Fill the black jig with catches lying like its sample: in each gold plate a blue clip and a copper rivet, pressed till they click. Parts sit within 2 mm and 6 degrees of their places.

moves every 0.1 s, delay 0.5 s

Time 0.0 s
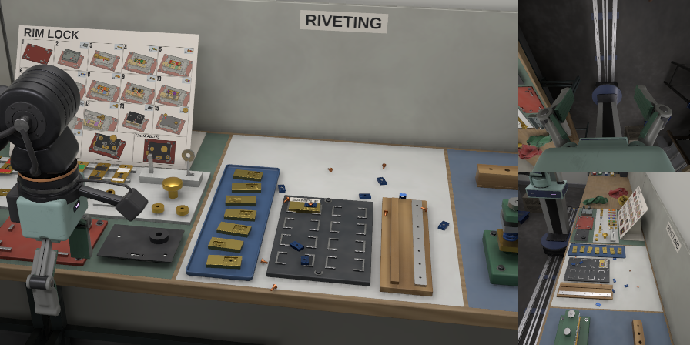C530 R443643426500600500486500401096e420594429

hold
B502500502
B508500508
B516500516
B523500524
B531499532
B538497539
B545496545
B551495550
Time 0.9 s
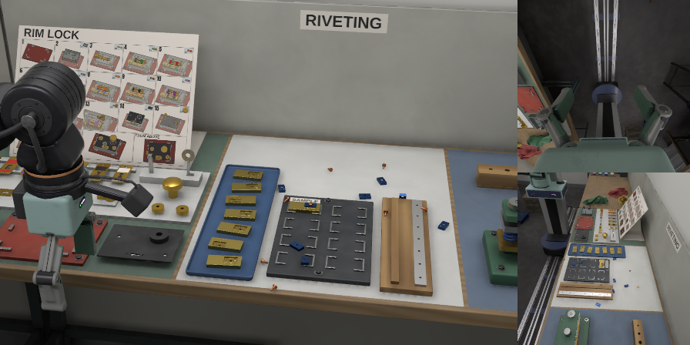C530 R446642429500600500487500401096e421594430

B556492555
B560489559
B563485562
B564481565
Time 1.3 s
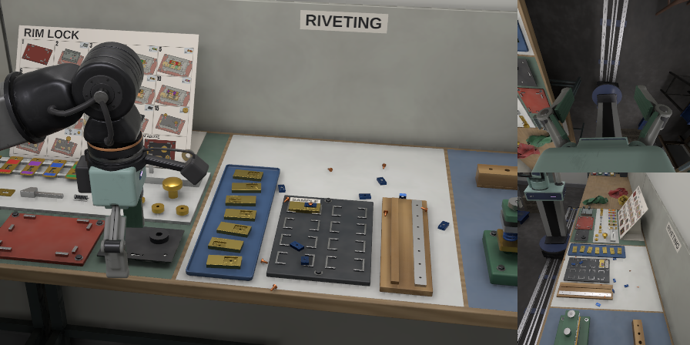C530 R461643445500600500498500400096e435594443

B565478566
B564475566
B562472565
B559469564
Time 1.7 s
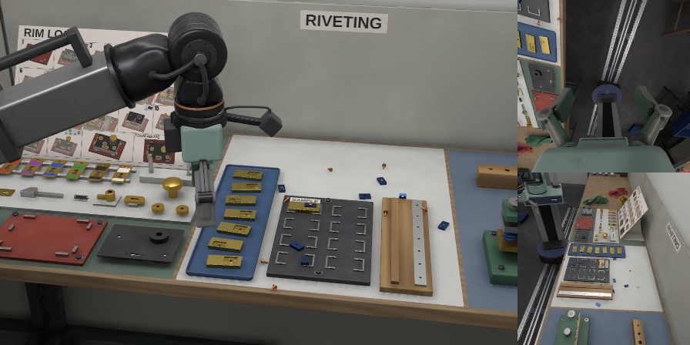C530 R484643473500600500515500401096e458594466

B554468561
B549468558
B543469553
B537470548
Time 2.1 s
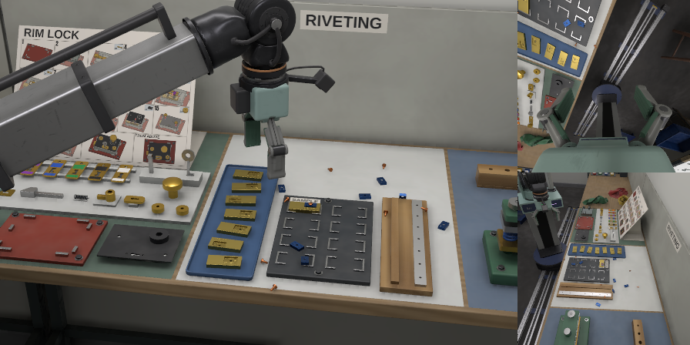C530 R506643508500600500537500407096e484594499

B531473542
B525477535
B519481528
B514486521
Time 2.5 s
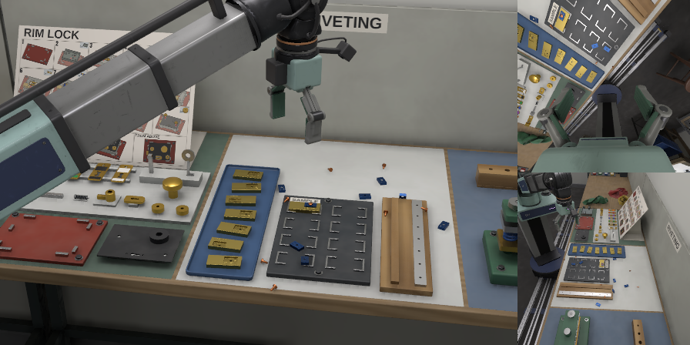C530 R515643530500600500552500414096e494594515

B508491513
hold
hold
hold
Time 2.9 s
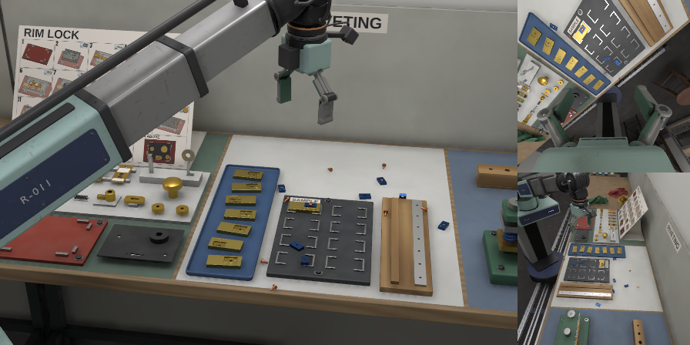C530 R519643546500600500562500421096e501594530

hold
hold
hold
R490500502500509500500
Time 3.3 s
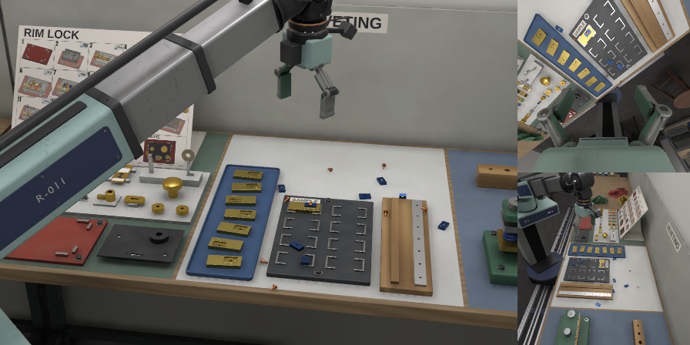C530 R520643549500600500564500423096e502594534

R479500503500519500500
R462500506500532500500
R451501507500543500460
R444506508500549500460
R443514509500550500460
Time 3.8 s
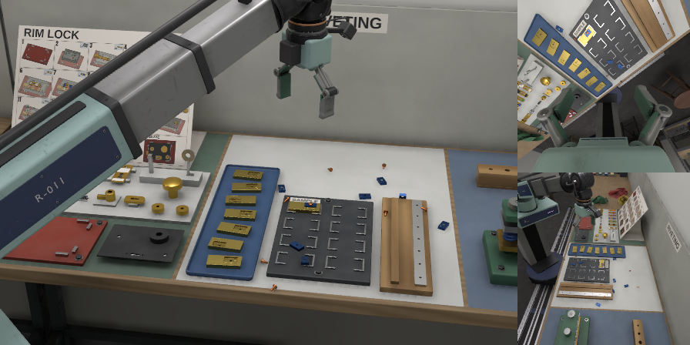C530 R520643549500600500564500423096e502594534

R452533507500542500460
R464552506500532500463
R476566503500522501500
R484572503501515501500
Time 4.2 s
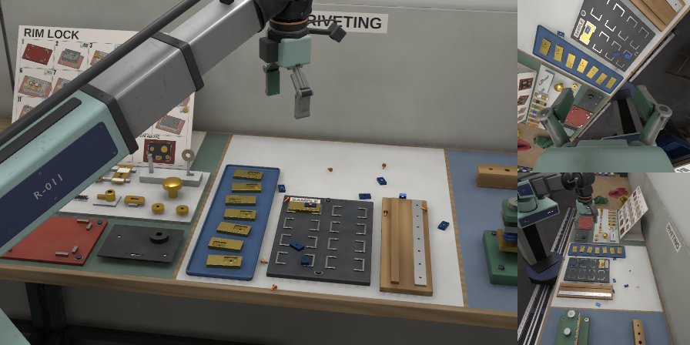C530 R507643551500600500532500405096e488595535

R489575502501511500500
R492575501501507500500
R494570500500505500500
R497562500
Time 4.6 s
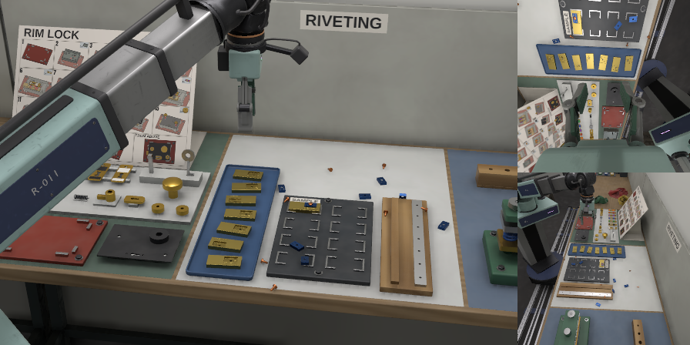C530 R492654554501600499486500401039e476607536

R498548500
R499535500
R500520500
R500510500
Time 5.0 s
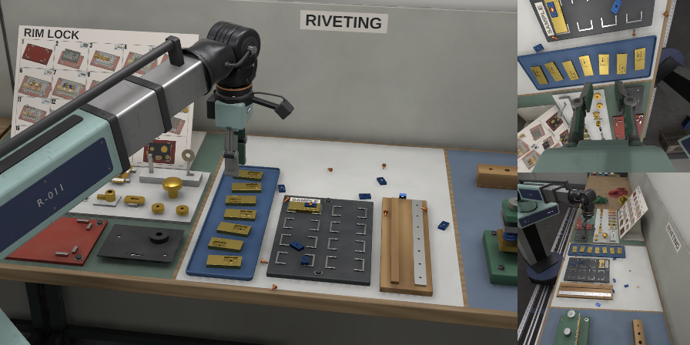C530 R489679554500600500474500403036e473628535

hold
hold
hold
hold
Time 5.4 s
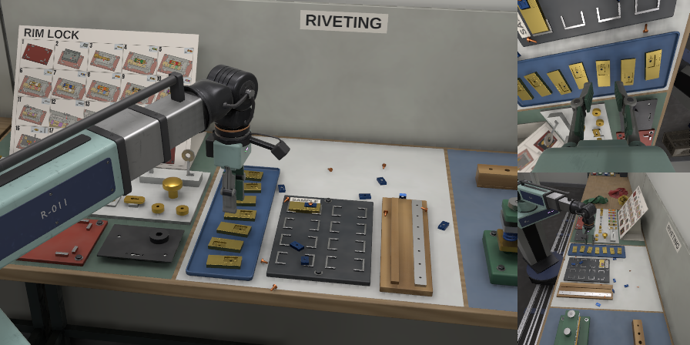C530 R488694554500600500472500404036e472638535

hold
hold
R500508500
R500517500
R500523500
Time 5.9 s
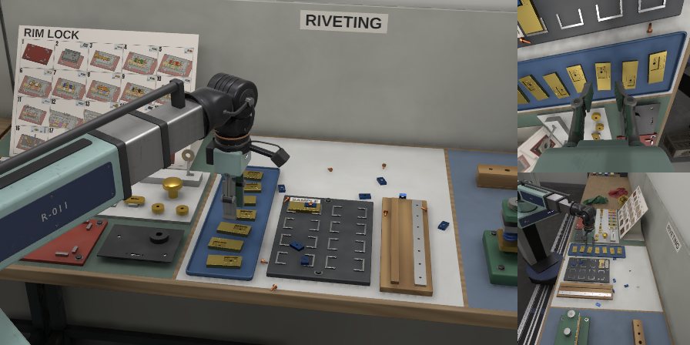C530 R488696554500600500472500404036e472640535

R500523500
R500519500
R500515500
hold
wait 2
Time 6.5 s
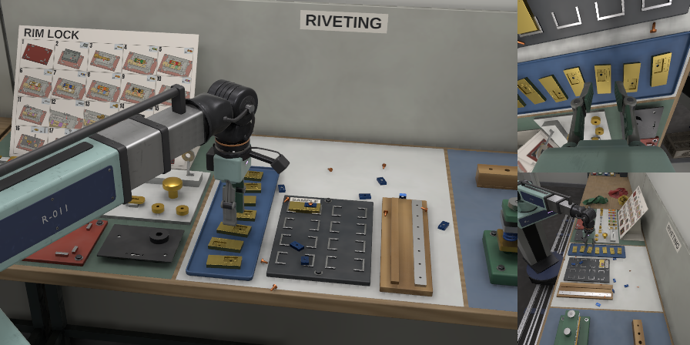C530 R488701554500600500472500404036e472644535

hold
hold
hold
hold
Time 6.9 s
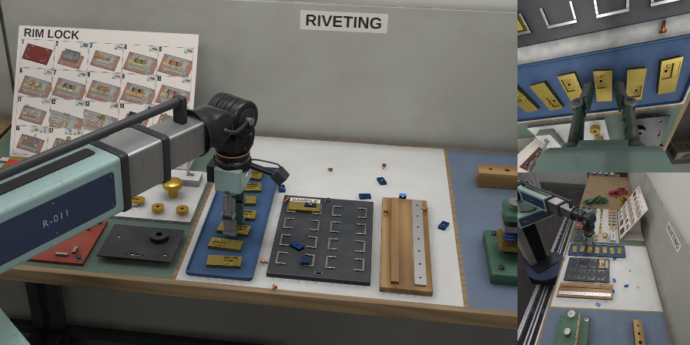C530 R488706555500600500472500404036e472649535

R500500500500499500486
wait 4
R500501500500500500491
R500498500
R500493500500501500500
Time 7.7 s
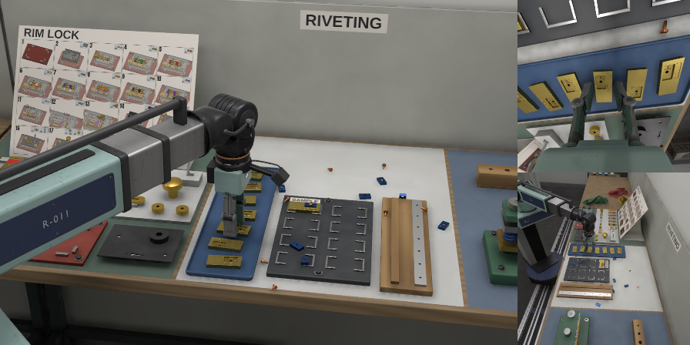C530 R488706554500600500473500404029e472649535

R506486501
R517479502499499501500
R535479504497496502500
R555485506495494504500
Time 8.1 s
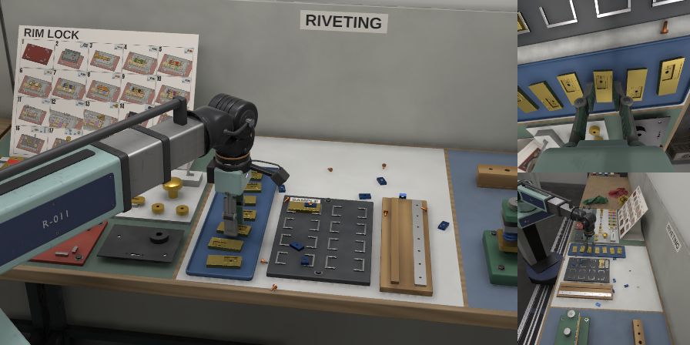C530 R488706555500600500473500404028e472649535

R568493508494492504500
R571499508494492505500
R560504506495493504500
R542509504497495502500
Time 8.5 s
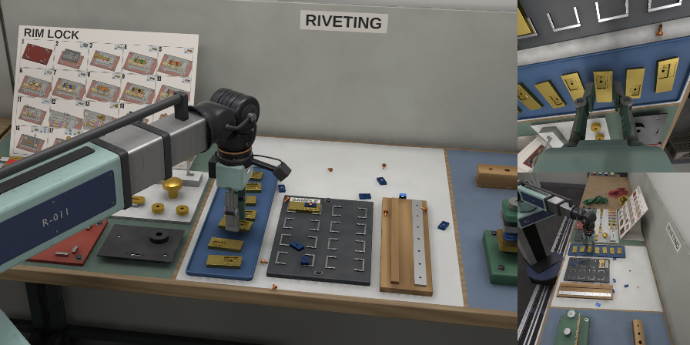C530 R491702555500600499473499404028e477644537

R525510502498497501500
R511507501
hold
R501501500
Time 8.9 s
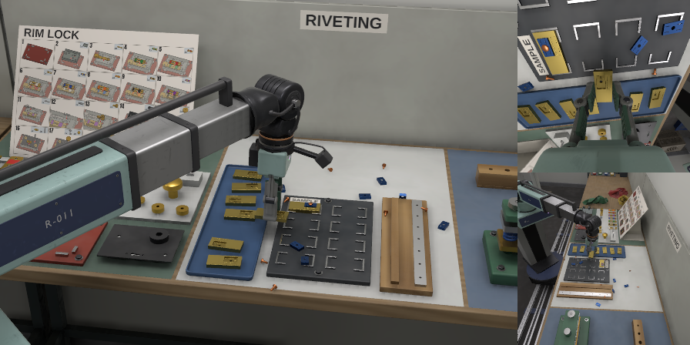C530 R509699557495600494481493402028e494643543

hold
hold
R500503500
R500505500
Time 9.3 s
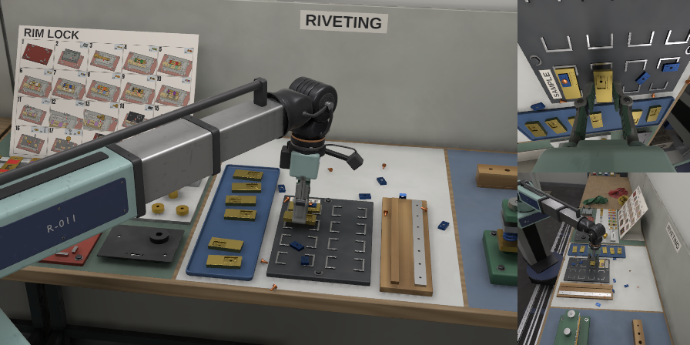C530 R520702558493599490485489402028e506645546

R502505500
R503503500500500499500
R502502500500500496500
R501502501500500495500
R500501501501500495500
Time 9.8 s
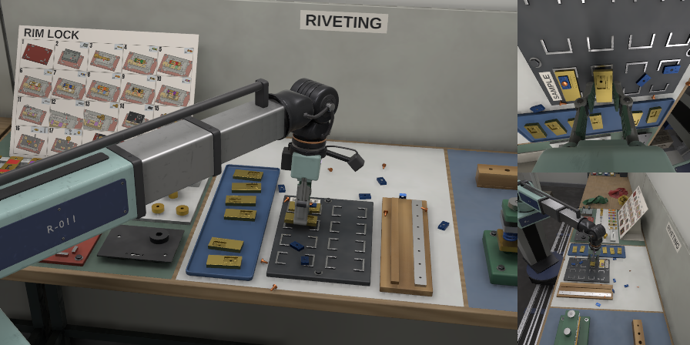C530 R521703558493599490485489402028e506646546

R500501502503500497500
R500502501507500498500
R500503500509500498500
R500503500508500498500
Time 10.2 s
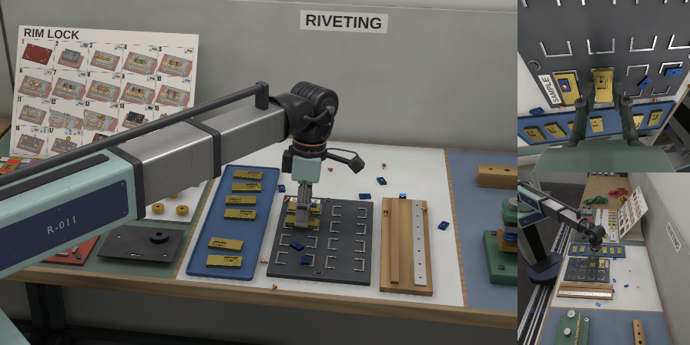C530 R521704558496599490485490402028e505647546

hold
hold
R500501501
hold
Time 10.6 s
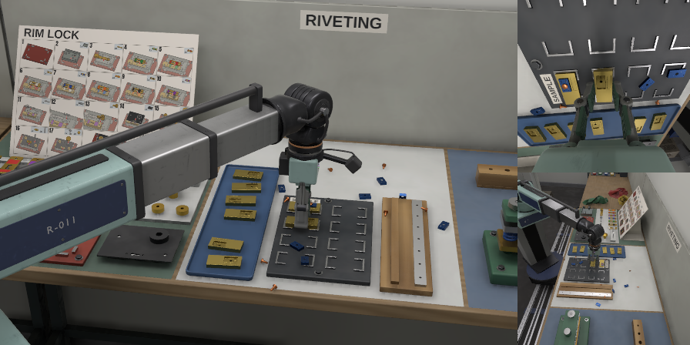C530 R521705558499600496485496401028e503647543

hold
R500500500500500500500
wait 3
R500500500500500500510
R500500500500500500508
hold
hold
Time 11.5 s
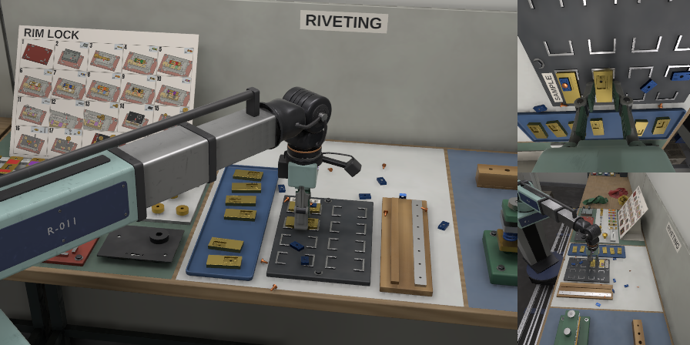C530 R521705558500600500485500401028e503647541

R500498500
R500493500
R499487498500503500500
R498482492500508500500
R497482482500518500487
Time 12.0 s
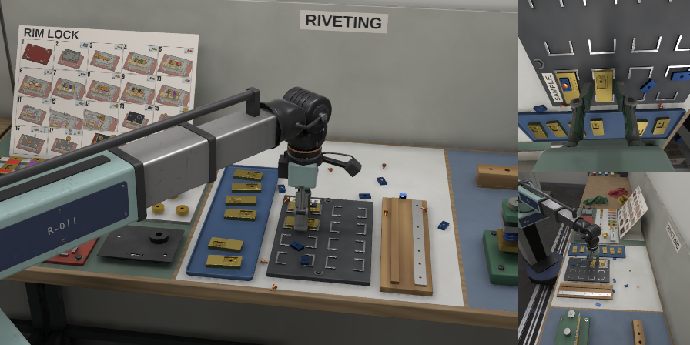C530 R521705558500600500485500401036e503647541

R495487469500530500500
R493493460500539500500
R493497458500541500500
R493501464500536500500
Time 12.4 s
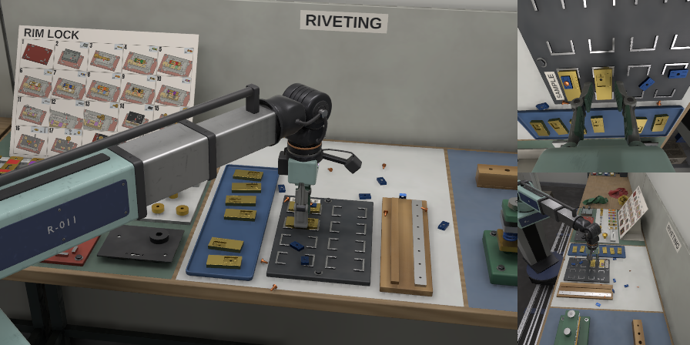C530 R521702558500600500483500401036e503646541

R495506475500526500500
R497509485500516500500
hold
hold
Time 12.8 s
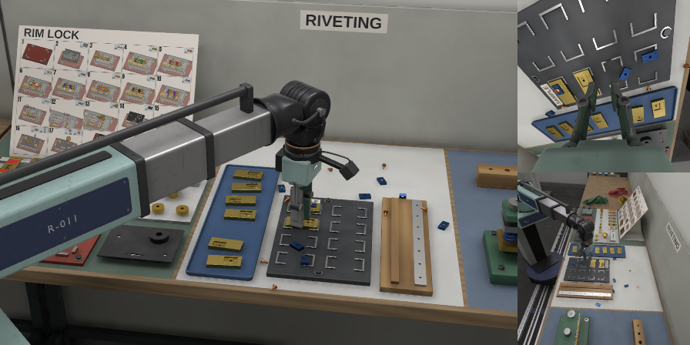C530 R519698548500600500452500412023e501642533

hold
hold
R500507500
R501512499
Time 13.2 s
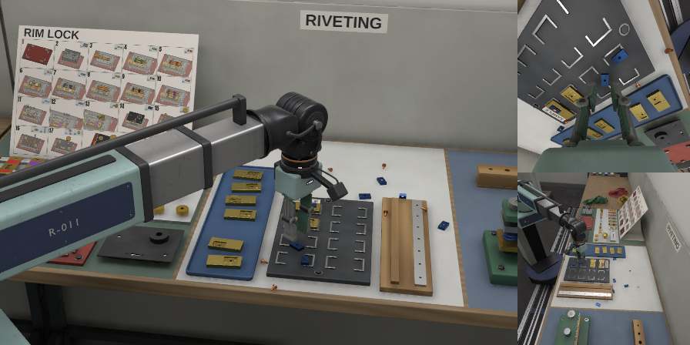C530 R517700539500600500428500430023e498643523

R501514499
R500512500
R500507500
R500504500500501500485
R500501500
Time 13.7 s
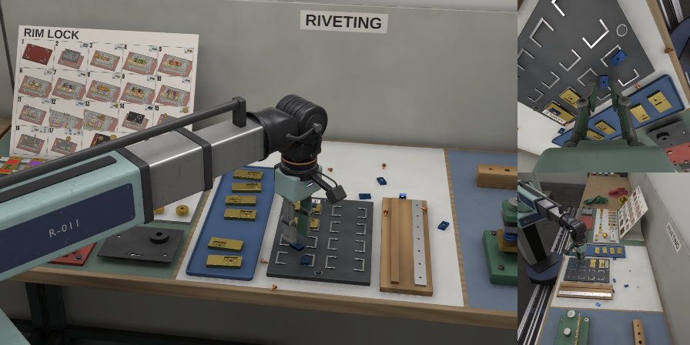C530 R517701539500600500428500431023e498645523

hold
hold
hold
hold
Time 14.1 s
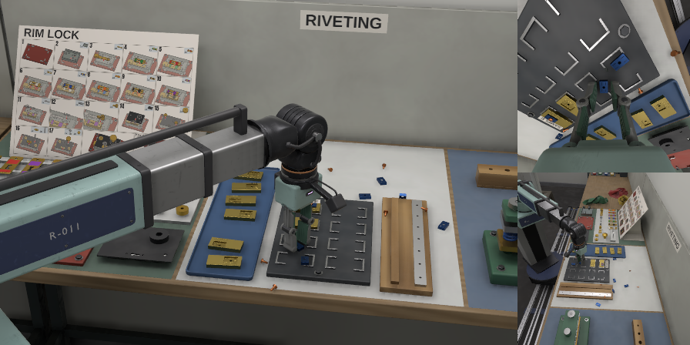C530 R518705539500600500428500431023e498647523

R500500500500500500494
R500495500
R500489502500499500500
R502484508499493501500
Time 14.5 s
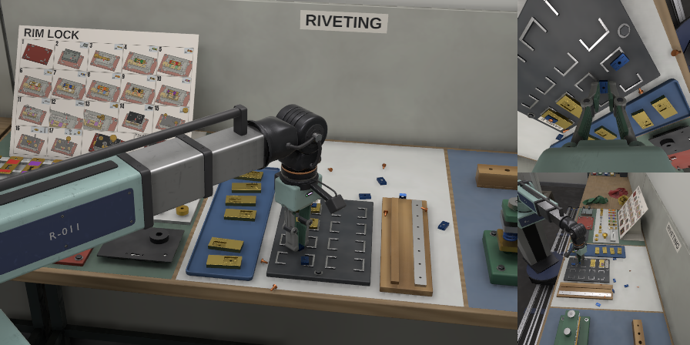C530 R518705539500600500427500431013e498647523

R505483516497485503500
R509488529495472506500
R513493539494462508500
R514498543494459509500
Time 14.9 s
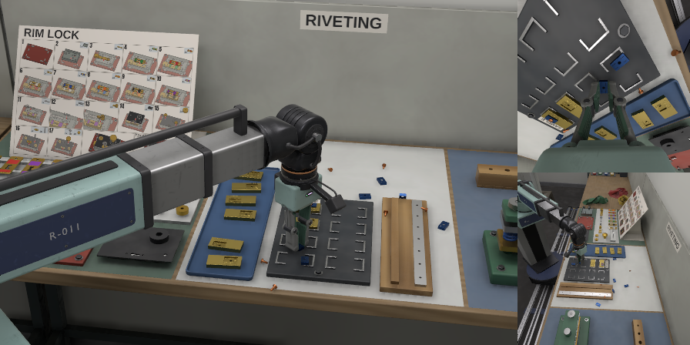C530 R518705539500600500427500431013e498647523

R514501540495462509500
R510505530497472507500
R506509519499482505500
R502508509500491503500
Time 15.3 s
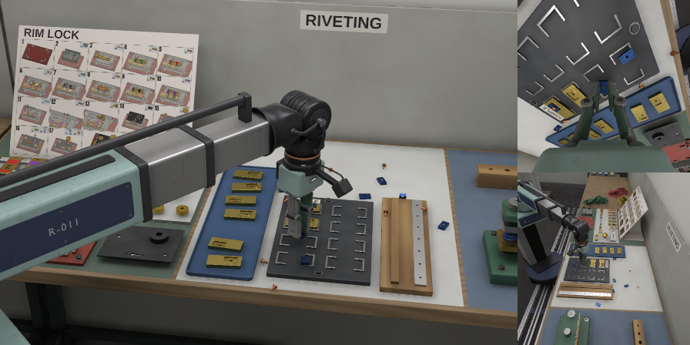C530 R519699545497600496443495418013e503643533

hold
hold
hold
hold
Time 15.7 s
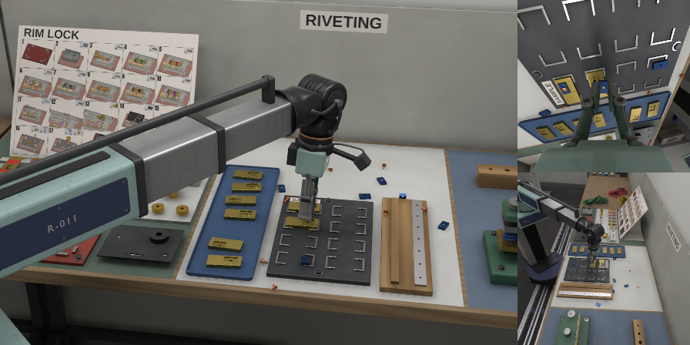C530 R523700556491599489477487404013e510643546

R501503500499499498500
R501505500499499497500
R501505500499499496500
R502503500499500496500
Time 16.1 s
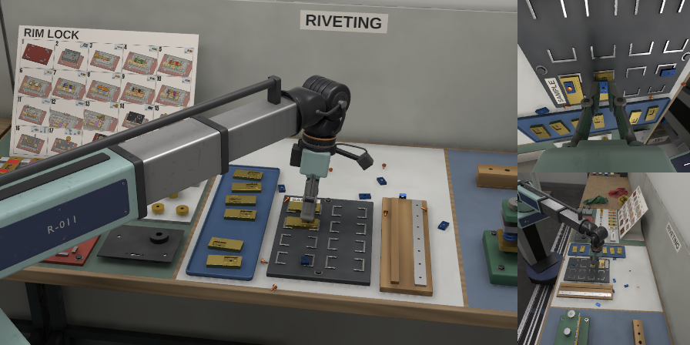C530 R524702559489599488485486402013e512645549

R501502500499500494500
R500501501499500492500
R501501501501499493500
R501501502504499495500
R501502500509500497500
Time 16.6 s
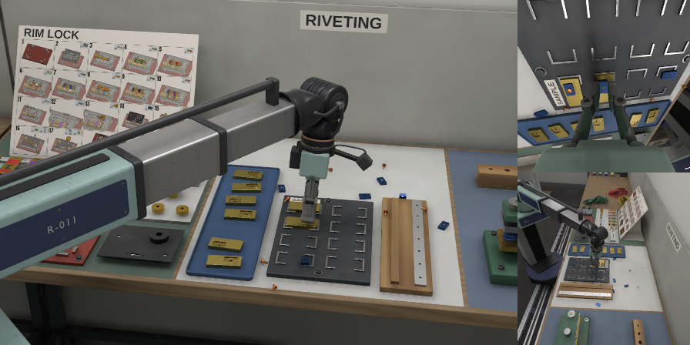C530 R524703559492599487486486402013e510646549

R501502499513500497500
R501502499511500498500
hold
hold
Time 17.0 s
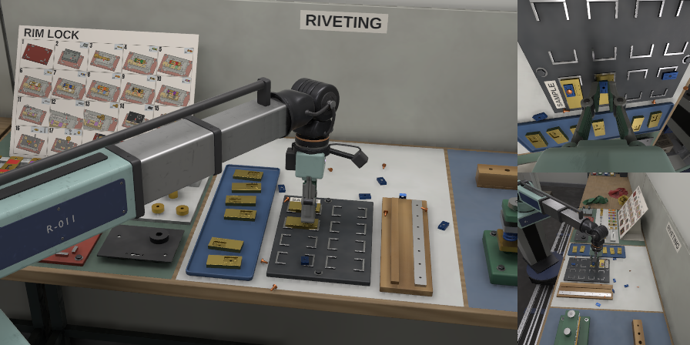C530 R524703559499599486485486402013e507647549

hold
hold
R500500500
hold
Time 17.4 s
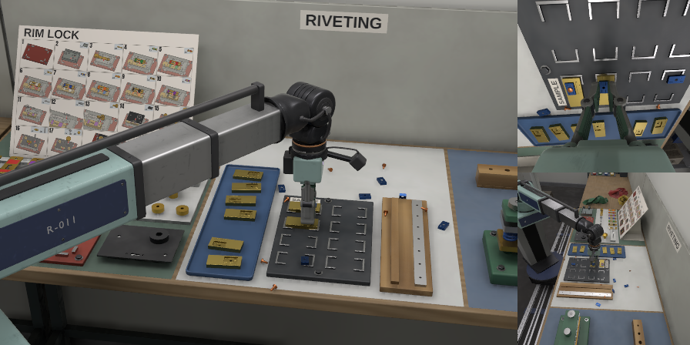C530 R524704558502600498485499401013e504646542

hold
hold
R500500500500500500510
R500500500500500500508
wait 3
R500497500
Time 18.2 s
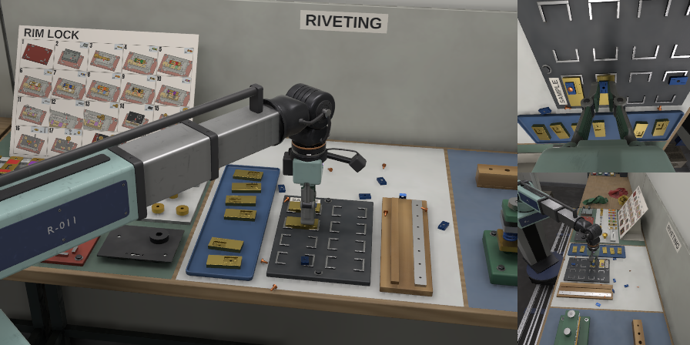C530 R524704558502600499485500401013e504646542

R500495500500500501500
R500495500500500502500
R500497500501500502500
R500499500501500502500
hold
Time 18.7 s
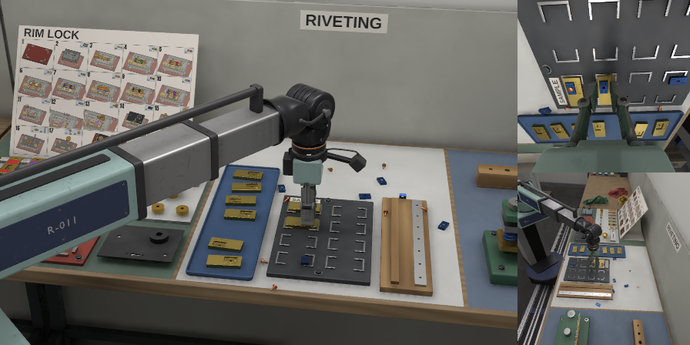C530 R524704558502600499485500401021e504646542

hold
R500500500500500500479
hold
hold
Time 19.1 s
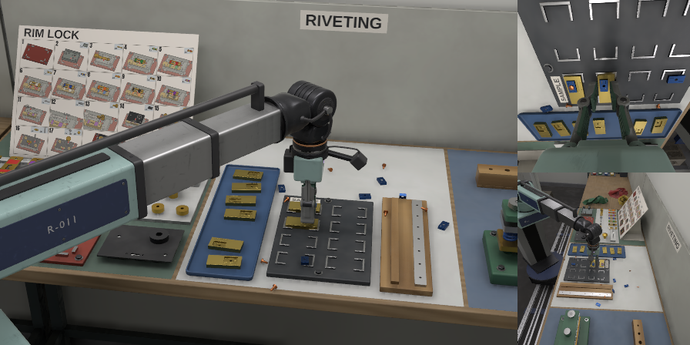C530 R524702558501600500485500401021e505645542

hold
R500501500
R500504500
R500507500
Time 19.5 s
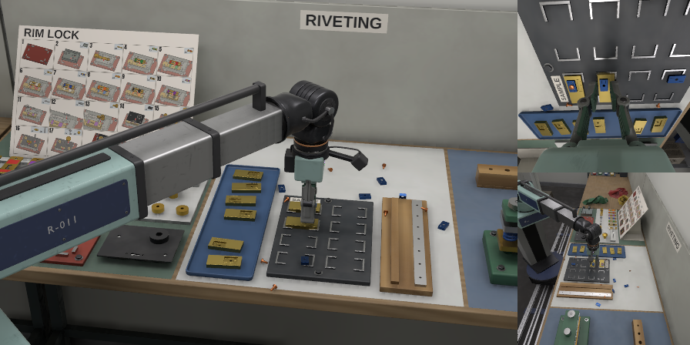C530 R524702558500600500485500401021e505645541

R500509500
R500510500
R500512500
R500514500
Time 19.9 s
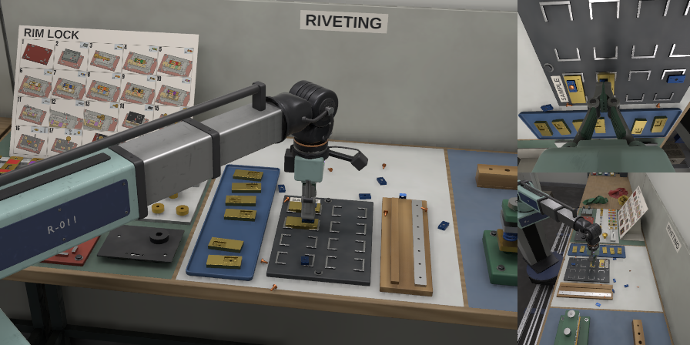C530 R524702558500600500485500401000e505645541

hold
hold
R500502500
R500492501500499500500
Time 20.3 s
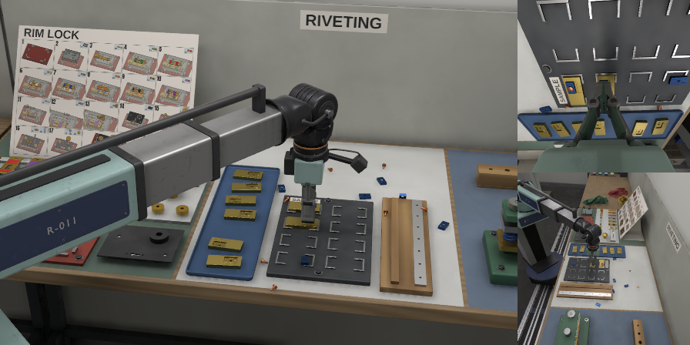C530 R524703558500600500485500401000e505646541

R498487507500491500500
R495483514500480500514
R491487525500464500500
R488493534500450500500
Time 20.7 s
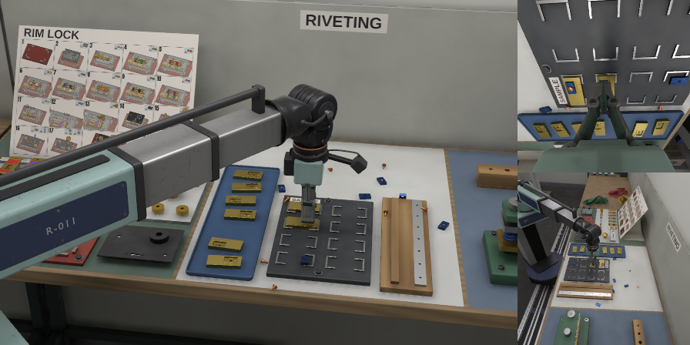C530 R524704558501600500485501401000e505647541

R486497540500441500500
R486499542500438500500
R487501539500442500500
R489503534500449500500
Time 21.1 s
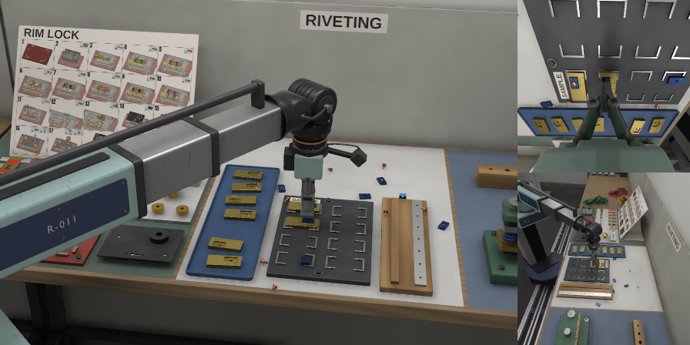C530 R523700560500600500494500400000e505644543

R492507524500463500500
R495509516500476500500
R497508508
R499505503500495500500
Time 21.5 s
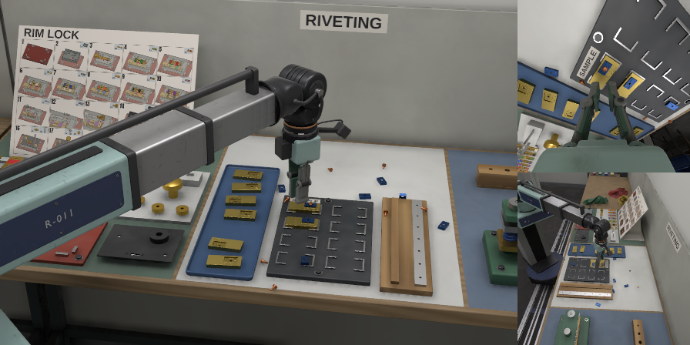C530 R519699574500600500559500419014e501642557

hold
hold
hold
R499501498513500493500
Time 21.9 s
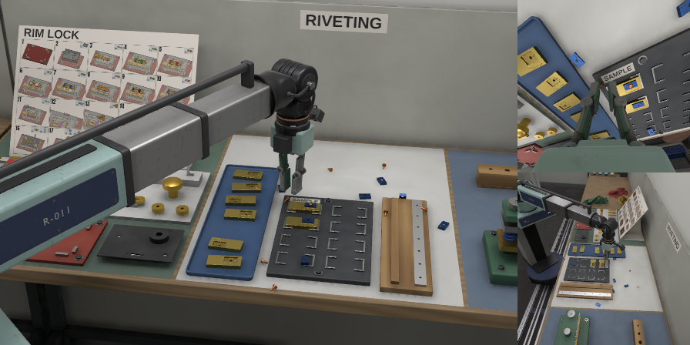C530 R516700581500600500586500448014e500644562

R498502496523500488500
R497504495523500488500
R498505497
R500507500
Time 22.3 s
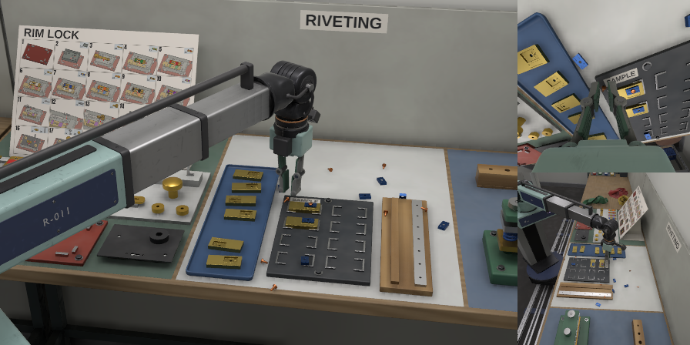C530 R516702582500600500588500452014e500645563

R500507500
R500505500
hold
hold
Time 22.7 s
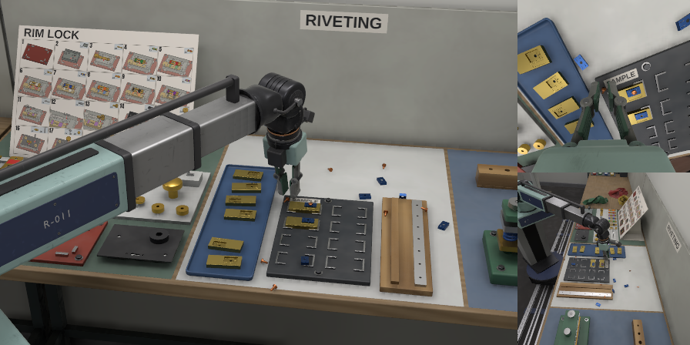C530 R515703581511597521588500452014e492647550

hold
R500500500500500500493
hold
hold
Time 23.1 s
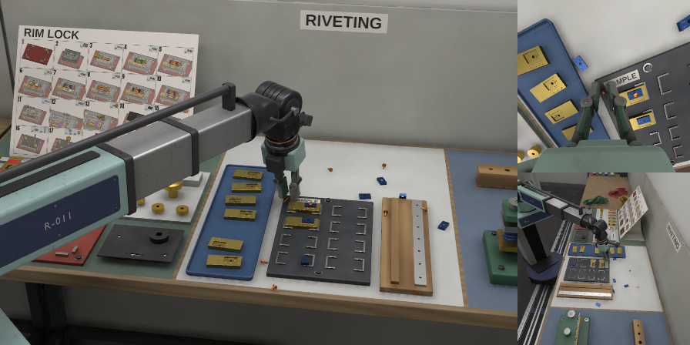C530 R515705581512597523588500452014e492649549

hold
hold
hold
R500494500
R499488499500502500500
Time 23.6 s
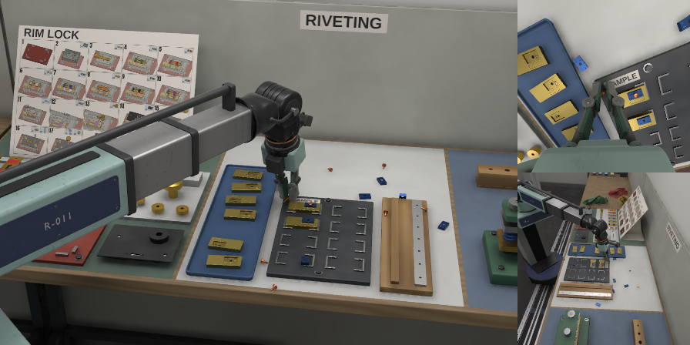C530 R515705581512597523588500452008e492649550

R495485494499509501500
R490487486498519502500
R483491475497534503500
R477494465497547503500
R473497459497556502500
R471499456498560501500
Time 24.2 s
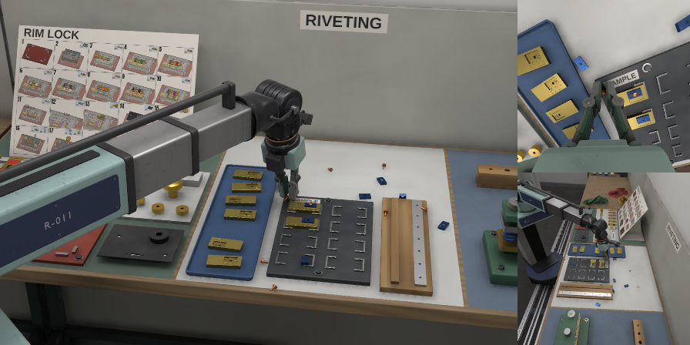C530 R515703581512597523587500451008e491646549

R470501456499561499500
R471504458499559497500
R475508463500552496500
R480513471500542495500
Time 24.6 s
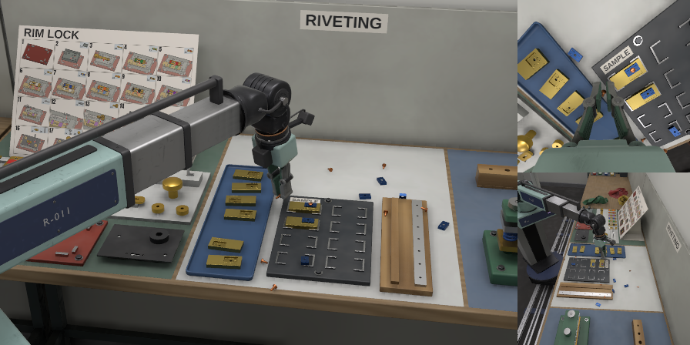C530 R510700574516598516568501426008e485644546

R487516481500527496500
R493517490500514498500
R498513496
R499508499500502500500
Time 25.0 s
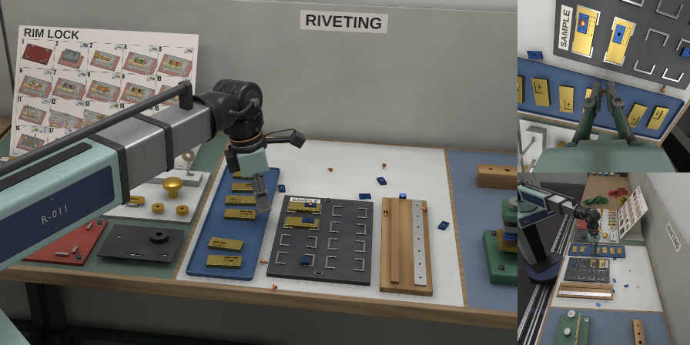C530 R501700560522598501507500400008e473644540

hold
hold
R500500500
hold
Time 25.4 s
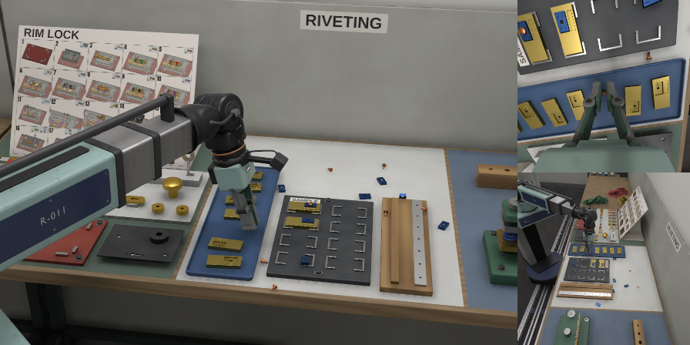C530 R495705552525597492469500405008e466650537

R500500500500500500508
hold
hold
hold
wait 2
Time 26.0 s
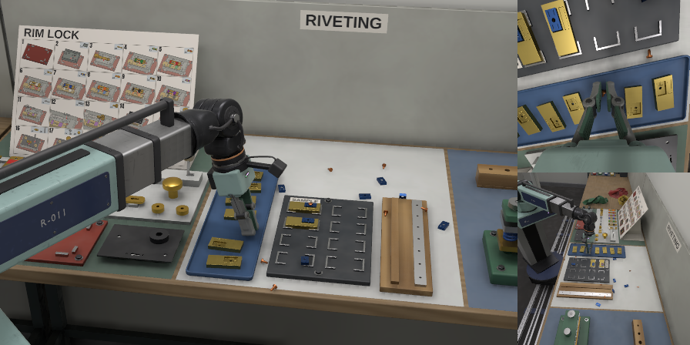C530 R495706552525597492468500405008e466650537

R500496500
R500489500
R500485500503501505500
R500486500508503513500
R500491500515506527500
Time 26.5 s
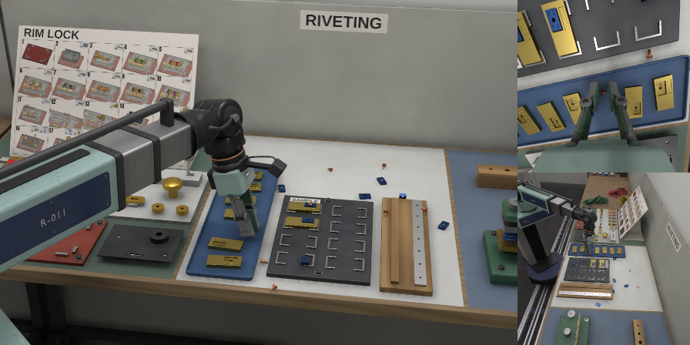C530 R495706552525597492468500405016e466650537

R500494500522508540500
R500495500527510551500
R500495500529511557500
R501495500527510556500
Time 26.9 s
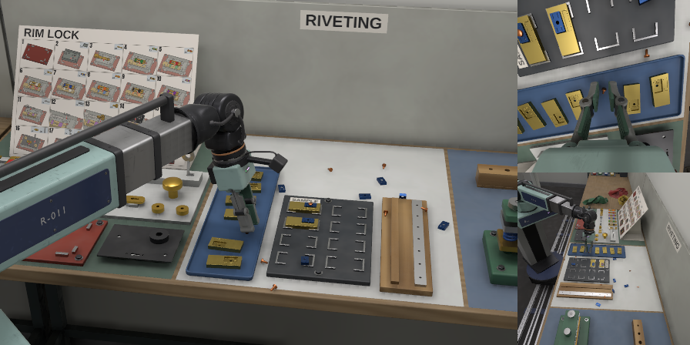C530 R495702552520598495467502406016e469646535

R502495500523508550500
R502499499517506539500
R502505499511503525500
R501509499505502514500
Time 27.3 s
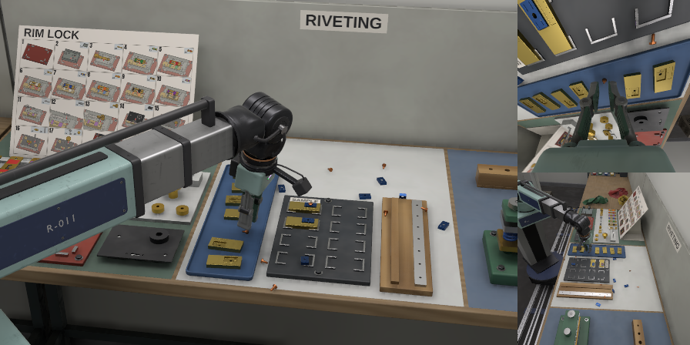C530 R495701552471593521455506411016e492648524

hold
R499504500501500502500
hold
hold
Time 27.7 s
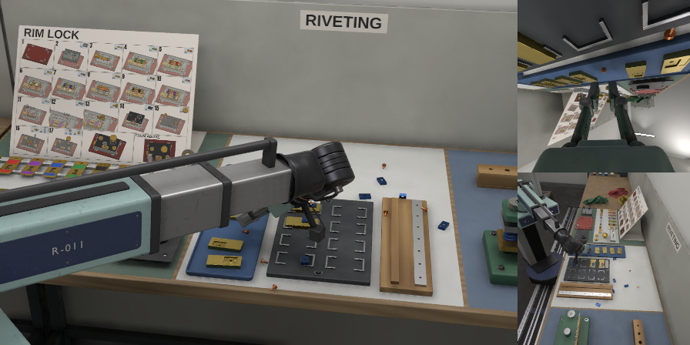C530 R495701552437565542446501416016e509659515

R500500500
hold
hold
hold
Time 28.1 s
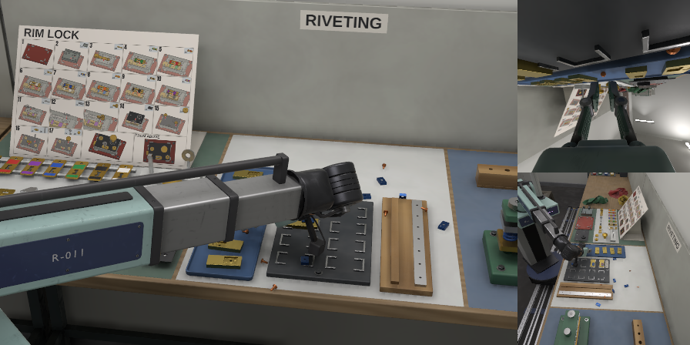C530 R495703552432558544445500416016e513665513

hold
R501505500501500502500
R501509500502499504500
R501511500502499504500
R500510501
hold
R500503500
hold
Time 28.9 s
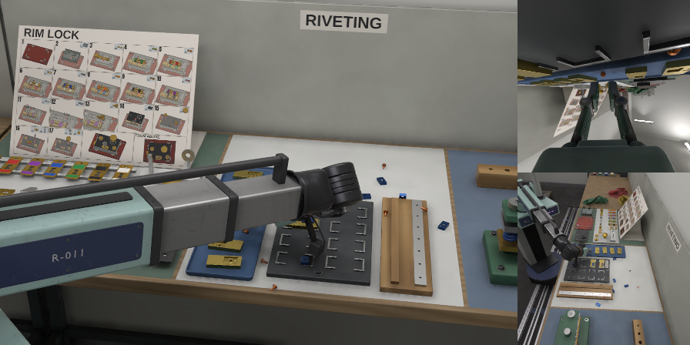C530 R495703552431558545446500416016e514667513

hold
R500500500500500500490
hold
R500500500
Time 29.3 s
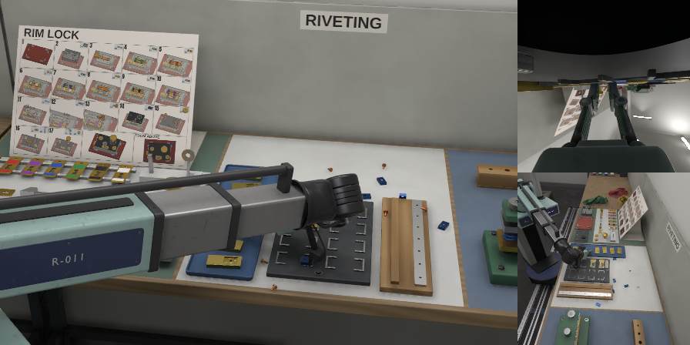C530 R495706552429555545446500416016e515670513

hold
R500499500
R500495500
R501490501499500499497
R505481502496500494500
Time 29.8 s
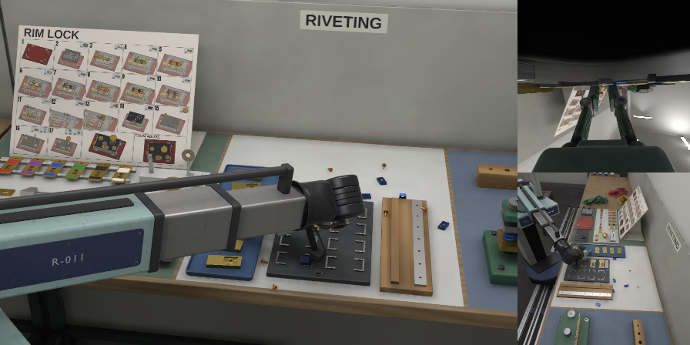C530 R495706552429555545446500416010e515671513

R511476504490501487500
R523479509479502472500
R535485513469503459500
R544492515462504449500
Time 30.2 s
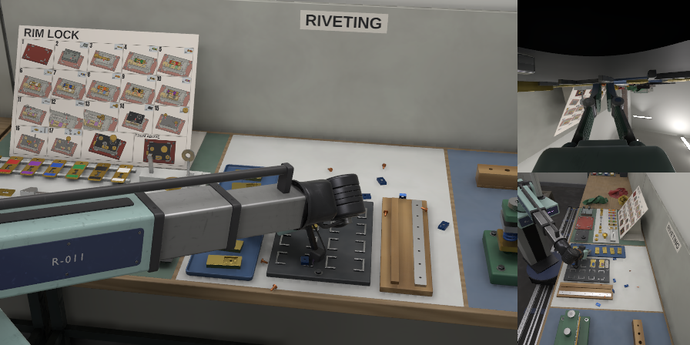C530 R495705552429555545446500416008e515670513

R549496515461504444500
R547499514464504446500
R541500513469503452500
R530505510478502464500
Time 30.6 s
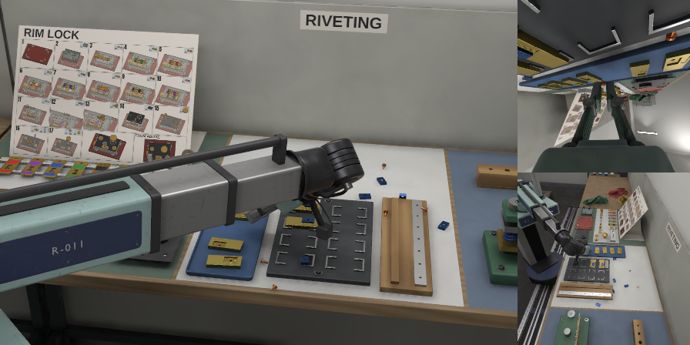C530 R500699554442573536445497416008e513658517

R519509507486501476500
hold
R504506501
R501502501499501498500
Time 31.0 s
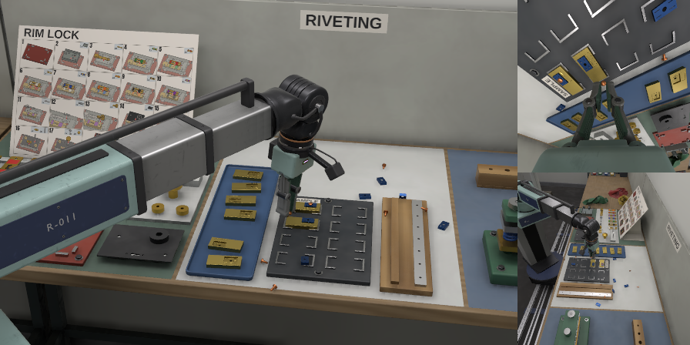C530 R516698559503600494439497421008e497642544

hold
hold
hold
R500502499501499499500
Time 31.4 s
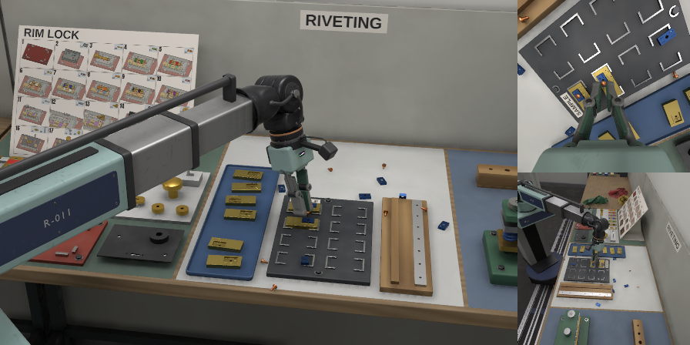C530 R521700560522596482438500422008e492645551

R500504498502499498500
R500505498502499498500
R500505499
R500505500
R500505500
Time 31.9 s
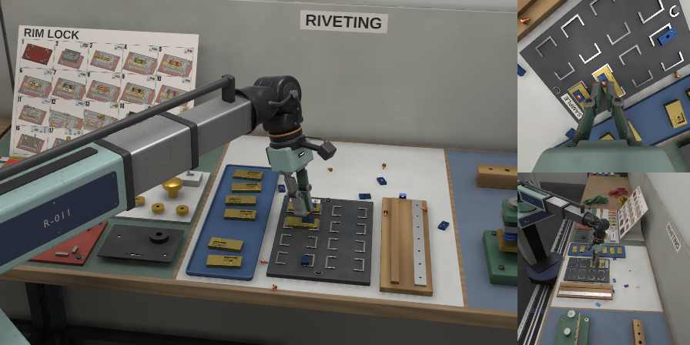C530 R521701561523595481437500422008e492646552

R500504500
hold
hold
R500501500500500500508
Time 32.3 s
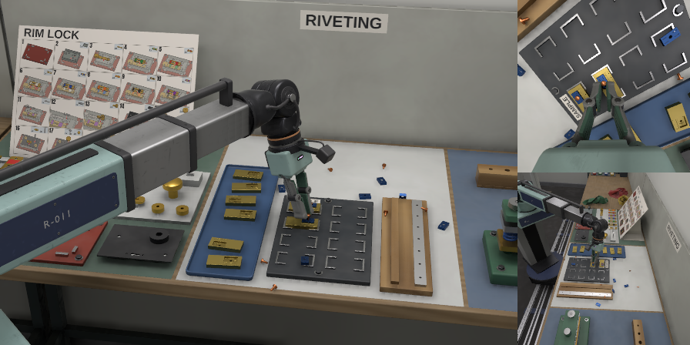C530 R521702560525595483438503422008e491648551

hold
hold
hold
hold
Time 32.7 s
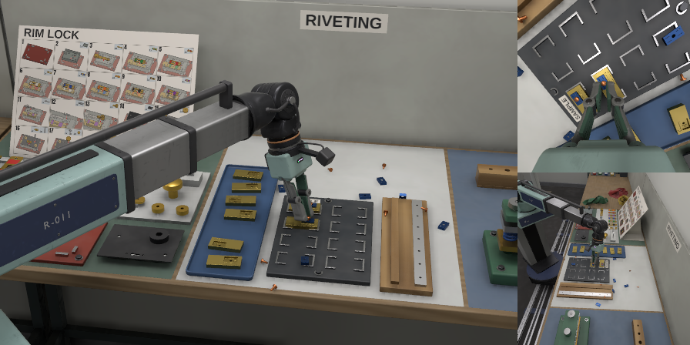C530 R521703560525595484438503422008e491648551

R500498500
R500495500501500501500
R502494498504500507500
R505495496509500514484
R507497495512500519500
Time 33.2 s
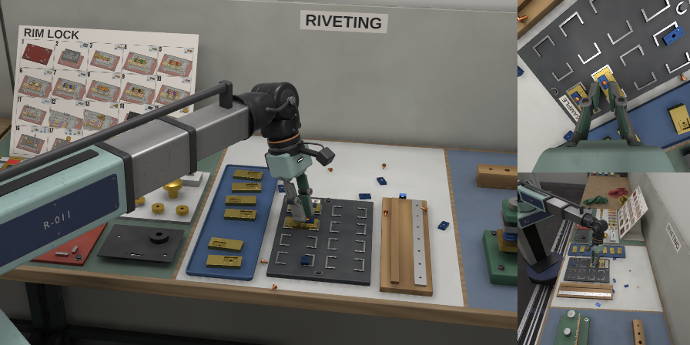C530 R521703560526595484438503422016e491648551

R508498495514500521500
R505499497510500515500
R503500499506500509500
R501502500
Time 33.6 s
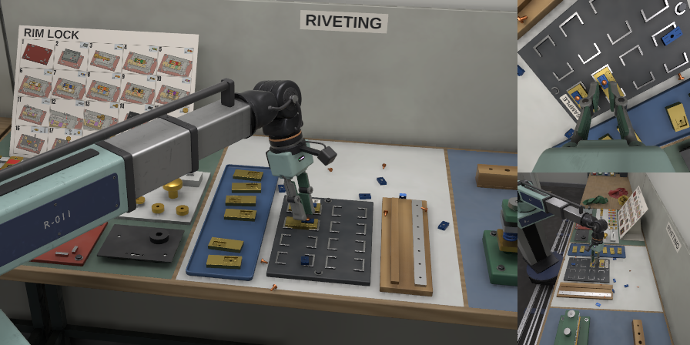C530 R521702560522597486438502422016e492647550

R500505500
R500509500
R500510500
R500511500
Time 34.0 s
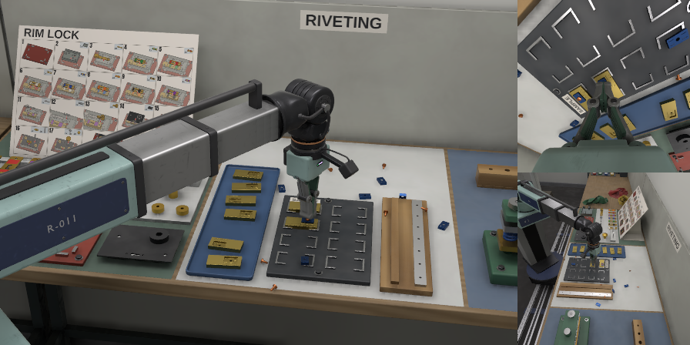C530 R524701558501600500438500422000e505644542

R500513500
R500513500
hold
hold
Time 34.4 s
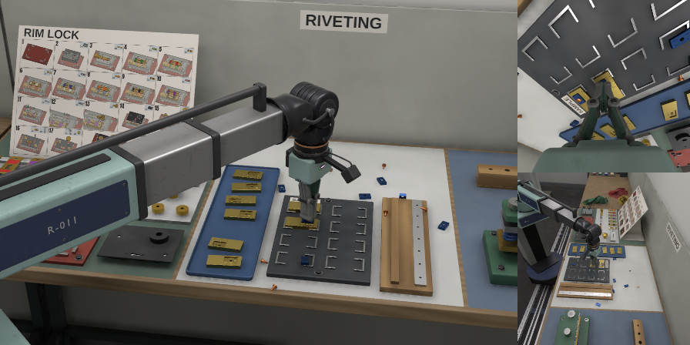C530 R524703558500600500438500422000e506645541

R500502500
R498492501500499500500
R487487504500494500500
R472483508500487500537
R451487513500477500500
R435494517500469500500
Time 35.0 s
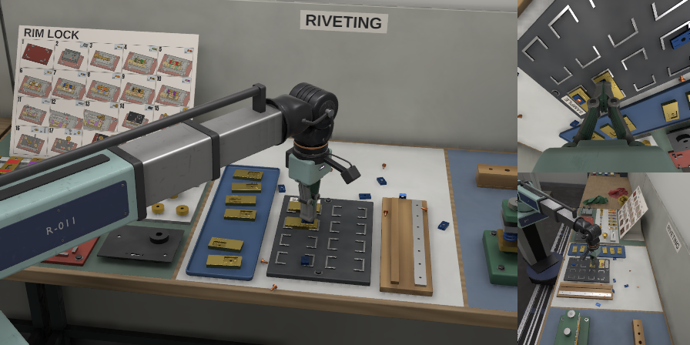C530 R524703558500600501438501422000e506646541

R430499518500466500500
R434502517500468500500
R450508513500476500500
R467511509500484500500
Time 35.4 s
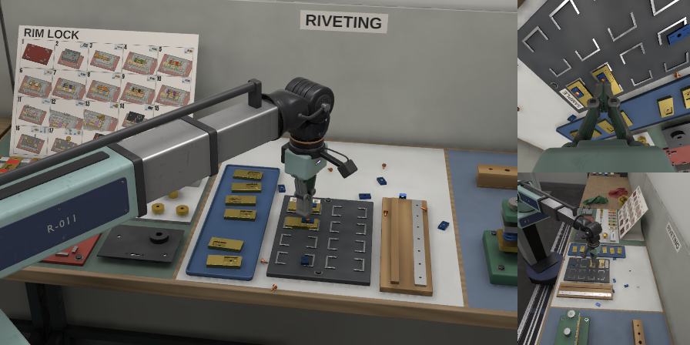C530 R520700560500600500442500418000e502643542

R483510505
hold
hold
hold
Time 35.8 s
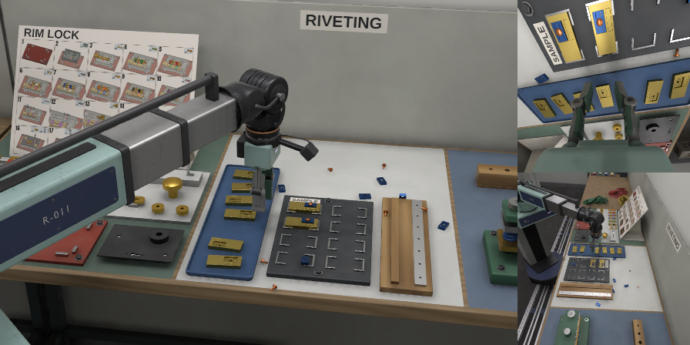C530 R499699565500600500474500403037e483642546

hold
hold
hold
hold
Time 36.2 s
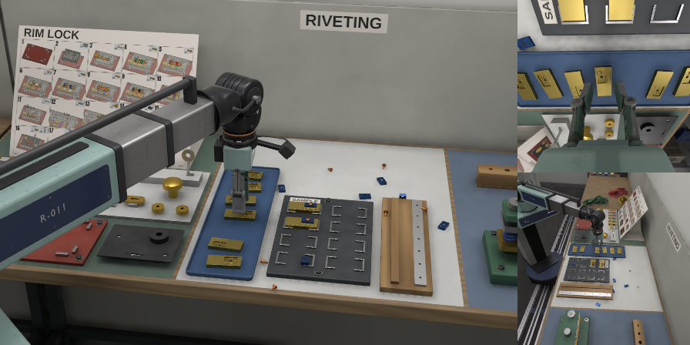C530 R491702568500600500488500401037e475645548

R501507499499499500500
R501513499
R501515499
R500513500
R500508500
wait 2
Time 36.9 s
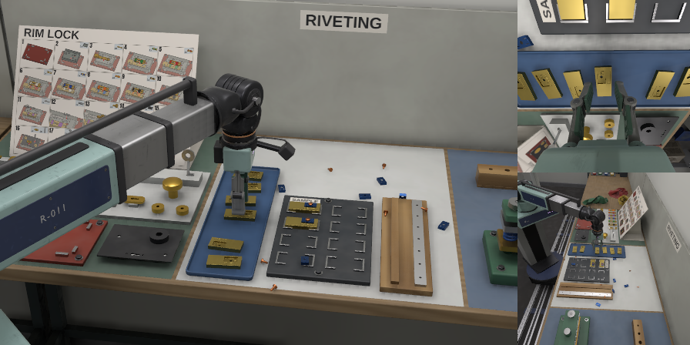C530 R491703567500600500489500401037e476646548

hold
R500500500500500501485
hold
hold
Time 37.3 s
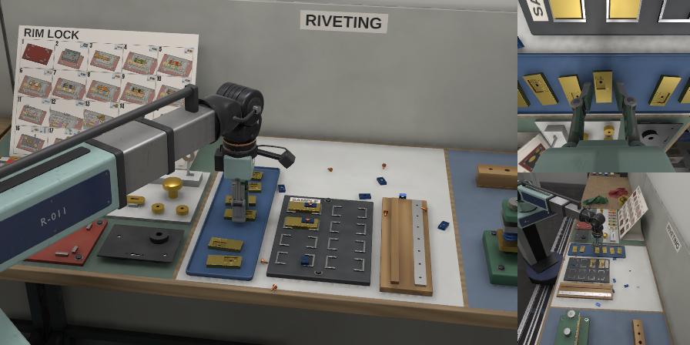C530 R491707567500600499489499401037e476649548

hold
hold
hold
R500498500500500500492
R499493501
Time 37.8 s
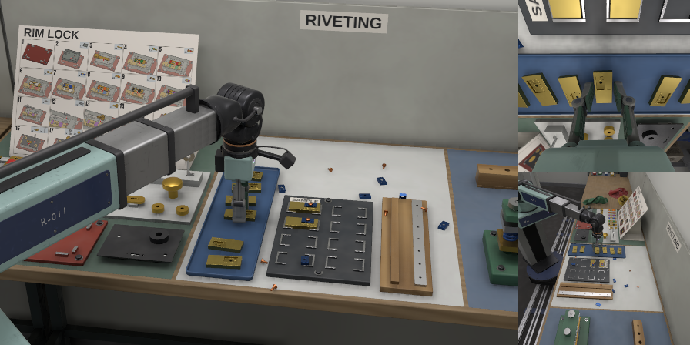C530 R491707567499600499489499401028e476649548

R503487498
R508481493500501500500
R520480482499501501500
R533484471497502502500
R544490462495502503500
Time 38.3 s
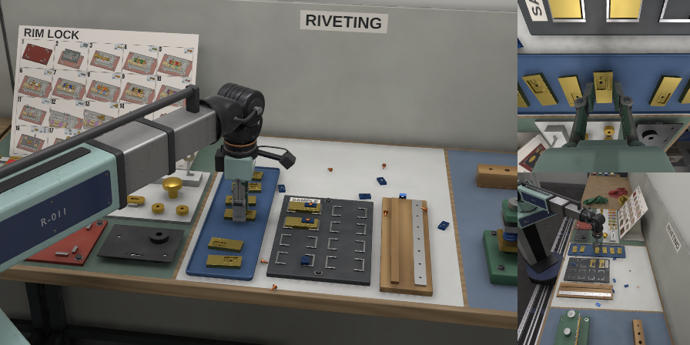C530 R491707567499600499489499401028e476649548

R550495457494502503500
R550499457495502503500
R545502460495502503500
R536506469
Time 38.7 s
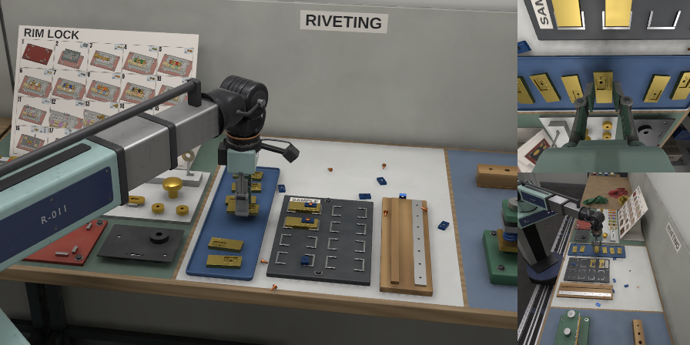C530 R493702565499600499488499401028e478645546

R524510479497501501500
R513511488
hold
hold
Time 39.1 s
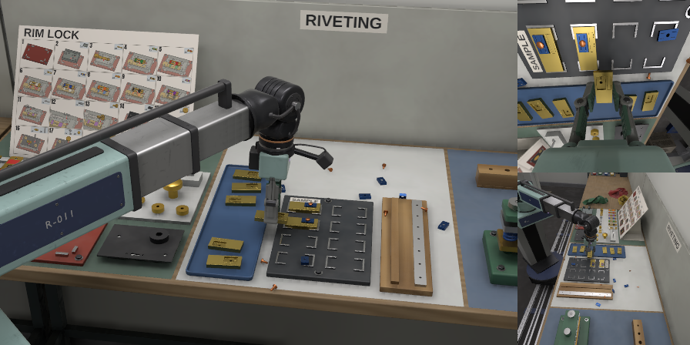C530 R510699551495600494486493401028e497643536

hold
hold
R501502501
R501505501
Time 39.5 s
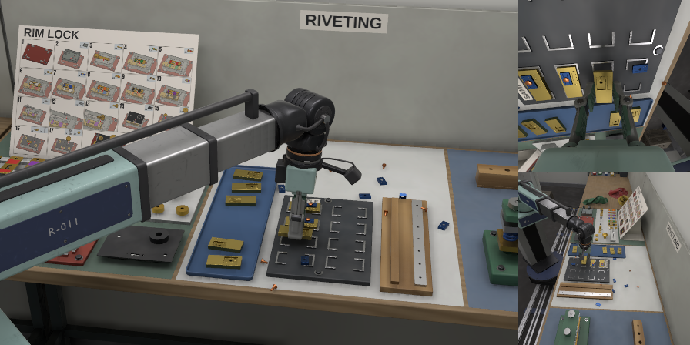C530 R518702544493599491485490402028e503646533

R503505500500499500500
R503503500500499499500
R502502500500499497500
R501501500500500495500
R500501501501500496500
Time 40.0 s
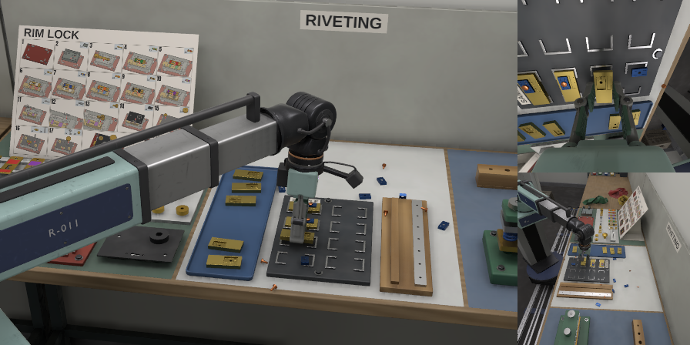C530 R518703543493599490485490402028e503646533

R500501502503500497500
R500502501506500498500
R500503500509500498500
R500503500508500498500
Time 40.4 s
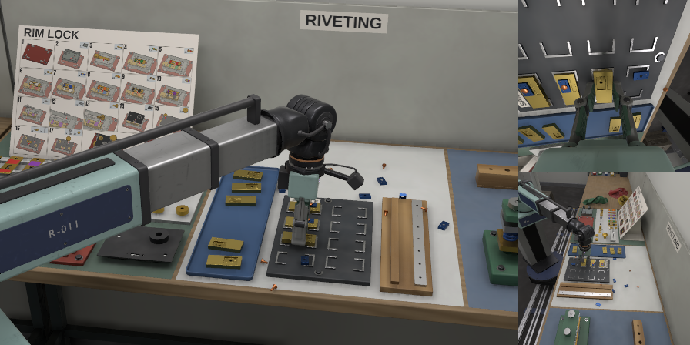C530 R519704544495599490486490402028e503647533

R500502500
hold
hold
hold
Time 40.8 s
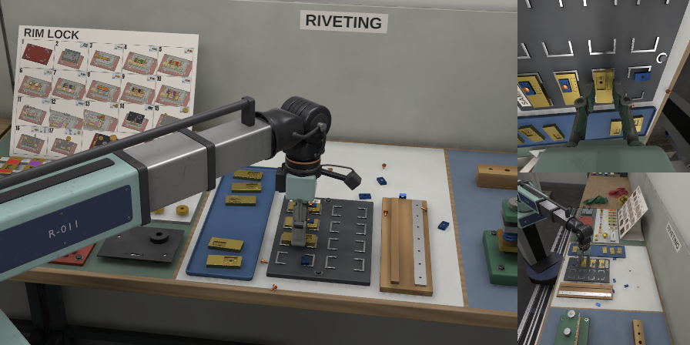C530 R519705544499600494485494401028e501647531

R500501501500500500510
R500501501500500500509
hold
hold
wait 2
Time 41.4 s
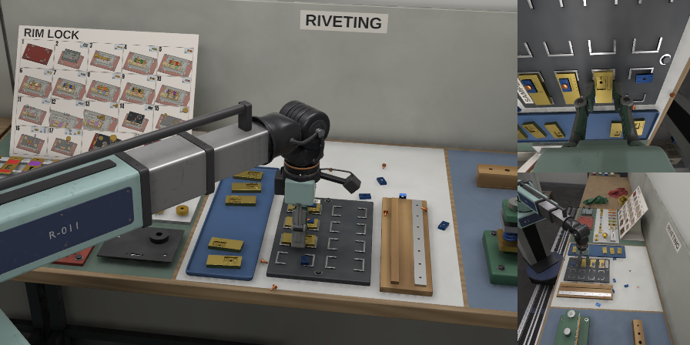C530 R519705543500600500485500401028e500648528

R500496499
R500490499
R500483497499506500500
R500480493498517500500
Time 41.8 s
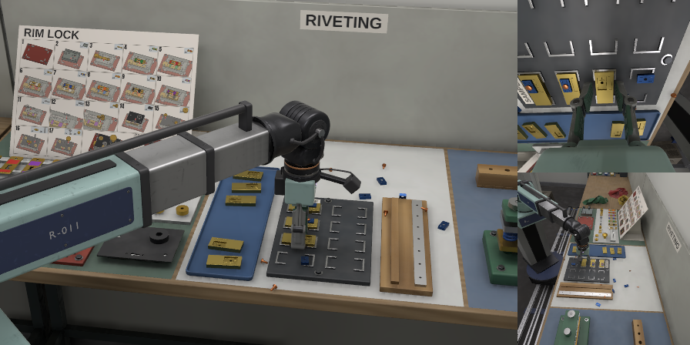C530 R519705544500600500485500401037e500648528

R501482487497534499486
R502487480495551497500
R502493475494564495500
R502496472493571494500
R502499472493570493500
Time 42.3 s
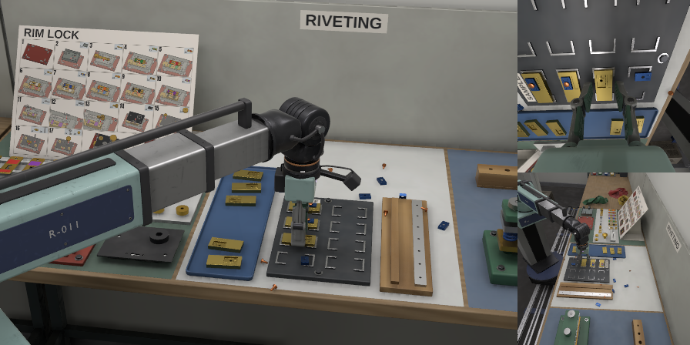C530 R519703543500600500484500401037e500646528

R502501474494566492500
R502504479495554492500
R502507485496538494500
R501508491498523496500
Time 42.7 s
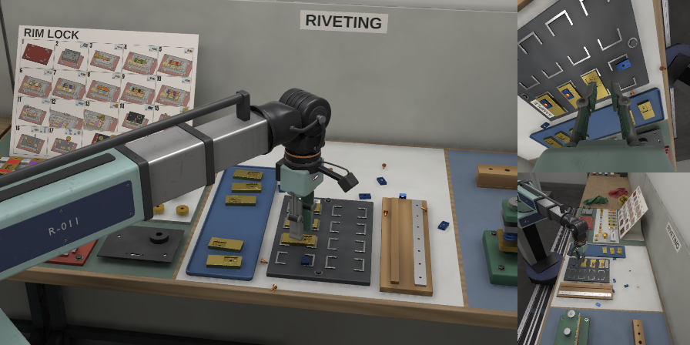C530 R519698538501600495439496421023e499642525

hold
hold
hold
hold
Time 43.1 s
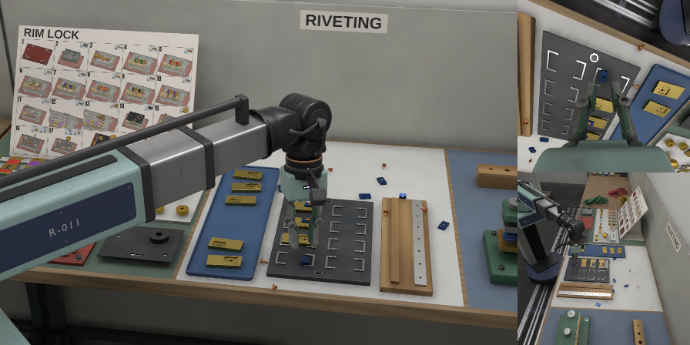C530 R520698529502599486401500484023e499642521

hold
R500506500
R501511500499501500500
R501513499
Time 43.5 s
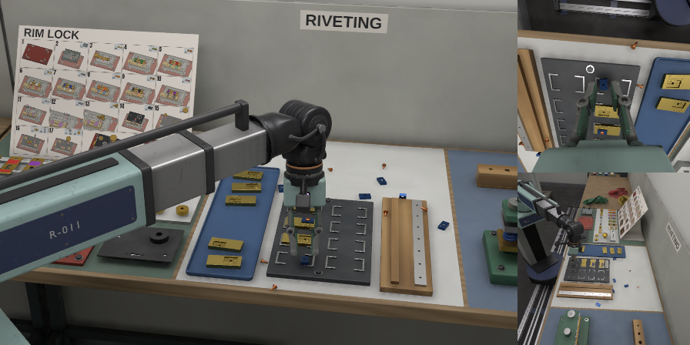C530 R520700527502599484400503504023e499644521

R501511500
R500507500
R500503500500500500485
hold
hold
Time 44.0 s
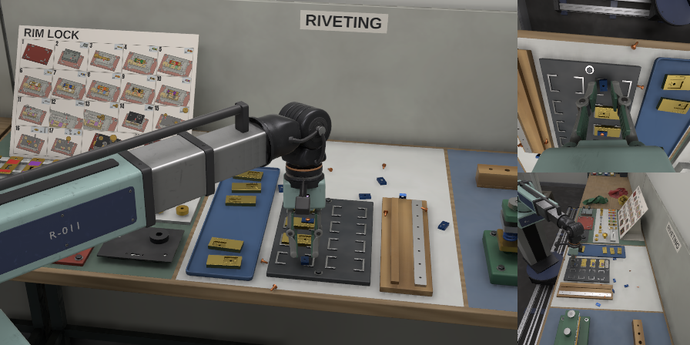C530 R520702527502599484400503504023e499646521

hold
hold
R500496500500500500495
R500491501500498500500
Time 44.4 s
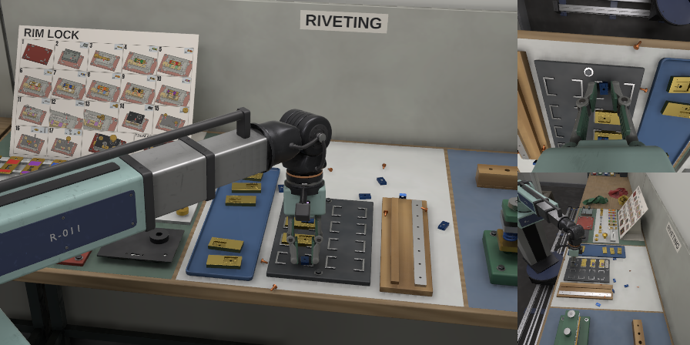C530 R520705527502599483400503505017e499648521

R500486505501488503500
R501485511501475506500
R502488519501457510500
R503492525502443514500
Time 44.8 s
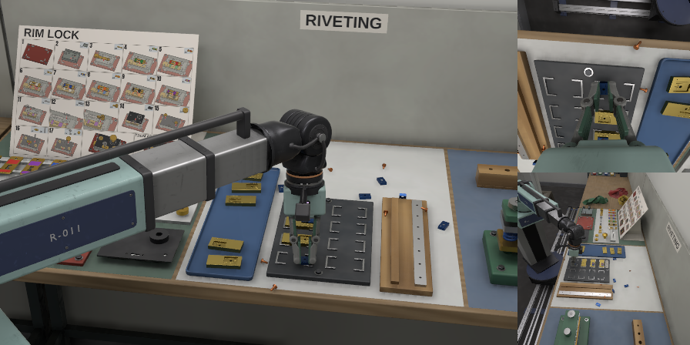C530 R520704527502599483400503505013e499648521

R504496529503433516500
R504499529505429517500
R504501528506433516500
R503503525506440514500
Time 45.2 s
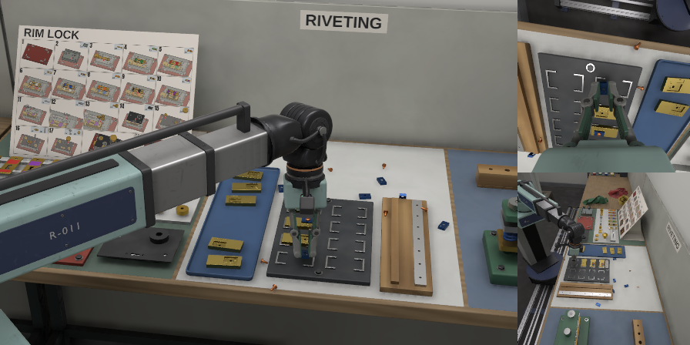C530 R521700529501599484401499488013e501644523

R502507519505456510500
R501510512504471506500
R500508506502484503500
R500505502
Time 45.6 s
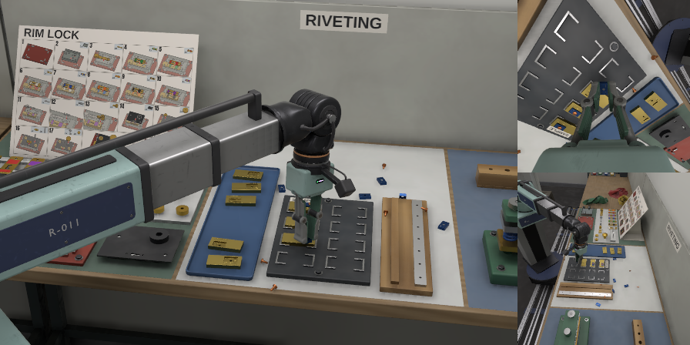C530 R522699537495599486429487431013e505643529

hold
hold
R500500500
hold
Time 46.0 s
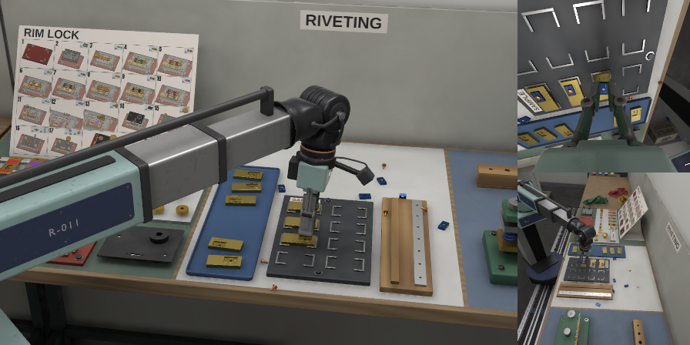C530 R523701544490599488479486403013e509644535

R500501500
R500503500500500498500
R501505500499499497500
R502504499499499497500
R502502500499500496500
R501501500499500493500
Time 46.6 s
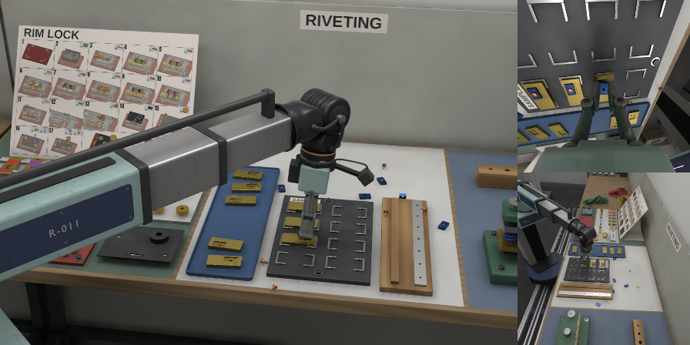C530 R522702544490599488485486402013e509646535

R500501501500500492500
R501501501502500493500
R501501501506500496500
R501502500511500497500
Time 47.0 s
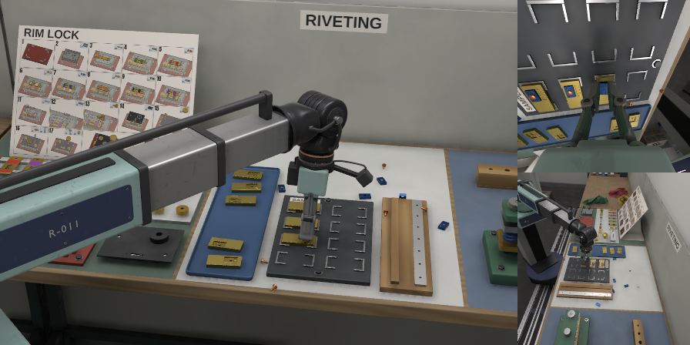C530 R523703544492599487486486402013e508646535

R500502499512500498500
R501502499509500498500
hold
hold
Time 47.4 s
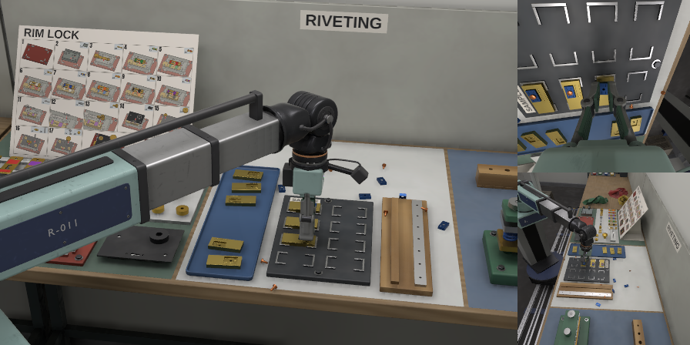C530 R522703544500599489485489402013e504646534

hold
hold
R500500500
hold
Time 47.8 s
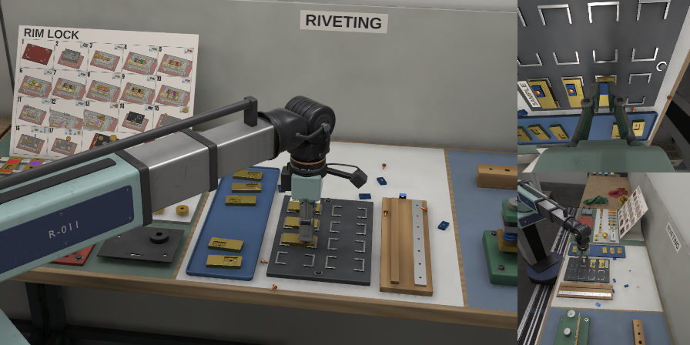C530 R522704544502600499485499401013e502646529

hold
hold
R500500500500500500510
R500500500500500500508
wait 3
R500497500
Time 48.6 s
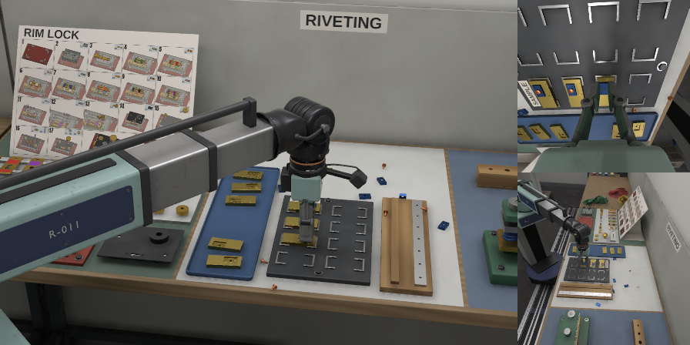C530 R522703544502600500485500401013e502646528

R499495500500500501500
R498495501500500502500
hold
R498499500500500502500
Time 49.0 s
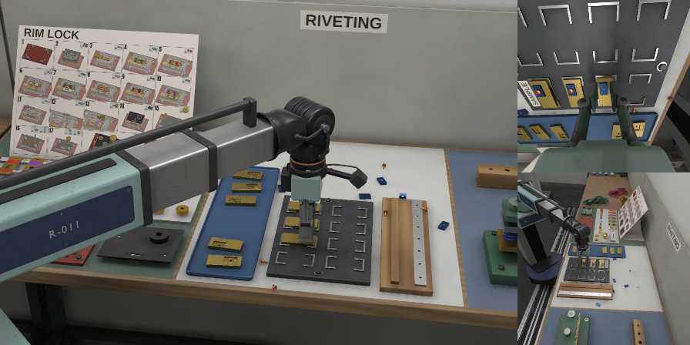C530 R522703544502600500485500401021e502646528

hold
R499500500
R500500500500500500479
hold
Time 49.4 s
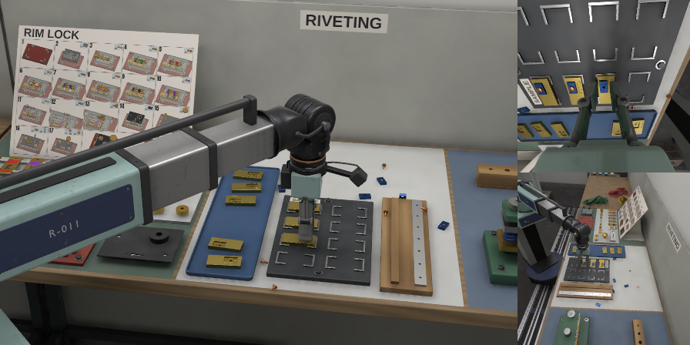C530 R522702544501600500485500401021e502645528

hold
hold
hold
hold
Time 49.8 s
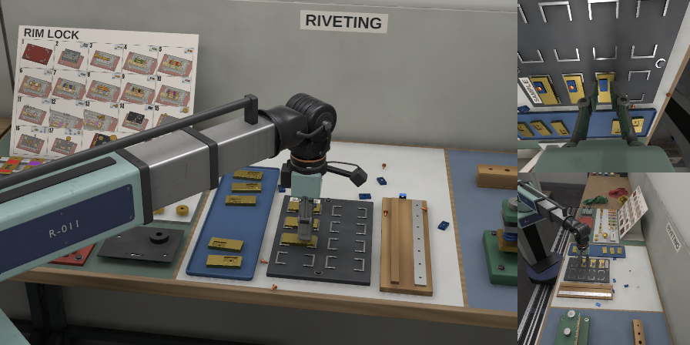C530 R522702544500600500485500401021e502645528

R500502500
R500504500
R500507500
R500509500
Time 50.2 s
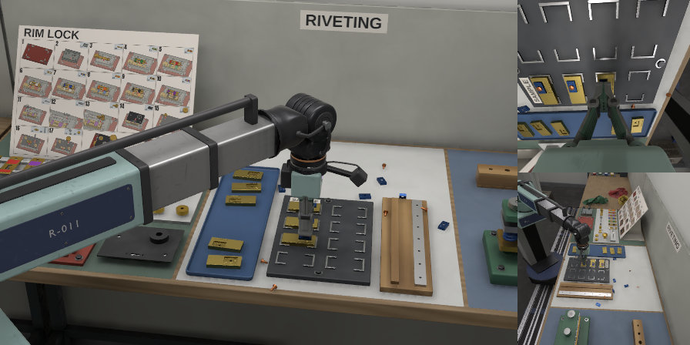C530 R522702544500600500485500401000e502645528

R500510500
R500512500
R500513500
hold
R500514501
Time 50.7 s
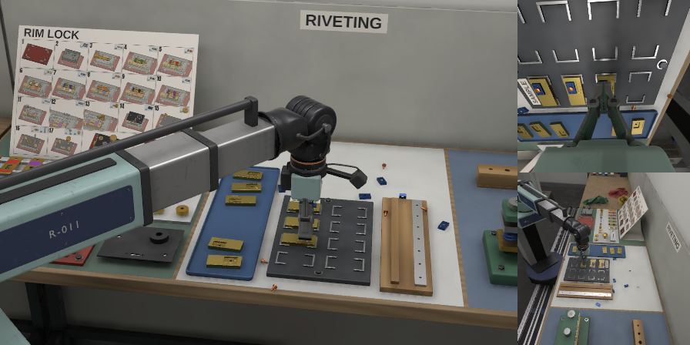C530 R522703544500600500485500401000e502646528

hold
hold
R500502500
R500492502501501500500
R503486513504505502500
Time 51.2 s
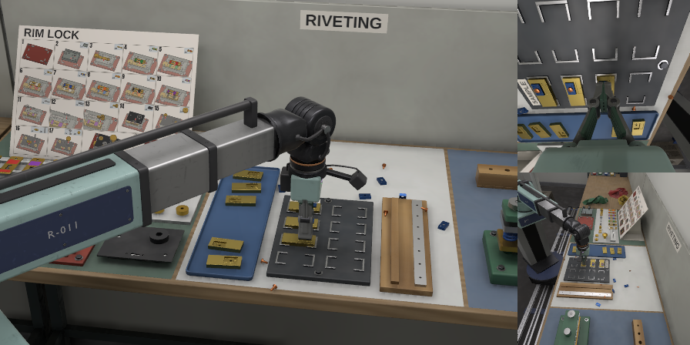C530 R522704544501600500485500401000e503647528

R506482526509510505517
R512485546515518510500
R517490563520524514500
R520494574523528518500
R521496578523530521500
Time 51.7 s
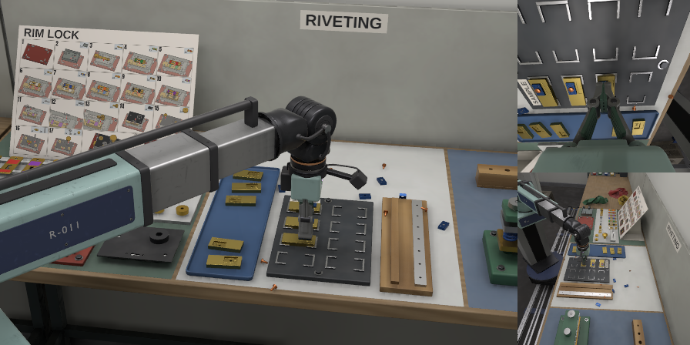C530 R522703544500600500484500401000e502646528

R521497580523530525500
R521498580522529527500
R522499580521527529500
R522501579520525530500
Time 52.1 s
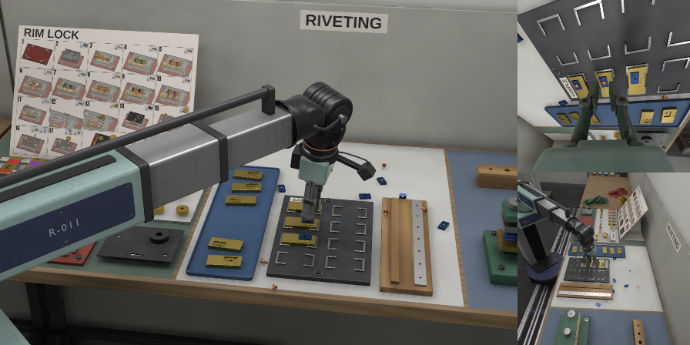C530 R526698560491598518464514408017e510643533

R520506573518522530500
R518510563515519527500
R513515545511513520500
R508517528507508513500
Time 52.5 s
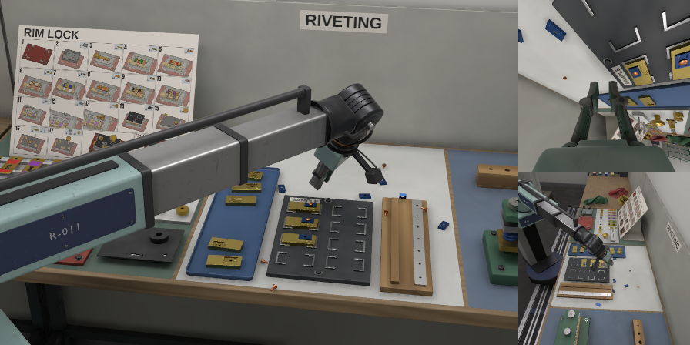C530 R533697589475583550428519433017e528649545

R503514514
hold
hold
R500501500
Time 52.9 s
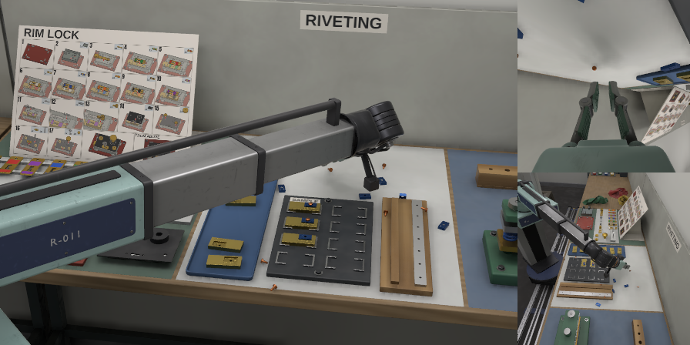C530 R539700611466563570412504453017e539662556

hold
hold
hold
hold
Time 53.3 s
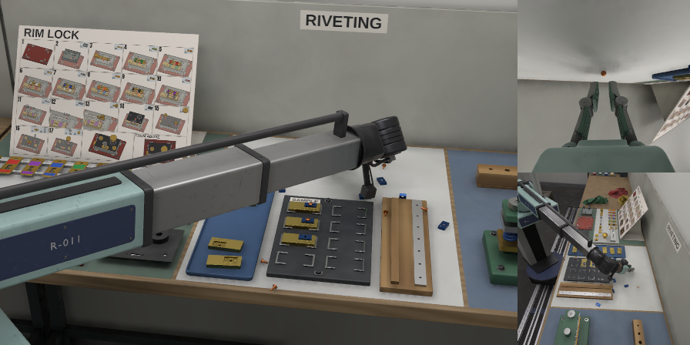C530 R540703614465559573410500456017e541667557

hold
R500505499497498499500
R500509499494495497500
R500511500494495497500
R500510500496497498500
hold
R500503500499500500489
hold
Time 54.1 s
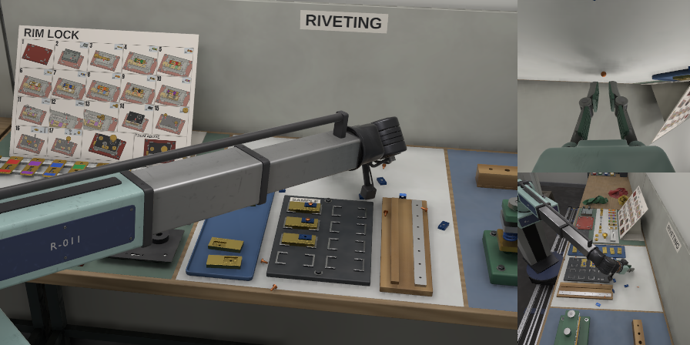C530 R540704614465559572410500456017e541667557

hold
hold
hold
R500495500500500500497
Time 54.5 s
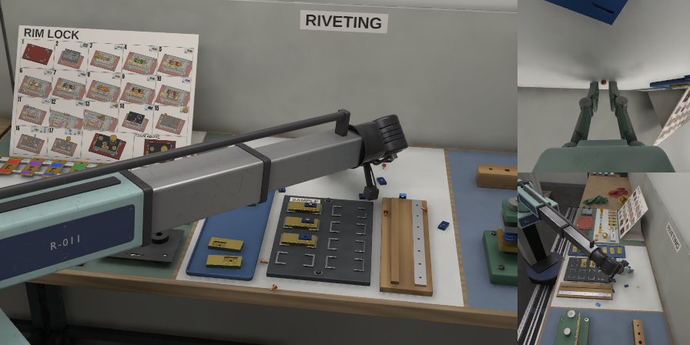C530 R540707614463564568412500452017e542668560

R499490499
R497482492495501500500
R494476481489503500500
R489475462477506500500
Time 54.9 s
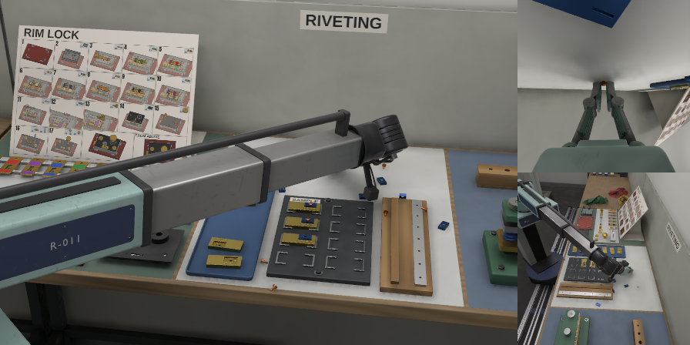C530 R540707614463564567412500452008e542668560

R485479444467509499500
R482486432459513498500
R480493425456515496500
R480498422455517494500
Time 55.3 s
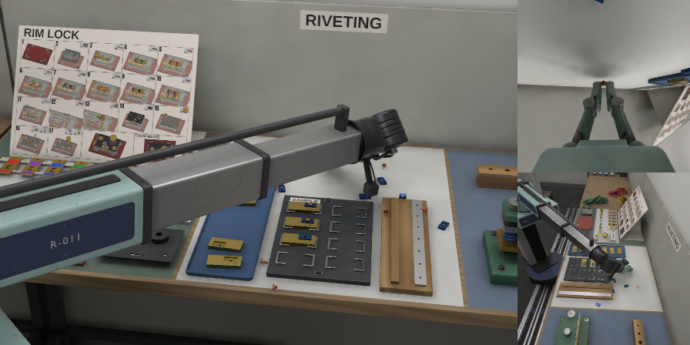C530 R540704613464566566412498453007e542665560

R480500420454517492500
R480501420455518490500
R480501422456518488500
R481502428460517487500
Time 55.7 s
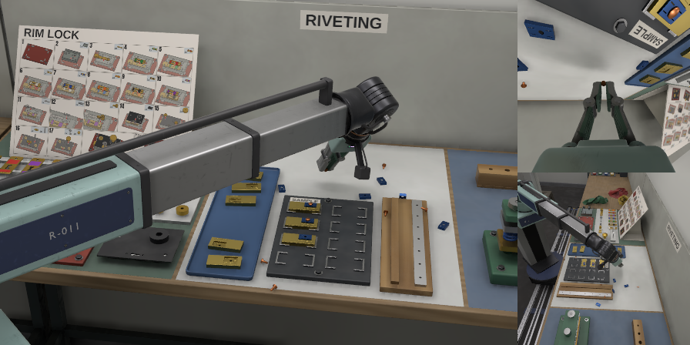C530 R535697595470586542407484466007e534650556

R484505436465514487500
R488509453474510489500
R492512470483506493500
R496511485490503496500
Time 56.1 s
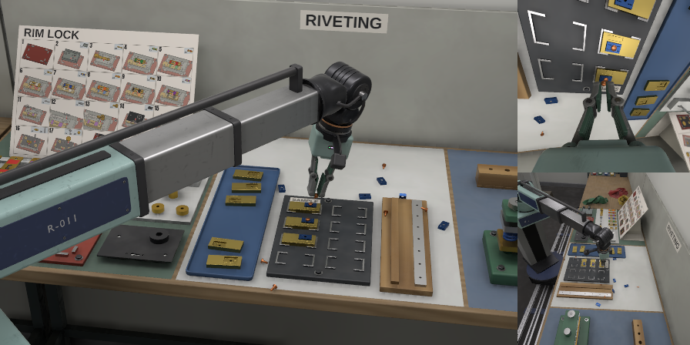C530 R527697566484598493401484497007e518642553

hold
hold
R500501499
hold
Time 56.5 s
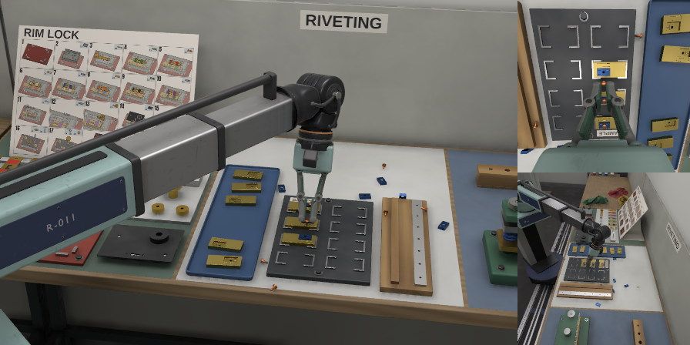C530 R522700549493593464401498514007e509646552

hold
R500502500
R500503500
R500504500
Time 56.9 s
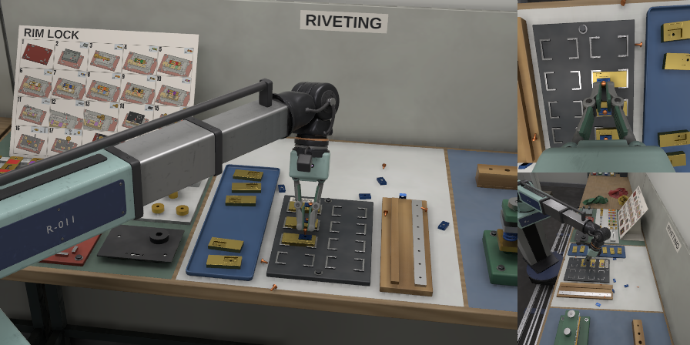C530 R522701547494591460401500515007e508649553

R500504500
R500505500
R500505500
R500504500
hold
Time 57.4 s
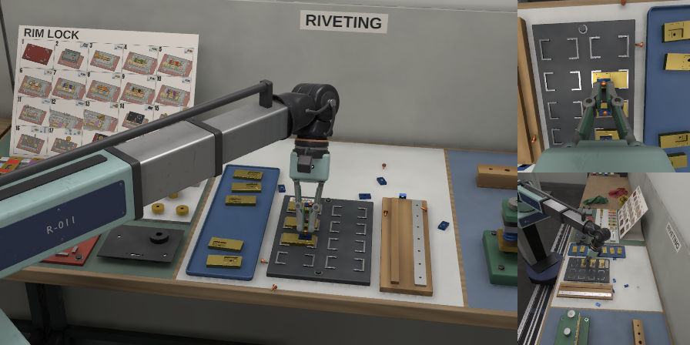C530 R522702547494591460401500515007e508649553

R500501500
hold
hold
R500501500500500499509
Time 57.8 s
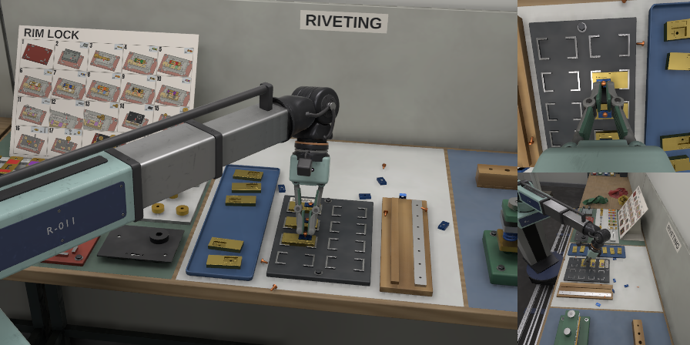C530 R522703547494591460401500515007e508650553

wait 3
R500499500
R500496500500500501500
R500494498506500500500
R499494495517500498500
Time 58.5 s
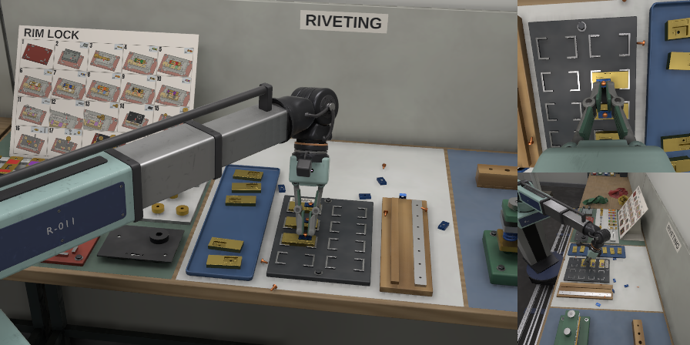C530 R522704547495591460401501515013e508651553

R498495492528500496483
R498496490534500495500
R499497492530500496500
R500498495519500497500
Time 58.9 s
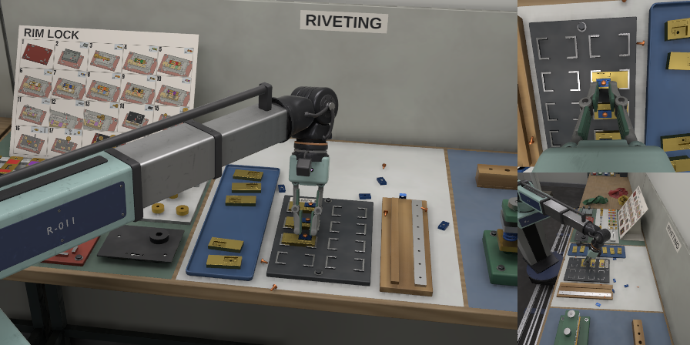C530 R522703547494591460401501515016e508650553

R500501498
R500504500
R500507500
R500509500
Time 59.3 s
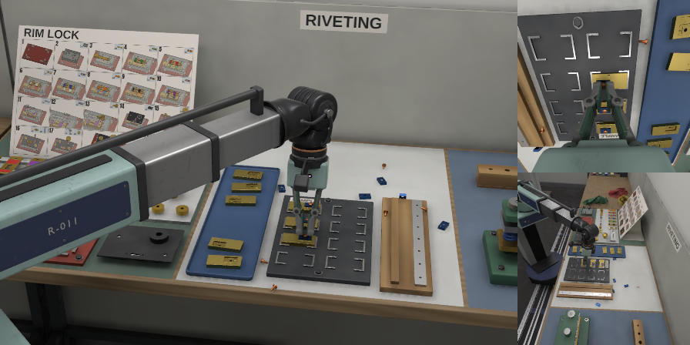C530 R522702544499600492401500515000e503645533

R500509500
R500510500
R500511500
hold
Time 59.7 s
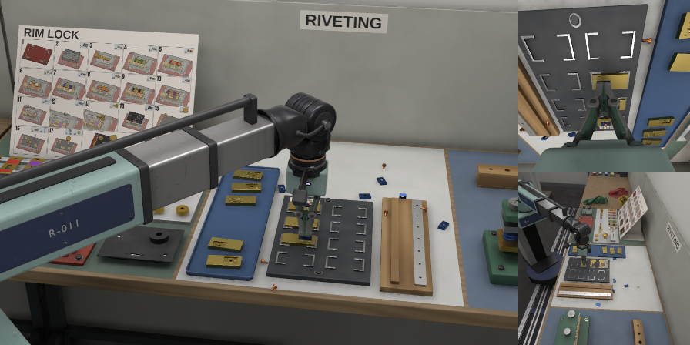C530 R522702544500600500401500515000e502645528

R500511500
hold
hold
R500501500
R498492500500499500500
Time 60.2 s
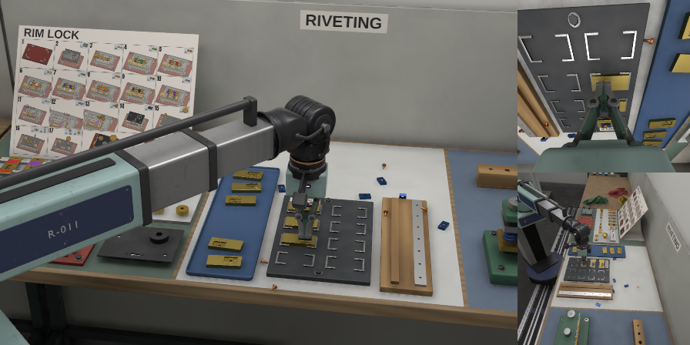C530 R522703544501600500401501515000e502646528

R492487497500490500500
R482484493500479500537
R470487487500463500500
R460492483500450500500
R452495479500440500500
R449498478499436500500
R447500478499434500500
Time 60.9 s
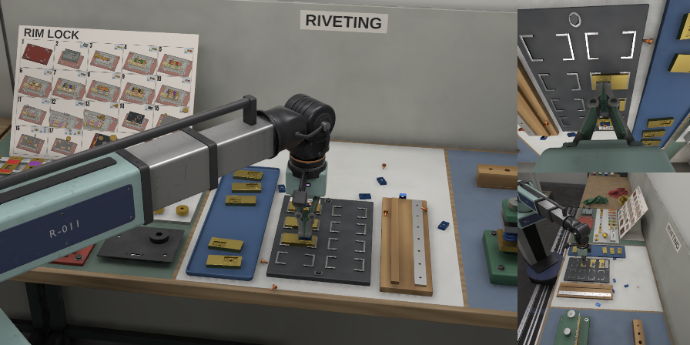C530 R521701544501600500401501512000e501644528

R448501478499435500500
R452503479500440501500
R459505482500448501500
R470509488500462501500
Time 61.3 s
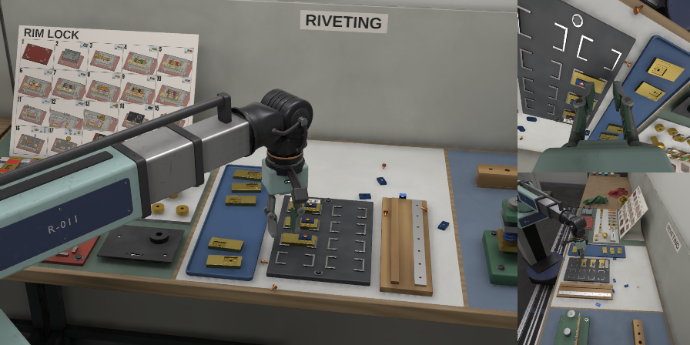C530 R507698538501600501411501455037e486641520

R482512492500476500500
R491510496500487500500
hold
hold
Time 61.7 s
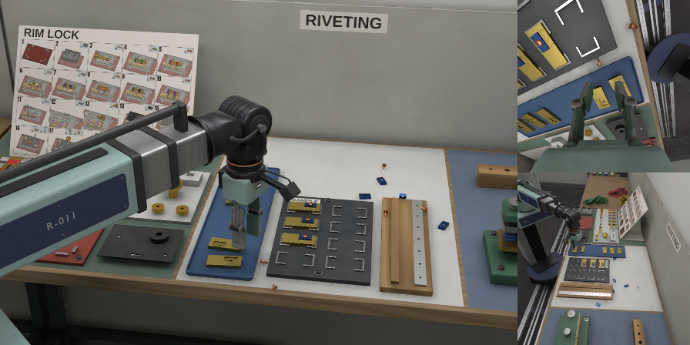C530 R490698531500600500462500407037e471642513

hold
hold
hold
hold
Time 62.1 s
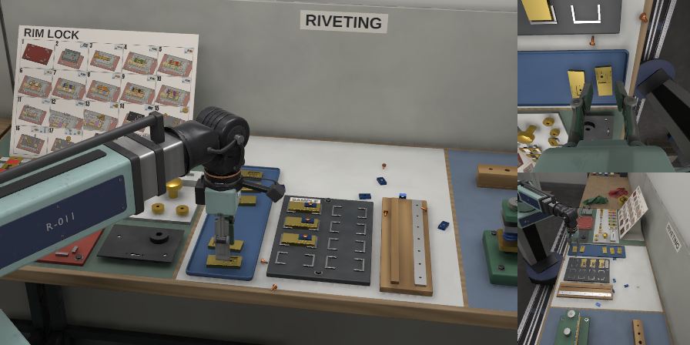C530 R484701528500600500489500401037e466644511

hold
R500506500
R500512500499499500500
R500515500
R501513500
hold
R500504500500500500485
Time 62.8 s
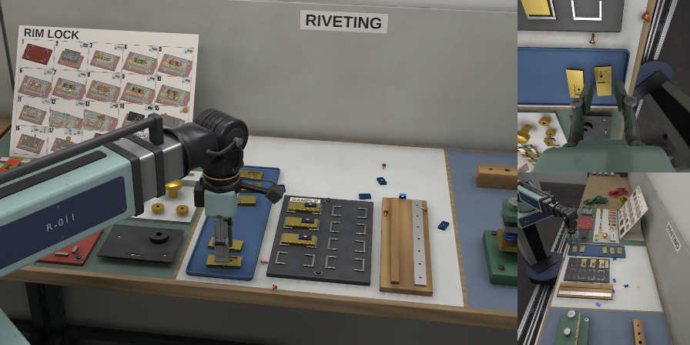C530 R484702528500600500491500400037e466645510

hold
hold
hold
R500500500
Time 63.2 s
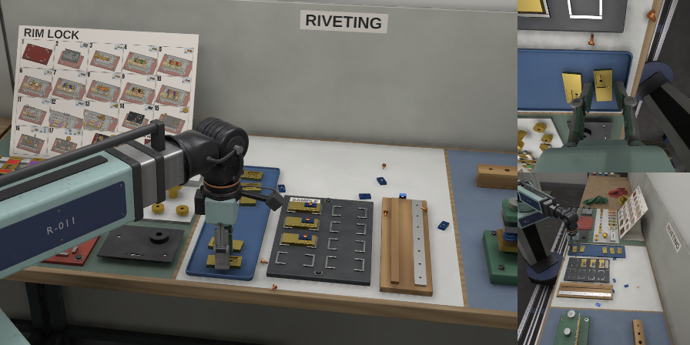C530 R484706528500600499492499400037e466648511

R500496500500500500491
R502490500
R510484500
R522481499499500501500
R541482499498501502500
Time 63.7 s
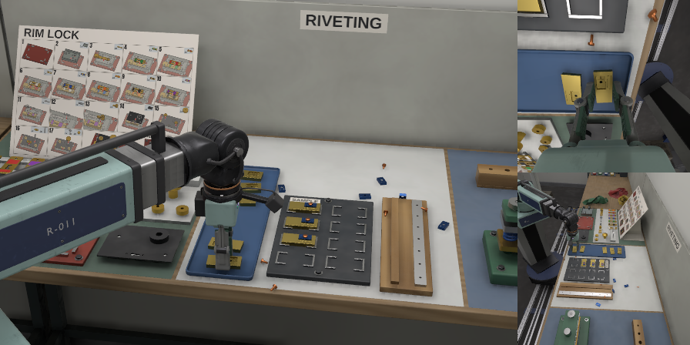C530 R484707528500600499492499400028e466649511

R558485498497502502500
R569491497497503502500
R575496497496503502500
R576499496496503502500
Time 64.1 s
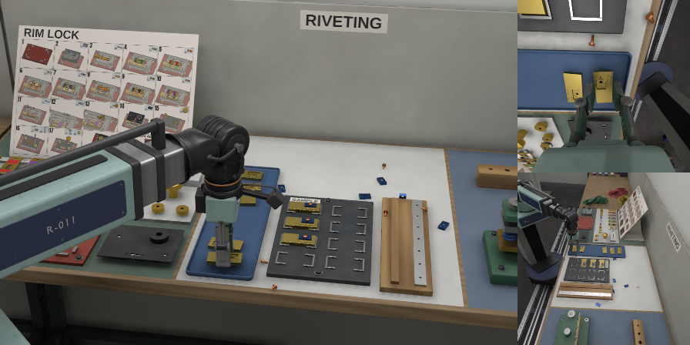C530 R486703528500600499492499400028e469645511

R576500496496503502500
R570502496496503502500
R562505497496502502500
R545509498
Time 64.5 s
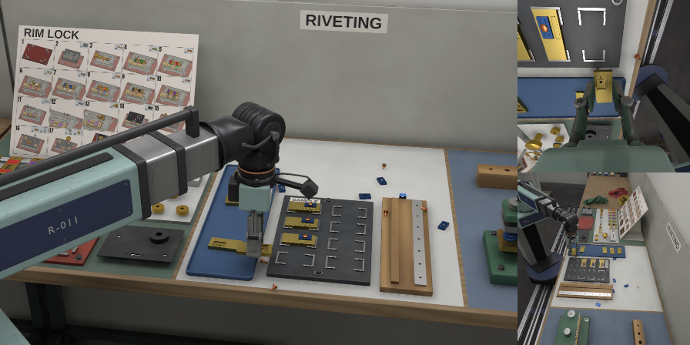C530 R501699528498600497490497401028e483642513

R529512499
R514509499499501500500
hold
hold
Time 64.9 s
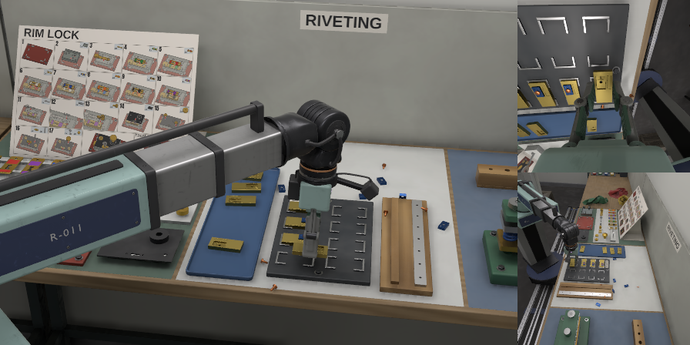C530 R526699526495600493486492401028e508643516

hold
R500503500
R501506500
R502506500501500499500
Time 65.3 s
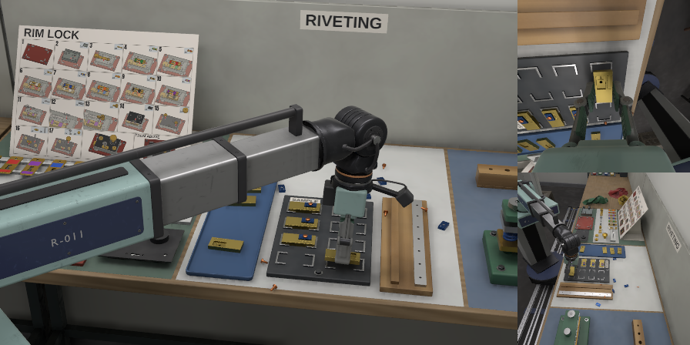C530 R538702526493599490486490402028e521645518

R503504500
R502502500500499497500
R501501500499499495500
R500501501501500495500
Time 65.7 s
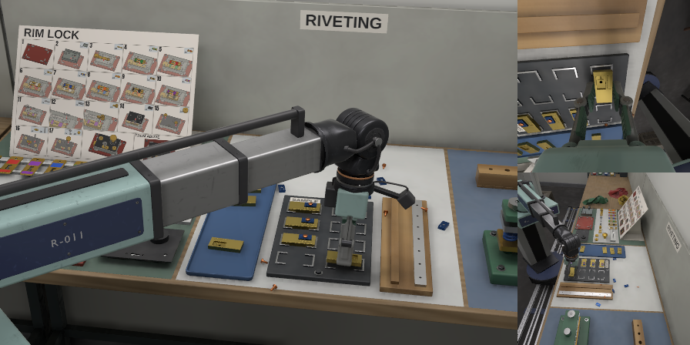C530 R538703526493599490485489402028e521646518

R500501502503500496500
R500502501507500498500
R500503500509500498500
R500503499508500499500
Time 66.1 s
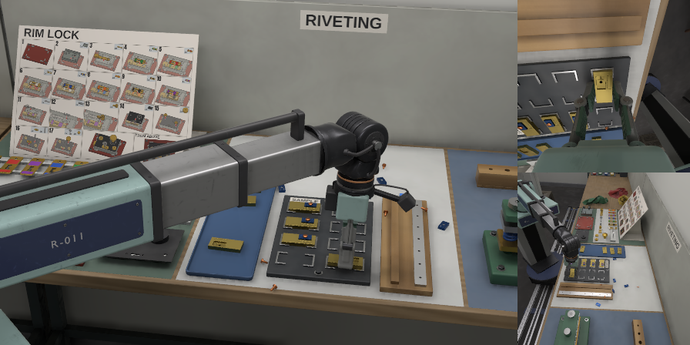C530 R539704526495599491485490402028e521647518

hold
hold
hold
hold
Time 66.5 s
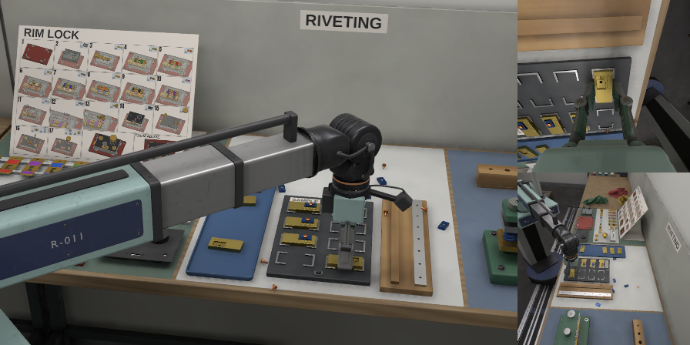C530 R539705526499600495485495401028e518647517

R500501500500500500510
R500501500500500500509
hold
R500501500
R500497500
R500490500
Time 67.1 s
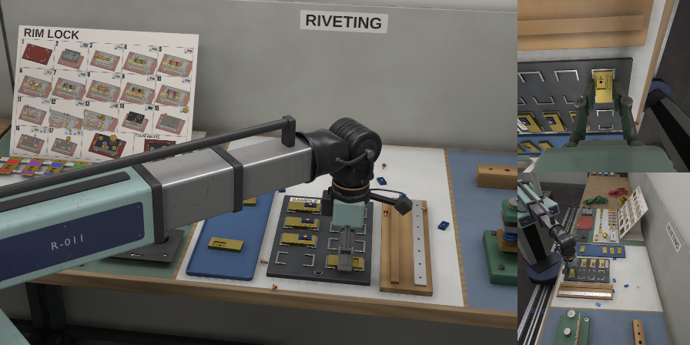C530 R539705526500600500485500401028e517648513

R501485508500499500500
R505484521500498500500
R511487540500496500486
R516491559500495500500
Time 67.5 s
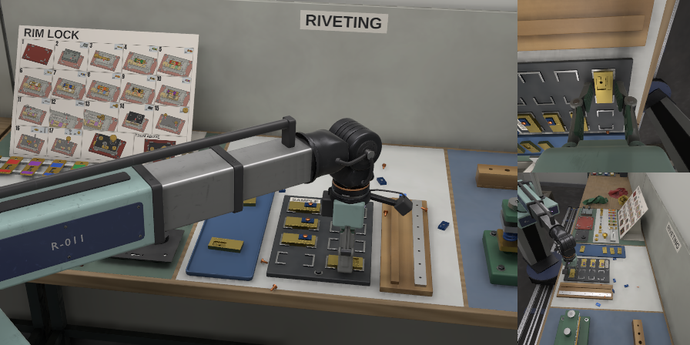C530 R539705526500600500485500401037e517648513

R519495573500493500500
R521498580500493500500
R522499582500492500500
R522500582500492500500
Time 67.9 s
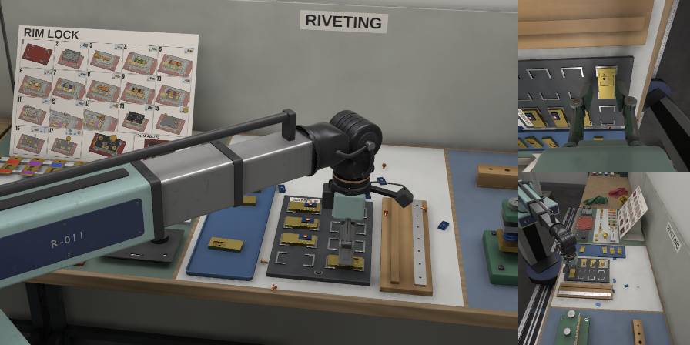C530 R539702528500600500486500401037e518645515

R521502580500493500500
R520504575500493500500
R516507562501494500500
R511511543
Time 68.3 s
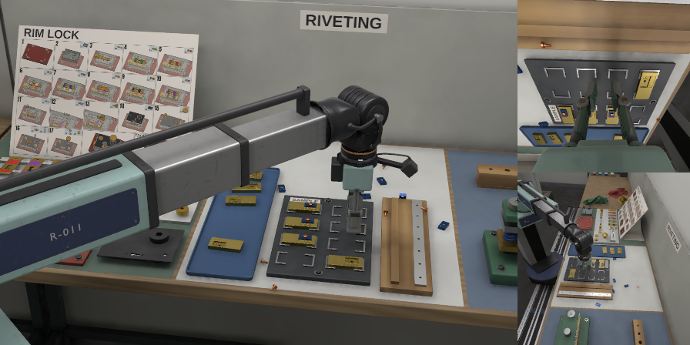C530 R545699549500600500493500400023e525643535

R506511525501498500500
R503508512
hold
hold
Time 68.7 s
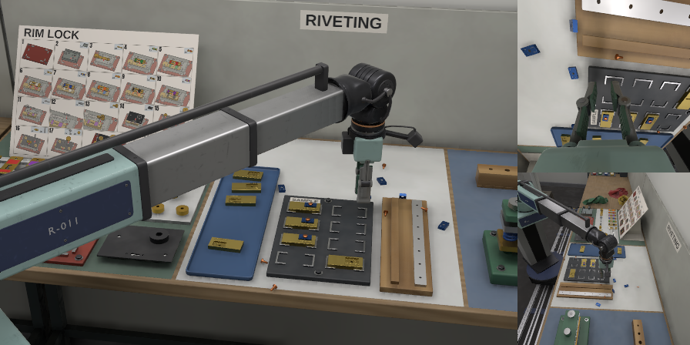C530 R552700576500600499501499400023e533643560

hold
R500506499
R499511499500499500500
R499513499
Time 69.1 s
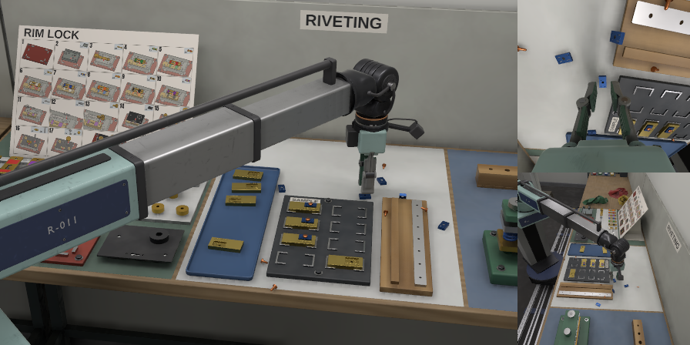C530 R555703587500600500505500400023e537646570

R500511499
R500507500
R500504500500500500485
hold
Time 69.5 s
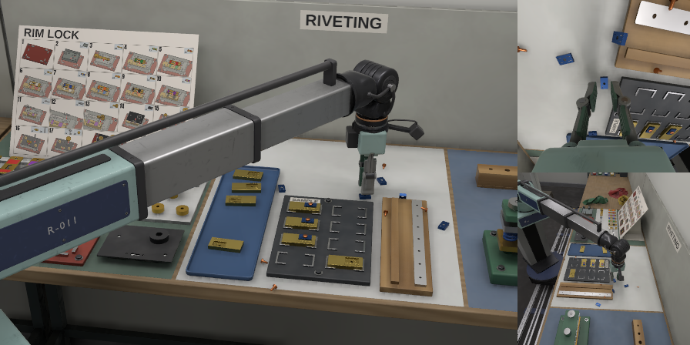C530 R555705587500600500505500400023e537647570

hold
hold
R500499500
R500495500
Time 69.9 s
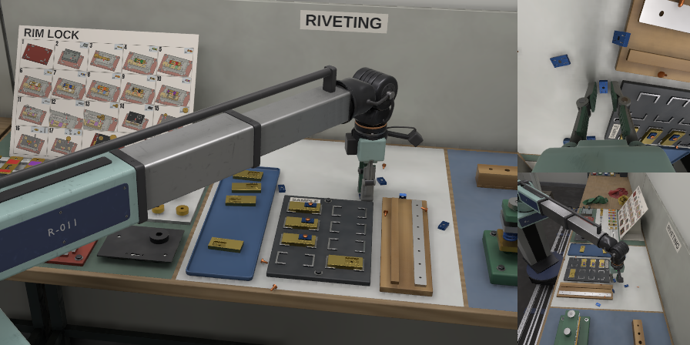C530 R555708587500600500505500400023e537650570

R500490499500501500494
R498482490499502501500
R495477476499503501500
R490477455497504502500
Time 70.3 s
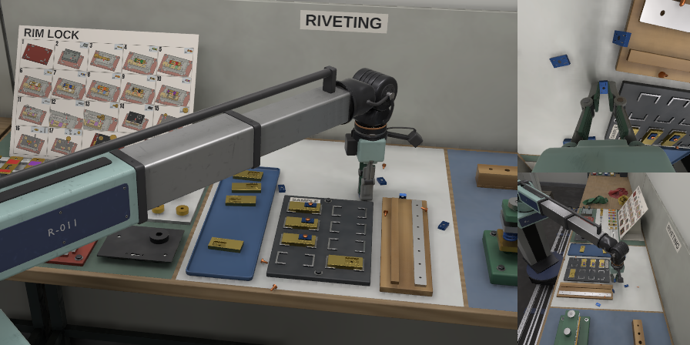C530 R555708587500600500505500400013e537650570

R486481436496506503500
R483489424495507504500
R481494419495508504500
R481498417494508504500
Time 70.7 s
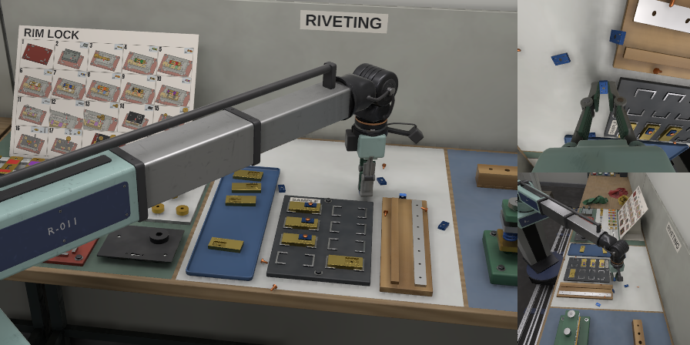C530 R555703585499600499504499400013e536646568

R481500417494508504500
R482502422494507504500
R484505429495507503500
R488509447496505502500
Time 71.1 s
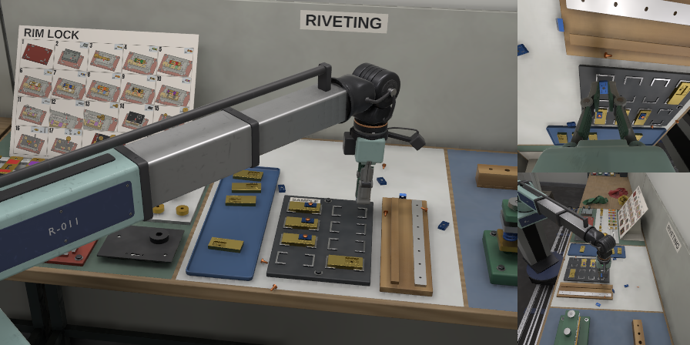C530 R550698565496600496498496400013e534642555

R492512465
R496510482498502501500
hold
hold
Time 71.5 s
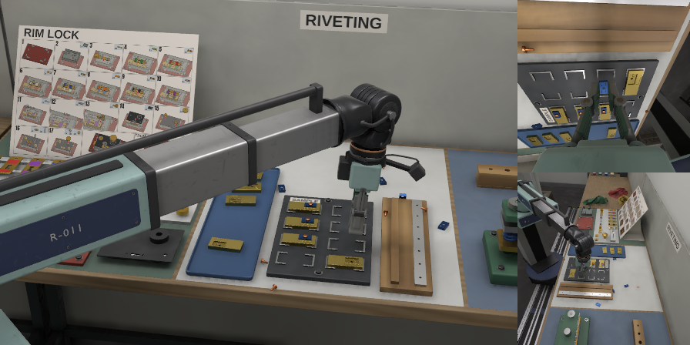C530 R544699536491599490488489401013e528642528

hold
hold
R501503500500499498500
R501505499500499497500
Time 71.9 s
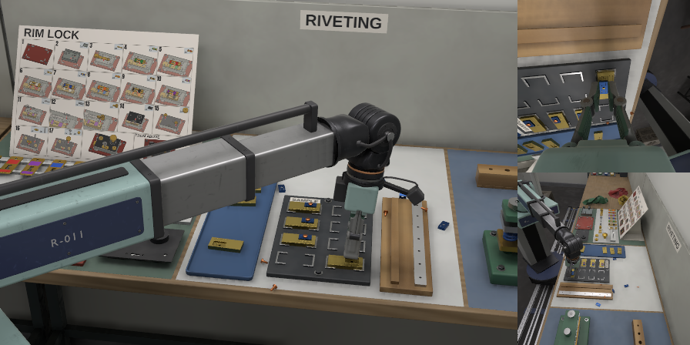C530 R541702527489599488485486402013e526645521

R502505499499499497500
R502503500499499496500
R502502500499500494500
R500502501499500492500
R500501501501500493500
R500501502504499495500
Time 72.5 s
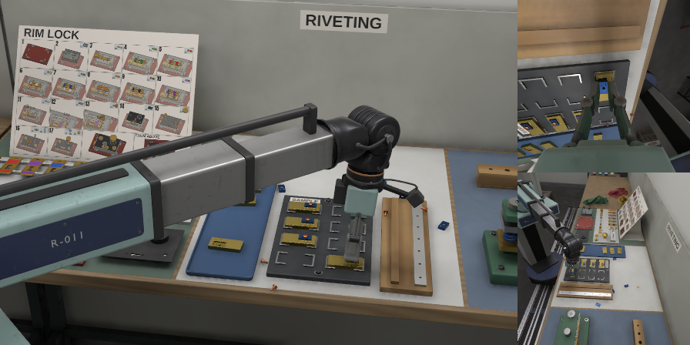C530 R542703526491599487486486402013e525646520

R500502500509500496500
R500502499512500497500
R500502499511500498500
hold
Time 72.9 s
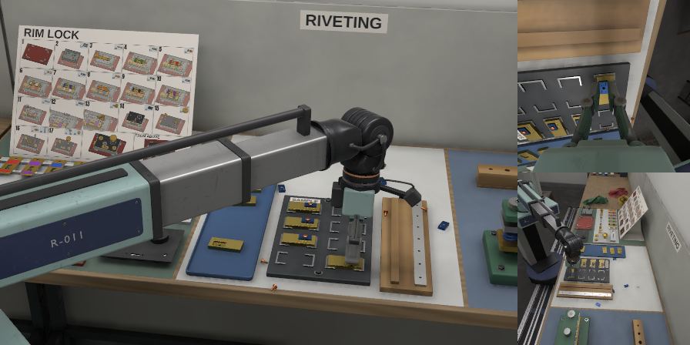C530 R542703527498599486485486402013e522647521

hold
hold
hold
R500501500500500500510
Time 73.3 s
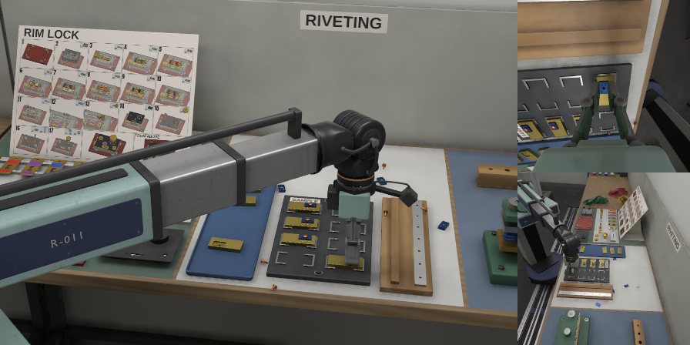C530 R542704527502600494485494401013e520647517

R500501500500500500507
hold
hold
R500499500
R500496500
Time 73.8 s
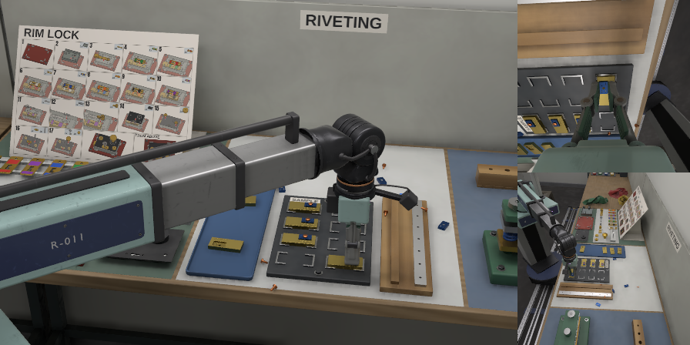C530 R542704526503600500485500401013e519647514

R500495500500500501500
R499495499500500502500
R500497499500500503500
hold
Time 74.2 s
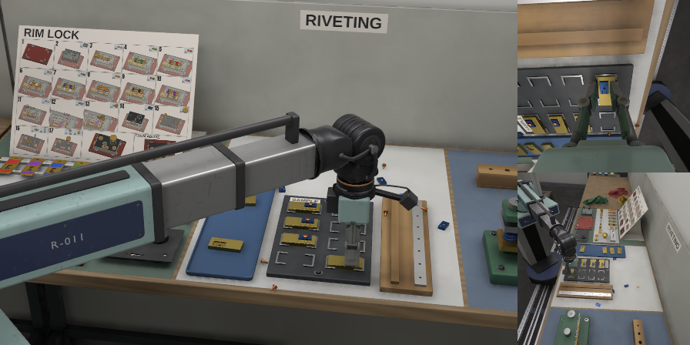C530 R542704526503600500485500401020e519647514

hold
hold
R499500501500500500479
hold
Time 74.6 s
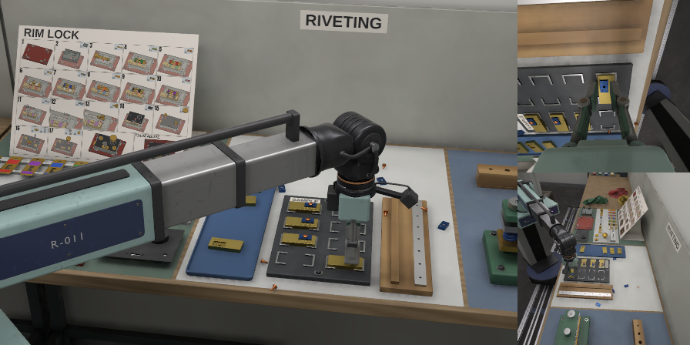C530 R542702526501600500485500401020e520645514

hold
R500500500
hold
hold
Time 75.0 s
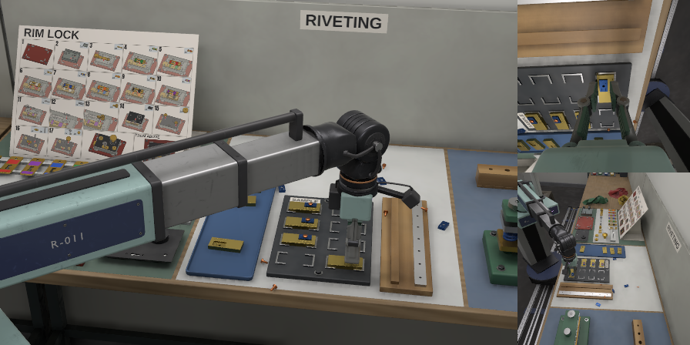C530 R542702526500600500485500401020e520645514

R500501500
R500504500
R500507500
R500510500
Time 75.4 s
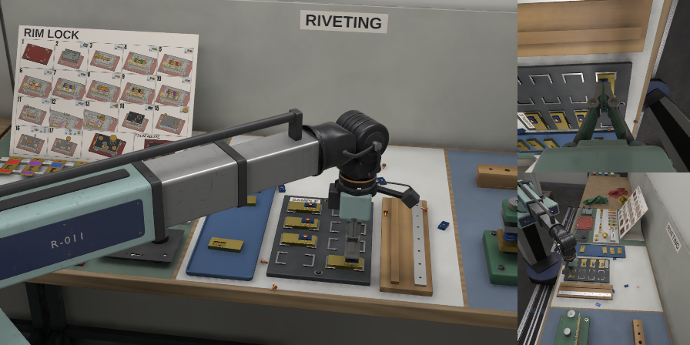C530 R542702526500600500485500401000e520645514

R500511500
R500514500
R500515500
hold
hold
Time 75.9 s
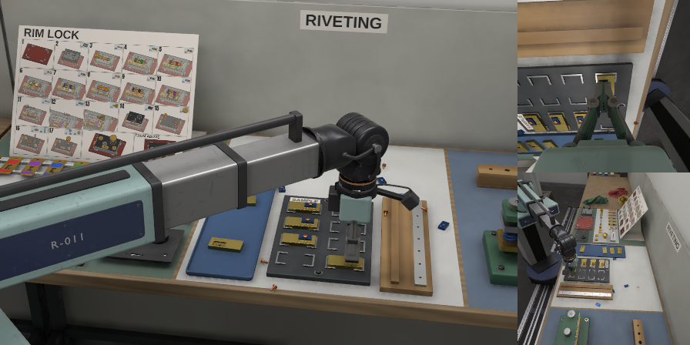C530 R542703526500600500485500401000e520646514

R500503500
R498493499500499500500
R490487496500492500500
R479484492500482500517
R464488486500468500500
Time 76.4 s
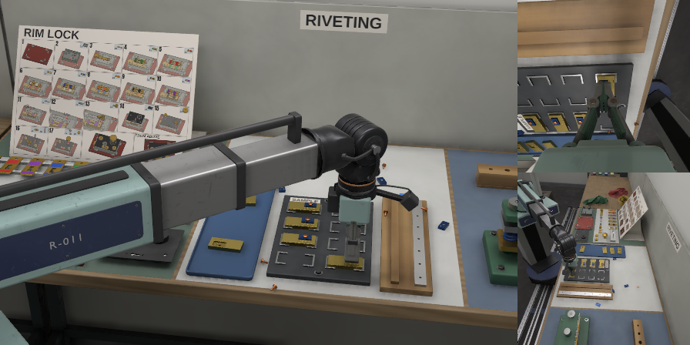C530 R542704526501600500485500401000e520647514

R452494481500457500500
R443497477500449500500
R440499476500447500500
R444504478500450500500
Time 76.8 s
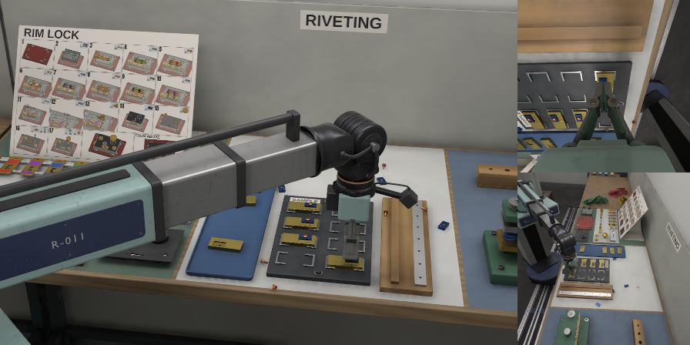C530 R540701526500600500489500401000e519645513

R451509481500456501500
R466514487500469501500
R479516492499481501500
R490513496499490500500
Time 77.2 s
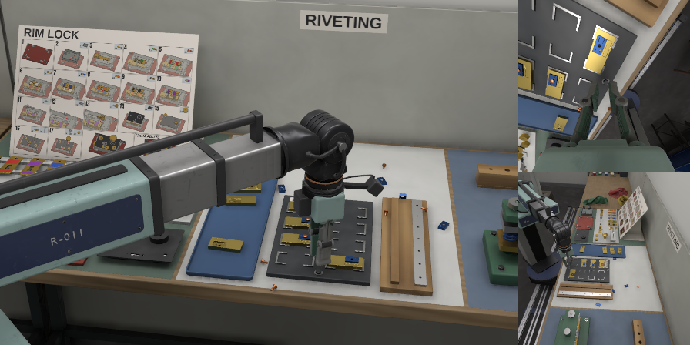C530 R524699520501600500537500407017e505643507

R496507498500496500500
hold
R500501500
hold
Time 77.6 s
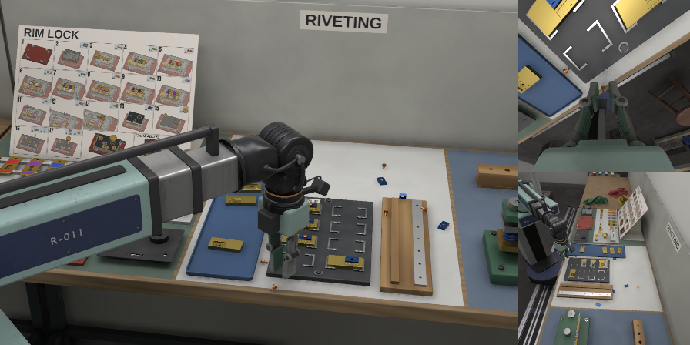C530 R509702514500600500574500433017e489644500

hold
hold
hold
hold
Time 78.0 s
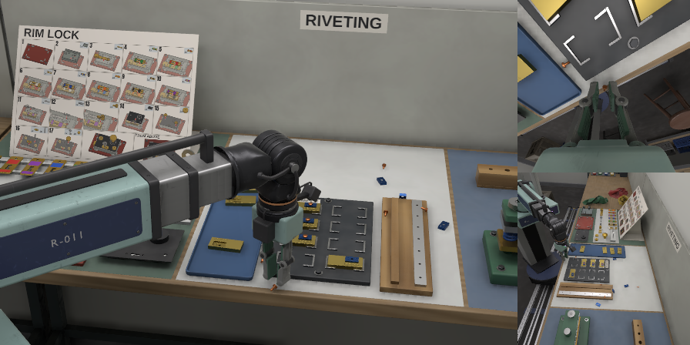C530 R508705513500600500578500437017e487647499

R501501499500509500500
R502503498499517500500
R502506498499517500500
R501508499
R500509499
R500508500
R500505500
hold
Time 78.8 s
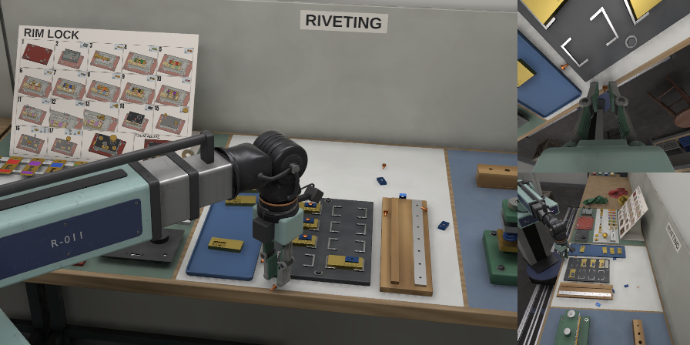C530 R508705513500600500571500429017e487648499

hold
hold
R500500500500500500490
hold
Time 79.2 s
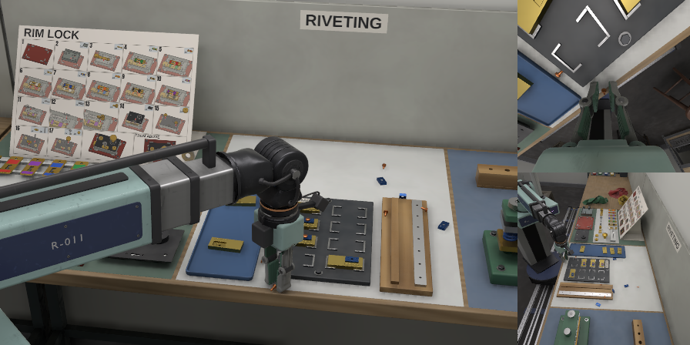C530 R508708513500600499566500425017e487650499

hold
hold
hold
hold
R500492500
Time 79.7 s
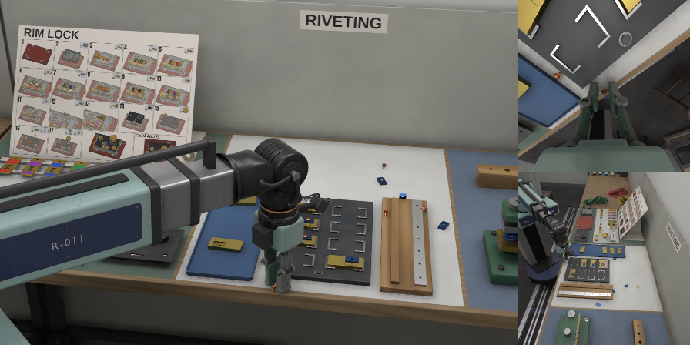C530 R508708513500600499566499425014e487650499

R499484502500502500500
R497481509500509500500
R494483518500519500500
R490488533500533500500
R485492545500546500500
R482496553500555500500
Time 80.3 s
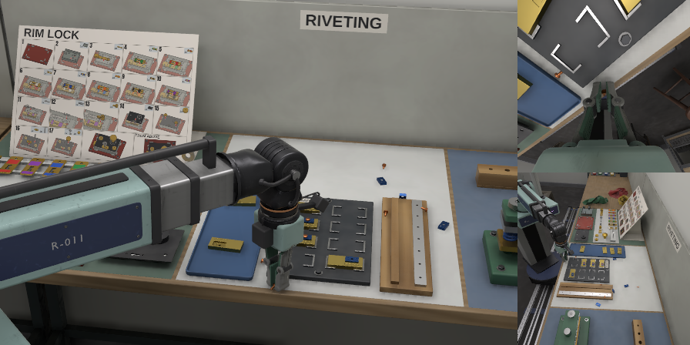C530 R508706513500600499566499425008e487648499

R481499557500559500500
R481501557500560500500
R482503556501559500500
R484507549501552500500
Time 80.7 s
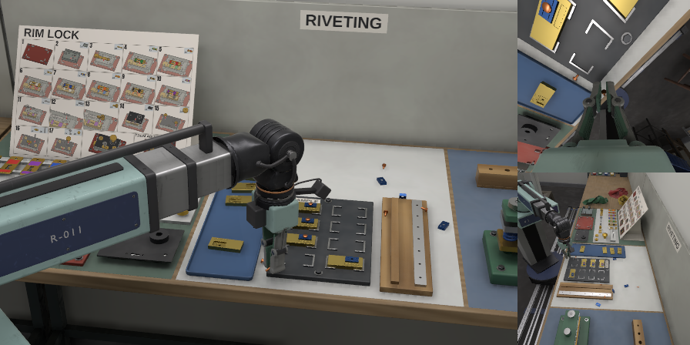C530 R505701522500600499539499408008e485644507

R487510540501543500500
R491515526500528501500
R495516514500516501500
R498513506
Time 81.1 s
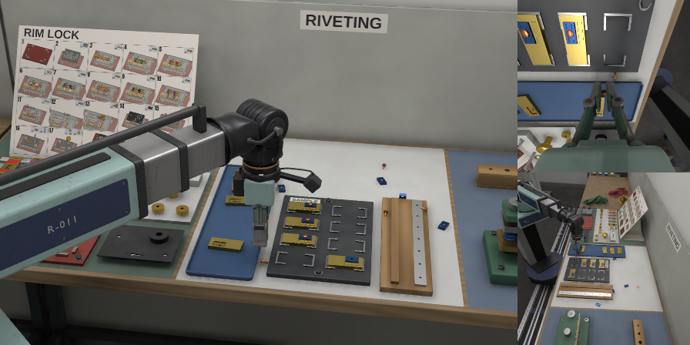C530 R500701538500600499482499402008e482644520

hold
hold
hold
R500500500501500500508
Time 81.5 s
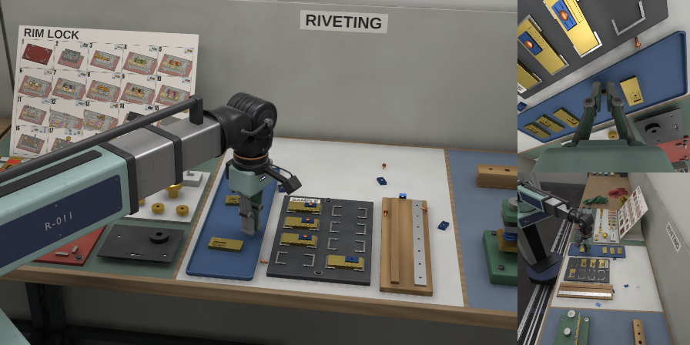C530 R496705551499600499441499420008e479647532

hold
hold
hold
R500499500
R500492500499500500500
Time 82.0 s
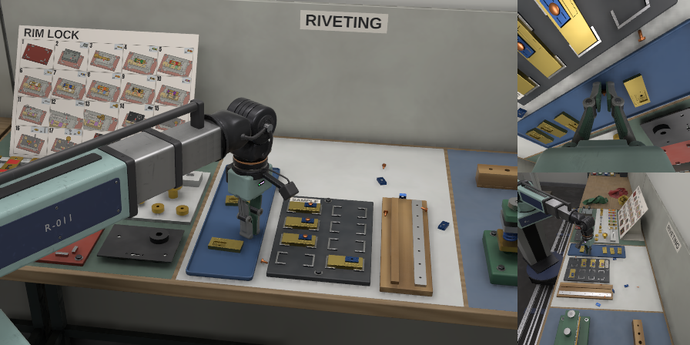C530 R496707551499600499438499422008e479649533

R500485500500500502500
R500482501506499509500
R499484500514498520500
R499489501525497535500
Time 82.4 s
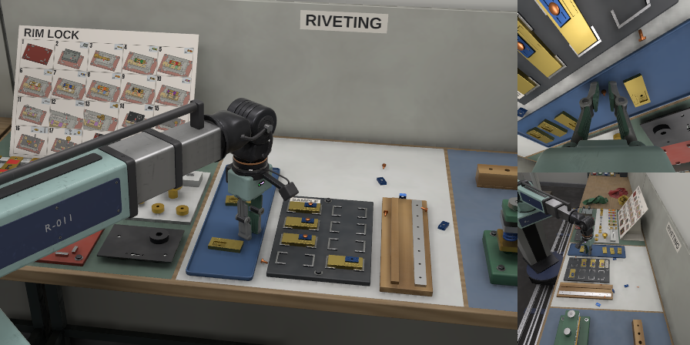C530 R496707551499600500438499422016e479649533

R499493501533496545500
R500495501536496547500
R501496501533497543500
R501501500525498531500
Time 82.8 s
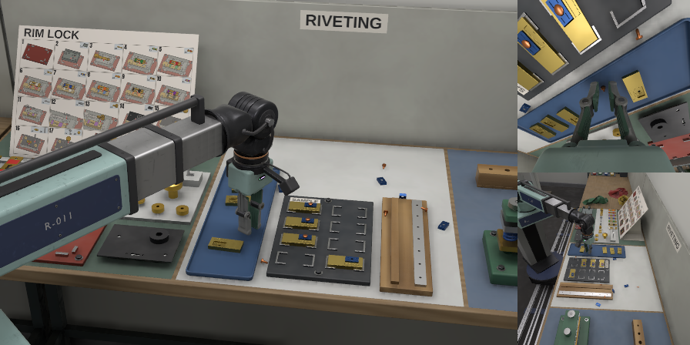C530 R495704552496600501438499422016e481646532

R501506500515499519500
R500507500508500509500
hold
R500502500501500501500
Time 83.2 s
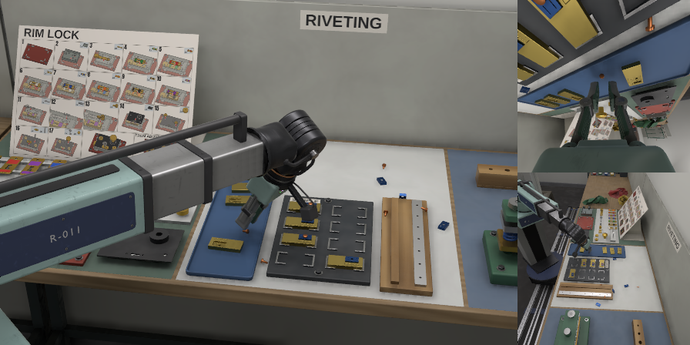C530 R495701552449579534442498418016e506656517

hold
hold
hold
hold
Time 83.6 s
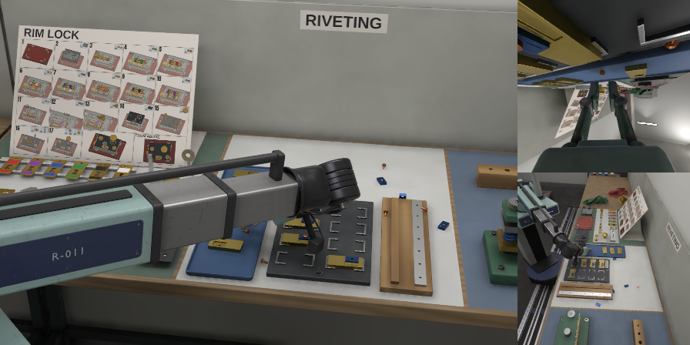C530 R495702552434560545444500417016e512665513

hold
R501504501500497500500
R501509501500494500500
R501511501
R500510500
R500506500
hold
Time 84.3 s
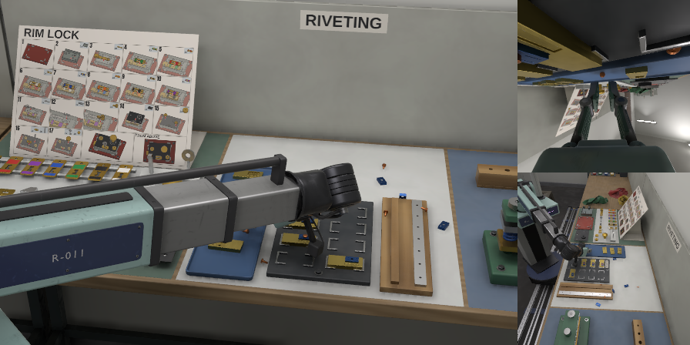C530 R495703552433559546444500417016e512666513

hold
hold
R500500500500500500490
hold
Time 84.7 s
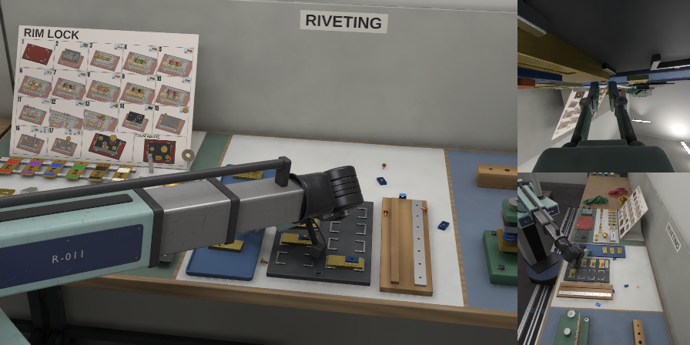C530 R495706552431558542448500415016e514668515

hold
hold
hold
hold
R500499500500500500497
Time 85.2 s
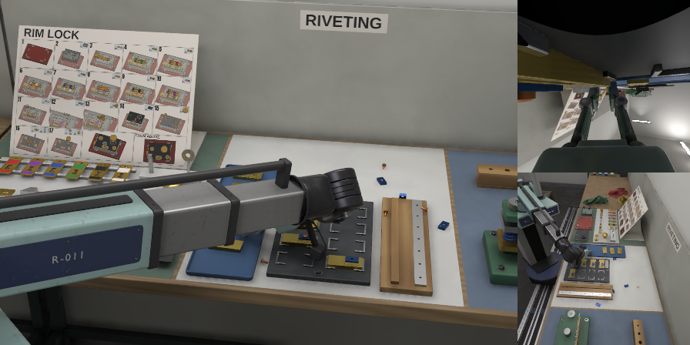C530 R495706552431559542448500415016e514669515

R500495500
R501490500499500500500
R507483497493502498500
R516477492485505495500
R532478484472511489500
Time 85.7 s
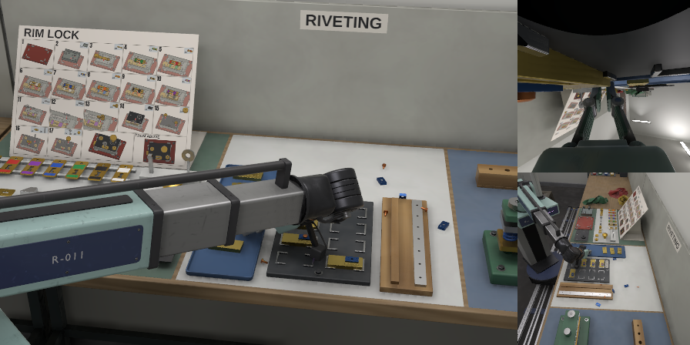C530 R495706552431558542448500415008e514669515

R547482477460517483500
R558490472453522477500
R564495469451526472500
R567499467452529468500
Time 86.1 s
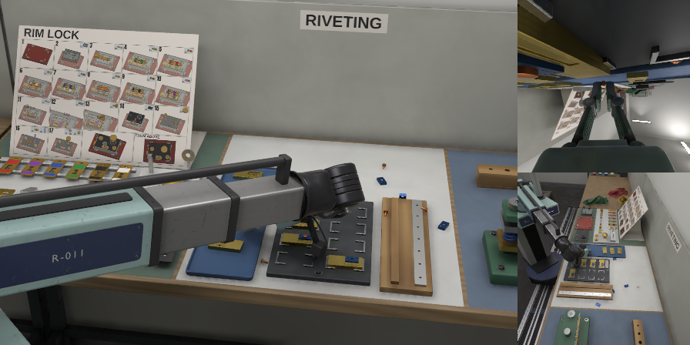C530 R496704552431560541448498415008e514666515

R567500467455531465500
R562502470461529464500
R555504474467526466500
R541508480476519473500
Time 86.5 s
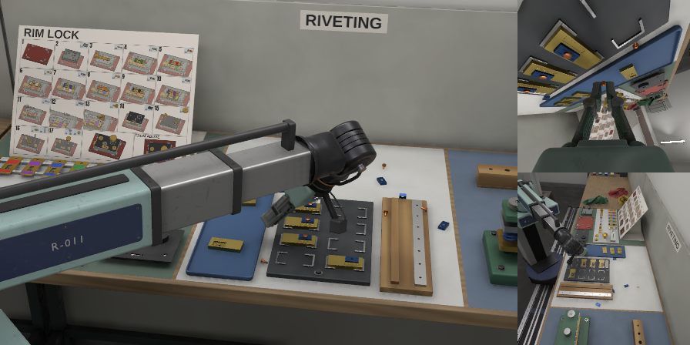C530 R509698546448582523433477429008e518650519

R526511487485512482500
R514510493492506490500
hold
R502503499
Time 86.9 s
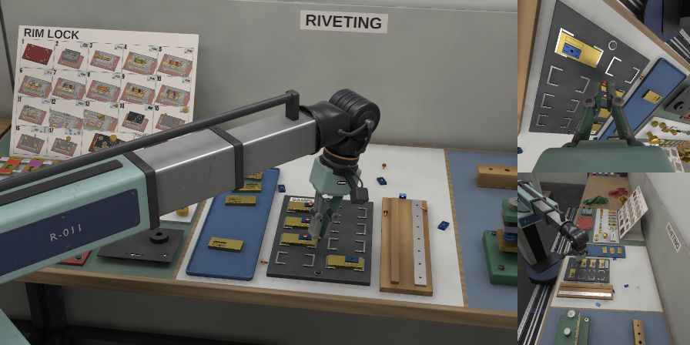C530 R532698534487598483405483473008e519643530

hold
hold
hold
R500501500
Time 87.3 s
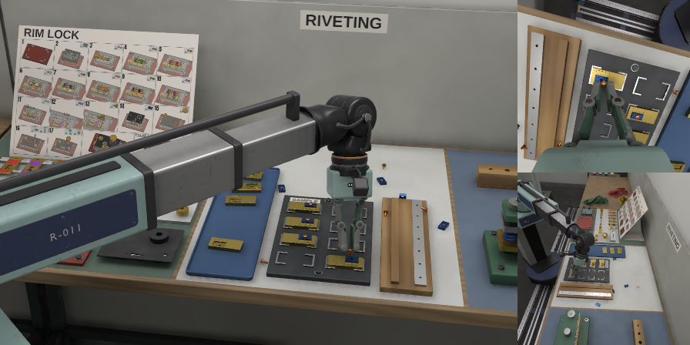C530 R541701529503594467401499489008e519647534

R500503500
R500504500
R500504500
R500505500
R500505500
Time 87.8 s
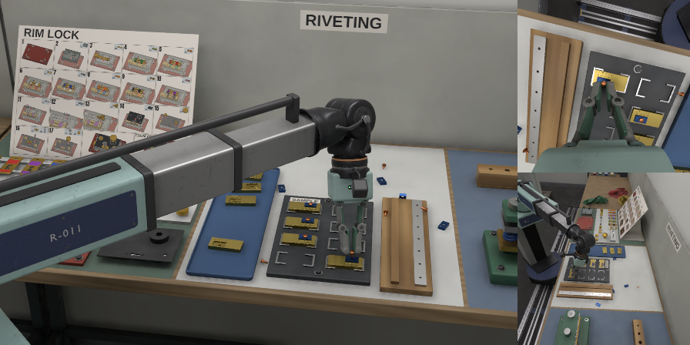C530 R541701529504594466401500489008e519647534

R500504500
hold
hold
hold
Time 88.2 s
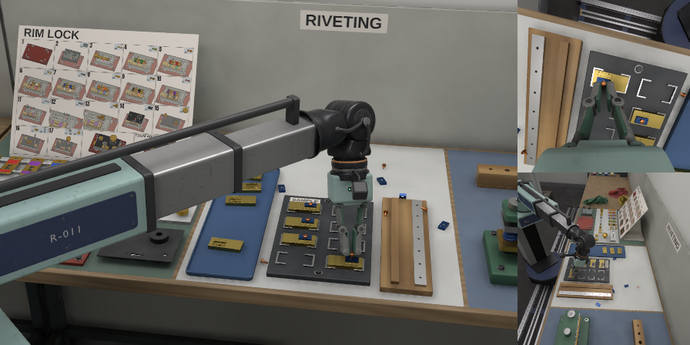C530 R541702529504594466401500489008e519648534

R500500500500500499508
hold
hold
hold
hold
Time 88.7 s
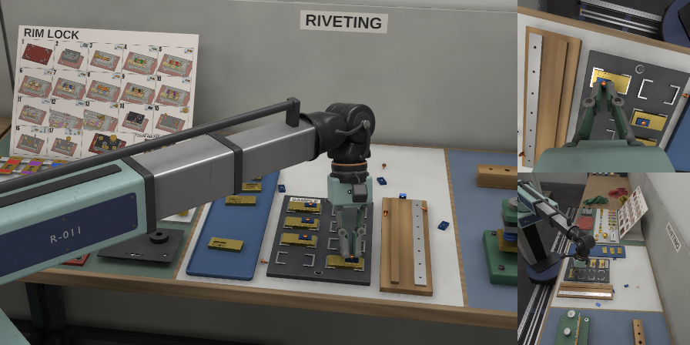C530 R541703529504594466401500489008e519649534

R500498500500500501500
R500496500502500501500
R500494497510500502500
R500495494519500502484
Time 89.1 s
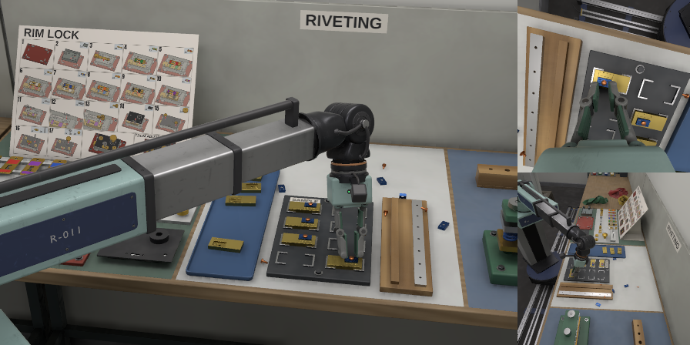C530 R541703529504594466401501489016e519649534

R501496491526500503500
R501497491527500503500
R501498494520500502500
hold
R500503499
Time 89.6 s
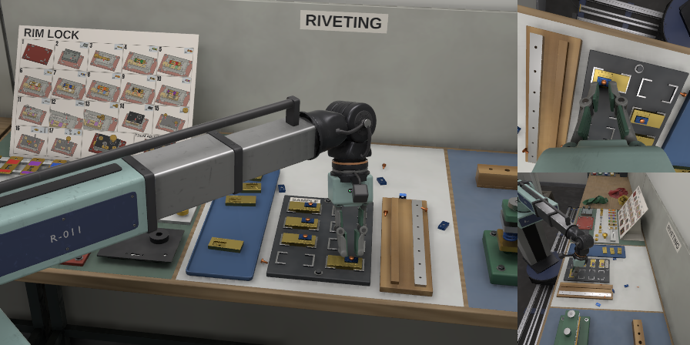C530 R541702529503596471401500489016e519648532

R501506499502500500500
R500509499
R500510500
R500511500
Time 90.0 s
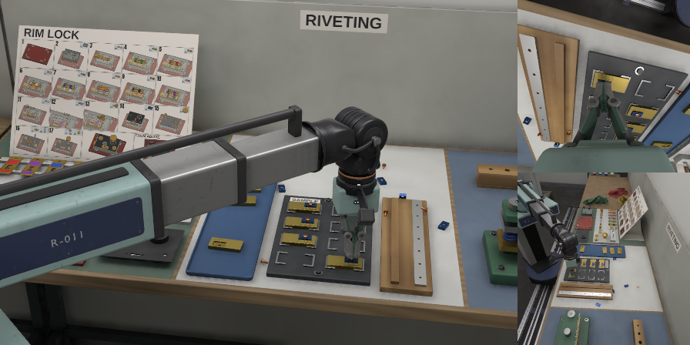C530 R542701526500600498401500489000e520644516

R500512500
R500512500
hold
R500512500499500501500
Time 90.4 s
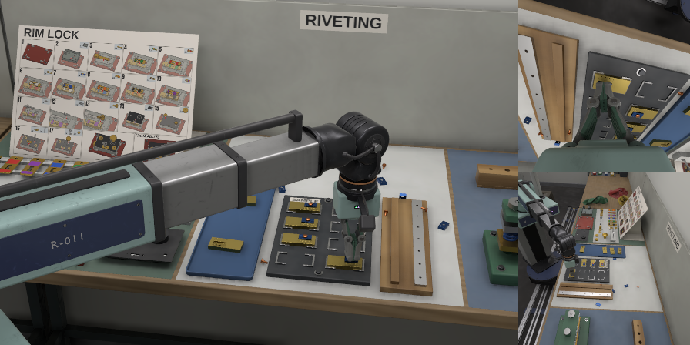C530 R542703526500600500401500489000e520645513

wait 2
R500502500500500500500
R498492502500499500500
R493487510500494500500
R484485521500487500531
R473488537500478500500
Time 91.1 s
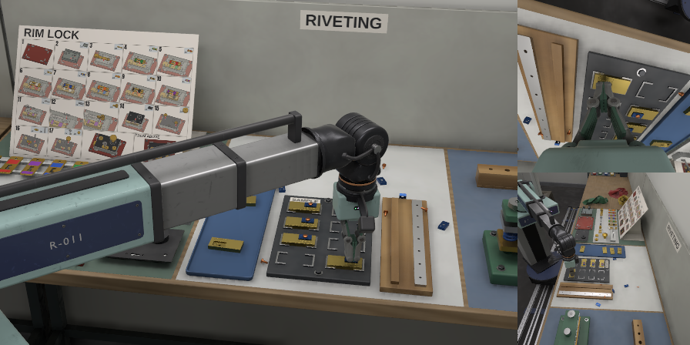C530 R542703526500600501401500489000e520646513

R464492550500470500500
R458495559500464500500
R455497563500461500500
R454499564500460500500
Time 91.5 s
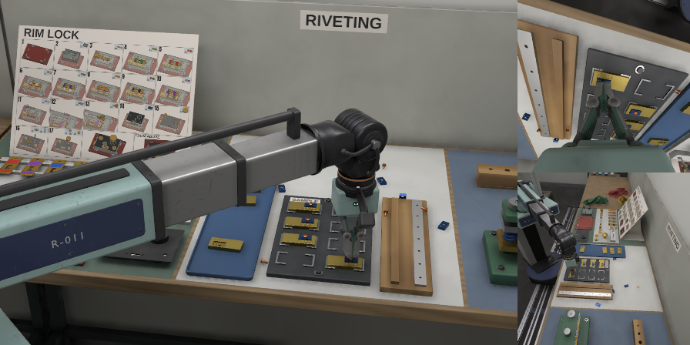C530 R541701528500600501401501486000e519644514

R453499564500460500500
R453500564500460500500
R453500564500461500500
R454501564500461500500
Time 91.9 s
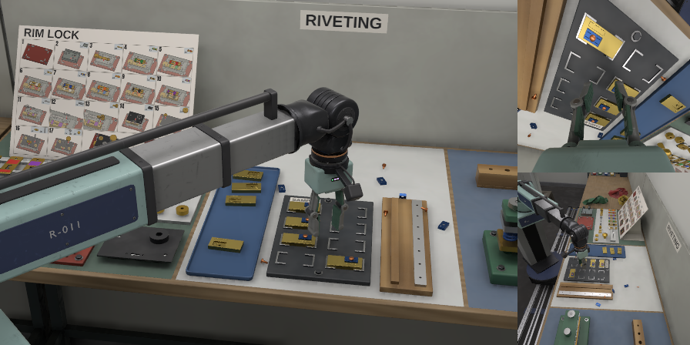C530 R529698544500600500412501453037e511642526

R455502563500461501500
R458504558500464501500
R463506551500469501500
R473509537500477500500
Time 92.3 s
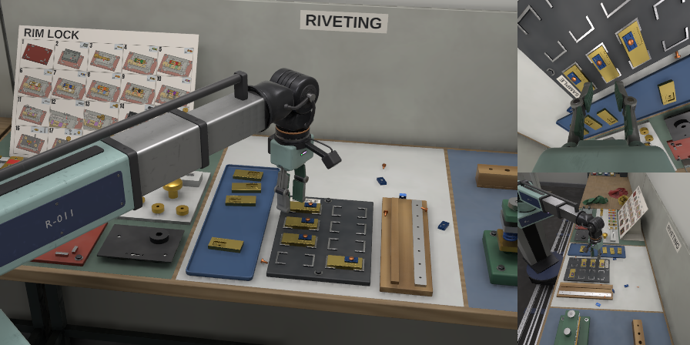C530 R514698565501600500442500419037e498641545

R483511524500485500500
R491509512
hold
hold
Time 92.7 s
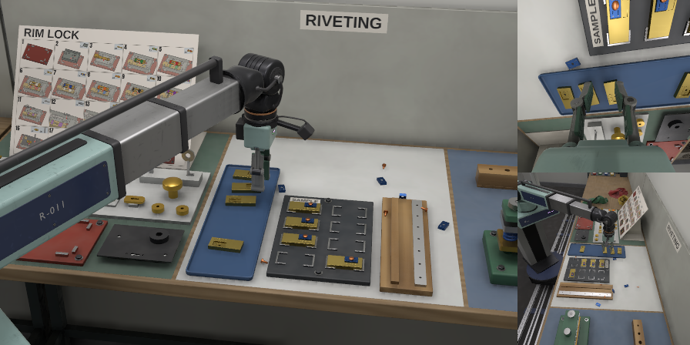C530 R498699588500600500485500401037e483642567

hold
hold
R500507501501500501500
R500513501
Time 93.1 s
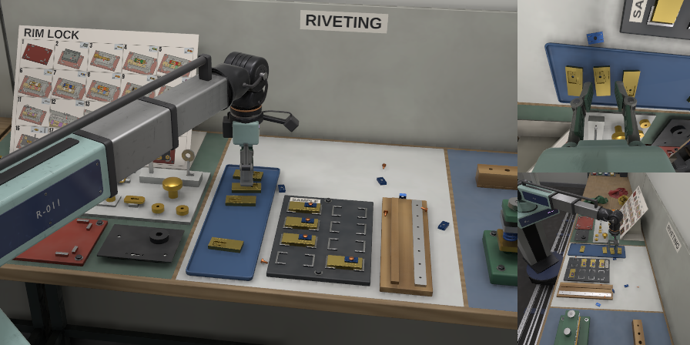C530 R493702594500600499498499400037e480645573

R500515501
R500513501
R500508500
R500504500500500500485
hold
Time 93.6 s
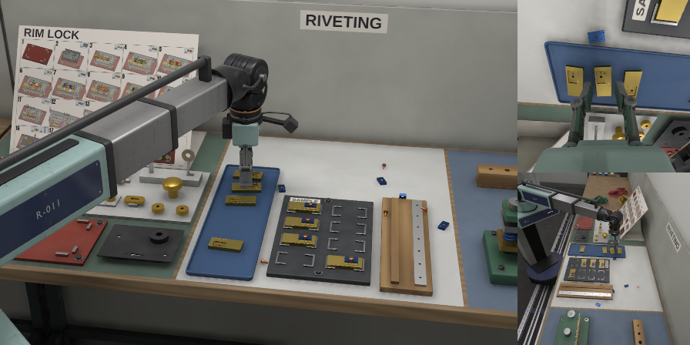C530 R493703594500600500498500400037e480645573

hold
hold
hold
hold
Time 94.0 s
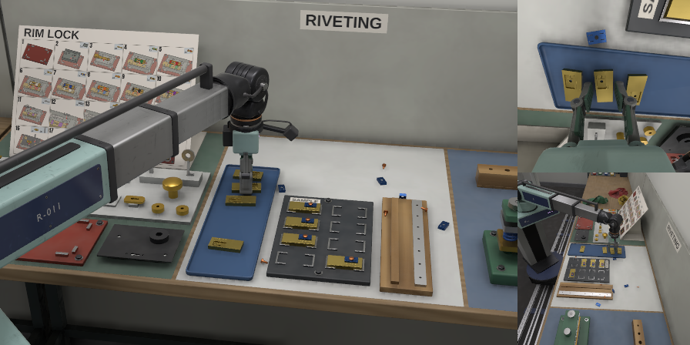C530 R493707594499600500498500400037e480649573

R500500500500500500491
R500496500
R501490499
R509482496499501500500
R520478490
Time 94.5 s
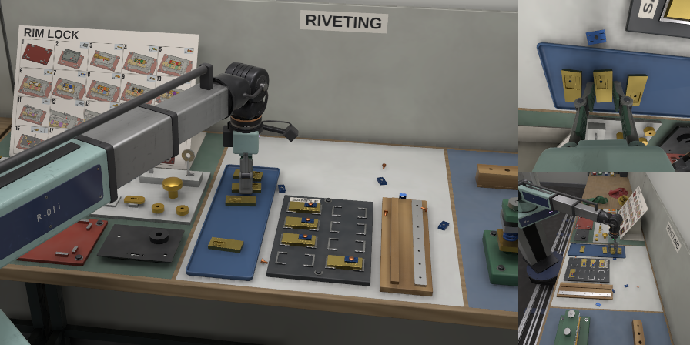C530 R493707594499600500498500400028e480649573

R539478481497503501500
R555483473497504502500
R566489468496505502500
R571495466496505502500
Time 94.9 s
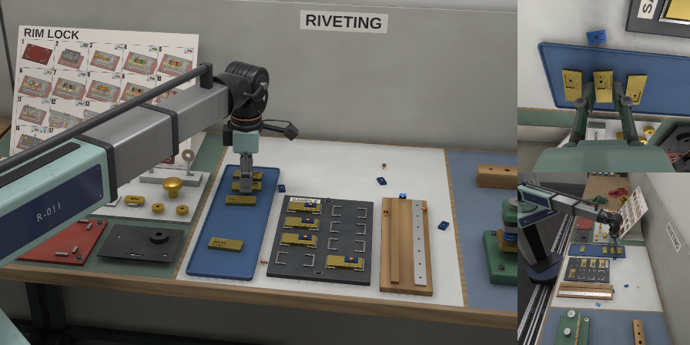C530 R493705594499600500498500400028e481647573

R572498465496506502500
R572500465496506502500
R567503467496505502500
R560506470496504502500
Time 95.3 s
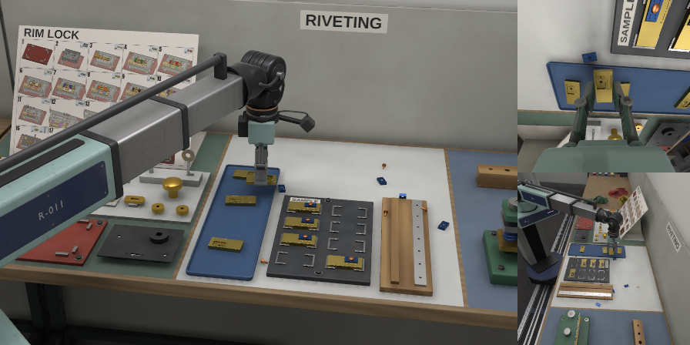C530 R506699588498600498495498400028e495642568

R544511478497503501500
R528514486
R514511493
R505507497
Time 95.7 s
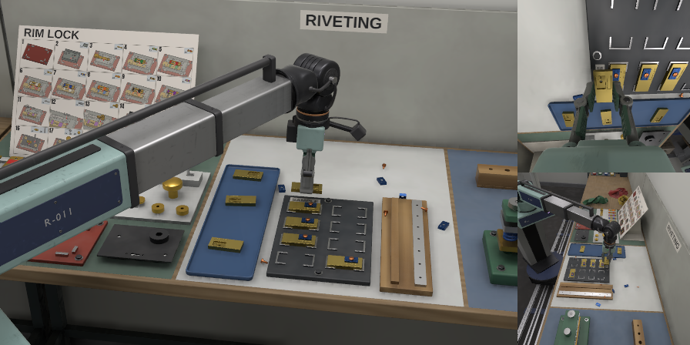C530 R527698578495600494489494401028e513641563

hold
hold
hold
R500502501500501500500
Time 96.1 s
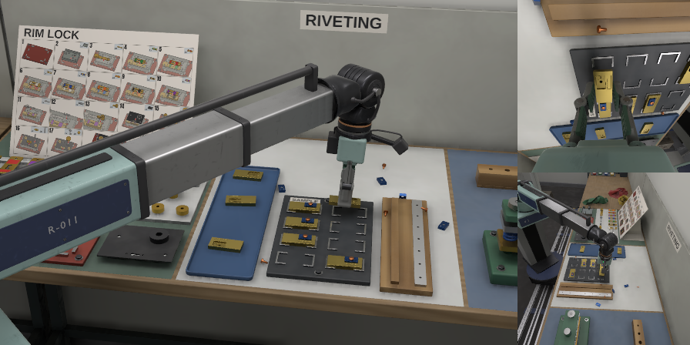C530 R544701569493599491486490402028e529644558

R500505501
R501505501
R503503500499500499500
R502502500499500497500
R501501500499500495500
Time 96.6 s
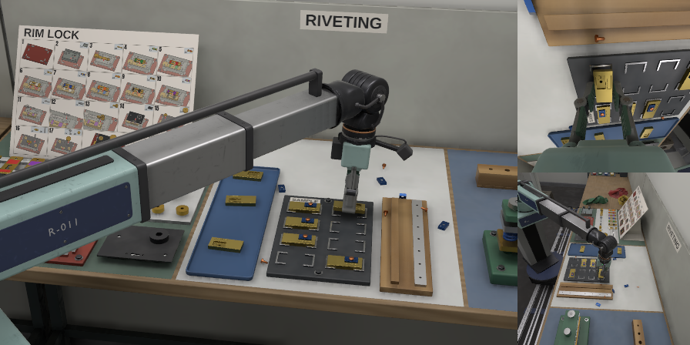C530 R545703569493599491485490402028e530646557

R500501502501500495500
R500501502503500497500
R500502501507500498500
R500503499509500498500
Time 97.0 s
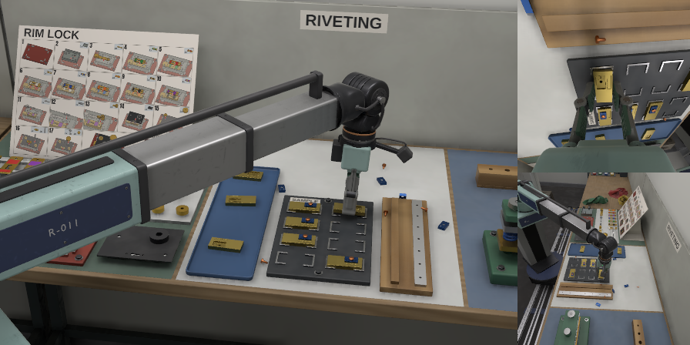C530 R545704569494599490485489402028e530647558

R500503499508500498500
hold
hold
hold
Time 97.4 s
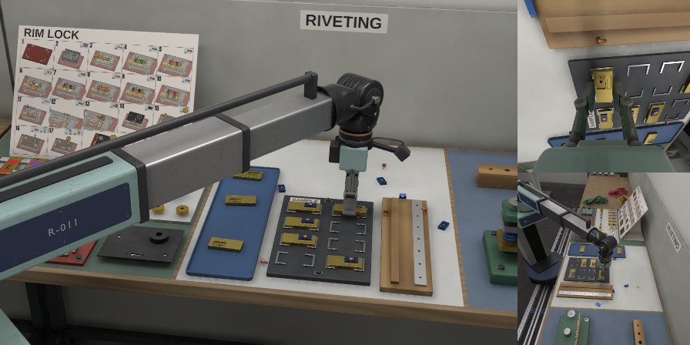C530 R545704569498600491484491402028e528647558

hold
R500500501500500500510
R500500501500500500509
hold
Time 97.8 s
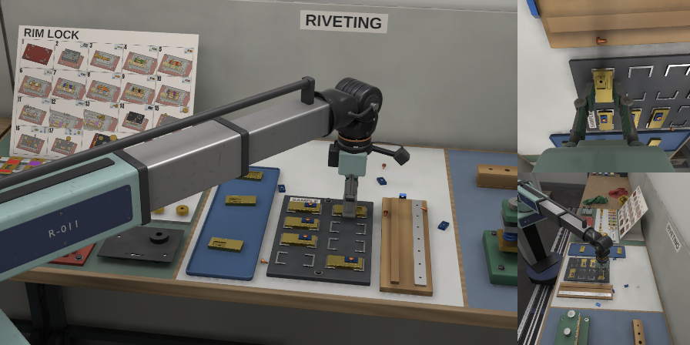C530 R545705569500600500484500401028e526648553

hold
R500497499
R500491499
R503486504500506500500
R508485514500515500500
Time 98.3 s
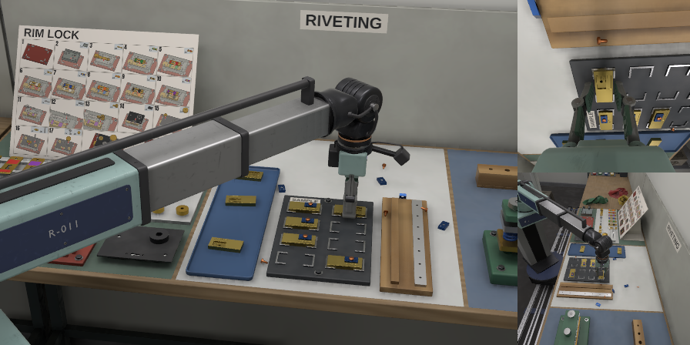C530 R545705569500600500484500401039e526648553

R517487528500529500486
R526492543500543500500
R533496553500554500500
R536498559500560500500
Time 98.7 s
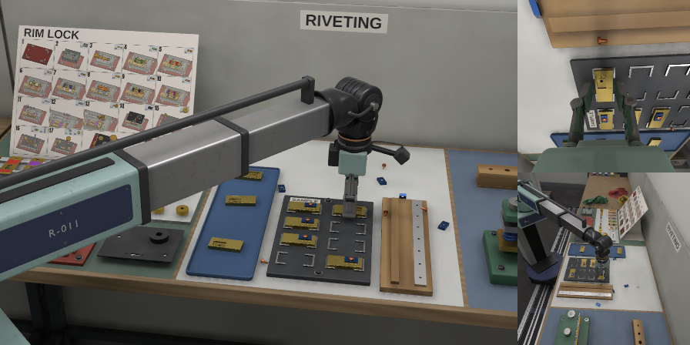C530 R545704569500600500484500401037e526646553

R535500558500560500500
R533503554500556500500
R526507544501545500500
R518512531501532499500
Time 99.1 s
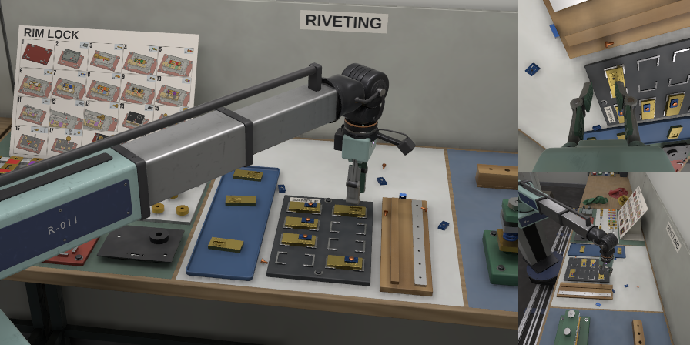C530 R550700576500600500458500409036e531643560

R510512518501519499500
R505508508
R502503503500504500500
hold
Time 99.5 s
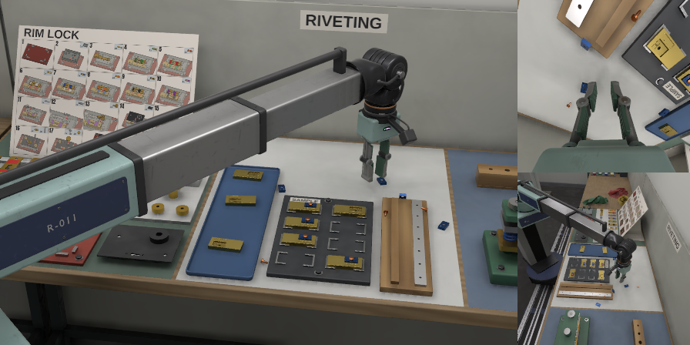C530 R561700595500600499411499454023e543643578

R500500500
hold
hold
hold
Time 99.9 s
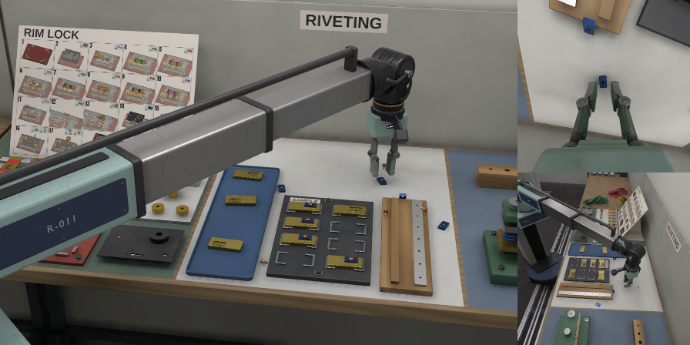C530 R566703603500600500402500482023e548646586

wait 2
R500506499500497500500
R500511499500494500500
R500513499
R501511500
hold
R500504500500499500485
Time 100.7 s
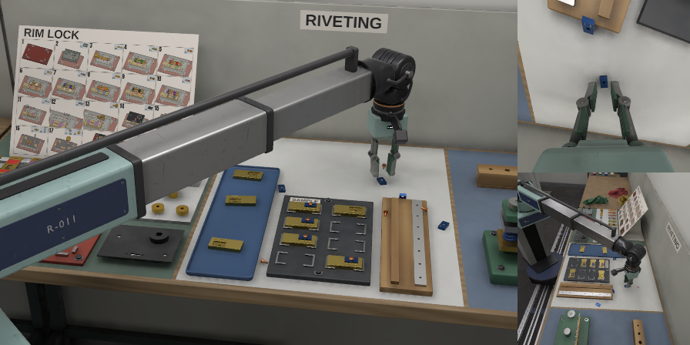C530 R566703603500600500402500483023e548646586

hold
R500501500500500500500
R500500500
hold
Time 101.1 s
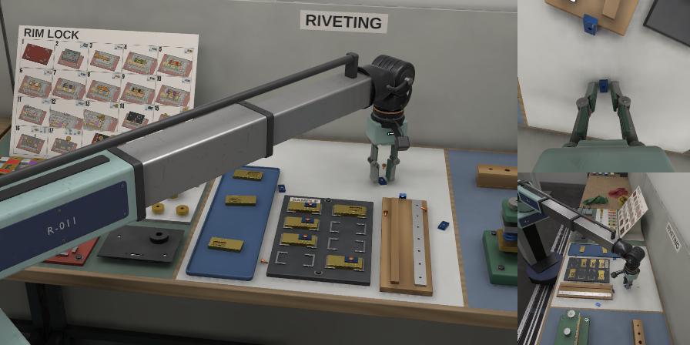C530 R566707603500600500402500478023e548649586

hold
R500499500500500500494
R500495501
R499490500500499500500
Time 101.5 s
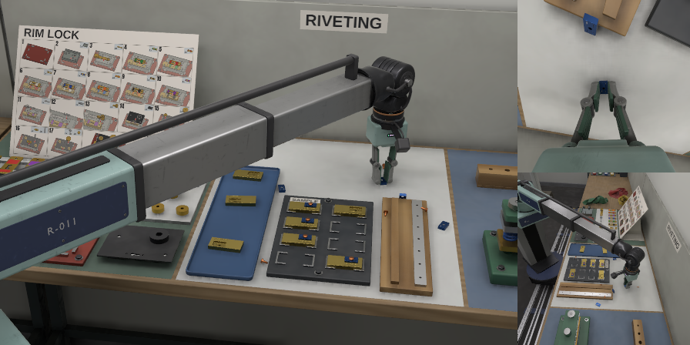C530 R566708603500600500403500477013e548650586

R496482494499493501500
R491476484498484502500
R483477468497468504500
R475482454497454505500
R470490444497444507500
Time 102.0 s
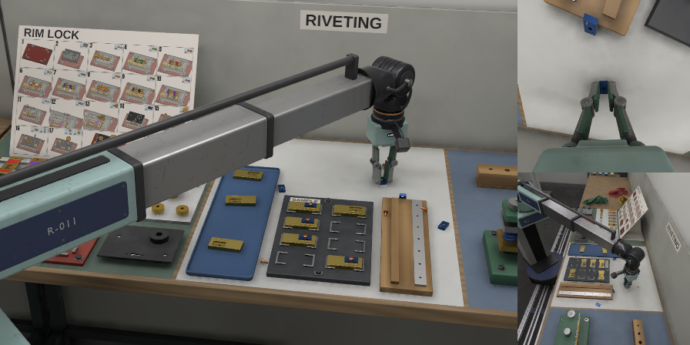C530 R566707603500600500403500478013e548650586

R468496440497440509500
R470500443497442510500
R473504449498448510500
R480508463499461508500
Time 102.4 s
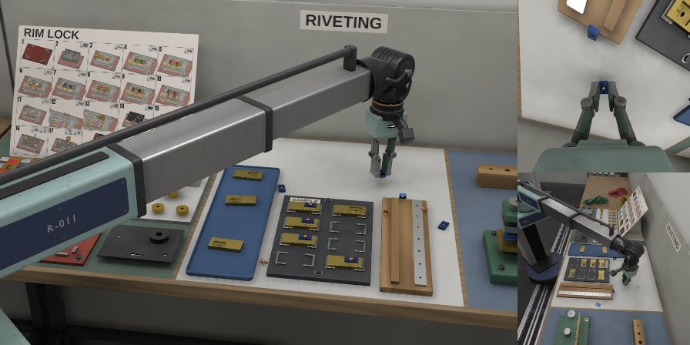C530 R564701599498600498407498462013e547644583

R487512476499474505500
R493510488
hold
R499502498
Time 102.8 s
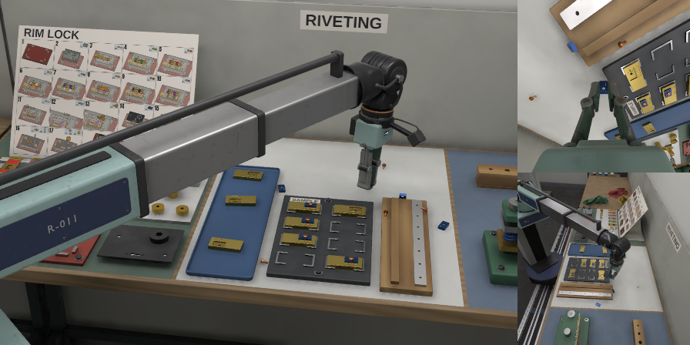C530 R554698580493599492449490414013e539642568

hold
hold
hold
R501503500500499499500
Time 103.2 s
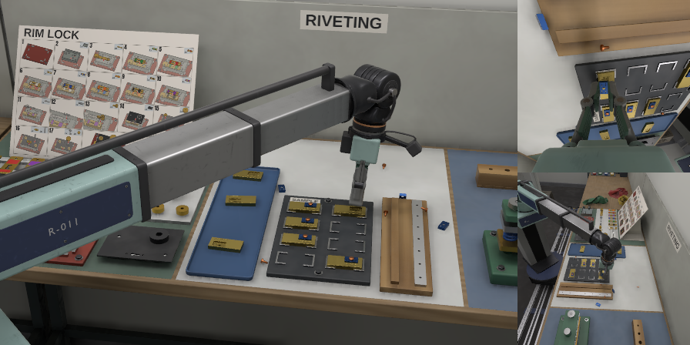C530 R548701570489599488484486402013e535645561

R502505500500499498500
R502505500500499497500
R502503500500499496500
R501501500499499494500
R501501500499499491500
R500501501501499492500
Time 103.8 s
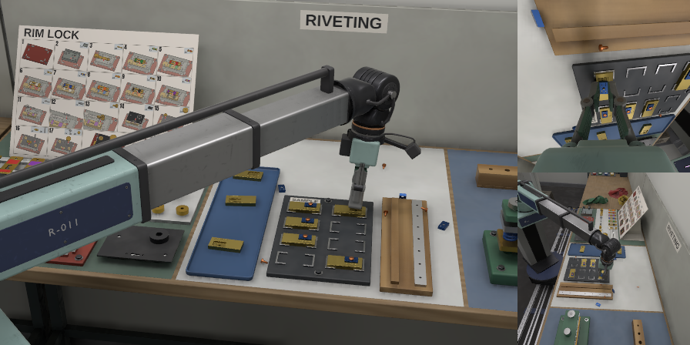C530 R548702570490599487485486402013e535646561

R501501501504500495500
R501501500509500497500
R500502499513500498500
R500502499511500498500
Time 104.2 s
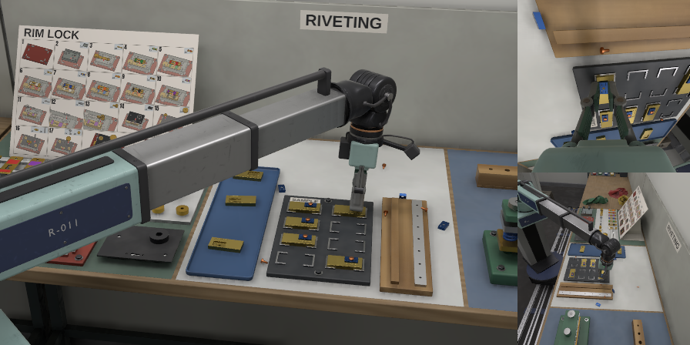C530 R549703570495599487486486402013e532647561

hold
hold
hold
hold
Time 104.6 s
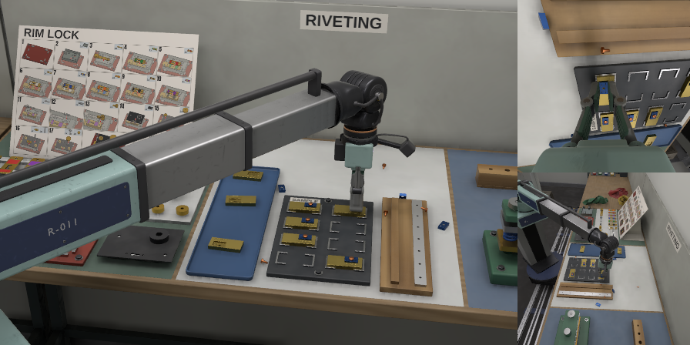C530 R548704570501600492485492401013e529647556

R501501500500500500510
R501501500500500500507
hold
hold
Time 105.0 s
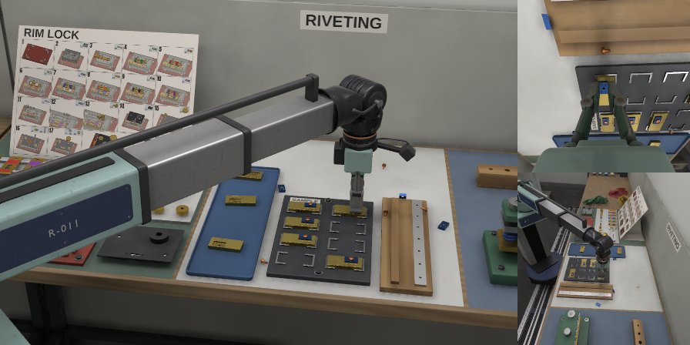C530 R548704569502600500485500401013e528647553

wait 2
R500501500
hold
R500499500
R499496500
R499495500500500501500
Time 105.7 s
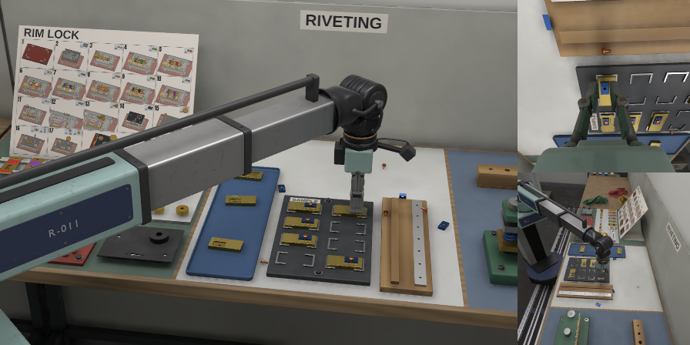C530 R549704570502600500485500401020e528647553

R499495499500500502500
hold
R500499499500500502500
R499499500
hold
R500500500500500500479
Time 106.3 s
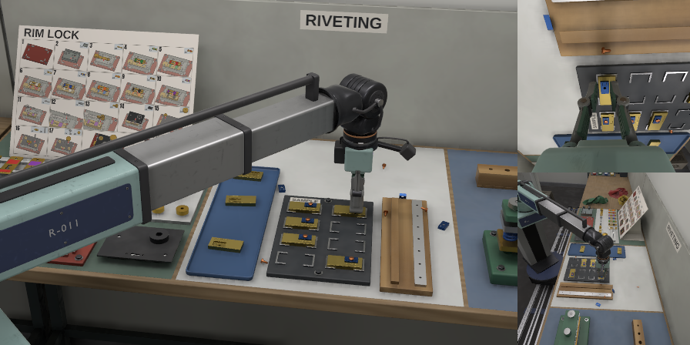C530 R548703569502600500485500401020e529645553

hold
hold
hold
hold
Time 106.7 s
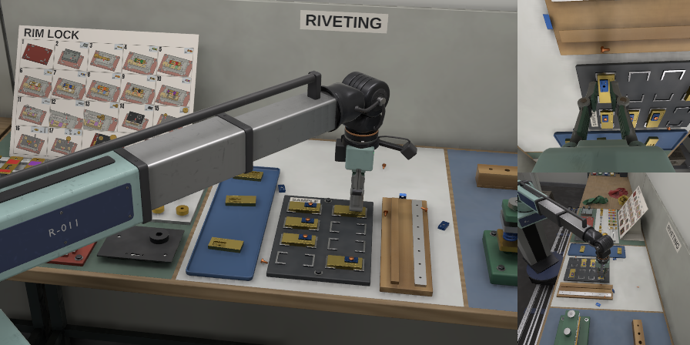C530 R548702569500600500485500401020e529645553

hold
R500501500
R500504500
R500507500
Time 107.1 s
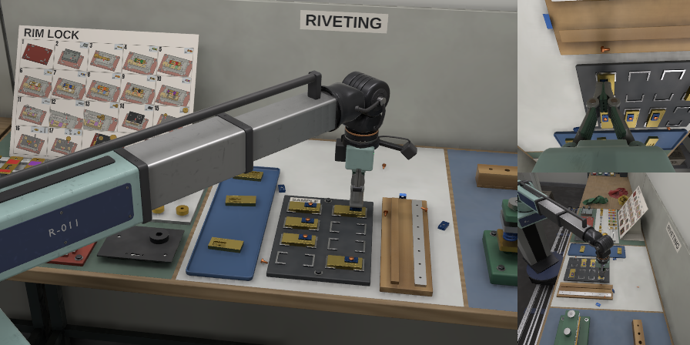C530 R548702569500600500485500401000e529645553

R500511500
R500512500
R500515500
R500517501
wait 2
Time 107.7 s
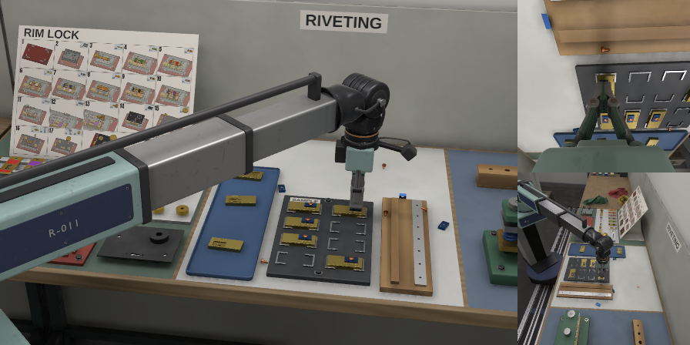C530 R548703569500600500485500401000e529646553

R500504500
R501493502500499500500
R505487511500491500500
R510484523500481500517
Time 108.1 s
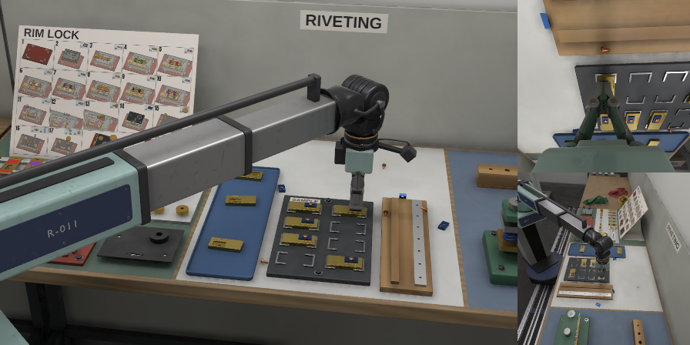C530 R548704569501600500485500401000e529647553

R517487540500468500500
R523493554500457500500
R527496564500449500500
R528498568500446500500
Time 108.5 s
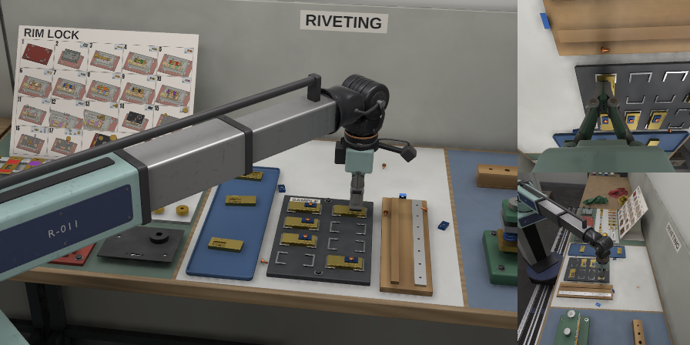C530 R549703570500600500486500401000e529645554

R529500568500445500500
R529502567500445500500
R527505563500449500500
R524509555500455500500
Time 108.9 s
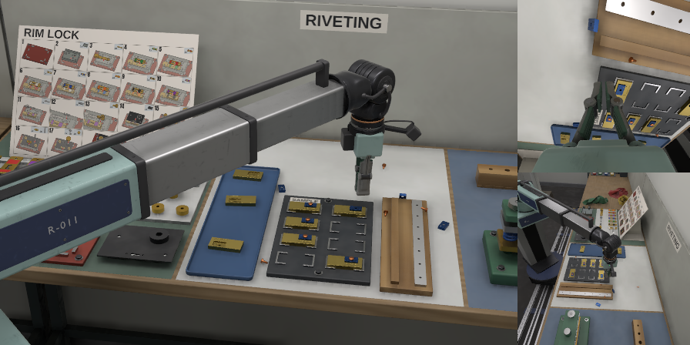C530 R554699583500600500523500403017e537642569

R517514540500467500500
R510517525501479500500
R505514512501489500500
hold
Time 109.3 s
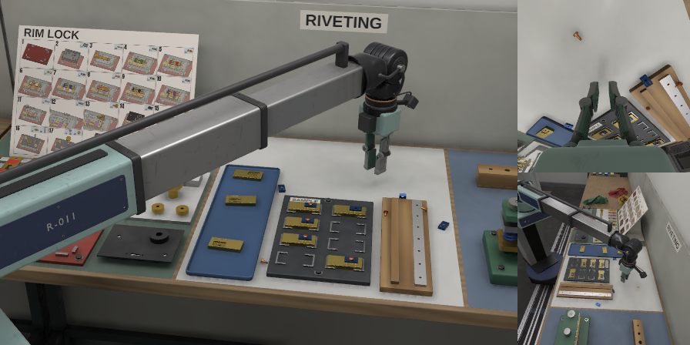C530 R563699602500600500570500429017e545642585

hold
hold
hold
hold
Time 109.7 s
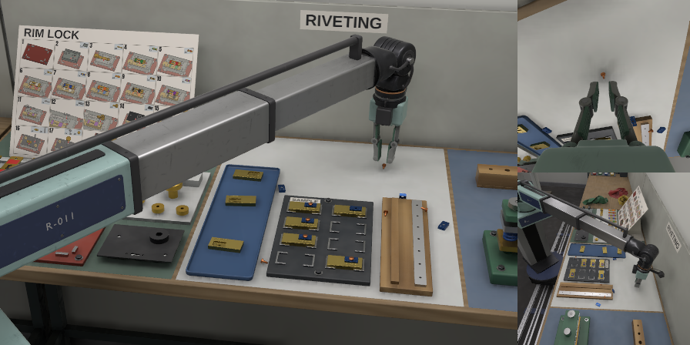C530 R569704618500600500594500466017e552647600

hold
hold
R500504500
R499509500
R500511500
R500510500
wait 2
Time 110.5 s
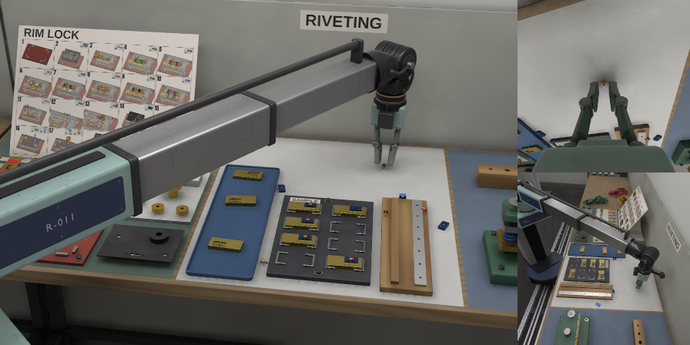C530 R570705618500600500595500468017e552647600

hold
hold
R500500500499500500490
hold
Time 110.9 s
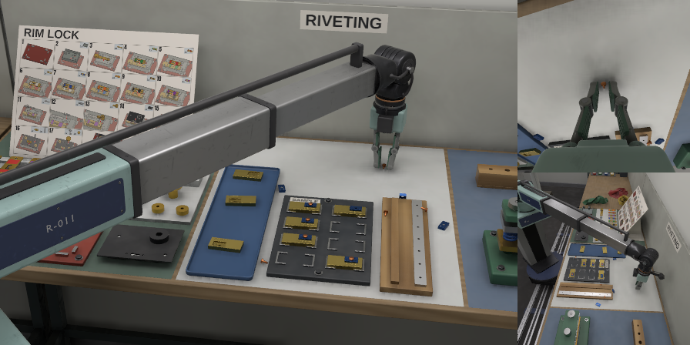C530 R570708618500600500595500468017e552650601

hold
hold
hold
hold
hold
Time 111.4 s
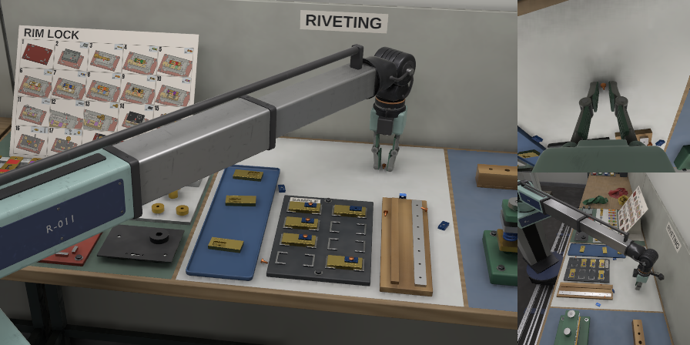C530 R570708618500600500595500468017e552651601

hold
R500496500
R498491500500501500500
R491486497500507500500
R480484494500516500500
R465485488500528500500
R451488484500539500500
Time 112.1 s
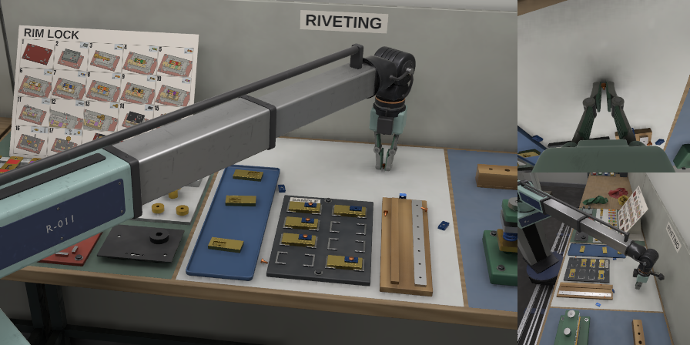C530 R570708618500600499595500468008e552651601

R442492480500547500500
R437495479500550500500
R436498478500552500500
R436499478500553500500
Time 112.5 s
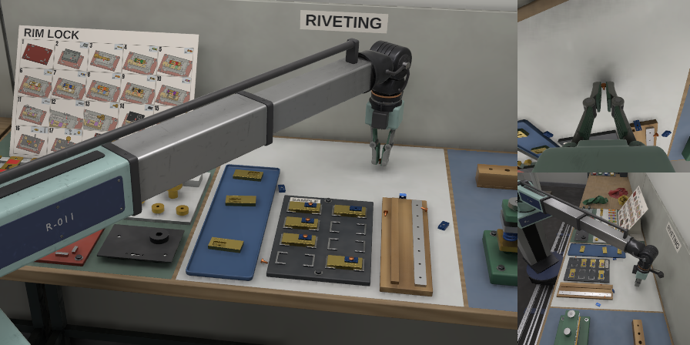C530 R566704617500600499591500458008e550647600

R435500478500553500500
R435500478500553500500
R436500478500553500500
R436501479500553500500
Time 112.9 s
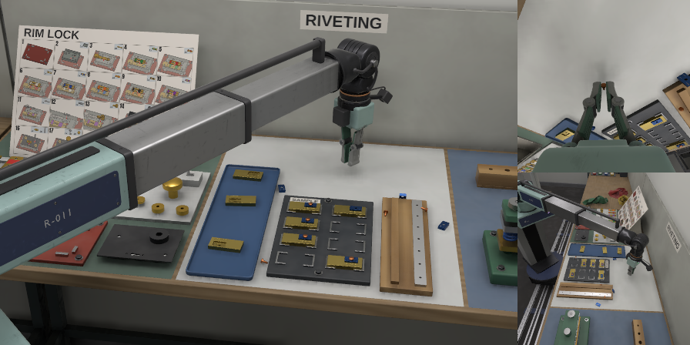C530 R547701611500600500558500419008e533644594

R437503479500552500500
R439505479500550500500
R446507481500544500500
R456509485500536501500
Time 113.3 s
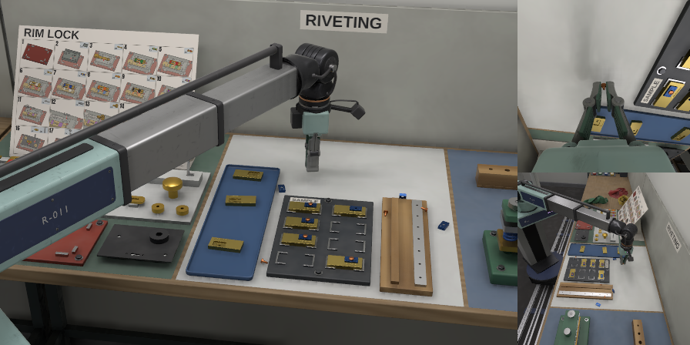C530 R523701603500600500494500400008e507644583

R471513490500525501500
R484515495
R493512498500506500500
hold
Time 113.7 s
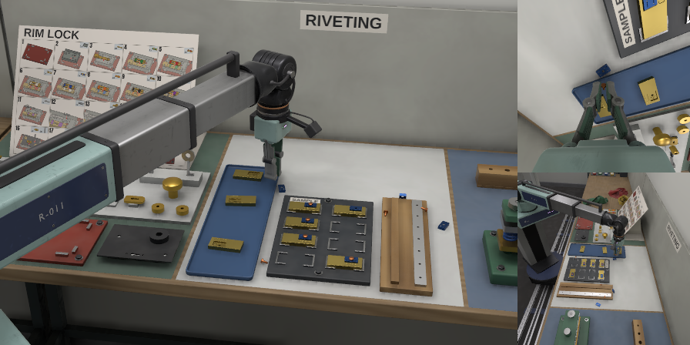C530 R503702596501600500441500419008e488645576

hold
hold
hold
R500500500500500500508
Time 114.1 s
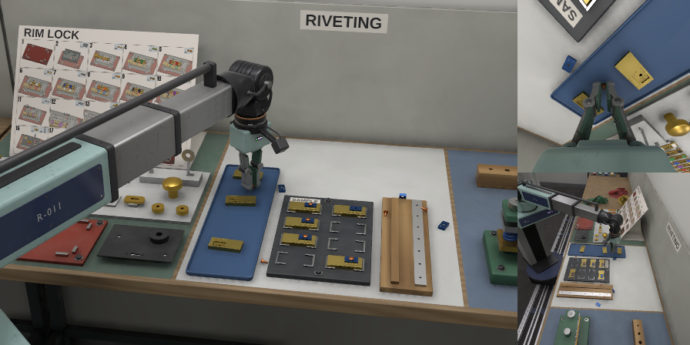C530 R495707594500600500425500434008e482649573

hold
hold
hold
R500496500
R500488500
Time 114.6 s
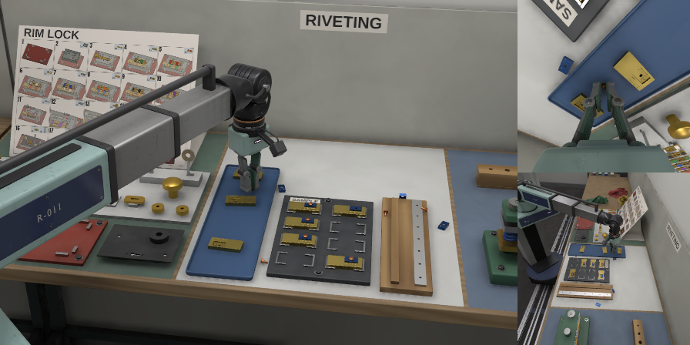C530 R495707594500600500425500434009e481650573

R500483500504500504500
R501482499511499511500
R502486498521498521500
R503491497532496531500
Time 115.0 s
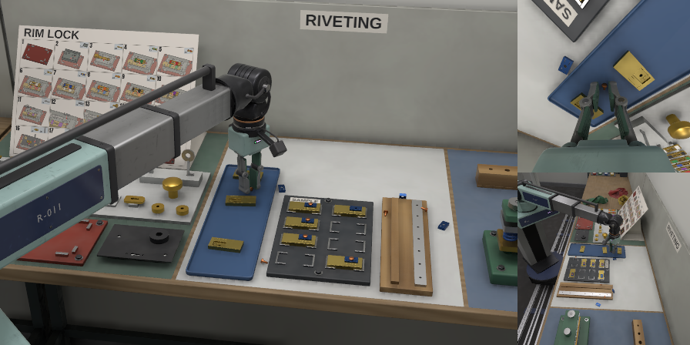C530 R495707594500600500425500434016e481649573

R504495496538496536500
R504497496539496536500
R504499497533497530500
R504504498524499521500
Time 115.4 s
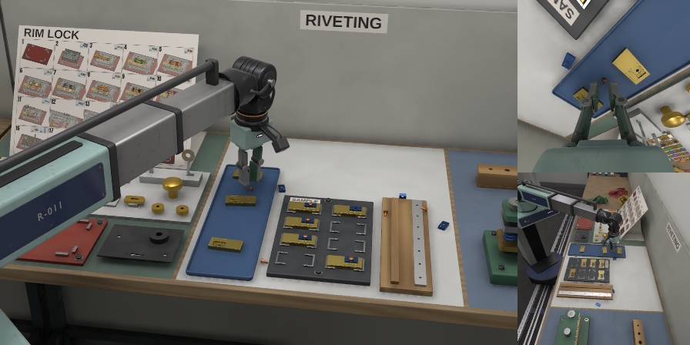C530 R495702594490599510426499433016e486645568

R503506498514500513500
hold
hold
R500501500
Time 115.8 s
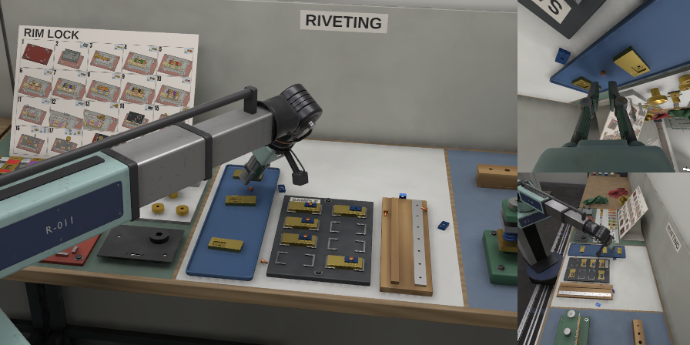C530 R496701592457580542429499430016e501652553

hold
hold
hold
hold
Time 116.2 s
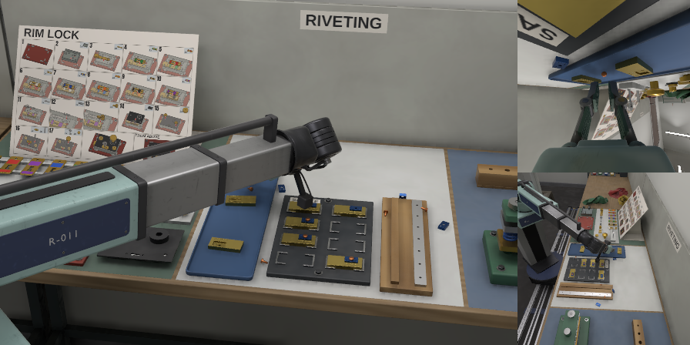C530 R497702592446564554429500429016e509663545

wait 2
R499505499501504500500
R498509499501508500500
R498511499501508500500
R499509499
R500506500
hold
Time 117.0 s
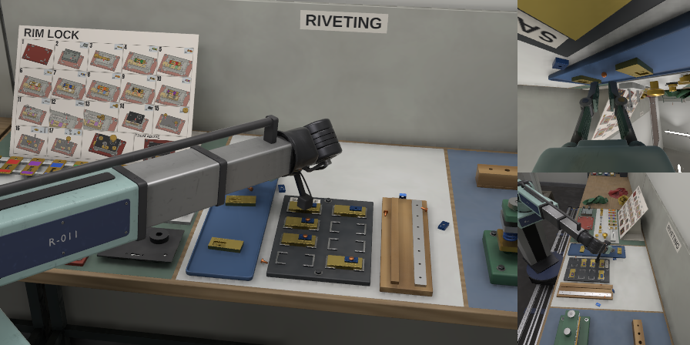C530 R497703592446564554429500429016e509663544

hold
hold
R500500500500500500490
hold
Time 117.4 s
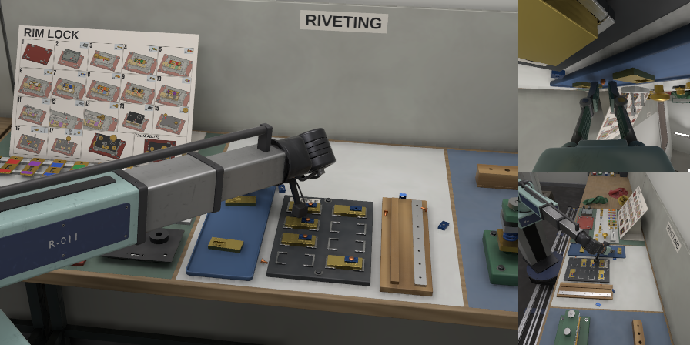C530 R496706592450564559424500435016e507666542

hold
hold
hold
R500496500
R501490500499500500497
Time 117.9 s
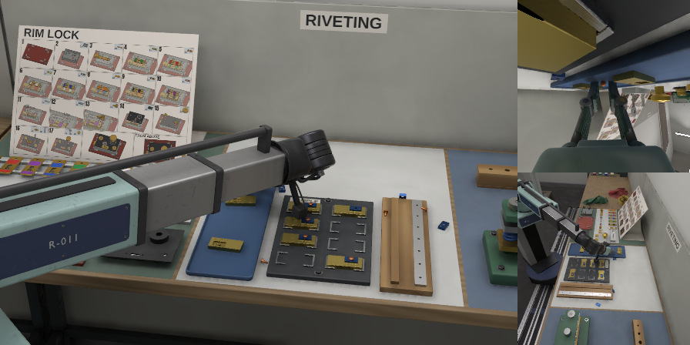C530 R496706592450564559424500435012e506666542

R506483498495502500500
R515480495488504500500
R530480489476508499500
R544483484465512497500
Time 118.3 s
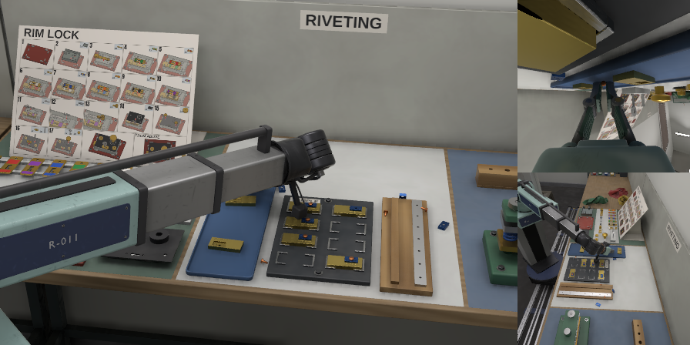C530 R496706592450564559424500435008e506666542

R555489481457517495500
R560495479454520492500
R563498478453522489500
R564500477453523486500
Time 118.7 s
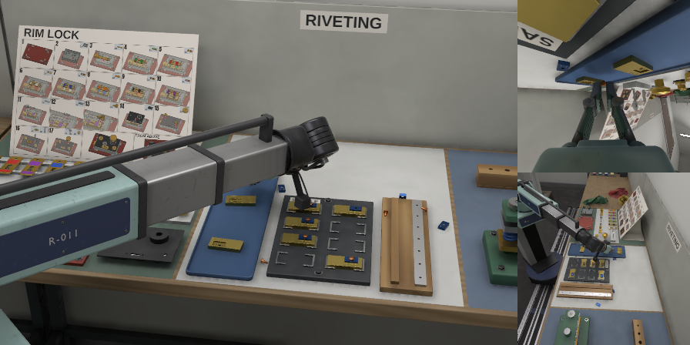C530 R499701591452568555422495437008e507661542

R564500477455524483500
R562502477457524481500
R556503480462522480500
R548505483468518482500
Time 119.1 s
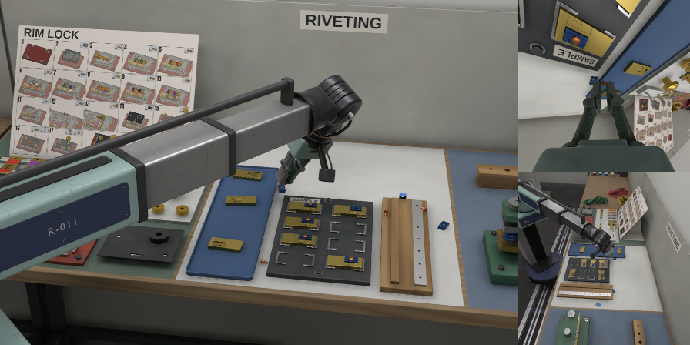C530 R516698584464590525412475460008e517648552

R534508488477513486500
R521511492485508490500
R510510496
R504506498
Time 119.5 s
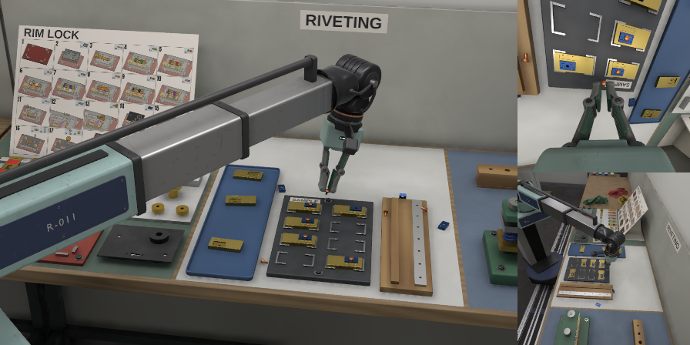C530 R539698576484597480401484501008e530643570

hold
hold
R500500500
hold
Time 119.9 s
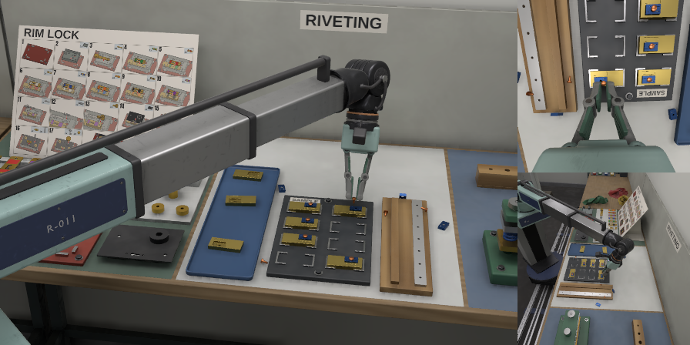C530 R548701573492592462401498515008e535647576

R500501500
R500502500500500501500
R500503500
R500503500
R500504500500500501500
R500505500
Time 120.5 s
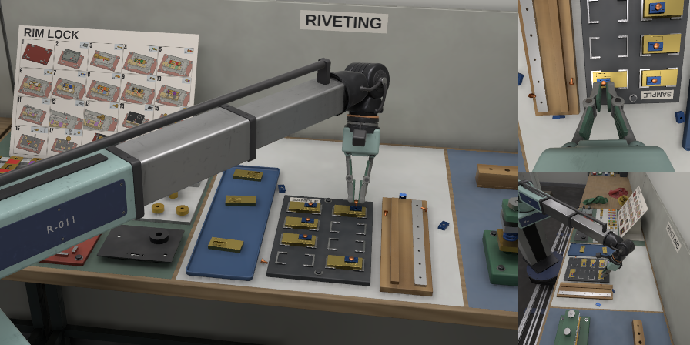C530 R549701572494592461401500515008e535649577

R500505500
hold
hold
hold
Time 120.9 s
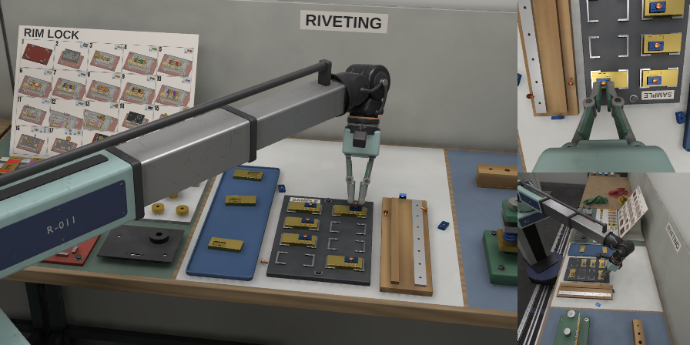C530 R549702572493592461401499515008e535649577

R500501500500500500508
hold
hold
hold
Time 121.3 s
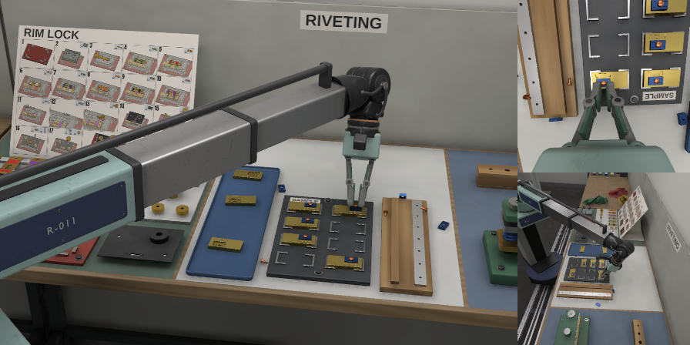C530 R549704572492592461401498515008e535651577

R501500500
R500498500
R500496499502500500500
R499494496511500498500
R499495493522500496484
R499496491530500494500
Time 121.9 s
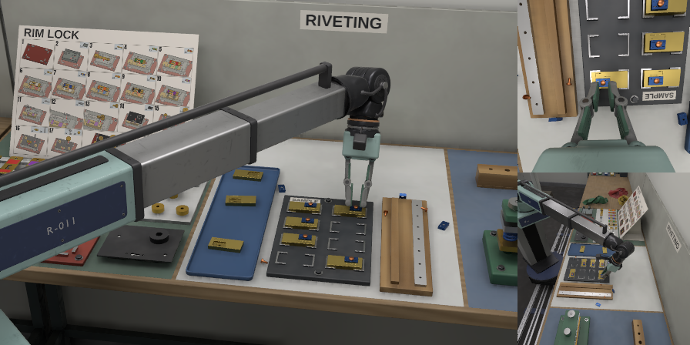C530 R549704573492592461401498515016e535651578

R498496491533500493500
R499497494524500495500
R499498496514501497500
R500502500
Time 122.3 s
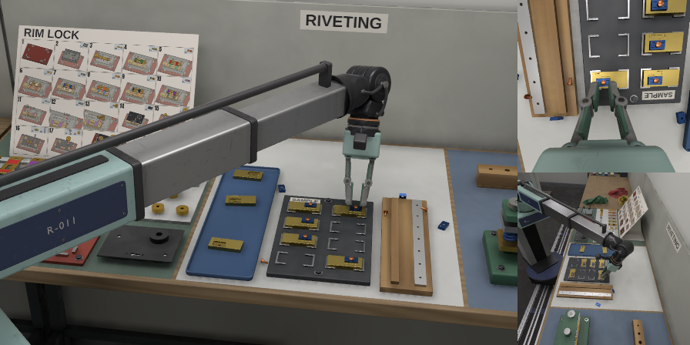C530 R549703572493593464401498515016e535649576

R500506500
R500509500
R500511500
R500512500
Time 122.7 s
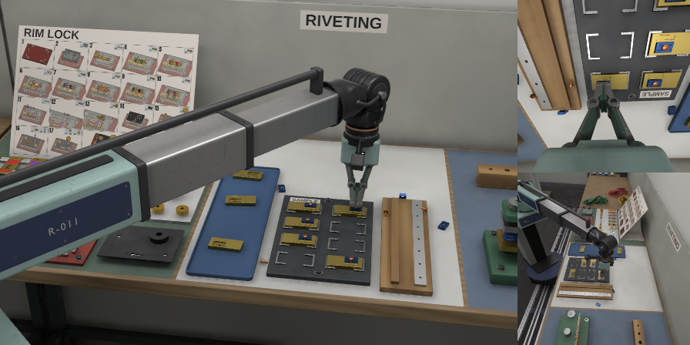C530 R548702569499600495401500515000e530645556

R500514500
hold
hold
hold
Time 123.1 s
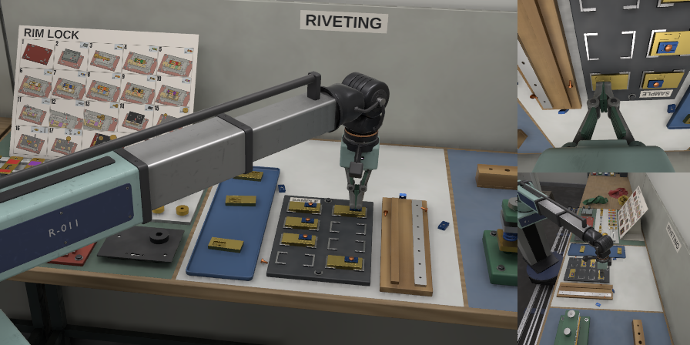C530 R548703569500600500401500515000e529646553

R500503500
R498493501500499500500
R490487507500493500500
R479484514500484500531
R464487525500472500500
R453492534500462500500
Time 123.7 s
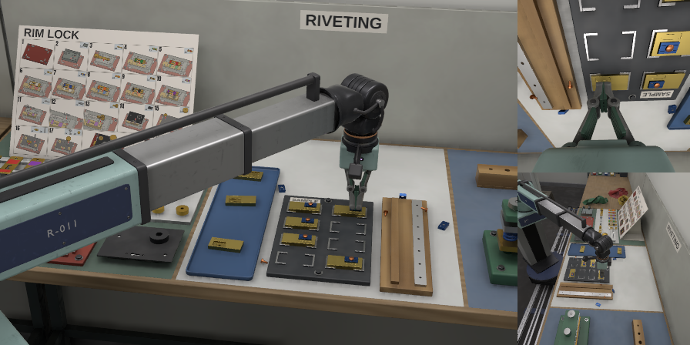C530 R548703569501600501401501515000e529646553

R444495540500455500500
R440497542499452500500
R439499542499450500500
R438500542500450500500
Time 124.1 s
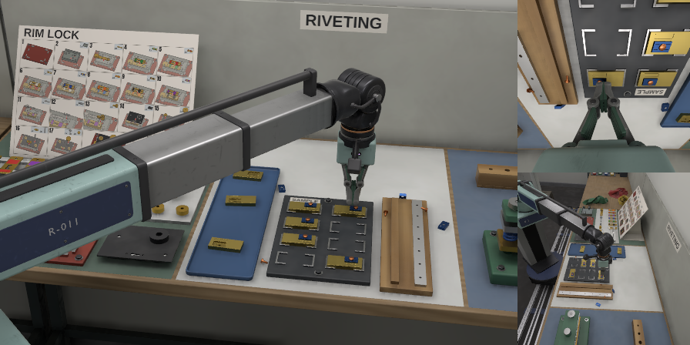C530 R545700571500600501400500509000e526643554

R438500542500450500500
R439501542500451500500
R444503539500455501500
R451506534500461501500
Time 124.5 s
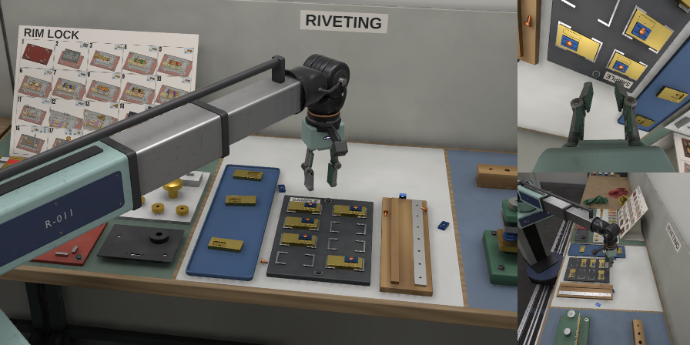C530 R529698583500600500407500463037e511641565

R465509525500471501500
R477512516500481500500
R488510508
hold
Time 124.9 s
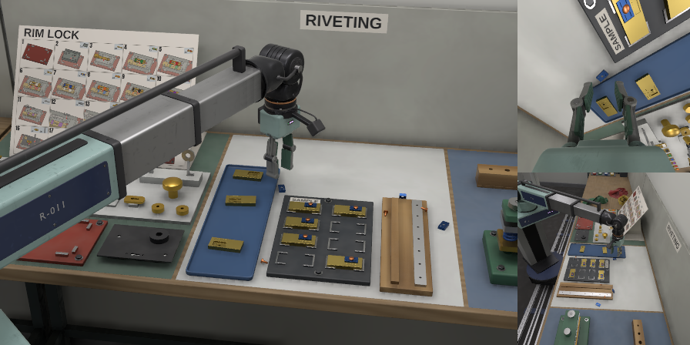C530 R506698599501600500448500415037e489642580

hold
hold
hold
hold
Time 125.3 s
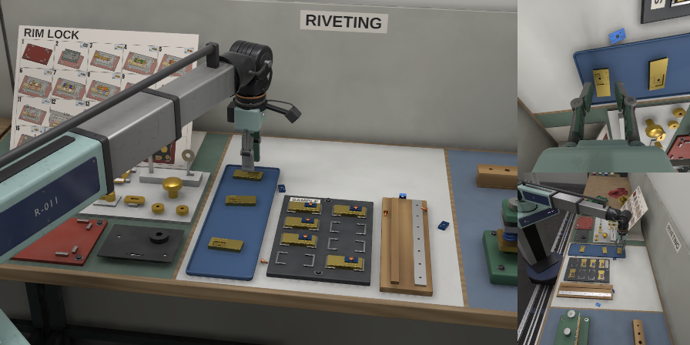C530 R495701607500600500478500403037e481644586

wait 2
R501506500500499501500
R502512500
R502515500
R501512500
R500507500
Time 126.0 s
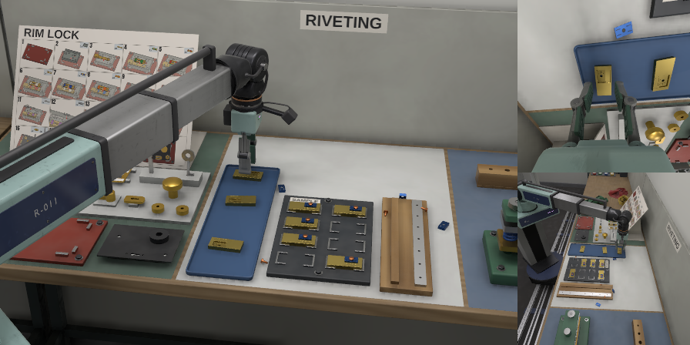C530 R494702607500600500479500402037e481645586

R500504500500500500485
hold
hold
hold
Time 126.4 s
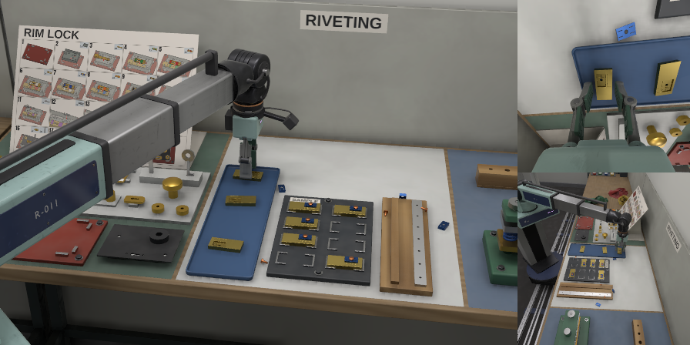C530 R494705607499600500480500402037e482647586

hold
hold
R500499500500500500492
R500496500
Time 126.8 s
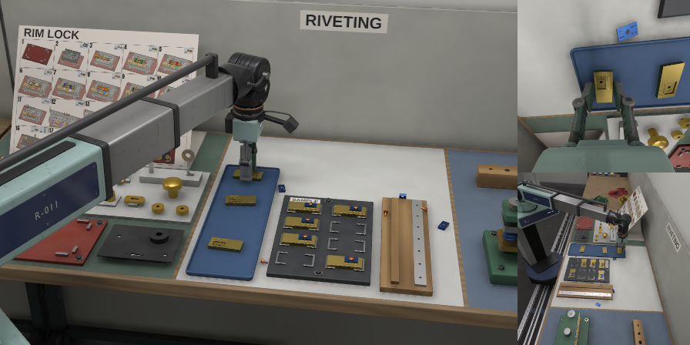C530 R494707607499600500480500402028e482649586

R501490499
R507484492
R516479482499500500500
R530479467498500501500
R542482454498499501500
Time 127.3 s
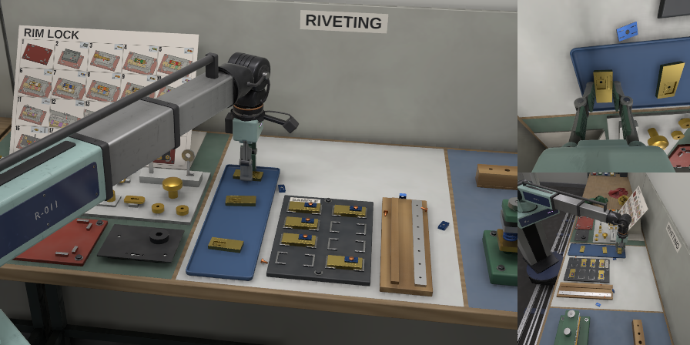C530 R494707607499600500480500402028e482649586

R550489446497499502500
R553494442497498502500
R554497441497498502500
R555499440497498502500
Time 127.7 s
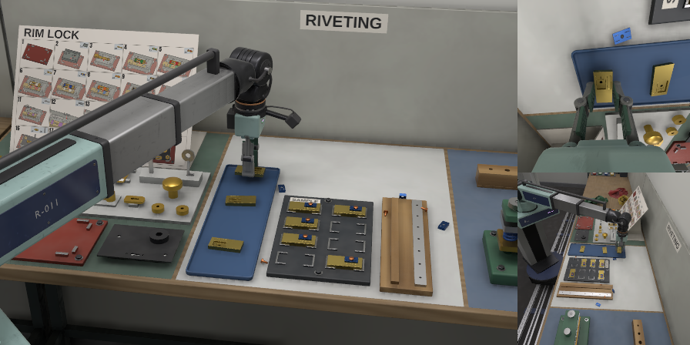C530 R497701604499600499480499402028e486644582

R555500440496498502500
R554502441496499502500
R551504444496499502500
R545507450497499502500
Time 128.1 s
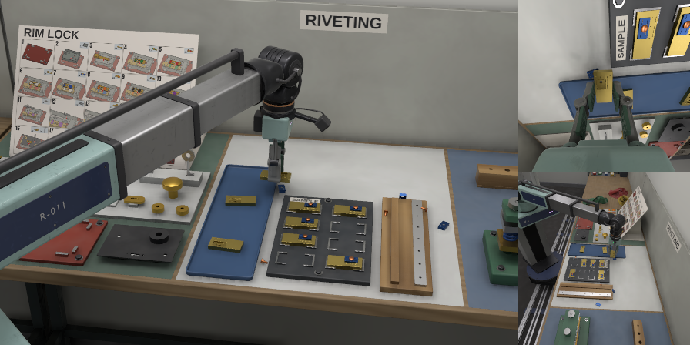C530 R513698587497600497482496402028e501641567

R534511463
R521513477
R511511488499499500500
hold
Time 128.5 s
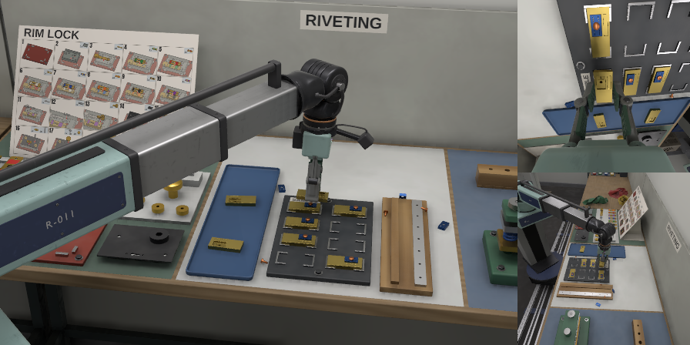C530 R529698569495600493484493402028e514642556

hold
R500500500
hold
hold
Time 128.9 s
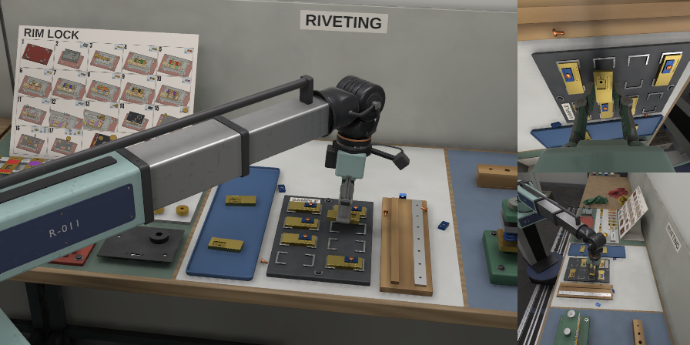C530 R541701555493599491485490402028e526644545

R500502501
R501505501
R502505501501500499500
R503504500
R502502500500499497500
R501501501499499495500
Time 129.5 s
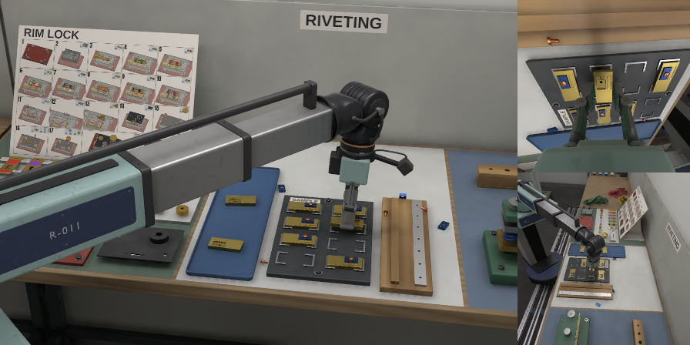C530 R543703554493599490485489402028e527646544

R500501502500499495500
R500501502503500496500
R500502500507500498500
R499503500510500499500
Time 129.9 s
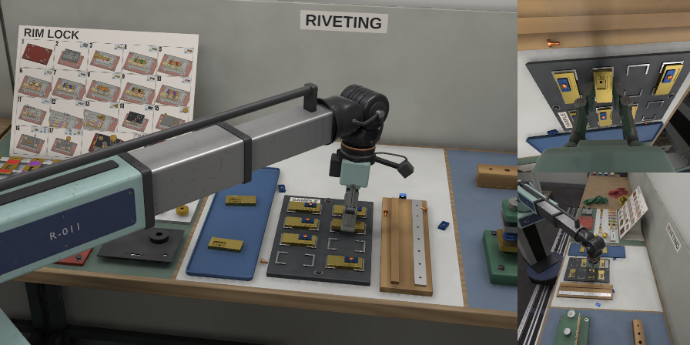C530 R543704554494599491485490402028e527647544

R500503500508500499500
R500502500
hold
hold
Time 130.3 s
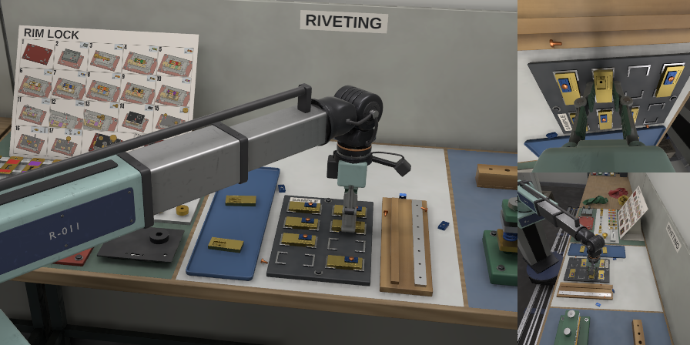C530 R543705555499600492485492401028e525647544

hold
R500501501500500500510
R500501501500500500509
hold
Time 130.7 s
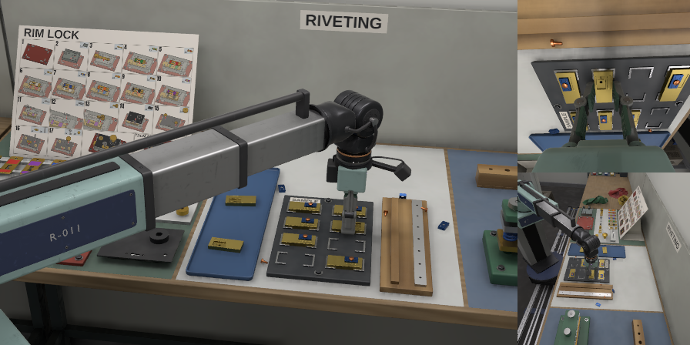C530 R543705554500600500485500401028e524648539

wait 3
R500496499
R500490499
R505485500500497500500
R514483502500490500500
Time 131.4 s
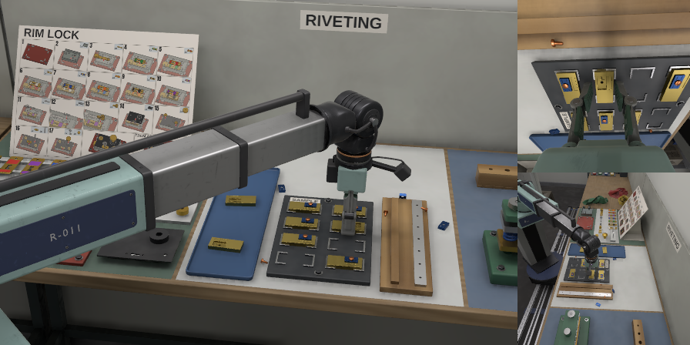C530 R543705555500600500485500401037e524648539

R530485504500479500485
R547489506500468500500
R560493508500459500500
R567496508500455500500
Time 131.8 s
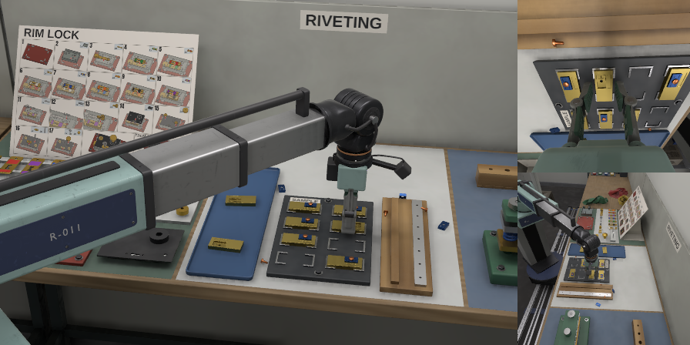C530 R543704554500600500485500401037e524647539

R569499509500452500500
R570500509500452500500
R566503508500455499500
R557505507500460499500
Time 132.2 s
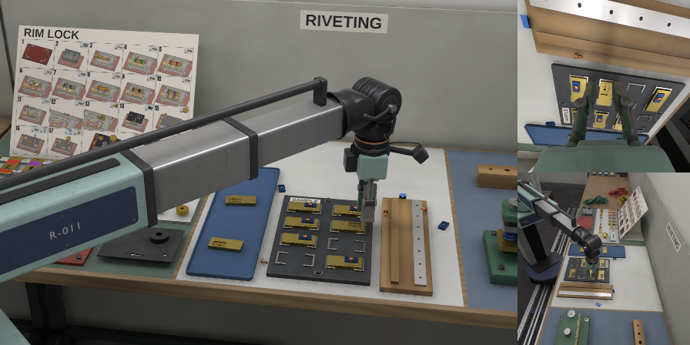C530 R556699556500600500517500401023e536642542

R543509505500469499500
R527513503500480500500
R514514502
R506510501500496500500
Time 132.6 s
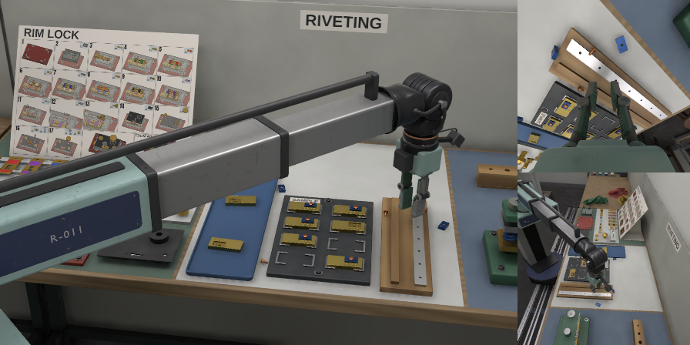C530 R576698559499600500560500420022e553642545

hold
hold
hold
hold
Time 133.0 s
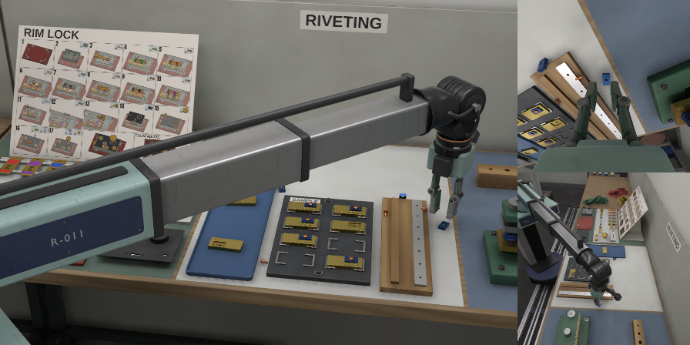C530 R590702560500600500583500444022e568644547

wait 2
R499505498500502500500
R499510497501504500500
R499512497
R500511499
hold
R500504500500500500486
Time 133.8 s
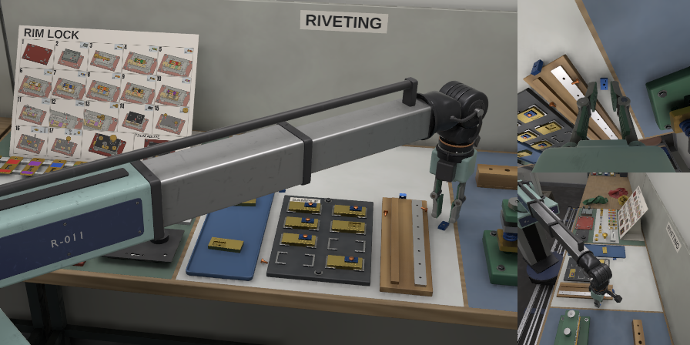C530 R591703561500600500584500446022e570646547

hold
hold
hold
hold
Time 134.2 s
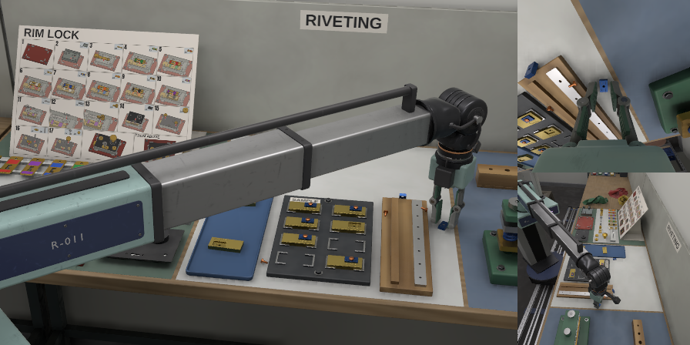C530 R591707560500600501582501443022e569649546

hold
R500499500500500500494
R500496500
R499491500499501500500
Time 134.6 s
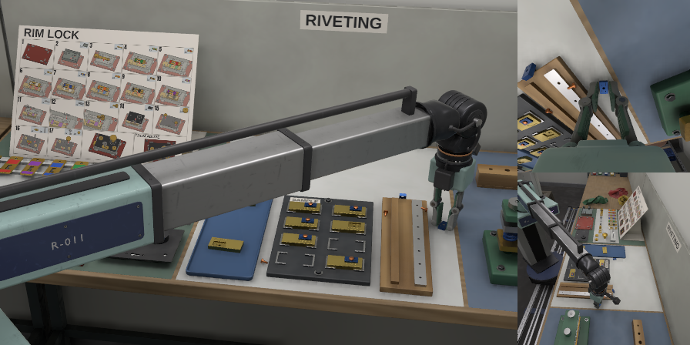C530 R591708560500600501582501443013e569650546

R494483500499505500500
R485478499498511501500
R469477497497522502500
R453480495495533502500
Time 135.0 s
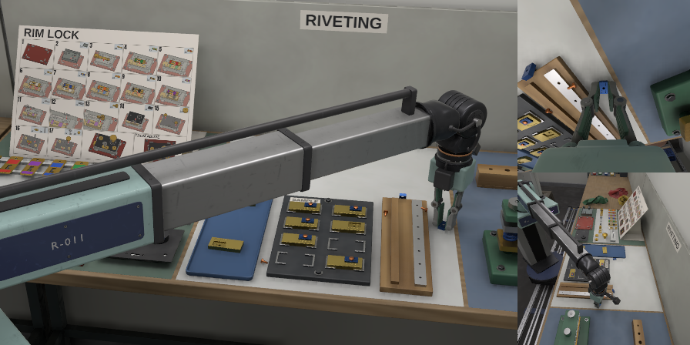C530 R591708560500600501582501443013e569650546

R441488494494542502500
R436494494493546502500
R435498493492547502500
R435500493492546501500
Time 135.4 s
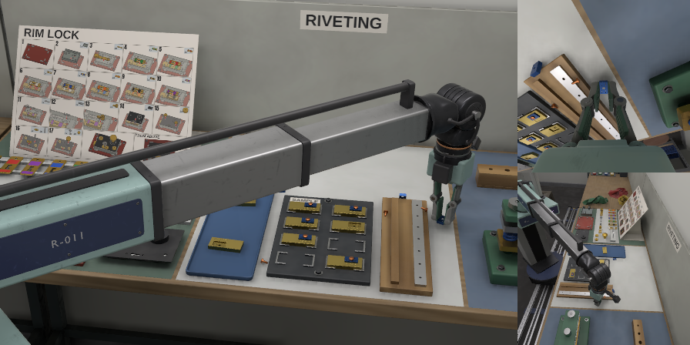C530 R588702560499600499578500437013e566644547

R441502494492543501500
R449505495493537500500
R464509496495526500500
R478512497497516500500
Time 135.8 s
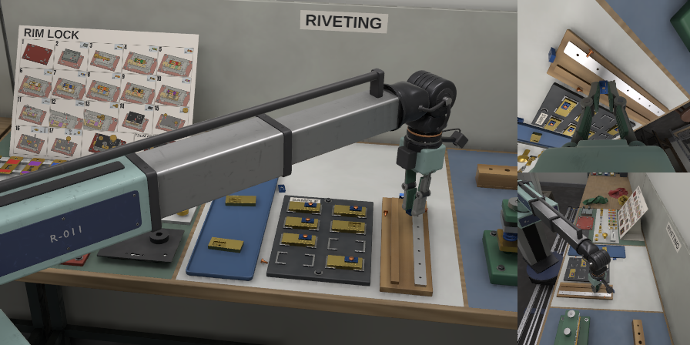C530 R569698558496600494541496409013e549642547

R489510499498508500500
hold
hold
hold
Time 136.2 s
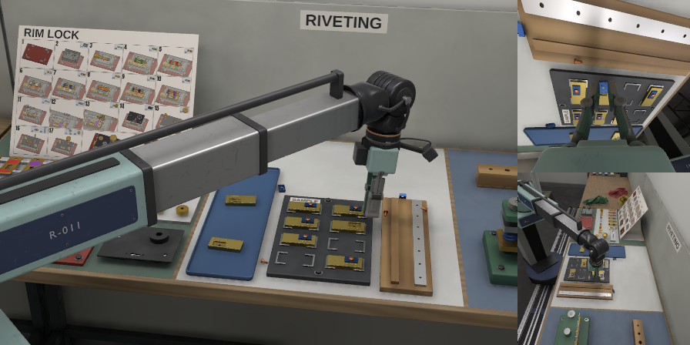C530 R552699556491599489500489401013e537643547

hold
R500503499500500499500
R501505498500500498500
R502505499
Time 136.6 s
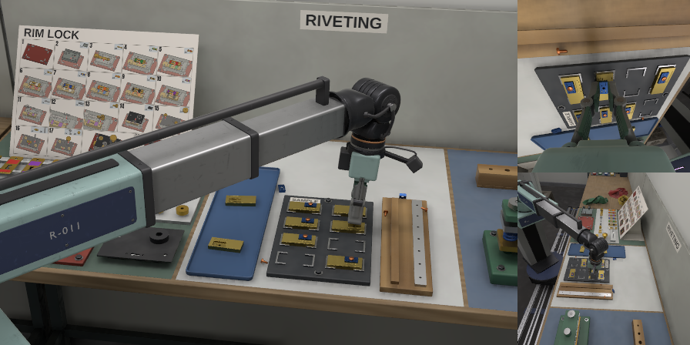C530 R546702555490599487486486402013e532645547

R503503499500500497500
R502502500500500494500
R500501500500499491500
R500501501501499492500
R501501501503500495500
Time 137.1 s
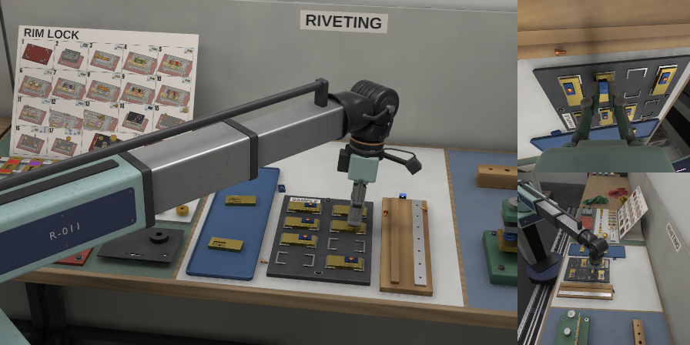C530 R546703555491599487485486402013e532647547

R500502500508500497500
R500502499512500498500
R500502499511500498500
hold
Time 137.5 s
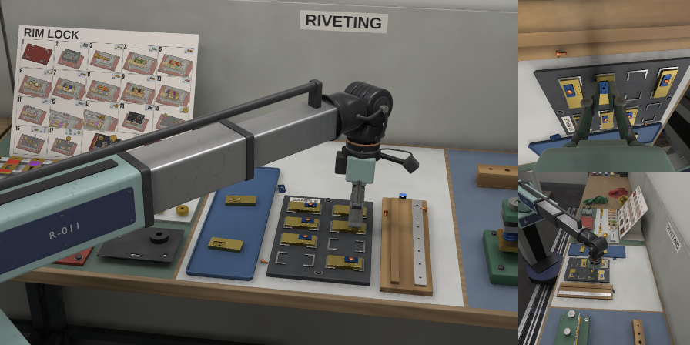C530 R546703555499599487485487402013e528647547

hold
hold
hold
R501502500500500500510
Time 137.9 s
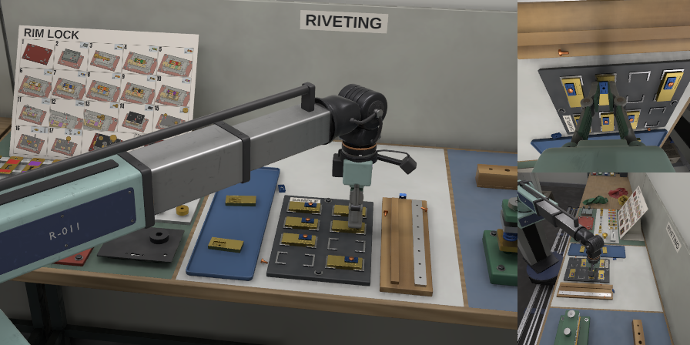C530 R546704555501600496485496401013e526646543

R501502500500500500507
hold
R500501500
R499499500
R499496500
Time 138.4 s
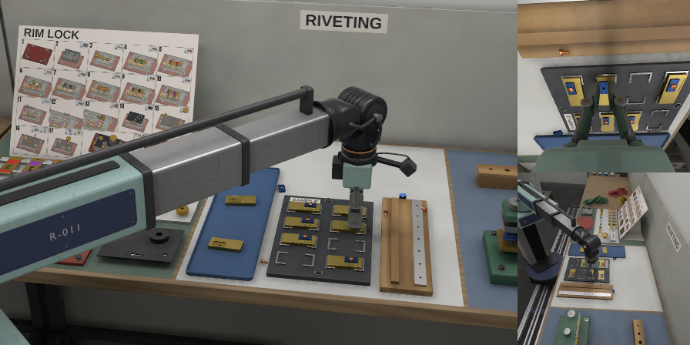C530 R546704555502600500485500401013e525646540

R499494500
R499495500500500502500
hold
hold
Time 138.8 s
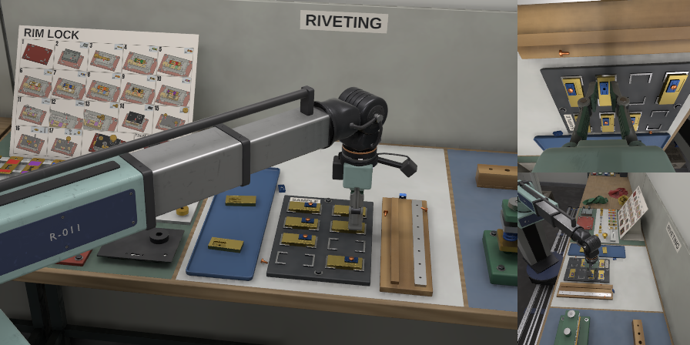C530 R546704555502600500485500401020e526647540

hold
hold
R500500500500500500479
hold
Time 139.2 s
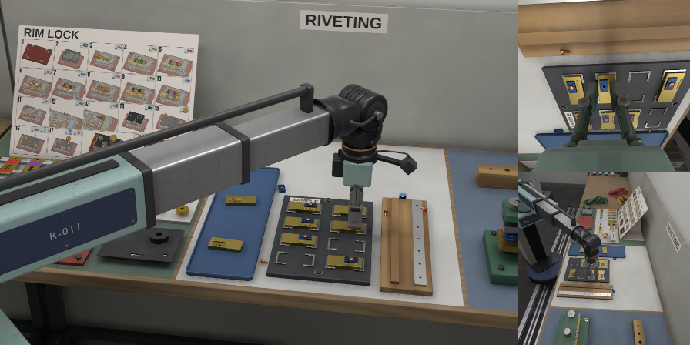C530 R546702555501600500485500401020e526645540

hold
hold
R500501500
R500504500
R500507500
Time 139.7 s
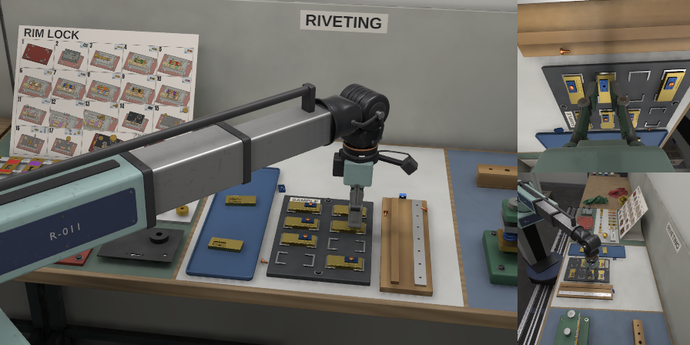C530 R546702555500600500485500401019e526645540

R500510500
R500511500
R500514500
R500516500
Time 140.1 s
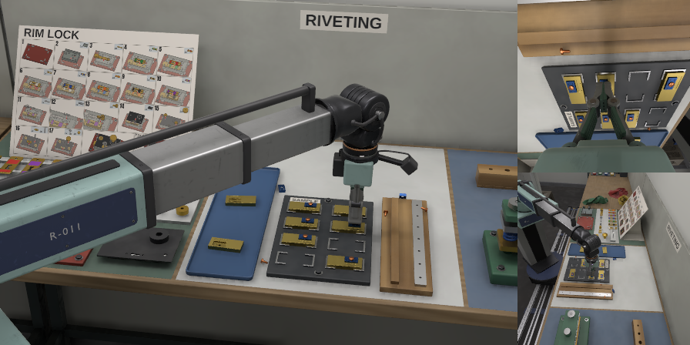C530 R546702555500600500485500401000e526646540

hold
R500515500
hold
hold
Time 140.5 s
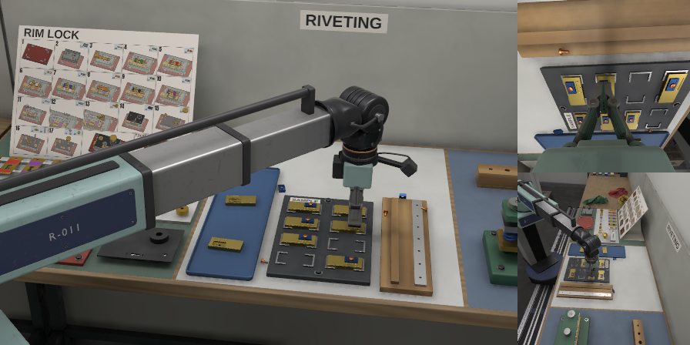C530 R546703555501600500485500401000e526647540

R500503500
R501492501500502500500
R507485503500509501500
R516480507501519502517
R529482512500534505500
R542488518499548507500
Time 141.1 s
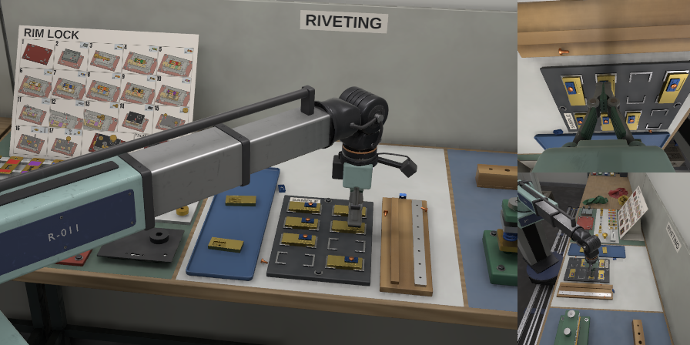C530 R546704555501600500485500401000e526647540

R550493521498558508500
R554497523497562509500
R554499523495563509500
R554501522493562510500
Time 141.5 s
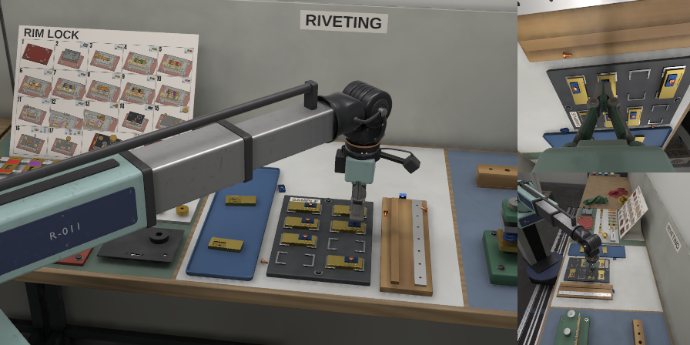C530 R549699556499600500472500404000e531642542

R549503520493558509500
R542505518493550508500
R531509513494537505500
R520512508496524504500
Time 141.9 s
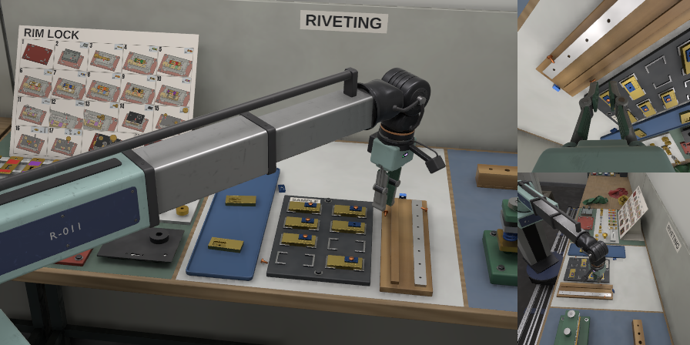C530 R563697562491600501426495433017e547641547

R510510504
hold
hold
R500501500
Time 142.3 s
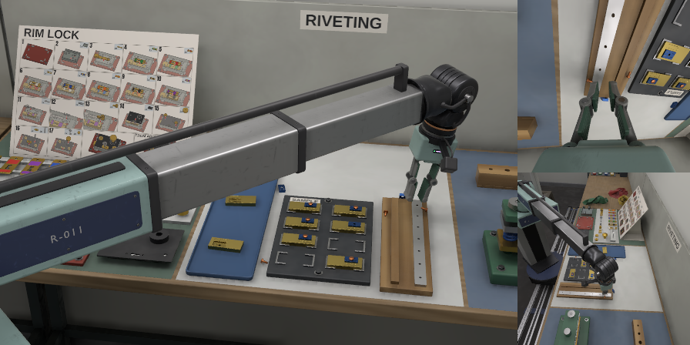C530 R581698570481598503402481499017e572643555

hold
hold
hold
hold
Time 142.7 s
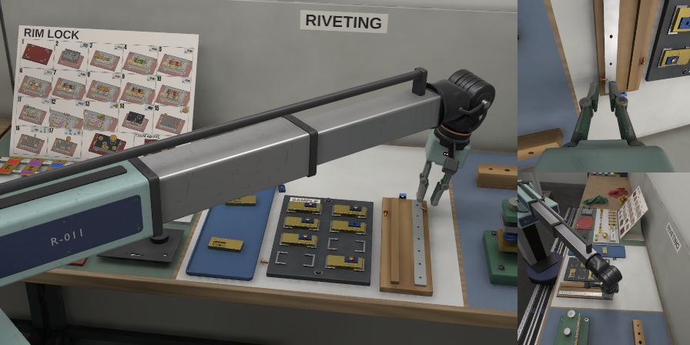C530 R584701571479598503403479514017e575645556

hold
R500496500502491501500
R499492499506479503500
R498491498511463506500
R498493498515451508500
R498496498519443509500
R498498498523439509500
R498499497526439509500
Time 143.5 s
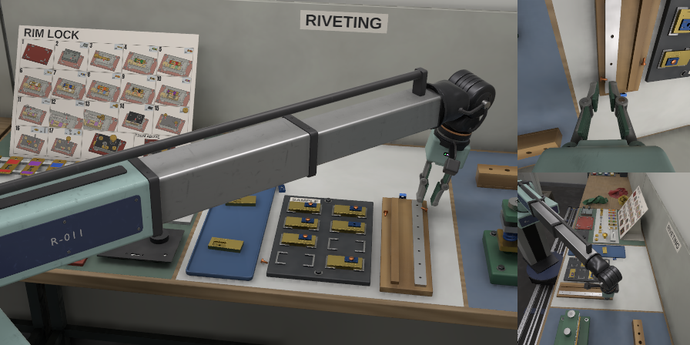C530 R584700571478597504403478506017e576644555

R498499496527441509500
R499500497526448508500
R499501498523456506500
R499505499516470504500
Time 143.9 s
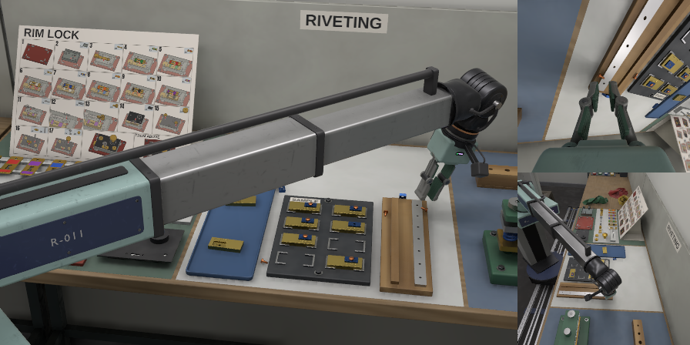C530 R584698570468595505415474454017e580644554

R499509499510482502500
R499508499
hold
R500502500
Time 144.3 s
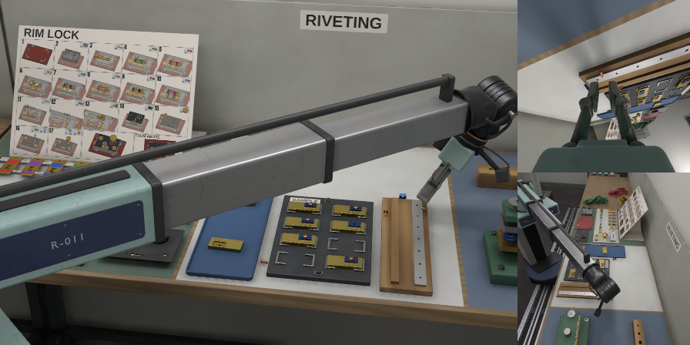C530 R583698569455589507464489407017e587647553

hold
hold
hold
hold
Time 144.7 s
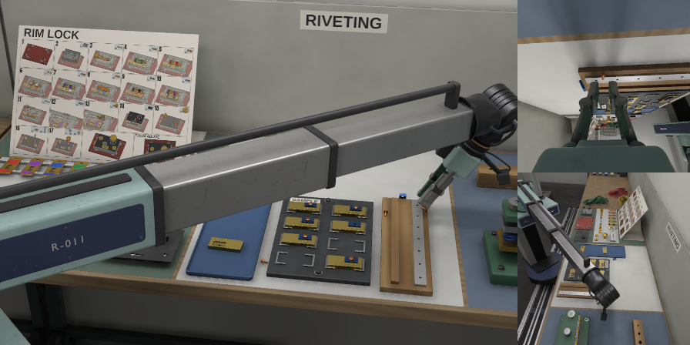C530 R583700569451587507484500401017e589650552

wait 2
R501505500
R502509500500499500500
R502511500
R501510500
hold
R500503500
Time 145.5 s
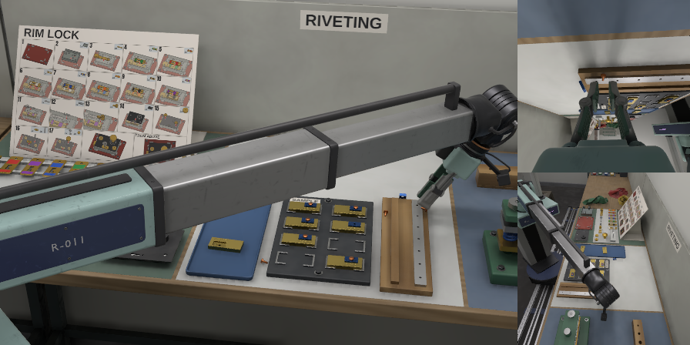C530 R583701569451587508485500401017e589651552

hold
hold
R500500500500500500490
hold
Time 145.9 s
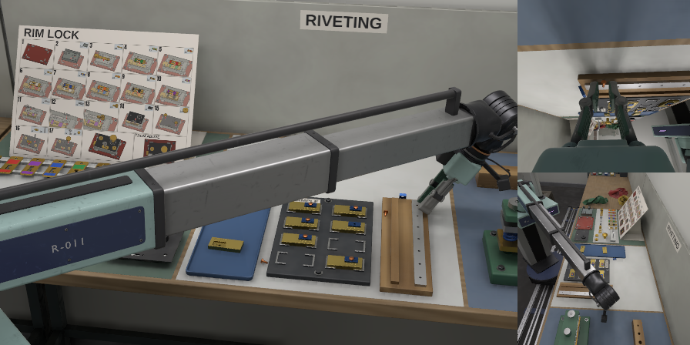C530 R583704569451587507485500401017e590654552

hold
hold
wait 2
R500495500
R498490500
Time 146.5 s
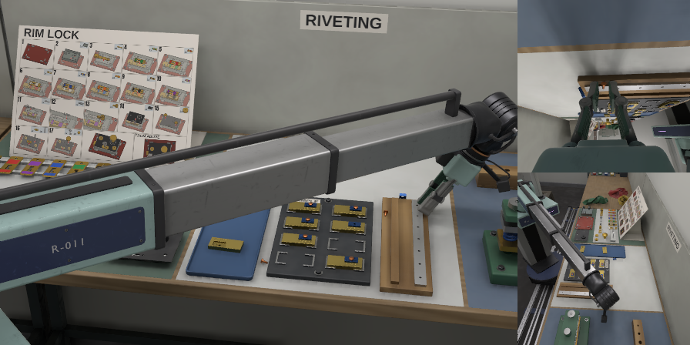C530 R583704569451587507485500401014e590654552

R489486500502496498500
R476486500504490496500
R457488499506482493500
R441490499508475491500
R431493498510470490500
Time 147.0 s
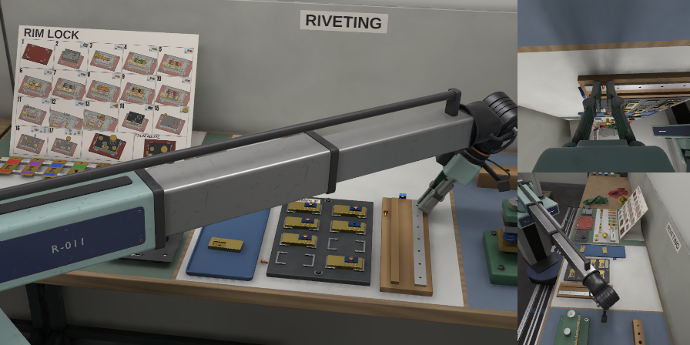C530 R583703569451587507485500401008e590653552

R426496498510468489500
R424498498509467490500
R424499498508466490500
R424500498507466491500
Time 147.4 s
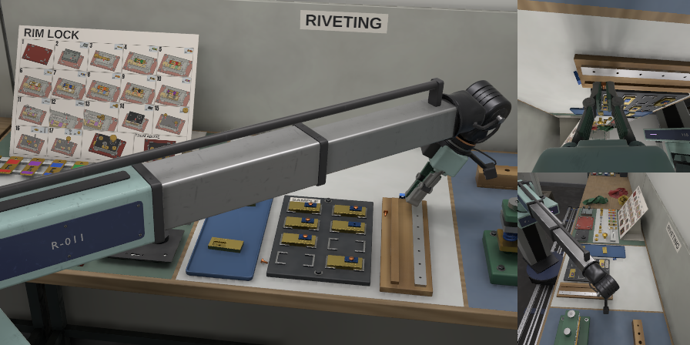C530 R574699569454589505498505400008e582649553

R424501498506465491500
R424501499505465491500
R424502499504465492500
R425504498503465492500
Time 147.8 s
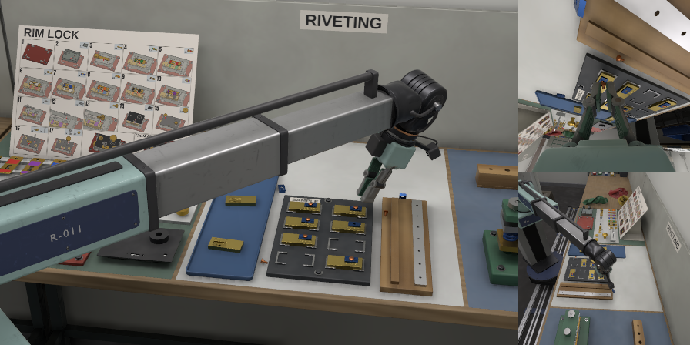C530 R547698569466594500540514409008e546644554

R428508498502466493500
R437513498501471494500
R450517499500476496500
R468519499500485498500
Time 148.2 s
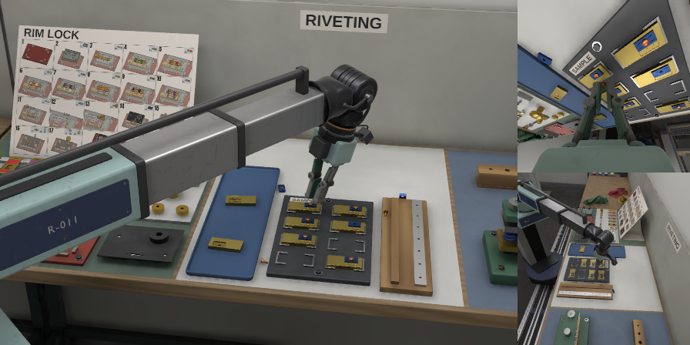C530 R522698568477597494573513433008e516643554

R483519500500492499500
R493513500
hold
hold
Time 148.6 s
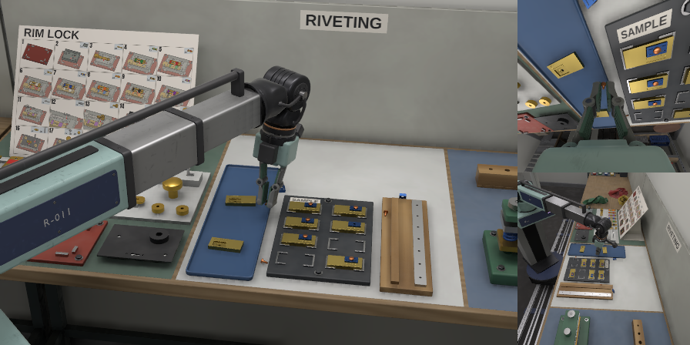C530 R502701568487599490591508460008e496644554

R500501500
hold
hold
R500500500500500500508
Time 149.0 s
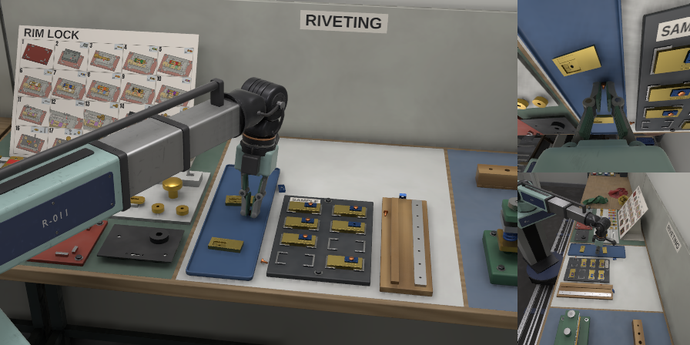C530 R496706568489599489595507469008e486649555

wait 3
R500496500
R500489500
R500484500501506499500
R500484500504517497500
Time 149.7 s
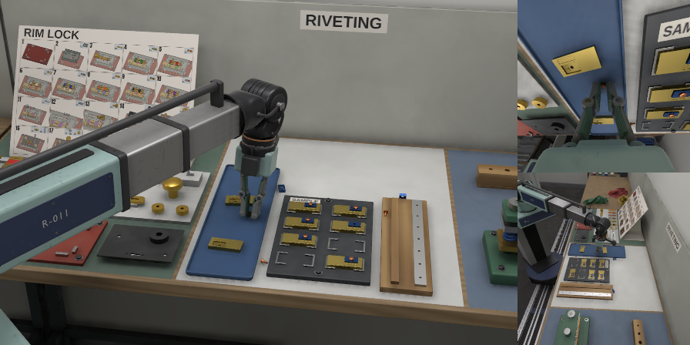C530 R496707568489599489595507469016e486650555

R500488500508533496500
R499491500513549496500
R499494499517561498500
R499496499519567501500
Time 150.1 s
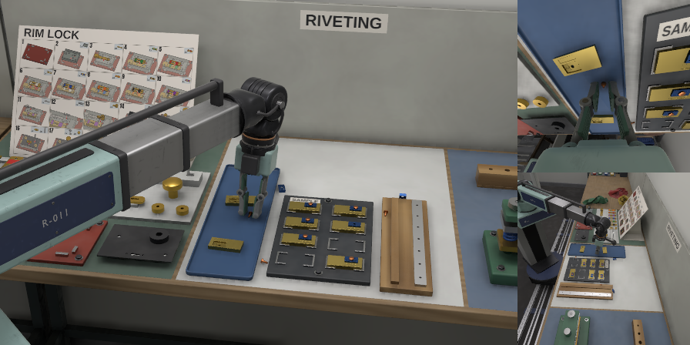C530 R496706568489599489595507469016e486649555

R500498499520569506500
R500499500521569511500
R500499500523568516500
R500498499524567520500
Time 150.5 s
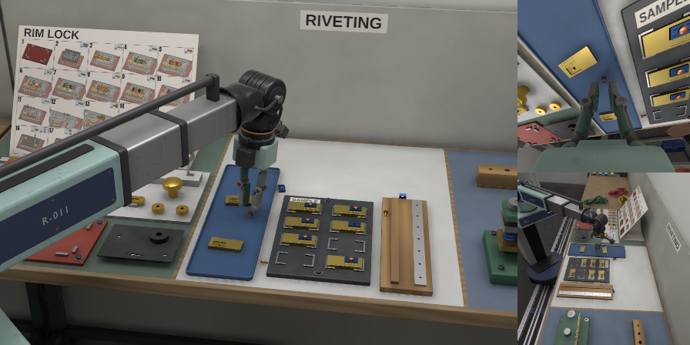C530 R496701568491600499582506442016e485644549

R500498499525565525500
R499498499526562529500
R500499499527559534500
R500499499528556538500
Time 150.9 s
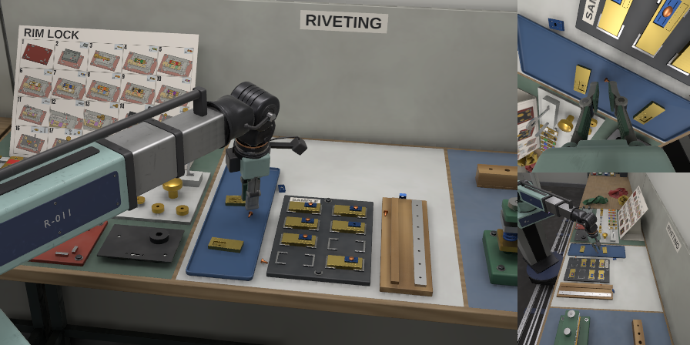C530 R495700568498596529509529405016e479646531

R500501498527551539500
R500502498526545539500
R500505498521535533500
R501509498515524524500
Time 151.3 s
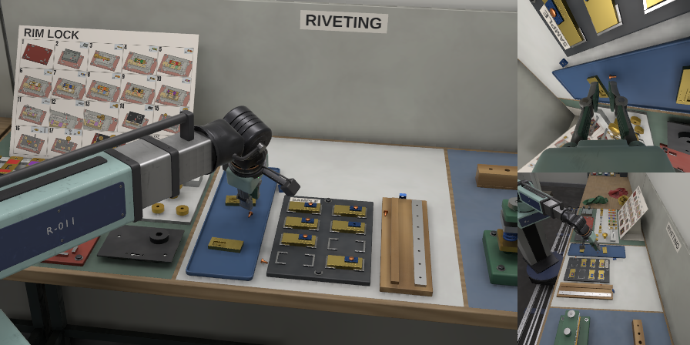C530 R495700567504583555436544437016e475652517

R500509499509514514500
R500506500
R500503500502502503500
hold
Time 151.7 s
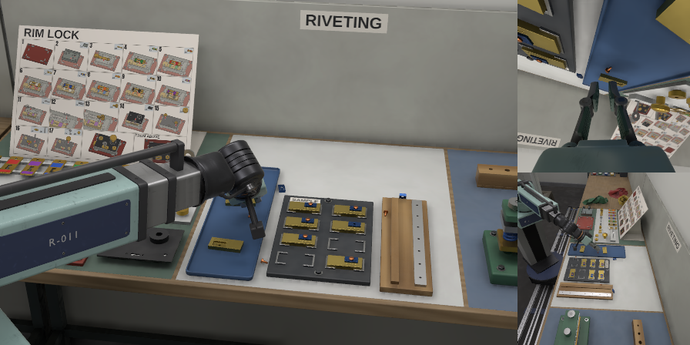C530 R495700567508568573403522490016e472658509

hold
hold
R500502503492509501500
R500504506484518503500
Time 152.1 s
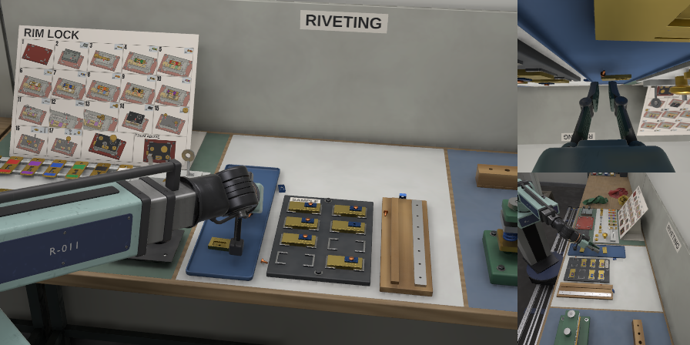C530 R495702567511559580401500514016e471664505

R500505506484519502500
R501505504
R501506501
R500507500
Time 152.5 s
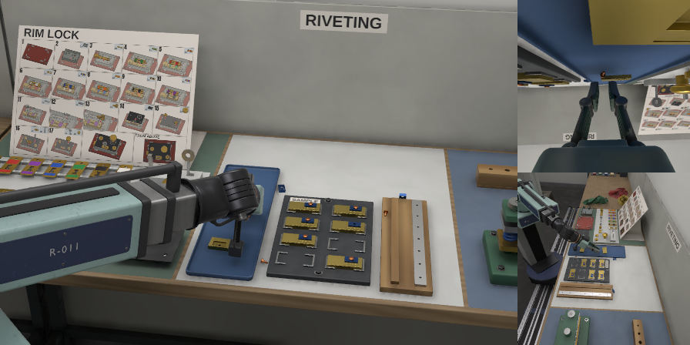C530 R495703567511559580401499514016e470664506

R500506500
hold
hold
hold
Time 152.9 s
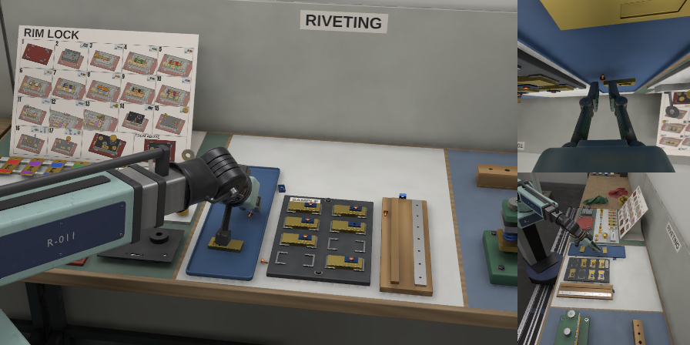C530 R495704568522570568405501530016e466660512

R500500500500500500491
hold
hold
hold
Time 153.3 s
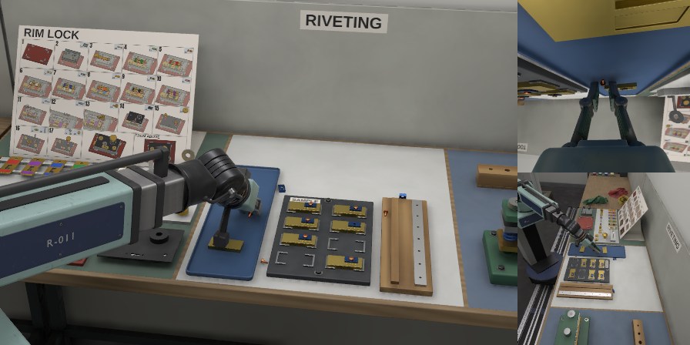C530 R495706568523571567405501532016e465662513

hold
hold
R500495500500500500497
R500491500499499499500
R500490500494493493500
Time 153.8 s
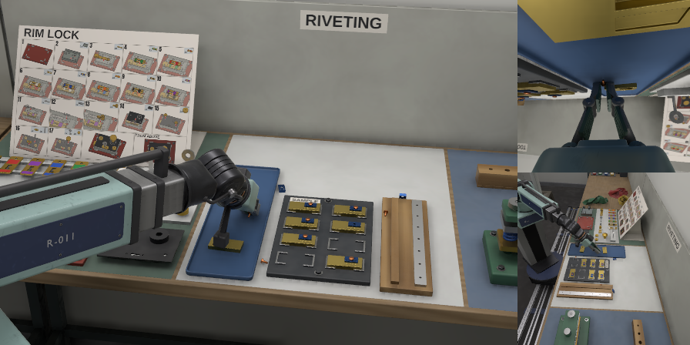C530 R495706568523571567405501532008e465662513

R500492500487485486500
R500494501477473477500
R500495501469462471500
R500497501463454469500
R501498500460449470500
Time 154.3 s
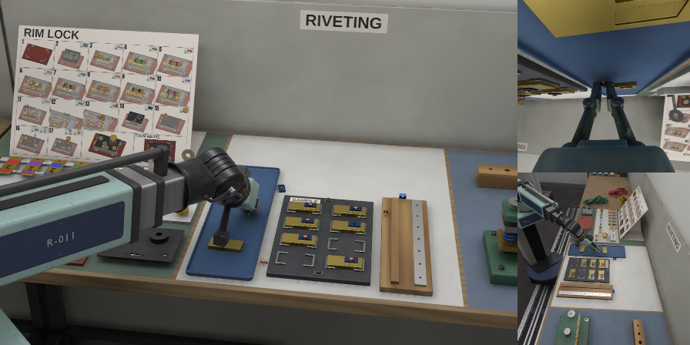C530 R495705568523571567405501531008e465661513

R501499500459446473500
R501499499459443477500
R501500499459441482500
R501500500459440486500
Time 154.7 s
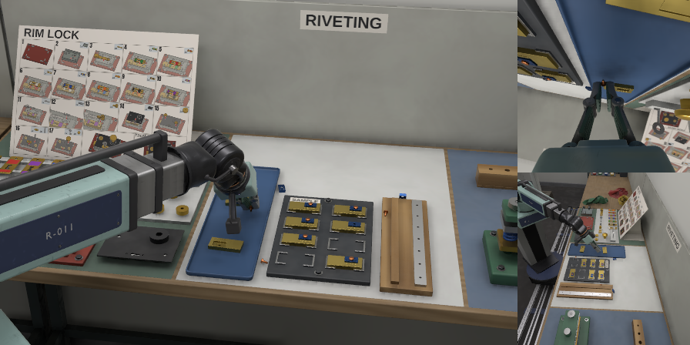C530 R495703569523579556404526503008e465655518

R501500500459440491500
R500500500458439495500
R500499500458439500500
R500499500458439505500
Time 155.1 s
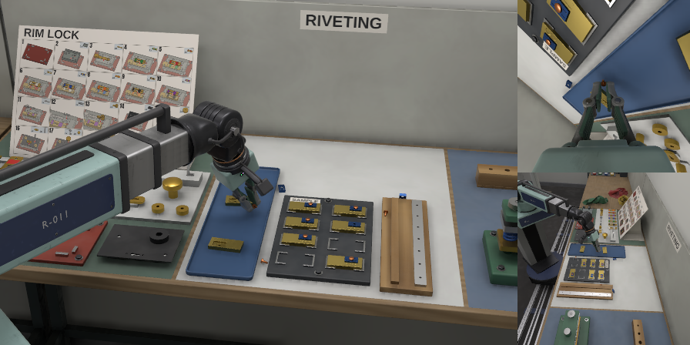C530 R495702569525592531434539436008e466649531

R500499500458440510500
R500500500458441514500
R500500500458442519500
R501500500458444523500
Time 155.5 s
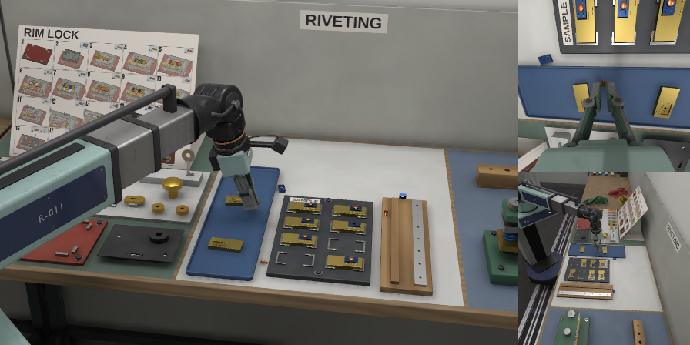C530 R496702568526597499507497400008e467647550

R500501500458446527500
R500502501460449530500
R500503501464457530500
R500504500470465527500
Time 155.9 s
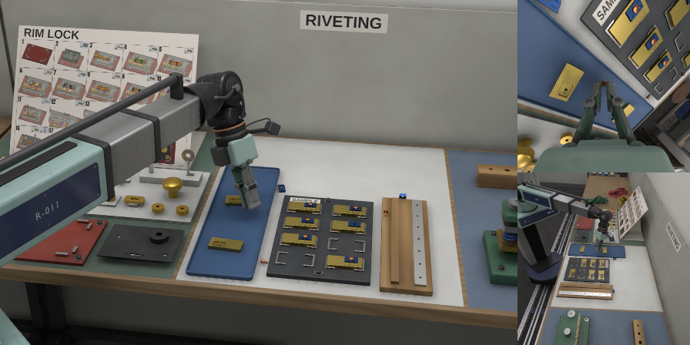C530 R496702568526592471568461438008e468650565

R500508500479477519500
R500512500488486511500
R500511500494494505500
hold
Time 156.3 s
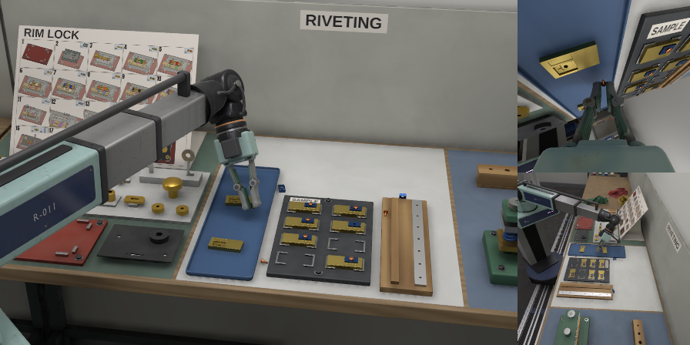C530 R496702568526582448595470499008e469654576

hold
hold
R500500500501500500508
hold
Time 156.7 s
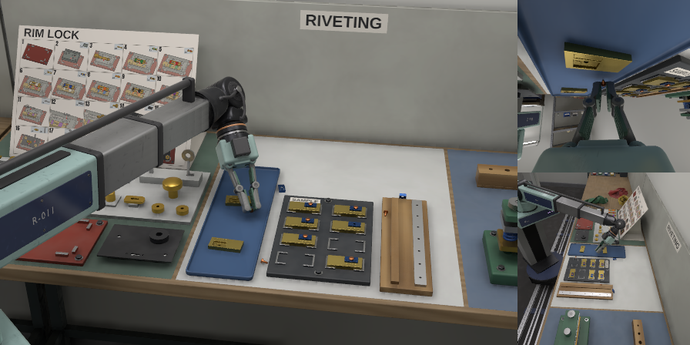C530 R496705568525571435594498535008e470662583

hold
R500500500500500500500
R500499500
R500492500
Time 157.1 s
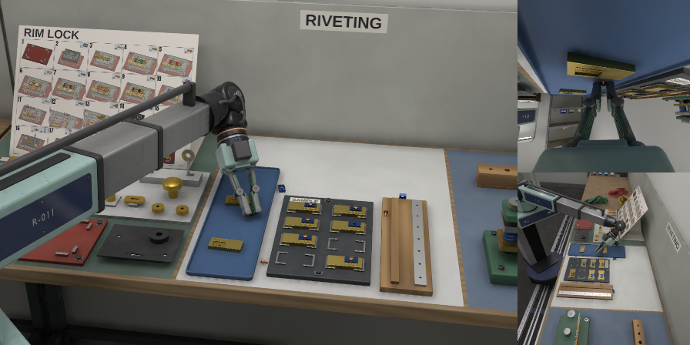C530 R496706568526570434593501537008e470663584

R500485500501501499500
R500483500508508495500
R500486499516517490500
R500491499528530485500
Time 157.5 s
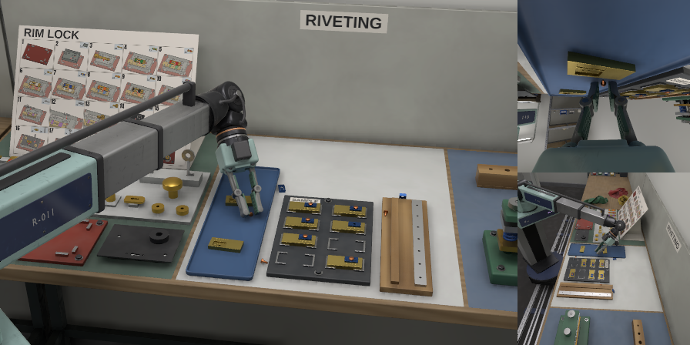C530 R496706568526571434593500537016e470663584

R500494499537542482500
R500496499541552483500
R500498499542558487500
R500499499541562492500
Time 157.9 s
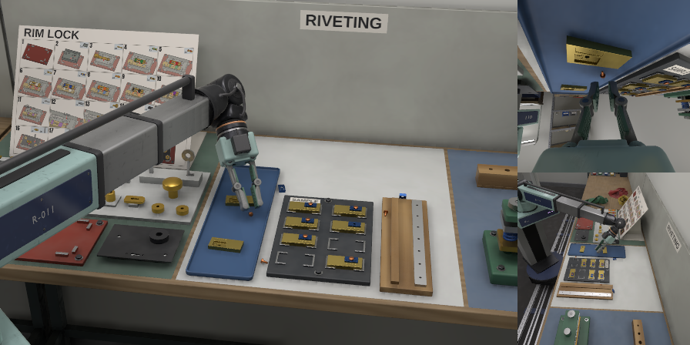C530 R496702568524574438595494529016e470657582

R500500499539565498500
R500500499536566504500
R500500500534567510500
R500499500532566517500
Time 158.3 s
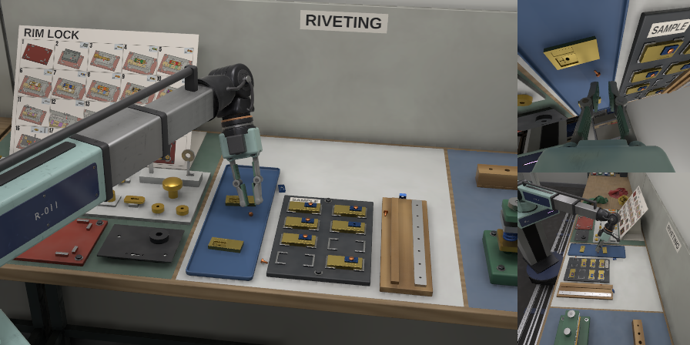C530 R496700568516590460595474480016e473649572

R501499499530565523500
R501499499527564530500
R501499499525562535500
R500498499523559541500
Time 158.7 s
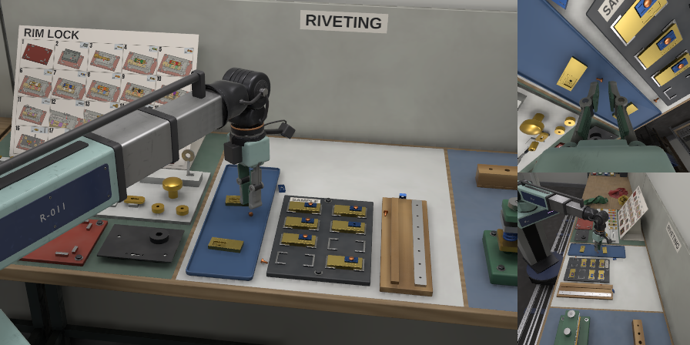C530 R496700568502600497553496415016e479644552

R500499499521555545500
R501500498518548547500
R501502498515539545500
R501505499511528535500
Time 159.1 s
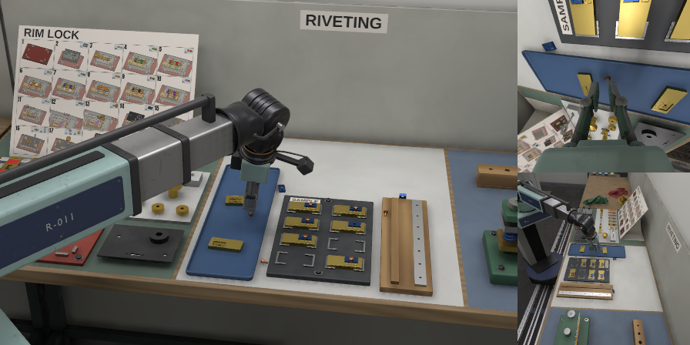C530 R496700568488593535479532408016e485646532

R501508500507517524500
R500507500504509513500
hold
hold
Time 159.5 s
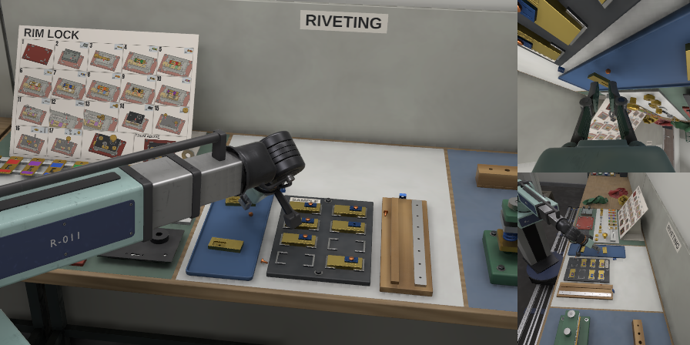C530 R496700567477572566417521448016e489656516

hold
hold
R500505500499497500500
R500509500499495499500
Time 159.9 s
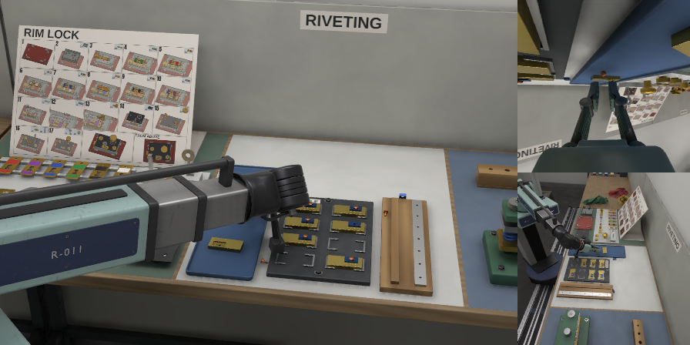C530 R496703567474558577405500467016e491665509

R500511501
R500510501500497500500
hold
hold
hold
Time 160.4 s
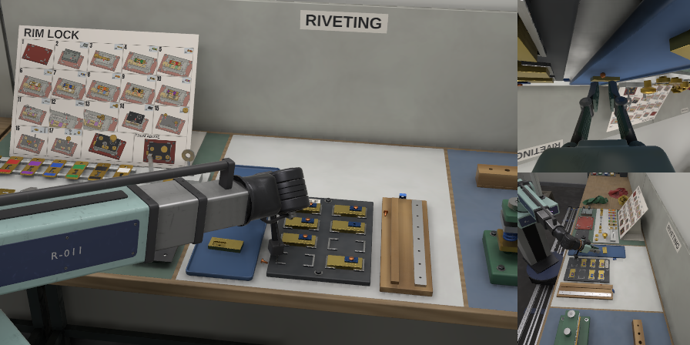C530 R496703567473559576406500466016e492665509

hold
R500500500500500500490
hold
hold
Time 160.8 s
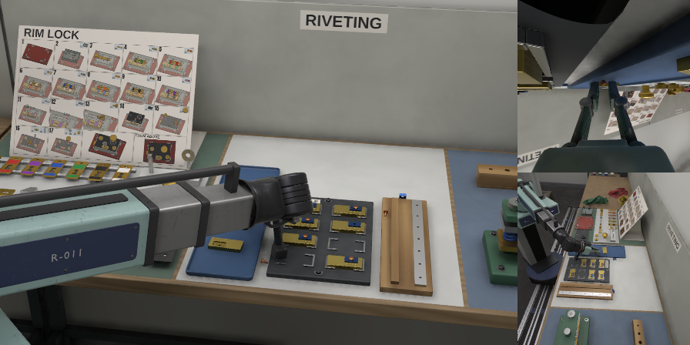C530 R496706567470559575407500463016e493668510

hold
hold
R500496500500500500497
R501490500499500500500
R507482499494501499500
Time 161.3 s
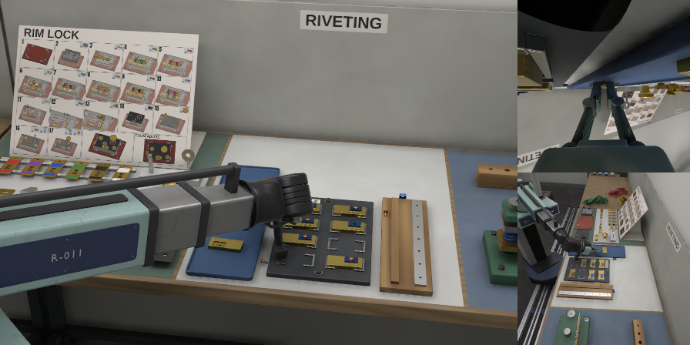C530 R496706567470559575407500463008e493668510

R516476498487501498500
R534477495474503496500
R551482492462505493500
R564489489453507490500
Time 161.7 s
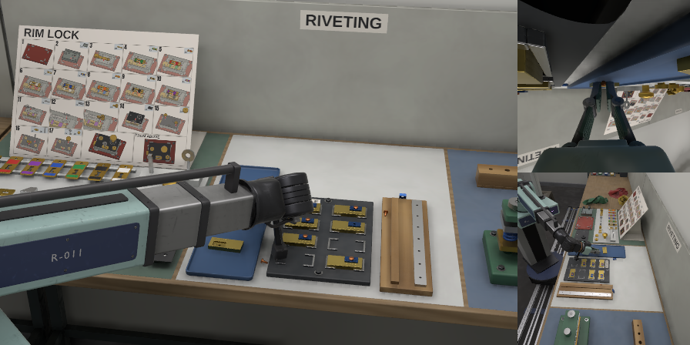C530 R496706567470559575407500463008e493668510

R571494487449508488500
R573498486447509486500
R573500487447510485500
R567502488451509484500
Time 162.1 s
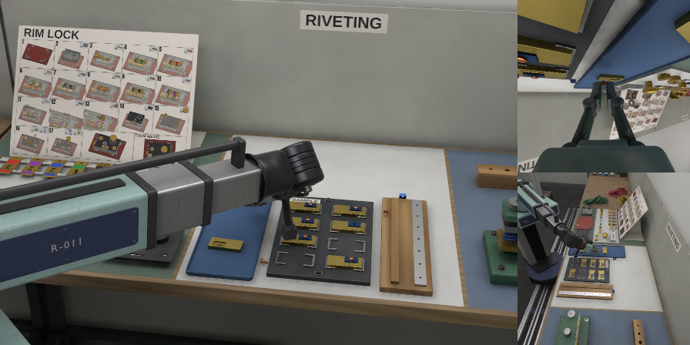C530 R505698566474576559406495466008e500653517

R559504490458508485500
R543509492469506489500
R527512495480503492500
R513511497
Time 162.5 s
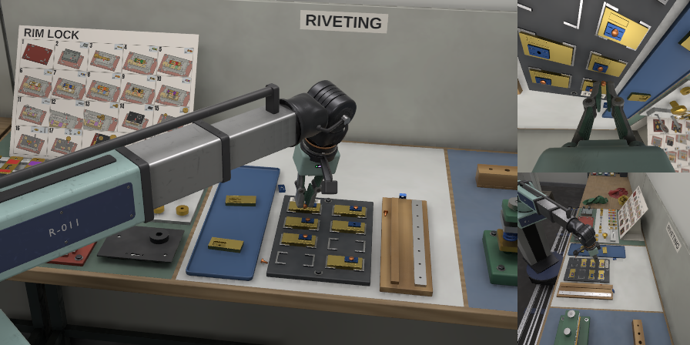C530 R525697562488598515403491477008e511643534

R505507498495500498500
hold
hold
hold
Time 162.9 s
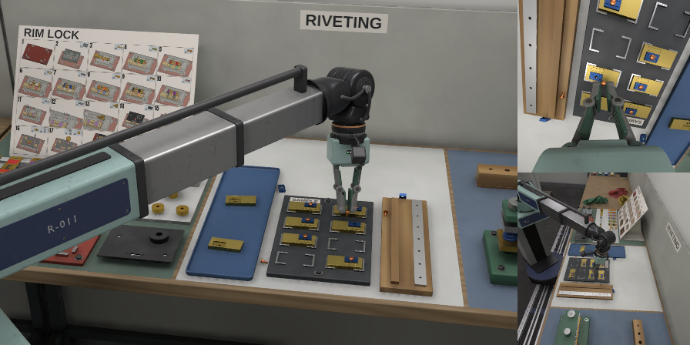C530 R543699559502596472401498488008e523643556

hold
R500501500
R501503500500500499500
R501504500
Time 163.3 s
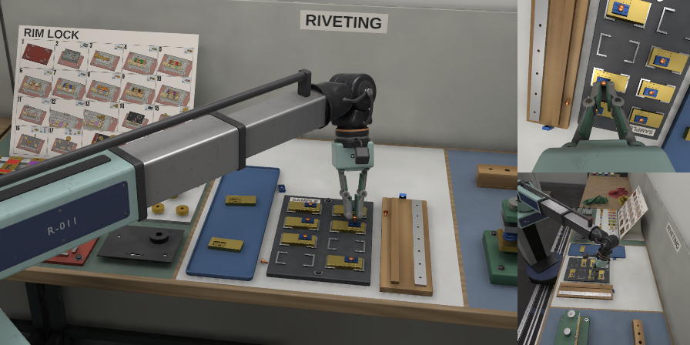C530 R546701558504594466401500489008e525647560

R500504500
R500504500
R500505500
hold
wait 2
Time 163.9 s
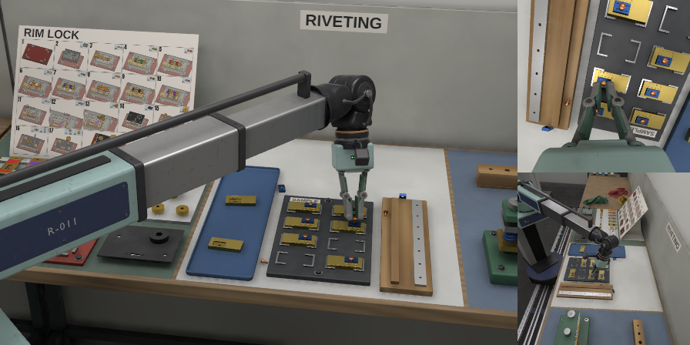C530 R546702558505594466401501489008e525648561

hold
R500500500500500500508
hold
hold
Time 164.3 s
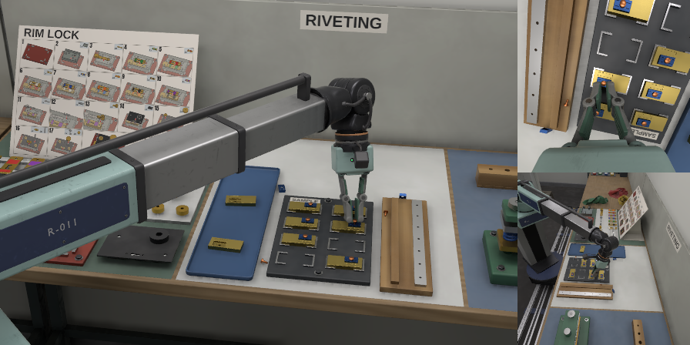C530 R546703558505594466401501489008e525649561

hold
R500499500
R499497500
R499495498505500501500
R500495495515500502500
R501496492523500503484
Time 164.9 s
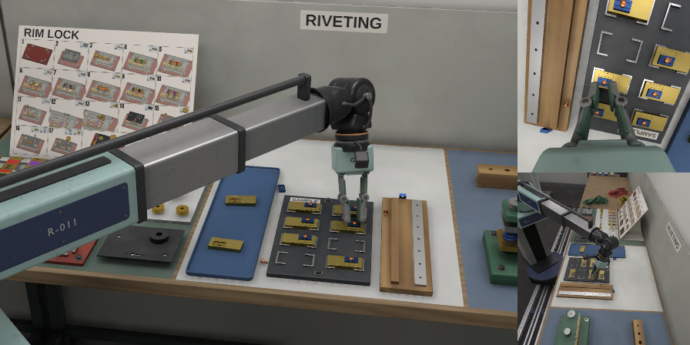C530 R546703558505594466401501489016e525649561

R502497491528500504500
R501497493525500503500
R501498495516500502500
R500501498508500501500
R500504500
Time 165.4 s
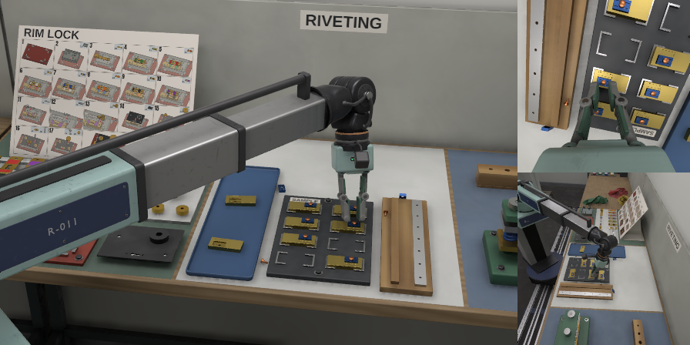C530 R546702558504596471401501489016e525647557

R500508500
R500509500
R500510500
R500513500
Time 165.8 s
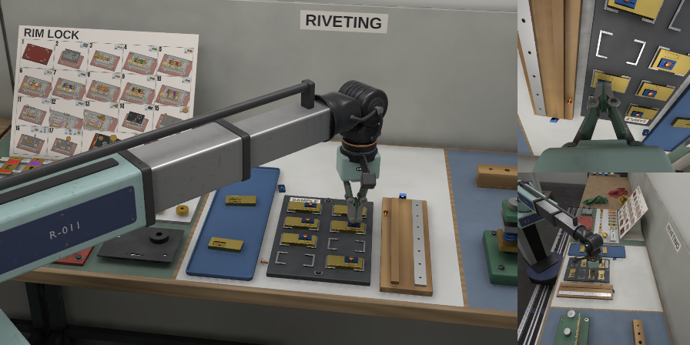C530 R546701555500600498401500489000e526644541

R500513500
hold
hold
R500502500
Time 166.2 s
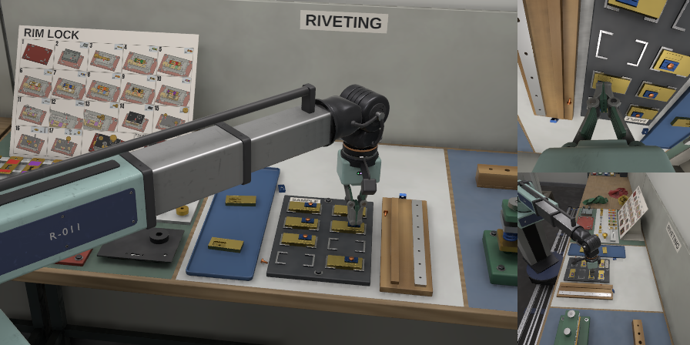C530 R546703555500600500401500489000e526646540

R498492501500499500500
R490487505500493500500
R479484509500485500531
R463487516500474500500
R451492523500465500500
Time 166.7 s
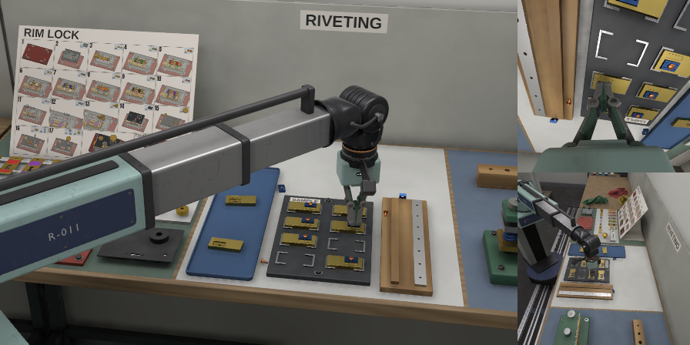C530 R546703555500600500401500489000e526646540

R442495527500458500500
R438498529500455500500
R437499530500453500500
R436500530500453500500
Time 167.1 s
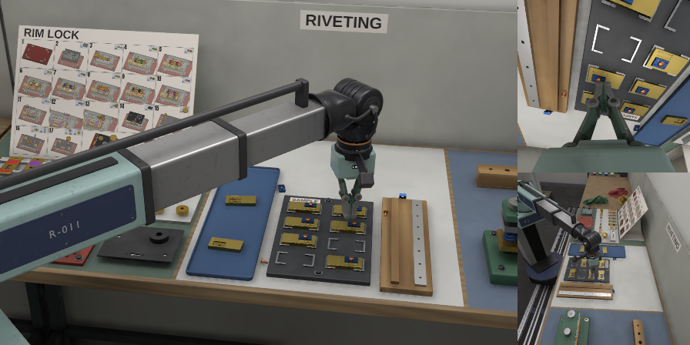C530 R542699557500600500402500479000e523643540

R436501530500453500500
R437502529500454500500
R443503526500458500500
R451505522500464501500
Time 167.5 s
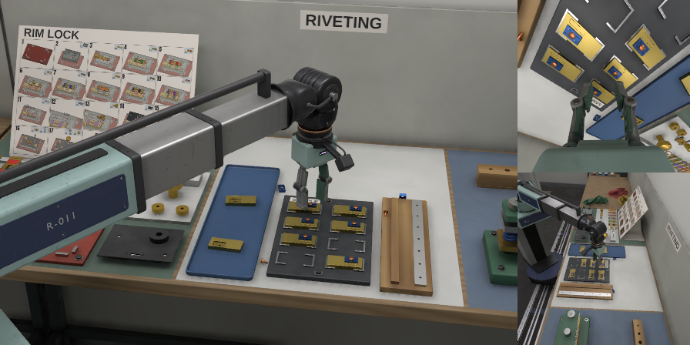C530 R523698566500600500422500437037e508641547

R465509516500474501500
R478512511500483501500
R489510506
hold
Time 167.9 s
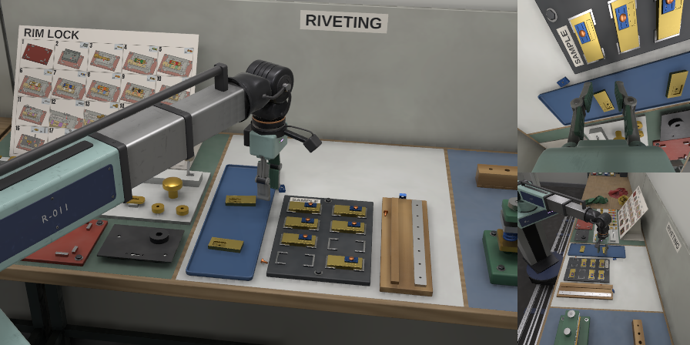C530 R500698577501600500471500404037e484642557

hold
hold
hold
hold
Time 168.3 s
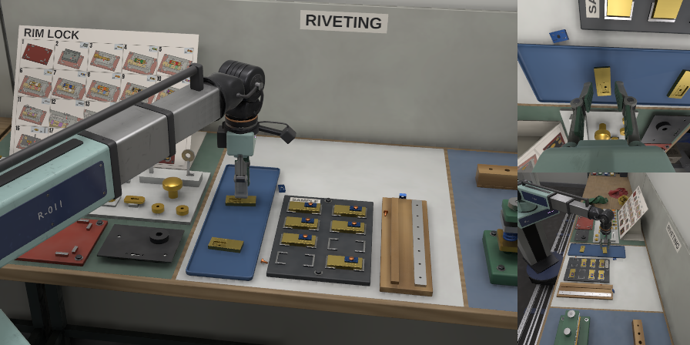C530 R491701581500600500495500400037e477644560

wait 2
R501506499
R501512498499500499500
R501514499
R500512499
R500508500
R500504500500500500485
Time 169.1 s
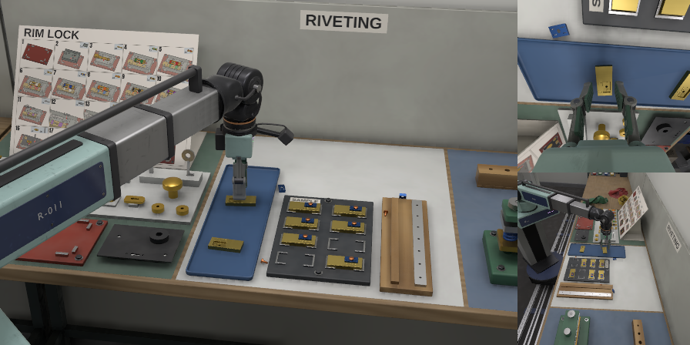C530 R490702581500600500496500400037e477645560

hold
hold
hold
hold
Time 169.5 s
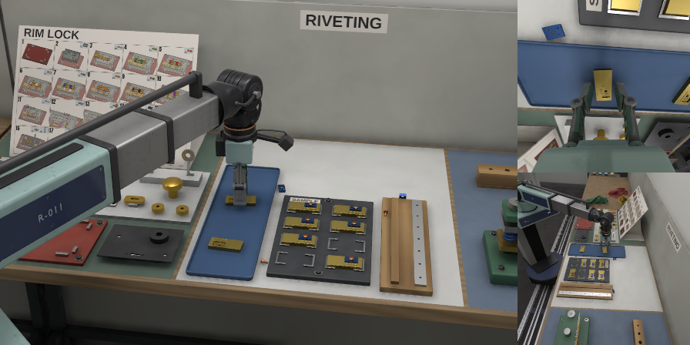C530 R491706581500600499496499400037e476649560

R500496500
R501491500501499501492
R505485496500491501500
R512481491500479501500
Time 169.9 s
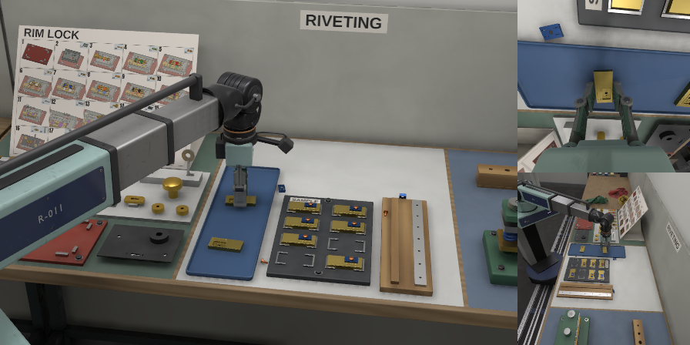C530 R491707581500600499496499400028e476649561

R522480482499461501500
R532482474499446502500
R538488469499435502500
R540493467499430503500
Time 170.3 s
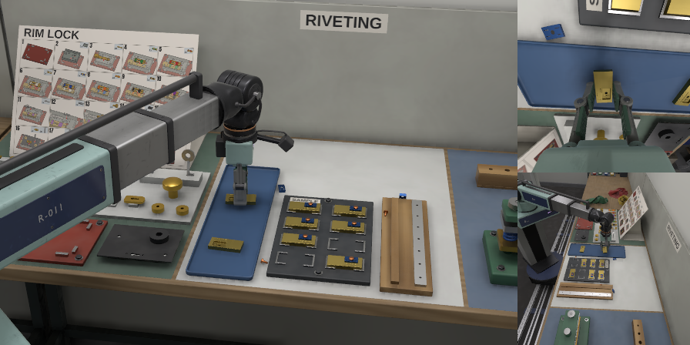C530 R491704581500600500498500400028e477647560

R541496467500428503500
R542498466500427503500
R542499466500426504500
R542500466500426504500
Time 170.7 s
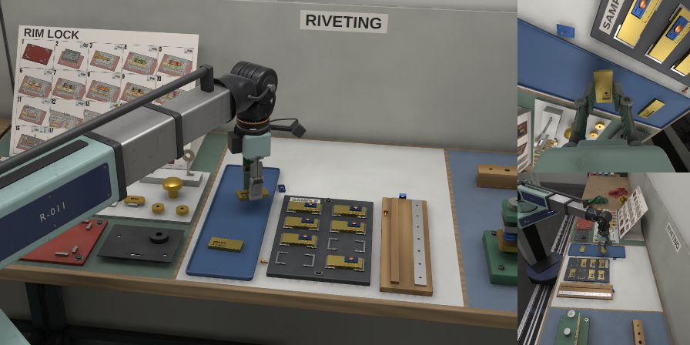C530 R498699575499600499540499408028e482643557

R541500466501426505500
R541501466501427505500
R541502466501427506500
R541503467502428506500
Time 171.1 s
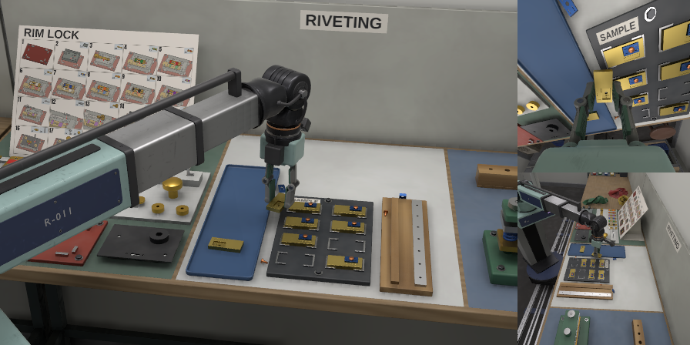C530 R512698564497600497594502466028e495641548

R538505469502433506500
R533508473502441506500
R524511480501457504500
R516513487501472503500
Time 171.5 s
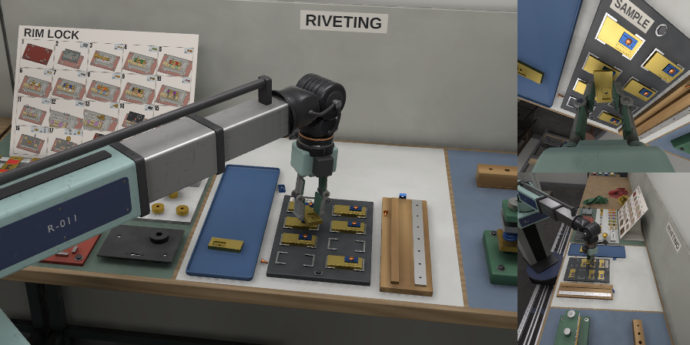C530 R525698552495600494588507547028e508641540

R508511494500485501500
hold
hold
hold
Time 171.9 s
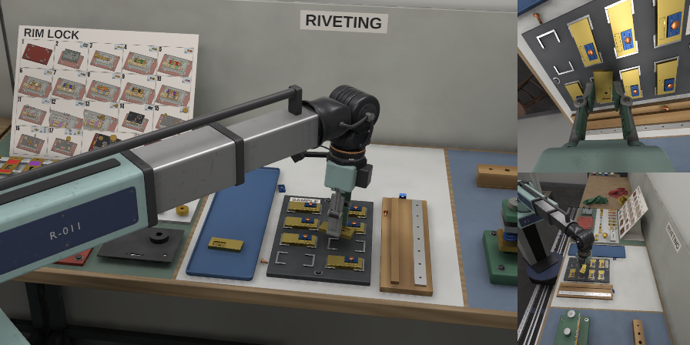C530 R539700542493599492528510596028e523644532

hold
R500501500
R500502500
R501503499
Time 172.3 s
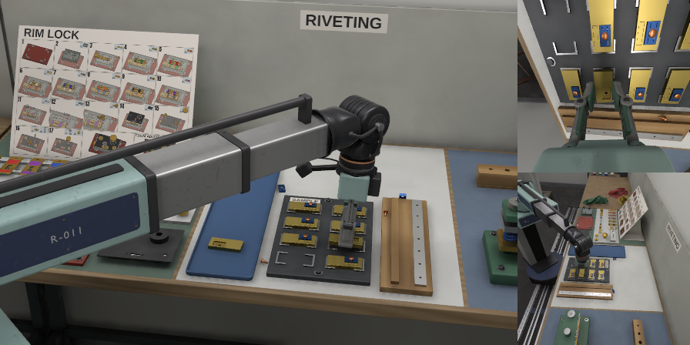C530 R541703540493599491515510598028e524646531

R502502499500499499500
R502502500500499497500
R501501500500499495500
R500501501501500495500
R500501502503500497500
R500502501507500498500
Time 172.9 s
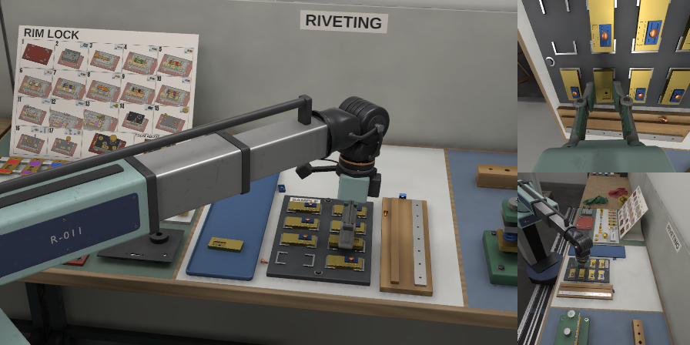C530 R541704540493599491515510598028e524647531

R499503500509500498500
R499502499508500498500
hold
hold
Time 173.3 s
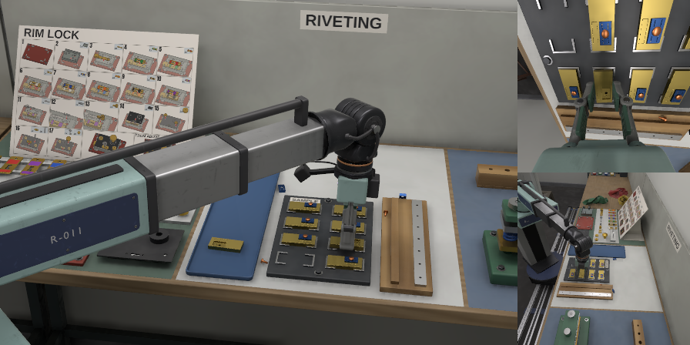C530 R541704540497600491514510599028e522647531

hold
hold
R500501500500500500510
R500501500500500500508
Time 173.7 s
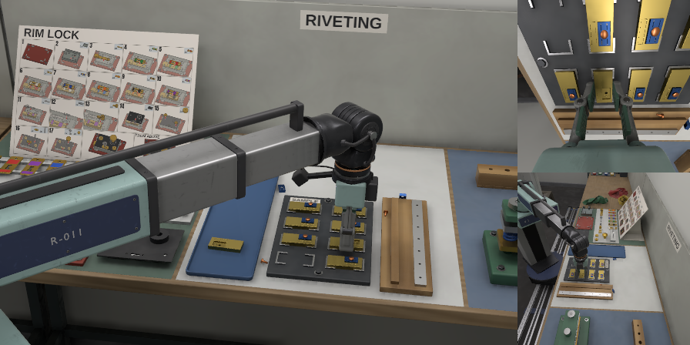C530 R541705540500600499515501599028e521648526

hold
hold
R500496500
R500490500
R496486507500499500500
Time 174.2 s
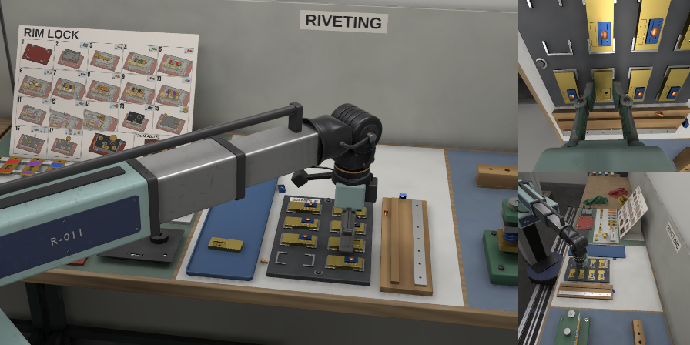C530 R541705540500600500515500599028e520648526

R491485519500498500500
R483488536500496500496
R475491553500494500500
R469495566500492500500
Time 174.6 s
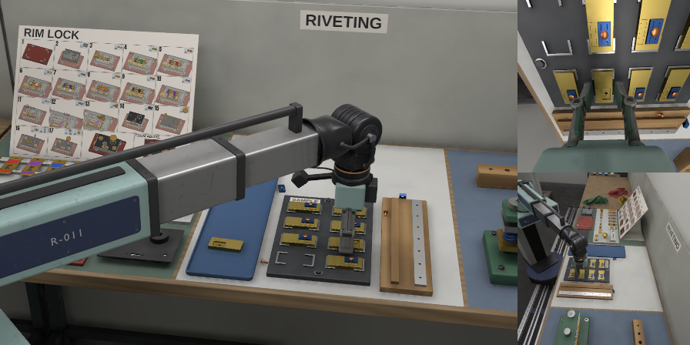C530 R541705540500600500515500599036e520647526

R466497573500491500500
R465499575500491500500
R465500575500491500500
R466502572500491500500
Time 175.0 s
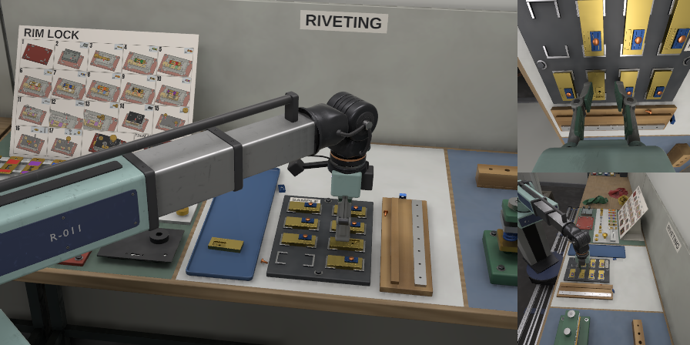C530 R538701545500600501513499599036e518644530

R468504567500492500500
R474507555500493500500
R482511539
R489512523501497500500
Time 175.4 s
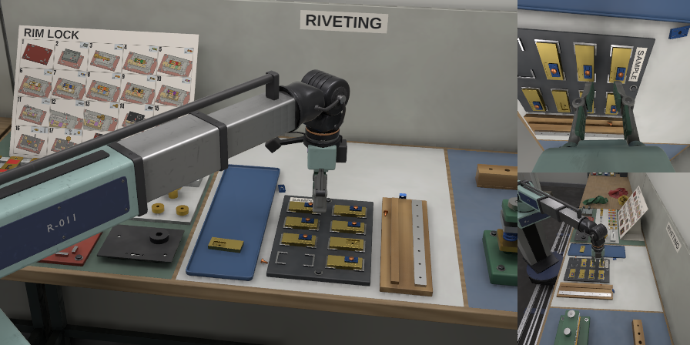C530 R527699571500600500502500600032e508643556

hold
hold
hold
hold
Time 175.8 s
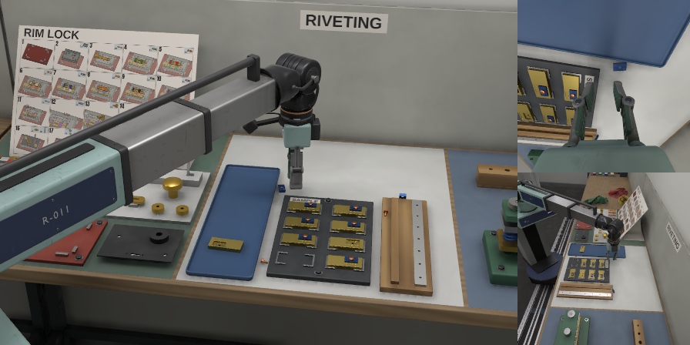C530 R517701592500600499493501600032e500644574

R499505499500501501500
R499510498
R499513499
R499511499
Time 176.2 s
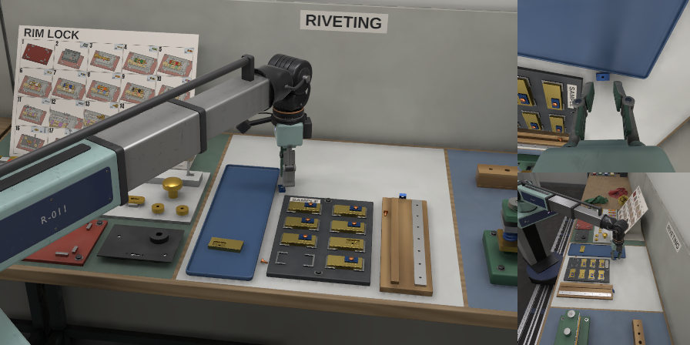C530 R515703596500600500491500600032e499646576

R500507500
R500504500500500500485
hold
hold
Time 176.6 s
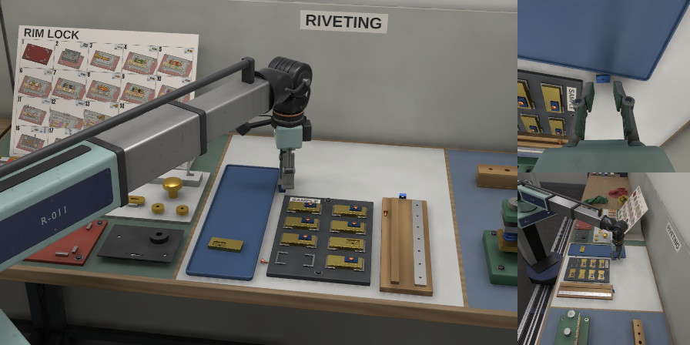C530 R515706596500600500492500600032e499648576

hold
hold
hold
R500498500500500500492
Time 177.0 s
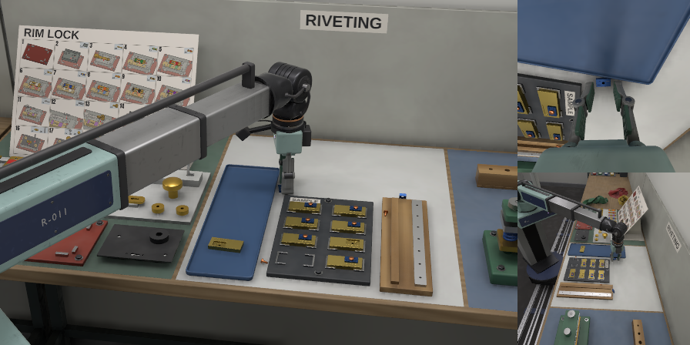C530 R514708596500600500492500600032e499650576

R499492500
R500484498500502500500
R504479491499509500500
R510477481499518500500
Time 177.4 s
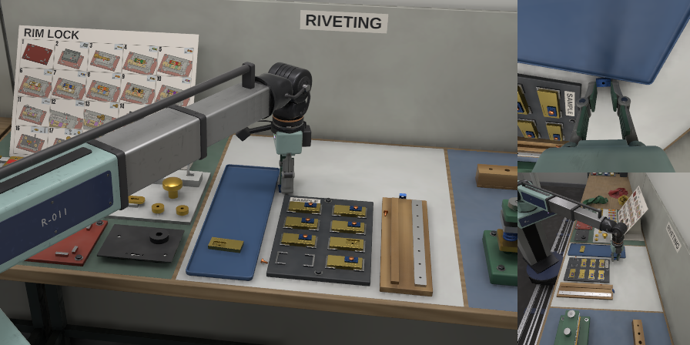C530 R514708596500600500492500600023e499650576

R518480465497532501500
R525485451496544502500
R530491441495553502500
R533495437495556501500
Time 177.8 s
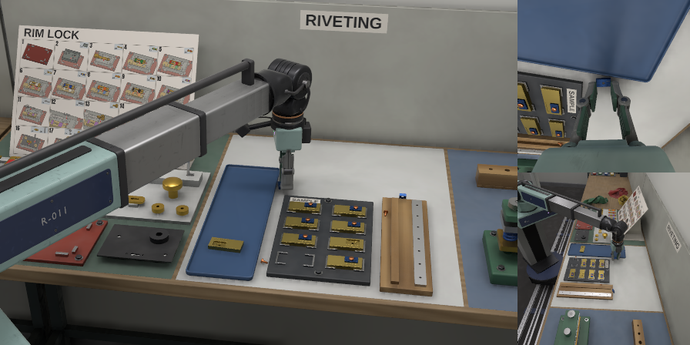C530 R515704595500600500495500600023e500646575

R533498436494558500500
R533499436493558500500
R533500436492558499500
R533501437492558498500
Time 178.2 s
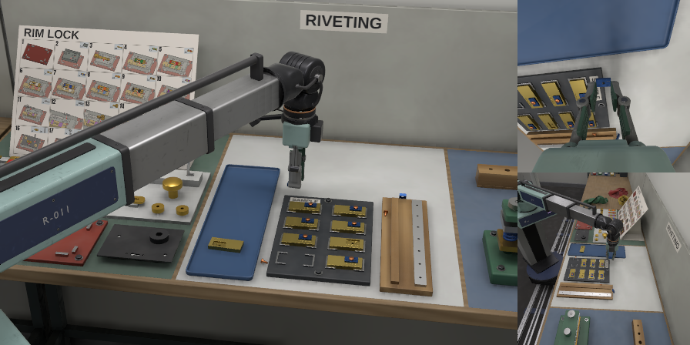C530 R522698581497600497538504593023e507642564

R531503441492554498500
R527505448492547498500
R520509461494535498500
R513511475496523499500
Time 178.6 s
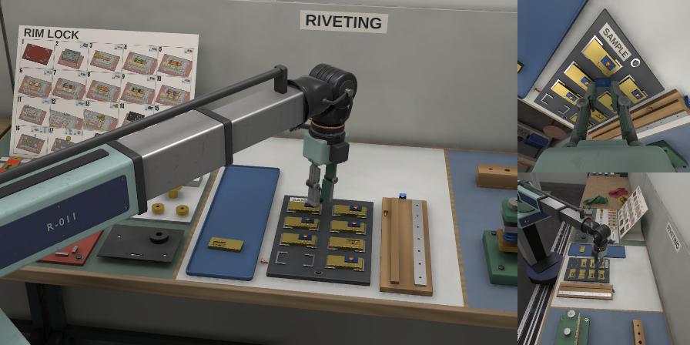C530 R531698562494600494582509556023e515641551

R506509487498512499500
hold
hold
R500501500
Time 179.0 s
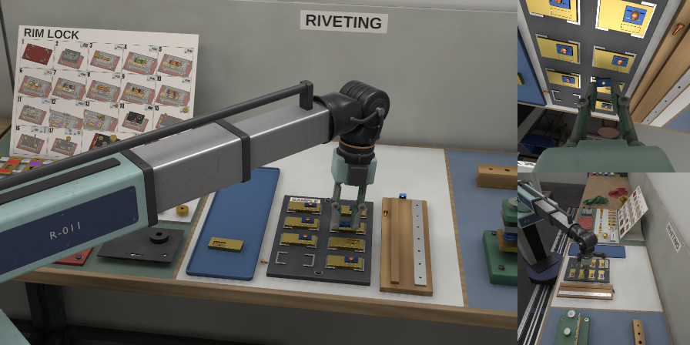C530 R542699542491599489600509496023e527643534

hold
hold
R500503500499500501500
R501505499
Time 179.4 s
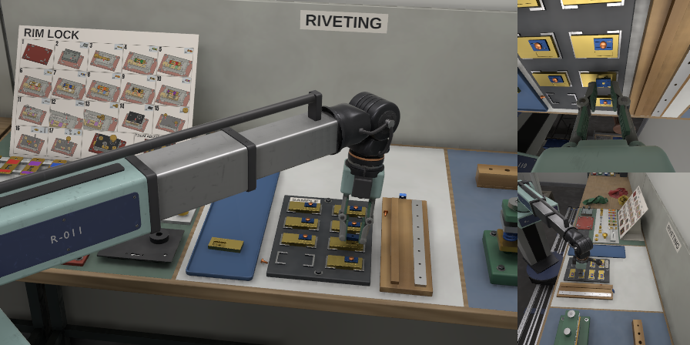C530 R543701539490599488599508485023e528645531

R502505499499500500500
R503503499499500498500
R502502500499500494500
R500501501499500492500
R500501501501500492500
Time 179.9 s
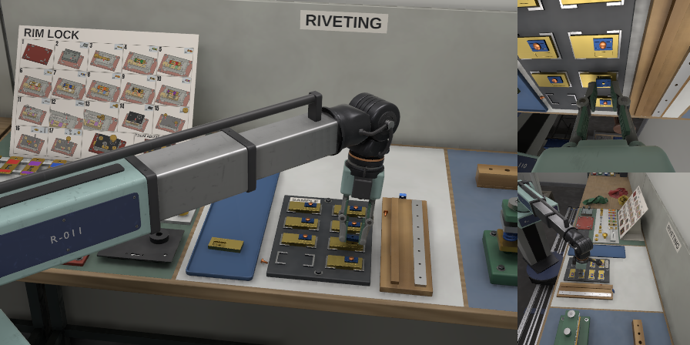C530 R543702539490599488599508485023e529645531

R500501501504500495500
R500503500509500497500
R500503499512500498500
R500503499510500498500
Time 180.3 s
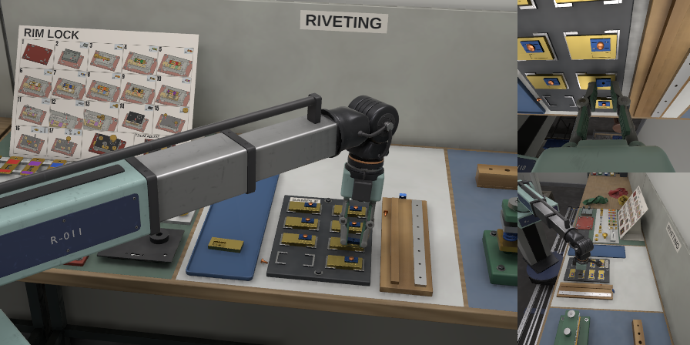C530 R544703539494599487599504485023e527646532

R500502499506500499500
R500502500
hold
hold
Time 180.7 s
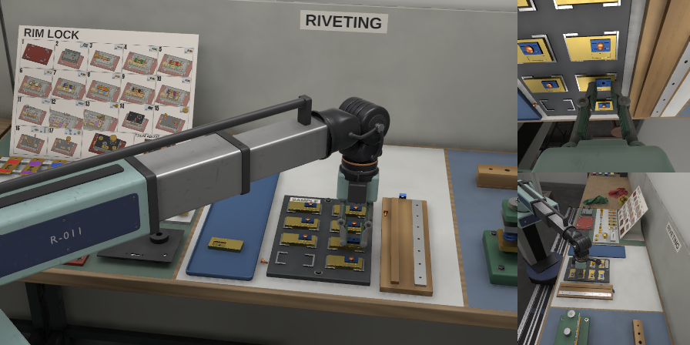C530 R544703539499600494599500485023e524646528

R500501501500500500510
R500501501500500500508
hold
hold
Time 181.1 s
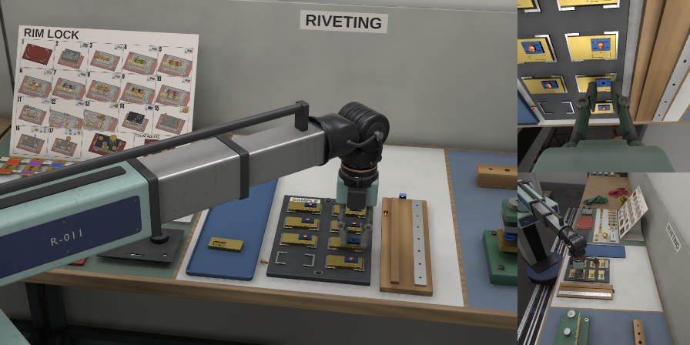C530 R544704538500600500599500485023e523647525

hold
R500498500
R499495500
R500494504
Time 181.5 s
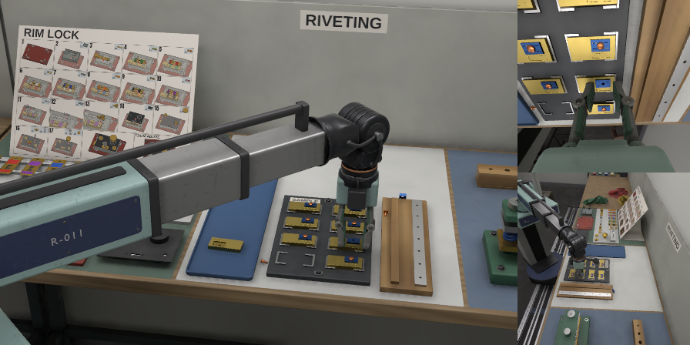C530 R544704538500600500599500485031e523647525

R500496508
R500498508
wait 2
R500500500500500500469
hold
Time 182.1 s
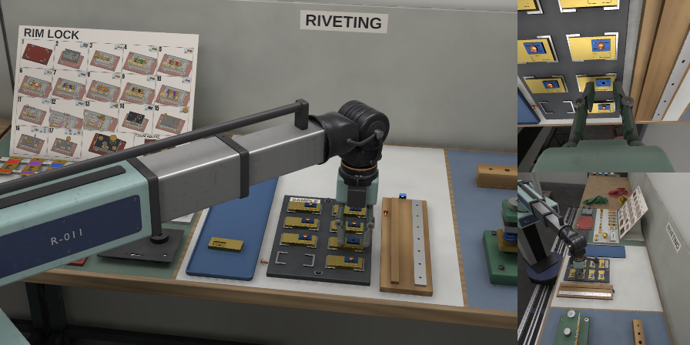C530 R544703539500600500599500485031e523645526

hold
hold
hold
hold
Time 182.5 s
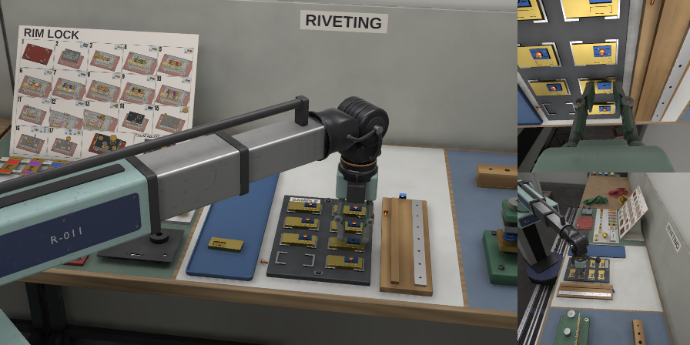C530 R544702541500600500599500485031e523645527

hold
R500503500
R500506500
R500509500
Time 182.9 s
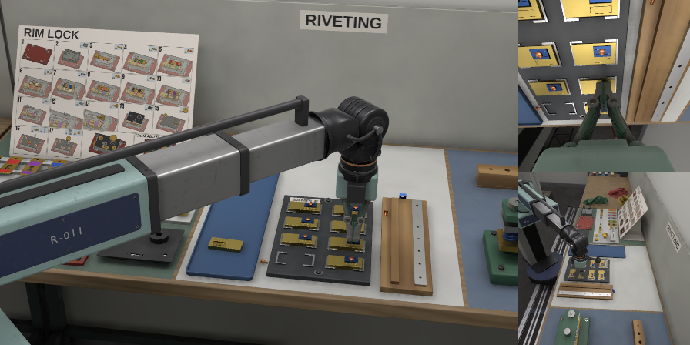C530 R544702541500600500599500485000e523645527

R500510500
R500512500
R500515500
hold
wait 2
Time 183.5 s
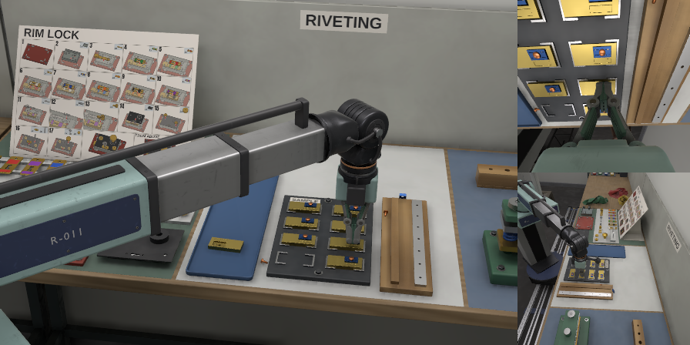C530 R544703541500600500599500485000e523646527

R500503500
R498493500500498499500
R490487498499490495500
R479484495498479490517
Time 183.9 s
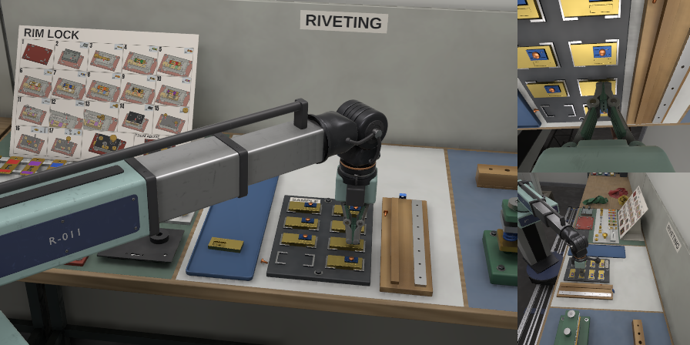C530 R544704541501600500599499485000e523647527

R465487491494464484500
R454492489489452479500
R446495487483444476500
R442497486479442475500
R442499486473442476500
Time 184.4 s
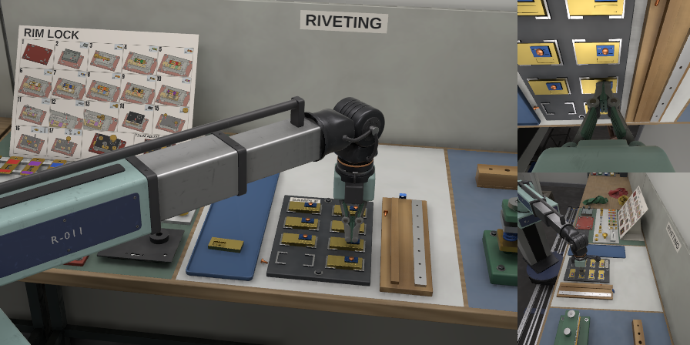C530 R542702540503600500600497491000e521645526

R442500486470444477500
R446502488468450479500
R452506489469458482500
R466511492476470486500
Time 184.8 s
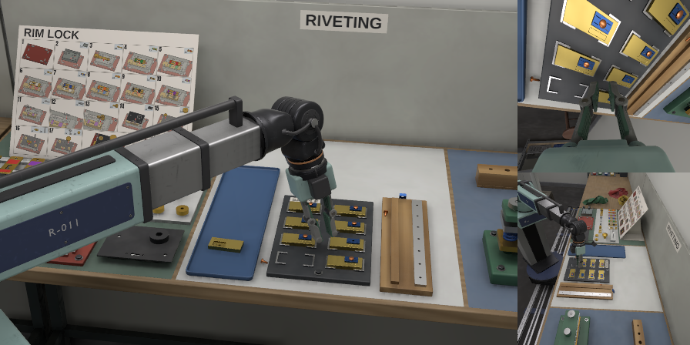C530 R527699537528596495587477544017e497644524

R478514495484481491500
R489512497
hold
R499503500499499500500
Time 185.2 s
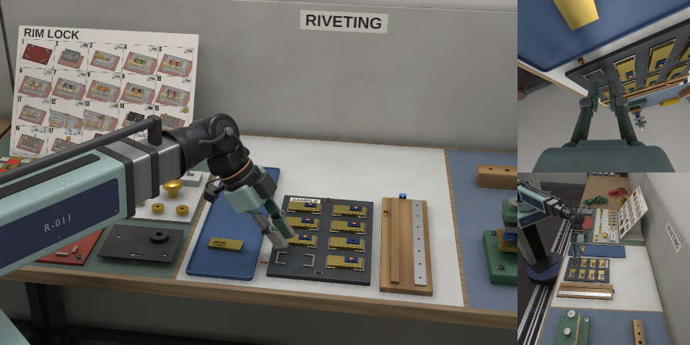C530 R508699532556582491538485591017e464650519

hold
hold
hold
R500504499500502500500
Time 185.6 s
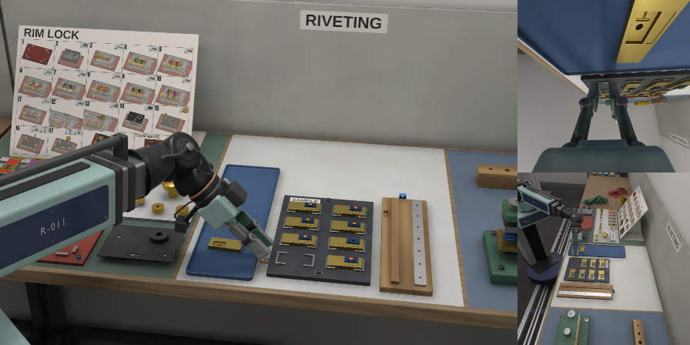C530 R501703531567574490515499599017e449658516

R500509499500504500500
R500511499
R500510499
hold
R500503500500500501489
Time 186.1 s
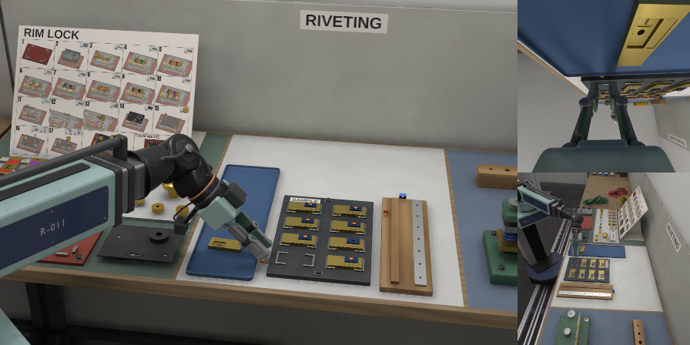C530 R501703531566574490515500599017e449658516

hold
hold
hold
hold
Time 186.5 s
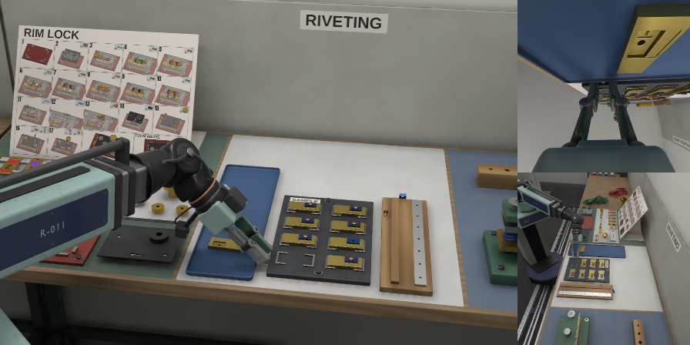C530 R501707530566574488518500598017e449660517

hold
R500499500500500500497
R500492500
R500484501501502499500
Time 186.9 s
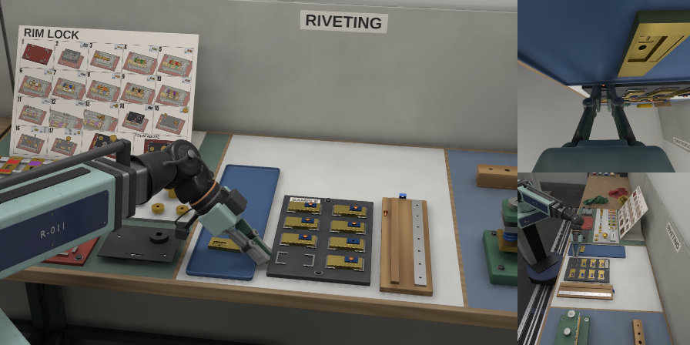C530 R501707530566575488518500598008e449660517

R503481502506510500500
R508482503514520500500
R515485505523535501500
R520488506530547500500
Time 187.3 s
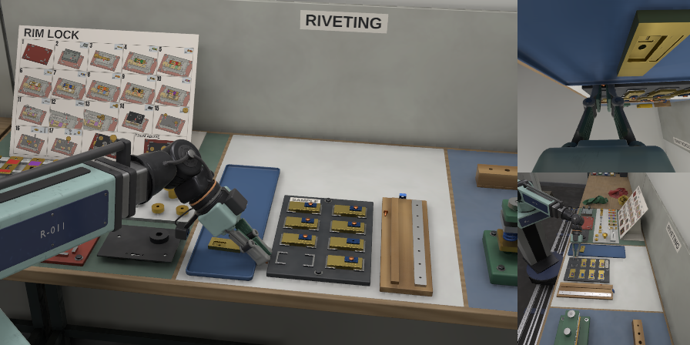C530 R501706530565575488518500598008e449660517

R523491508534556499500
R525494508534560498500
R525496508533563496500
R525498508530565495500
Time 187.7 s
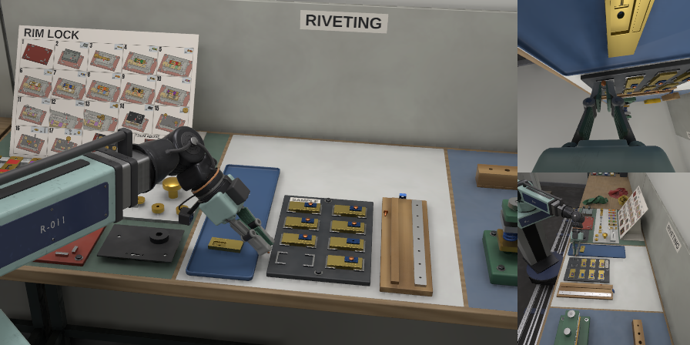C530 R502701531564576486532491594008e451656519

R525499508528566493500
R525499508526567492500
R525500508523567490500
R525500508521568489500
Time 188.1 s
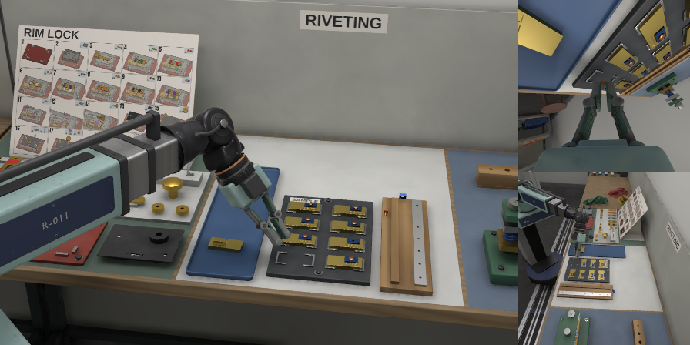C530 R511698534552583478582459540008e466650527

R525500508518569487500
R525500508516569486500
R525500508513569484500
R525500509510569482500
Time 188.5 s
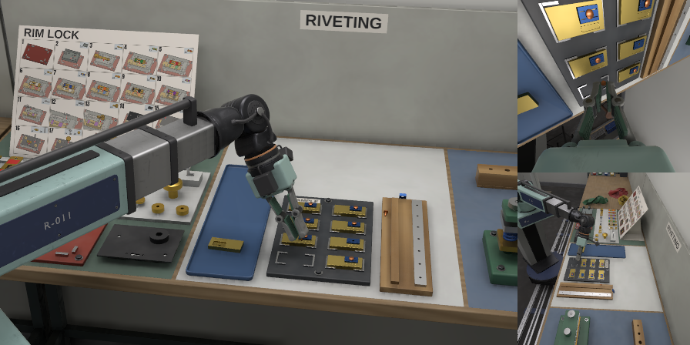C530 R518698536540587471583452471008e477648533

R525500508507569481500
R524500508505569479500
R524501508503569478500
R524502508500568477500
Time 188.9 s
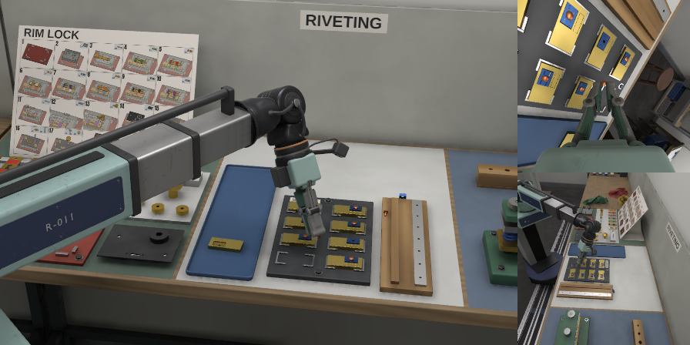C530 R526698539526589463528456415008e492647541

R523504508498563477500
R521505507496555479500
R515508505496541484500
R510510503497527489500
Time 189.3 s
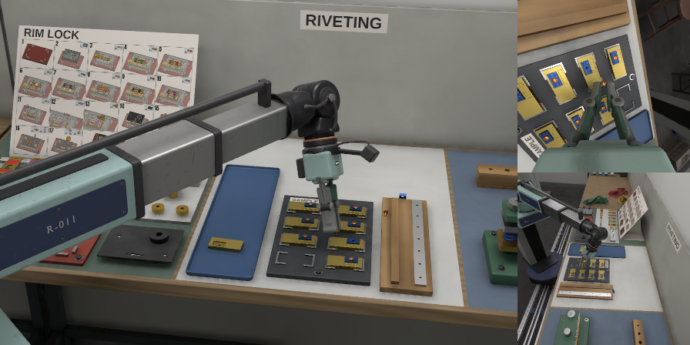C530 R535698542511588454442468426008e511647551

R505509501498515494500
hold
hold
hold
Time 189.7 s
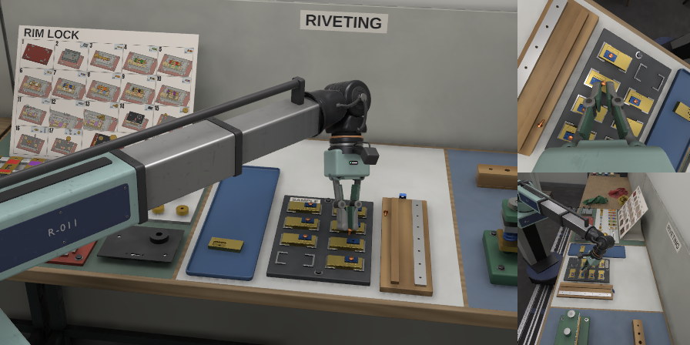C530 R542699544500585448405484473008e522649556

hold
R500501501501499499500
R500502501
R500503500
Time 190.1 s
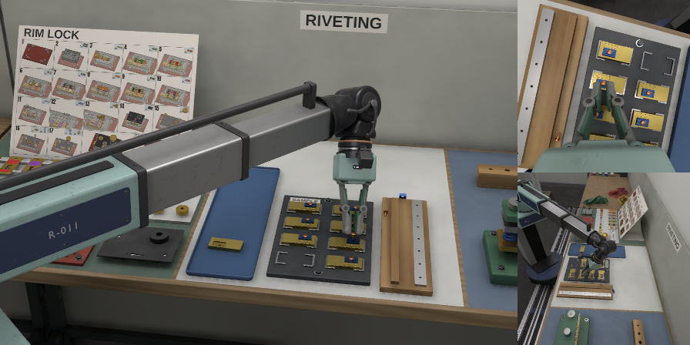C530 R544702544496584446401490492008e527652558

R501504500500500499500
R501505500
R500505500
hold
hold
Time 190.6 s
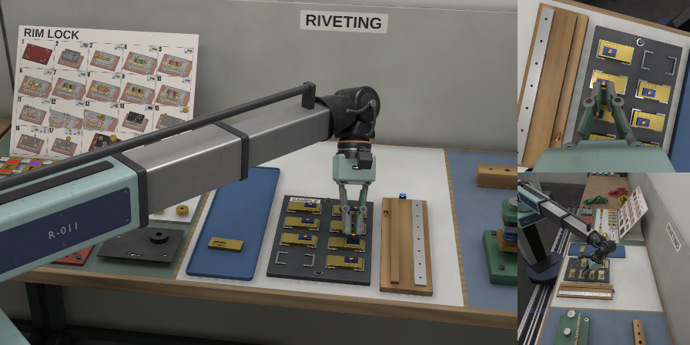C530 R544702544497585447401491491008e527652558

hold
hold
R500500500500500500508
hold
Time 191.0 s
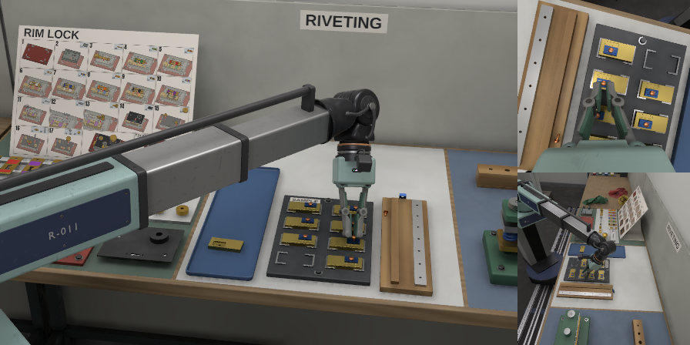C530 R544703544498585447401492491008e527654558

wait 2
R500499500
R500497500
R500495499506500500500
R500495496515500500500
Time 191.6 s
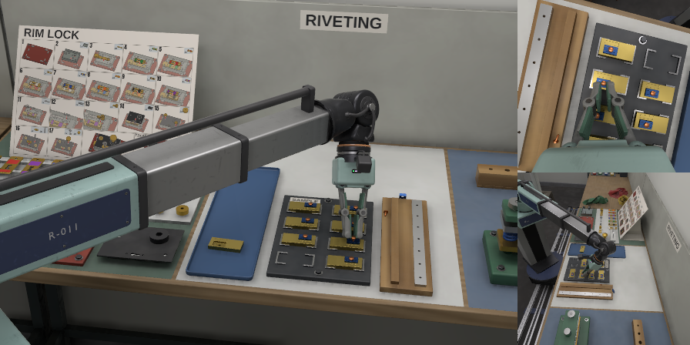C530 R544704544498585447401492491012e526654558

R500495494525500499500
R500497493530500499500
R500498492532500498484
R500498493533500498500
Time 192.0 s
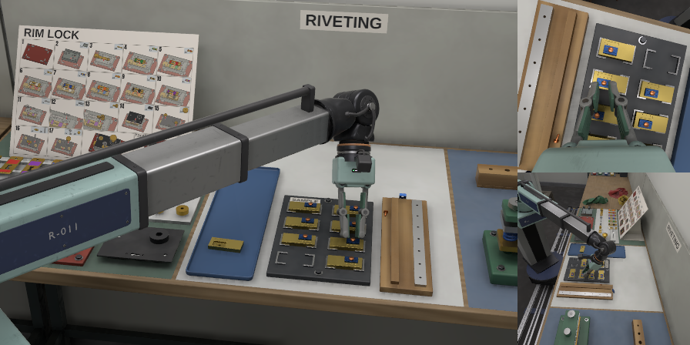C530 R544703544498585447401492491016e526654558

R500498494527500499500
R500498496517500499500
R500501499508500500500
R501504500
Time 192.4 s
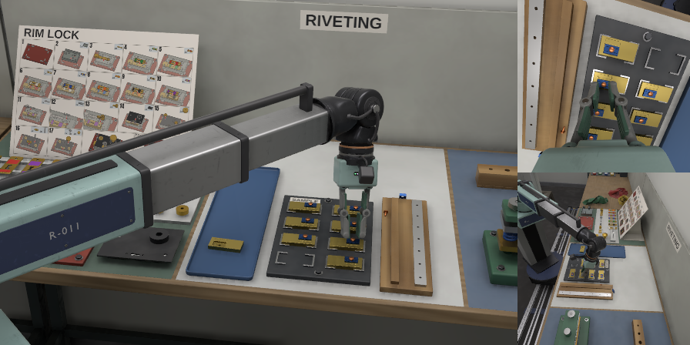C530 R544702542499597476401496489016e525646541

R500507500
R500510500
R500510500
R500512500
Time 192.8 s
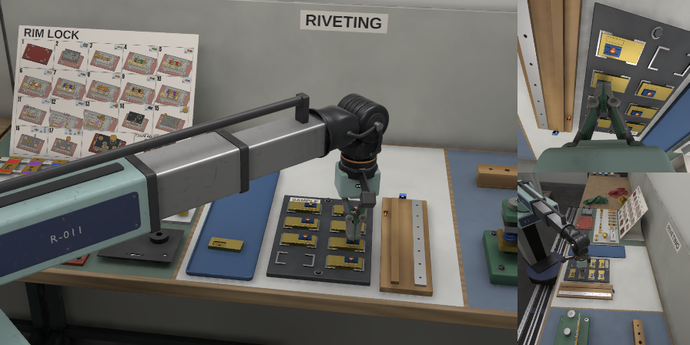C530 R544701541500600499401500489000e523644528

R500513500
hold
hold
R499502500
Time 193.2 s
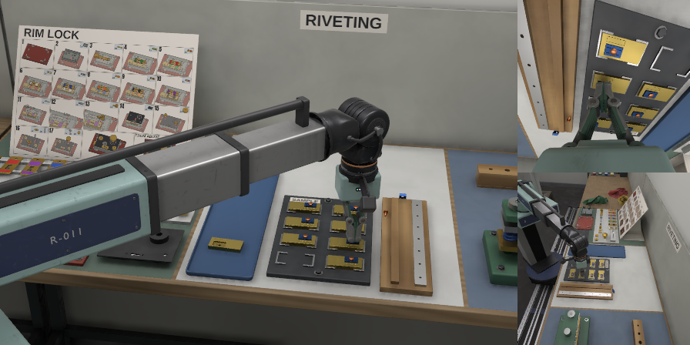C530 R544703541500600500401500489000e523646527

R497492500500499500500
R487487500500492500500
R472484500500484500531
R452487501500472500500
R436492501500462500500
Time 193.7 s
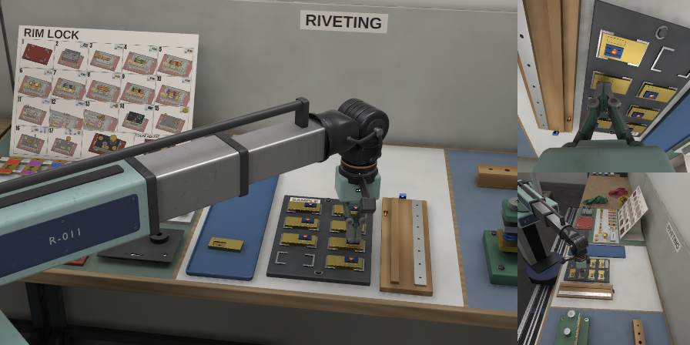C530 R544703541500600501401500489000e523646527

R425495501500456500500
R420498500500453500500
R419500501500452500500
R420501501500452500500
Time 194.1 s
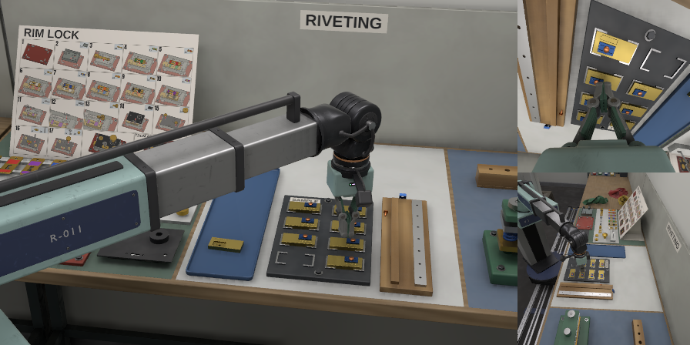C530 R539699541500600500402500478000e520643526

R425502501499455500500
R434505500499460501500
R451509500500470501500
R469512500500480501500
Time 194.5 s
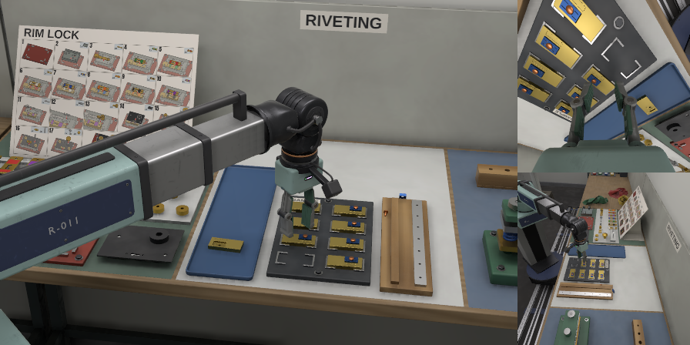C530 R514698541500600500425501434037e498641525

R484510500
hold
hold
hold
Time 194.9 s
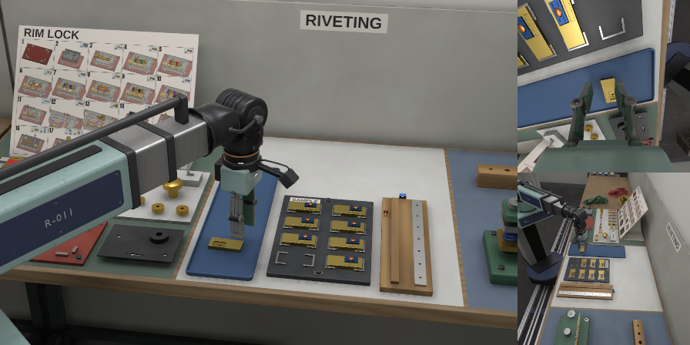C530 R490699542501600500465500406037e475642524

hold
hold
hold
hold
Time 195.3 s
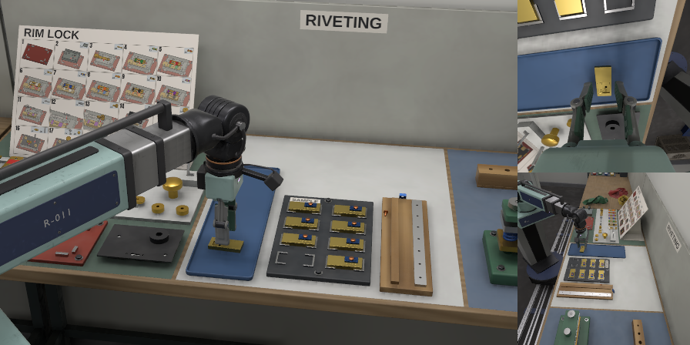C530 R484702542500600500478500403037e468645523

R500507500
R500512500500499500500
R500515500
R500512500
R500508500
R500504500500500500485
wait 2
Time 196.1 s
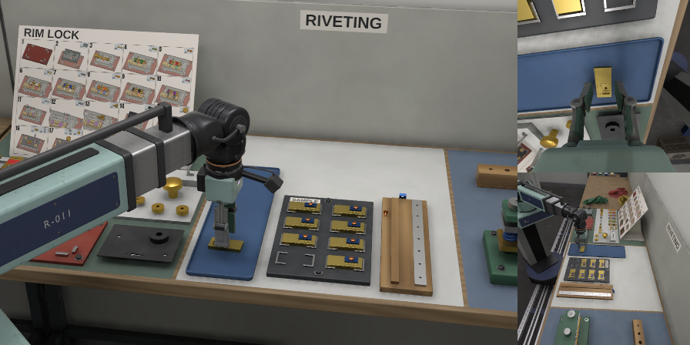C530 R484704542500600500478500403037e468646523

hold
hold
R500496500500500500492
R500491500500498500500
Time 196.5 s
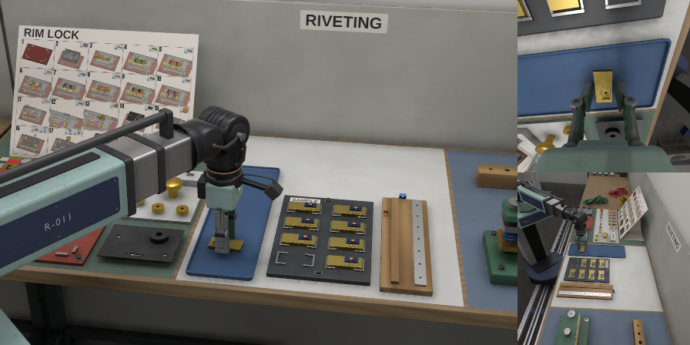C530 R484707542500600500478500402032e468649523

R504486499500489500500
R509483497499475501500
R515484494499457501500
R520487492499442502500
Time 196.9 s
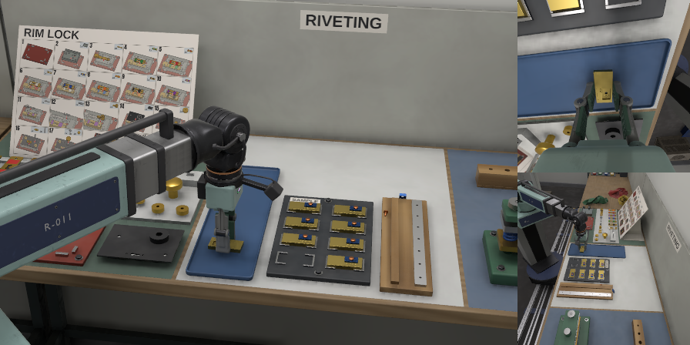C530 R484707542500600500478500402028e468649523

R524491491499432503500
R526495490499427503500
R526497490499424503500
R526499490500424504500
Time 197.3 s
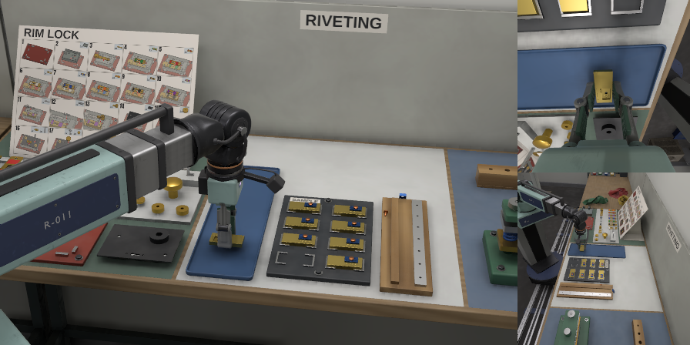C530 R485703541500600500489500401028e469646523

R525499490500424505500
R526500490500424505500
R526500490501424505500
R526500489501424506500
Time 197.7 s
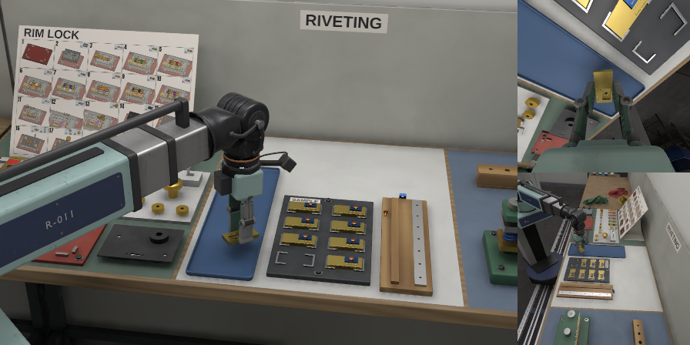C530 R493700539498600498557499418028e476643522

R526500489501424506500
R525501490502425507500
R524503491502430507500
R521505492502438506500
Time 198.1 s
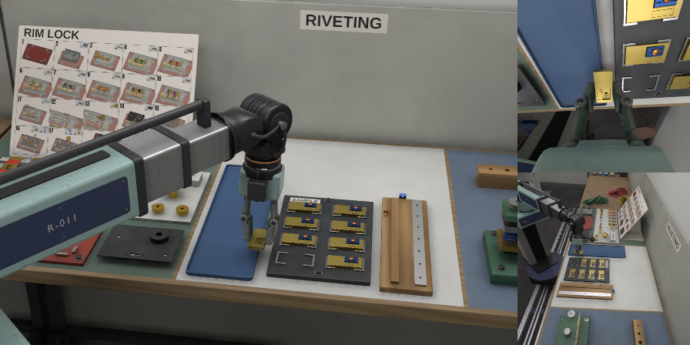C530 R502699535496600495600504500028e487643521

R516508494501454504500
R510509495501469503500
R505508498501483502500
hold
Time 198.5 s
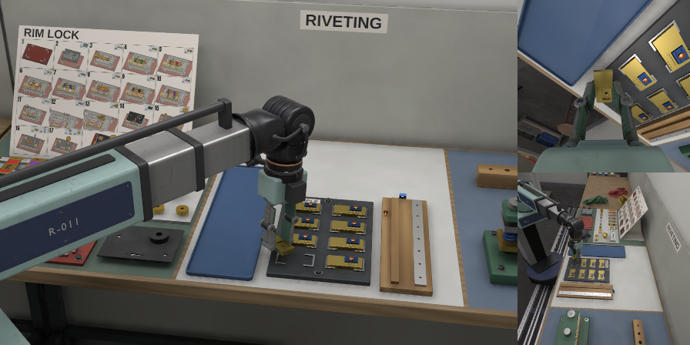C530 R511700531494599492565510575028e496643520

hold
R500500500500499500500
hold
hold
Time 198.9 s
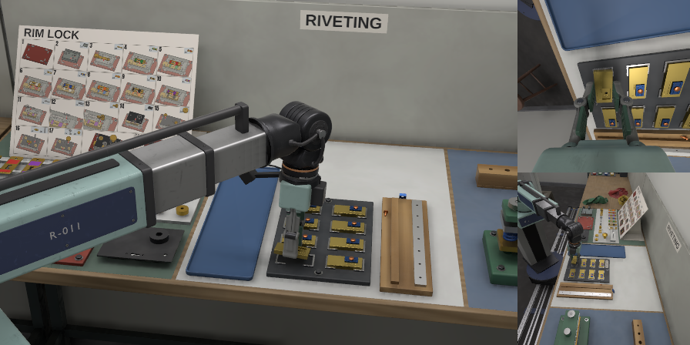C530 R515702529494599490522511597028e499645520

R501502500
R501504500
R503504500500499499500
R503503500
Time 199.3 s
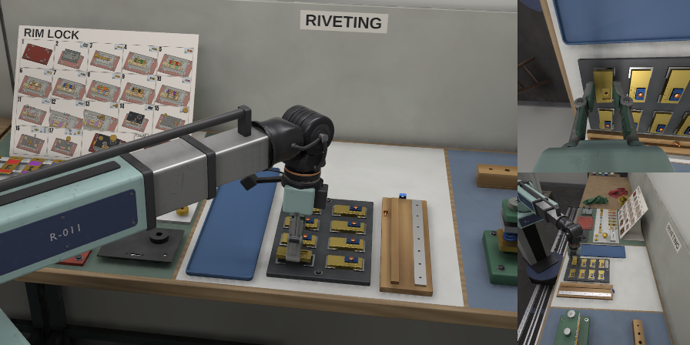C530 R516703529493599490515511598028e500646519

R502502500500499497500
R501501500500500495500
R500501501501500495500
R500501502503500497500
R500502501506500498500
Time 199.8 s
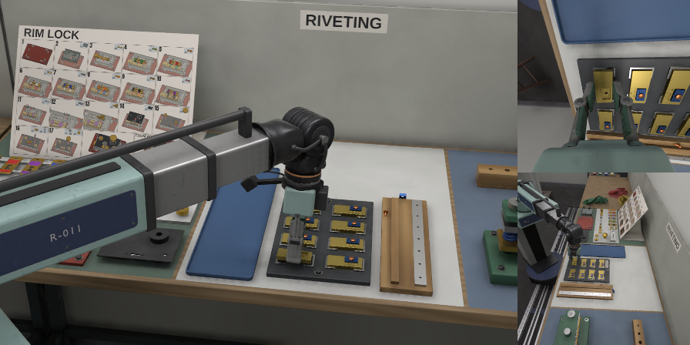C530 R517704529494599490514511598028e500647520

R500503499509500498500
R500502499508500498500
hold
hold
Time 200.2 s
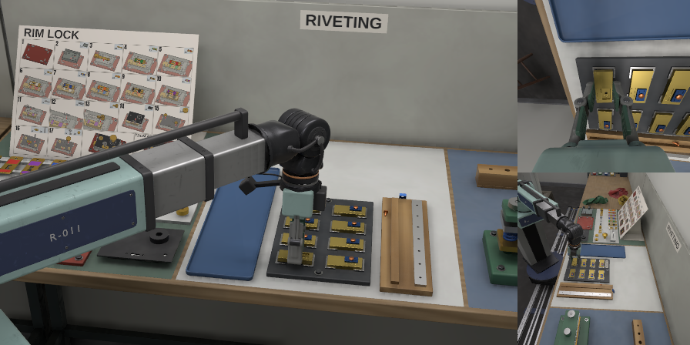C530 R517704529498600490514510598028e498647519

hold
hold
R500500500500500500510
R500500500500500500509
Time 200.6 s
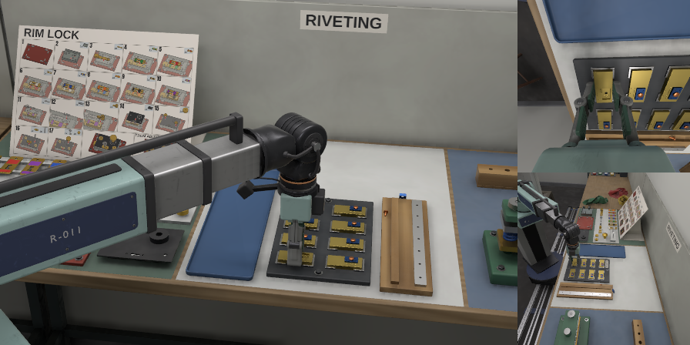C530 R517705529500600498515502599028e497648515

hold
hold
R500497500
R500491500
R504485504499504500500
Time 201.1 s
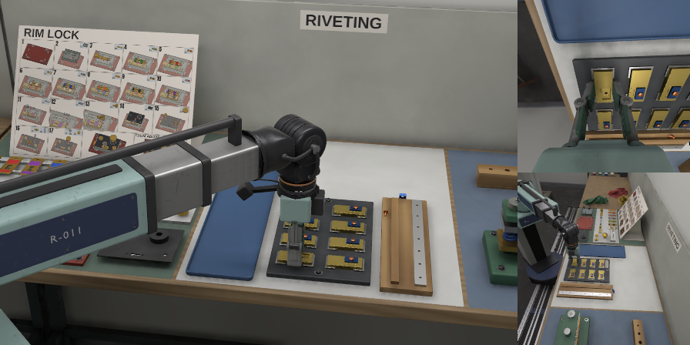C530 R517705529500600500515500599031e496648514

R511481511497510501500
R524481523494520501485
R537484536491531501500
R547489545489539501500
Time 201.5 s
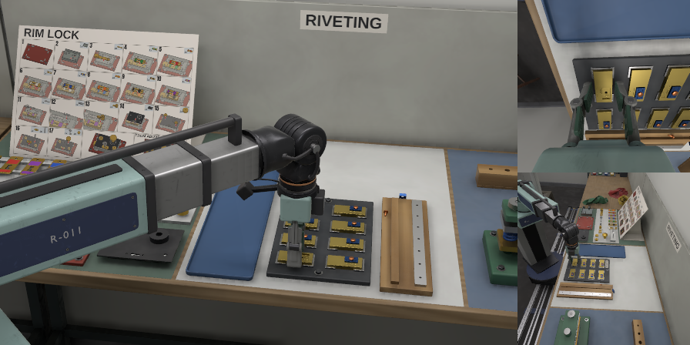C530 R517705529500600500515500599037e496647514

R553493551487543500500
R555496553486545498500
R556498554485546496500
R555499553484546494500
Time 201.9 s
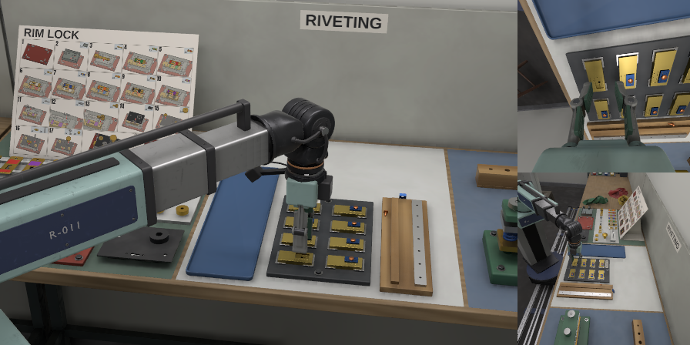C530 R523698535499600494533506594033e504642523

R555500553483545493500
R555501553483545491500
R556502553483544489500
R553503551483542488500
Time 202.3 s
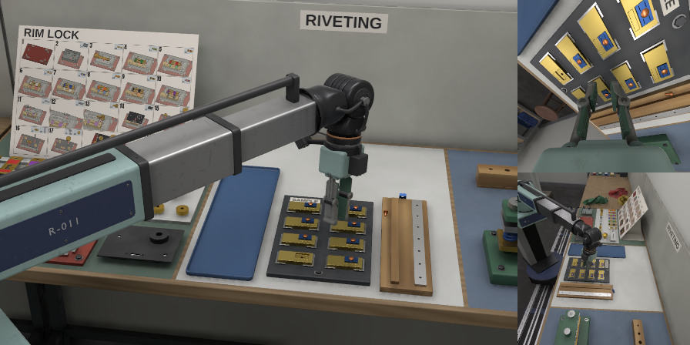C530 R538696550494598483570516570022e520641541

R548506547484537488500
R539509538487530490500
R526513526491520493500
R515512514495512495500
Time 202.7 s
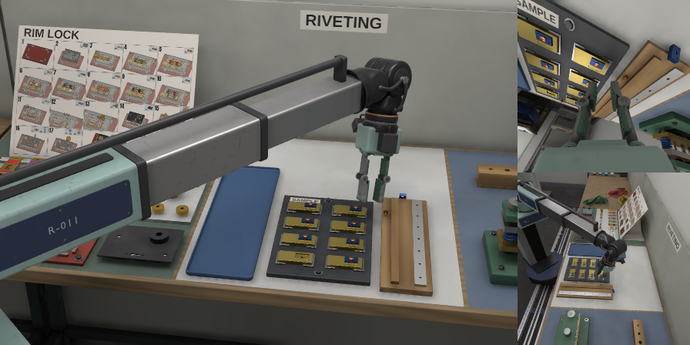C530 R557696567489594468596519522022e541643566

R507508506
hold
hold
hold
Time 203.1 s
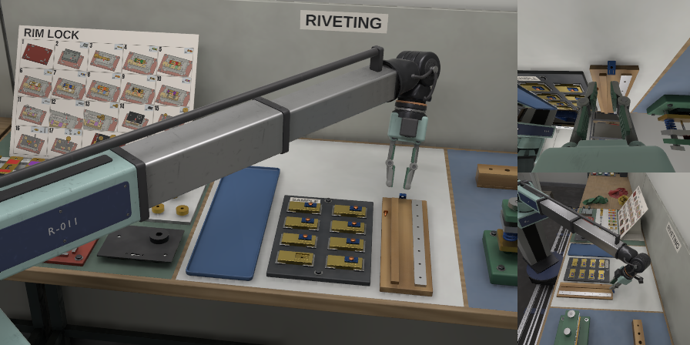C530 R572699582485589457598507480022e560647588

hold
hold
hold
hold
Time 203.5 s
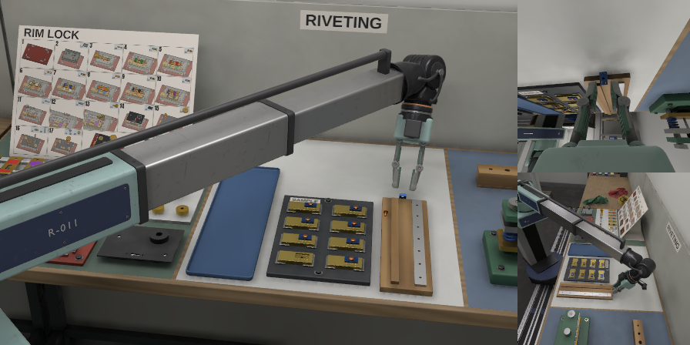C530 R575701585485588456596503473022e565650593

R499501502499493499500
R498503503499487497500
R498506503499488497500
R499510501
R500511500
R500511501500499500500
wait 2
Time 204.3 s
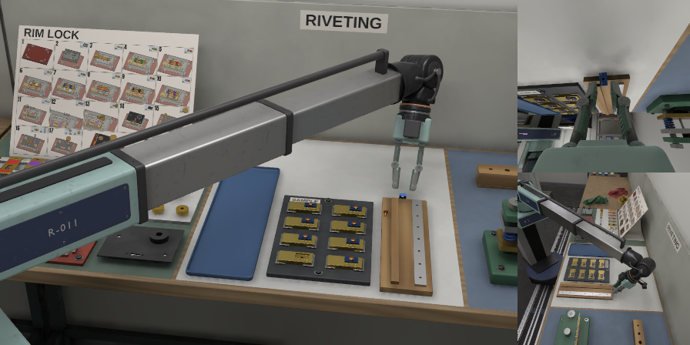C530 R575702585489588454598502479022e563651594

R500501500
hold
hold
R500500500500500500487
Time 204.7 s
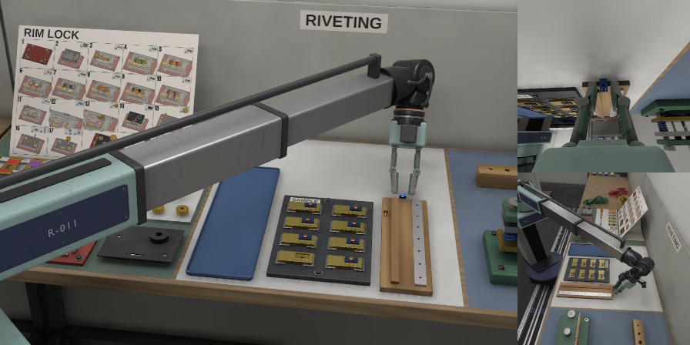C530 R574705585493588453599500485022e560654595

hold
hold
hold
hold
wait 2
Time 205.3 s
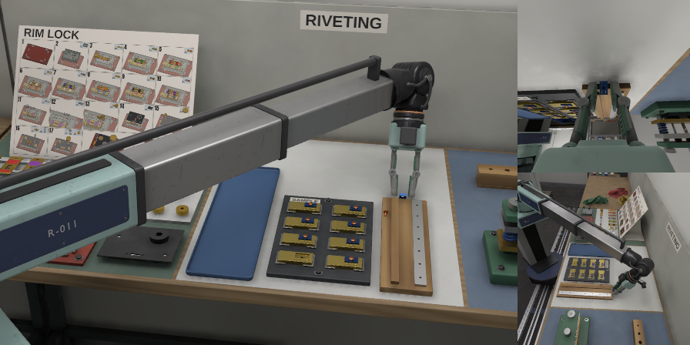C530 R574706585493588453599500485022e560654595

hold
R500492500
R498485500501499501500
R487482501503495505500
R473486501507488512500
R454491502512479520500
R439494502518472526500
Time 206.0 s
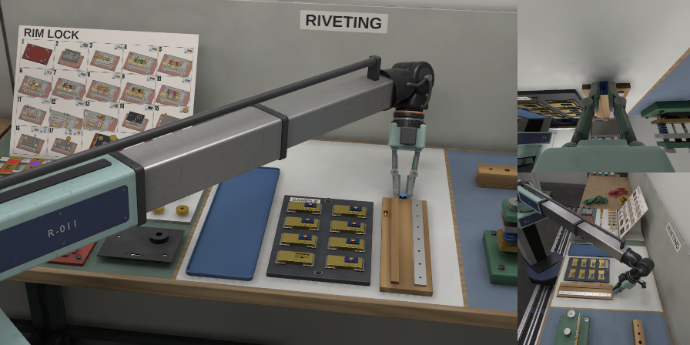C530 R574706585493588453599500485013e560654595

R429496503522467529500
R425497503526465529500
R423498503528464528500
R422499503530463527500
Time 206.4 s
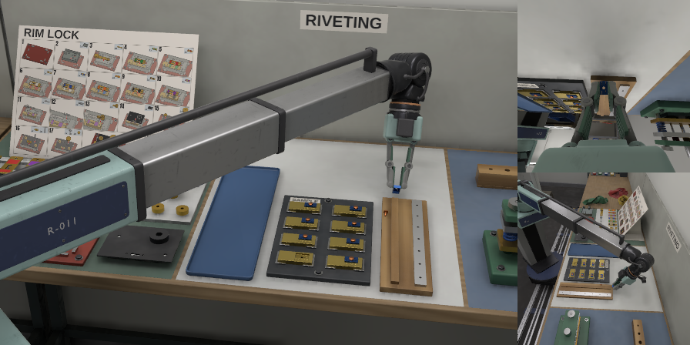C530 R569701586490590457599508493013e558650594

R422499503532463525500
R422500503534464523500
R423501503536465521500
R425504503537467518500
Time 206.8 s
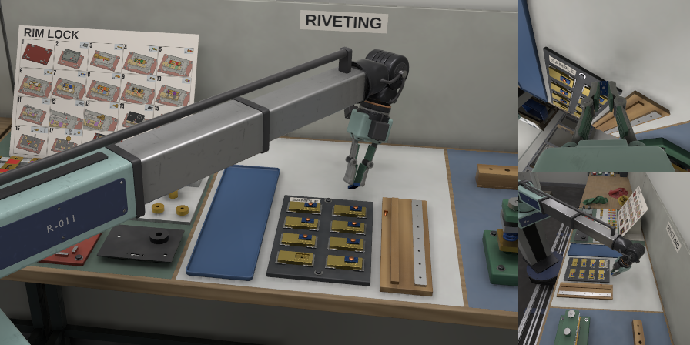C530 R543699587471593475584537540013e542646583

R434507503534471515500
R445511503529477512500
R463515502520484508500
R479518501512491504500
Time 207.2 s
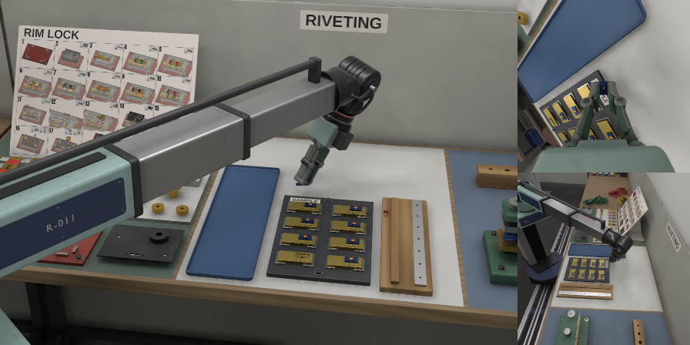C530 R517699588453588494548531582013e526649574

R491514500
R497508500
hold
hold
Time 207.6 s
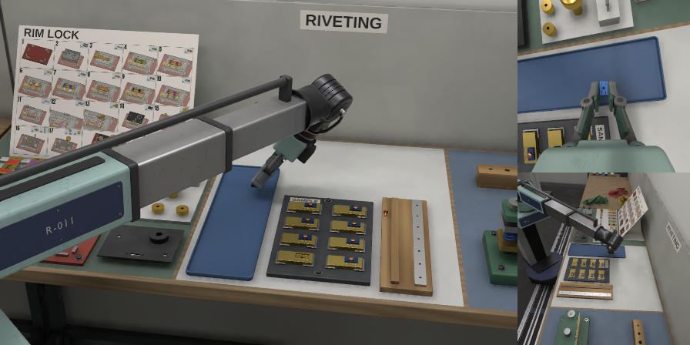C530 R499702589442581506520507598013e517653568

hold
R500500500500500500510
R500500500500500500508
hold
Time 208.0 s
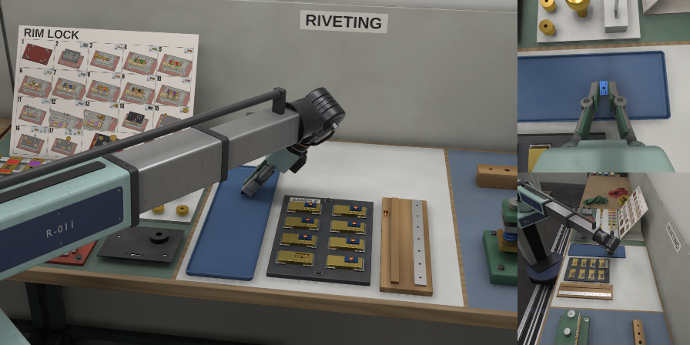C530 R496706589439579509515500599013e513659566

hold
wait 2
R500497500
R500492500
R499487500499500494500
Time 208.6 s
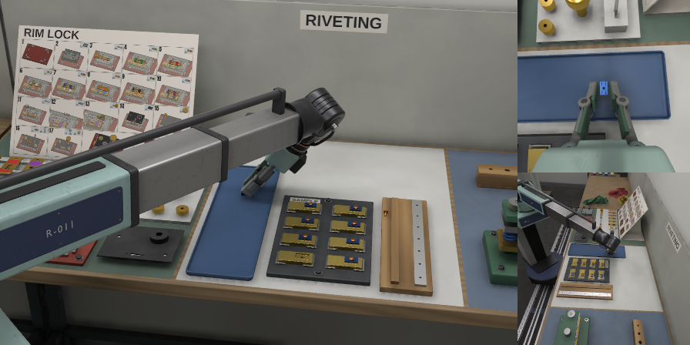C530 R496706589439579509515500599021e513659566

R498485500497500482500
R497487500495500468500
R496493500493500455500
R498498500494500454500
R499503500495500462500
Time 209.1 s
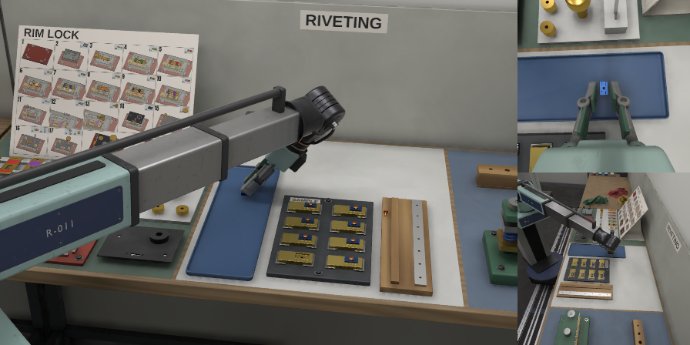C530 R496704589440579509515500599021e513658566

R500504500497500475500
hold
hold
R500501501500500498500
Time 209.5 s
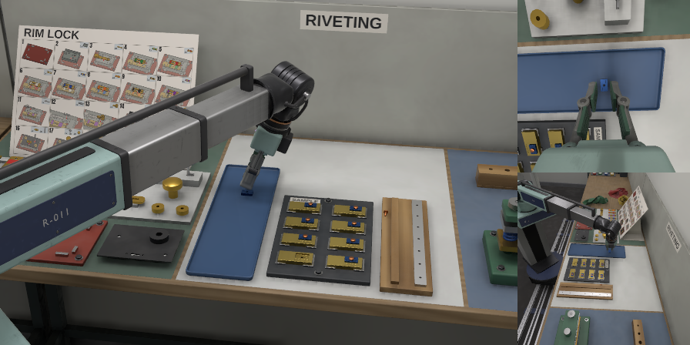C530 R495701589472596504515501599021e499647567

hold
hold
hold
hold
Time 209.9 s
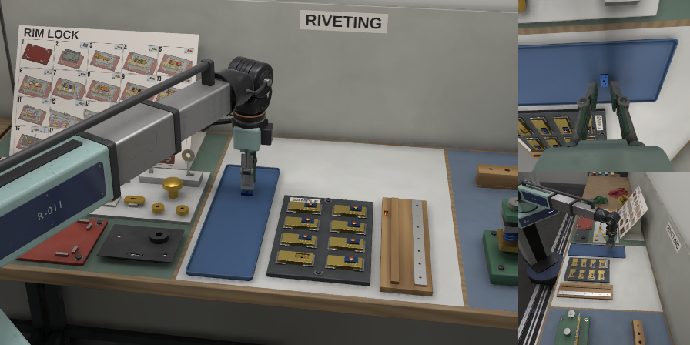C530 R495702589499600500515500599021e482645568

hold
R499505500
R498511500500499500500
R498513501
R499511501
R500507500
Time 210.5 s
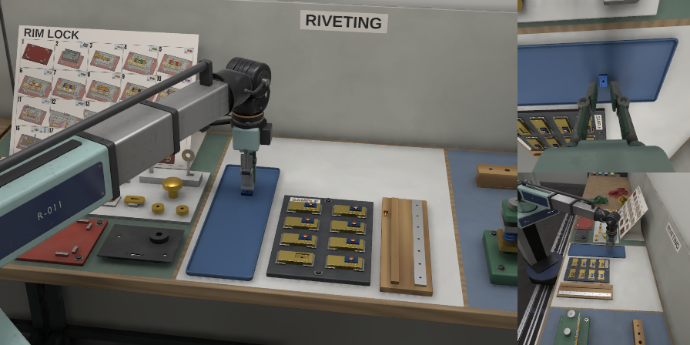C530 R495702589500600500515500599021e481645568

hold
hold
hold
R500500500500500500487
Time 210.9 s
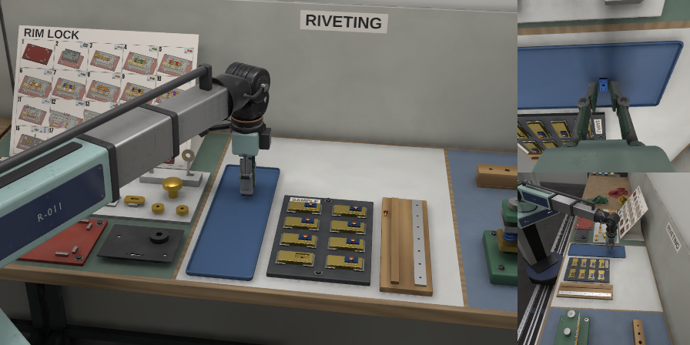C530 R494706589500600500515500599021e480648569

hold
hold
hold
hold
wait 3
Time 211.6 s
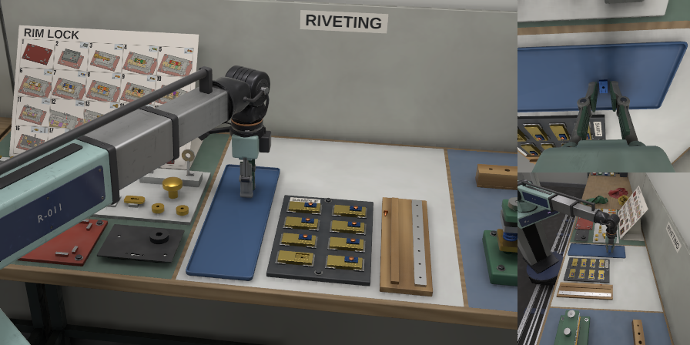C530 R494707589500600500514500599021e480649568

R500498500500500500494
R500493501
R502487496
R505482488499500501500
R512480473498500502500
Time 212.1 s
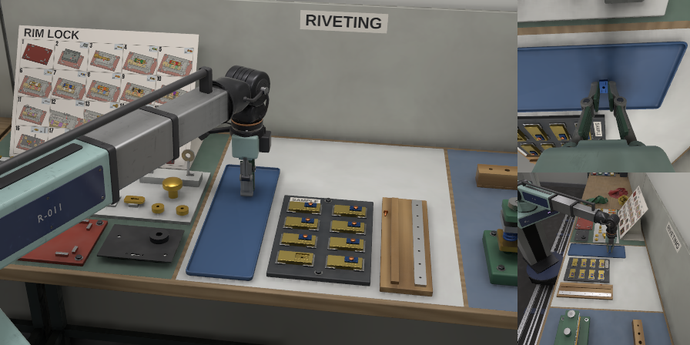C530 R494707589500600500514500599013e480649568

R519482457497500503500
R524487443496500503500
R527492435496500503500
R529496432496500503500
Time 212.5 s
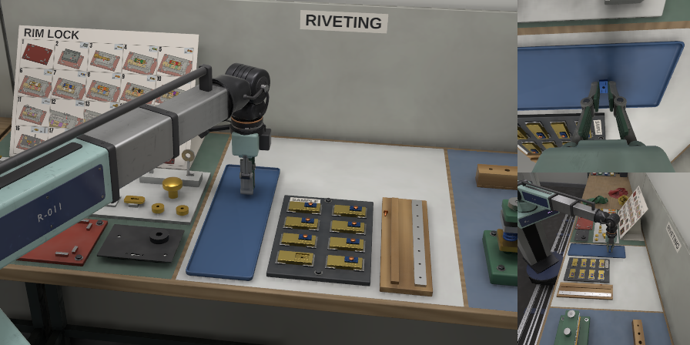C530 R494705589500600500514500599013e480647568

R529498431496501503500
R530500431495501503500
R529501431495500503500
R528503435495500503500
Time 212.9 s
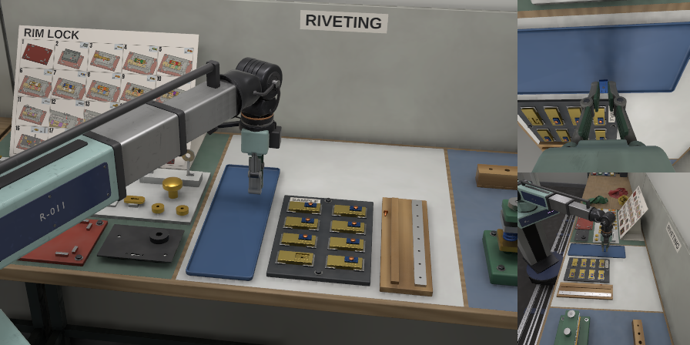C530 R499699577497600498514503599013e486642559

R526504440496500503500
R521507452497500502500
R514510467497500502500
R507511482
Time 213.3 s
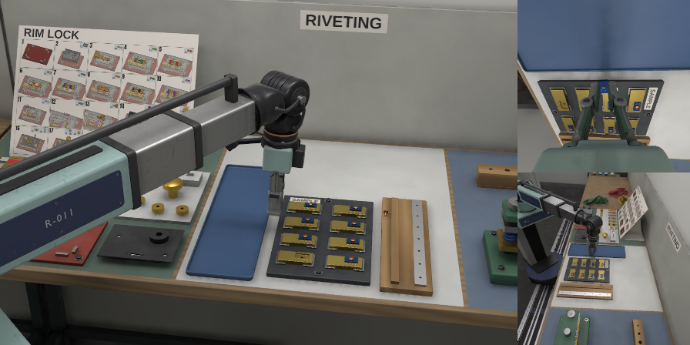C530 R509698555494600493515507599013e495642541

R503508492
hold
hold
hold
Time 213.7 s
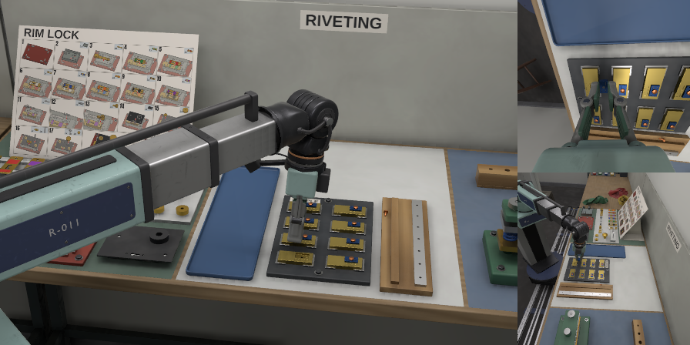C530 R518699535490599489515512598013e504643525

R501502500
R502504500501500501500
R503504500501500500500
R503503500500500499500
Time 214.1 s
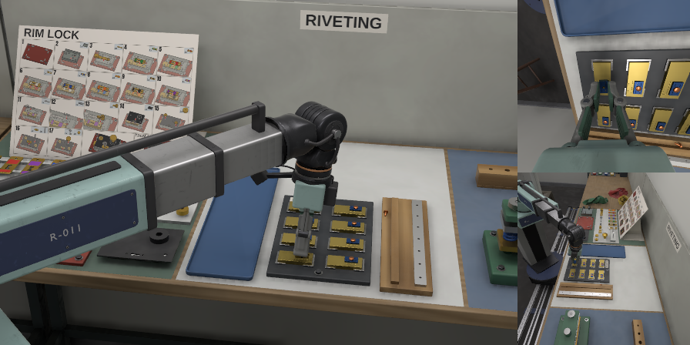C530 R519702530489599487514514598013e506646522

R501502501499499495500
R500501501499499492500
R500501502501499493500
R500501501504500495500
R500501500509500497500
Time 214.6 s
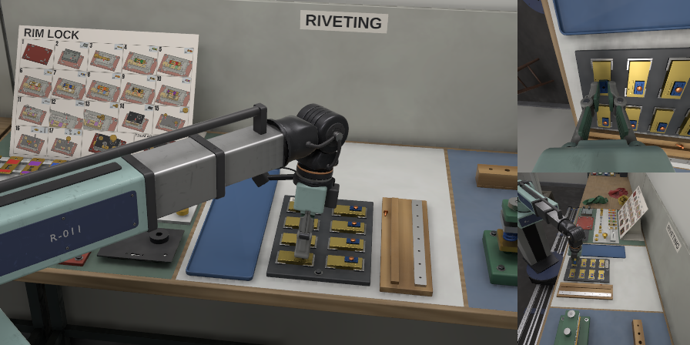C530 R520703530489599488514514598013e506646522

R499502499513500497500
R500502499511500498500
hold
hold
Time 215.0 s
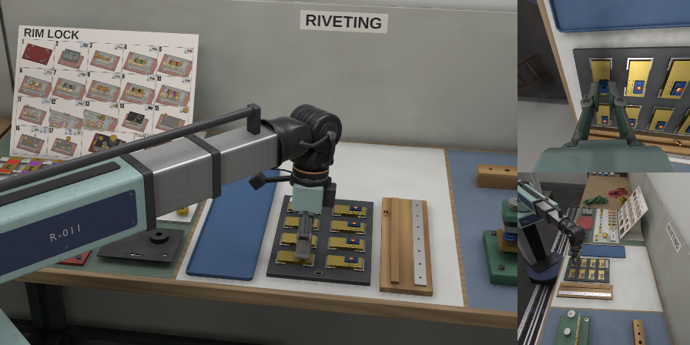C530 R520703530495599487514513598013e503647522

hold
R500501501
hold
R500501501500500500510
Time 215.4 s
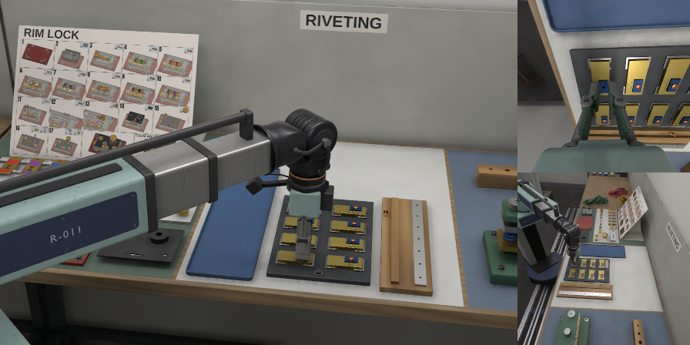C530 R520704530499600499515501599013e501646515

R500501501500500500507
hold
hold
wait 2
R500499499
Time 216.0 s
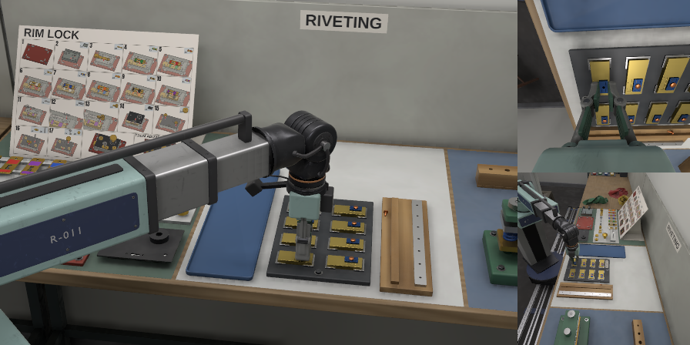C530 R520704530499600500515500599013e500646515

R499496499
R499495499
R498495500500500499500
R498497500
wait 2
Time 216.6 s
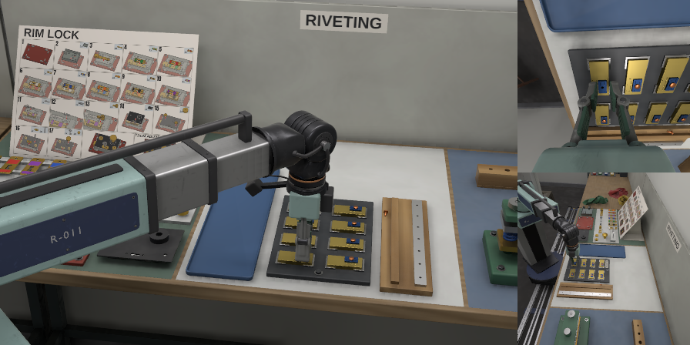C530 R520704530499600500515500599020e500646515

R500500500500500500479
hold
hold
hold
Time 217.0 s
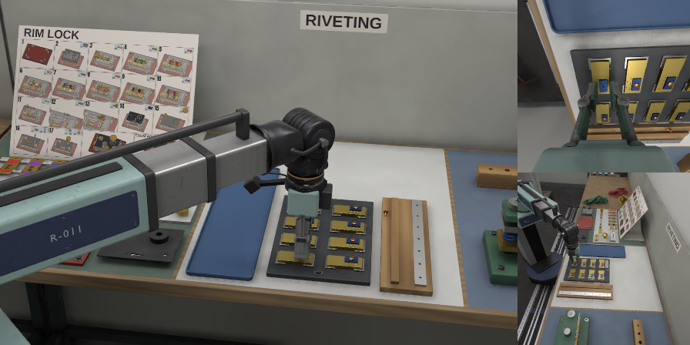C530 R519702530500600500515500599020e500645515

hold
R500503500
R500506500
R500508500
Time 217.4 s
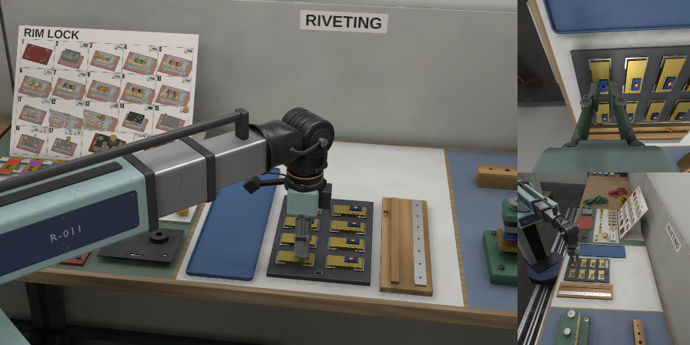C530 R519702530500600500515500599005e499645515

R500510500
R500511500
R500514500
hold
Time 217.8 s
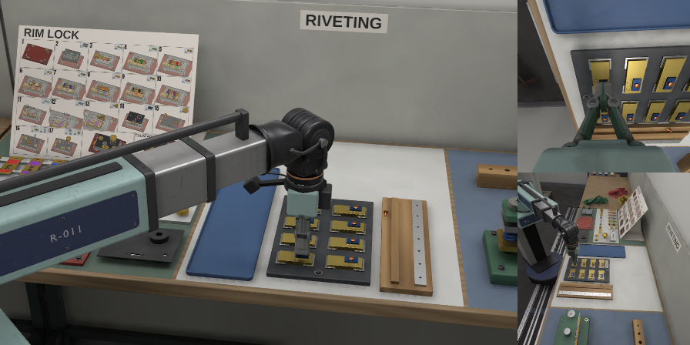C530 R519703530500600500515500599000e499645515

hold
hold
R500502500
R501492501500500500500
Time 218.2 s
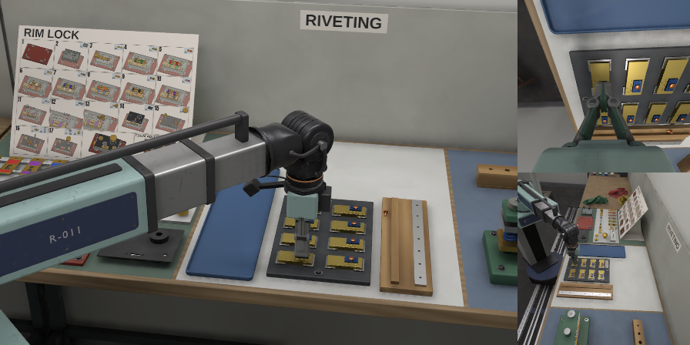C530 R519704530500600501515499599000e499646515

R508486508500499500500
R518482516500498499522
R533485529500496500500
R545491540500495500500
R553495547500494500500
R556498550500493500500
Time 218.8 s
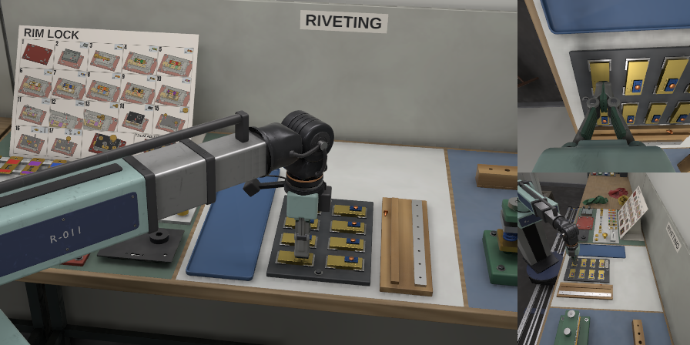C530 R519703530500600500515500599000e499646515

R557500550500493500500
R556501550500493500500
R552503546500494500500
R546505541500495500500
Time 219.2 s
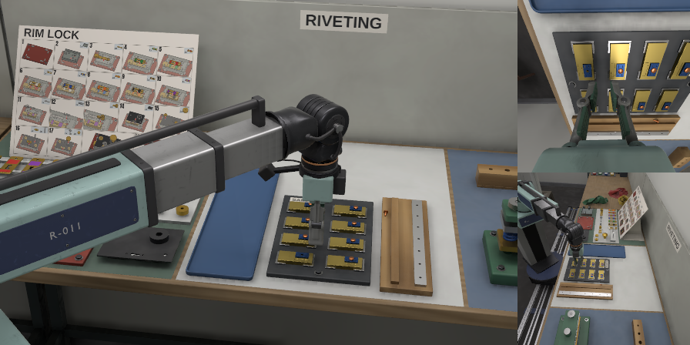C530 R528698538500600500511500599022e508642522

R533509530500496500500
R521512519
R510510509
hold
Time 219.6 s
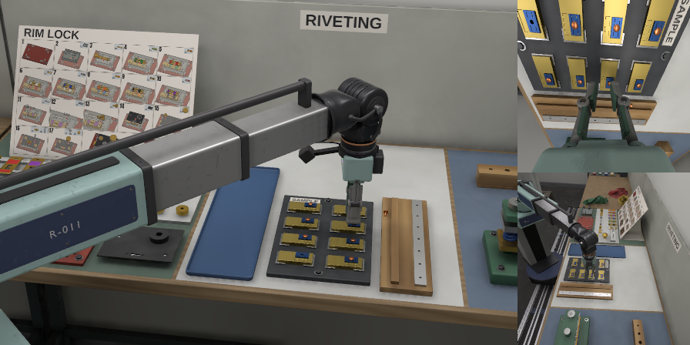C530 R547698554500600500503500600022e527642539

hold
hold
hold
hold
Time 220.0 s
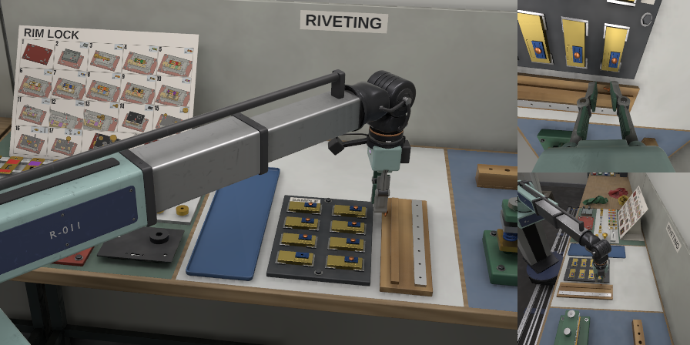C530 R559700565499600500498500600022e540644550

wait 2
R501501500500509499500
R502503501500517499500
R502506501500516499500
R501508501500510500500
R501509500
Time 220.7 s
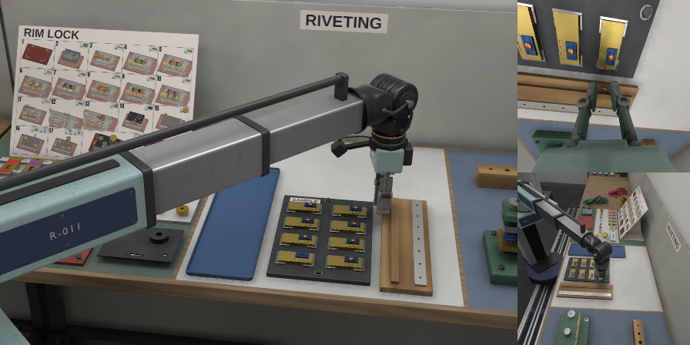C530 R560702566500600500498500600022e541645551

R500508500
hold
R500503500
hold
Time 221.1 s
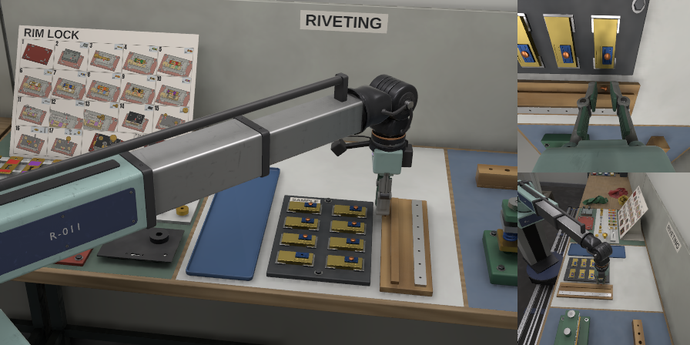C530 R561703566501600500513500599022e541646551

hold
hold
R500501500500500500490
R500501500500500500490
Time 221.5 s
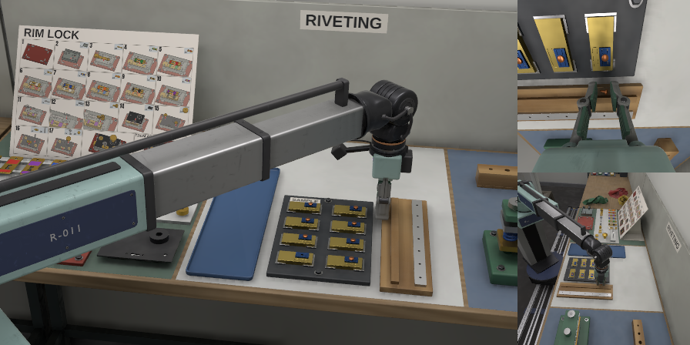C530 R561705566500600500515500599022e541648551

R500501500500500500490
hold
R500501500500500500496
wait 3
R500496500
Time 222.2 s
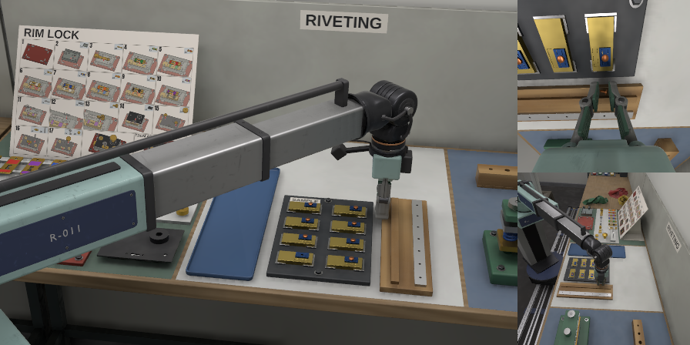C530 R561705566500600500515500599013e541648551

R498491500500501500500
R490485500500507500500
R479482500500515500500
R462483501500528500500
R446486501500538500500
R436491501500546500500
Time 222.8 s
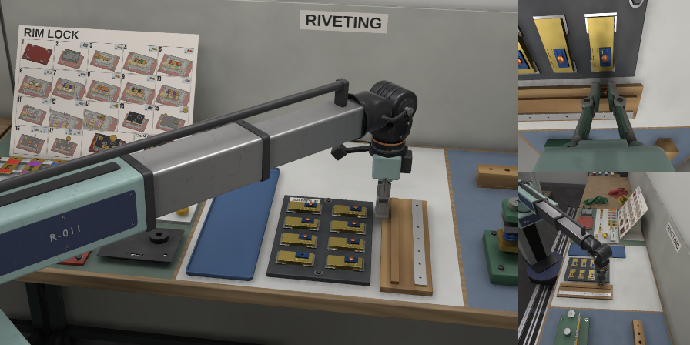C530 R561705566500600500515500599013e541648551

R431494500500550500500
R430497500500551501500
R429499500500552501500
R429500500500552501500
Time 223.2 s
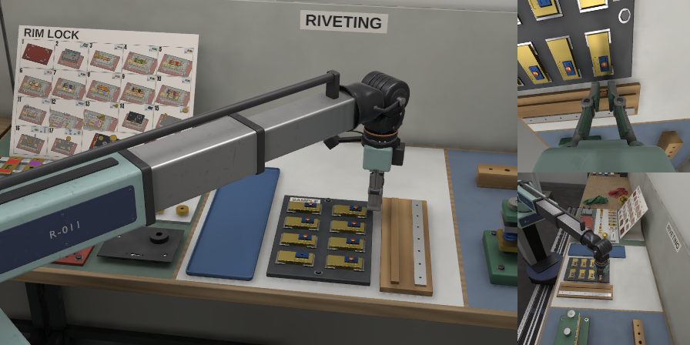C530 R553700566500600500534500594013e531642551

R429501501500552500500
R430505501500551500500
R433509501500550500500
R442515500500543501500
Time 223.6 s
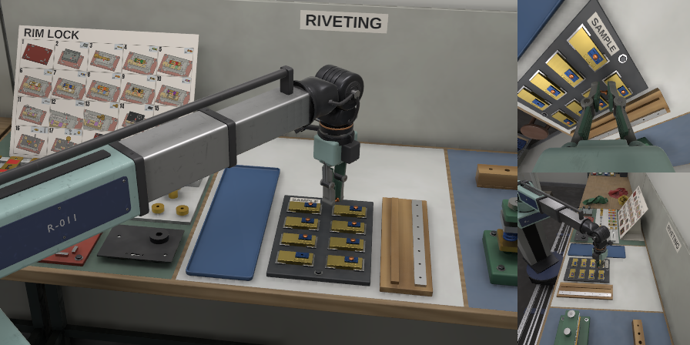C530 R533698567501600500574500567013e515641550

R454519500500535501500
R471522500500523501500
R485521500
R494515500500505500500
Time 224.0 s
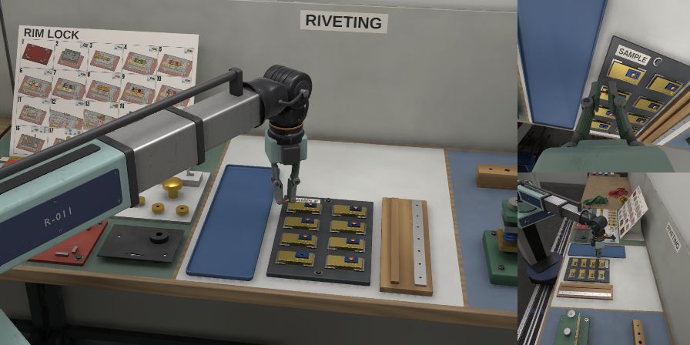C530 R507698567501600499600499507013e488642548

hold
hold
hold
hold
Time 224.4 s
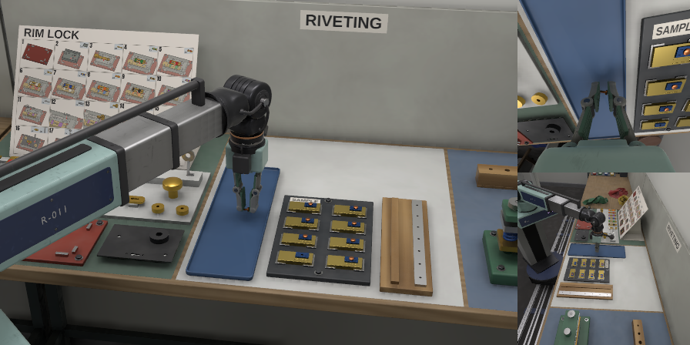C530 R493704567500600499596500472013e478646548

R500500500500500500510
R500500500500500500508
hold
hold
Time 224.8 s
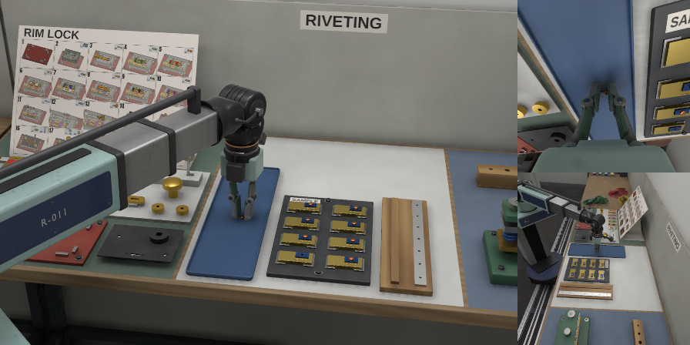C530 R492707567500600499595500468013e477650548

R500496500
R500488500
R500482500501506503500
R500481499503516509500
R501484498504531518496
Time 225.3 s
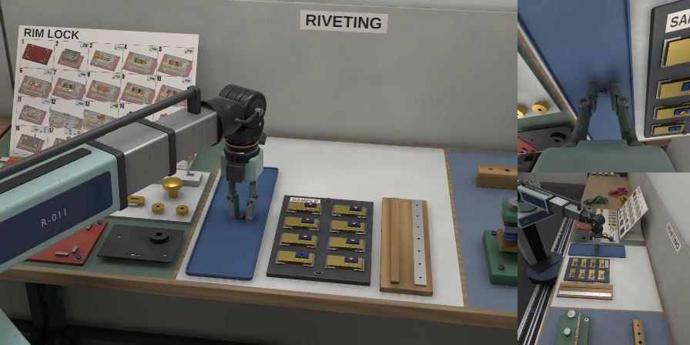C530 R492707567500600499595500468021e477649548

R501489497504545527500
R502493497501555535500
R502496497497559541500
R502497497491559545500
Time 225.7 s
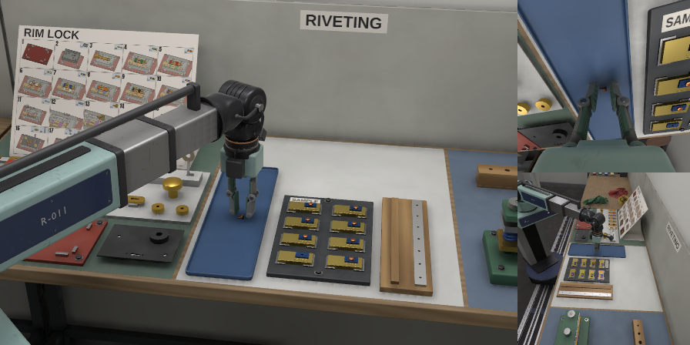C530 R492704567499600500594501467021e477647547

R502497496485557548500
R503498496481551549500
R503500496478544547500
R503505497480533540500
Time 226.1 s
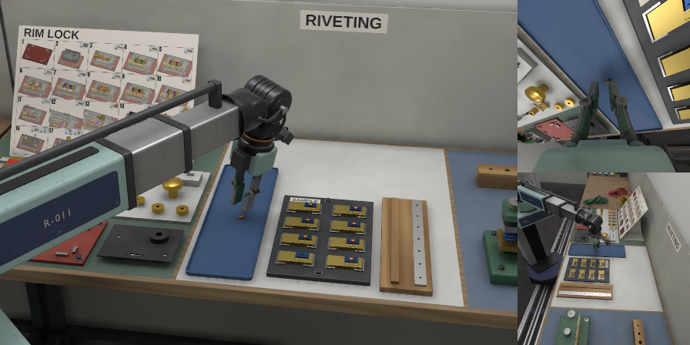C530 R492700566476596510568524431017e489645542

R502510498485522529500
R501511499491512518500
R500508499495506509500
hold
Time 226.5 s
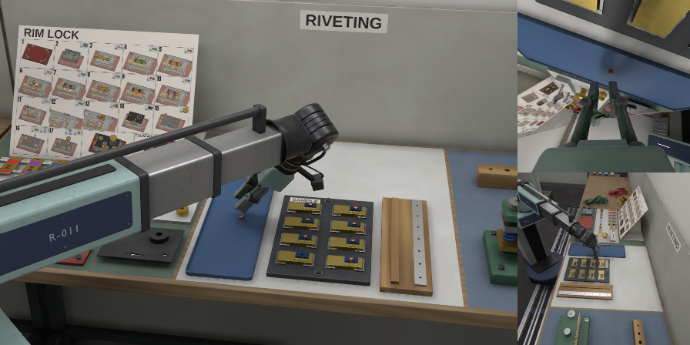C530 R493699565437573528487526404017e511658532

hold
hold
hold
hold
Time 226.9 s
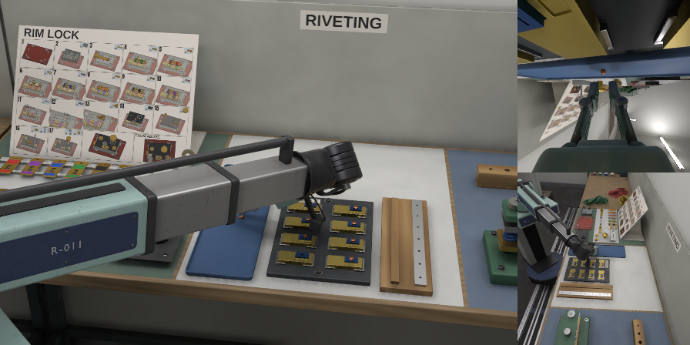C530 R493702564424555535459501409017e517668529

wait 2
R500501502499491497500
R499502503499483495500
R500505503499484495500
R500507502499490497500
R500508500
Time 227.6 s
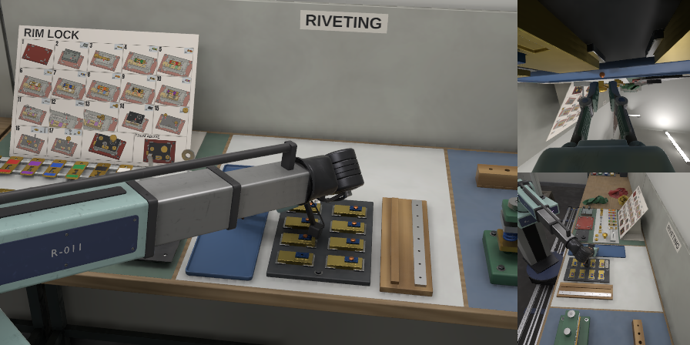C530 R493703564424554536457500410017e517668529

R500508500
hold
hold
hold
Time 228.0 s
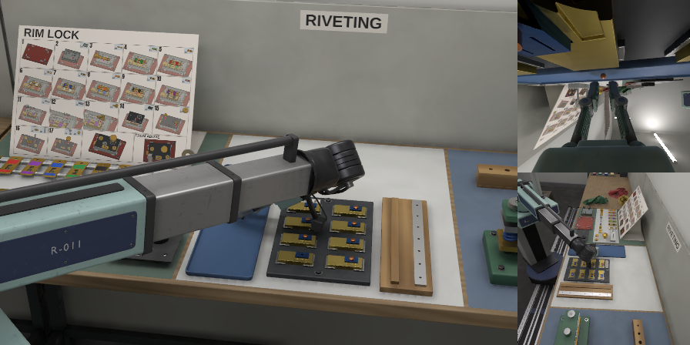C530 R493704565422558525469500405017e518667535

hold
R500500500500500500489
hold
hold
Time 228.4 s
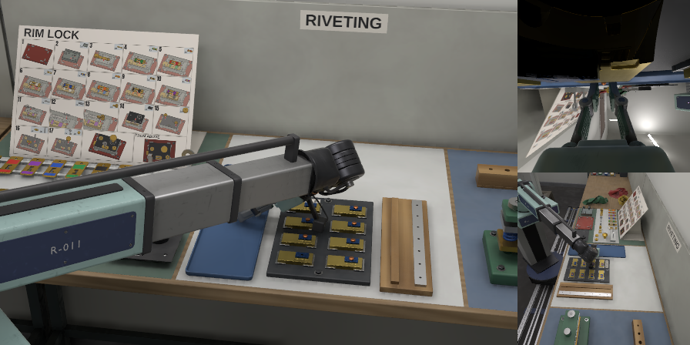C530 R493706565422559522473500404017e518669537

hold
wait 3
R500496500
R500490499500500499497
R503483495498500495500
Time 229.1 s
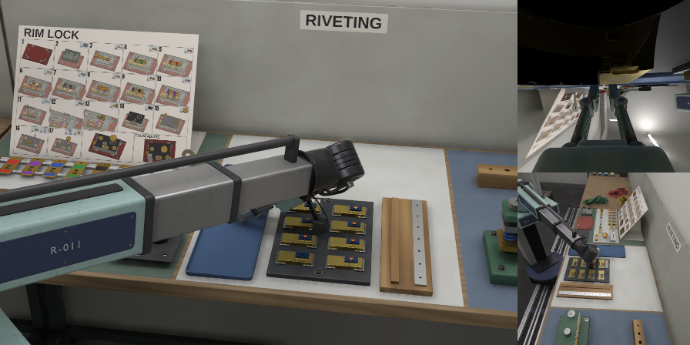C530 R493706565422559522473500404011e518669537

R507478489495501489500
R515478477490502477500
R523483465486503465500
R530490456483503455500
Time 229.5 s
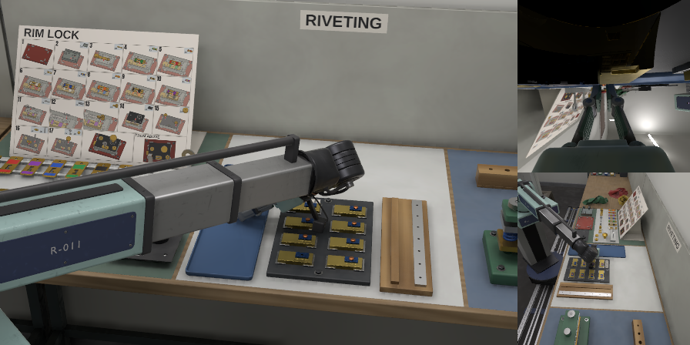C530 R493706565422559522473500404008e518668537

R534496451481504449500
R536499449481504447500
R536500449482504447500
R532501453484504451500
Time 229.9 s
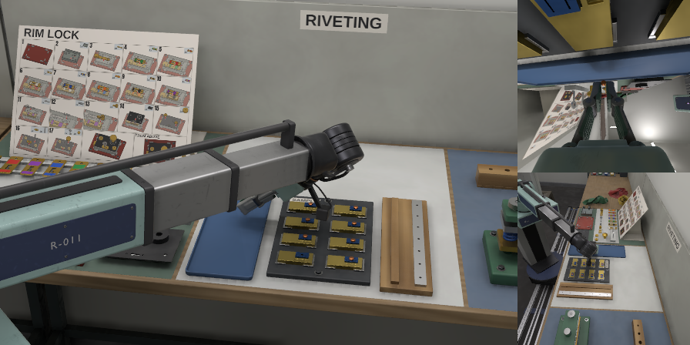C530 R496699561433572518471498404008e513654534

R528503460487503458500
R520506472491502469500
R513510483494501480500
R506509492
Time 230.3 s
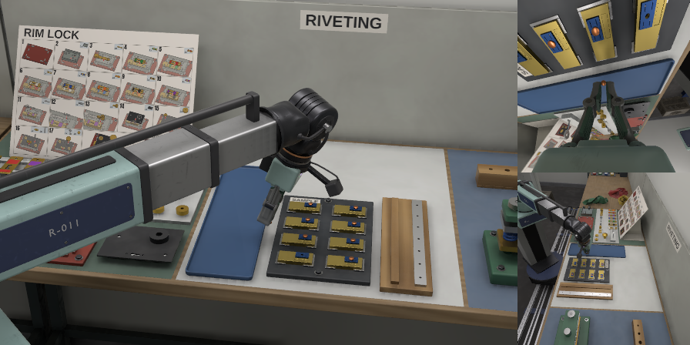C530 R507698545482598502465496406008e495642526

hold
hold
hold
R501502500501500499500
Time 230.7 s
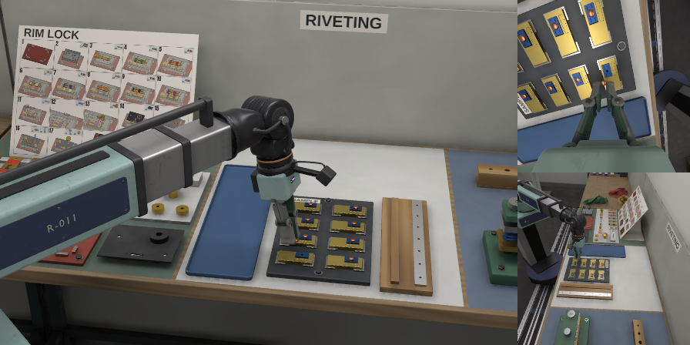C530 R515699533523597489460499408008e484644522

R501504500502500499500
R501505499502500499500
R500505500
R500504500
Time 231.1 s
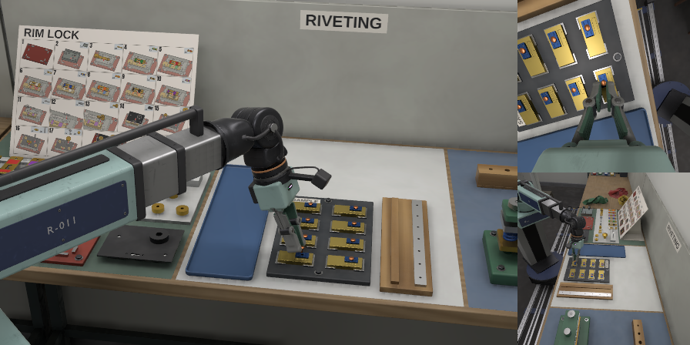C530 R516701531531594486460500408008e481647522

R500504500
R500503500
hold
hold
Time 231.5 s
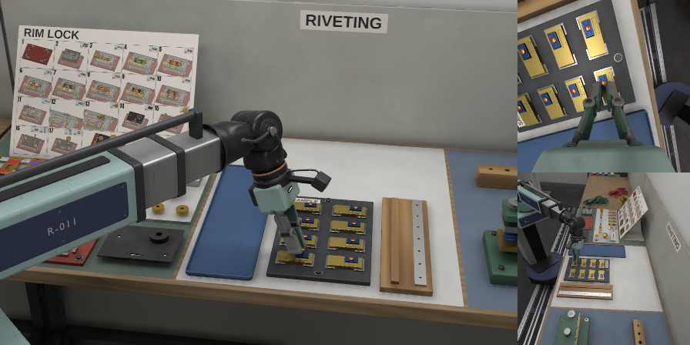C530 R516702531532594488460502408008e480648520

R500501500500500500508
hold
hold
hold
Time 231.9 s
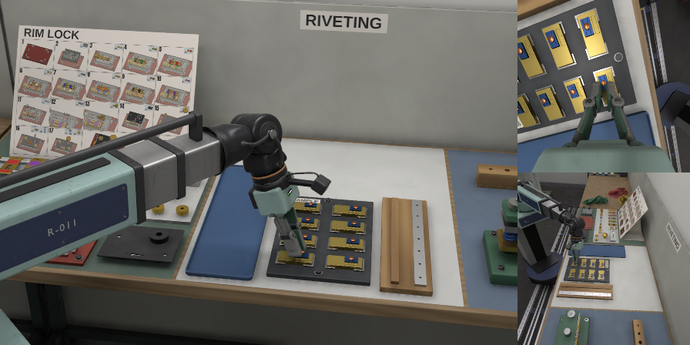C530 R516703531532594488460502408008e480649520

hold
R500498500
R500496500501500502500
R502495499503500509500
R506495497507500518484
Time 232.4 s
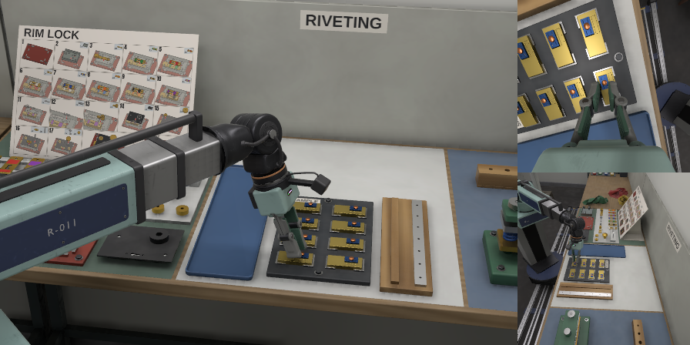C530 R516703531532594488460502408016e480649521

R508497496509500524500
R509498496510500526500
R506498498507500519500
R504499499
R501502500
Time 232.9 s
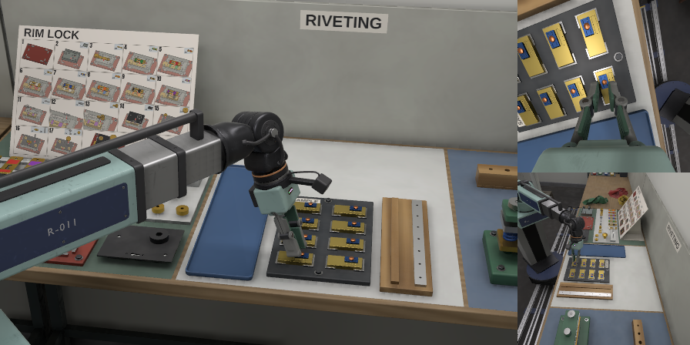C530 R517702531527596490460502408016e485646519

R500506500
R500509500
R500509500
R500510500
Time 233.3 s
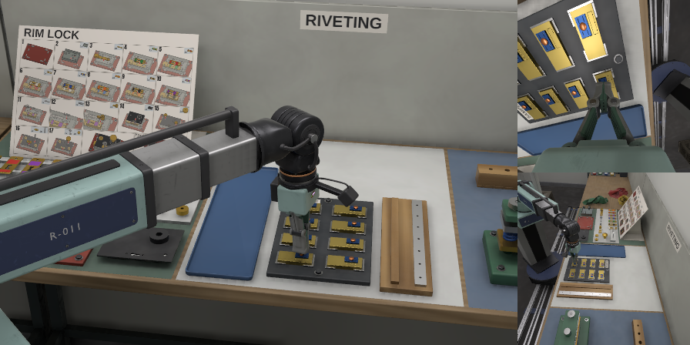C530 R519701530504600499460500409000e497644515

R500511500
R500511500
hold
hold
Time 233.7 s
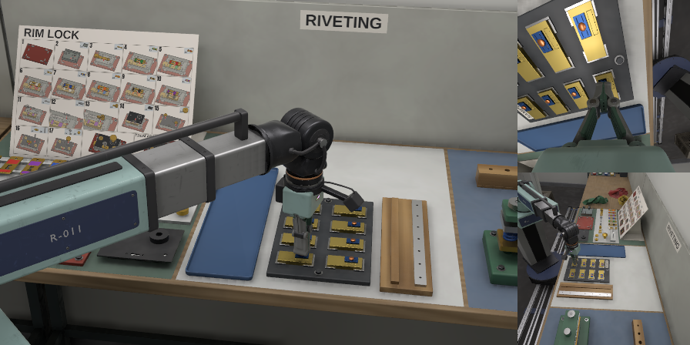C530 R519703530500600500460500409000e499645515

R500501500
R499490500
R499476501
R498460504500500500540
R494448513500500500540
R489443525500500500540
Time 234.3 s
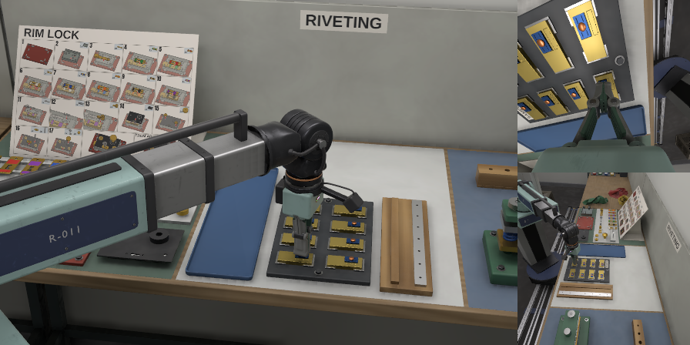C530 R519703530501600500460501409000e499646515

R482456539500500500540
R478475549500500500540
R479491547500500501540
R483497538500500501536
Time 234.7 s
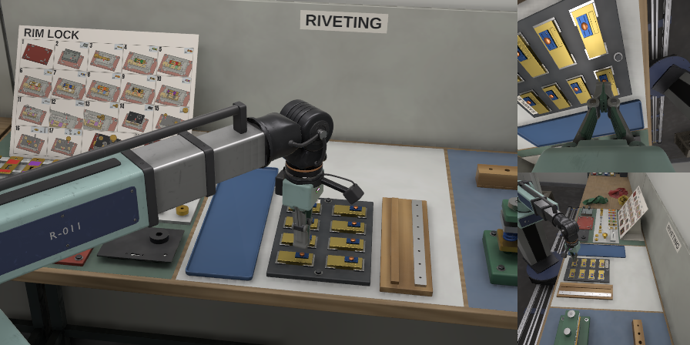C530 R519697530500600500460500409000e499641515

R490499523
hold
hold
hold
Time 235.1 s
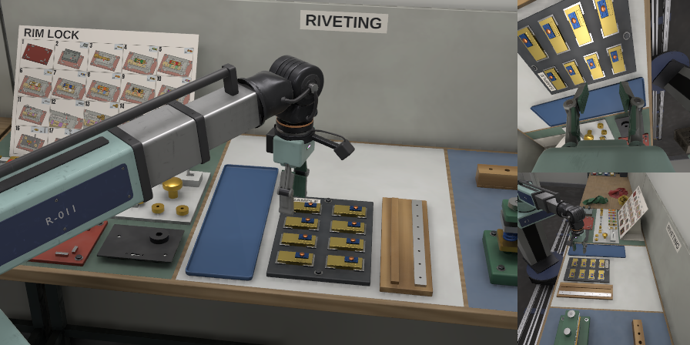C530 R514682541501600500460500409060e495628525

hold
hold
hold
hold
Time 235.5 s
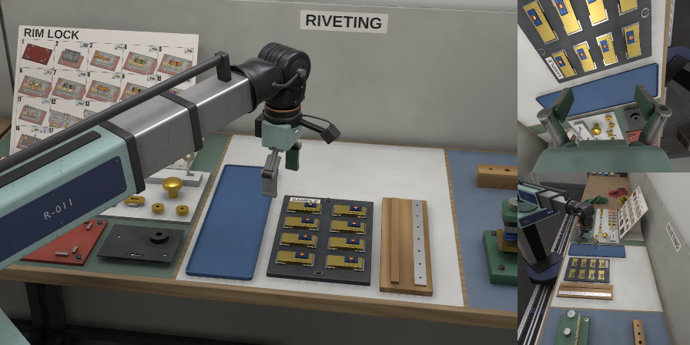C530 R510681551500600500460500408096e492627533

hold
hold
hold
hold
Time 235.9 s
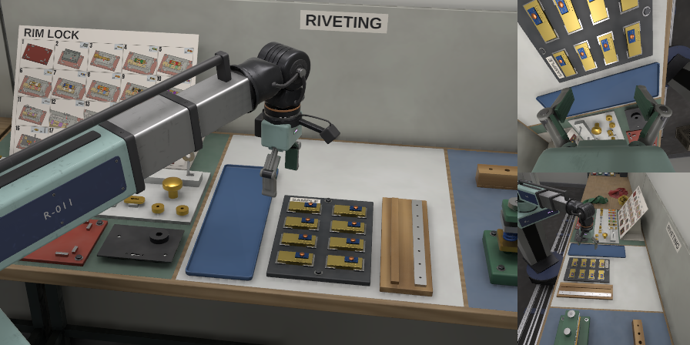C530 R510681551500600500460500409096e492627534

hold
hold
hold
hold
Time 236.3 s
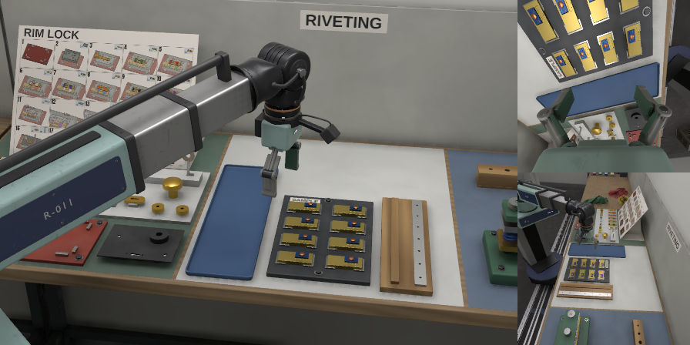C530 R510681551500600500460500409096e492627533

done
